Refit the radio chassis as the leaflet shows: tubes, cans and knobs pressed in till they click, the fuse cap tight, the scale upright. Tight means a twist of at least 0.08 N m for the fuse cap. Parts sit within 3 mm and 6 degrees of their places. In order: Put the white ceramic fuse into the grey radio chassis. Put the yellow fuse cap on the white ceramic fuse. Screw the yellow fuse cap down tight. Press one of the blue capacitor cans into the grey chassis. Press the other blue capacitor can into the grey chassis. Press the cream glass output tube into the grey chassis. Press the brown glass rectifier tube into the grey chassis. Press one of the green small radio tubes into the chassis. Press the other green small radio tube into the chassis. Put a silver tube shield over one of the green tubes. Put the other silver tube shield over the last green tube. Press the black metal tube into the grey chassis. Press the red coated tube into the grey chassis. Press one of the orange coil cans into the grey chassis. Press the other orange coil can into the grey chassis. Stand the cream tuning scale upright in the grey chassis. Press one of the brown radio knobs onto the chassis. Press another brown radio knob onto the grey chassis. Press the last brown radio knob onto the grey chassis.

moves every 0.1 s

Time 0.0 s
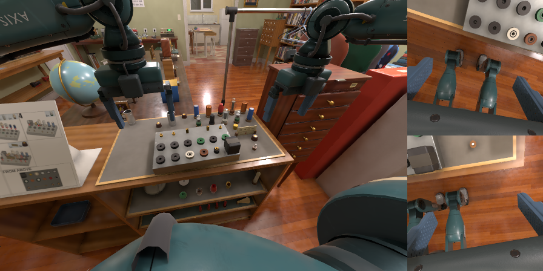C542 R560557335500600500597500525110e614501282 L466552319500600500597500526110e404512280 E485542

hold
E509499
E532497
E565495
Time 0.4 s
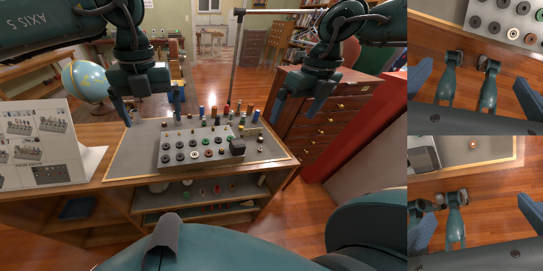C541 R568557331500600500598500518110e617501273 L473552322500600500598500519110e408512287 E489541

E598492
E623490
E635489
E634489
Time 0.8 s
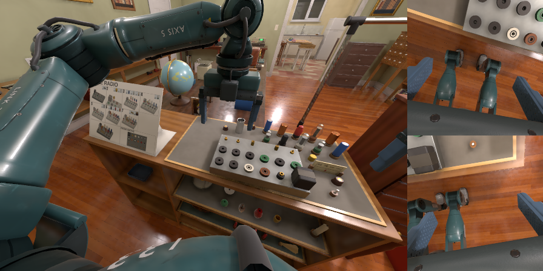C539 R610558283500600500594500466110e623502209 L523553323500600500594500467110e450513326 E519539

E618491
E590493
E554496
hold
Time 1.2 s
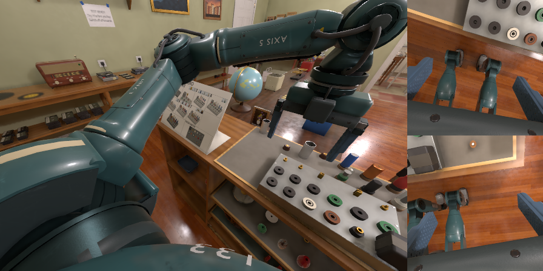C537 R622559239500600500575500434110e607503165 L556553308500600500575500434110e489514338 E541537

hold
hold
hold
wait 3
B500498499
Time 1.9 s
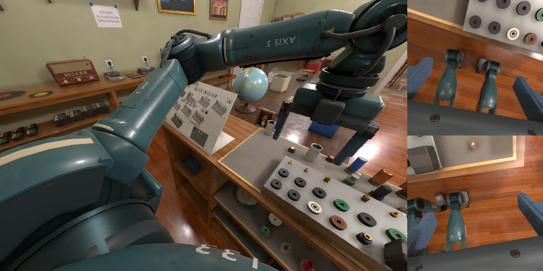C537 R622559237500600500574500433110e606503163 L557553307500600500574500433110e491514338 E542537

B501495498
B502492497
B504489496
B504485495
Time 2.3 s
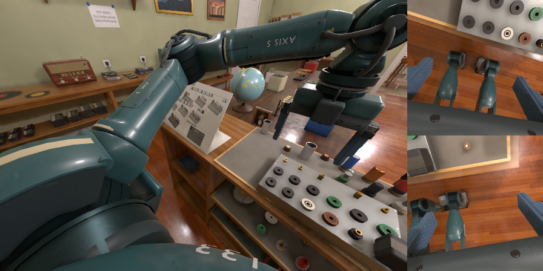C537 R622559237500600500574500433110e606503164 L557553307500600500574500433110e490514338 E542537

B505482493
B506479492
B506477491
B506474490
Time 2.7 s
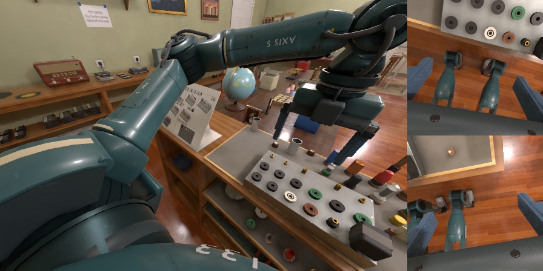C537 R622559237500600500574500433110e605503164 L557553307500600500574500433110e489514338 E542537

B507471489
B508469488
B509468488
B509466487
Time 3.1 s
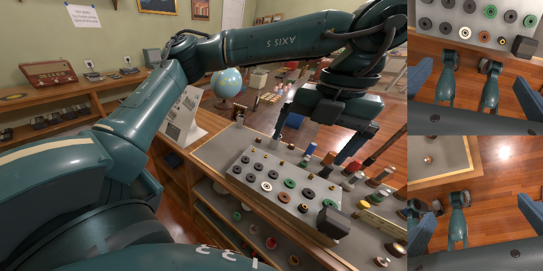C537 R622559237500600500574500433110e605503164 L557553307500600500574500433110e488514339 E542537

B510464486
B510463486
B510462486
B510462486
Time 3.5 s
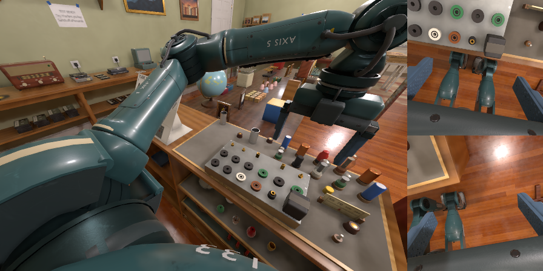C537 R622559237500600500574500433110e604503165 L557553307500600500574500433110e488514339 E542537

B510462485
B510462485
B509462486
B509463486
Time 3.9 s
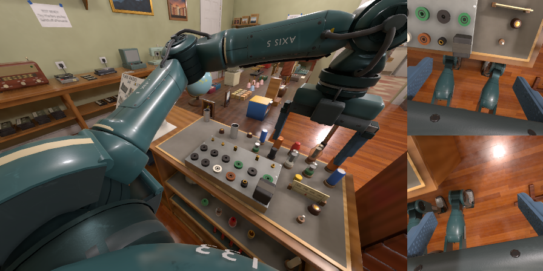C537 R622559237500600500574500433110e604503165 L557553307500600500574500433110e488514339 E542537

B510463486
B510464486
B509466487
B508468488
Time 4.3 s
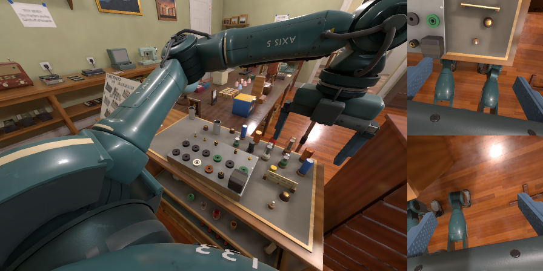C537 R622559237500600500574500433110e605503164 L557553307500600500574500433110e488514339 E542537

B508470489
B507472489
B507475490
B506477491
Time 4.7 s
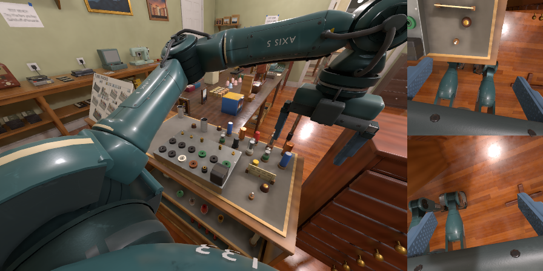C537 R622559237500600500574500433110e605503164 L557553307500600500574500433110e489514338 E542537

B505480493
B505483494
B504486494
B503489495
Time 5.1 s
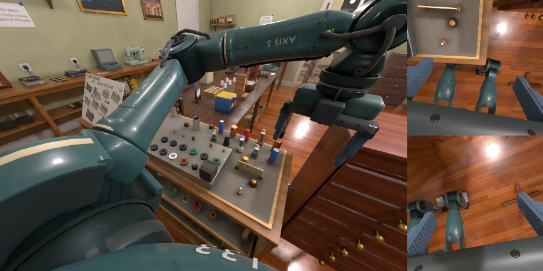C537 R622559237500600500574500433110e606503164 L557553307500600500574500433110e490514338 E542537

B502492497
B501496499
hold
hold
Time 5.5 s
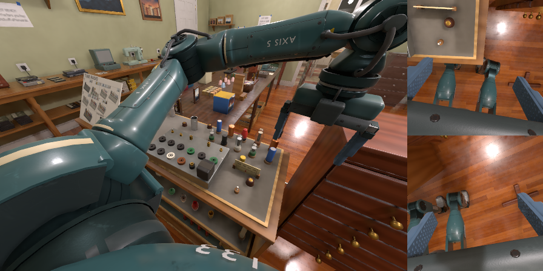C537 R622559237500600500574500433110e606503163 L557553307500600500574500433110e491514338 E542537

L492513504500499500492
L484528508500499500469
L477538511500498500500
L474542512500496500460
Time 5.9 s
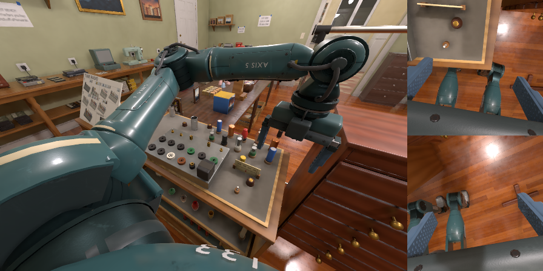C537 R622559237500600500574500433110e606503163 L550566311500600500576500435110e484519342 E542537

L473544513500495500460
L472545513500495500460
L472545512500496500460e469520509
L474545512500496500460e472518506
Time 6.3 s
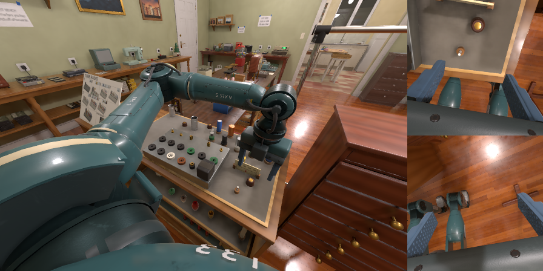C537 R622559237500600500574500433110e606503163 L538586316501600500580499441075e471530347 E542537

L476543512500497500460
L479540510500498501460
L487531506500499501460
L494522502500500500466
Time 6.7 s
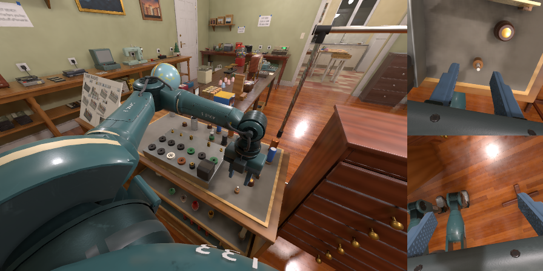C537 R622559237500600500574500433110e606503163 L531602320500600500582500443039e462538349 E542537

L498512501
hold
hold
hold
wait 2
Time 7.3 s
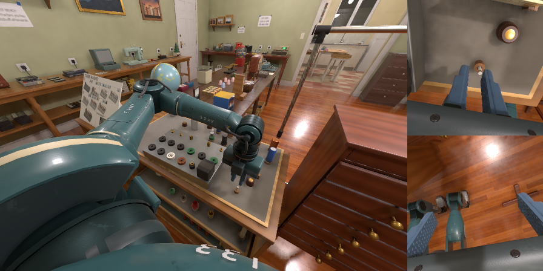C537 R622559237500600500574500433110e606503163 L530604320500600500582500443018e461539349 E542537

hold
L501500500
hold
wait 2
L501506494501499500500
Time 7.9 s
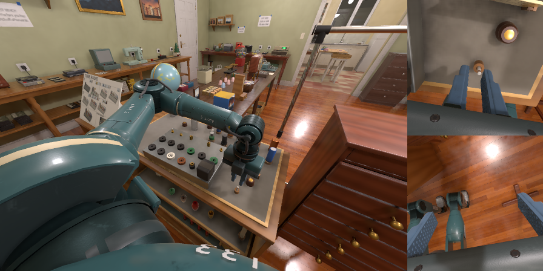C537 R622559237500600500574500433110e606503163 L530604320500600500582500443018e462539349 E542537

L502512490
L502515493500499500500
L501514497
L499508500
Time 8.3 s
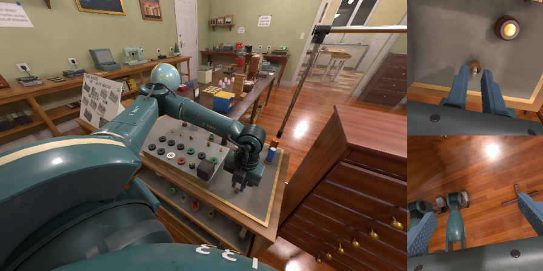C537 R622559237500600500574500433110e606503163 L531610317500600500583500444018e464542349 E542537

L500502500
L500500500
L500500500500500500482
hold
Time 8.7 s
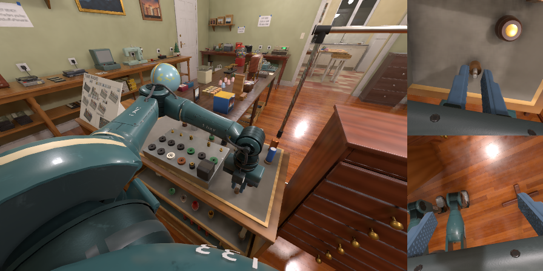C537 R622559237500600500574500433110e606503163 L531610317500600500583500444015e464542349 E542537

hold
hold
hold
hold
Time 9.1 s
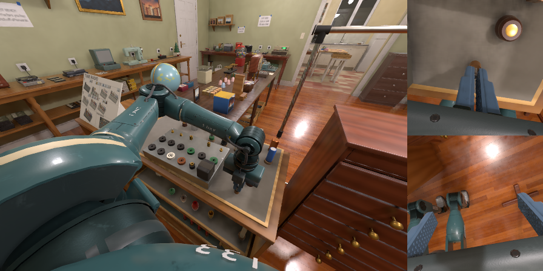C537 R622559237500600500574500433110e606503163 L531610317500600500583500444005e464542349 E542537

L500486500
L500472501
L496461502
L492456504e486478499
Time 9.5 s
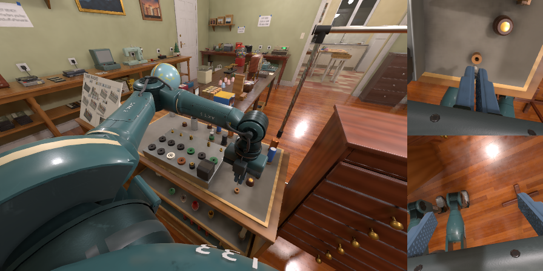C537 R622559237500600500574500433110e606503163 L530597318501600500583500444005e462538349 E542537

L484457508500498500500e479479497
L476462511500496500500e470486496
L468471515499494500500e460493494
L462481519499492501500e456498491
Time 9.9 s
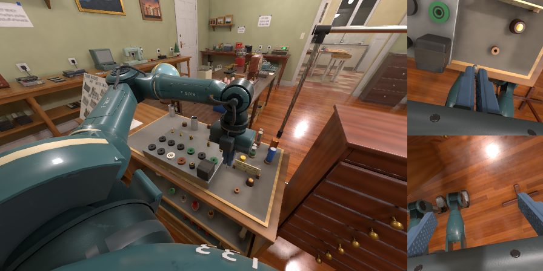C537 R622559237500600500574500433110e606503163 L518582323501600500587499450005e449531347 E542537

L459491521500491501500
L457497521500491501500
L457503522500491500500
L458509521500492500500
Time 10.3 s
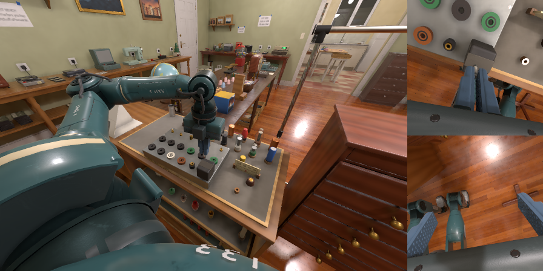C537 R622559237500600500574500433110e606503163 L499581333501600500593499462005e427535340 E542537

L465516517500494501500
L474522513500496501500
L486522507
L495518502
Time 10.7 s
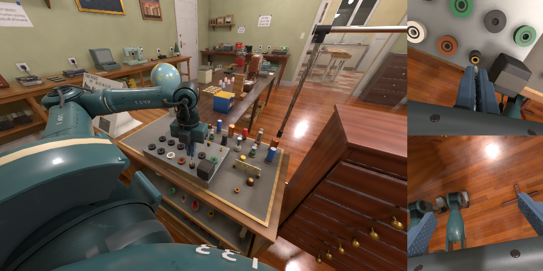C537 R622559237500600500574500433110e606503163 L490590337501600499594499467005e415540333 E542537

L499510500
L500503500
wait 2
L501501500
L501503500
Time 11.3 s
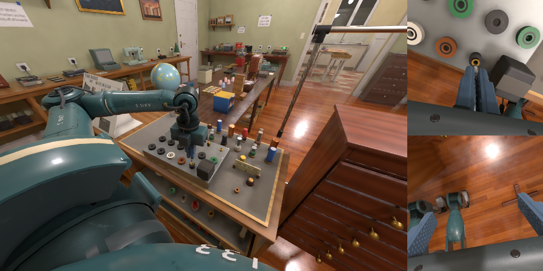C537 R622559237500600500574500433110e606503163 L490592337501600500594499467005e415540333 E542537

L501505500
L501505500
L500505500
L500505500
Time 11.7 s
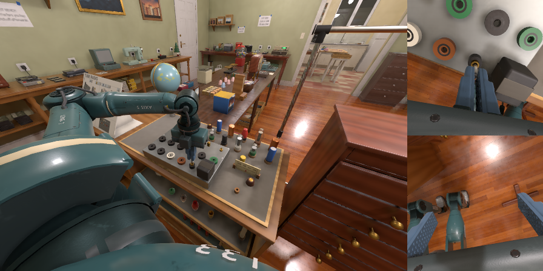C537 R622559237500600500574500433110e606503163 L490594337500600500594499467005e415541333 E542537

L500506500
L500506500
L500505500
L500505500501500500500
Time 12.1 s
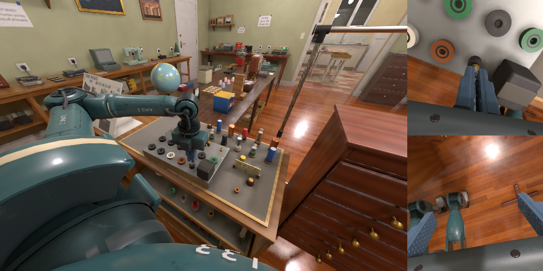C537 R622559237500600500574500433110e606503163 L490596337501600500594499467005e415541333 E542537

L500505500
L500505500
L500505500
L500505500
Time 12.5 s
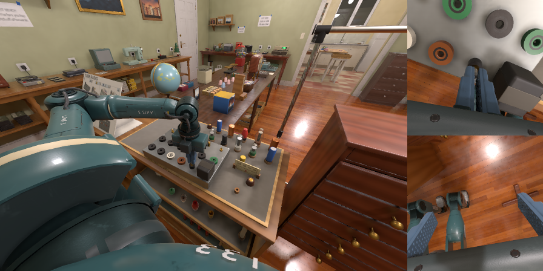C537 R622559237500600500574500433110e606503163 L490599337501600500594500467005e415541333 E542537

L500504500
L500504500
hold
L500502500
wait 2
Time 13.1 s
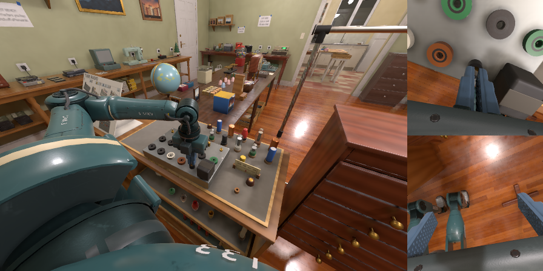C537 R622559237500600500574500433110e606502163 L490600337501600500594500467005e415542333 E542537

L500500500
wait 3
L500500500500500500514
L500500500500500500509
hold
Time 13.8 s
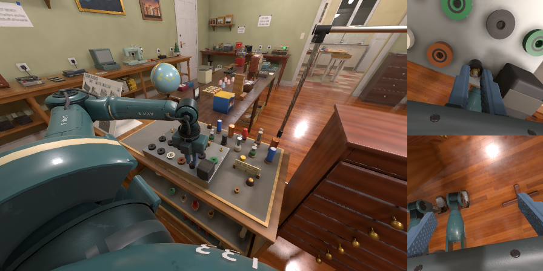C537 R622559237500600500574500433110e606503163 L490600337501600500594500467019e415542333 E542537

hold
hold
hold
hold
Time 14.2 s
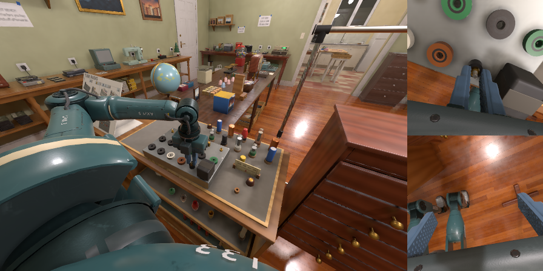C537 R622559237500600500574500433110e606503163 L490600337501600500594500467014e415542333 E542537

hold
L501495500
L505481501
L513472504500497500504
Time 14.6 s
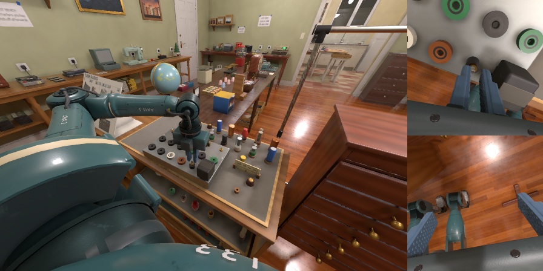C537 R622559237500600500574500433110e606503163 L492595338501600500595499467014e416541334 E542537

L528474509500491500500
L539483512499487500506
L541494513499484500500
L539504512500482500504
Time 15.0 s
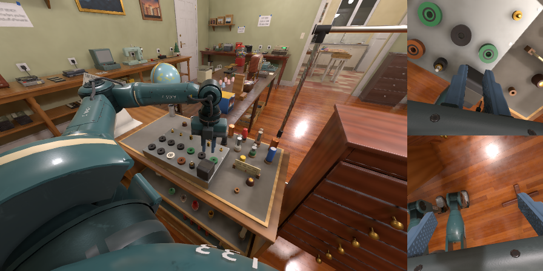C537 R622559237500600500574500433110e606502163 L508589343500600499599500488025e431538342 E542537

L537509512501481500500e537495513
L536512512501481500504
L536513512500482499500
L536515511500482499504
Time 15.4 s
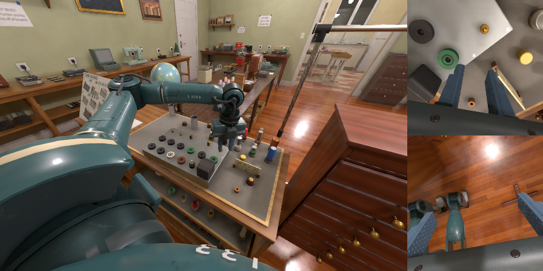C537 R622558237500600500574500433110e606502163 L524593348500600499599500517033e447536347 E542537

L538516512500482500500
L539518513500483500503
L539520513501485499500
L533521511501488499500
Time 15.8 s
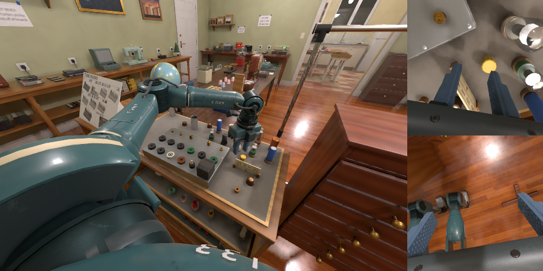C537 R622558237500600500574500433110e606502163 L541601353500600499591500541037e465539349 E542537

L521521507
L509516503
L502508501
L500502501500500500500
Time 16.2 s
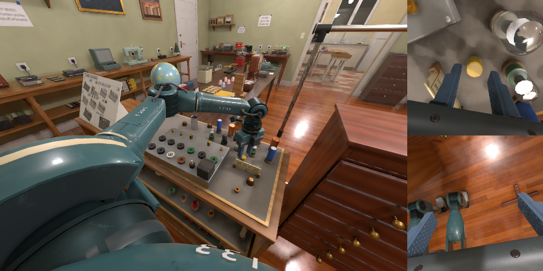C537 R622558237500600500574500433110e606502163 L545607355501600499590500543037e471542349 E542537

hold
hold
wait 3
L499500500
hold
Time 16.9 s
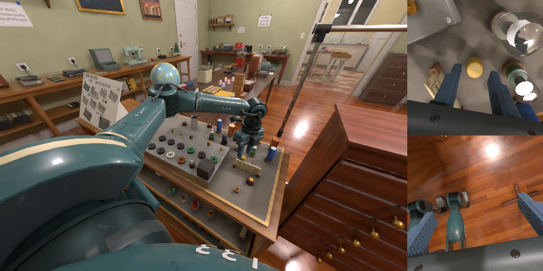C537 R622558237500600500574500433110e606502163 L545607355500600499590500543037e471542349 E542537

hold
hold
L500508500
L500516500501500500500
L500518500
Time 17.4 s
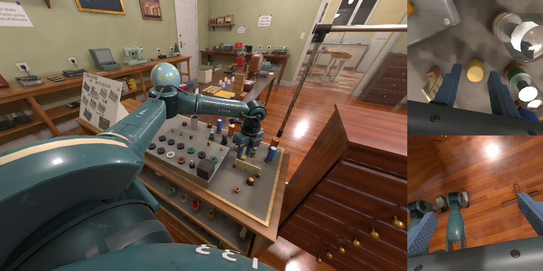C537 R622558237500600500574500433110e606502163 L545610355500600500590500543037e471544348 E542537

L501513499
L500507500
hold
hold
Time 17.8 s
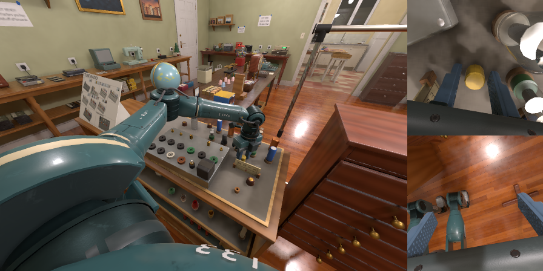C537 R622558237500600500574500433110e606502163 L545614355500600500590500543037e471546348 E542537

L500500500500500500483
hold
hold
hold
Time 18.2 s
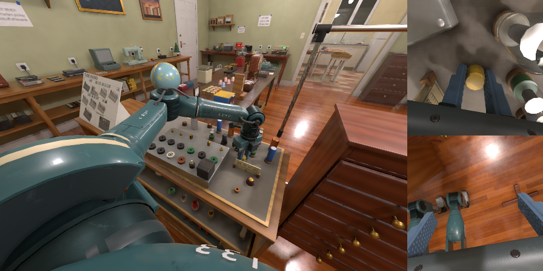C537 R622558237500600500574500433110e606502163 L545614355500600500590500544025e471546348 E542537

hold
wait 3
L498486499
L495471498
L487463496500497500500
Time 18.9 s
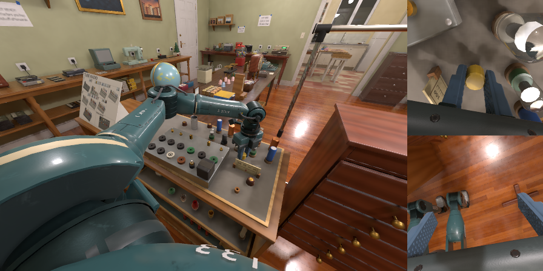C537 R622558237500600500574500433110e606502163 L544608354501600500590499543025e470543349 E542537

L479462493499493500500e477480501
L471466492499488500500
L467473490500485501500
L467481490500483501500
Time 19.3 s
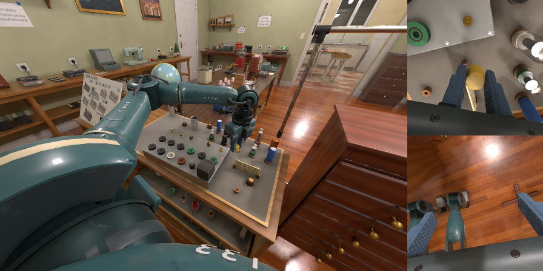C537 R622559237500600500574500433110e606503163 L532594351501600500582499557025e457537349 E542537

L469486490499483500500
L471489490499483500500
L472491491500483501500
L472492492500483501500
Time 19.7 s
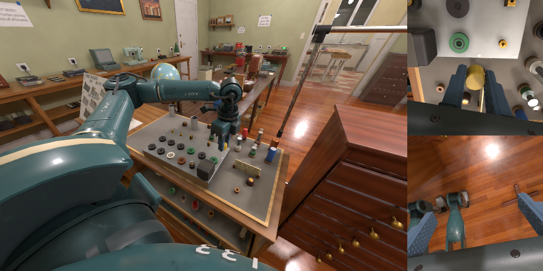C537 R622559237500600500574500433110e606503163 L519588347500600500564500577024e444536346 E542537

L472493491500483500500
L471494491499483500500
L471495491499483500500
L469497490500483500500
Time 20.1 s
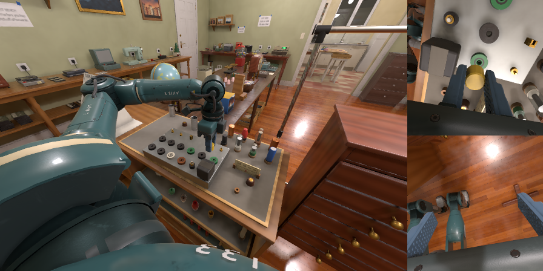C537 R622559237500600500574500433110e606503163 L506586343501600500542500591024e431536342 E542537

L466499489500484501500
L466506489499487501500
L470514491499490500500
L481518494500494500500
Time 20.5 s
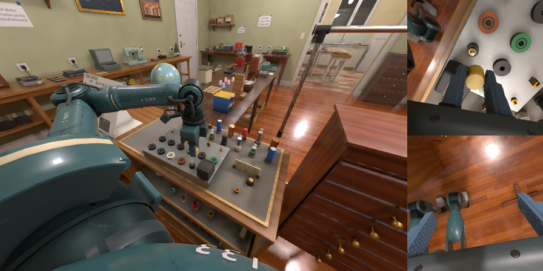C537 R622559237500600500574500433110e606503163 L492588338500600500522500598024e417540334 E542537

L493517497
L499510500
hold
L500500500
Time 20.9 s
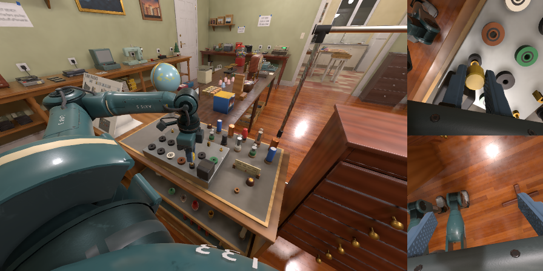C537 R622559237500600500574500433110e606503163 L490593338500600500520500598024e415541333 E542537

hold
hold
L500502500500500501500
L500505500
L501506500500501501500
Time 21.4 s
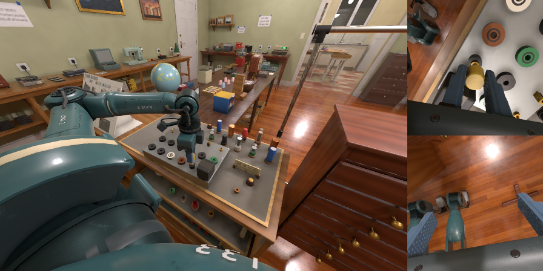C537 R622559237500600500574500433110e606503163 L490594338499600500520500598024e415541333 E542537

L501505500
L500505500
L500505500
L500505500
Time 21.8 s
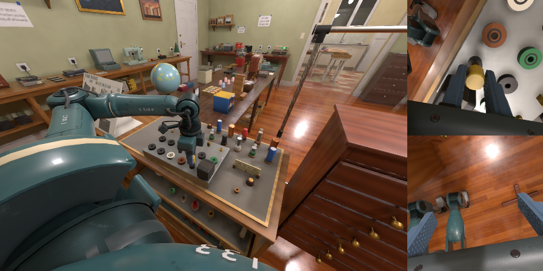C537 R622559237500600500574500433110e606502163 L490596338499600500521500598024e416541334 E542537

L500505500
L500505500
L500505500
L500505500
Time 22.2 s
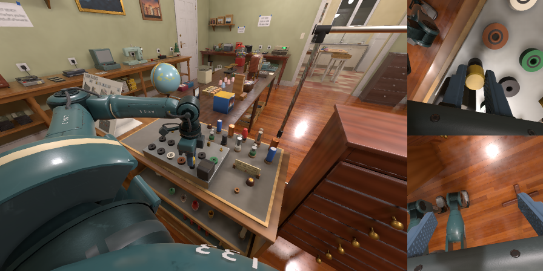C537 R622559237500600500574500433110e606502163 L490599337499600500521501598024e416542334 E542537

L500505500
L500504500
L500503500
L500502500
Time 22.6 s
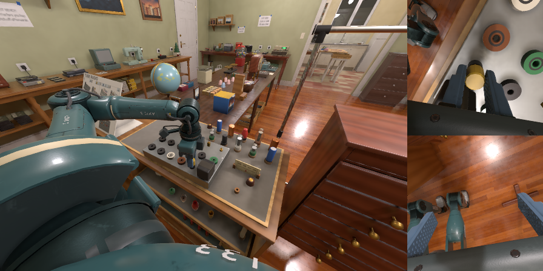C537 R622559237500600500574500433110e606503163 L490600338499600500521500598025e416542334 E542537

L500500500
hold
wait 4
L500500500500505500500
L500501500500517500500
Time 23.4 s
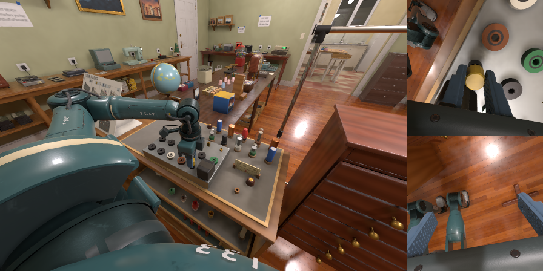C537 R622559237500600500574500433110e606503163 L490600337499600500528500596024e416542334 E542537

L500501500500529500500
L500502500499538500500
L500502500499544500500
L500502500499546500500
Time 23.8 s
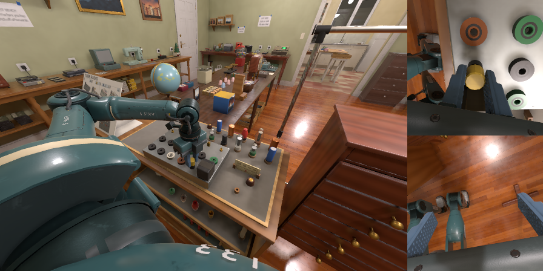C537 R622559237500600500574500433110e606503163 L490600338499600500577500564025e416542334 E542537

L500501500499546501500
L500501500499546501500
L500502499499546501500
L500502499499546501500
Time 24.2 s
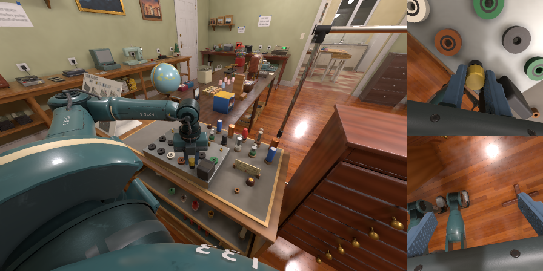C537 R622559237500600500574500433110e606503163 L490600338499600501600501500025e416542334 E542537

L500501499498546501500
L500501499498546501500
L500501500499546501500
L500502500499546500500
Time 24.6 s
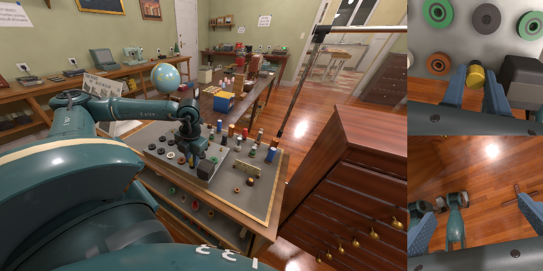C537 R622559237500600500574500433110e606503163 L490600338499600500576501435025e416543334 E542537

L500502500499545500500
L500501500499539500500
L500501500499532501500
L500501500500520501500
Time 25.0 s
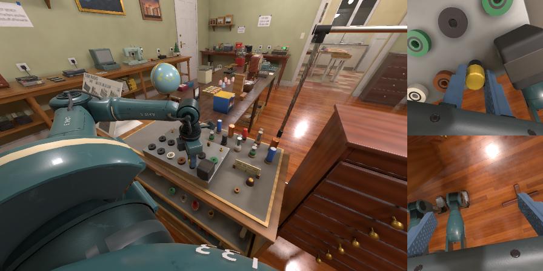C537 R622559237500600500574500433110e606503163 L490600338499600500531500405025e416543334 E542537

L500501500500507500500
hold
L500501500500500500500
hold
L500501500500500500515
L500501500500499500508
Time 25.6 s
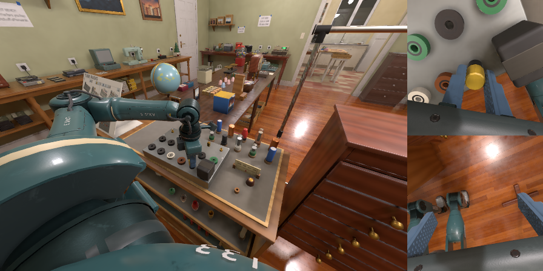C537 R622559237500600500574500433110e606503163 L490600338499600500528500404026e416543334 E542537

hold
hold
hold
L500500500500489500500
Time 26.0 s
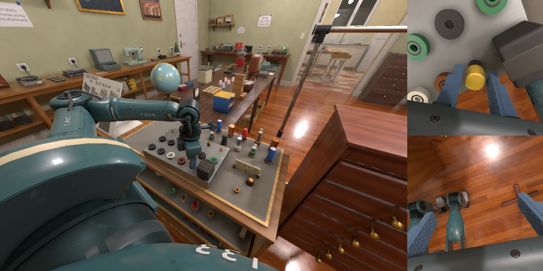C537 R622559237500600500574500433110e606503163 L490601337499600500531500405033e416543334 E542537

L500500500500476500500
L500500500501463500500
L500500500501453500500
L500500500501448500500
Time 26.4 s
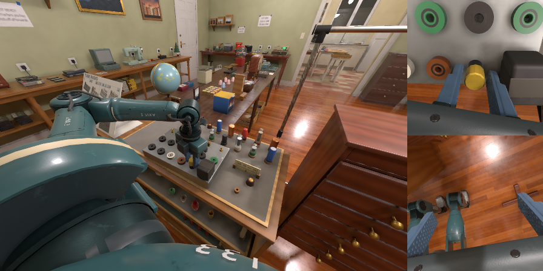C537 R622559237500600500574500433110e606502163 L490601337499600500580501440033e416543334 E542537

L500500500501448500500
L500500500501448500500
L500500500501448500500
L500500500501447500500
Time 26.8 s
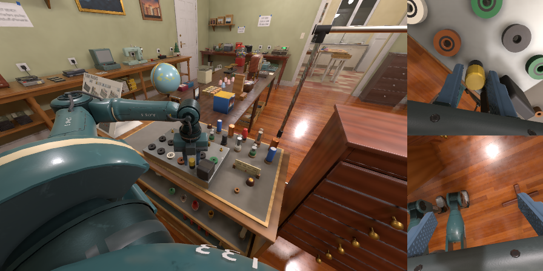C537 R622559237500600500574500433110e606502163 L490601337498600500599502515033e416544334 E542537

L500500500501448500500e499497500
L500500500501448500500
L500500500501448499500
L500500500501447499500
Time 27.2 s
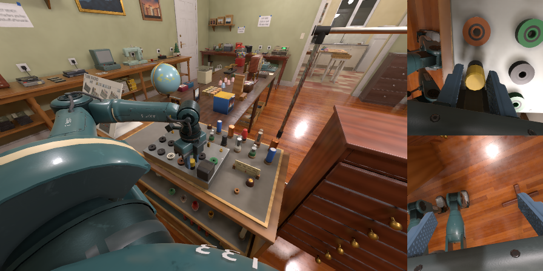C537 R622560237500600500574500433110e606503163 L490601337499600500558501581033e416544334 E542537

L500500500501447500500
L500500500501448500500
L500500500501448500500
L500500500501448500500
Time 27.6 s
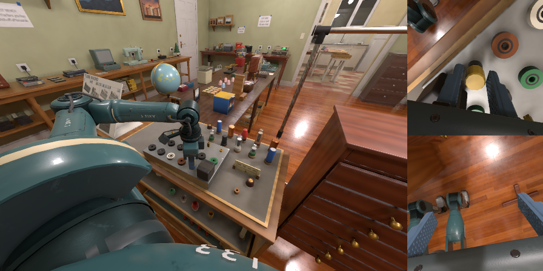C537 R622560237500600500574500433110e606503163 L490601337499600500482500598033e416545334 E542537

L500500500501448500500
L500500500501447500500
L500500500501447500500
Re499500500 L500500500501447500500e500497500
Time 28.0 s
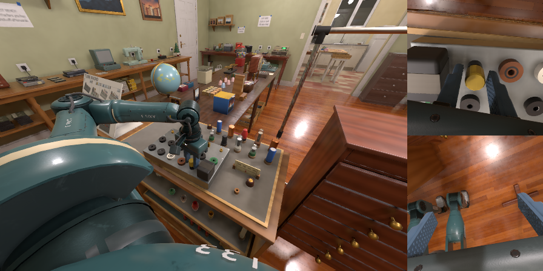C537 R622559237500600500574500433110e606503163 L490601337499600500417499556033e416545334 E542537

L500500500501448500500
L500499500501448500500
L500500500501447500500
L500501500501447500500
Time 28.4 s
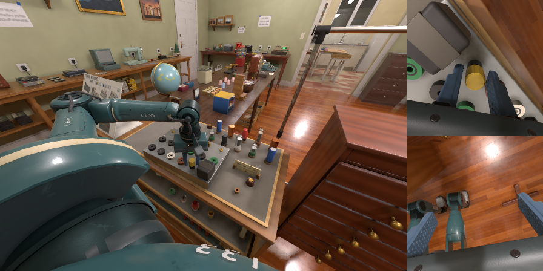C537 R622559237500600500574500433110e606502163 L490601337499600500402499479033e416544334 E542537

L500500500501448500500
L500500500501448500500
L500500500501448500500
L500500500501455500500
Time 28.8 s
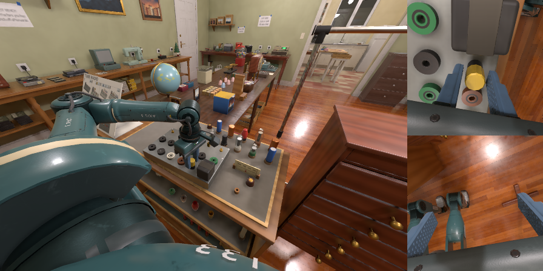C537 R622559237500600500574500433110e606502163 L490601338499600500446499416033e416544334 E542537

L500500500500464500500
L500500500500478500500
hold
hold
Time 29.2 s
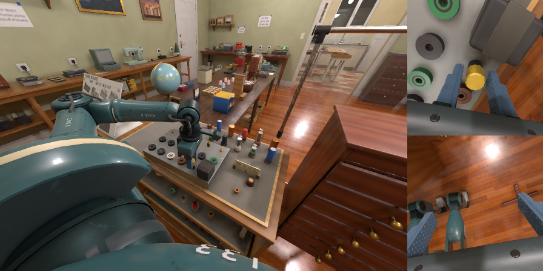C537 R622559237500600500574500433110e606502163 L490601338498600500470500405033e416544334 E542537

L500500499500500500488
hold
L500500500
hold
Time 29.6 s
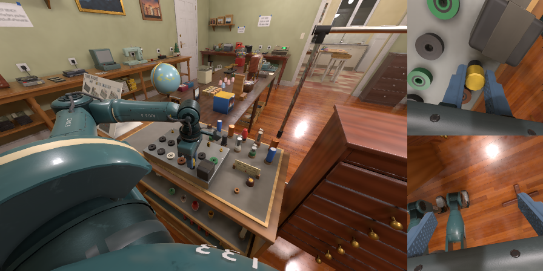C537 R622559237500600500574500433110e606502163 L490601337499600500470500405024e416544334 E542537

L500500500500501500500
L500500500500511500500
L500500500499525500500
Re499500500 L500500500499537500500e499496500
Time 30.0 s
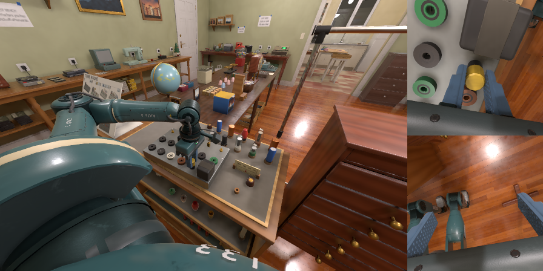C537 R622559237500600500574500433110e606502163 L490601337499600500446499416024e416545334 E542537

L500500500499547500500
L500500500499551500500
L500500500499552500500
L500500500499552500500
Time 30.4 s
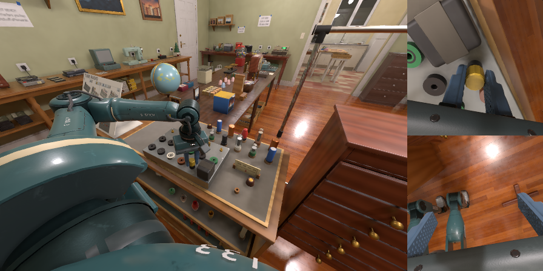C537 R622559237500600500574500433110e606502163 L490601337499600500403499477024e416543334 E542537

L500500500499553500500
L500500500499553500500
L500500500499553501500
L500500500499552501500
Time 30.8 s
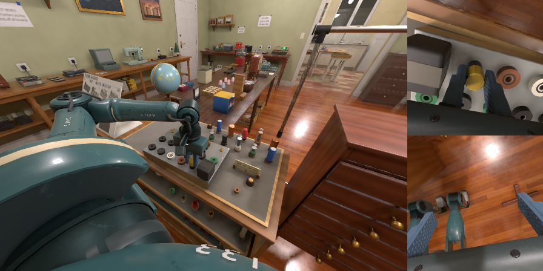C537 R622559237500600500574500433110e606502163 L490601337499600500416499554024e416544334 E542537

L500500500499552500500
L500500500499552500500
L500500500499553500500
Re500500501 L501500500499553500500e500497500
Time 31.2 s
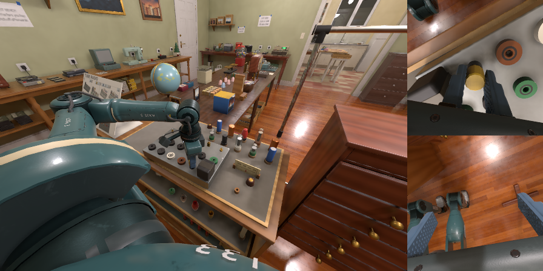C537 R622559237500600500574500433110e606502163 L490601337499600500481499598024e416544334 E542537

L501500500499552500500
L501499500498552500500
L500499500498553500500
L501499500499553500500
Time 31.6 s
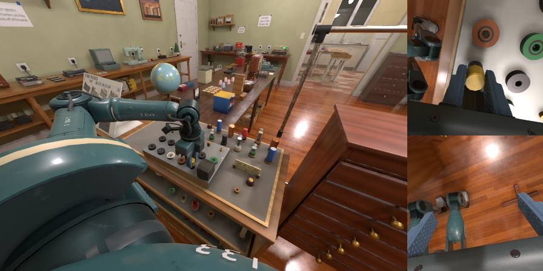C537 R622559237500600500574500433110e606502163 L490601337499600500557501582024e416543334 E542537

L501499500499552500500
L500499499499552500500
L500499499499553500500
L500499499498553500500
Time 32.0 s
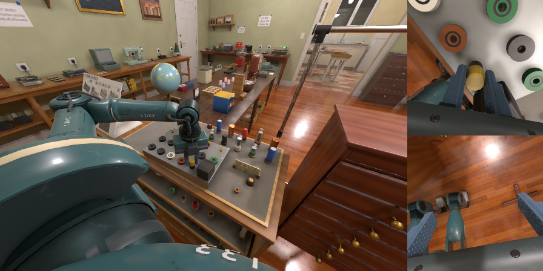C537 R622559237500600500574500433110e606502163 L490601337499600500599501516024e416544333 E542537

L500499499498552501500
L500499499499552501500
L500499499499553500500e500497501
Re501502500 L500499499499553500500
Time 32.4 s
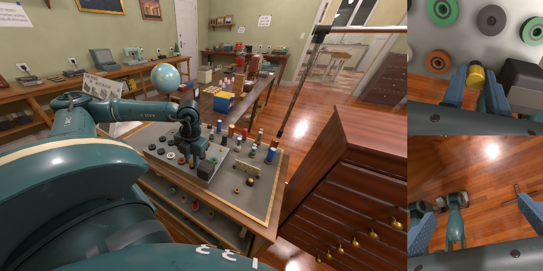C537 R622559237500600500574500433110e606502163 L490601337499600500580501440024e416544333 E542537

L500499500499552500500
L500499500499545500500
L500499500500536500500
L500499500500522500500
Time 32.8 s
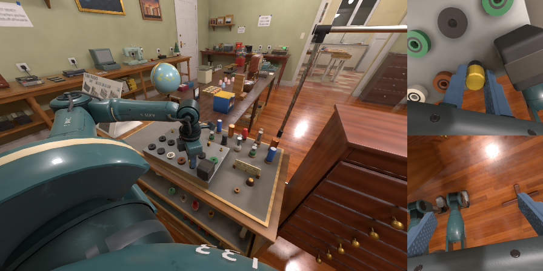C537 R622558237500600500574500433110e606502163 L490601337499600500531500405024e416544334 E542537

hold
hold
L500499500500500500500
hold
L500499500500500500515
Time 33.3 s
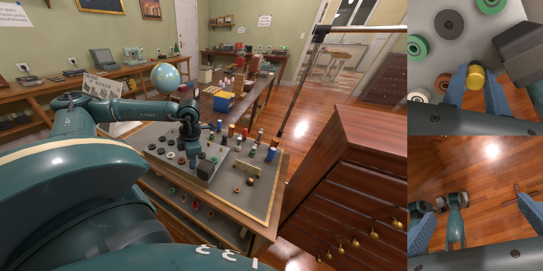C537 R622558237500600500574500433110e606502163 L490601337499600500528500404024e416544334 E542537

L500499500500500500508
hold
hold
L500500500500495500500
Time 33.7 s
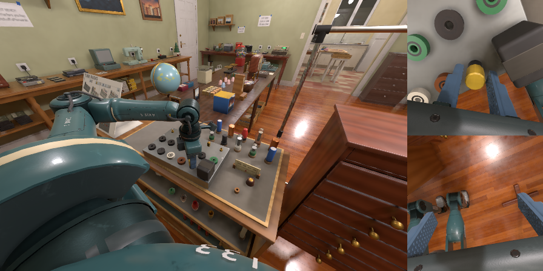C537 R622559237500600500574500433110e606502163 L490600338499600500529500404032e416544334 E542537

L500500500500483500500e500497501
L500500500501469500500
L500500500501458500500
L500501499500451500500
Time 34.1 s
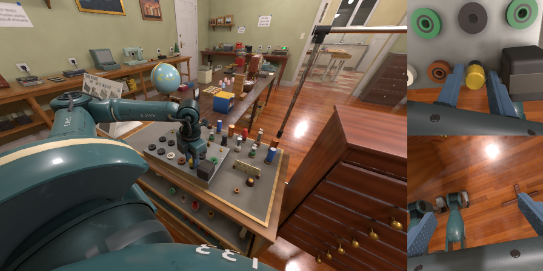C537 R622559237500600500574500433110e606503163 L490601338499600500572501431032e416544334 E542537

L499500500500448500500
L500500500501447500500
L500500500501447500500
L500500500501447500500
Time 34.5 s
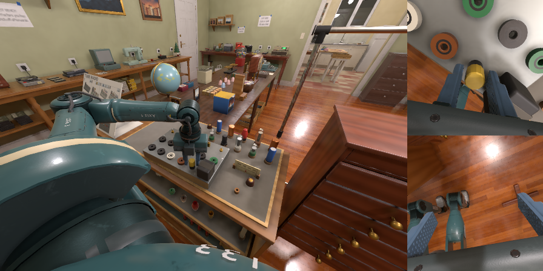C537 R622559237500600500574500433110e606503163 L490601337499600500600501505032e416544334 E542537

L500500500501448500500
L500500500501448500500
Re499500500 L500500500501448500500e500497500
L500500500501447500500
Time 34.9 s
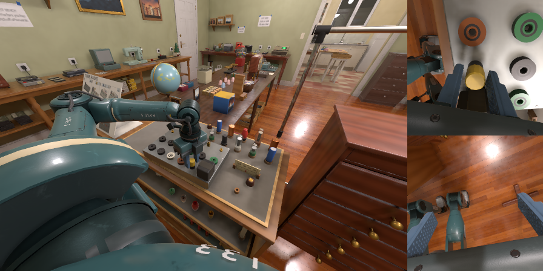C537 R622559237500600500574500433110e606502163 L490601338499600500566501575032e416543334 E542537

L500499500501447500500
L500500500501448500500
L500500500501448500500
L500500500501448500500
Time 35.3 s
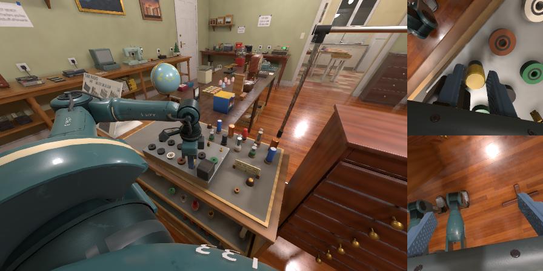C537 R622559237500600500574500433110e606502163 L490601337498600500493500600032e416544334 E542537

L500500500501447500500
L500500500501447500500
L500500500501448500500
L500500500501448500500
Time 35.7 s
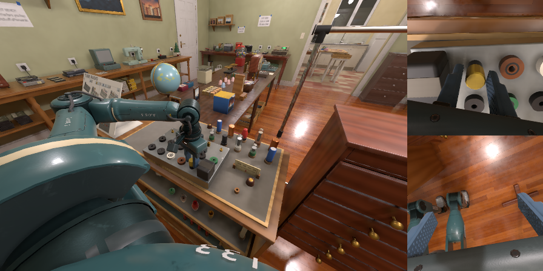C537 R622559237500600500574500433110e606502163 L490601337499600500423499564032e416544334 E542537

L500500500501448500500e499497500
Re501502500 L500500500501448500500
L500500500501448500500e499499500
L500500500501447500500
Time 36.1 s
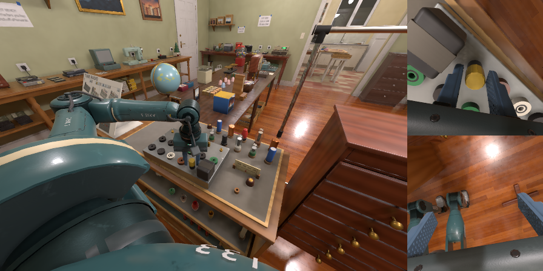C537 R622559237500600500574500433110e606503163 L490601337499600500401499489032e416544334 E542537

L500500500501447500500
L500501500501448500500
L500500500501448500500
L500500500501451500500
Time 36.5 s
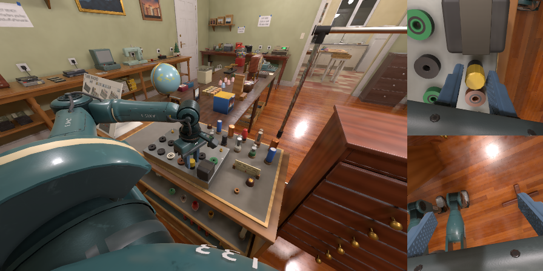C537 R622559237500600500574500433110e606503163 L490601338499600500438499422032e416544334 E542537

L500500500501459500500
L500500500500471500500
L500500499500486500500
L500500500500496500500
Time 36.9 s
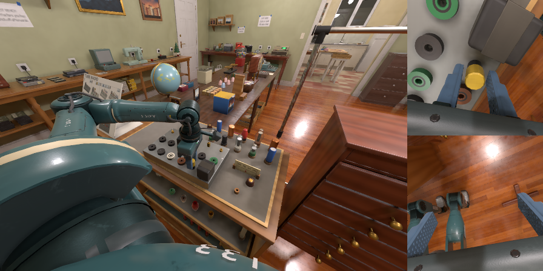C537 R622559237500600500574500433110e606503163 L490601337499600500469500405032e416545334 E542537

L500500500
L500500500500500500488
hold
hold
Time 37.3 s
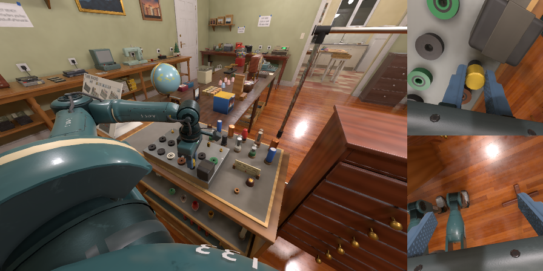C537 R622559237500600500574500433110e606503163 L490601337499600500470500405024e416545334 E542537

hold
L500500500500505500500
L500500500500518500500
L500500500499531500500
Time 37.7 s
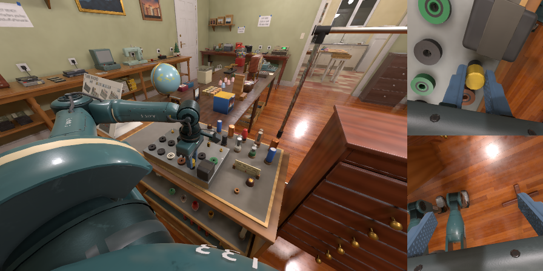C537 R622559237500600500574500433110e606503163 L490601337499600500452500412024e416545334 E542537

L500500500499542500500
Re499500500 L500500500499549500500e500497500
L500500500499552500500
L500500500499553500500
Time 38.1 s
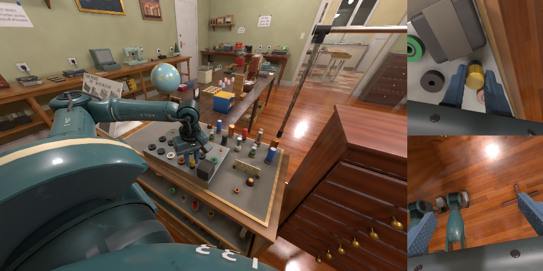C537 R622559237500600500574500433110e606502163 L490601337499600500405499468024e416544334 E542537

L500500500499553501500
L500500500499552501500
L500500500499553500500
L500500500499553500500
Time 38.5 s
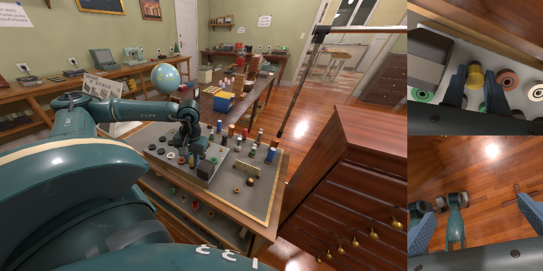C537 R622559237500600500574500433110e606502163 L490601337499600500411499546024e416544334 E542537

L500499500499553500500
L500499500499553500500
L500499500499552500500
L500499500499552500500
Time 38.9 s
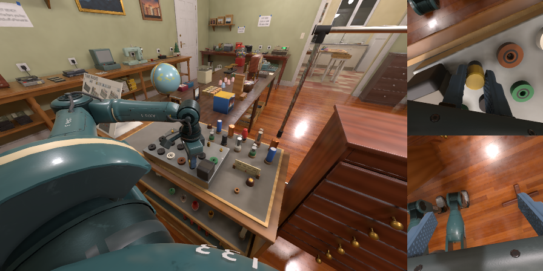C537 R622559237500600500574500433110e606502163 L490601337498600500471499596024e416544334 E542537

L500499500499552500500e499497501
L500499500498553500500
L500499500498553500500
L500499500499552500500
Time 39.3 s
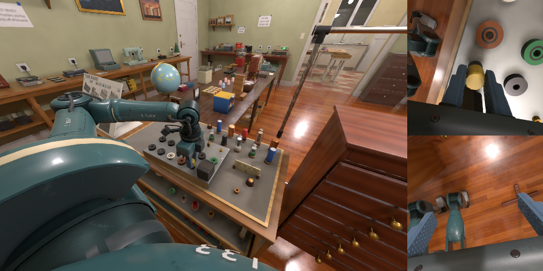C537 R622559237500600500574500433110e606502163 L490601337499600500548501588024e416544334 E542537

L500499500499552500500
L500499500499553500500
L500499500499553500500
L500499499499553501500
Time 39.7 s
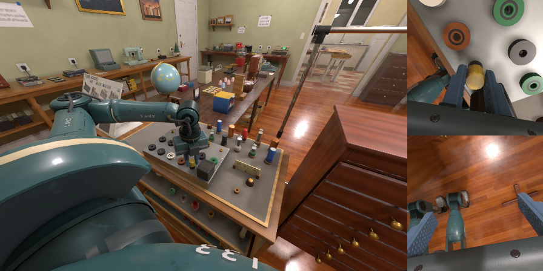C537 R622559237500600500574500433110e606502163 L490601338499600500597501526024e416544333 E542537

L500499499499552501500
L500499499498552501500
Re499500500 L500499499498553500500e501496501
L500499500499553500500
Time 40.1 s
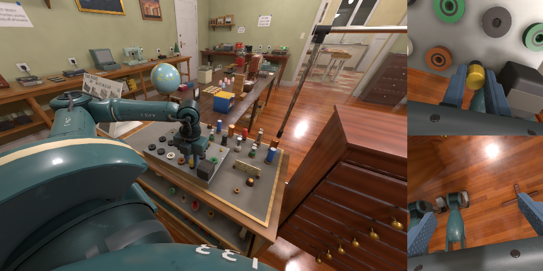C537 R622559237500600500574500433110e606502163 L490601337499600500586501448024e416543334 E542537

L500499500499552500500
L500499500499549500500
L500499500499541500500
L500499500500529500500
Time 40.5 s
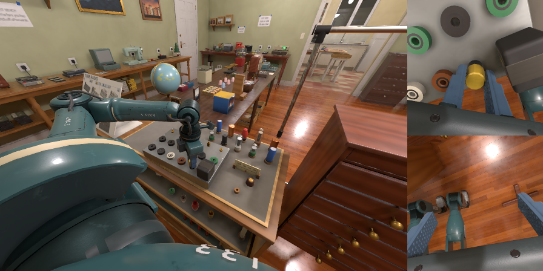C537 R622559237500600500574500433110e606502163 L490601337499600500535500406024e416543334 E542537

L500499500500514500500
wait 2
L500499500500500500500
hold
L500499500500500500515
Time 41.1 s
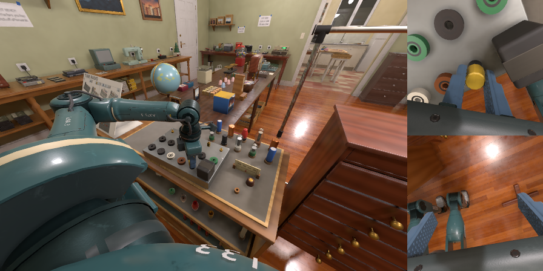C537 R622559237500600500574500433110e606502163 L490601337499600500528500404024e416543334 E542537

L500499500500500500508
hold
hold
L500500500500495500500
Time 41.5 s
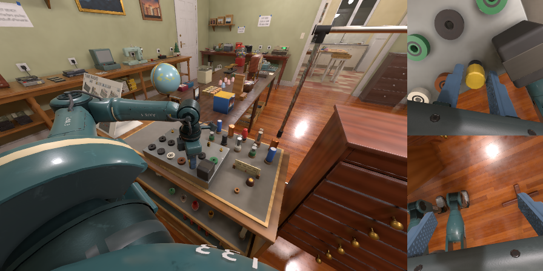C537 R622559237500600500574500433110e606502163 L490601338499600500529500404032e416543334 E542537

L500500500500483500500
L500500500500469500500
L500500500501458500500
L500500500501451500500
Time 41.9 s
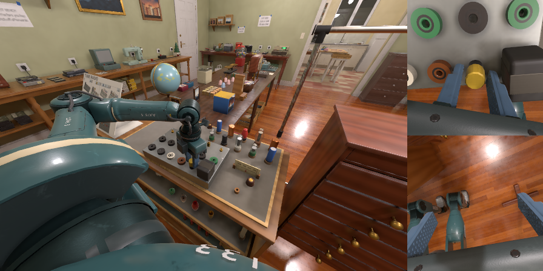C537 R622559237500600500574500433110e606502163 L490601338499600500572501431032e416544334 E542537

L500500499501448500500
L500500500501447500500
L500500500501447500500
L500500500501447500500
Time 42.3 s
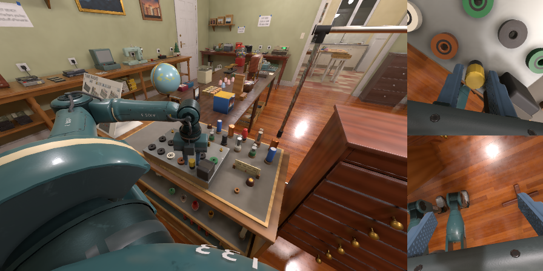C537 R622559237500600500574500433110e606502163 L490601337499600500600501504032e416544334 E542537

Re500501500 L500500500501448500500e500497500
L500500500501448500500
L500500500501447500500
L499501500501447500500
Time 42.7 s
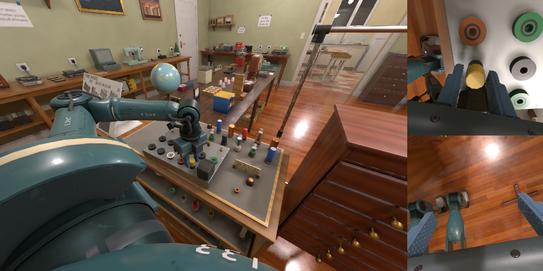C537 R622559237500600500574500433110e606502163 L490601337498600500566501575032e416543334 E542537

L500500500501448500500
L500499500501448500500
L500500500501447500500
L500500500501448500500
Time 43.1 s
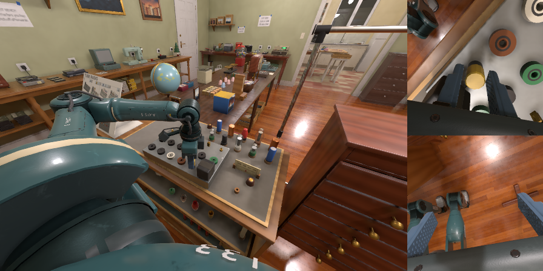C537 R622559237500600500574500433110e606502163 L490601337499600500492500600032e416544334 E542537

L500500500501448500500
L500500500501448500500
L500500500501448500500e499497501
L500500500501448500500
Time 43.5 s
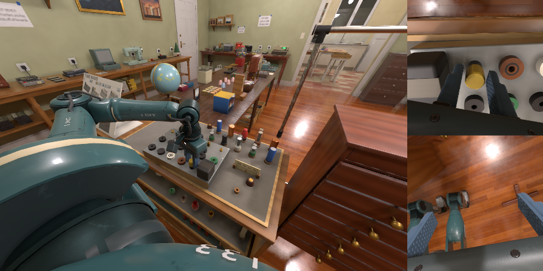C537 R622559237500600500574500433110e606502163 L490601337499600499423499564032e416544334 E542537

L500500500502447500500
L500500500501448500500
L500500500501448500500
L500500500501448500500
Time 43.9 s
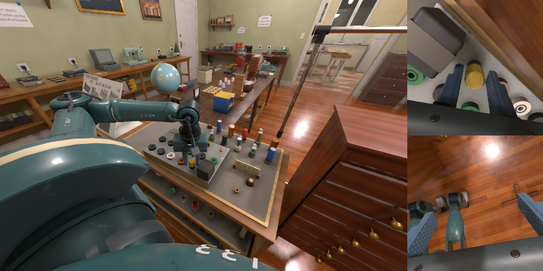C537 R622559237500600500574500433110e606502163 L490601337499600500401499490032e416544334 E542537

L501500500501447500500
L500500500501447500500
L500500500501448500500
L500500500500451500500
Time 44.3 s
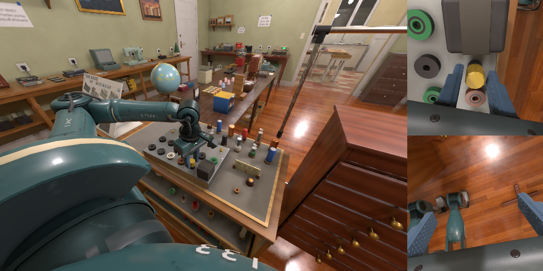C537 R622559237500600500574500433110e606502163 L490601337499600500438499422032e416544334 E542537

L500500500500459500500
L500500500500471500500
L500500500500486500500
hold
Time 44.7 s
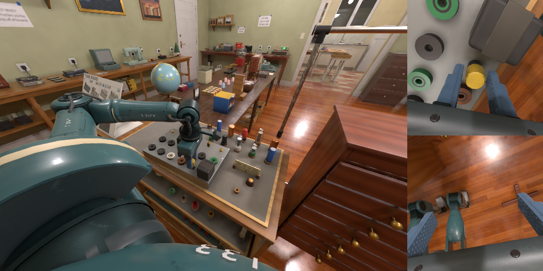C537 R622559237500600500574500433110e606502163 L490601338499600499469499405032e416545334 E542537

hold
L500500500500500500484
hold
hold
L500500500
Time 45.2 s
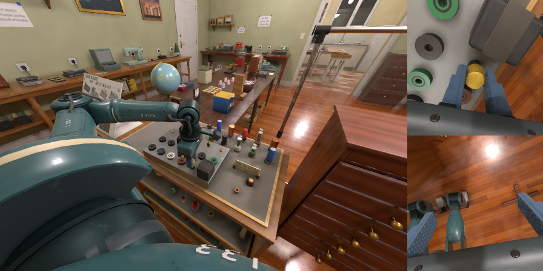C537 R622559237500600500574500433110e606502163 L490601337499600499469499405024e416545334 E542537

L500500500500506500500
Re499500500 L500500500500518500500e500496500
L500500500500531500500
L500500500499543500500
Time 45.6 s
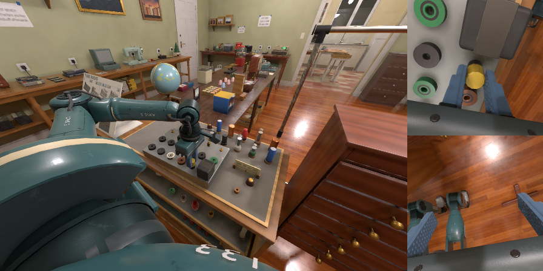C537 R622559237500600500574500433110e606502163 L490601337499600500445499416024e416543334 E542537

L500500500499550500500
L500500500499553500500
L500500500499554500500
L500500500499554500500
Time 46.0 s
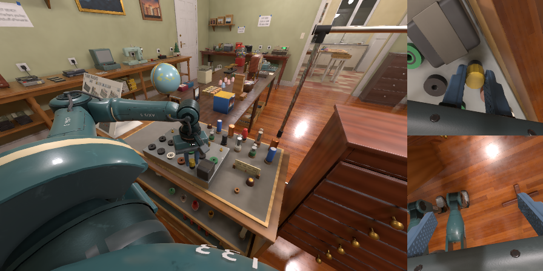C537 R622559237500600500574500433110e606502163 L490601337499600500402499480024e416544334 E542537

L500500500499554501500
L500500500499554501500
L500500500498553501500
L500500500499553501500
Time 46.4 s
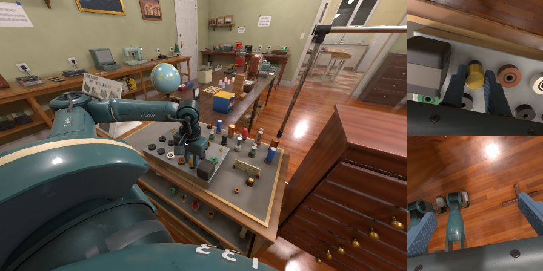C537 R622559237500600500574500433110e606502163 L490601337499600500418499558024e416544334 E542537

L500499500499554500500
L500499500499553500500e500497501
Re502503500 L500499500499553500500
L500499500499554500500
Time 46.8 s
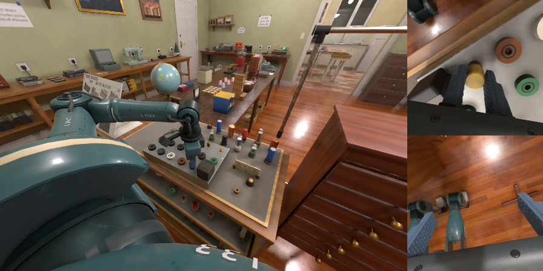C537 R622559237500600500574500433110e606502163 L490601337499600500486500599024e416544334 E542537

L500499500499554500500
L500499500499554500500
L500499500499553501500
Re500500501 L500499500498554501500e501497501
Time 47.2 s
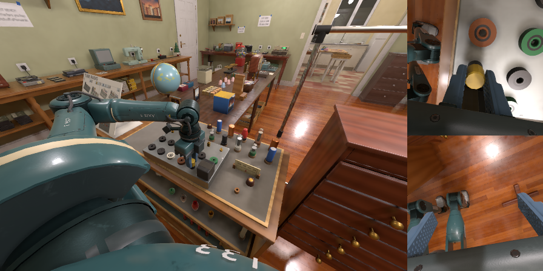C537 R622559237500600500574500433110e606503163 L490601337499600501563500578024e416544334 E542537

L500499500498554501500
L500499500499553500500
L500499500499548500500
L500499500499536501500
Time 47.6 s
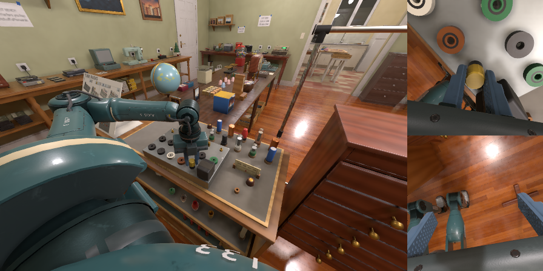C537 R622559237500600500574500433110e606503163 L490601337499600500599501511024e416543333 E542537

L500499500499529501500
L500499500499530501500
L500499500499533501500
L500499500499535501500
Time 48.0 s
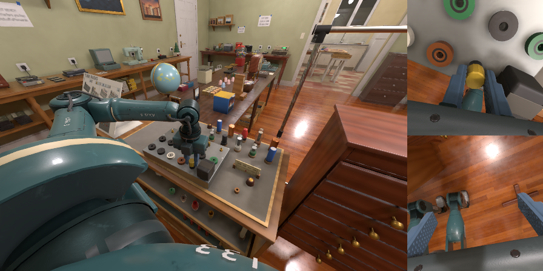C537 R622559237500600500574500433110e606503163 L490601337499600500593501464024e416544334 E542537

L500499500500534500500
L500499499500529500500
L500499499500521500500
hold
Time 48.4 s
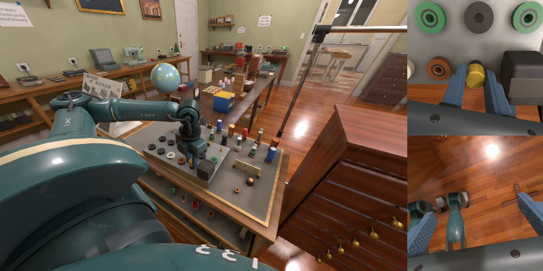C537 R622559237500600500574500433110e606503163 L490601337499600500571501429024e416544334 E542537

L500499500500503500500
hold
hold
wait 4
L500499500500501500515
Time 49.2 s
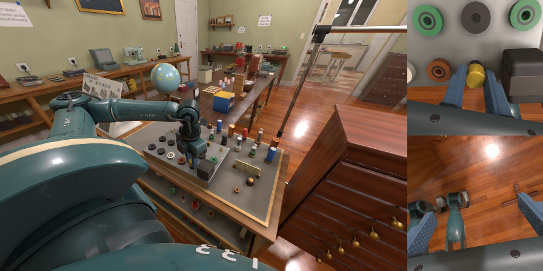C537 R622559237500600500574500433110e606503163 L490601337499600500569501428024e416544333 E542537

L500499500500501500509
L500499500
hold
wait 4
L500501500
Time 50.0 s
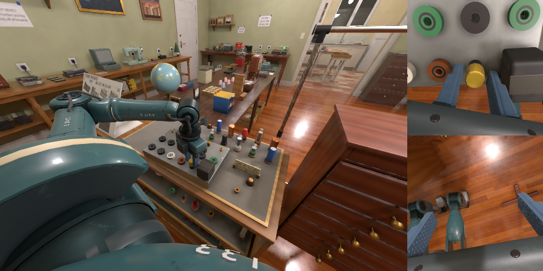C537 R622559237500600500574500433110e606503163 L490600338499600500568501427033e416544334 E542537

hold
hold
hold
L502485500
L505471501500499500500
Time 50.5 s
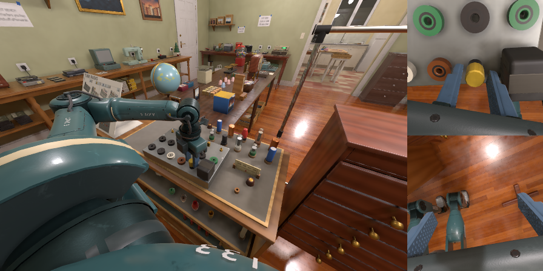C537 R622559237500600500574500433110e606503163 L491598337499600500568501427033e416543334 E542537

Re500500500 L513468503500498500500e514491510
L523472504499497500504
L536484507500494500500
L546496509500491501500
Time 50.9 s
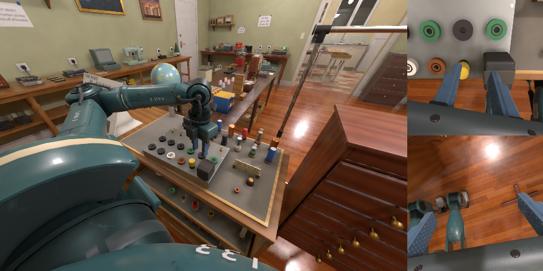C537 R622559237500600500574500433110e606503163 L501587340499600500572501431037e426540340 E542537

L550501509500490500500
L551501509500489499500
L551500510500488499500
L551501510501487499500e549496508
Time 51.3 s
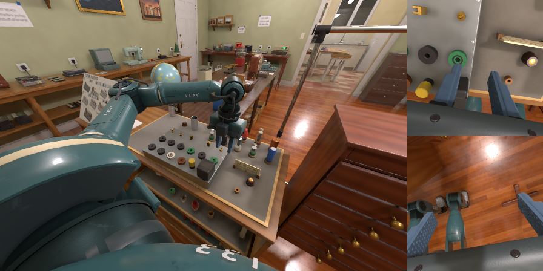C537 R622559237500600500574500433110e606503163 L523587344499600499583500444037e449540348 E542537

L551501510501487499500e548494504
L550501510500487499505e548497501
L550501510500487499500
L550501510501487499500
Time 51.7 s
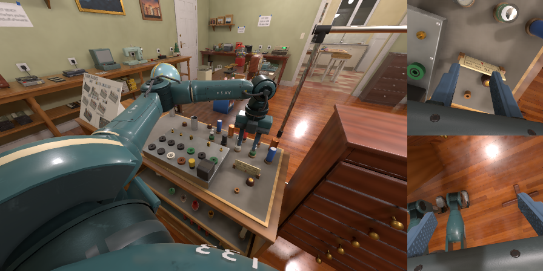C537 R622559237500600500574500433110e606503163 L545587348499600498592500462042e471538348 E542537

L551501510501488499500
L550502510501490499500
L545504509501492499500
L538507508501494499500
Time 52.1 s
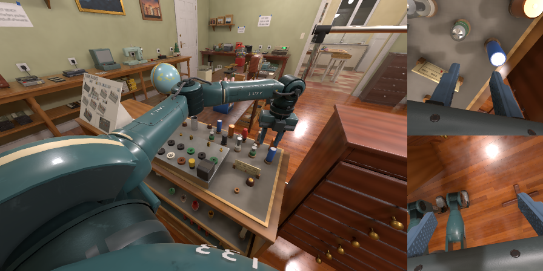C537 R622559237500600500574500433110e606503163 L567588352500600499597500477042e493538343 E542537

L524512506501497500503
L510516503
L502512502500500499497
hold
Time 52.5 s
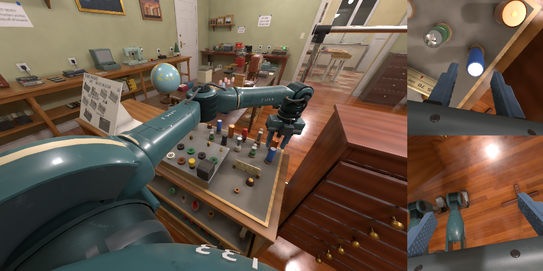C537 R622559237500600500574500433110e606503163 L573593353500600499598500480043e500541339 E542537

hold
hold
hold
hold
L500511500501500500500
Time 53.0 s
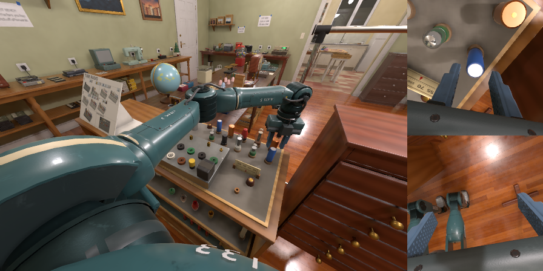C537 R622559237500600500574500433110e606503163 L573593353500600499598499480040e500541339 E542537

L500522500
L500525500
L500520500
L500512500
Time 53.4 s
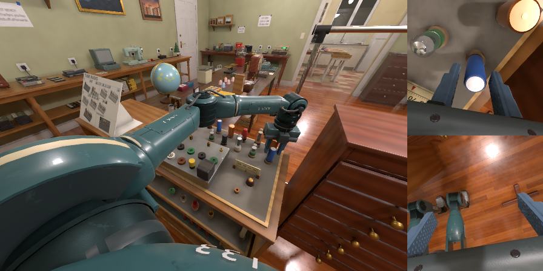C537 R622559237500600500574500433110e606503163 L574602353500600500598500480040e500545339 E542537

hold
hold
L500500500500500500479
hold
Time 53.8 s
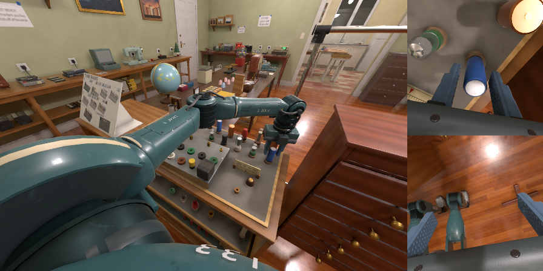C537 R622559237500600500574500433110e606503163 L574603353500600500598500480036e500546339 E542537

hold
hold
hold
hold
L500484500500500500504
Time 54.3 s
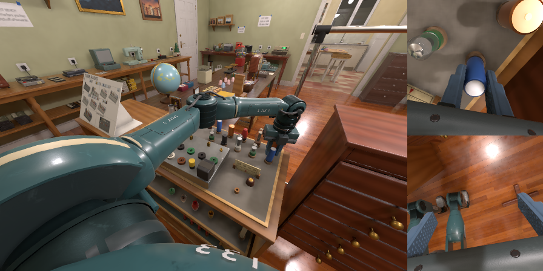C537 R622559237500600500574500433110e606503163 L574603353500600500598500480026e500546339 E542537

L498468500
L490458500
L481458501500499500500
L468465502500498500500
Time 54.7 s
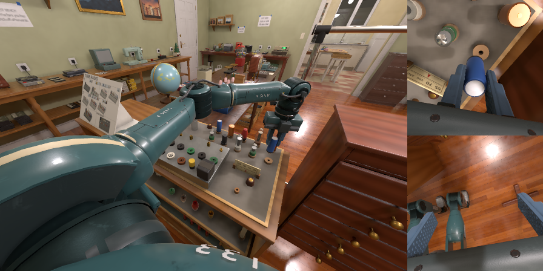C537 R622559237500600500574500433110e606503163 L569587353501600500598499480026e495538342 E542537

L457477502500497501500
L451489502499496501500
L449497502499495500500
L448500502499495500500
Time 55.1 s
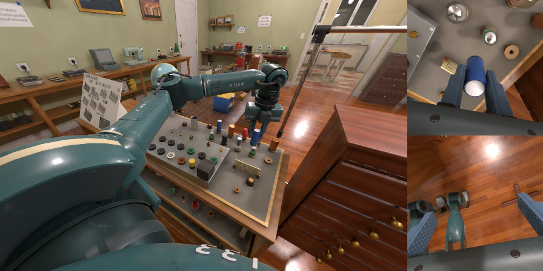C537 R622559237500600500574500433110e606503163 L549581354501600500599499486026e474536348 E542537

L447501502499495501500
L447501502499494501500
L447501503500494500500
L448500503500494500500
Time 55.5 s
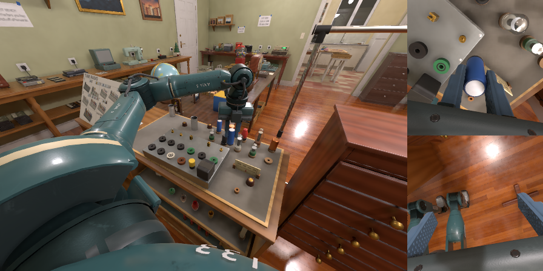C537 R622559237500600500574500433110e606503163 L525581355501600501600499494026e451538348 E542537

L448500502499494501500
L448501502499494501500
L447501503500494500500
L447500503500494500500
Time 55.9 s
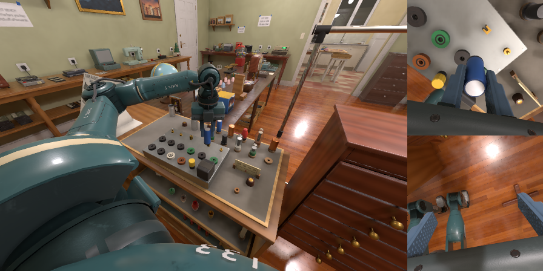C537 R622559237500600500574500433110e606503163 L502581356501600500600499504026e429539341 E542537

L448500502499494501500
L448501502499495501500
L448502502500495500500
L448502502500495500500
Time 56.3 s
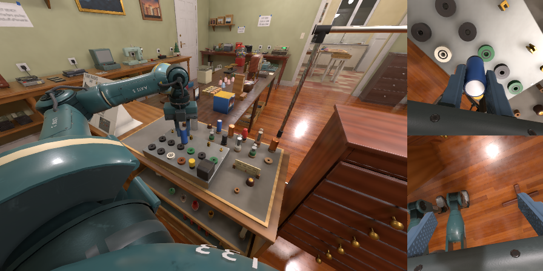C537 R622559237500600500574500433110e606503163 L479582357501600500599499512026e410541329 E542537

L449502502500496501500
L453504502500496501500e473505470
Re500502500 L459506502500497500500e479507473
L473510502
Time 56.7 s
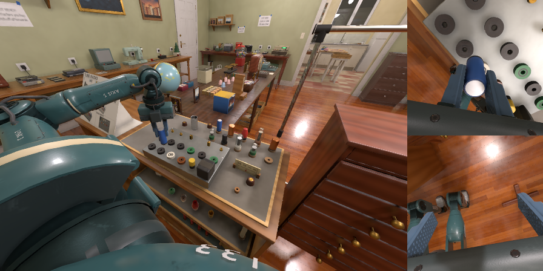C537 R622558237500600500574500433110e606503163 L459583358501600500598499518026e398543315 E542537

L487512501
L496508500
L499502500
hold
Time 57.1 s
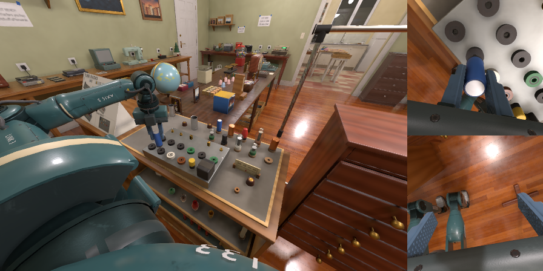C537 R622558237500600500574500433110e606503163 L455586359501600500598499518026e396543313 E542537

L500500500
hold
L500502500500499500500
L500504500
L500505500
L500505500
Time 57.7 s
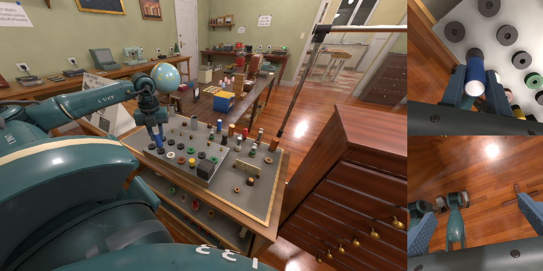C537 R622558237500600500574500433110e606503163 L455588359501600500598499519026e396543312 E542537

L500505499
L500505499
L500504500
L500504500
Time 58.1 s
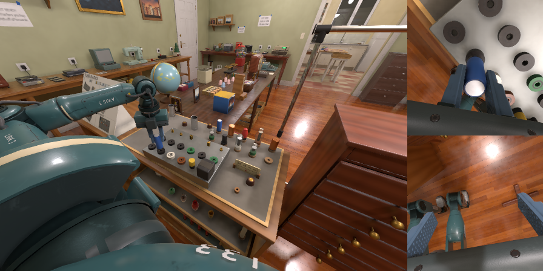C537 R622558237500600500574500433110e606503163 L455590358501600500598499519026e396543312 E542537

L500504500
L500505500
L500505500
L500505500
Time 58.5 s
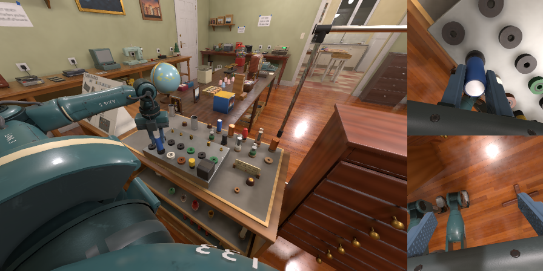C537 R622558237500600500574500433110e606503163 L455592358501600500598499519026e396543312 E542537

L500505500500500501500
L500505500
L500505500
L500500500500500500500
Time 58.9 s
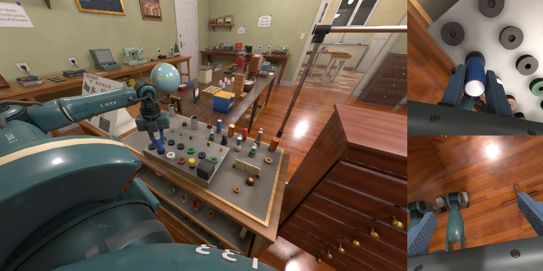C537 R622558237500600500574500433110e606503163 L455593359500600500598499519026e396543312 E542537

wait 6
L500499500
L500498500
hold
hold
L500500500
hold
hold
hold
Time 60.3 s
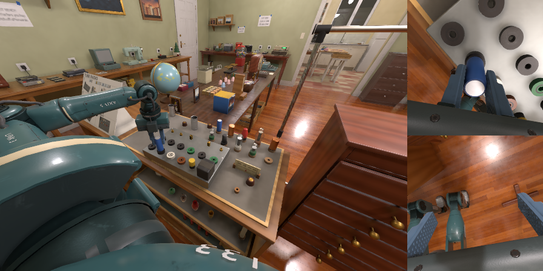C537 R622558237500600500574500433110e606503163 L455593358501600500598499519026e396542312 E542537

L500500500500500500515
L500500500500500500510
hold
hold
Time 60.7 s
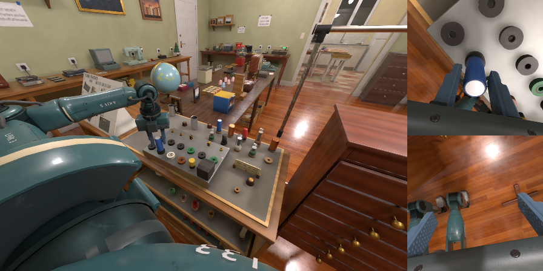C537 R622558237500600500574500433110e606503163 L455593358501600500598499519036e396542312 E542537

L500493500
L501478500
L504465503
L509460507
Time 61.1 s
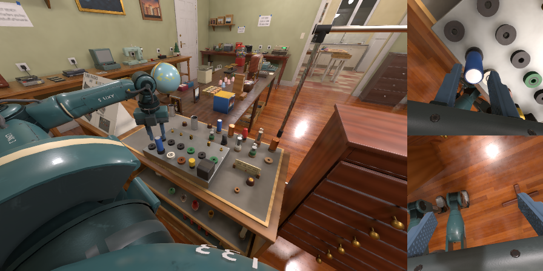C537 R622558237500600500574500433110e606503163 L456584359501600500598499519036e397542314 E542537

L516466513500499501500
L527485520502499501500
L535500526503498501500
L540506530504498501500
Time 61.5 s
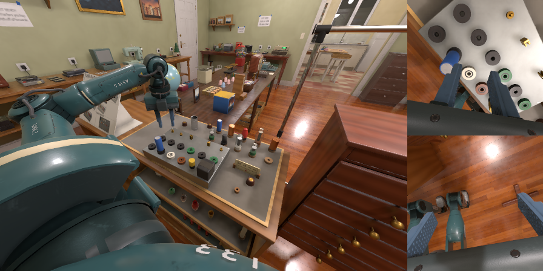C537 R622558237500600500574500433110e606503163 L467576367499600503598500520036e407541326 E542537

L543508532505498501505
L543509533506497501500
L543508533506497501500e540497525
L543508533506497501497e542495523
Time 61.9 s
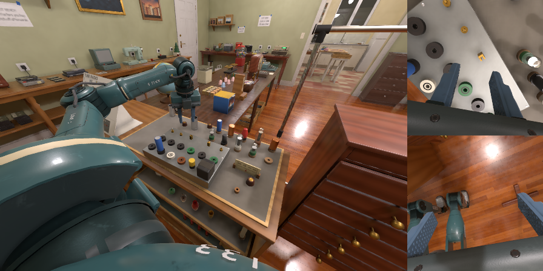C537 R622558237500600500574500433110e606503163 L486580381497600510597500524041e424541339 E542537

L543507533507497501500
L543508533507497501500
L543508533506498501500
L543508533506498501500
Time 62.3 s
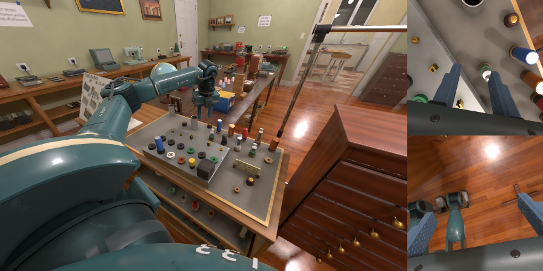C537 R622558237500600500574500433110e606503163 L505583396495598518596500529038e445540347 E542537

L542509532506498501500
L539511530505498501505
L531513525503499501500
L517516515
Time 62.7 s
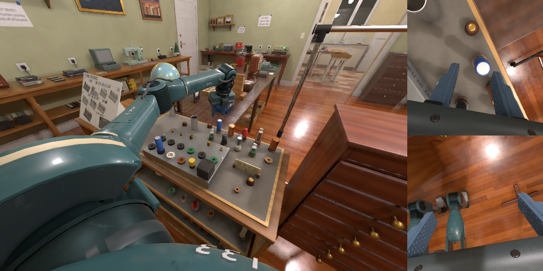C537 R622558237500600500574500433110e606503163 L522587408493597523595500531043e467541349 E542537

L506515506502500500497
L501509502
hold
hold
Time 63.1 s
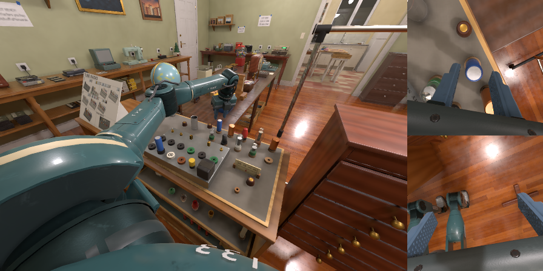C537 R622558237500600500574500433110e606503163 L524591410493597524595499531040e470542349 E542537

L499500501
hold
hold
L500508500
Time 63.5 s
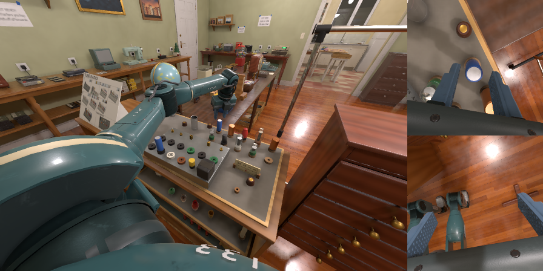C537 R622558237500600500574500433110e606503163 L523592410493597524595499531040e470542349 E542537

L500516500
L500520500
L500520500
L500517500
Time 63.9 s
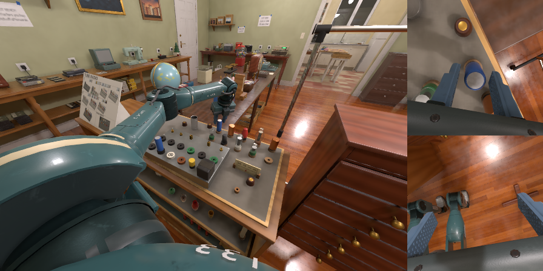C537 R622558237500600500574500433110e606503163 L523600410493597524595499532040e470546349 E542537

L500513500
L500507500
hold
hold
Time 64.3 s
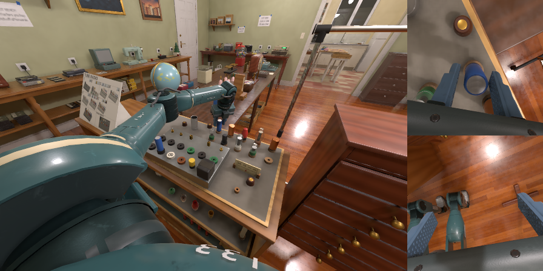C537 R622558237500600500574500433110e606503163 L523603410493597524595499532040e470547348 E542537

L500500500500501500479
hold
hold
hold
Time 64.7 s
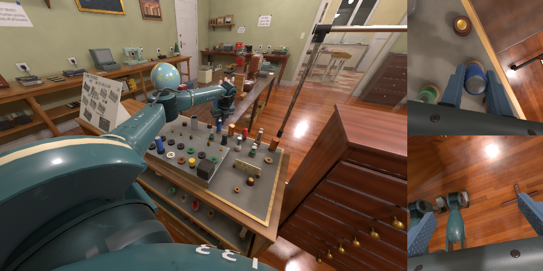C537 R622558237500600500574500433110e606503163 L523603410493597524595499531026e470547348 E542537

hold
hold
L499486499500500500504
L497471498
L488462494
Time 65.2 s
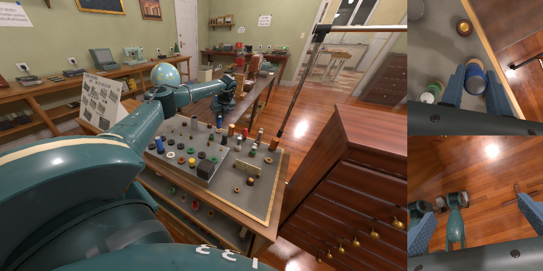C537 R622558237500600500574500433110e606503163 L522595409493597524595499531026e468545349 E542537

L478463488
L469470483499499500500
L463477480
L459483478
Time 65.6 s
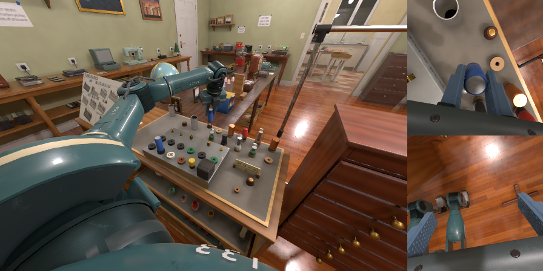C537 R622558237500600500574500433110e606503163 L508582402493597525595499531026e452540348 E542537

L457489476
L457493476
L457495476
L457496476
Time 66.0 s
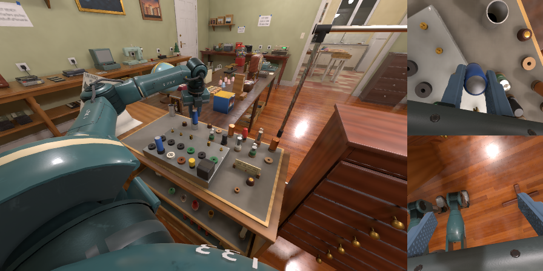C537 R622558237500600500574500433110e606503163 L489579391493597525595499531026e431540342 E542537

L456498476
L455499476
L456499476
L456500476
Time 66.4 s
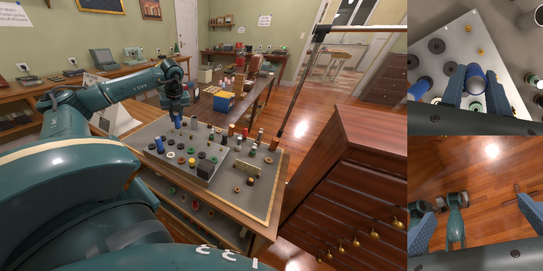C537 R622558237500600500574500433110e606503163 L469578380493597525595499531026e413541331 E542537

L456501476
L456503476
Re500500499 L458505476e470506460
L462507479
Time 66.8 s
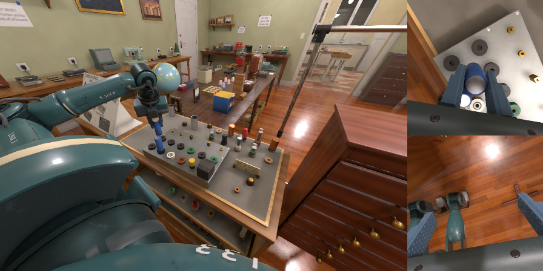C537 R622558237500600500574500433110e606503163 L451580370493597525595499531026e397542314 E542537

L468510482
L480514489
L492515495
L498510499
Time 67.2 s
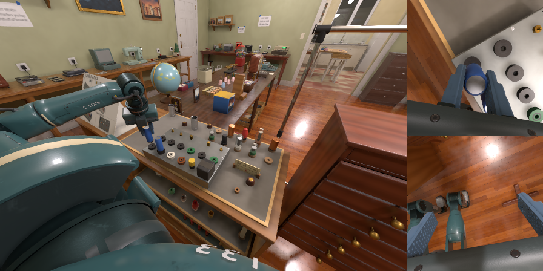C537 R622558237500600500574500433110e606503163 L443586366492597524595500531026e392543304 E542537

L499503500
L500499500500500499500
L500499500
hold
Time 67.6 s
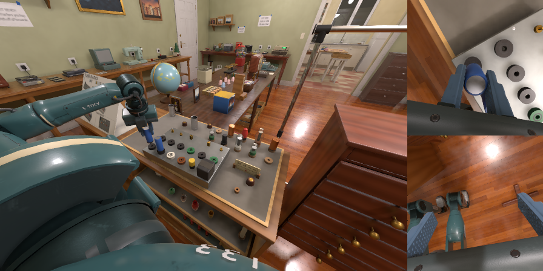C537 R622558237500600500574500433110e606503163 L443586366493597524595499531026e391543303 E542537

hold
L500502501
L500504501
L500505501501500501500
L500505501
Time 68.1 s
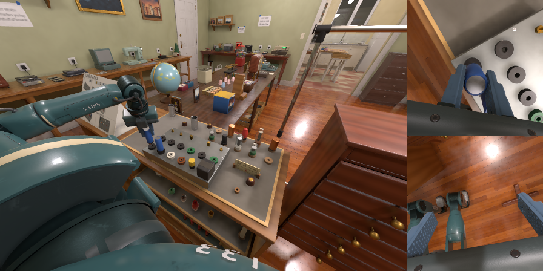C537 R622558237500600500574500433110e606503163 L443588366493597525595499531026e391543303 E542537

L500505500
L500505500
L499505500
L499505500
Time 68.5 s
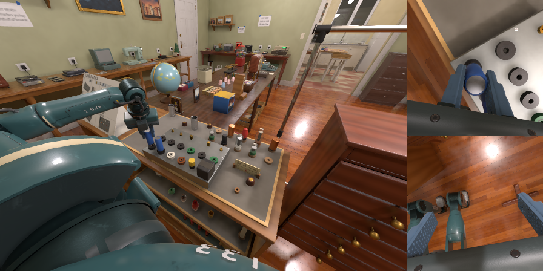C537 R622558237500600500574500433110e606503163 L443590366492597525595499531026e391543303 E542537

L500504500
L500504500
L500505500
L500505500
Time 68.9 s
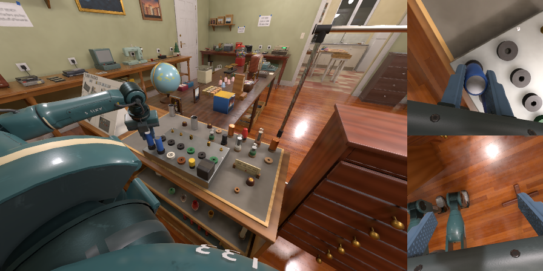C537 R622558237500600500574500433110e606503163 L443592366492597525595499531026e391543303 E542537

L500505500e501503500
L500504500
L500505500
L500507500
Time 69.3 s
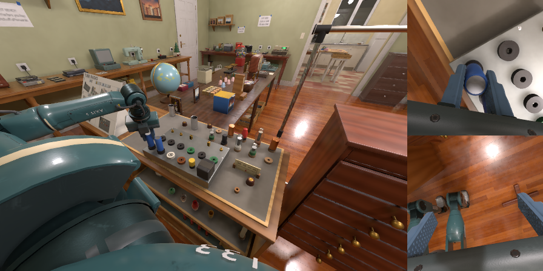C537 R622558237500600500574500433110e606503163 L443593367492596525595499531026e391543303 E542537

L500500500
hold
hold
hold
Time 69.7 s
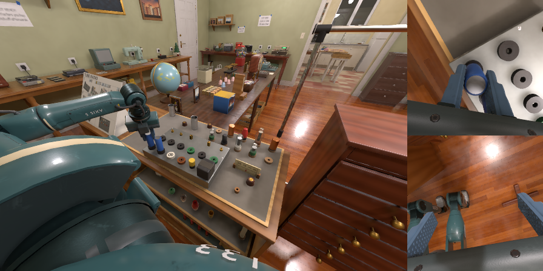C537 R622558237500600500574500433110e606503163 L443593366493596525595499531026e391543303 E542537

hold
hold
L500499500
L500498500
hold
hold
L500500500
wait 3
L500500500500500500514
L500500500500500500510
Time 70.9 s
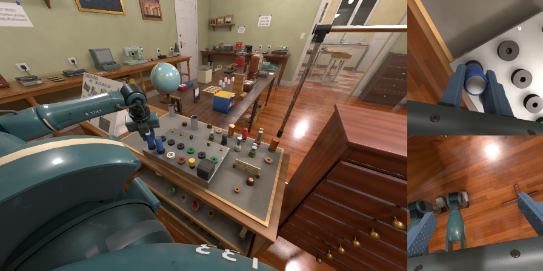C537 R622558237500600500574500433110e606503163 L443593366493596525595499531028e391543303 E542537

hold
hold
L500494500
L501479500
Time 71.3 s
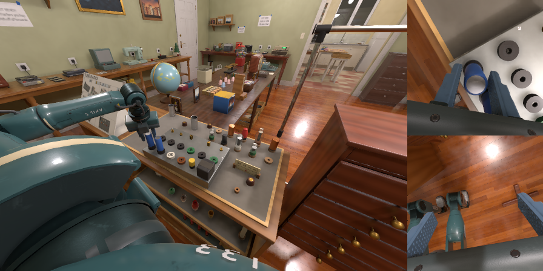C537 R622558237500600500574500433110e606503163 L443592366493597525595499531036e391543303 E542537

L503465501
L506456501
L512458501499500500500
L522472501
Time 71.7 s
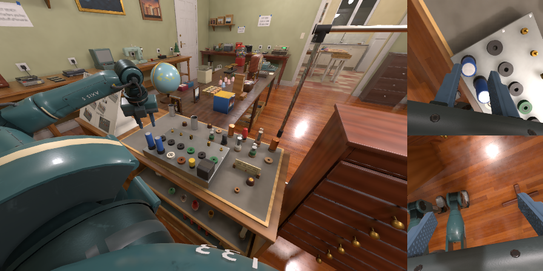C537 R622558237500600500574500433110e606503163 L446575367493597525595499531036e394543308 E542537

L532487502498500499500
L543499503497500499500
L550505504496500499505
L552507503496500499500
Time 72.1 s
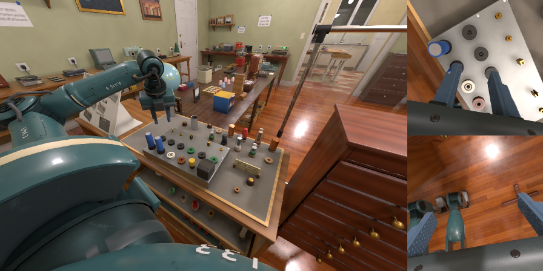C537 R622558237500600500574500433110e606503163 L463572368494598521595499531041e404541322 E542537

L551507503496500499500
L552507503496500498500
Re500500500 L553507503496500498500e539496528
L553506502496500498500
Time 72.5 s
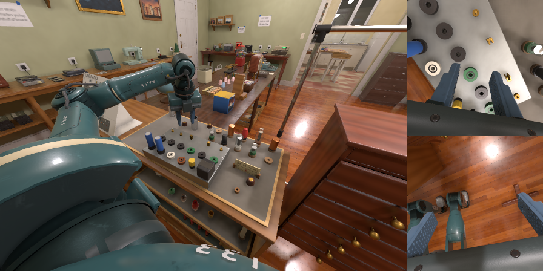C537 R622558237500600500574500433110e606503163 L486576369496599514595500531041e421540337 E542537

L552505502496500498500
L551507503496500498500
L552507503496500498500
L552507503496500498500
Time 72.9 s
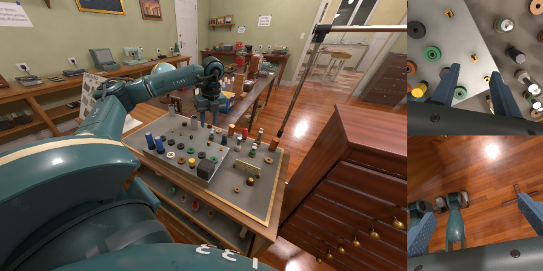C537 R622558237500600500574500433110e606503163 L510578370498600507595500532041e440540346 E542537

L552507503496500498504
L552506503496501498500
L550507503497501498500
L546509503498500499497
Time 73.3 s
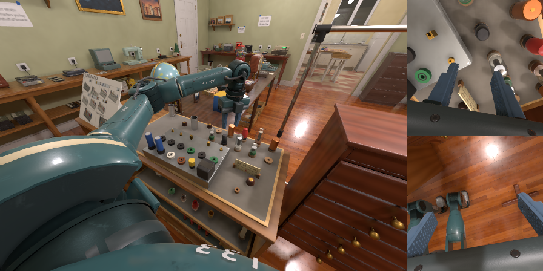C537 R622558237500600500574500433110e606503163 L532581371500600500595500531045e462540349 E542537

L537512502499500499500
L521516502
L507515502
L501508501
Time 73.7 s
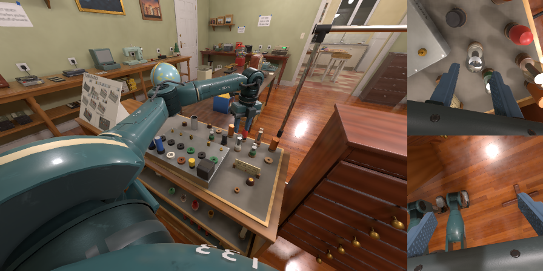C537 R622558237500600500574500433110e606503163 L543587372501600499595500531042e472543348 E542537

hold
hold
hold
L499509500
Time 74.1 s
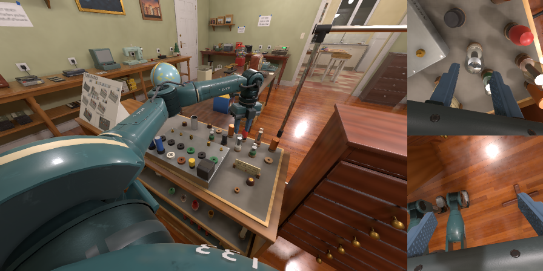C537 R622558237500600500574500433110e606503163 L543588372501600500595499531042e472543348 E542537

L498519500
L499524500
L500523500
L500520500
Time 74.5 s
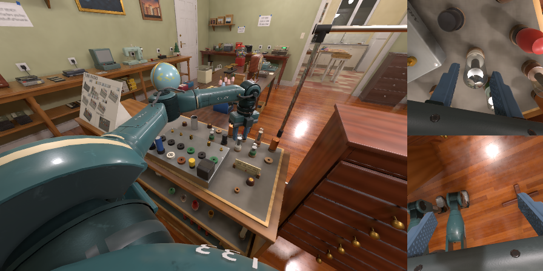C537 R622558237500600500574500433110e606503163 L543598372501600499595499531042e471547348 E542537

L500515500
L500508500
hold
hold
L500500500500500500480
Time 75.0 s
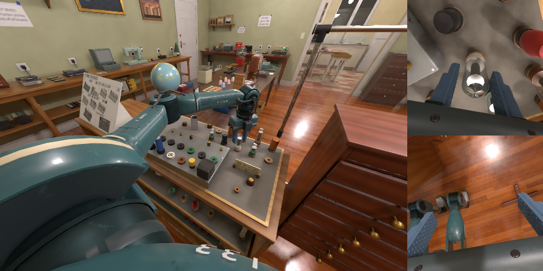C537 R622558237500600500574500433110e606503163 L543601372501600499595499531042e471549348 E542537

hold
hold
hold
hold
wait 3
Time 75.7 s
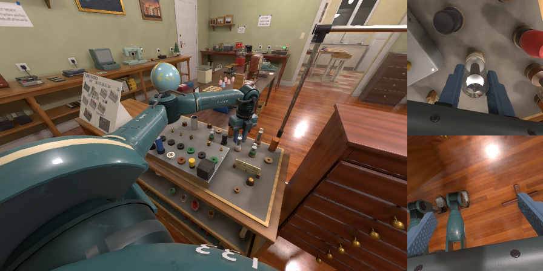C537 R622558237500600500574500433110e606503163 L543601372501600499595499531030e471549348 E542537

L498484500
L495468499
L484461496
L472462492
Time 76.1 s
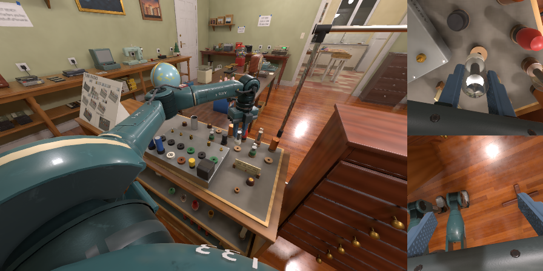C537 R622558237500600500574500433110e606503163 L539590371501600500595499531030e468544349 E542537

L461470490
L454479487e456491498
L450487486e451493494
L448492486
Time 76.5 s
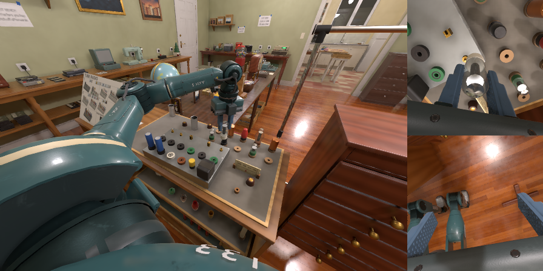C537 R622558237500600500574500433110e606503163 L520580366501600500595499531030e448540348 E542537

L448496486499500501500
L448498486
L447501485
L447501485
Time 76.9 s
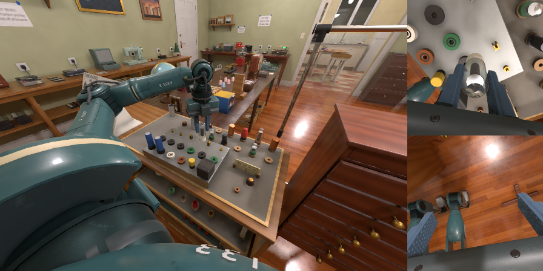C537 R622558237500600500574500433110e606503163 L497579360501600500595499531030e426541340 E542537

L448502486
L449503486
L452504487
L458506489
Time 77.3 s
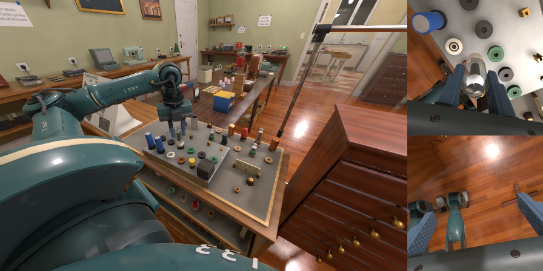C537 R622558237500600500574500433110e606503163 L475580354501600500595499531030e407541326 E542537

L472510492
L486513496
L495509499
hold
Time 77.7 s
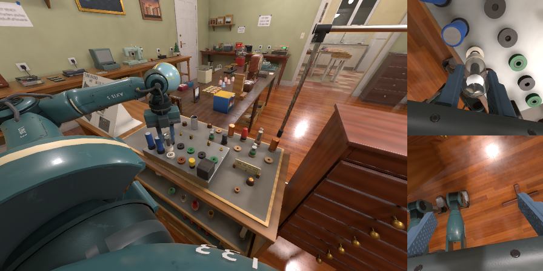C537 R622558237500600500574500433110e606503163 L467584351500600500595500531030e400541318 E542537

hold
hold
L500501500
L500503500
L500505500
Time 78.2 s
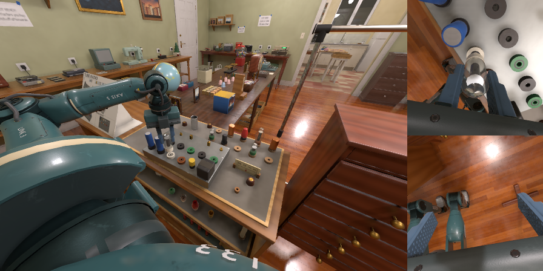C537 R622558237500600500574500433110e606503163 L467585351500600500595500531030e400541318 E542537

L501505500
L500505499
L500505500
L500505500
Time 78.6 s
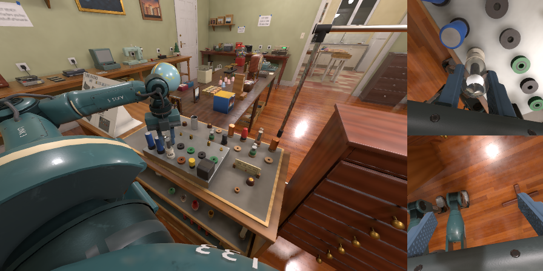C537 R622558237500600500574500433110e606503163 L467587351500600500595500531030e400541318 E542537

L500504500
L500504500
L500505500
L500505500
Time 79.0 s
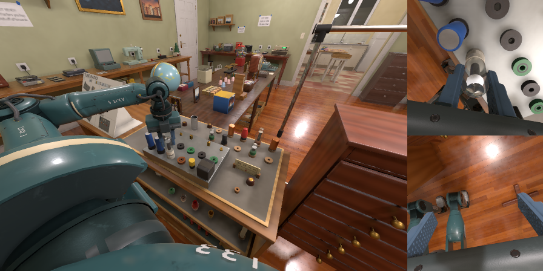C537 R622558237500600500574500433110e606503163 L467589351500600500595500531030e400541318 E542537

L500505500
L500505500
L500505500
L500505500
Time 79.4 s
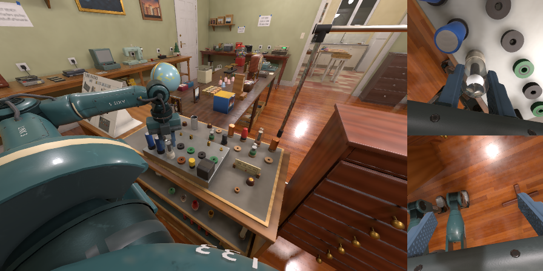C537 R622558237500600500574500433110e606503163 L467591351501600500595500531030e400541318 E542537

L500506500
L500500500
hold
hold
hold
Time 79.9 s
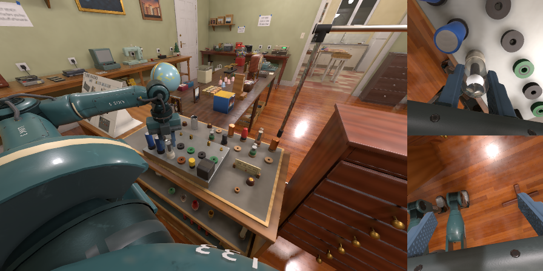C537 R622558237500600500574500433110e606503163 L467591351501600500595500531030e400541318 E542537

hold
hold
L500499500
L500498500
hold
hold
L500500500
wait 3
L500500500500500500515
L500500500500500500509
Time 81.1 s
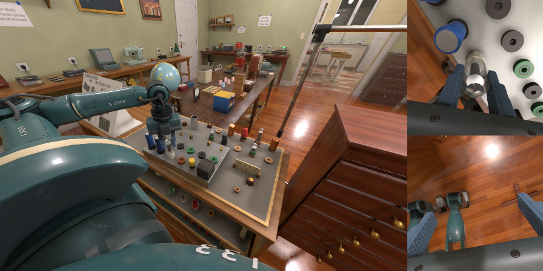C537 R622558237500600500574500433110e606503163 L467591351501600500595500531035e400541318 E542537

hold
hold
L500494500
L500480500
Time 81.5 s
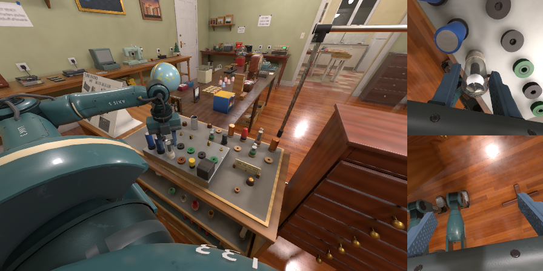C537 R622558237500600500574500433110e606503163 L467590351501600500595500531039e400541318 E542537

L502466500
L505456501
L510456503500498501500
L517468505499496501500
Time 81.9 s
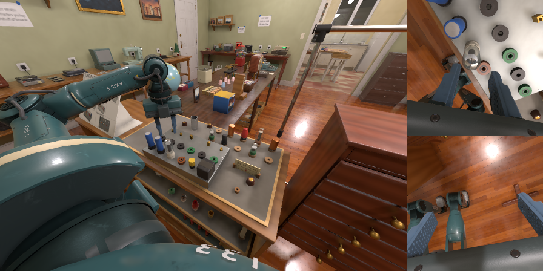C537 R622558237500600500574500433110e606503163 L469573352500600500595500532039e404540323 E542537

L526482507498493500505
L537495510498488499500
L543503511498485499500
L543506512498483499500
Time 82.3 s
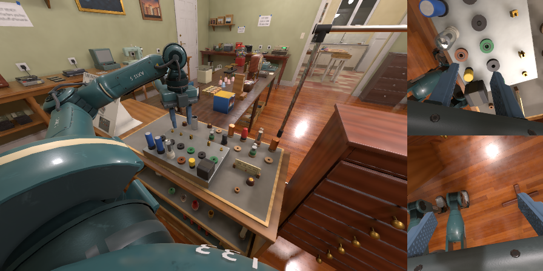C537 R622558237500600500574500433110e606503163 L484569356501600497588500547044e417541335 E542537

L541506512498483498500e532499519
L539506510498483497500
L538505510498483497500
L537505510498483498500
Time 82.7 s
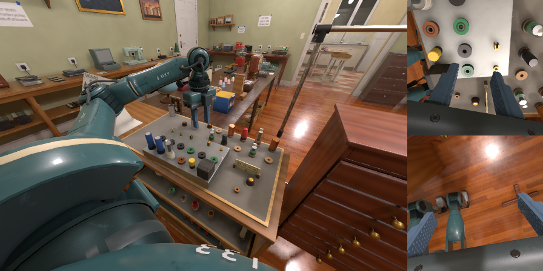C537 R622558237500600500574500433110e606503163 L502571361505600494573500569044e431541343 E542537

L536505510499483498505
L535504510499483497500
L535504510499483497500
L535505510499483497500
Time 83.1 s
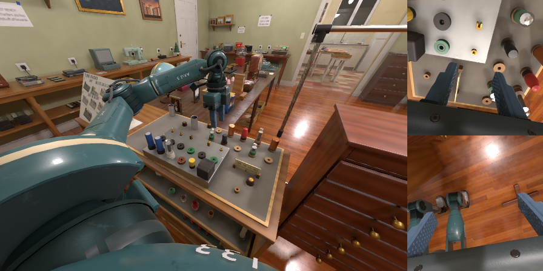C537 R622558237500600500574500433110e606503163 L518573365510599493552500585049e444542347 E542537

L535505510499483497500
L534504510499483497500
L535504510500483496500e526498502
L537505511500483496500e528498502
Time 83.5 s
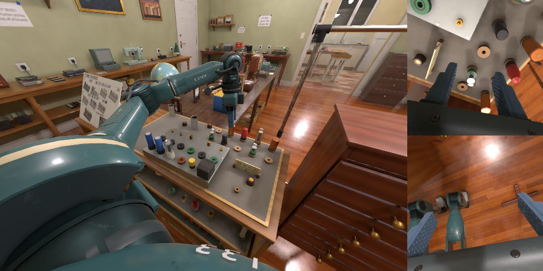C537 R622558237500600500574500433110e606503163 L533575369516598495528501596049e456542349 E542537

L538505511500483497505e531500501
L539505512500484497500e532501499
L541504513501483496500e535498498
L544505513501483496500
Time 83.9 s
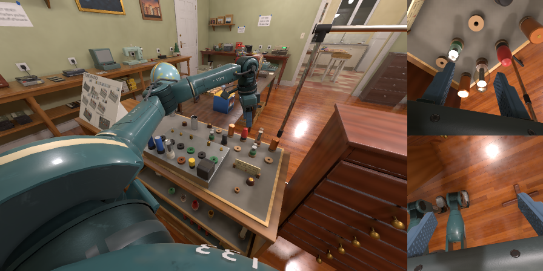C537 R622558237500600500574500433110e606503163 L551577375522598499502501600054e471541348 E542537

L545506514501484497500
L542509513501487497500
L533511510501491498503
L518515506501496499500
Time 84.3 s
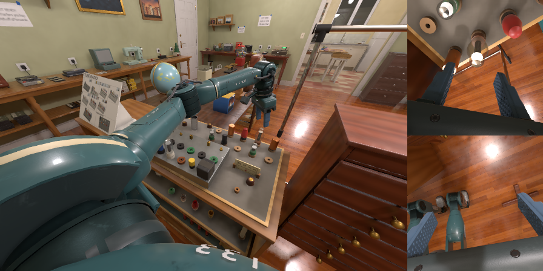C537 R622558237500600500574500433110e606503163 L568581380525597504482501598055e489541344 E542537

L507514503501499499500
L501508502501500499496
L500502500
hold
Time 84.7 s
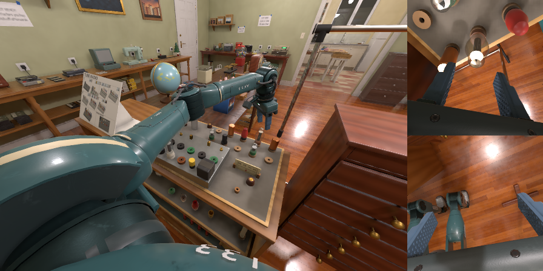C537 R622558237500600500574500433110e606503163 L570585381526596505481500598053e490543344 E542537

hold
hold
hold
L500512500
L500524501499500500500
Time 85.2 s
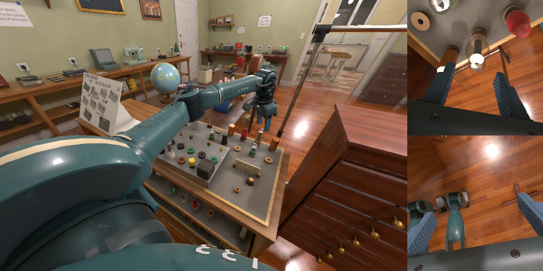C537 R622558237500600500574500433110e606503163 L570588381526596504481500598053e490544344 E542537

L500531501
L500531500
L500525499
L500518500
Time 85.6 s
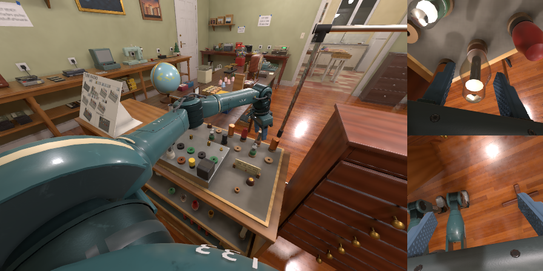C537 R622558237500600500574500433110e606503163 L571600381526597504481501598053e490550343 E542537

L500509500
L500503500
hold
L500499500500500500479
L500499500
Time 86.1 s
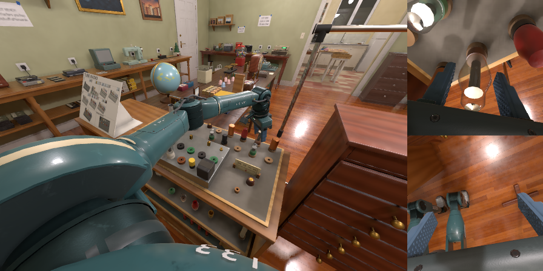C537 R622558237500600500574500433110e606503163 L570602381526596504481501598049e490551343 E542537

hold
hold
hold
hold
L498486499
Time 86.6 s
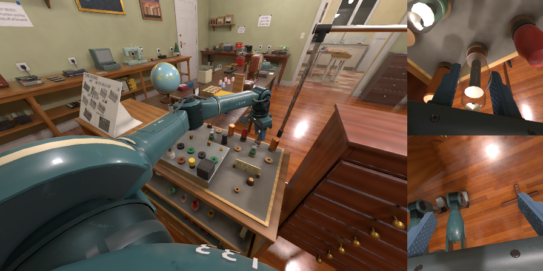C537 R622558237500600500574500433110e606503163 L570602381526596504481501598039e490551343 E542537

L494472498500500500504
L483466493500501500500
L470468488
L460475485500501500500
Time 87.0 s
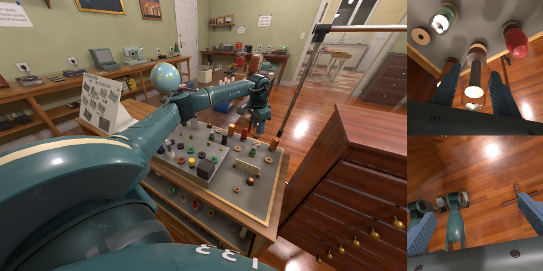C537 R622558237500600500574500433110e606503163 L563589378526596504482500598040e480546347 E542537

L456482482499502500500
L454488481499502500500
L453491481499502501500
L452493481499503501500
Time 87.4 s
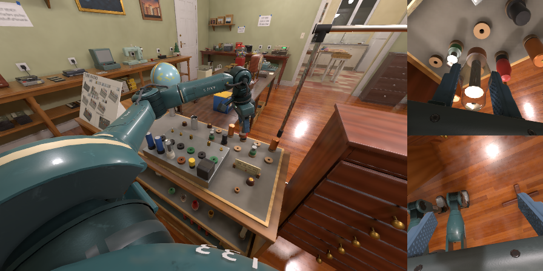C537 R622558237500600500574500433110e606503163 L543582370526596504485500599040e457545349 E542537

L453495480
L452496480499502500500
L452497481499503500500
L453497481500503501500
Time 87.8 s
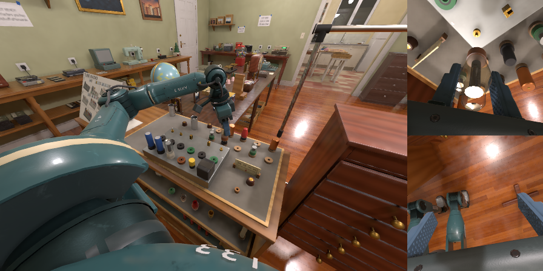C537 R622558237500600500574500433110e606503163 L522580361527596503489500599040e436545344 E542537

L453497481500503501500
L452498480
L451499481499502500500
L452500481499503500500
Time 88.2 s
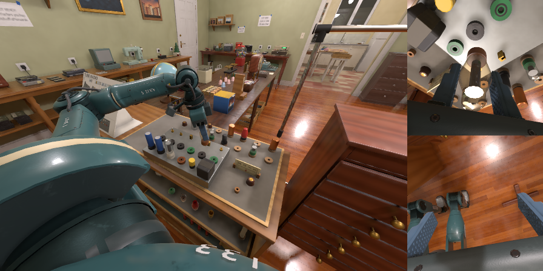C537 R622558237500600500574500433110e606503163 L501579353526596503492500600040e415543333 E542537

L453502481
L457505483
L464509486500501500500
L477514490e483498476
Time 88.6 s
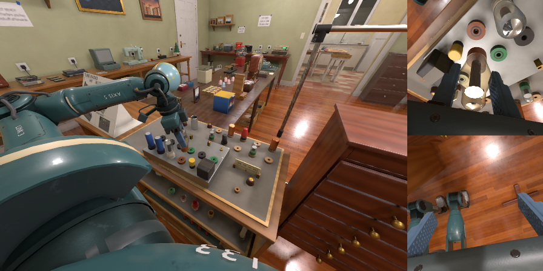C537 R622558237500600500574500433110e606503163 L482582345527596502494500600040e399539316 E542537

L490515496
L497509500
hold
hold
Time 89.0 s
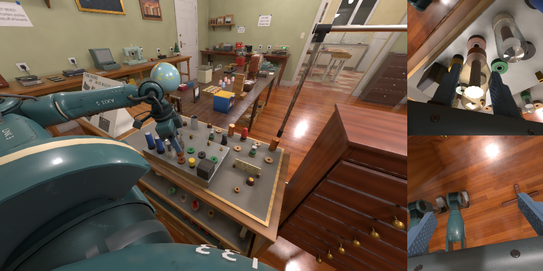C537 R622558237500600500574500433110e606503163 L480586344526596502495500600040e397539313 E542537

hold
L501501500
L501503499499500501500
L501505498
L500506499
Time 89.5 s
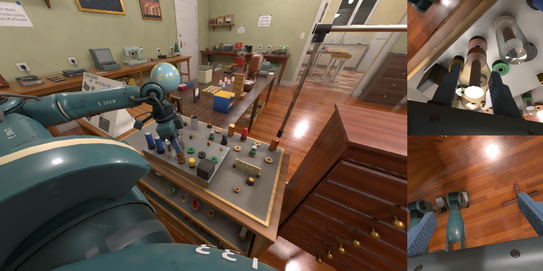C537 R622558237500600500574500433110e606503163 L480587344526597501494501600040e397539314 E542537

L500505500
L500505500
L500505500
L500505499
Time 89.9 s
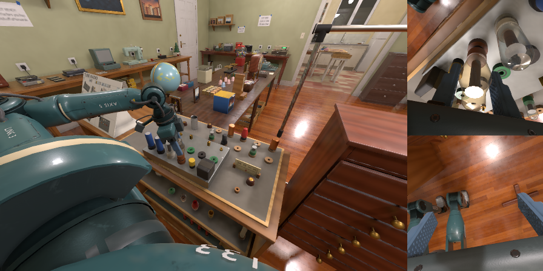C537 R622558237500600500574500433110e606503163 L480589344526597501494501600040e397539314 E542537

L500505499
L500505500
L500506500
L500505500
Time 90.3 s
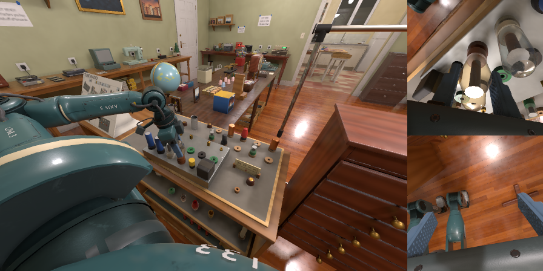C537 R622558237500600500574500433110e606503163 L480592344526597501494501600040e397539313 E542537

L500505500
L500506500
L500500500500500500500
hold
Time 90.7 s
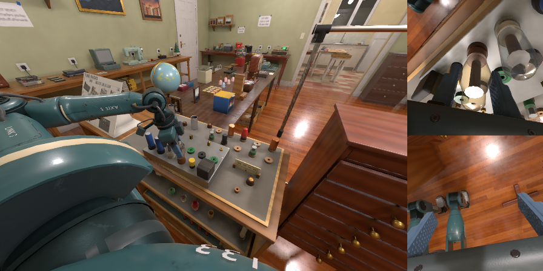C537 R622558237500600500574500433110e606503163 L480592344526597501494500600040e397538314 E542537

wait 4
L500499499499500500500
L500498499
hold
hold
L500500500500500500500
hold
hold
hold
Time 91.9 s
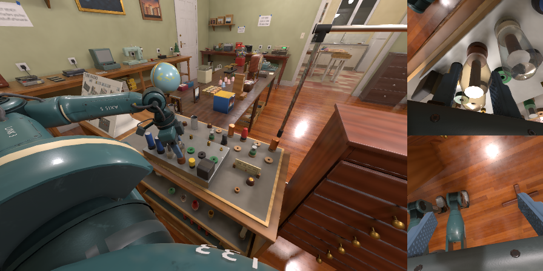C537 R622558237500600500574500433110e606503163 L480592344526597501494500600040e397538313 E542537

L500500500500500500515
L500500500500500500510
hold
hold
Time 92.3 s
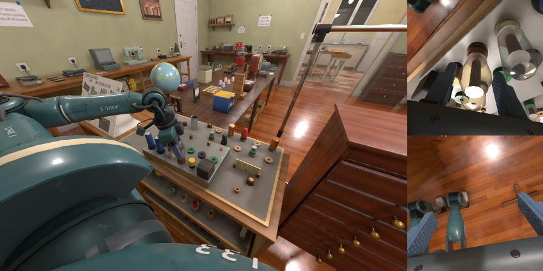C537 R622558237500600500574500433110e606503163 L480592344526597501494500600050e397538313 E542537

L500494500
L502480500499500500500
L507468501
L516462504500501501500
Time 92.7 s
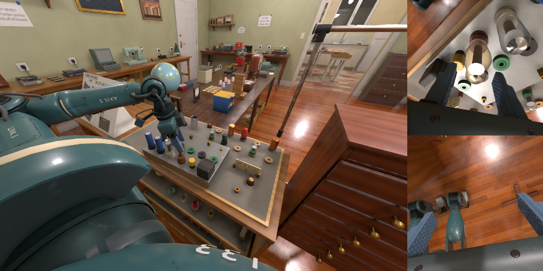C537 R622558237500600500574500433110e606503163 L482582344526597500495501600050e398539315 E542537

L527467506500500502503
L538481509500500503500
L545495511500500504493
L548505511500500505500
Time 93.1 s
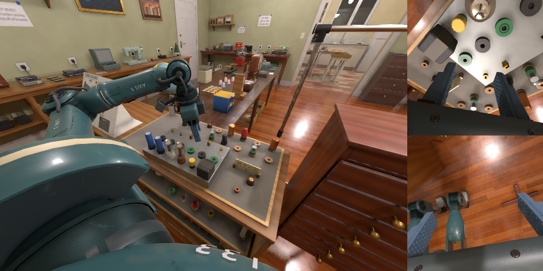C537 R622558237500600500574500433110e606503163 L499575348521598500495501600049e414542332 E542537

L548510510500500505492
L547511510500500505500e552505527
L546511511500500505500e551503521
L546511511500500505500e554501517
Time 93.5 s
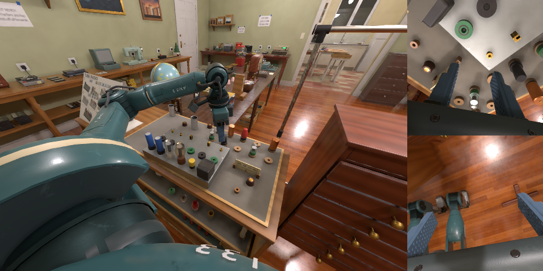C537 R622558237500600500574500433110e606503163 L520580353512599499495501600045e438545345 E542537

L546512511500500505496
L547511511501500505500
L546511511501500505500
L546512511500500504500
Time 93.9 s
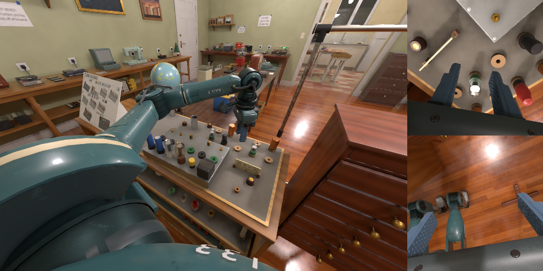C537 R622558237500600500574500433110e606503163 L541584358504600499495501600041e463545349 E542537

L545513511500500503500
L541514510501500502500
L532514509501500501503
L520515506
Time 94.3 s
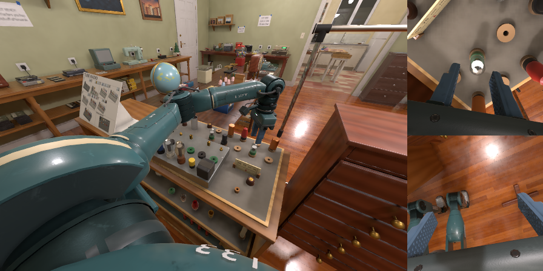C537 R622558237500600500574500433110e606502163 L557590361500600498495502600044e483546346 E542537

L509514504501500500497
L502508502
hold
hold
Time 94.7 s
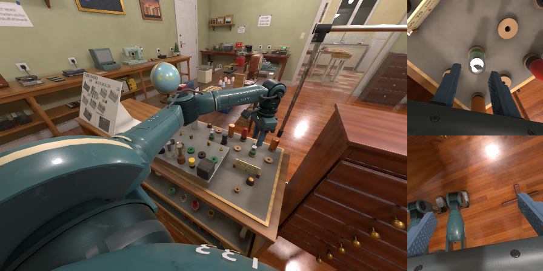C537 R622558237500600500574500433110e606503163 L558593362500600499495501600039e486547345 E542537

hold
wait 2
L500508501
L500516502
L500520502
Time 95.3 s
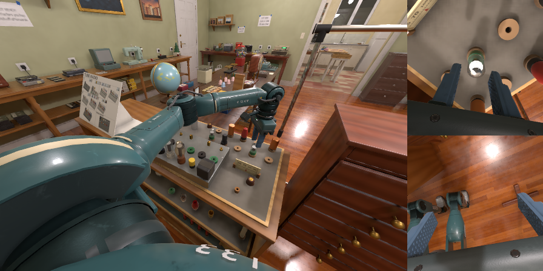C537 R622558237500600500574500433110e606503163 L558597362500600499494501600039e485549345 E542537

L500519501
L500517500
L500513500
L500508500
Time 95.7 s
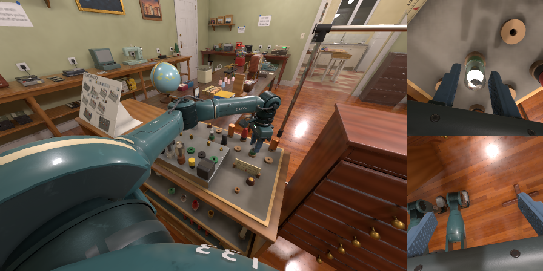C537 R622558237500600500574500433110e606503163 L558604362500600499495501600039e485552345 E542537

hold
hold
L500499500500500500479
hold
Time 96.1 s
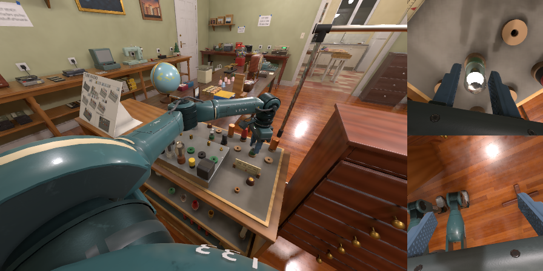C537 R622558237500600500574500433110e606503163 L558605362500600499495501600034e485552345 E542537

hold
hold
hold
hold
L499488500
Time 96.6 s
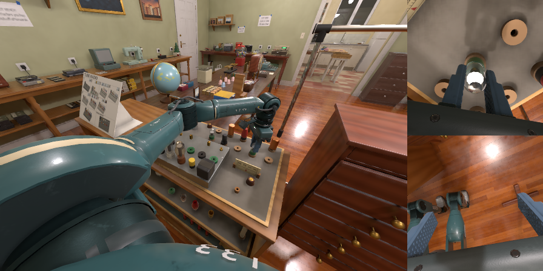C537 R622558237500600500574500433110e606503163 L558605362500600499495501600025e485552345 E542537

L495476498
L483472493
L470474488500498500500
L460480485500497500500
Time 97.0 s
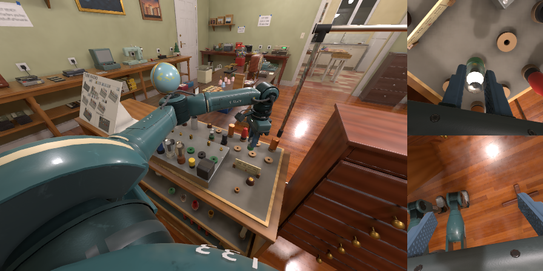C537 R622558237500600500574500433110e606503163 L551594360501600500493500600025e477548347 E542537

L457485484499496500500
L456488483499496501500
L455489482499496501500
L455490482499495500500
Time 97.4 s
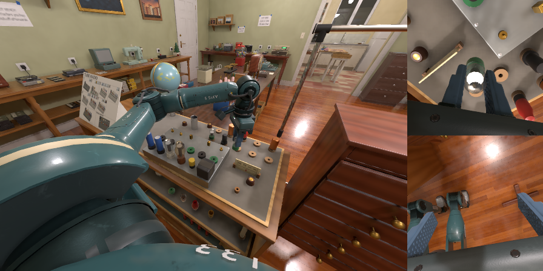C537 R622558237500600500574500433110e606503163 L531588352501600500488500599025e457547349 E542537

L456492483499495500500
L459495485500497501500
L466499487500498501500
L478505491
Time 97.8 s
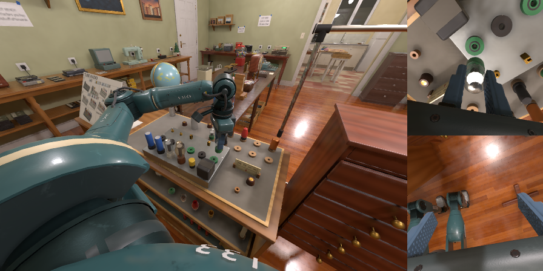C537 R622558237500600500574500433110e606503163 L514586346501600501482500598025e440546346 E542537

L490510496
L496508499
hold
L500500500
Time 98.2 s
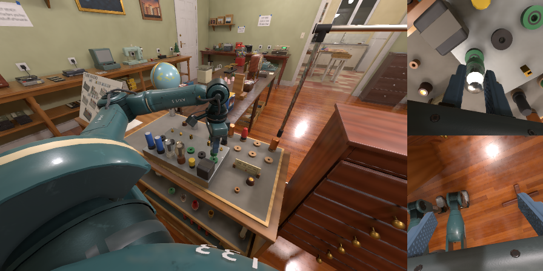C537 R622558237500600500574500433110e606503163 L511588345501600500482500598025e437547345 E542537

hold
L501501500
L501502499
L501504499499499501500
L501505500
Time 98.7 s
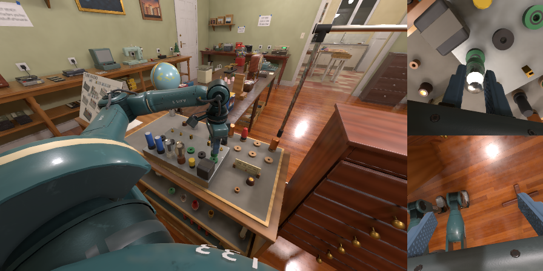C537 R622558237500600500574500433110e606503163 L512589344500600500481500598025e438547345 E542537

L500506500
L500505500
L500505500
L500506500
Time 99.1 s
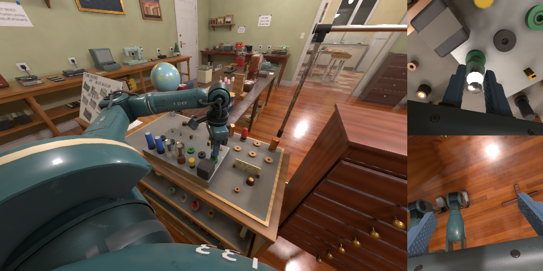C537 R622558237500600500574500433110e606503163 L512592344500600499481501598025e438548345 E542537

L500506500
L500505500
L500505500
L500505500
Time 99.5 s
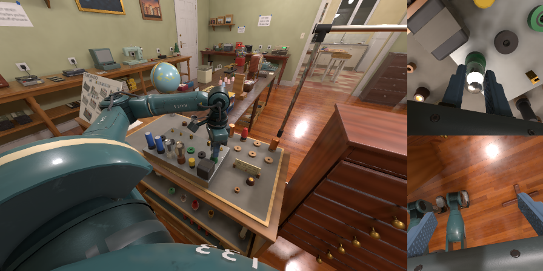C537 R622558237500600500574500433110e606503163 L512594344500600499481501598025e437549345 E542537

L500505499
L500505499
L500507500
L501500500
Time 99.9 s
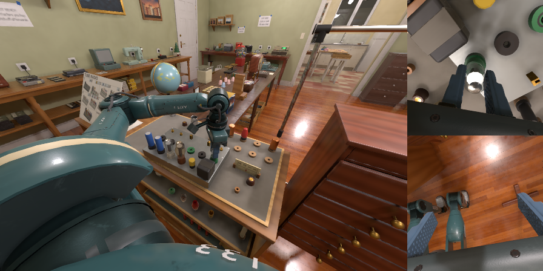C537 R622558237500600500574500433110e606503163 L512595345500600500481500598025e437549345 E542537

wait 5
L501499499
L501498499
L501497499
hold
hold
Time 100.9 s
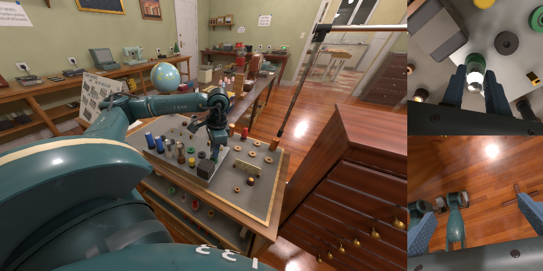C537 R622558237500600500574500433110e606503163 L512595344500600499481500598025e437549344 E542537

L500500500500500500500
hold
hold
hold
L500500499500500500515
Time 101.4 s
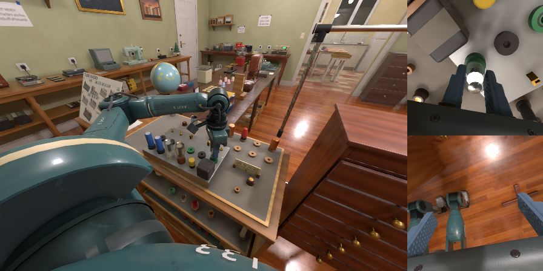C537 R622558237500600500574500433110e606503163 L512595344500600500481500598025e437549344 E542537

L500500500500500500510
L500500500
hold
L500494500
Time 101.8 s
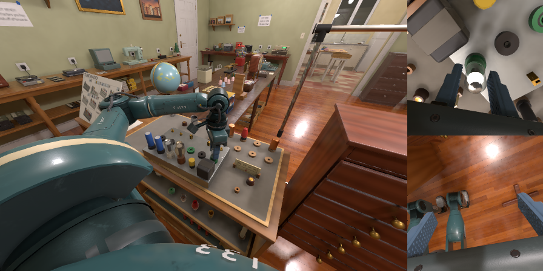C537 R622558237500600500574500433110e606503163 L511595344500600499481501598035e437549344 E542537

L500480501
L501467502
L501459505
L500462510
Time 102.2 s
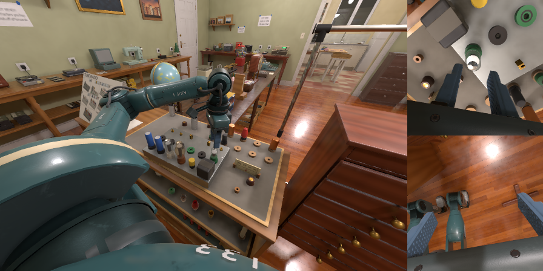C537 R622558237500600500574500433110e606503163 L512580346500600500481500598035e439545345 E542537

L500474518
L500489527499500500504
L501504536
L501514543
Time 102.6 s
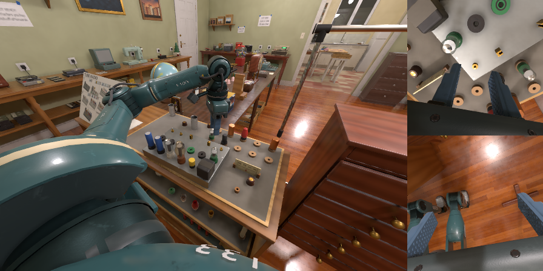C537 R622558237500600500574500433110e606503163 L512577359500600498481502598039e441544346 E542537

L501517546501501500500
L500517546
L500517547
L501518545
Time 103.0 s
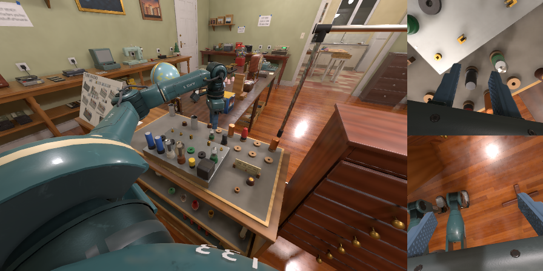C537 R622558237500600500574500433110e606503163 L512584380500600498482502598039e446546347 E542537

L501519540
L500520530501500499500
L500520517
L501516506
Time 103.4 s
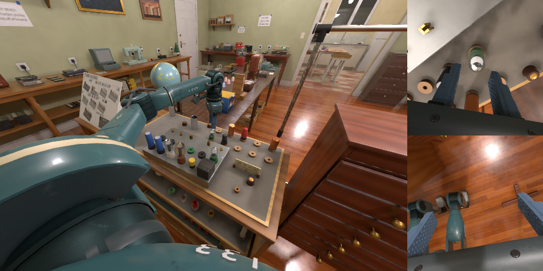C537 R622558237500600500574500433110e606503163 L513592391501600499482502598039e452548348 E542537

L500508502
hold
L500500500
hold
hold
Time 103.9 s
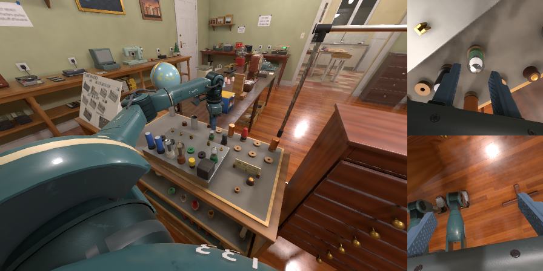C537 R622558237500600500574500433110e606503163 L513593391501600499482501598039e451549348 E542537

L500508500501500500500
L499516500
L499520500
L500520501
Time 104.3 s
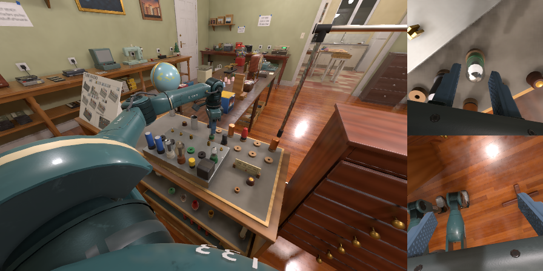C537 R622558237500600500574500433110e606503163 L513600391501600500482500598039e451551348 E542537

L500517500
L500513500
L500507500
L500502500
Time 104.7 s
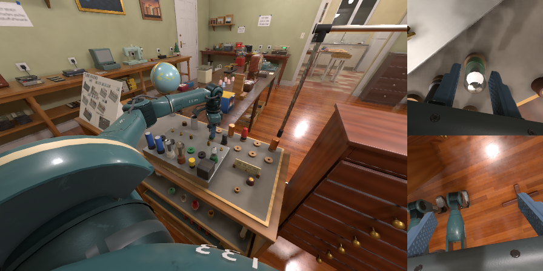C537 R622558237500600500574500433110e606503163 L513605391501600500482500598039e451553347 E542537

hold
L500500500500500501479
L500500500
hold
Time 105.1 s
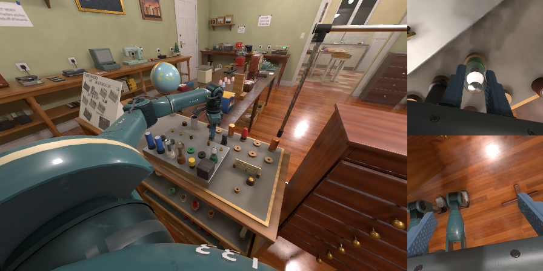C537 R622558237500600500574500433110e606503163 L513605391500600500482500598026e451553347 E542537

hold
hold
hold
L499486499
L497471496
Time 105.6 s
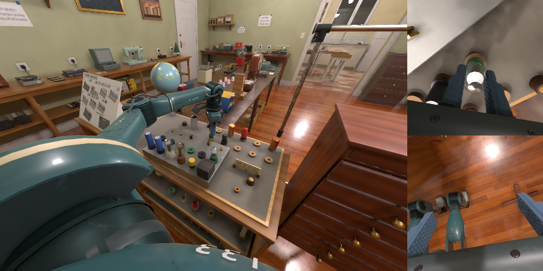C537 R622558237500600500574500433110e606503163 L512601390500600500482500598025e451552347 E542537

L489466485
L480469474
L474475467e462488491
L472482463
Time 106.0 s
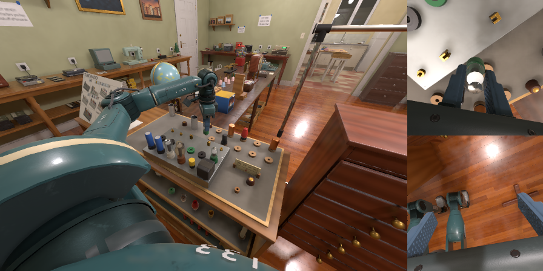C537 R622558237500600500574500433110e606503163 L503588379500600501482499598025e439547345 E542537

L470488461499499500500
L470492461
L472495463
L477499468
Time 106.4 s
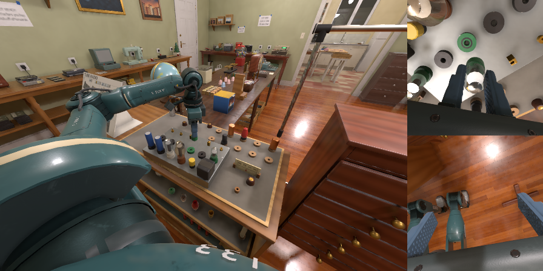C537 R622558237500600500574500433110e606503163 L491585362501600501481499598025e422544338 E542537

L485507479
L493512490
L497509497
hold
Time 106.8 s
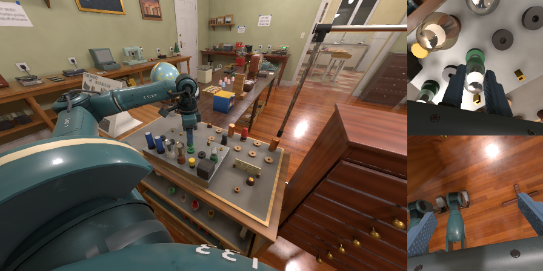C537 R622558237500600500574500433110e606503163 L487588358500600500481500598025e417544334 E542537

hold
hold
L501501500
L501503500
L501505500
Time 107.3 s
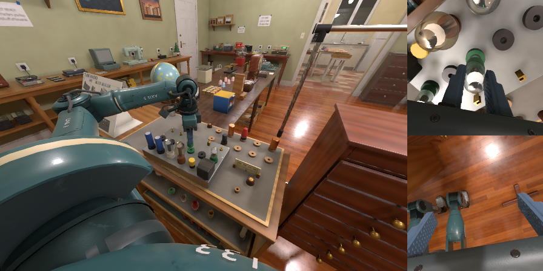C537 R622558237500600500574500433110e606503163 L488589358500600500481500598025e417544334 E542537

L501506500499501500500
L500506500
L500505501500500500500
L500504501
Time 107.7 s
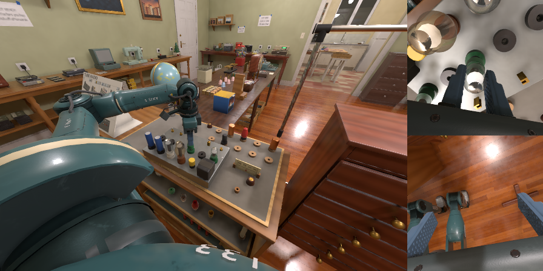C537 R622558237500600500574500433110e606503163 L488592359500600499482501598025e417545335 E542537

L500505500
L500506499
L500505499
L500505500
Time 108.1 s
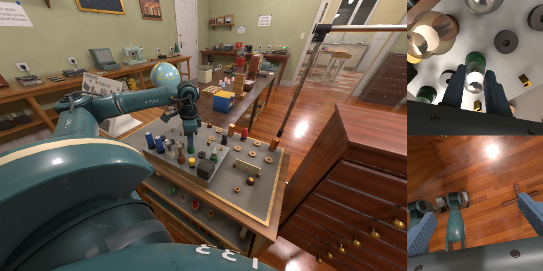C537 R622558237500600500574500433110e606503163 L488594358500600500482500598025e417545334 E542537

L500505500
L500505500
L500506500
L500500500
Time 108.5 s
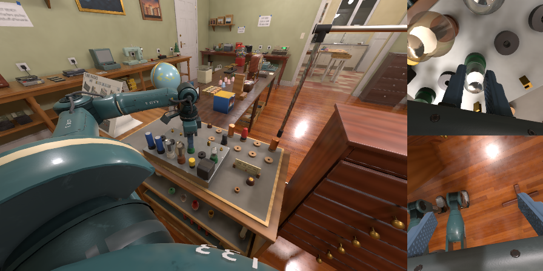C537 R622558237500600500574500433110e606503163 L488595359500600500482500598025e417545335 E542537

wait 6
L501499500
L501498500
hold
hold
L500500500
hold
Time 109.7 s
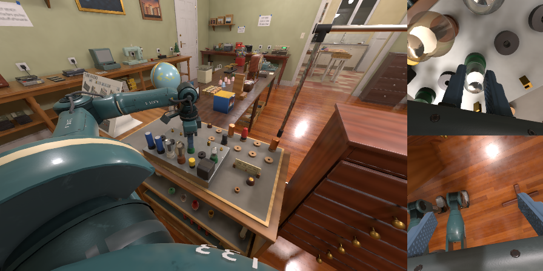C537 R622558237500600500574500433110e606503163 L488595359500600500482500598025e417545334 E542537

hold
hold
L500500500500500500514
L500500500500500500509
hold
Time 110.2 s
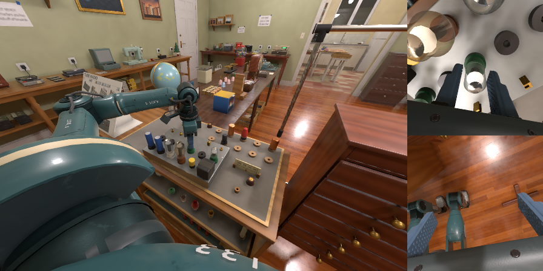C537 R622558237500600500574500433110e606503163 L488595359500600500482500598034e417545334 E542537

hold
L500496500
L500485500
L501474500
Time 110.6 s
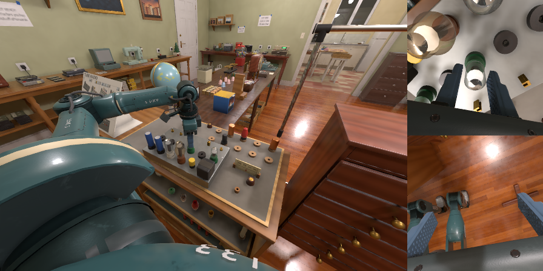C537 R622558237500600500574500433110e606503163 L488592359500600500482500598034e417545334 E542537

L501465500
L500463500
L500467500
L500472500
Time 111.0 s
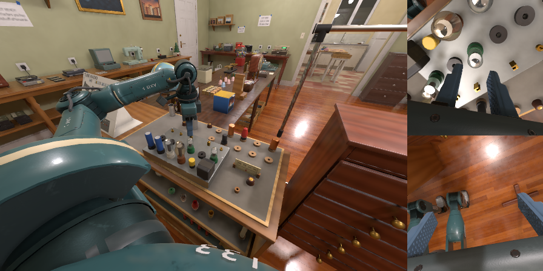C537 R622558237500600500574500433110e606503163 L488577359500600500482500598034e419543336 E542537

L500479500
L500487500
hold
L500499500
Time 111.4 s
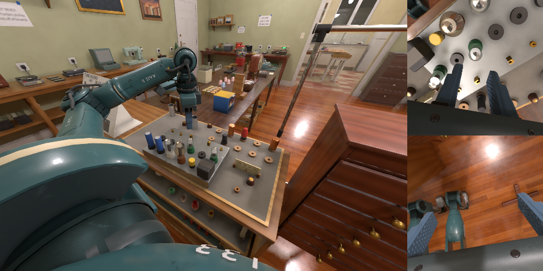C537 R622558237500600500574500433110e606503163 L488571359500600500482500598034e421542337 E542537

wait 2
B500501499
B498505495
B496510488
B494517481
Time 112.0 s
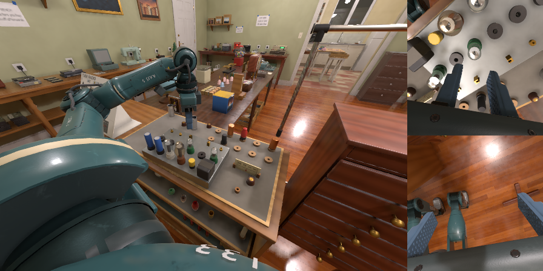C537 R622558237500600500574500433110e606503163 L488571359500600500482500598034e421542337 E542537

B493523474
B491527469
B490530465
B489533462
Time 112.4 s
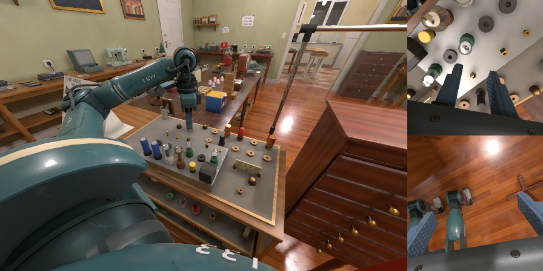C537 R622558237500600500574500433110e606503163 L488571359500600500482500598034e421542337 E542537

B489535460
B489535461
B490534462
L500500500 B490531464
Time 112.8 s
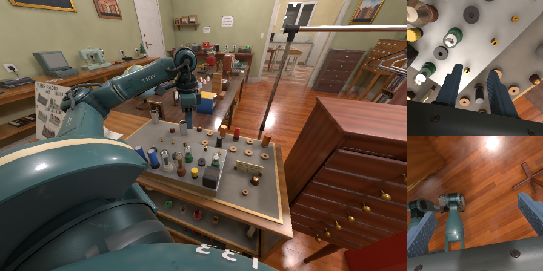C537 R622558237500600500574500433110e606503163 L488571359500600500482500598034e421542337 E542537

B491528467
B492524472
B494519478
B495513484
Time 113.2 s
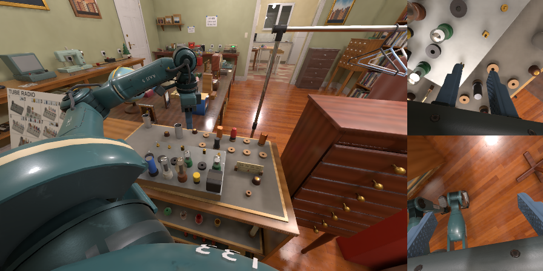C537 R622558237500600500574500433110e606503163 L488571358500600500482500598034e421542337 E542537

B497507491
hold
hold
hold
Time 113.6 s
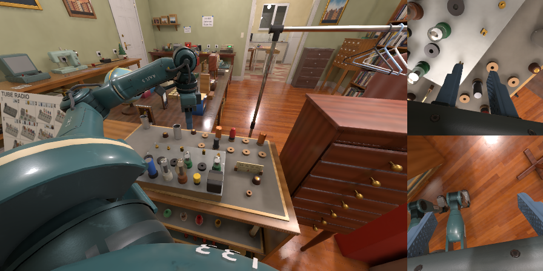C537 R622558237500600500574500433110e606503163 L488571358500600500482500598034e421542337 E542537

hold
hold
L488503510500497499504
L476505521500493498503
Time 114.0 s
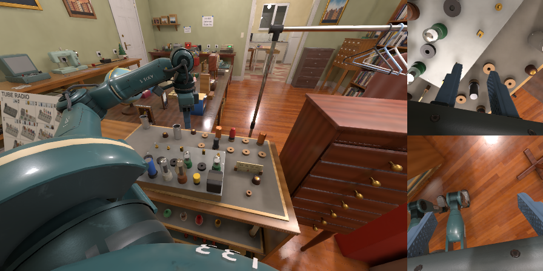C537 R622558237500600500574500433110e606503163 L484571362501600500478500598038e419542336 E542537

L467507528501488498500
L464508531501484497500
L465508530501482497500
L467507528502482497504
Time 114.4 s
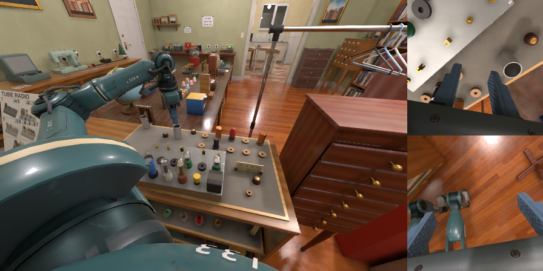C537 R622558237500600500574500433110e606503163 L469575375505600502455501590037e411542330 E542537

L469506527503482497500
L470506526503482497505
L470506526503482497500
L471506525503483497500
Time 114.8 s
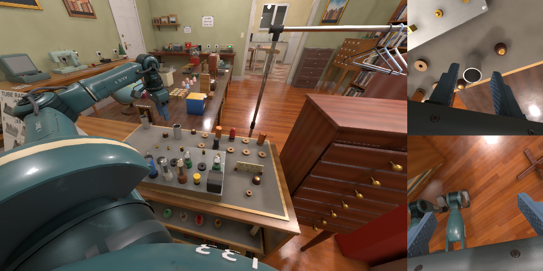C537 R622558237500600500574500433110e606503163 L456577386509599507433501574043e406541325 E542537

L472506525503483497500
L472506525503482498504
L471506526503482498500
L470506526503482498500
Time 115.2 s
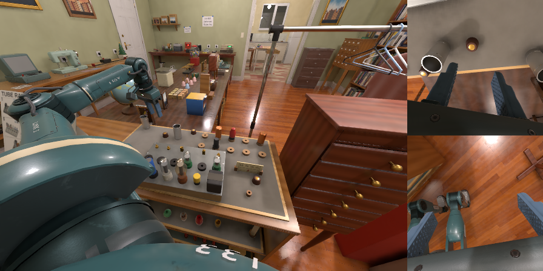C537 R622558237500600500574500433110e606503163 L443580398511598514415502553047e405540324 E542537

L470507526504483499500
L468508528504483499503
L466509530504482499500
L465509531504482499500
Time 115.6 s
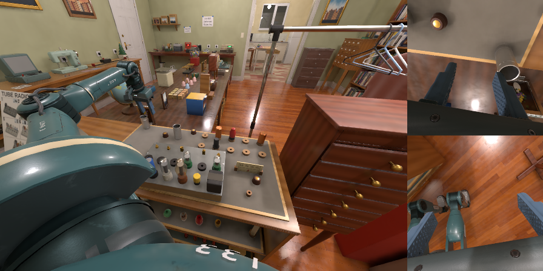C537 R622558237500600500574500433110e606503163 L429584411508597521404502528050e407541326 E542537

L465510530504485500500
L468512527503488500500
L478515519502493500500
L489515510501498500505
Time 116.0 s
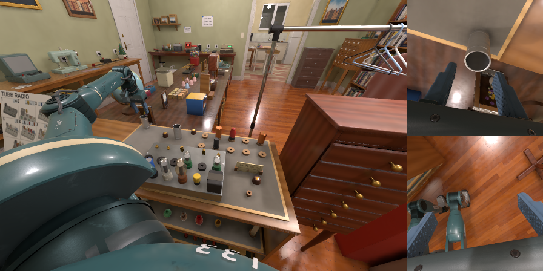C537 R622558237500600500574500433110e606503163 L417590421505597525401502513050e413544332 E542537

L497509504501500501500
hold
L500500500501500500497
hold
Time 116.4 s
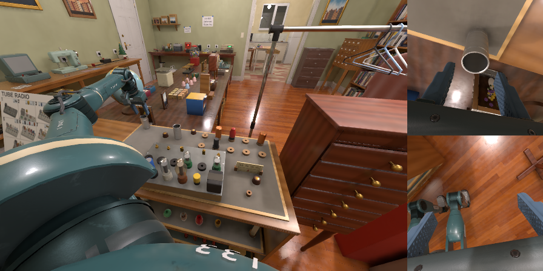C537 R622558237500600500574500433110e606503163 L417591421505596526401501513052e414544332 E542537

hold
hold
hold
L501507499499500500500
L502515499
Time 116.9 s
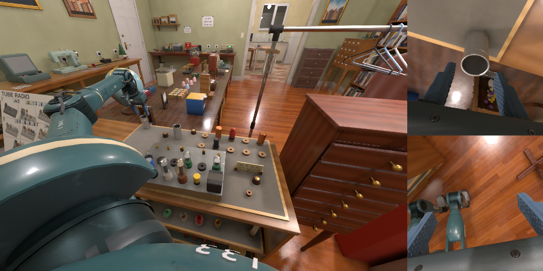C537 R622558237500600500574500433110e606503163 L417593421505597526401502513052e414544332 E542537

L502519500
L501519500
L500516499
L499512499
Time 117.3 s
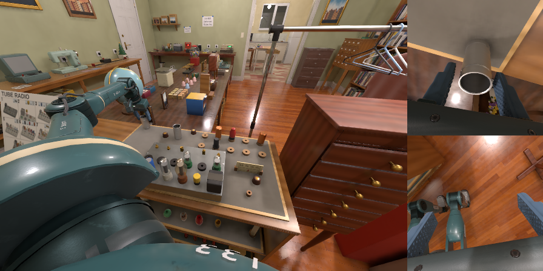C537 R622558237500600500574500433110e606503163 L417601421505597526401502513052e414546332 E542537

L499506500
hold
hold
L501500500500500501482
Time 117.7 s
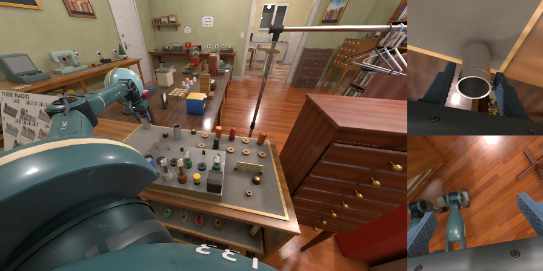C537 R622558237500600500574500433110e606503163 L417602421505597526401502513051e414546332 E542537

hold
L500500500500500500500
hold
hold
hold
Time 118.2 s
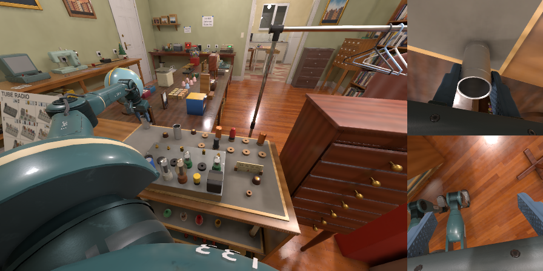C537 R622558237500600500574500433110e606503163 L417602421505597526401501513038e414546332 E542537

L504486496500501500500
L509473490500503500500
L518468479500507500500
L526470471500512500500
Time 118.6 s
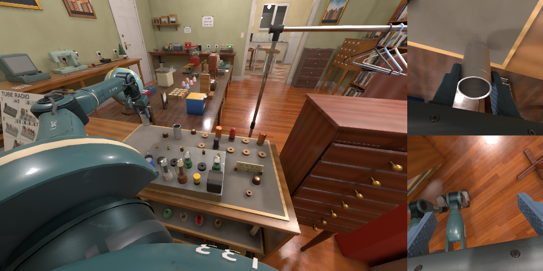C537 R622558237500600500574500433110e606503163 L422593416505596526402501519038e409542328 E542537

L529474467499515500500
L530478466499517499500
L529481468499518499500
L527483469499518499500
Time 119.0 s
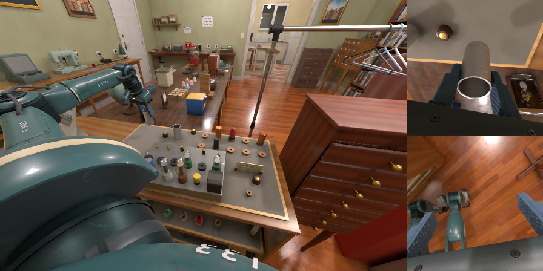C537 R622558237500600500574500433110e606502163 L434582401511597524409500542038e401537319 E542537

L527485471499518499500
L526486472499519500500
L525487473500519500500
L523488473500518500500e495501493
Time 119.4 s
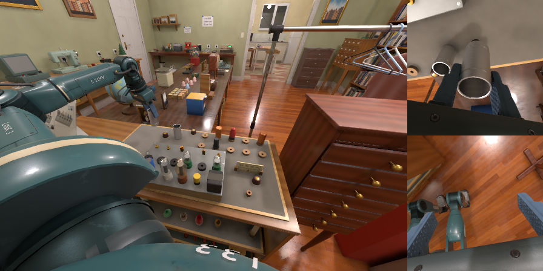C537 R622558237500600500574500433110e606502163 L445576389517597520425500566038e398535314 E542537

L523488473499518499500
L523488473499518499500
L523488473499518500500
L524488473500518500500
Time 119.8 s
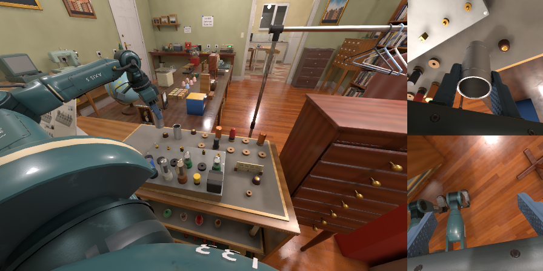C537 R622558237500600500574500433110e606503163 L455571377522597514445500584038e397535312 E542537

L524489473500518500500
L523488473499518500500
L524488473499518500500
L524489472500518500500
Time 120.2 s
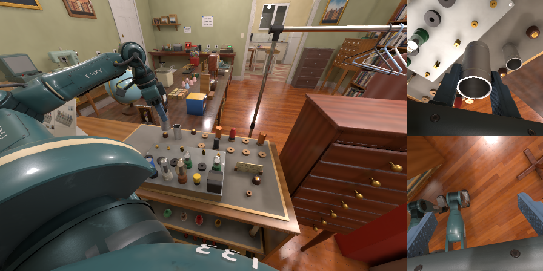C537 R622558237500600500574500433110e606503163 L465566364524597508470500595038e398536314 E542537

L525490470500518500500
L527490468499518500500
L529493466499517500500
L529497465499517499500
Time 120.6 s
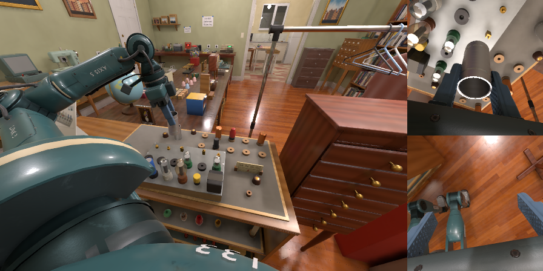C537 R622558237500600500574500433110e606503163 L477562350525597501497500600038e401537319 E542537

L528505467499514499500
L524514472500510500500
L514519483500506500500
L505519494
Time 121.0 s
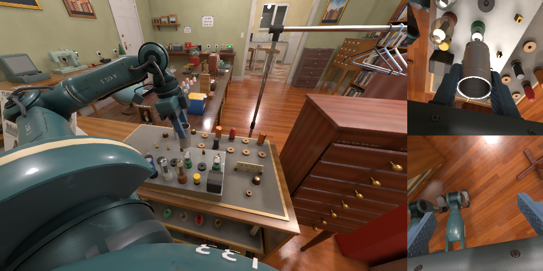C537 R622558237500600500574500433110e606503163 L487567338525597497514500599038e404539323 E542537

L501512499
hold
hold
hold
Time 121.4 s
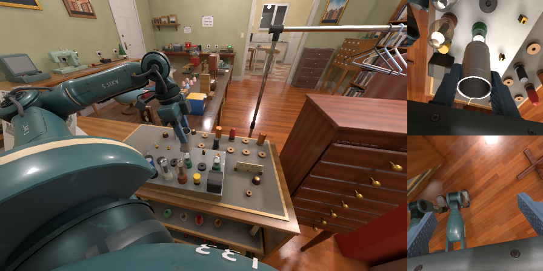C537 R622558237500600500574500433110e606503163 L487570338525597497514500599038e404538322 E542537

L499509501
L499518502
L499522501
L500523500
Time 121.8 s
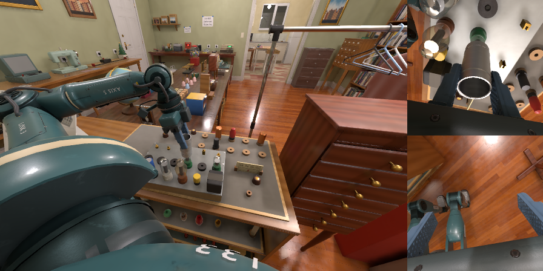C537 R622558237500600500574500433110e606503163 L487578338525597496514500599038e402538320 E542537

L500522500e496500496
L500522500e496502497
L500520500
L500516500
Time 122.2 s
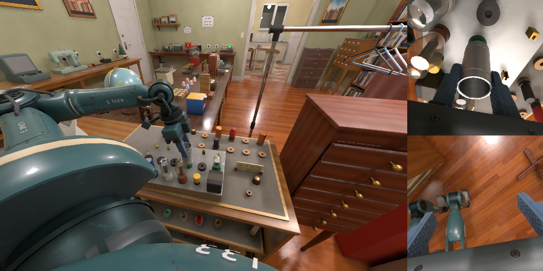C537 R622558237500600500574500433110e606503163 L487587338525597496514500599038e401538319 E542537

L500509500
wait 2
L500500500
hold
L500502500500499500500
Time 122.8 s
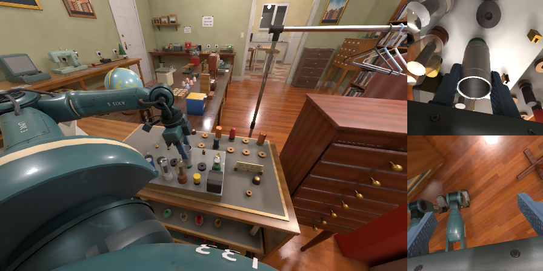C537 R622558237500600500574500433110e606503163 L487588338525597497513500599038e401538319 E542537

L500504500
L500504500
L500504500500500499500
L500504500
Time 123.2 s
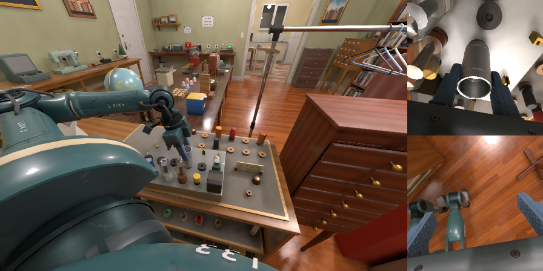C537 R622558237500600500574500433110e606503163 L487590338526596497513500599038e401537319 E542537

L500504500
L500504500
L500505500
L500504500
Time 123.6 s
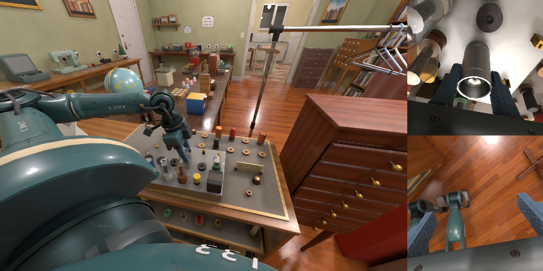C537 R622558237500600500574500433110e606503163 L487592338526596497513500599038e401537319 E542537

L500502500
L500502500
hold
hold
L500500500
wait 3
L500500500500500500515
L500500500500500500510
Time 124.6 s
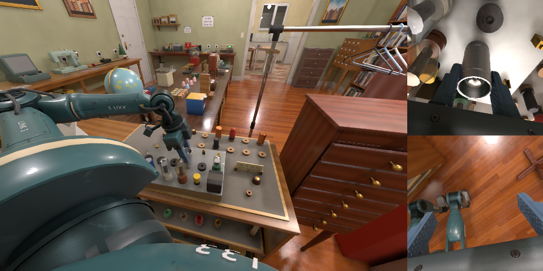C537 R622558237500600500574500433110e606503163 L487592338526596497513500599041e401537319 E542537

hold
hold
L500495501
L500483501
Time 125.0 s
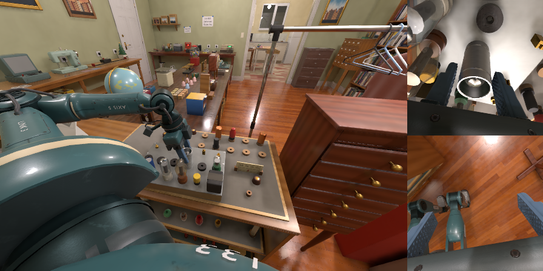C537 R622558237500600500574500433110e606503163 L487592338526596497513500599048e401537319 E542537

L500472502
L498464507500501501500
L495467515500504501500
L492483524501507502500
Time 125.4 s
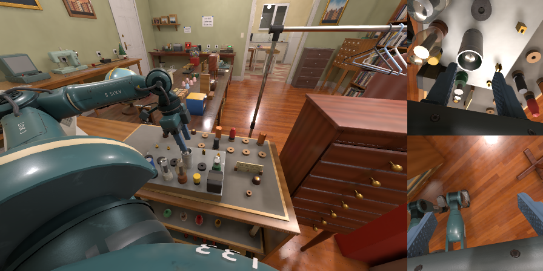C537 R622558237500600500574500433110e606503163 L486578342525597496515500599048e402538320 E542537

L489497530501511504504
L488505534501514505500
L488508535501515505500
L488509533502516505500
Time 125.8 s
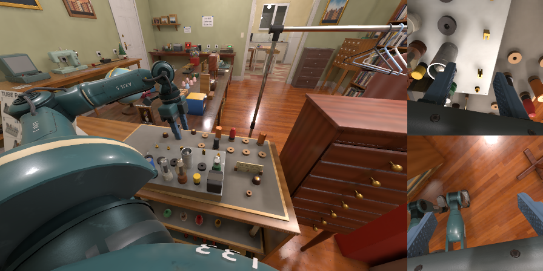C537 R622558237500600500574500433110e606503163 L481578356518598493535500594052e406540325 E542537

L488508532503516505500
L488508532503516506500
L489508532503516505503
L489507532504516504500
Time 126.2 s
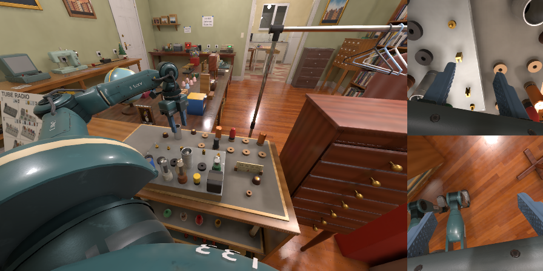C537 R622558237500600500574500433110e606503163 L476582371509599494557500582053e412543330 E542537

L488507533504516504500
L487508536504515505496
L487510538504514504497
L488513537504513503500
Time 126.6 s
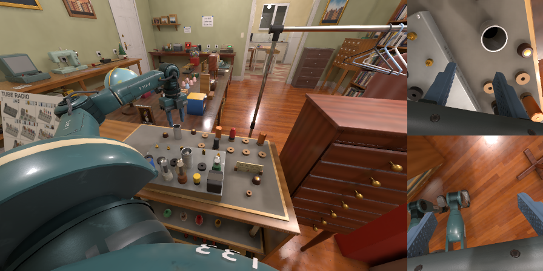C537 R622558237500600500574500433110e606503163 L470585386503600498574500567052e418546335 E542537

L490515530503509502500
L495516517502504501500
L499514507
L500508502
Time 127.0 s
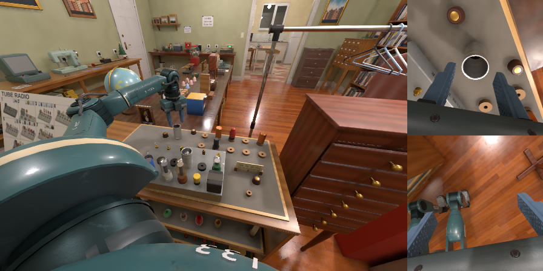C537 R622558237500600500574500433110e606503163 L468592395501600500580499561052e421548337 E542537

hold
hold
L499510500
L499521500
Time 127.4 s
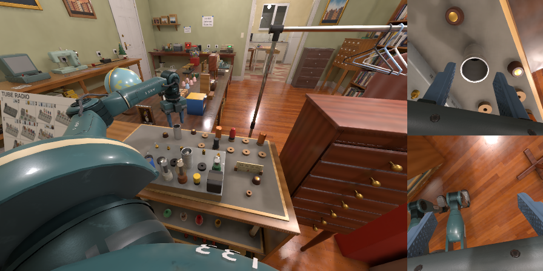C537 R622558237500600500574500433110e606503163 L468594395501600501579499561052e421549337 E542537

L499523500
L499518500
L500510500
hold
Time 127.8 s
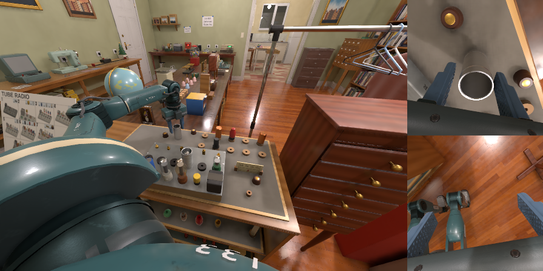C537 R622558237500600500574500433110e606503163 L468602395501600500579499561052e420550336 E542537

hold
L500500500500501500482
hold
L500500500500500500500
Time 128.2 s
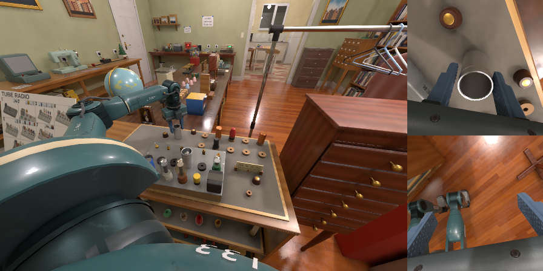C537 R622558237500600500574500433110e606503163 L468602395501600500580499560042e420550336 E542537

hold
hold
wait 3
L505488494
L510477486500501500500
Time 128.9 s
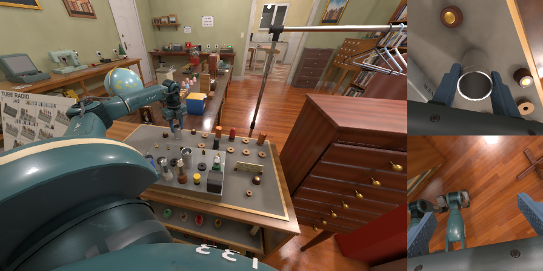C537 R622558237500600500574500433110e606503163 L468600394501600500580499560039e420550336 E542537

L518472477500502500500
L524474469500503500500e498492500
L527476464500504500500
L528478463499505500500
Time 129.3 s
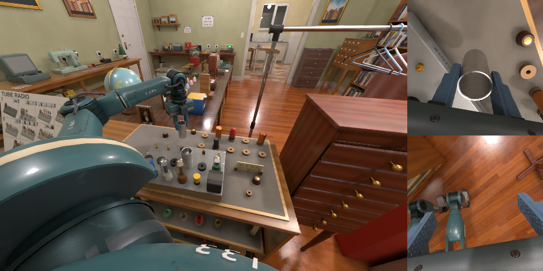C537 R622558237500600500574500433110e606503163 L478589381501600501582499557039e419547336 E542537

L528479462499505500500
L529480462499505500500
L529481462499506500500
L529482462499506500500
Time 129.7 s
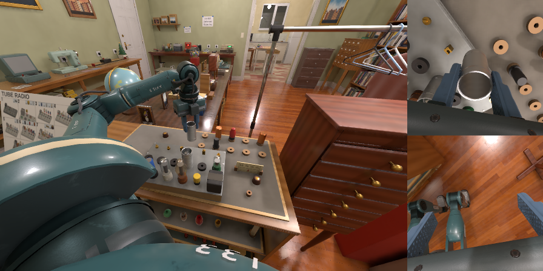C537 R622558237500600500574500433110e606502163 L490580365500600501587499550039e423547338 E542537

L529482462500505500500
L530482462500505500500e523495512
L530483461499506500500e524487512
Re500500500 L529483462499505500500e525482511
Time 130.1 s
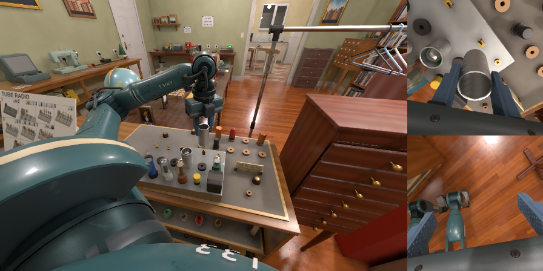C537 R622558237500600500574500433110e606502163 L503572347500600501591500542039e433544343 E542537

Re500500500 L527486464499504500500e525480509
L524491468500503499500e523480506
L516500479
L508507490
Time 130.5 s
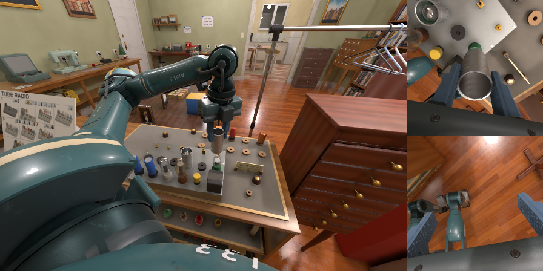C537 R622557237500600500574500433110e606502163 L512568334500600501592499538039e442537346 E542537

L503507496499500500500
hold
hold
hold
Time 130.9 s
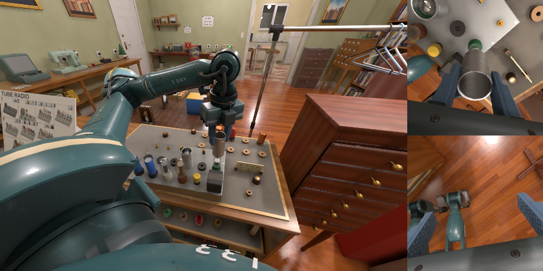C537 R622557237500600500574500433110e606502163 L513570333500600501592500538039e443538346 E542537

L500509501500501500500
L500518501
L500522500
L500522500
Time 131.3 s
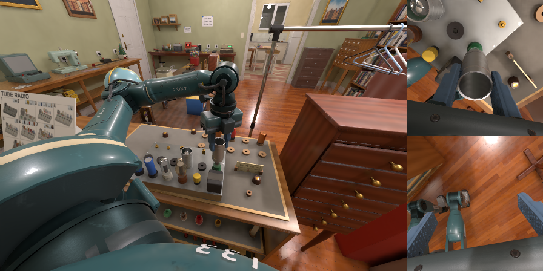C537 R622557237500600500574500433110e606502163 L513578333500600500593500537039e442540346 E542537

L499521500
L500521500
L500520500
L500517500
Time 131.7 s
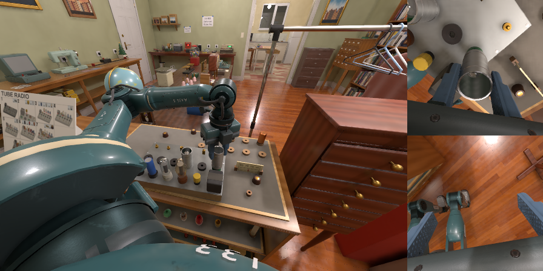C537 R622557237500600500574500433110e606502163 L513587333500600500593500538039e441544346 E542537

L500509500
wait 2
L500500500
L500502500
L500504500
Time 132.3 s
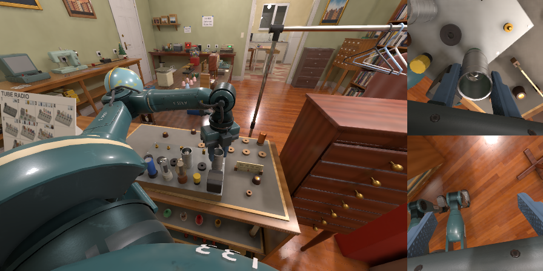C537 R622557237500600500574500433110e606502163 L513588333500600500593500538039e440545346 E542537

L500504499
L500504499
L500504500
L500504500
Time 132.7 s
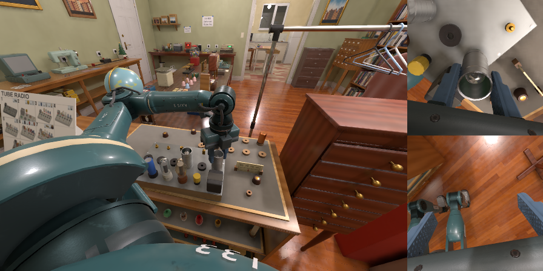C537 R622557237500600500574500433110e606502163 L513590333500600500593500537039e440545346 E542537

L500504500
L500504500
L500503500
L500503500
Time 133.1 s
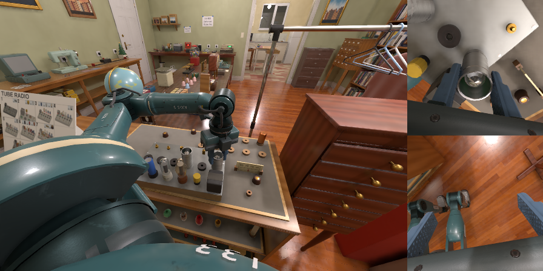C537 R622557237500600500574500433110e606502163 L513592333500600500593500538039e440546346 E542537

hold
L500502500
hold
hold
L500500500
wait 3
L500500500500500500514
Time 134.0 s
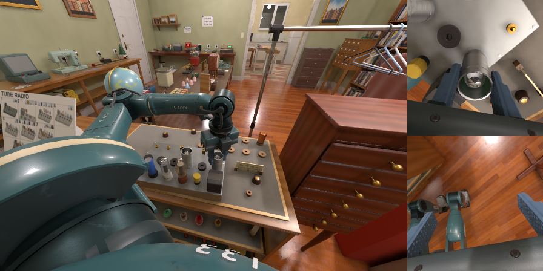C537 R622557237500600500574500433110e606502163 L513592333500600500593500538039e440546346 E542537

L500500500500500500509
hold
hold
L500495501
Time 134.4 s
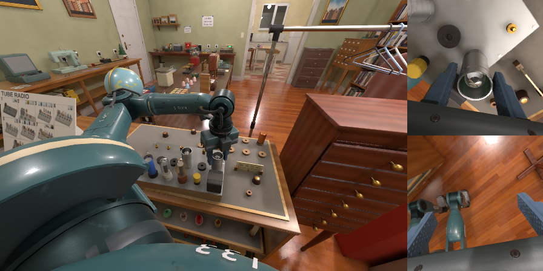C537 R622557237500600500574500433110e606502163 L513592333500600500593500538048e440546346 E542537

L500481503
L500471509
L502470522500499500503
L503478535499499500494
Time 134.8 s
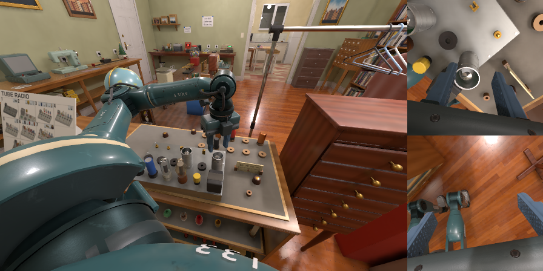C537 R622557237500600500574500433110e606502163 L514580340500600500592500538051e441543346 E542537

L503495544
L503511548500500500491
L503521548
L503524546
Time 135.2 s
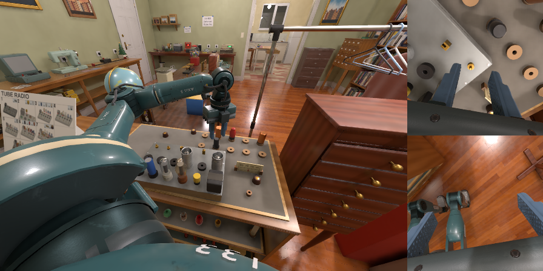C537 R622557237500600500574500433110e606502163 L515585361500600499592500539039e443544346 E542537

L502525542
L502525533
L501523520
L501518509501500500503
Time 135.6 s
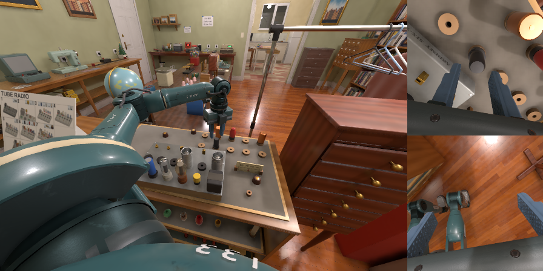C537 R622557237500600500574500433110e606502163 L516595373500600499592500539039e446547347 E542537

hold
L500503500501500500496
hold
hold
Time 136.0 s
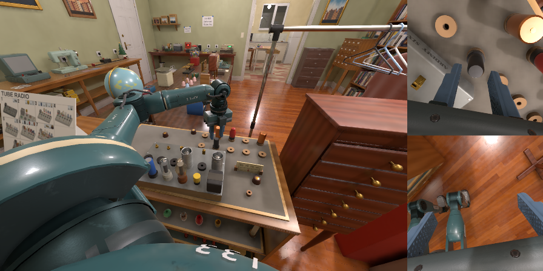C537 R622557237500600500574500433110e606502163 L516596373500600500592500539037e446548347 E542537

hold
hold
L501510500
L502520500500501500500
L501521500
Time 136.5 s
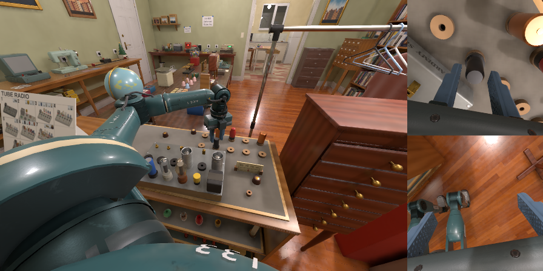C537 R622557237500600500574500433110e606502163 L517602373500600500593500538037e446550347 E542537

L500517500
L500510500
hold
hold
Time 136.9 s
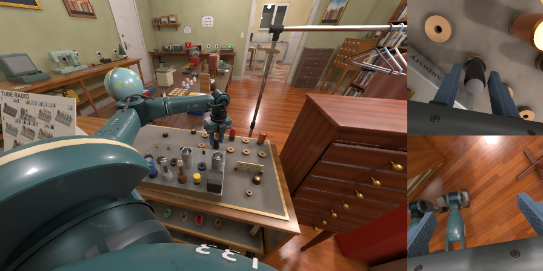C537 R622557237500600500574500433110e606502163 L517606373500600500593500538037e446551347 E542537

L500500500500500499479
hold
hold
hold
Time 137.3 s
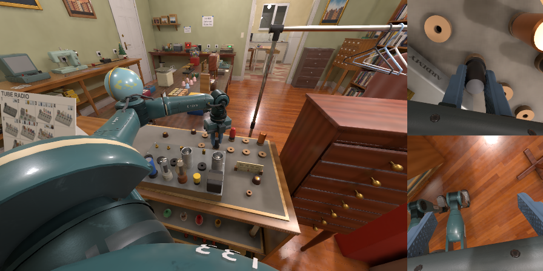C537 R622557237500600500574500433110e606502163 L517606373501600500593499538024e446551347 E542537

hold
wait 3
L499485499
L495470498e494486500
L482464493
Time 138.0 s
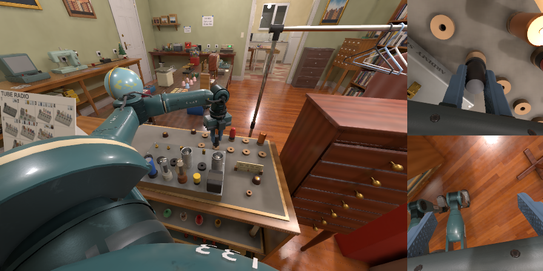C537 R622557237500600500574500433110e606502163 L516599373501600500593499538024e445548347 E542537

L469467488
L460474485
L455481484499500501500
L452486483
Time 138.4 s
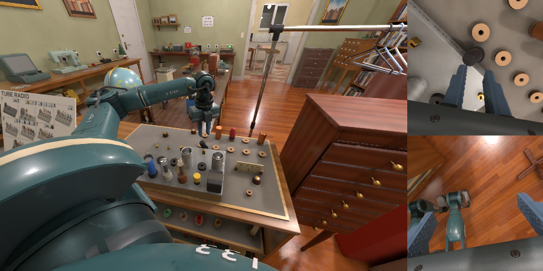C537 R622557237500600500574500433110e606502163 L499587367501600500593499538019e429544342 E542537

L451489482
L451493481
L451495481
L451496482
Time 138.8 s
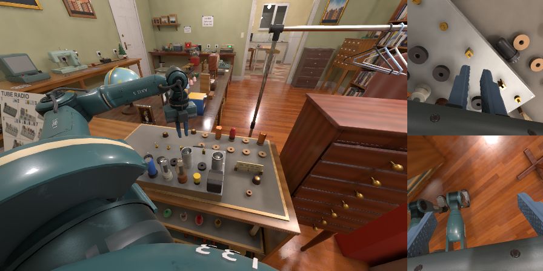C537 R622557237500600500574500433110e606502163 L478584359501600500593499538016e410542329 E542537

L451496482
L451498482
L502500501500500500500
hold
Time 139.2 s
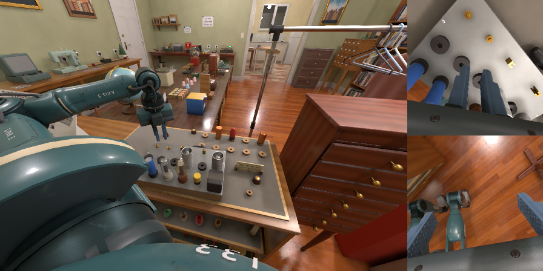C537 R622557237500600500574500433110e607502164 L465583354501600501593498538016e400540318 E542537

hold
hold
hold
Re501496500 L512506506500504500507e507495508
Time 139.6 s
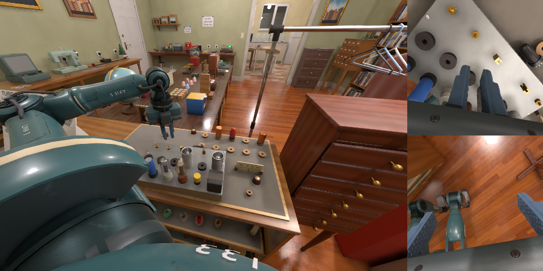C537 R622557237500600500574500433110e606502163 L468583355501600500593499538016e402540320 E542537

L522511512500508499521
L526513514500512498500
L526513514501515497525
L525512513501517497500
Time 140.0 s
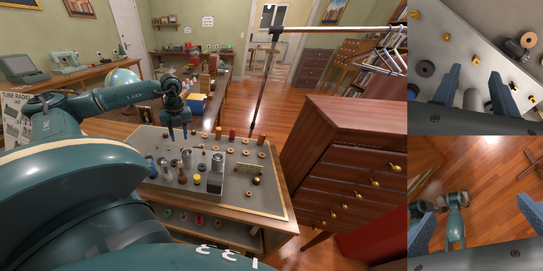C537 R622559237500600500574500433110e606503163 L478589360504600500598496521044e409542328 E542537

L524512513501517498521
L525512513501517498500
L525514513500516497515e518503515
L525517513500514497500
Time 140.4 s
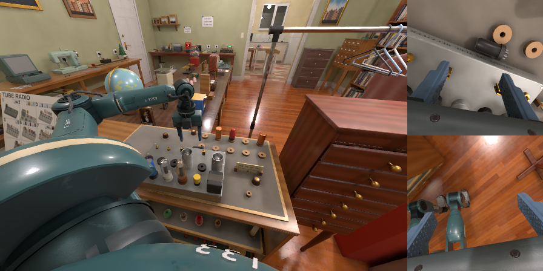C537 R622559237500600500574500433110e606503163 L489595366507600499600493495073e417545335 E542537

L525518513500512498500
L517519508500507499500
L508516504
L501510501
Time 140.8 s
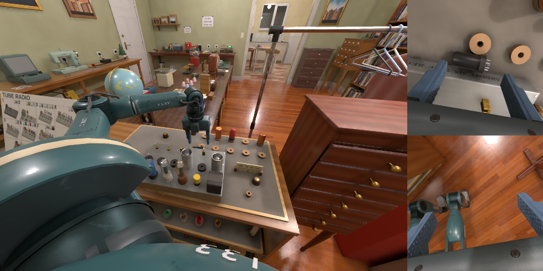C537 R622559237500600500574500433110e606503163 L497603370509600498598491484074e424547339 E542537

hold
hold
hold
hold
L500507500500499501500
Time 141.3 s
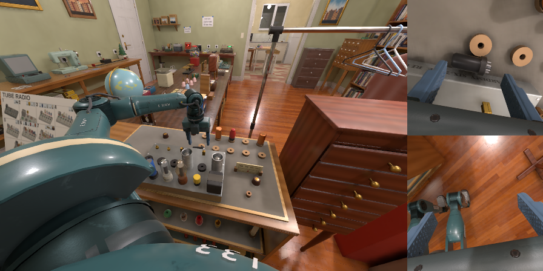C537 R622559237500600500574500433110e606503163 L497604370509600498598491484074e424548339 E542537

L500515501500498502500
L500519501
L500518500501499501500
L499516500
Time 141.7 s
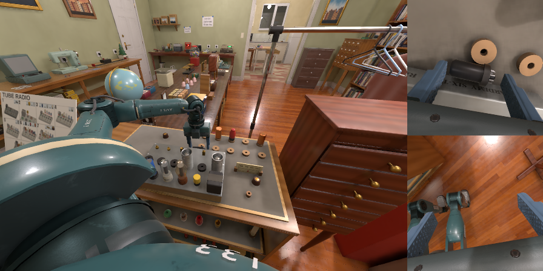C537 R622559237500600500574500433110e606503163 L497611370507600499599493486074e425549339 E542537

L500512500500500500500
L500506500
hold
hold
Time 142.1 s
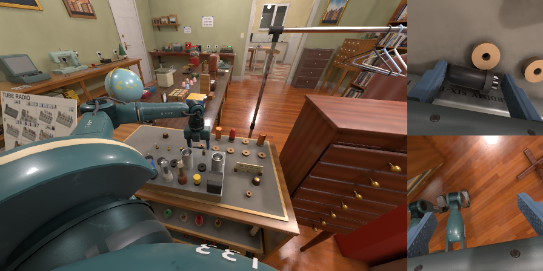C537 R622559237500600500574500433110e606503163 L497614370507600499599493487074e425550339 E542537

L500500500500500500479
hold
hold
hold
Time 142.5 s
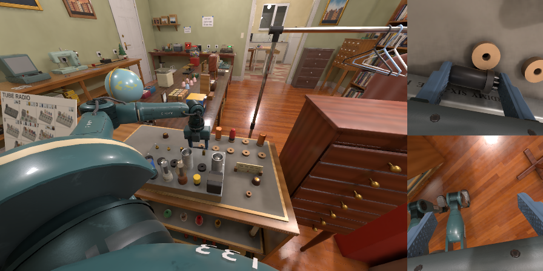C537 R622559237500600500574500433110e606503163 L497614370507600499599493487062e425550339 E542537

hold
hold
L498487502
L496475505500499500500
L495479507500492500500
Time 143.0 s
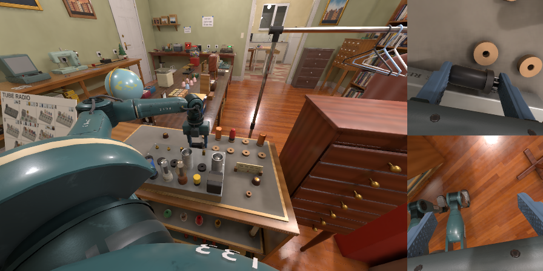C537 R622559237500600500574500433110e606503163 L496608372507600499599493489062e425549339 E542537

L495489508500485500500
L496494508500482500500
L496496507500482499500
L495498506500482499500
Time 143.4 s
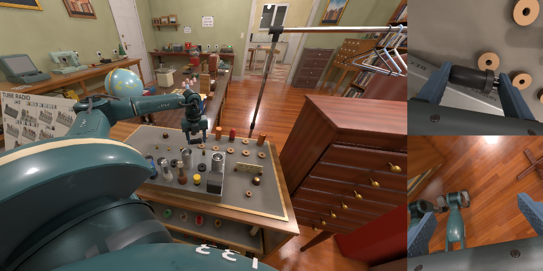C537 R622559237500600500574500433110e606503163 L494605375508600501598492515062e424548339 E542537

L495499506500482500500
L496499506500482500500
L497499505500483500500
L497499505501483500500
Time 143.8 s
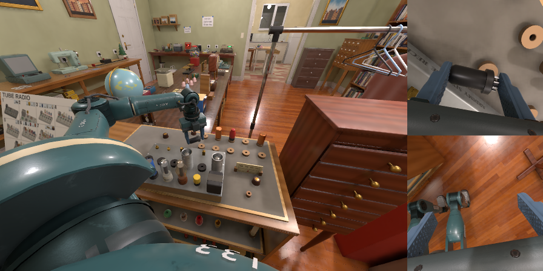C537 R622559237500600500574500433110e606503163 L492605377507600503591492541062e423548338 E542537

L497500505501482500500
L496500505500482500500
L496500505500482500500
L497500505500482500500
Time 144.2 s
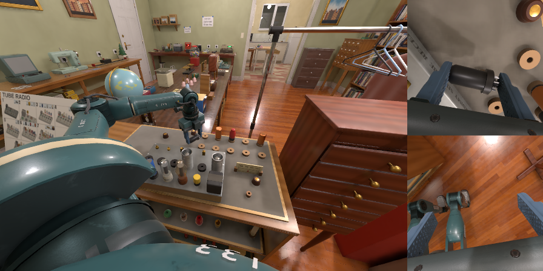C537 R622559237500600500574500433110e606503163 L490605380506600505576492565062e423548338 E542537

L497500505500483500500
L497501505500483500500
L497501505500482499500
L497500505500482499500
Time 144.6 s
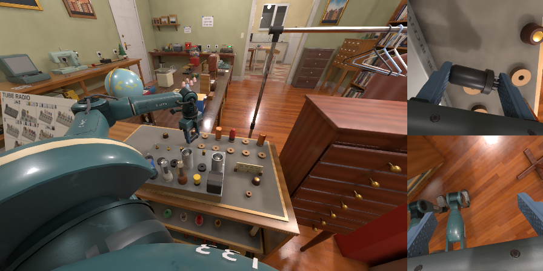C537 R622559237500600500574500433110e606503163 L489605382506600506555492583062e423548338 E542537

L496500505501482500500
L496501504501482500500
L497501504500483500500
L497501505500483500500
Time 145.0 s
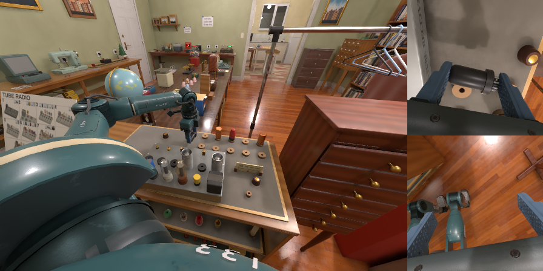C537 R622559237500600500574500433110e606503163 L487606384504600508531492595062e423549338 E542537

L497501504500482500500e501497501
L496501504500482500500
L496500505500482500500
L496501505500482500500
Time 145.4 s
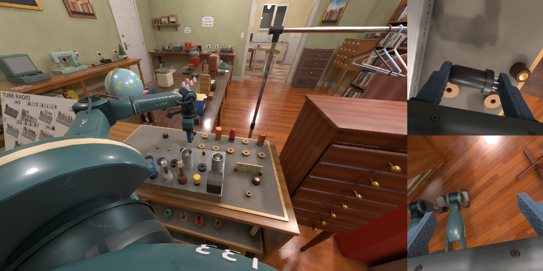C537 R622559237500600500574500433110e606503163 L486606386502600508503492600062e424548338 E542537

L496501505501483500500
L496501504501483500500
L497501504500482500500
L497501505500482500500
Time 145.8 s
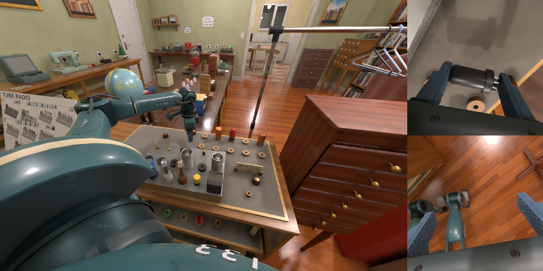C537 R622559237500600500574500433110e606503163 L484607388499600508476492597062e424548339 E542537

L497501505500483500500
L496501505500482500500
L496502505500482500500
L496502505500482500500
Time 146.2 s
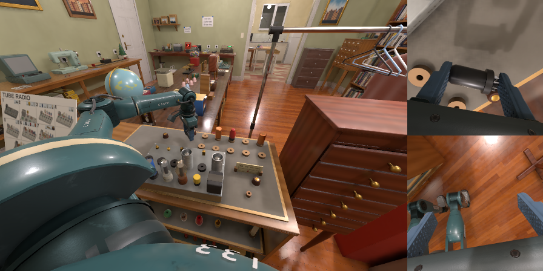C537 R622559237500600500574500433110e606503163 L483607390497600508450492586062e425549339 E542537

L496502506500483501500
L495502506501483501500
L495503506501482500500
L495504506500484500500
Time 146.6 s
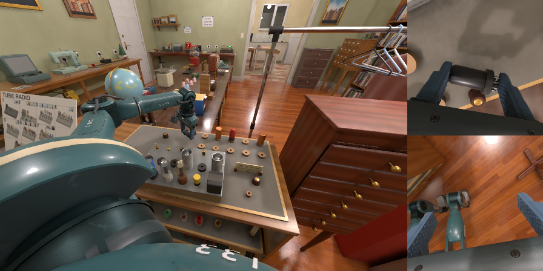C537 R622559237500600500574500433110e606503163 L480608393495600507429491570062e427550340 E542537

L495506507500487500500
L496511506500492500500
L496514505500497500500
L498509502
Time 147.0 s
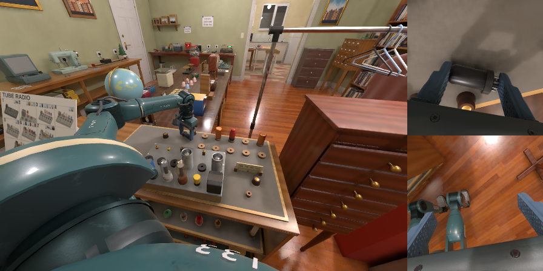C537 R622559237500600500574500433110e606503163 L479613396494600506422492562062e428551341 E542537

L499503500
L500500500
hold
hold
L500501500
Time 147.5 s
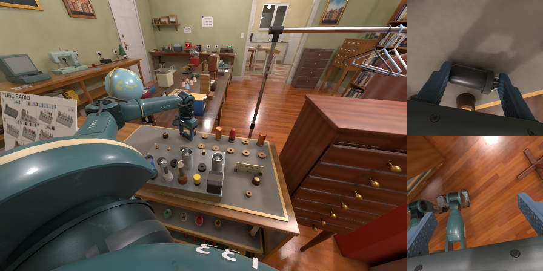C537 R622559237500600500574500433110e606503163 L479614396494600506422491563062e428551341 E542537

L501502500
L501503500
L500503500
L500500500
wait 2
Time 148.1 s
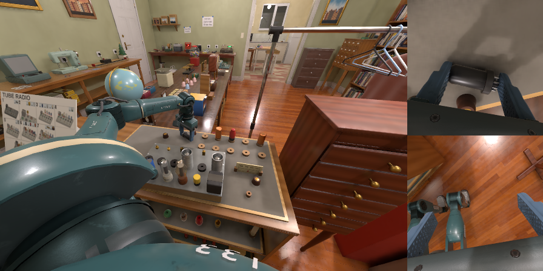C537 R622559237500600500574500433110e606503163 L479614396494600506422492563062e428552341 E542537

hold
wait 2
L500500500500500500514
L500500500500500500509
hold
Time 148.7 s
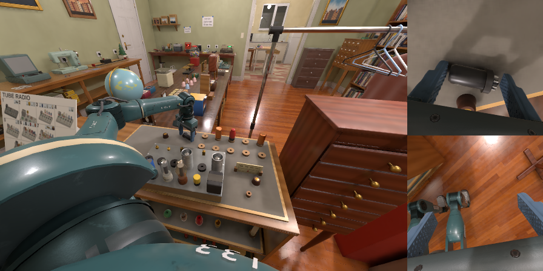C537 R622559237500600500574500433110e606503163 L479614396494600506422492563071e428552341 E542537

hold
L500499500
L500488500
L501474500
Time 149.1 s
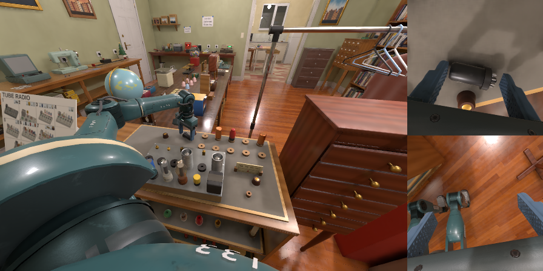C537 R622559237500600500574500433110e606503163 L479610396494600506422491563071e428551341 E542537

L501472498498504501500
L502479497496510502495
L502488497495514504500
L501493498495515505496
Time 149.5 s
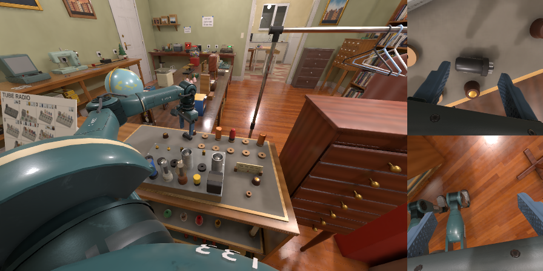C537 R622559237500600500574500433110e606503163 L480602394490600502434492575063e430549342 E542537

L501496498495516505500
L500497498495516505500
L500498498495516506500
L500498499496516506495
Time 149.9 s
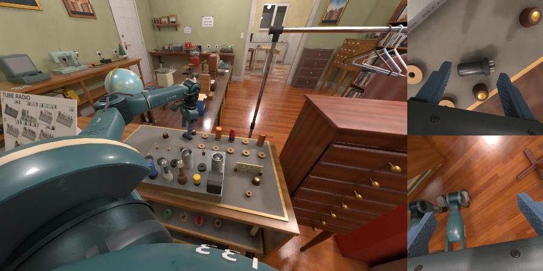C537 R622559237500600500574500433110e606503163 L480601394482598498455494589059e434549343 E542537

L500498500496516507500
L499498500496516507497
L500499499497516507500
L499499499498515507500
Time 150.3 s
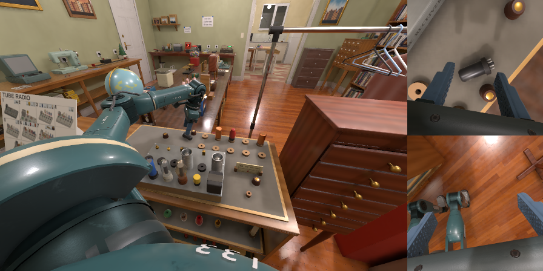C537 R622559237500600500574500433110e606503163 L479600393471596499479495598055e438549345 E542537

L499498500498516507500
L500498500498516507495
L500499500499516507500
L500499501499516507497
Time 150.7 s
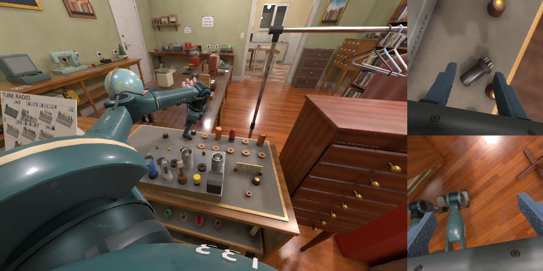C537 R622559237500600500574500433110e606503163 L479600393462592505504496600047e440549345 E542537

L500499501500516507500
L500499501500515507500
L500499501501516508500
L501498501501516508495
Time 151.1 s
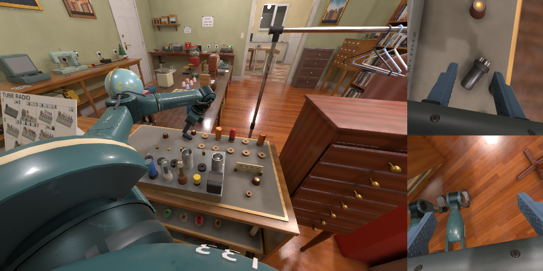C537 R622559237500600500574500433110e606503163 L479599394454587517529497596043e441548346 E542537

L500499501501516507500
L501499502502516507497
L501499502503515507500
L501499502503515506500
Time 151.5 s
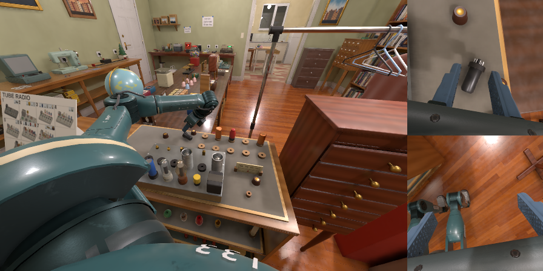C537 R622559237500600500574500433110e606503163 L480599395451581531551498586039e440548345 E542537

L501500501502514505500
L502501500502511505500
L503507499502507503500
L502514499501503501503
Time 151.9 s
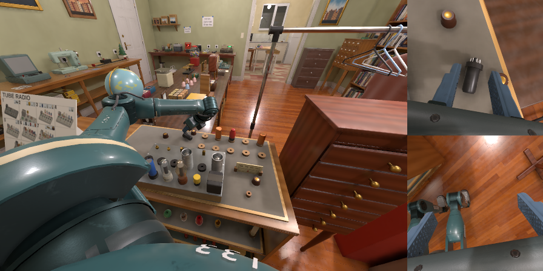C537 R622559237500600500574500433110e606503163 L481601395451577541563499578039e438548345 E542537

L501512500
L501505500500500500495
hold
hold
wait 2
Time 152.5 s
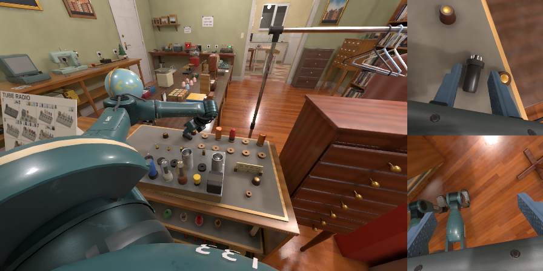C537 R622559237500600500574500433110e606503163 L481603395451577541563499578037e439549345 E542537

L499507501499500500500
L499515501
L500519501
L500519500
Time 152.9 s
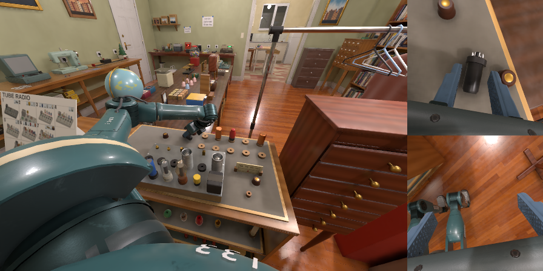C537 R622559237500600500574500433110e606503163 L481609395451577540563499578037e439551345 E542537

L499516500
L500512500
L500507500
hold
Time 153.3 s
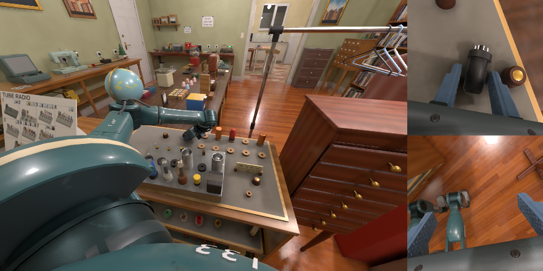C537 R622559237500600500574500433110e606503163 L480614395451577540563500578037e440553345 E542537

hold
L500499500500501500479
hold
L500500500
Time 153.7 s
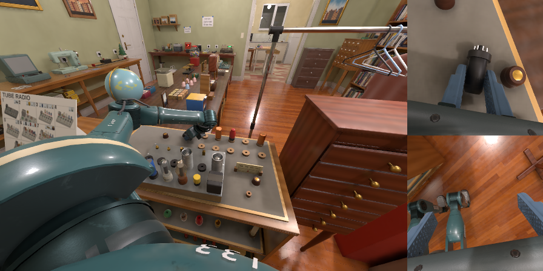C537 R622559237500600500574500433110e606503163 L481614395451577541564499577025e440553345 E542537

hold
hold
hold
L498486497499499499500
L494473493498499498500
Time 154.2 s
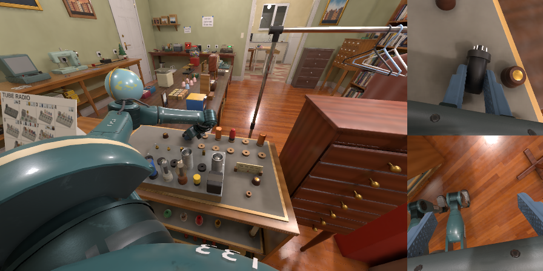C537 R622559237500600500574500433110e606503163 L480612394452578540563500577024e439552345 E542537

L488470486495497494500
L484475480492495489500
L484481479490494487500
L486486480489494487500
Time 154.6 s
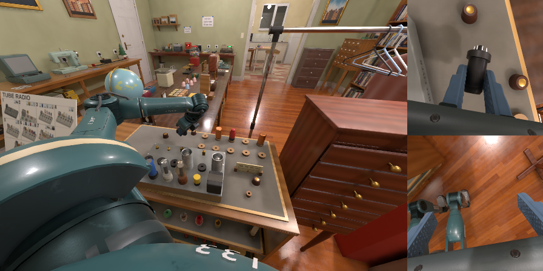C537 R622559237500600500574500433110e606503163 L474600387461587529559499581024e427547340 E542537

L488489482490494486500
L488490483490494486500
L489491483490494486500
L490491484491494485500
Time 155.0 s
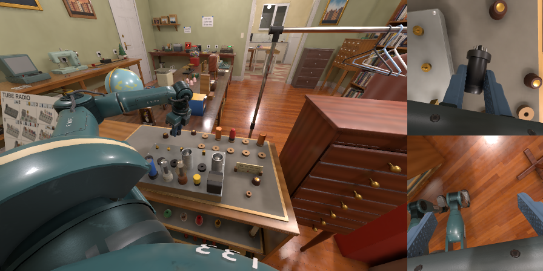C537 R622559237500600500574500433110e606503163 L469596379479597512551500586024e416544334 E542537

L491491484492494485500
L491492485492494485500
L491492486492495485500
L491492486492495485500
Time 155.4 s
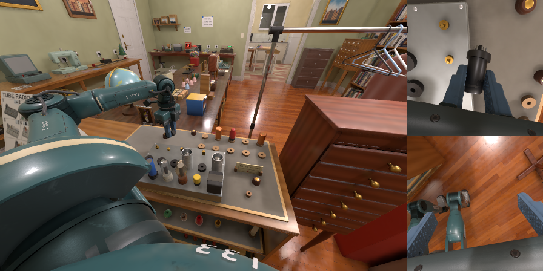C537 R622559237500600500574500433110e606503163 L465592372502600499544500590024e406542325 E542537

L492492486493494485500
L492492486494494484500e481499478
L492492486494494484500
L492492486494494484500
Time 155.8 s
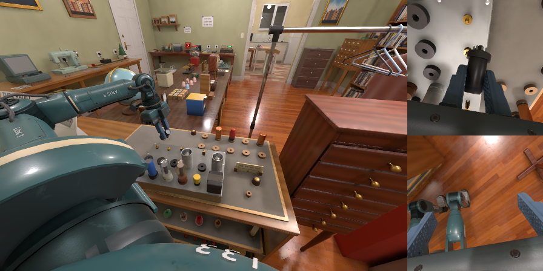C537 R622559237500600500574500433110e606503163 L462588366526596491535499594024e398540315 E542537

L491492486494495484500
L491492487494495484500
L490492487494494484500
L490493486495494484500
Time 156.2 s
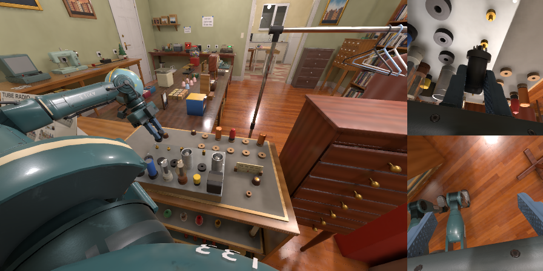C537 R622559237500600500574500433110e606503163 L458585360550586486527500596024e392540303 E542537

L490492485496494484500
L489493485496495484500e489509472
L487495484496495483500e492512471
L486497483497495484500
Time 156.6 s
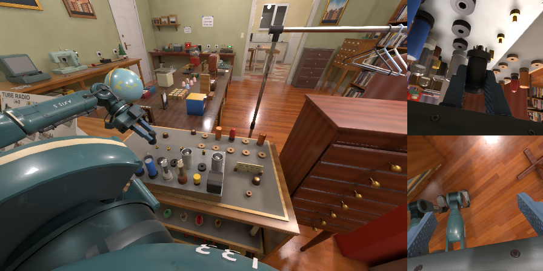C537 R622559237500600500574500433110e606503163 L452582353571569486519500598024e387544291 E542537

L485504483498495486500
L486513484498496489500
L491518490
L496518496
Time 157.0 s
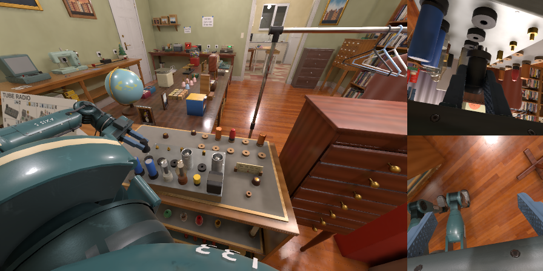C537 R622559237500600500574500433110e606503163 L447586347582557489513500599024e385548280 E542537

L499511499
L500504500500500500500
hold
hold
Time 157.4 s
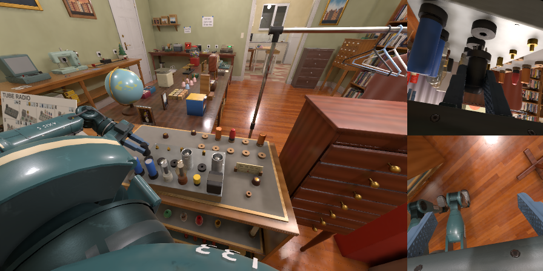C537 R622559237500600500574500433110e606503163 L447589347582557489513500599024e385548280 E542537

hold
L500502500
L500504500499500499500
L500505500
L499505500
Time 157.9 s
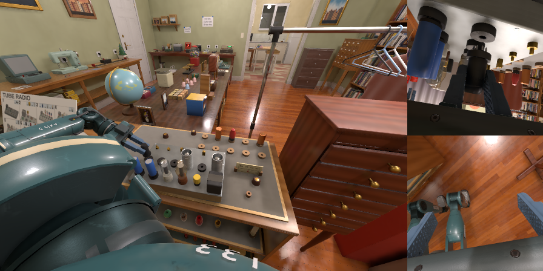C537 R622559237500600500574500433110e606503163 L447591347582556488513501599024e385548281 E542537

L500505500
L500505500
L500505500
L500505500
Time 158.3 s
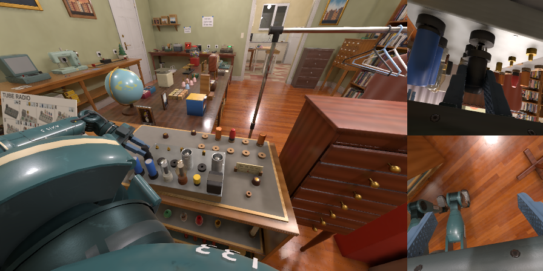C537 R622559237500600500574500433110e606503163 L447593347582556488513501599024e385549281 E542537

L500505500500501500500
L500505500
L500505500
L500506500
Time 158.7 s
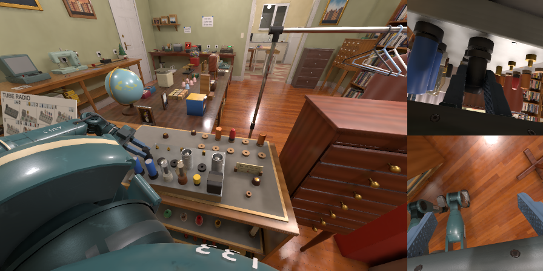C537 R622559237500600500574500433110e606503163 L447595347582556488514501599024e386549282 E542537

L500506500
L500506500
L500500500
hold
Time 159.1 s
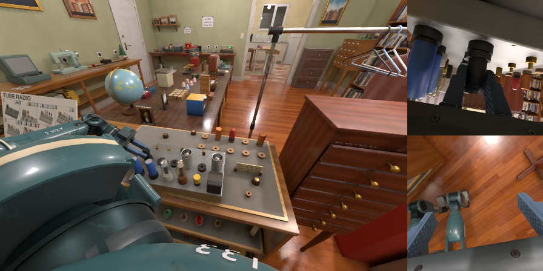C537 R622559237500600500574500433110e606503163 L447596347582556488514500599024e386549282 E542537

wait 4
L499499500
L499498500
hold
hold
L500500500
hold
hold
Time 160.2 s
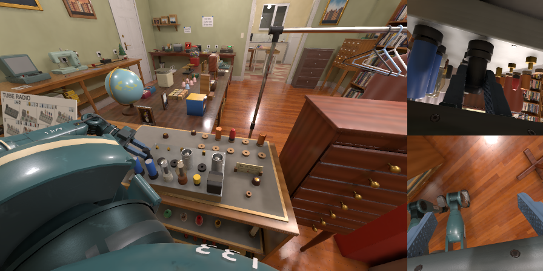C537 R622559237500600500574500433110e606503163 L447596347582556488514500599024e386549282 E542537

hold
L500500500500500500515
L500500500500500500509
hold
hold
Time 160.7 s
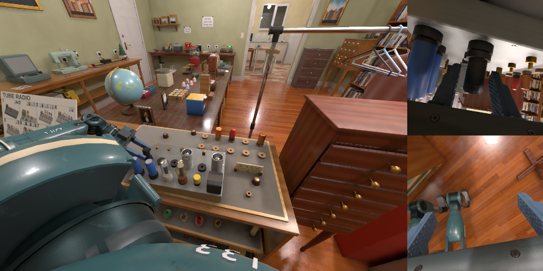C537 R622559237500600500574500433110e606503163 L447596347582556488514500599039e386549282 E542537

hold
hold
hold
hold
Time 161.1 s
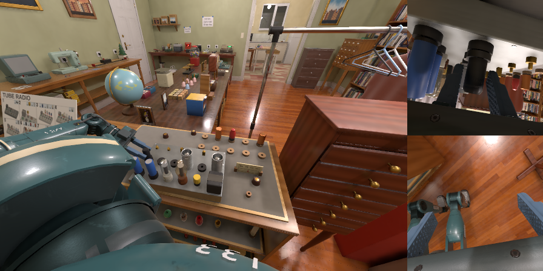C537 R622559237500600500574500433110e606503163 L447596347582556488514500599033e386549282 E542537

L500494500
L501479501
L505466503
L513460506500500502500
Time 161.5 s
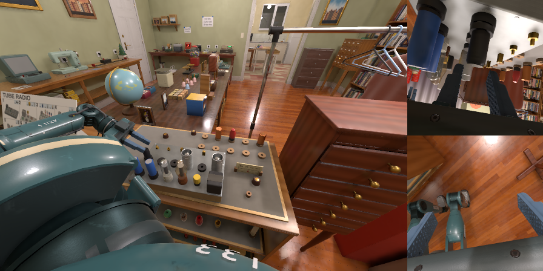C537 R622559237500600500574500433110e606503163 L449585348582556488514500599033e385547282 E542537

L523464511500500504504
L534476515501500507500e504492524
L542489519502500510500e507493534
L545500521502500512500e512492541
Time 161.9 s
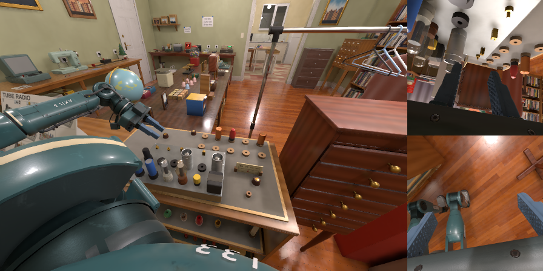C537 R622559237500600500574500433110e606503163 L464577355574567489514501599037e387543292 E542537

L545506521502499513500e517493545
L544507521502499514500
L544507521502500515504
L543507521502500516500
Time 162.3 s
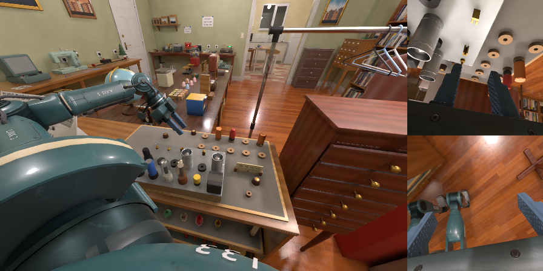C537 R622559237500600500574500433110e606503163 L484580364557582491514501599037e397540313 E542537

L543507521503499516500
L543507521503499516500
L543507522503500516500
L543506522503500516500e557502540
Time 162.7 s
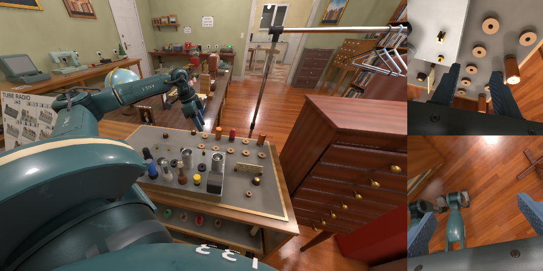C537 R622559237500600500574500433110e606503163 L503583373535593494514501599041e417543335 E542537

L543506521503500515500e560498534
L543506521503500515500e563496528
L543507521502500514505e567497522
Re499500500 L543507521502500513500e568495514
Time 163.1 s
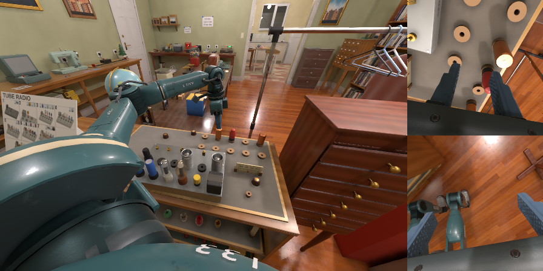C537 R622559237500600500574500433110e606503163 L522586382514599497513501599045e445542347 E542537

L542508521502500512500
L538508519502500510500
L531510515502500507500
L519513510
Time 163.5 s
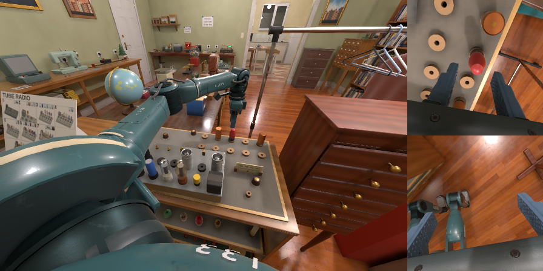C537 R622559237500600500574500433110e606503163 L538590389501600499513501599046e474541348 E542537

L508513506
L501507503501500500503
hold
L500500500500500500495
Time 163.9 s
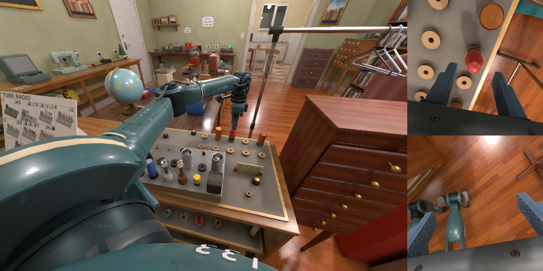C537 R622559237500600500574500433110e606503163 L539592390501600500513500599048e477542348 E542537

hold
hold
hold
L500509500500501499500
L500519499
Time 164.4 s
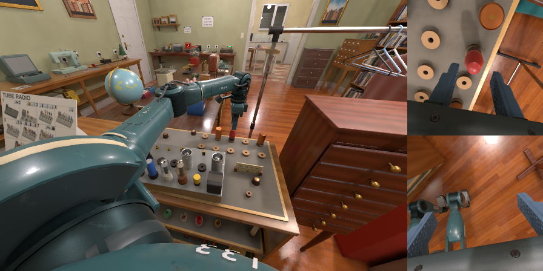C537 R622559237500600500574500433110e606503163 L539594391501600499513500599044e477543348 E542537

L500523499
L500523499
L500520500
L500516500
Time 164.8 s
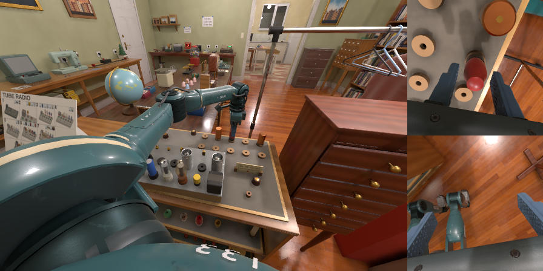C537 R622559237500600500574500433110e606503163 L539604390501600499513500599044e477547347 E542537

L500509500
L500503500
hold
L500500500500500500479
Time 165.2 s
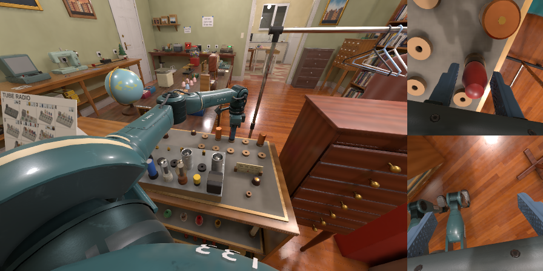C537 R622559237500600500574500433110e606503163 L539606390501600499513500599044e477548347 E542537

hold
hold
hold
hold
hold
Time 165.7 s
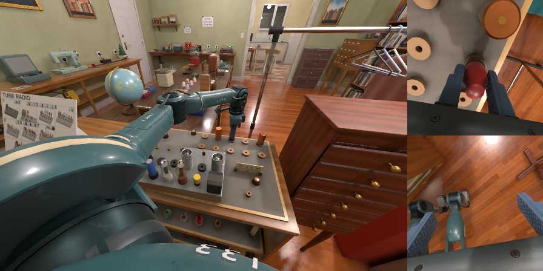C537 R622559237500600500574500433110e606503163 L539606390501600499513500599030e477548347 E542537

L498484499500500500504
L494469497
L482465490
L469471482
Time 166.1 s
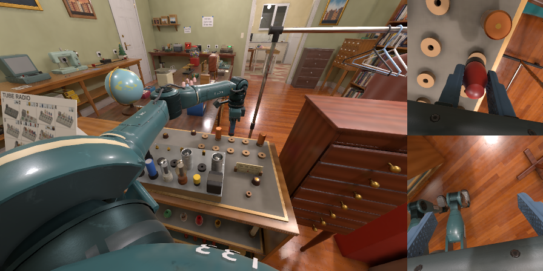C537 R622559237500600500574500433110e606503163 L535596388501600500514500599030e471544349 E542537

L459479477
L455487474
L453491473
L453493473
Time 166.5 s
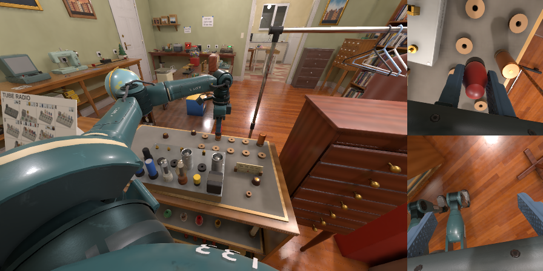C537 R622559237500600500574500433110e606503163 L516589377502600500514499599030e447542347 E542537

L453494473
L453494472
L453494472
L453494473
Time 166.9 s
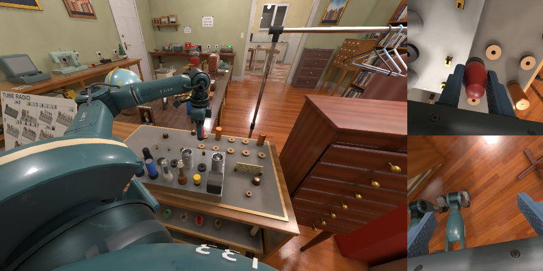C537 R622559237500600500574500433110e606503163 L496586365501600501514499599030e425542339 E542537

L453494473
L453495473
L453497473
L453499473
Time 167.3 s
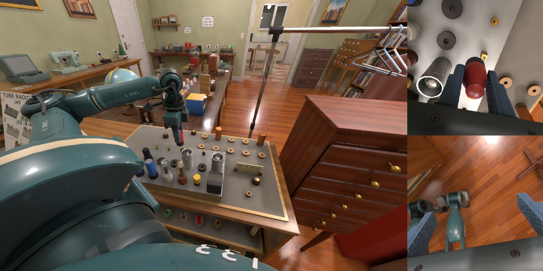C537 R622559237500600500574500433110e606503163 L475584353501600501513499599030e406541325 E542537

L457502475e466503458
Re500502500 L463506479e473505461
L476512487
L489515494
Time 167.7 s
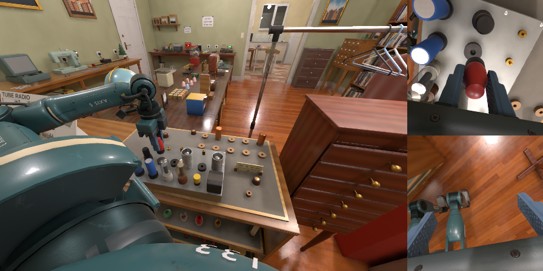C537 R622558237500600500574500433110e606503163 L460587345501600500513499599030e394542309 E542537

L496510498
hold
L500500500
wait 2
L501502500
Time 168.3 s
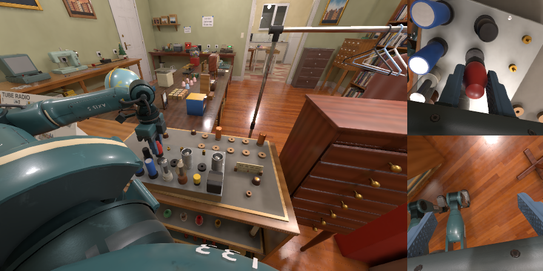C537 R622558237500600500574500433110e606503163 L459589344501600500513500599030e393542307 E542537

L501504500501500501500
L501505500
L500506500501500501500
L500506500
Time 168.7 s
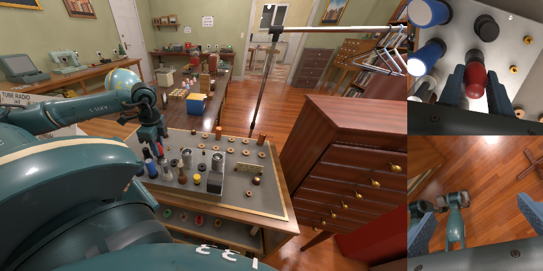C537 R622558237500600500574500433110e606503163 L459591344500600501513499599030e393541307 E542537

L500505499
L500505499
L500505500
L500505501
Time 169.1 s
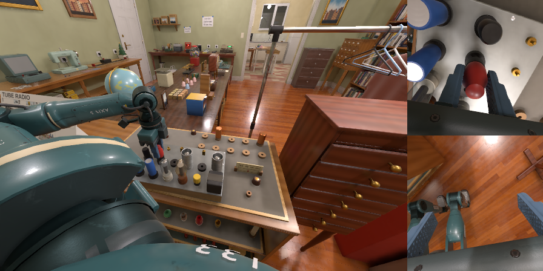C537 R622558237500600500574500433110e606503163 L459594344499600501513499599030e393541307 E542537

L500505501
L500505500
L500505500
L500505500
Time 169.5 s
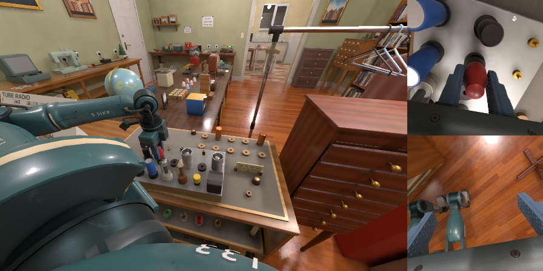C537 R622558237500600500574500433110e606503163 L459596344499600501513499599030e393541307 E542537

L500506500
L500507500
L500500500
hold
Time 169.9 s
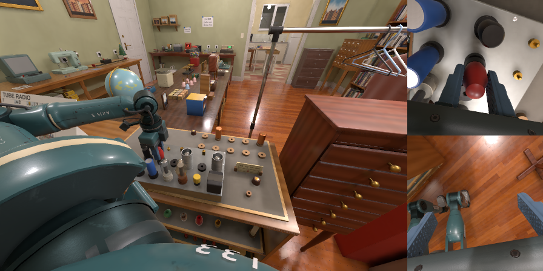C537 R622559237500600500574500433110e606503163 L459596344499600501513499599030e393541307 E542537

hold
L501500500
hold
hold
L501499500
L501498500
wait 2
L500500500
hold
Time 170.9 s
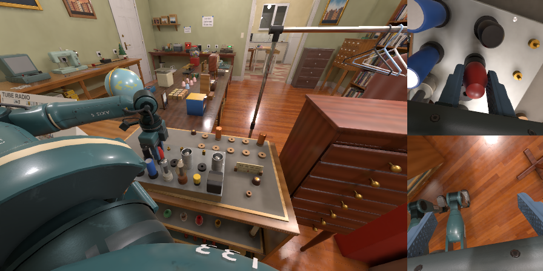C537 R622558237500600500574500433110e606503163 L459596344500600501513499599030e393541307 E542537

hold
hold
L500500500500500500515
L500500500500500500510
hold
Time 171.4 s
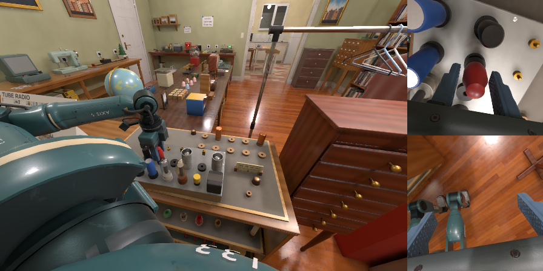C537 R622558237500600500574500433110e606503163 L459596344500600501513499599040e393541307 E542537

hold
L501494500
L502480501
L505466503
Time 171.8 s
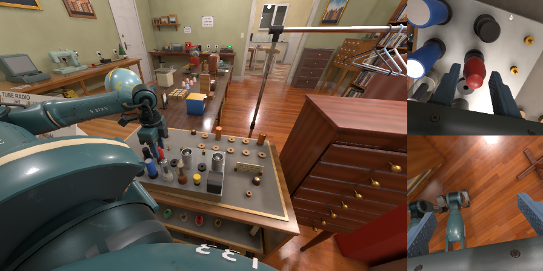C537 R622558237500600500574500433110e606503163 L459590344499600501513499599040e394541308 E542537

L510458507
L517461514
L527472522
L535486528
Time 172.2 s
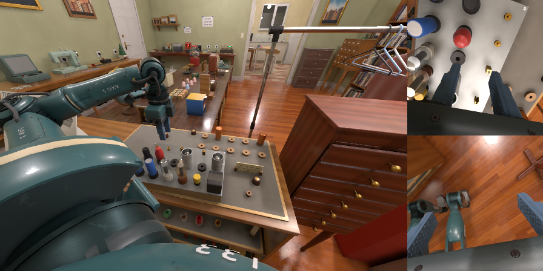C537 R622558237500600500574500433110e606503163 L469575352500600501513499599040e401541319 E542537

L538500530
L539509531500500500505
L539511531
Re500500500 L539512531e537500526
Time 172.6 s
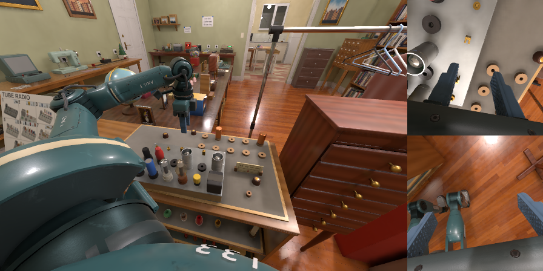C537 R622558237500600500574500433110e606503163 L486578365499600500513500599045e417542335 E542537

L539512531500500499497
L539511532
L538512531
L539513531
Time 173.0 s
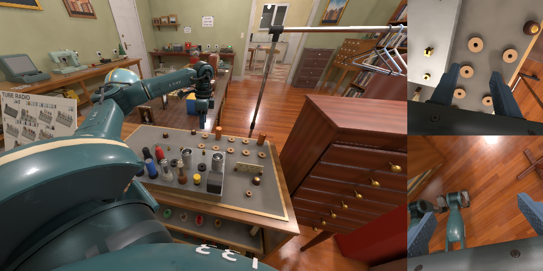C537 R622558237500600500574500433110e606503163 L503583379500600499513501599042e435542344 E542537

L539514531
L537514530
L533515528501501499505
L527516523
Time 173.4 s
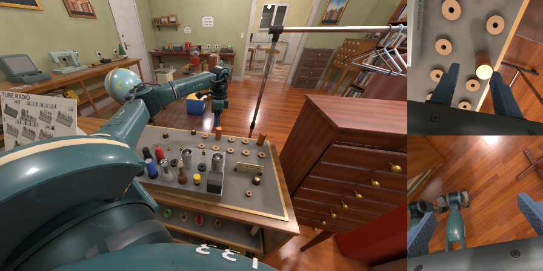C537 R622558237500600500574500433110e606503163 L519589391501600499514501599047e455544349 E542537

L516516515
L506514507501500500497
L501508503
hold
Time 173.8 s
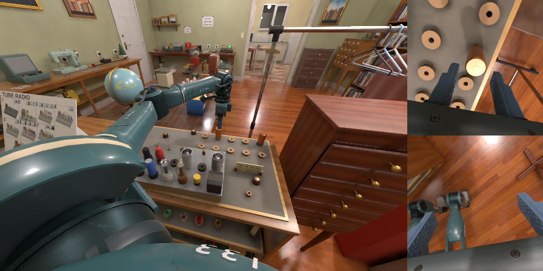C537 R622558237500600500574500433110e606503163 L522594394501600499514500599044e462546349 E542537

hold
hold
hold
L499508500
L498516501500499500500
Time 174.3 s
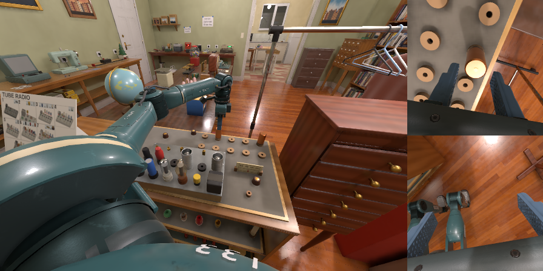C537 R622558237500600500574500433110e606503163 L522596394501600500514500599044e461546349 E542537

L498520501
L498519500
L500516500
L500513500
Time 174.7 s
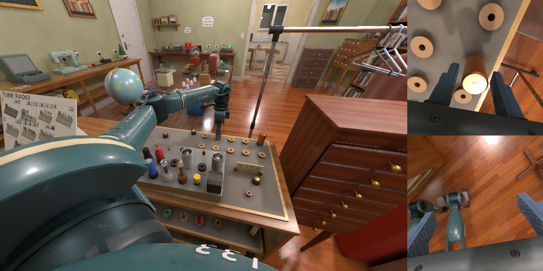C537 R622558237500600500574500433110e606503163 L521604394501600500513500599044e461549349 E542537

L500507500
hold
L500500500
L500500500500500500479
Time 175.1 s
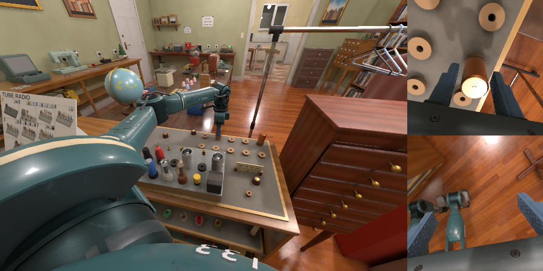C537 R622558237500600500574500433110e606503163 L521605394501600500513500599043e461550349 E542537

hold
hold
hold
hold
hold
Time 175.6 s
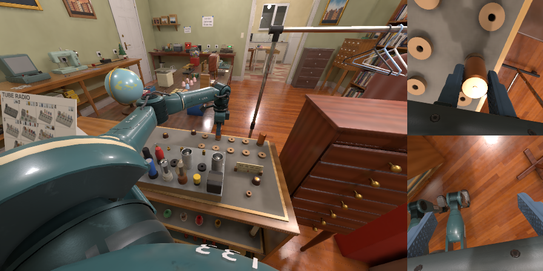C537 R622558237500600500574500433110e606503163 L521605394501600500513500599031e461550349 E542537

L499487499
L497474496
L488469486
L478472476
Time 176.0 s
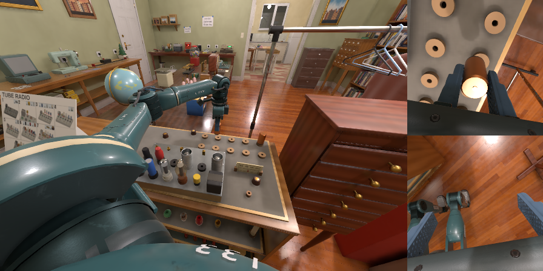C537 R622559237500600500574500433110e606503163 L517595390501600500513500599031e456547349 E542537

L471477470
L469482466
L468486464
L467489464e459492487
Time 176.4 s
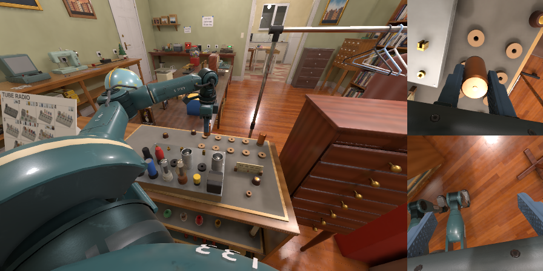C537 R622558237500600500574500433110e606503163 L504587375501600501513499599031e438545345 E542537

L467490464
L467491463
L467493463
L467494464
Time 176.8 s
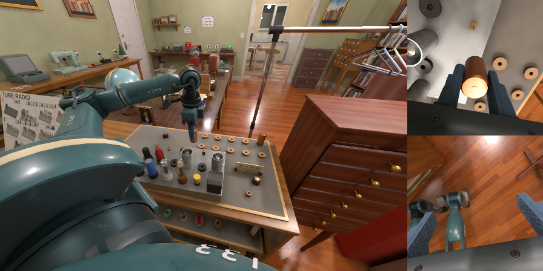C537 R622559237500600500574500433110e606503163 L489584359501600501513499599031e420542337 E542537

L466496463
L467498464
L470503467
L475509472
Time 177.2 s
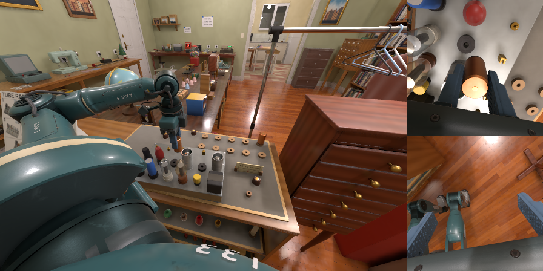C537 R622559237500600500574500433110e606503163 L475584344501600501513499599031e405541324 E542537

L484513483
L494515493
L499510499
hold
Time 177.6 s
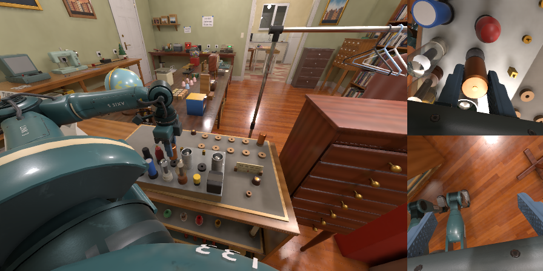C537 R622559237500600500574500433110e606503163 L472589341500600500513500599031e401540319 E542537

hold
L500500500
L500502500
L499504500
L499505500501501500500
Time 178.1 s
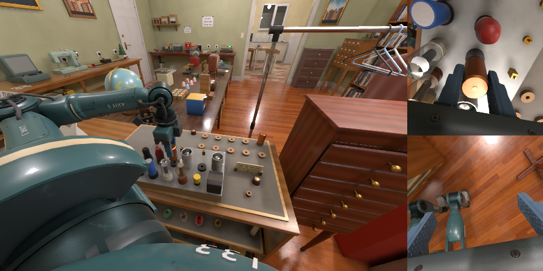C537 R622559237500600500574500433110e606503163 L472590341501600500513500599031e401540319 E542537

L500506500
L500506500500500500500
L500505500
L500505500
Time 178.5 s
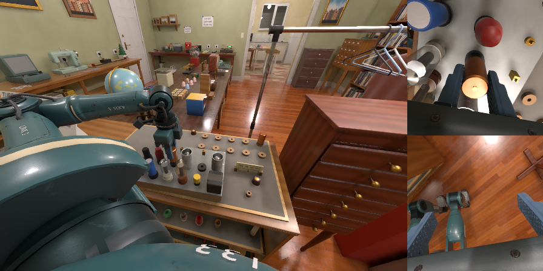C537 R622559237500600500574500433110e606503163 L472593341501600500514500599031e400540318 E542537

L500505500
L500505500
L500505500
L500505499
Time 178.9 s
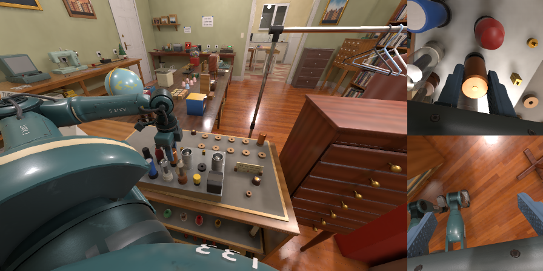C537 R622559237500600500574500433110e606503163 L472595341501600500514500599031e400540318 E542537

L500505500
L500505500
L500506500
L500500500
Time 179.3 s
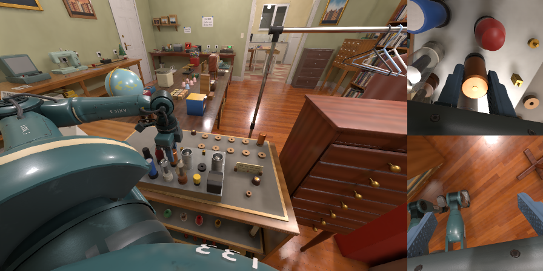C537 R622559237500600500574500433110e606503163 L472596341501600500514500599031e400540319 E542537

hold
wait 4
L500499500
L500498500
hold
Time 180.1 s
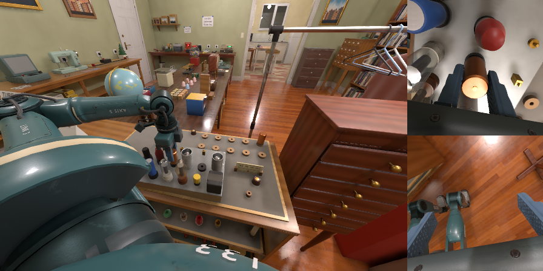C537 R622558237500600500574500433110e606503163 L472595341501600500514500599031e400540318 E542537

hold
L500500500
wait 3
L500500500500500500515
L500500500500500500509
hold
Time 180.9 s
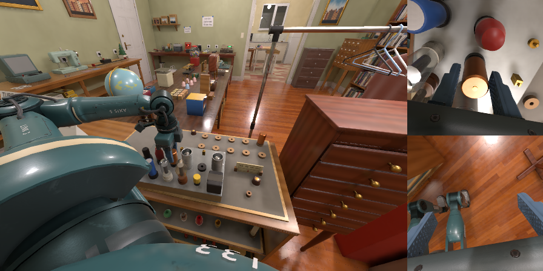C537 R622559237500600500574500433110e606503163 L472595341501600500513500599043e400540318 E542537

hold
L500494500
L501478500
L505466501
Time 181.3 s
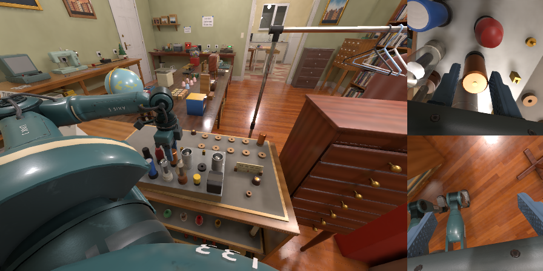C537 R622559237500600500574500433110e606503163 L472591341501600500514499599040e401540318 E542537

L513464505500499500500
L523472509500497499500
L535487514499494498500
L544499518499492497500
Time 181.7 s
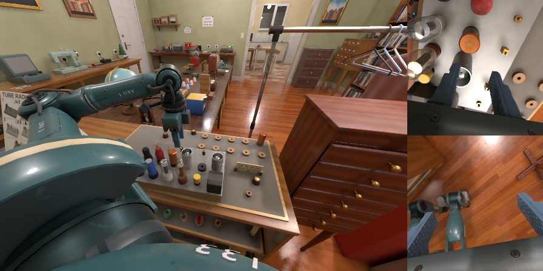C537 R622559237500600500574500433110e606503163 L482579345502600500509500600040e410541328 E542537

L548505519500490497500
L549505519501489497504
L550505520501488496500e541503524
L551506520501487495500e541501520
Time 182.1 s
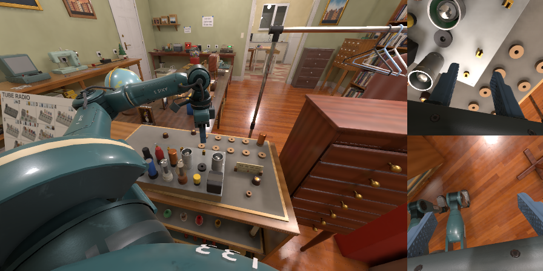C537 R622559237500600500574500433110e606503163 L504581354507600501492500600044e428544341 E542537

L551505520501487495500
L550505521501487495500
L550505521502486495500
L550505521502486495500
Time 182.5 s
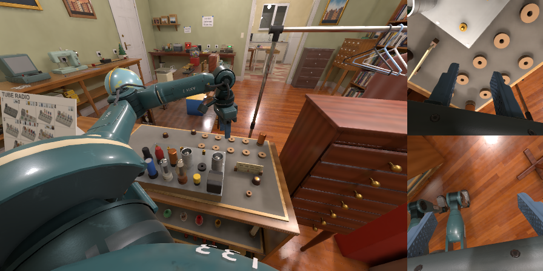C537 R622558237500600500574500433110e606503163 L526583362513599503472500596044e447545347 E542537

L550505521502487495503
L550505521502487496500
L550505522503487496500
L550505522503488496497
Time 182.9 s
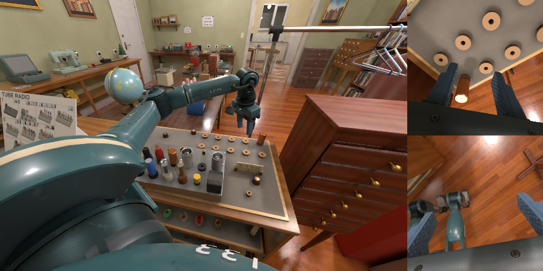C537 R622558237500600500574500433110e606502163 L548585371518598508454501589047e467546349 E542537

L550505522503489496500
L548505521503491496500
L543507519503492497500
L535511516502494498500
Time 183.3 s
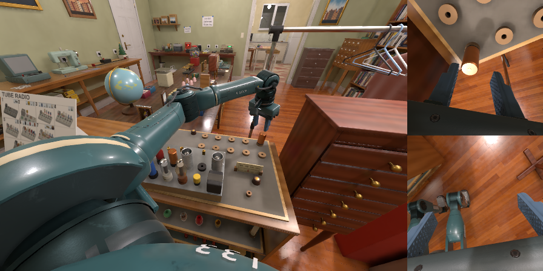C537 R622558237500600500574500433110e606502163 L569587380521597513441502581044e489545344 E542537

L520515510
L507515505
L501509503
hold
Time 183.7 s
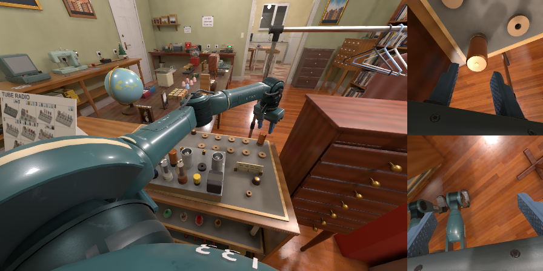C537 R622558237500600500574500433110e606502163 L575593382521597514439502580044e496546341 E542537

L500500500
hold
L499503501
L500511501501500500500
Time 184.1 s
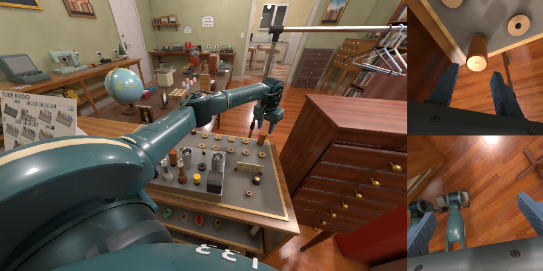C537 R622558237500600500574500433110e606503163 L575593383522597515440501580044e496547341 E542537

L500518501
L500521500
L500520500
L500517500
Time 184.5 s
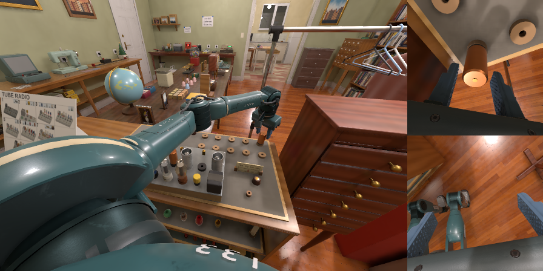C537 R622558237500600500574500433110e606503163 L575602383522596515439501580044e496551341 E542537

L500512500
hold
L500501500
L500500500500500500479
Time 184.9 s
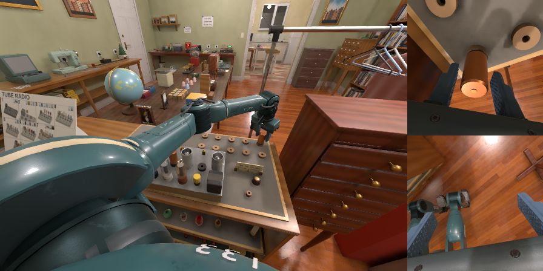C537 R622558237500600500574500433110e606503163 L575605383522596516439501580044e496552341 E542537

hold
hold
hold
hold
hold
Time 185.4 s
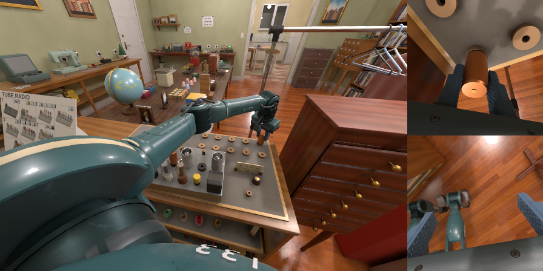C537 R622558237500600500574500433110e606503163 L575605383522596516439501580031e496552341 E542537

L498485499
L495470497
L484463490500504500500
L473465483500509500500
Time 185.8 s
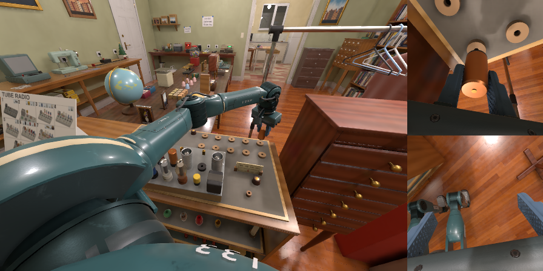C537 R622558237500600500574500433110e606503163 L572594381522596515441500581031e490548344 E542537

L465470478499513500500
L462476475499516501500
L462482475499518501500
L464486477499518500500
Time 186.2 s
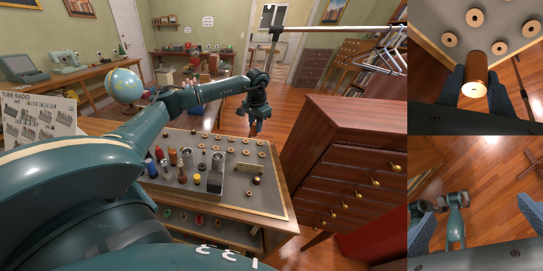C537 R622558237500600500574500433110e606503163 L556583370525596511461500592031e470546349 E542537

L466488478499518500500
L467490478499518501500
L468491478499519501500
L468492479499519500500
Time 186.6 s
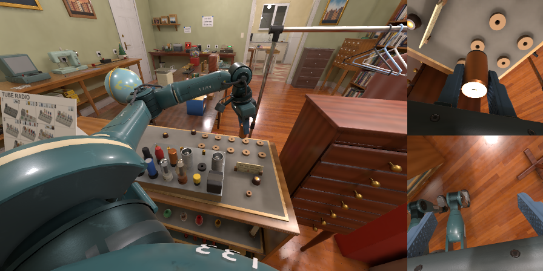C537 R622558237500600500574500433110e606503163 L541578361527596504488500599031e454545349 E542537

L468493479499518500500
L468493479499518501500
L467492478500519501500e471494493
L466491478500519500500
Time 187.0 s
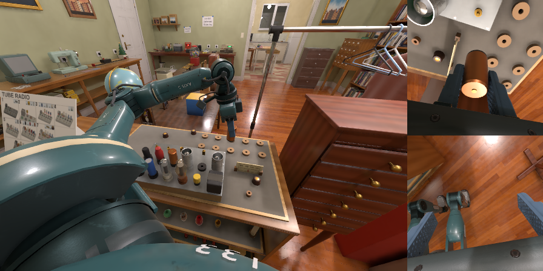C537 R622558237500600500574500433110e606503163 L526575351526596496516499599031e441544346 E542537

L464491477499518500500
L462493476499518501500
L461501474499517501500
L461511475499515500500
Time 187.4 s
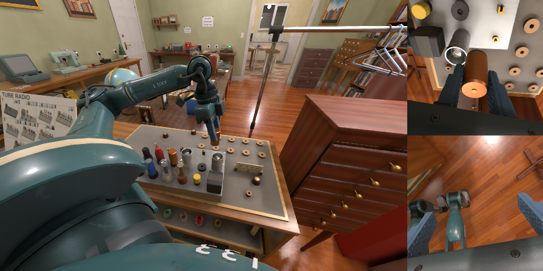C537 R622558237500600500574500433110e606503163 L510573341524597490541500591031e426543340 E542537

L470524482499511500500
L482534489
L492532495
L497523498500501500500
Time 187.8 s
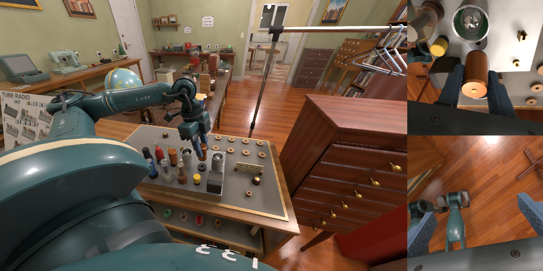C537 R622558237500600500574500433110e606503163 L501585335523597487550500587031e415544333 E542537

L499512499
hold
hold
hold
L500501501
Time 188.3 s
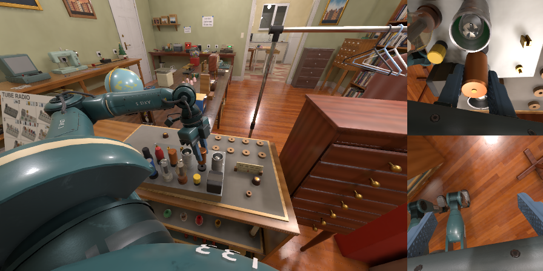C537 R622558237500600500574500433110e606503163 L501588335523596487551500586031e414544332 E542537

L500503501
L500505501
L500506501500499499500
L500506501
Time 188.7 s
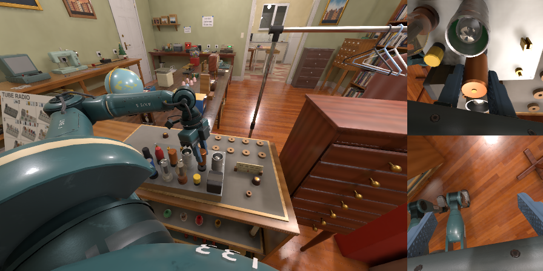C537 R622558237500600500574500433110e606503163 L501591335523596487550500587031e414544332 E542537

L500505500500500500500
L500505500
L500505500
L500505500
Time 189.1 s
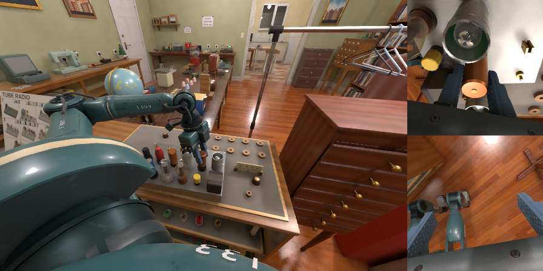C537 R622558237500600500574500433110e606503163 L501593335523596487550500587031e414544332 E542537

L500505500
L500505500
L500505500
L500505500
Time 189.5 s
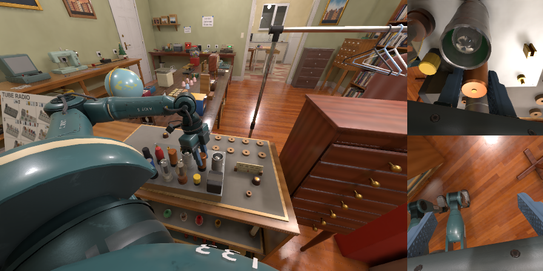C537 R622558237500600500574500433110e606503163 L501595335523596487550500587031e414545332 E542537

L500506500
L500508500
L500500500
hold
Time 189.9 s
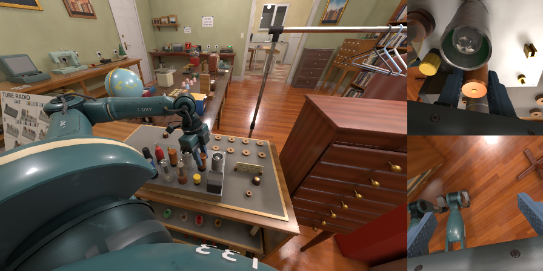C537 R622559237500600500574500433110e606503163 L501595335523596487550500587031e413545332 E542537

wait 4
L500499500
L500498500
hold
hold
L500500500
hold
hold
hold
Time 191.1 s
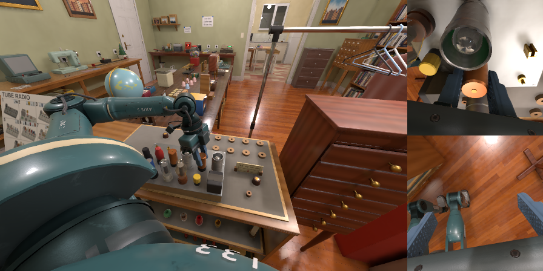C537 R622558237500600500574500433110e606503163 L501595335523596487550500587031e414545332 E542537

L500500500500500500515
L500500500500500500509
hold
hold
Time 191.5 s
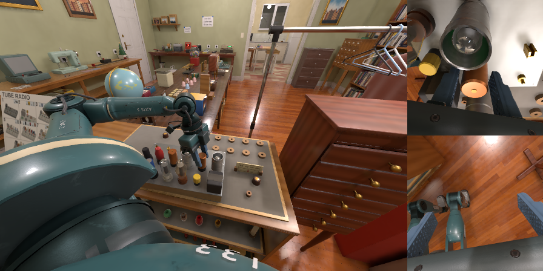C537 R622558237500600500574500433110e606503163 L501595335524596487550500587040e413545332 E542537

L500494500
L501478500
L503464500
L506456500
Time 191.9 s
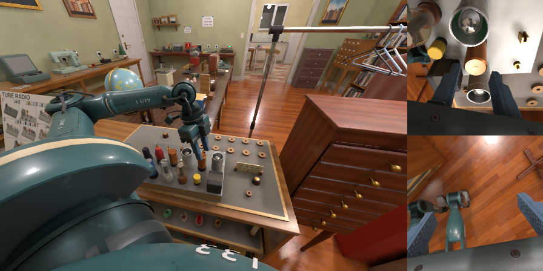C537 R622558237500600500574500433110e606503163 L501584335523596487550500587040e415544333 E542537

L511460501500499501497
L519475501501497502507
L528492502502495504494
L538508503503493506500
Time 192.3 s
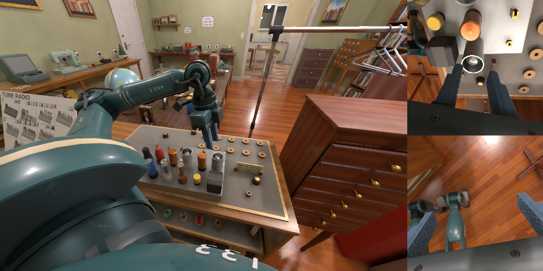C537 R622558237500600500574500433110e606503163 L511575336520598490545500589031e426544340 E542537

L545518504503490508490
L547522503504489509500e561505518
L546521503504489509494e561504512
L546521503503489508500e558504507
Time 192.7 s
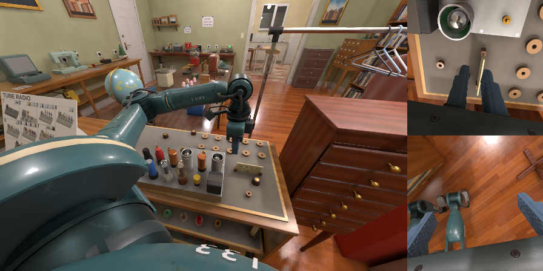C537 R622559237500600500574500433110e606503163 L532585338507600497530501595018e452548348 E542537

L544524503503491507497
L537527502502494505500
L526528501501496503500
L513526501
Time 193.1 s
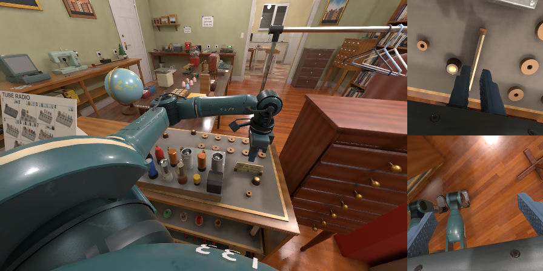C537 R622558237500600500574500433110e606503163 L546595338500600499521501598015e472551348 E542537

L504519501
L501510501
hold
hold
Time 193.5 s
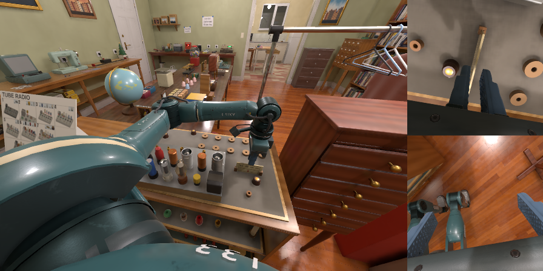C537 R622558237500600500574500433110e606503163 L547599339500600499521501598015e472553348 E542537

L499510499
L498519499
L499521500501500500500
L500517500
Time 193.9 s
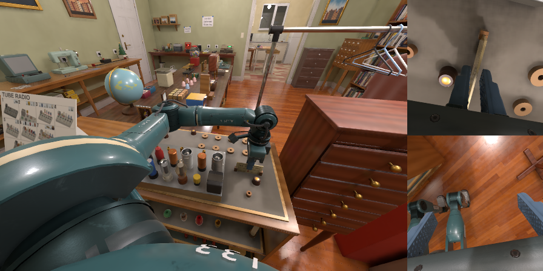C537 R622558237500600500574500433110e606503163 L546607338500600500521500598015e472556347 E542537

L500509500
L500502500
L500500500
L500500500500500500485
hold
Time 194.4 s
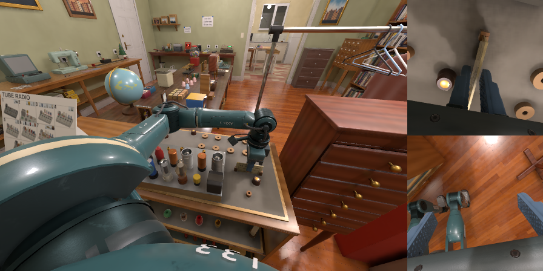C537 R622558237500600500574500433110e606503163 L546608338500600500521500598010e472557347 E542537

hold
hold
hold
hold
L500486500
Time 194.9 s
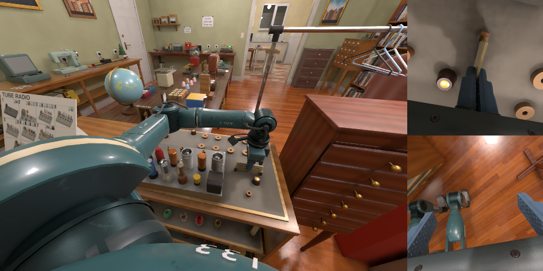C537 R622558237500600500574500433110e606503163 L546608338500600500521500598002e472557347 E542537

L498470500
L489462503
L478462507
L467469512
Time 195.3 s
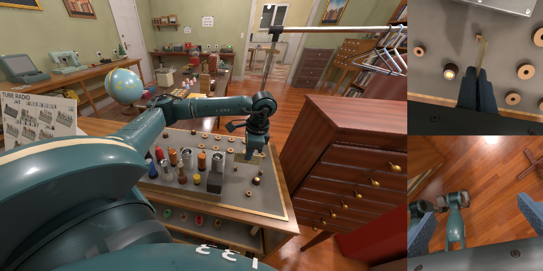C537 R622559237500600500574500433110e606503163 L541593340501600501521499598002e467550348 E542537

L459478514
L455486515499499501500
L453490516
L452494516
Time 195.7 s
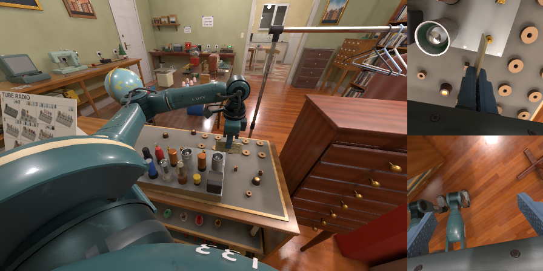C537 R622559237500600500574500433110e606503163 L522586346500600500520500598002e449547348 E542537

L452496516499499500500
L453498515
L453499515
L457501514
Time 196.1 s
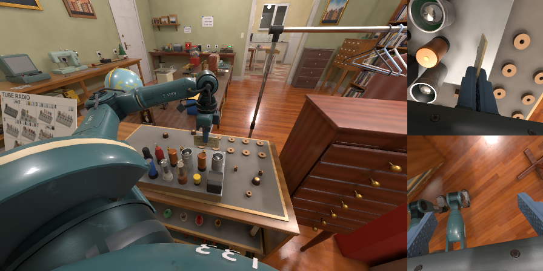C537 R622558237500600500574500433110e606503163 L501585353500600499520501598002e428545341 E542537

L463503513
L476508508
L488512504
L496509502
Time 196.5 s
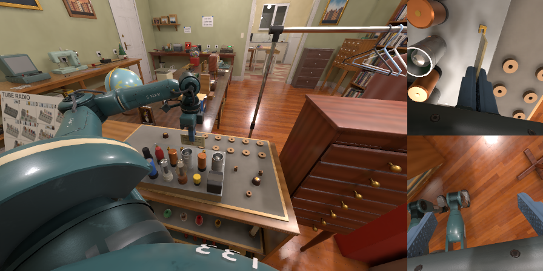C537 R622558237500600500574500433110e606503163 L490588357500600499520501598002e419545336 E542537

hold
hold
hold
L500501499
L500503499501499502500
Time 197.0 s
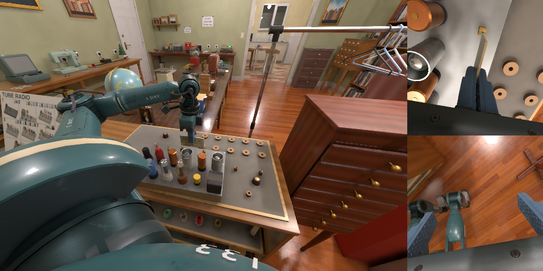C537 R622558237500600500574500433110e606503163 L489589357500600499519501598002e418545335 E542537

L500504499501499504500
L501505499501500504500
L500505499
L500504500
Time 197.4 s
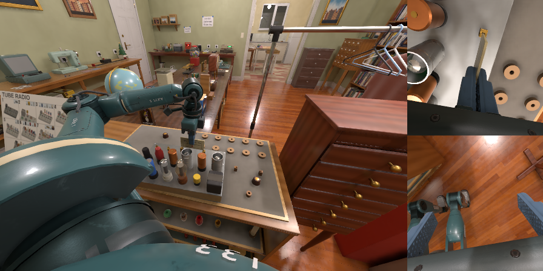C537 R622558237500600500574500433110e606503163 L490591357495600501519500598002e420545337 E542537

L500504500
L500503500
L500502501
L500501502
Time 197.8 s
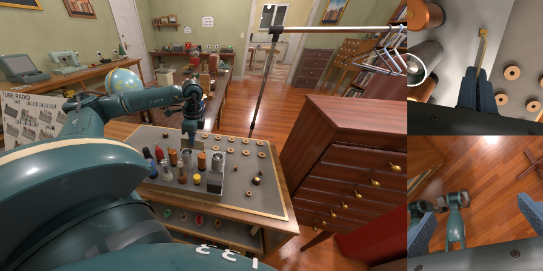C537 R622558237500600500574500433110e606503163 L490592357496600501519500598002e420546337 E542537

hold
L502502500
L502502499500500499500
L501502499500500498500
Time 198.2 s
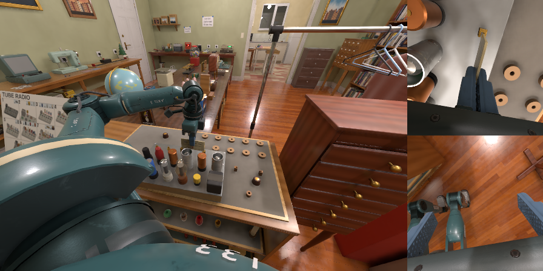C537 R622558237500600500574500433110e606503163 L490593357496600501519500598002e420546337 E542537

hold
L501501499500498499500
L501501499
L500502499499500498500
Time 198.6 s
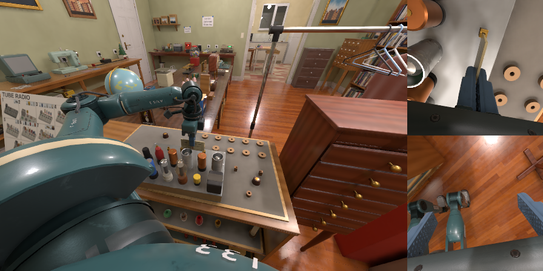C537 R622558237500600500574500433110e606503163 L490593357497600501518500598002e420546336 E542537

L500504500
L500505500499501498500
L500505500
L500506500
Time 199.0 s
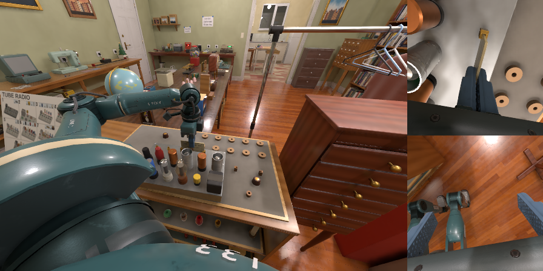C537 R622558237500600500574500433110e606503163 L490596357500600500519500598002e418546335 E542537

L500506500
L500505500
L500504500
L500504500
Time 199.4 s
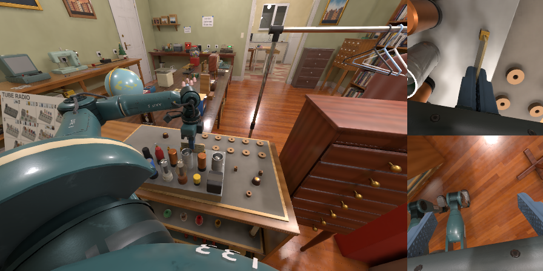C537 R622558237500600500574500433110e606503163 L490598357500600500519500598002e418546335 E542537

L500503500
hold
L500501500
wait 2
L500501500500500500514
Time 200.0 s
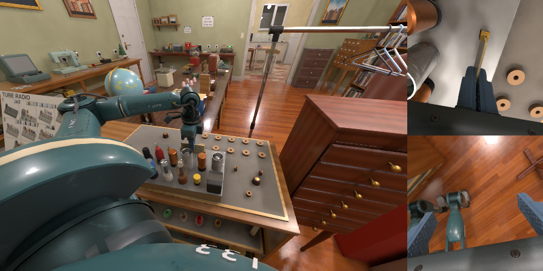C537 R622558237500600500574500433110e606503163 L490598357500600500519500598002e418546335 E542537

L500501500500500500509
hold
hold
L501493500
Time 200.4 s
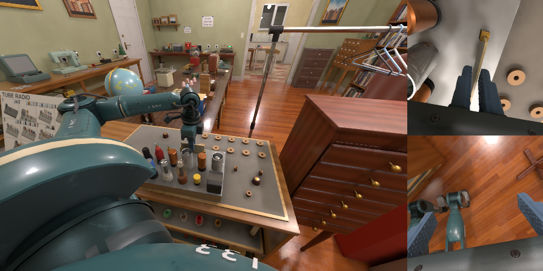C537 R622558237500600500574500433110e606503163 L490598357500600500519500598011e418546335 E542537

L503478499
L509466496
L519460491500498500505e517494512
L529465486500496500507e527495516
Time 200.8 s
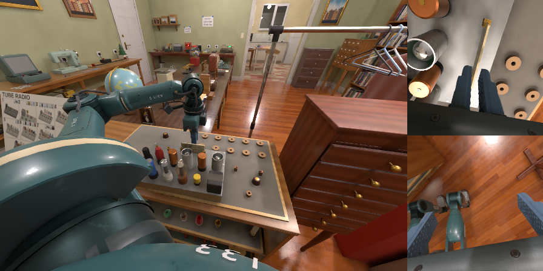C537 R622558237500600500574500433110e606503163 L494585355500600500517500598011e422545338 E542537

L539478482500495500500e536497519
L546491479500494500505
L548501477500492500500
L547508477500491500506
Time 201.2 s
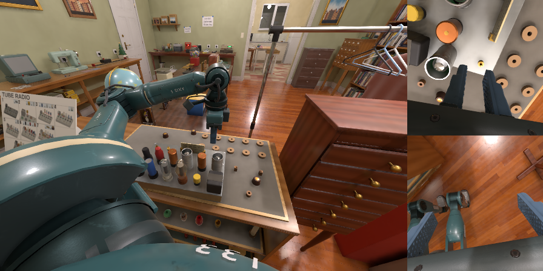C537 R622558237500600500574500433110e606503163 L513580346500600500508500600023e440544346 E542537

L546513478500492500500
L546516478500492499505
L545518479500492499500
L544521479500493499503
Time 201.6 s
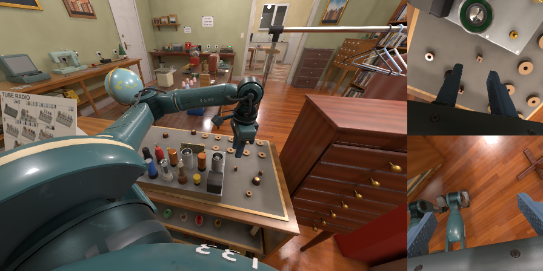C537 R622558237500600500574500433110e606503163 L533586336500600500495500600034e461548349 E542537

L542525480500494499500
L537529483500495499500
L529533486
L520533491500499499500e518511495
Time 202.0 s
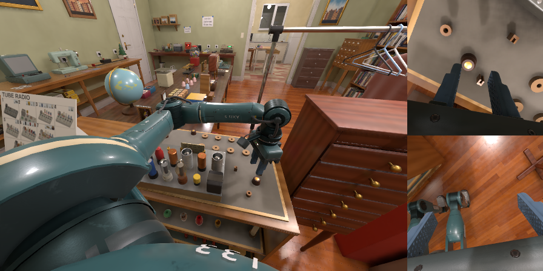C537 R622558237500600500574500433110e606503163 L549599328500600500488500599037e477554347 E542537

L509527496
L503518499500499500505
L500508500500500500500
hold
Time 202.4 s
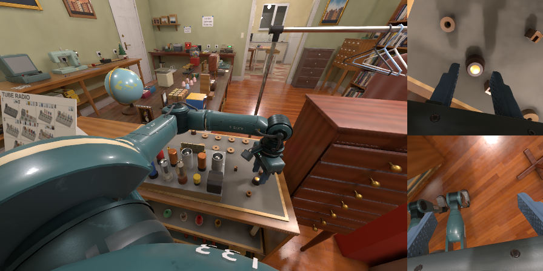C537 R622558237500600500574500433110e606503163 L552607327500600499487501599042e479556346 E542537

L500500500500500499497
L500500500
hold
hold
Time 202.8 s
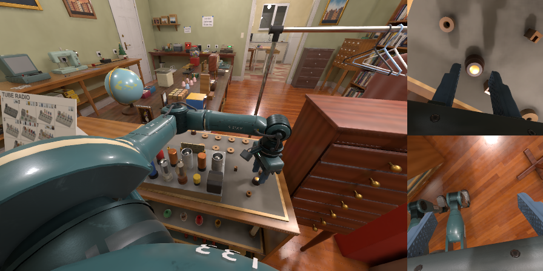C537 R622558237500600500574500433110e606503163 L552607327501600499487501599039e479557346 E542537

L500506499500500501500
L499511499
L500512499
L500509500
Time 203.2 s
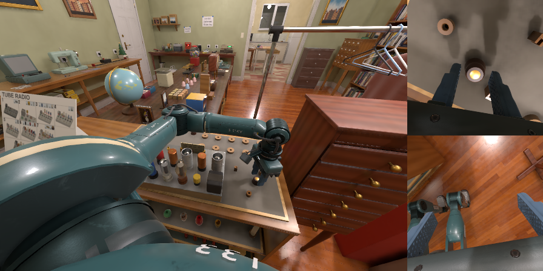C537 R622558237500600500574500433110e606503163 L552611327500600499487501599039e479558345 E542537

L500505500500501500500
hold
hold
L500500500500500500479
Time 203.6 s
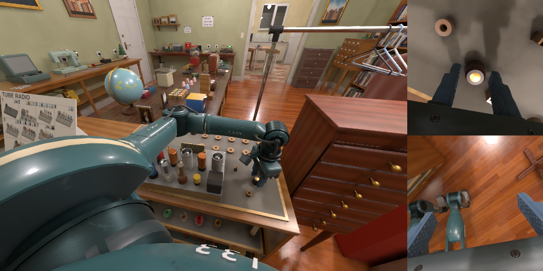C537 R622558237500600500574500433110e606503163 L552612327500600499488501599039e479559345 E542537

hold
hold
hold
hold
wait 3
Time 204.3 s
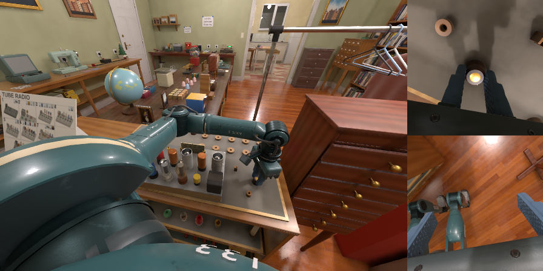C537 R622558237500600500574500433110e606503163 L552612327500600499488501599026e479559345 E542537

L495488503
L488476508
L478473515500502500500
L469475522500503500500
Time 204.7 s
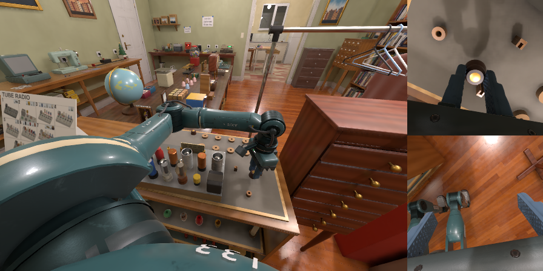C537 R622558237500600500574500433110e606503163 L546604331500600500489500599026e473555347 E542537

L465478525500504500500
L463481526500505501500
L462483526500505501500
L462486526500504500500
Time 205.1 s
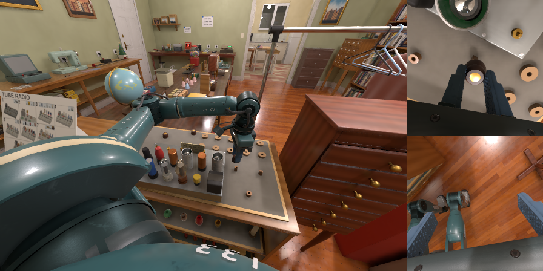C537 R622558237500600500574500433110e606503163 L530595342500600500496500600026e456550348 E542537

L465489524500504500500
L471494521
L481503513500501501500
L491509506
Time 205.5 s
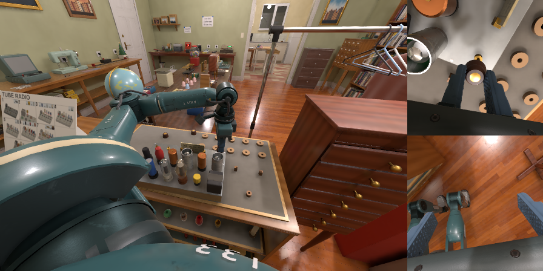C537 R622558237500600500574500433110e606503163 L518593351500600500500500600026e443548346 E542537

L497508502
hold
hold
hold
L501501501
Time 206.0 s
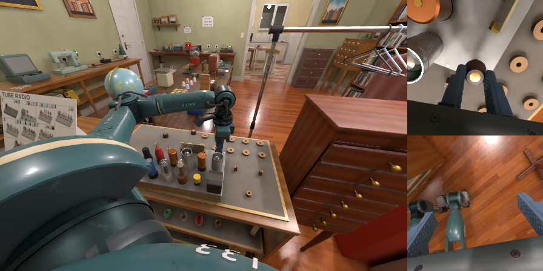C537 R622558237500600500574500433110e606503163 L517595351500600500500500600026e443549346 E542537

L501503501500501500500
L501505501
L501505500
L501505500
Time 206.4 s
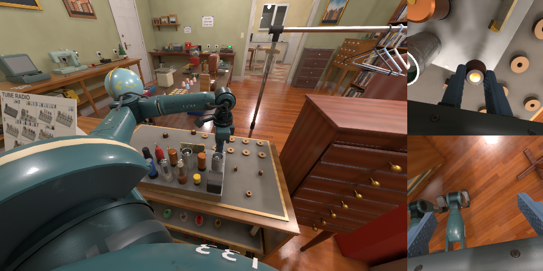C537 R622558237500600500574500433110e606503163 L517597352500600500501500600026e443550346 E542537

L500505500
L500505500
L500505500
L500505500
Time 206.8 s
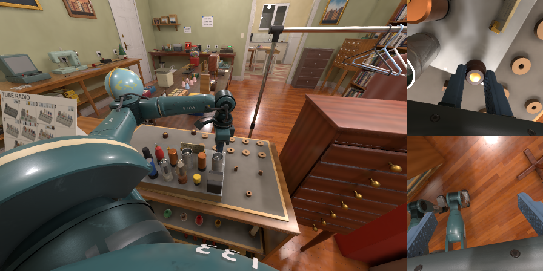C537 R622558237500600500574500433110e606503163 L517599352500600500500500600026e443550346 E542537

L500505500
L500505500
L500505500
L501506500
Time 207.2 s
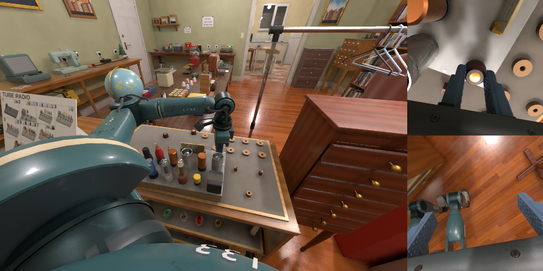C537 R622558237500600500574500433110e606503163 L517600352500600500500500600026e443551346 E542537

L500500500
L501500500
hold
hold
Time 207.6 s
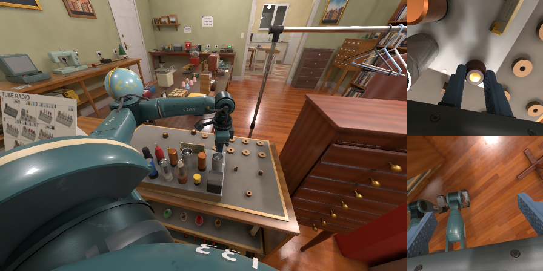C537 R622558237500600500574500433110e606503163 L517600352500600500500500600026e443551346 E542537

hold
hold
L501499500
L501498500
hold
hold
L500500500
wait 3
L500500500500500500514
L500500500500500500509
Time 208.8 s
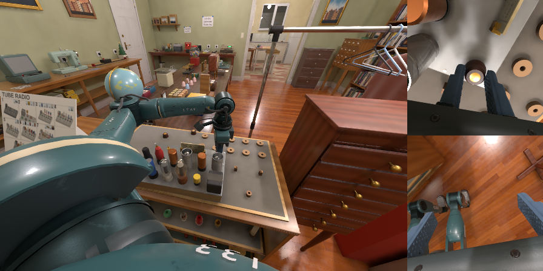C537 R622558237500600500574500433110e606503163 L517600352500600500500500600032e443551346 E542537

hold
hold
L500495501
L498482504
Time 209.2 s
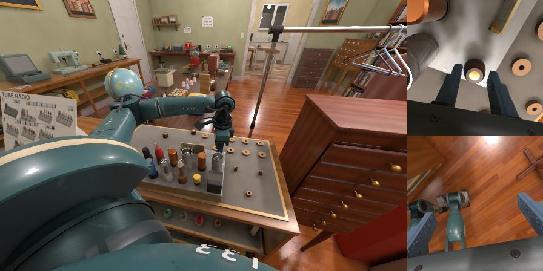C537 R622558237500600500574500433110e606503163 L517598352500600500501500600035e443551346 E542537

L494473511
L487476524
L481485535499500499504
L478496540
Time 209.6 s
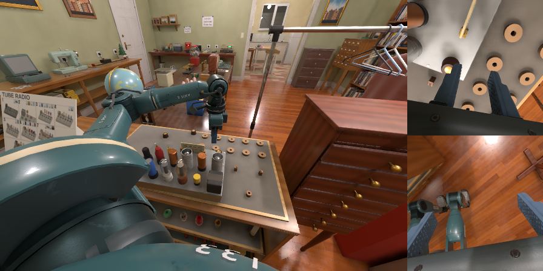C537 R622558237500600500574500433110e606503163 L511590364501600499501501600039e439547345 E542537

L477503542
L477508543
L477512542
L478514541
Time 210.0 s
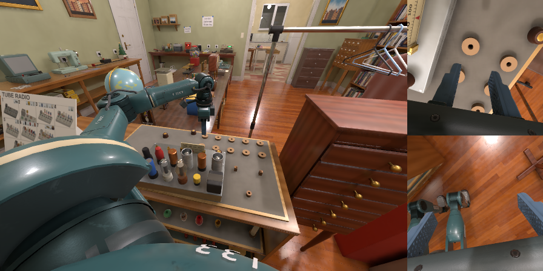C537 R622558237500600500574500433110e606503163 L501593382501600499501501600039e437548344 E542537

L478515541
L478516541
L479516539
L481517535
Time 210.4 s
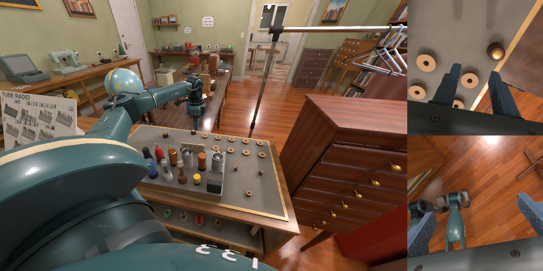C537 R622558237500600500574500433110e606503163 L491600400501600499501501600039e439549345 E542537

L486517528
L493517516
L497514507501500500500
L499507502
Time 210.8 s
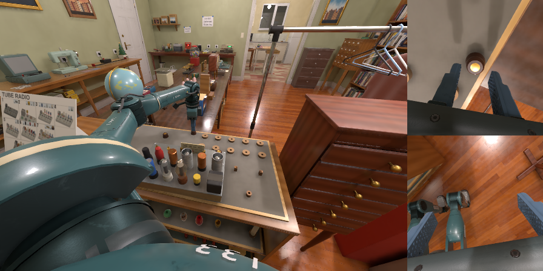C537 R622558237500600500574500433110e606503163 L488607407502600499501501600039e443551346 E542537

hold
hold
L500507499
L499513499
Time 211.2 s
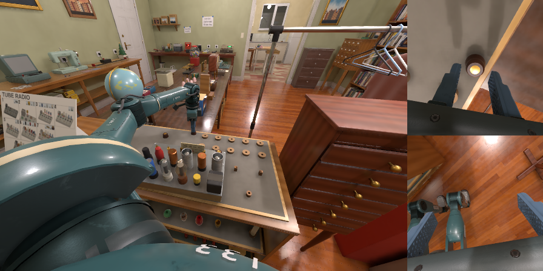C537 R622558237500600500574500433110e606503163 L488609406501600499501501600039e443552346 E542537

L499513499
L500509500
L500505500
L500502500
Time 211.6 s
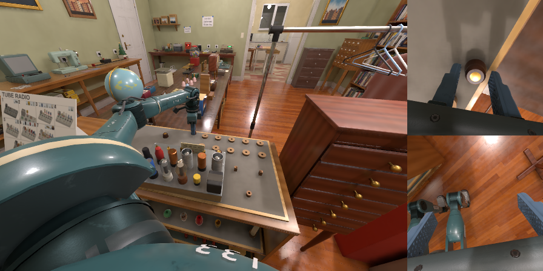C537 R622558237500600500574500433110e606503163 L488612406501600499500501600039e443553346 E542537

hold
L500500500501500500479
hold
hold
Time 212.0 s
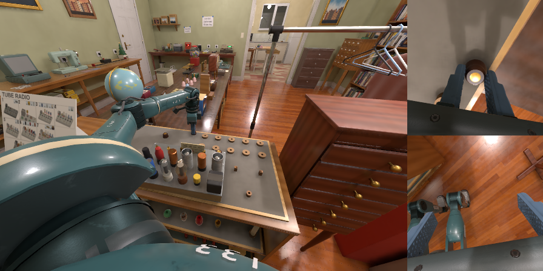C537 R622558237500600500574500433110e606503163 L488612406501600500500500600026e443553346 E542537

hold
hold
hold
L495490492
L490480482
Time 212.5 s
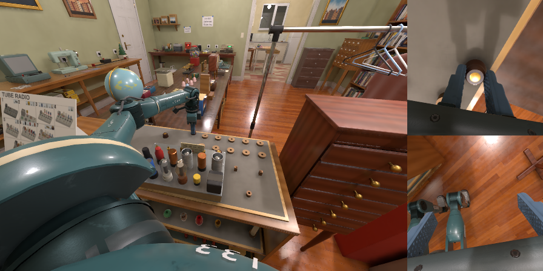C537 R622558237500600500574500433110e606503163 L487611405501600500501500600026e440553345 E542537

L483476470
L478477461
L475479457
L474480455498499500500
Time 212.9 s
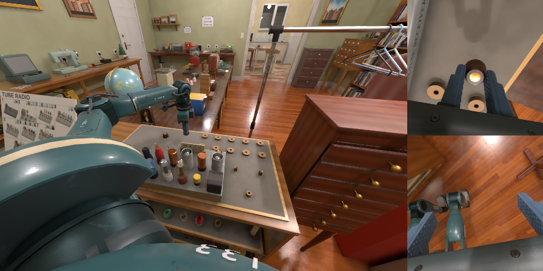C537 R622558237500600500574500433110e606503163 L478601389501600501501498600026e422548338 E542537

L474482454
L475483455
L476486458
L479491463
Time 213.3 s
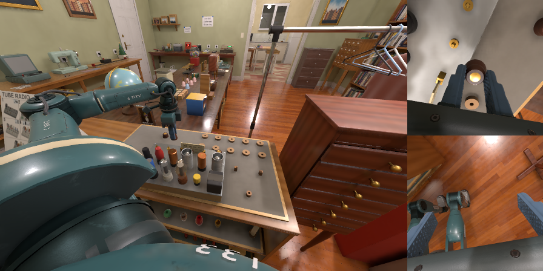C537 R622558237500600500574500433110e606503163 L467593370501600501500499600026e406541325 E542537

L486501475
L493508487
L497508495
hold
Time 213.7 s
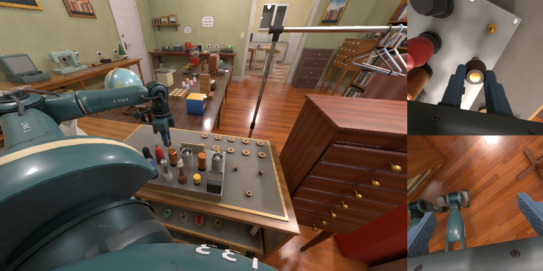C537 R622558237500600500574500433110e606503163 L463595362501600500500500600026e401538319 E542537

hold
hold
L500501500
L500503501500501500500
L500505501
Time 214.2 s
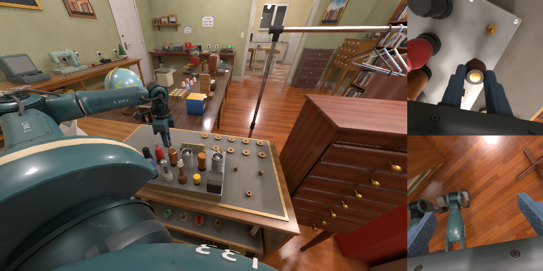C537 R622558237500600500574500433110e606503163 L463596362501600500501500600026e401539319 E542537

L500505500
L500505500
L500505500
L500505500
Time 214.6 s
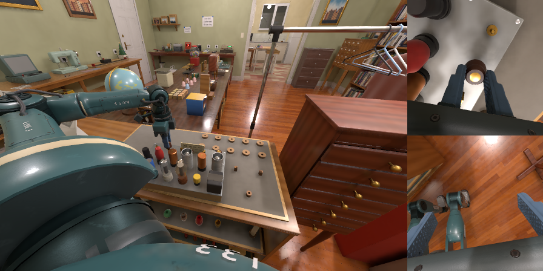C537 R622558237500600500574500433110e606503163 L463598362501600500501500600026e401539319 E542537

L500505500
L500505500
L500505500
L500505500e499504501
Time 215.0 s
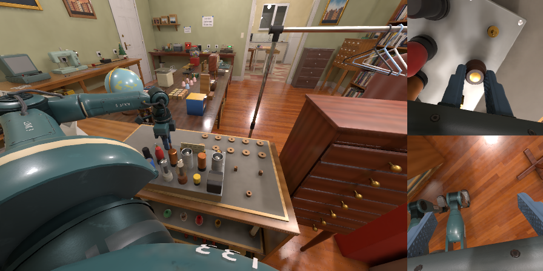C537 R622558237500600500574500433110e606503163 L463600362501600500501500600026e401539319 E542537

L500505500
L500506500
L500501501500500500500
hold
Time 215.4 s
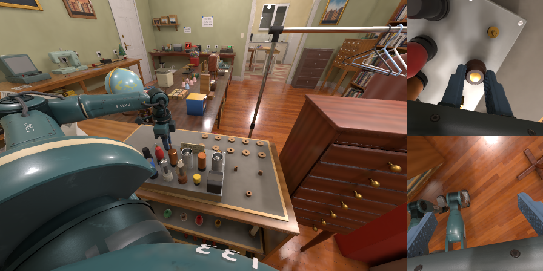C537 R622558237500600500574500433110e606503163 L463600362501600500501500600026e401540319 E542537

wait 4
L500499500
hold
L500498500
hold
hold
L500500500
hold
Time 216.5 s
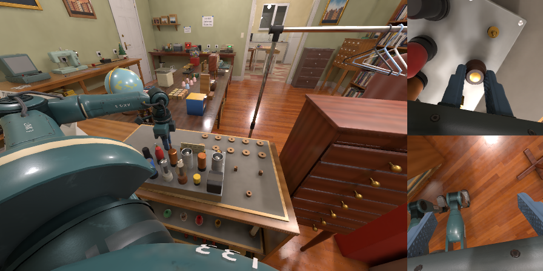C537 R622558237500600500574500433110e606503163 L463600362501600500501500600026e401539319 E542537

hold
hold
L500500500500500500515
L500500500500500500509
hold
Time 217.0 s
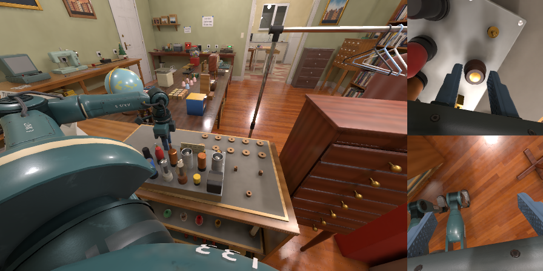C537 R622558237500600500574500433110e606503163 L463600362501600500501500600035e401539319 E542537

hold
L500495501
L499483503
L497478510
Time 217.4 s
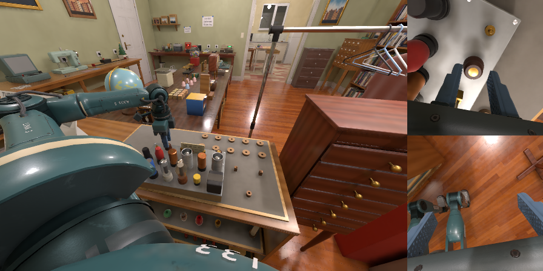C537 R622558237500600500574500433110e606503163 L462596364501600500501500600035e401539319 E542537

L492486522
L488498533499500500505
L485507540
L485512544
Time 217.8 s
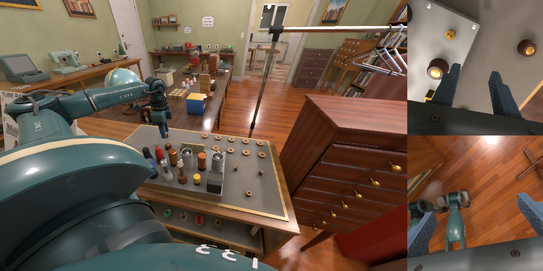C537 R622558237500600500574500433110e606503163 L457595379501600499500501600040e405541323 E542537

L484514545
L484515543
L486516539
L489517530
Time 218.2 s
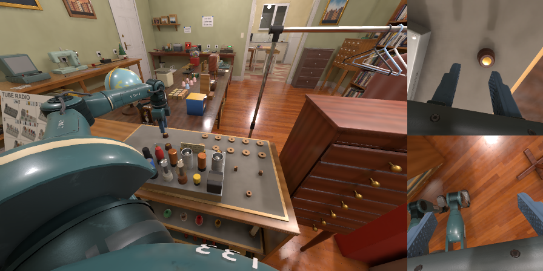C537 R622558237500600500574500433110e606503163 L451602397502600499500501600040e413544331 E542537

L494518517501500501503
L498515506
L500508501
L499502500501500500496
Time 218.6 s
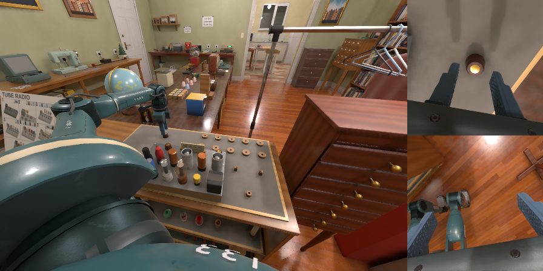C537 R622558237500600500574500433110e606503163 L450607399501600499501501600043e415546333 E542537

hold
hold
hold
hold
L500506500
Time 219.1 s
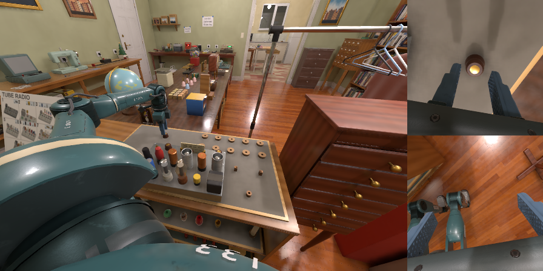C537 R622558237500600500574500433110e606503163 L450607399501600500500500600039e415546333 E542537

L500512500
L500513499
L501510500
L501505500
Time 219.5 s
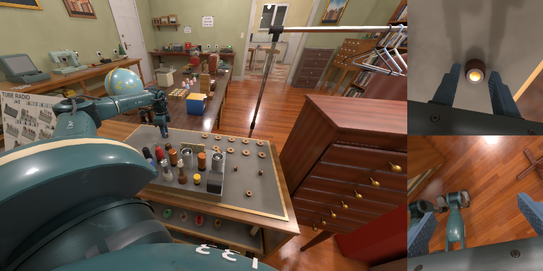C537 R622558237500600500574500433110e606503163 L450612399501600500500500600039e416547333 E542537

hold
hold
L499500500500499500479
hold
hold
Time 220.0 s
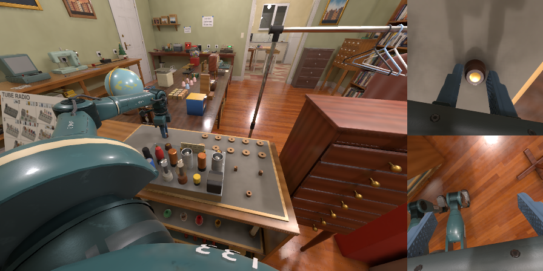C537 R622558237500600500574500433110e606503163 L450612399501600500500500600028e416547333 E542537

hold
hold
hold
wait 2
L500486494
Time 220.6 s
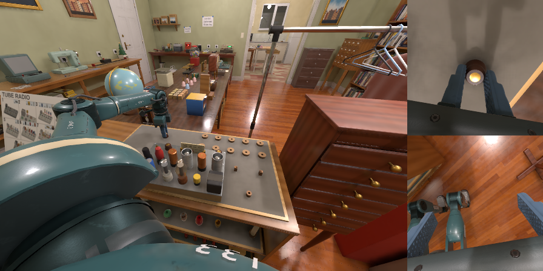C537 R622558237500600500574500433110e606503163 L450612399501600499500501600026e415547333 E542537

L500473485
L500469472
L499471461
L499474454499501499500
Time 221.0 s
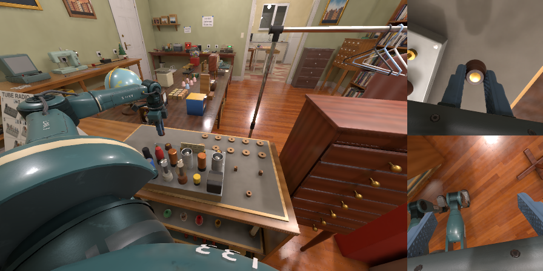C537 R622558237500600500574500433110e606503163 L449599385501600501500499600026e407542326 E542537

L499477452499501499500
L499483455e479492473
L500490461
L500501475
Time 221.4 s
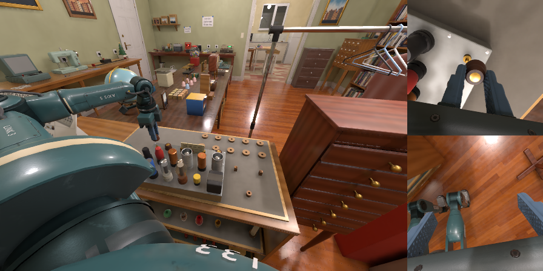C537 R622558237500600500574500433110e606503163 L449592367501600501501499600026e397537313 E542537

L500510487
L500509495
hold
hold
hold
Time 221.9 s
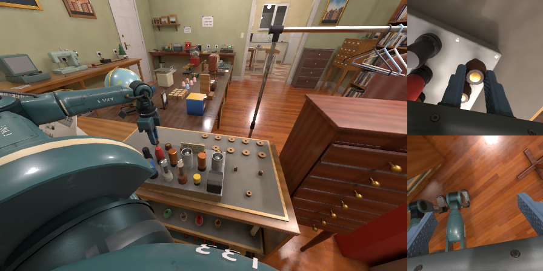C537 R622558237500600500574500433110e606503163 L449595365501600500501500600026e396537311 E542537

L501502500
L501505500500500501500
L501506500
L500505501
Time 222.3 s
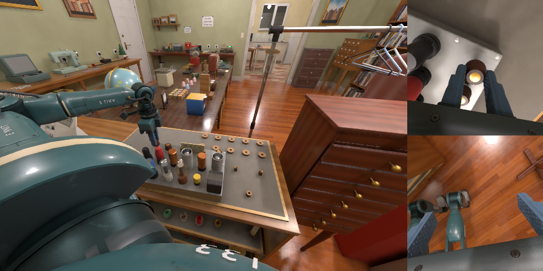C537 R622558237500600500574500433110e606503163 L449597365500600500501500600026e396537312 E542537

L500505501
L500505500
L500505500
L500505500
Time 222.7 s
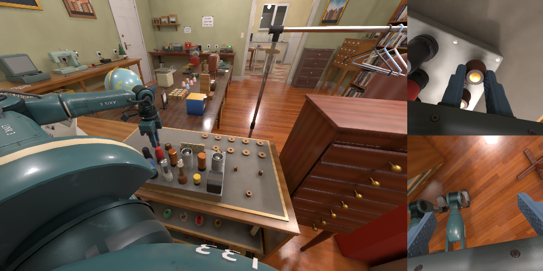C537 R622558237500600500574500433110e606503163 L449599365500600500501500600026e396537312 E542537

L500505500
L500505500
L500505500
L500506500
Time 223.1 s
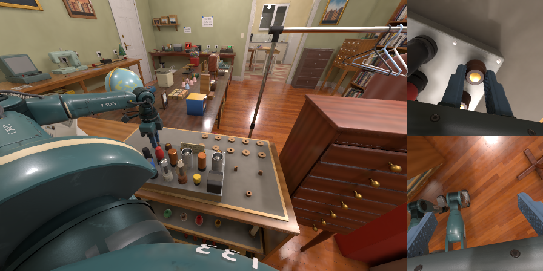C537 R622558237500600500574500433110e606503163 L449601365500600500501500600026e396537313 E542537

L500500500
hold
hold
hold
hold
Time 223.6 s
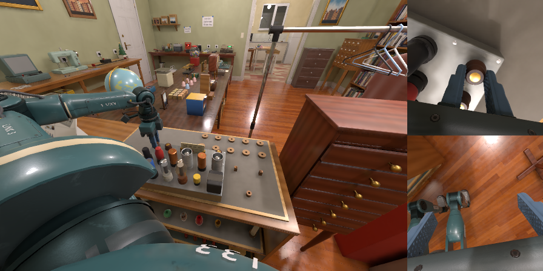C537 R622558237500600500574500433110e606503163 L449600365500600500501500600026e396536312 E542537

hold
L501499500
L501498500
hold
hold
L500500500
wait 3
L500500500500500500514
L500500500500500500509
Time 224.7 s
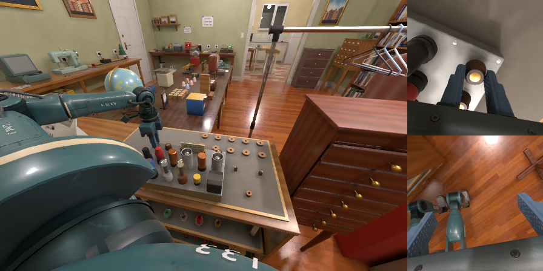C537 R622558237500600500574500433110e606503163 L449600365500600500501500600032e397536312 E542537

hold
hold
L500494498
L501479494
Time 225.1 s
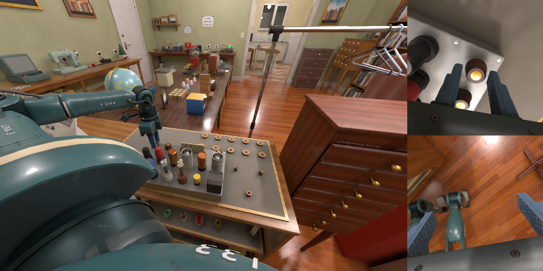C537 R622558237500600500574500433110e606503163 L449598364500600499501501600035e396536312 E542537

L501466488500500500509
L501458480
L502456472500500500518
L502458468
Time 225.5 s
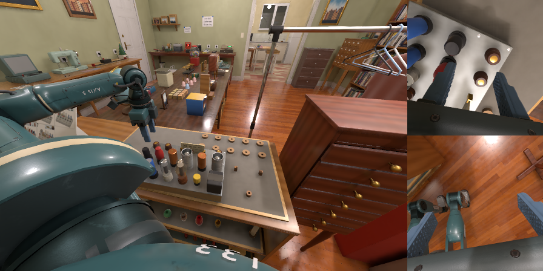C537 R622558237500600500574500433110e606503163 L450580354500600500501500600055e393535307 E542537

L502462468500500500508e494502488
L502469470e496499490
L502477477e496492490
L501484487e499491495
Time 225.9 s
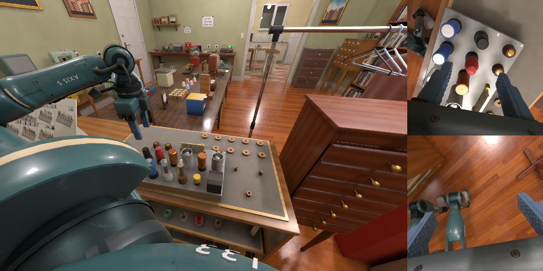C537 R622558237500600500574500433110e606503163 L450568343500600501501499600060e391533301 E542537

L500489496e500495499
L500494500
hold
hold
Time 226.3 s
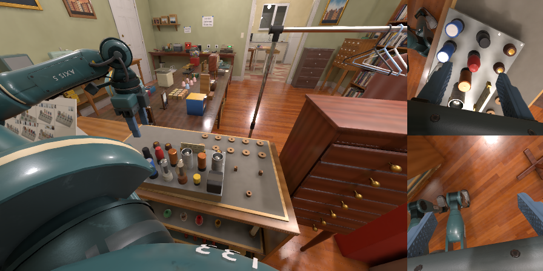C537 R622558237500600500574500433110e606503163 L450565343500600500501500600060e391532301 E542537

hold
hold
hold
hold
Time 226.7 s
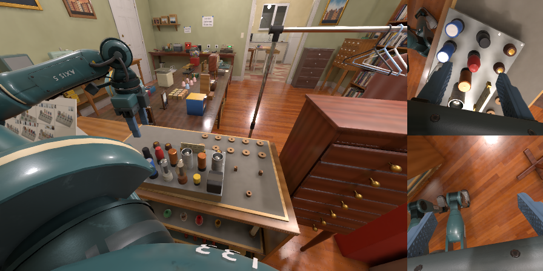C537 R622558237500600500574500433110e606503163 L450565343500600500501500600060e391532301 E542537

hold
hold
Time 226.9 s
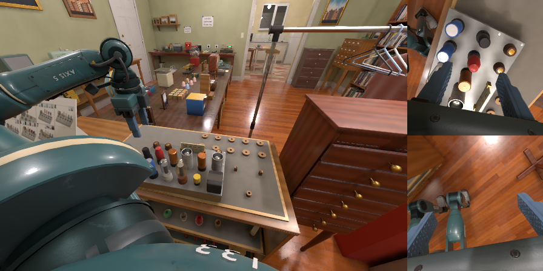C537 R622558237500600500574500433110e606503163 L450565343500600500501500600060e391532301 E542537

hold
hold
hold
hold
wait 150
done
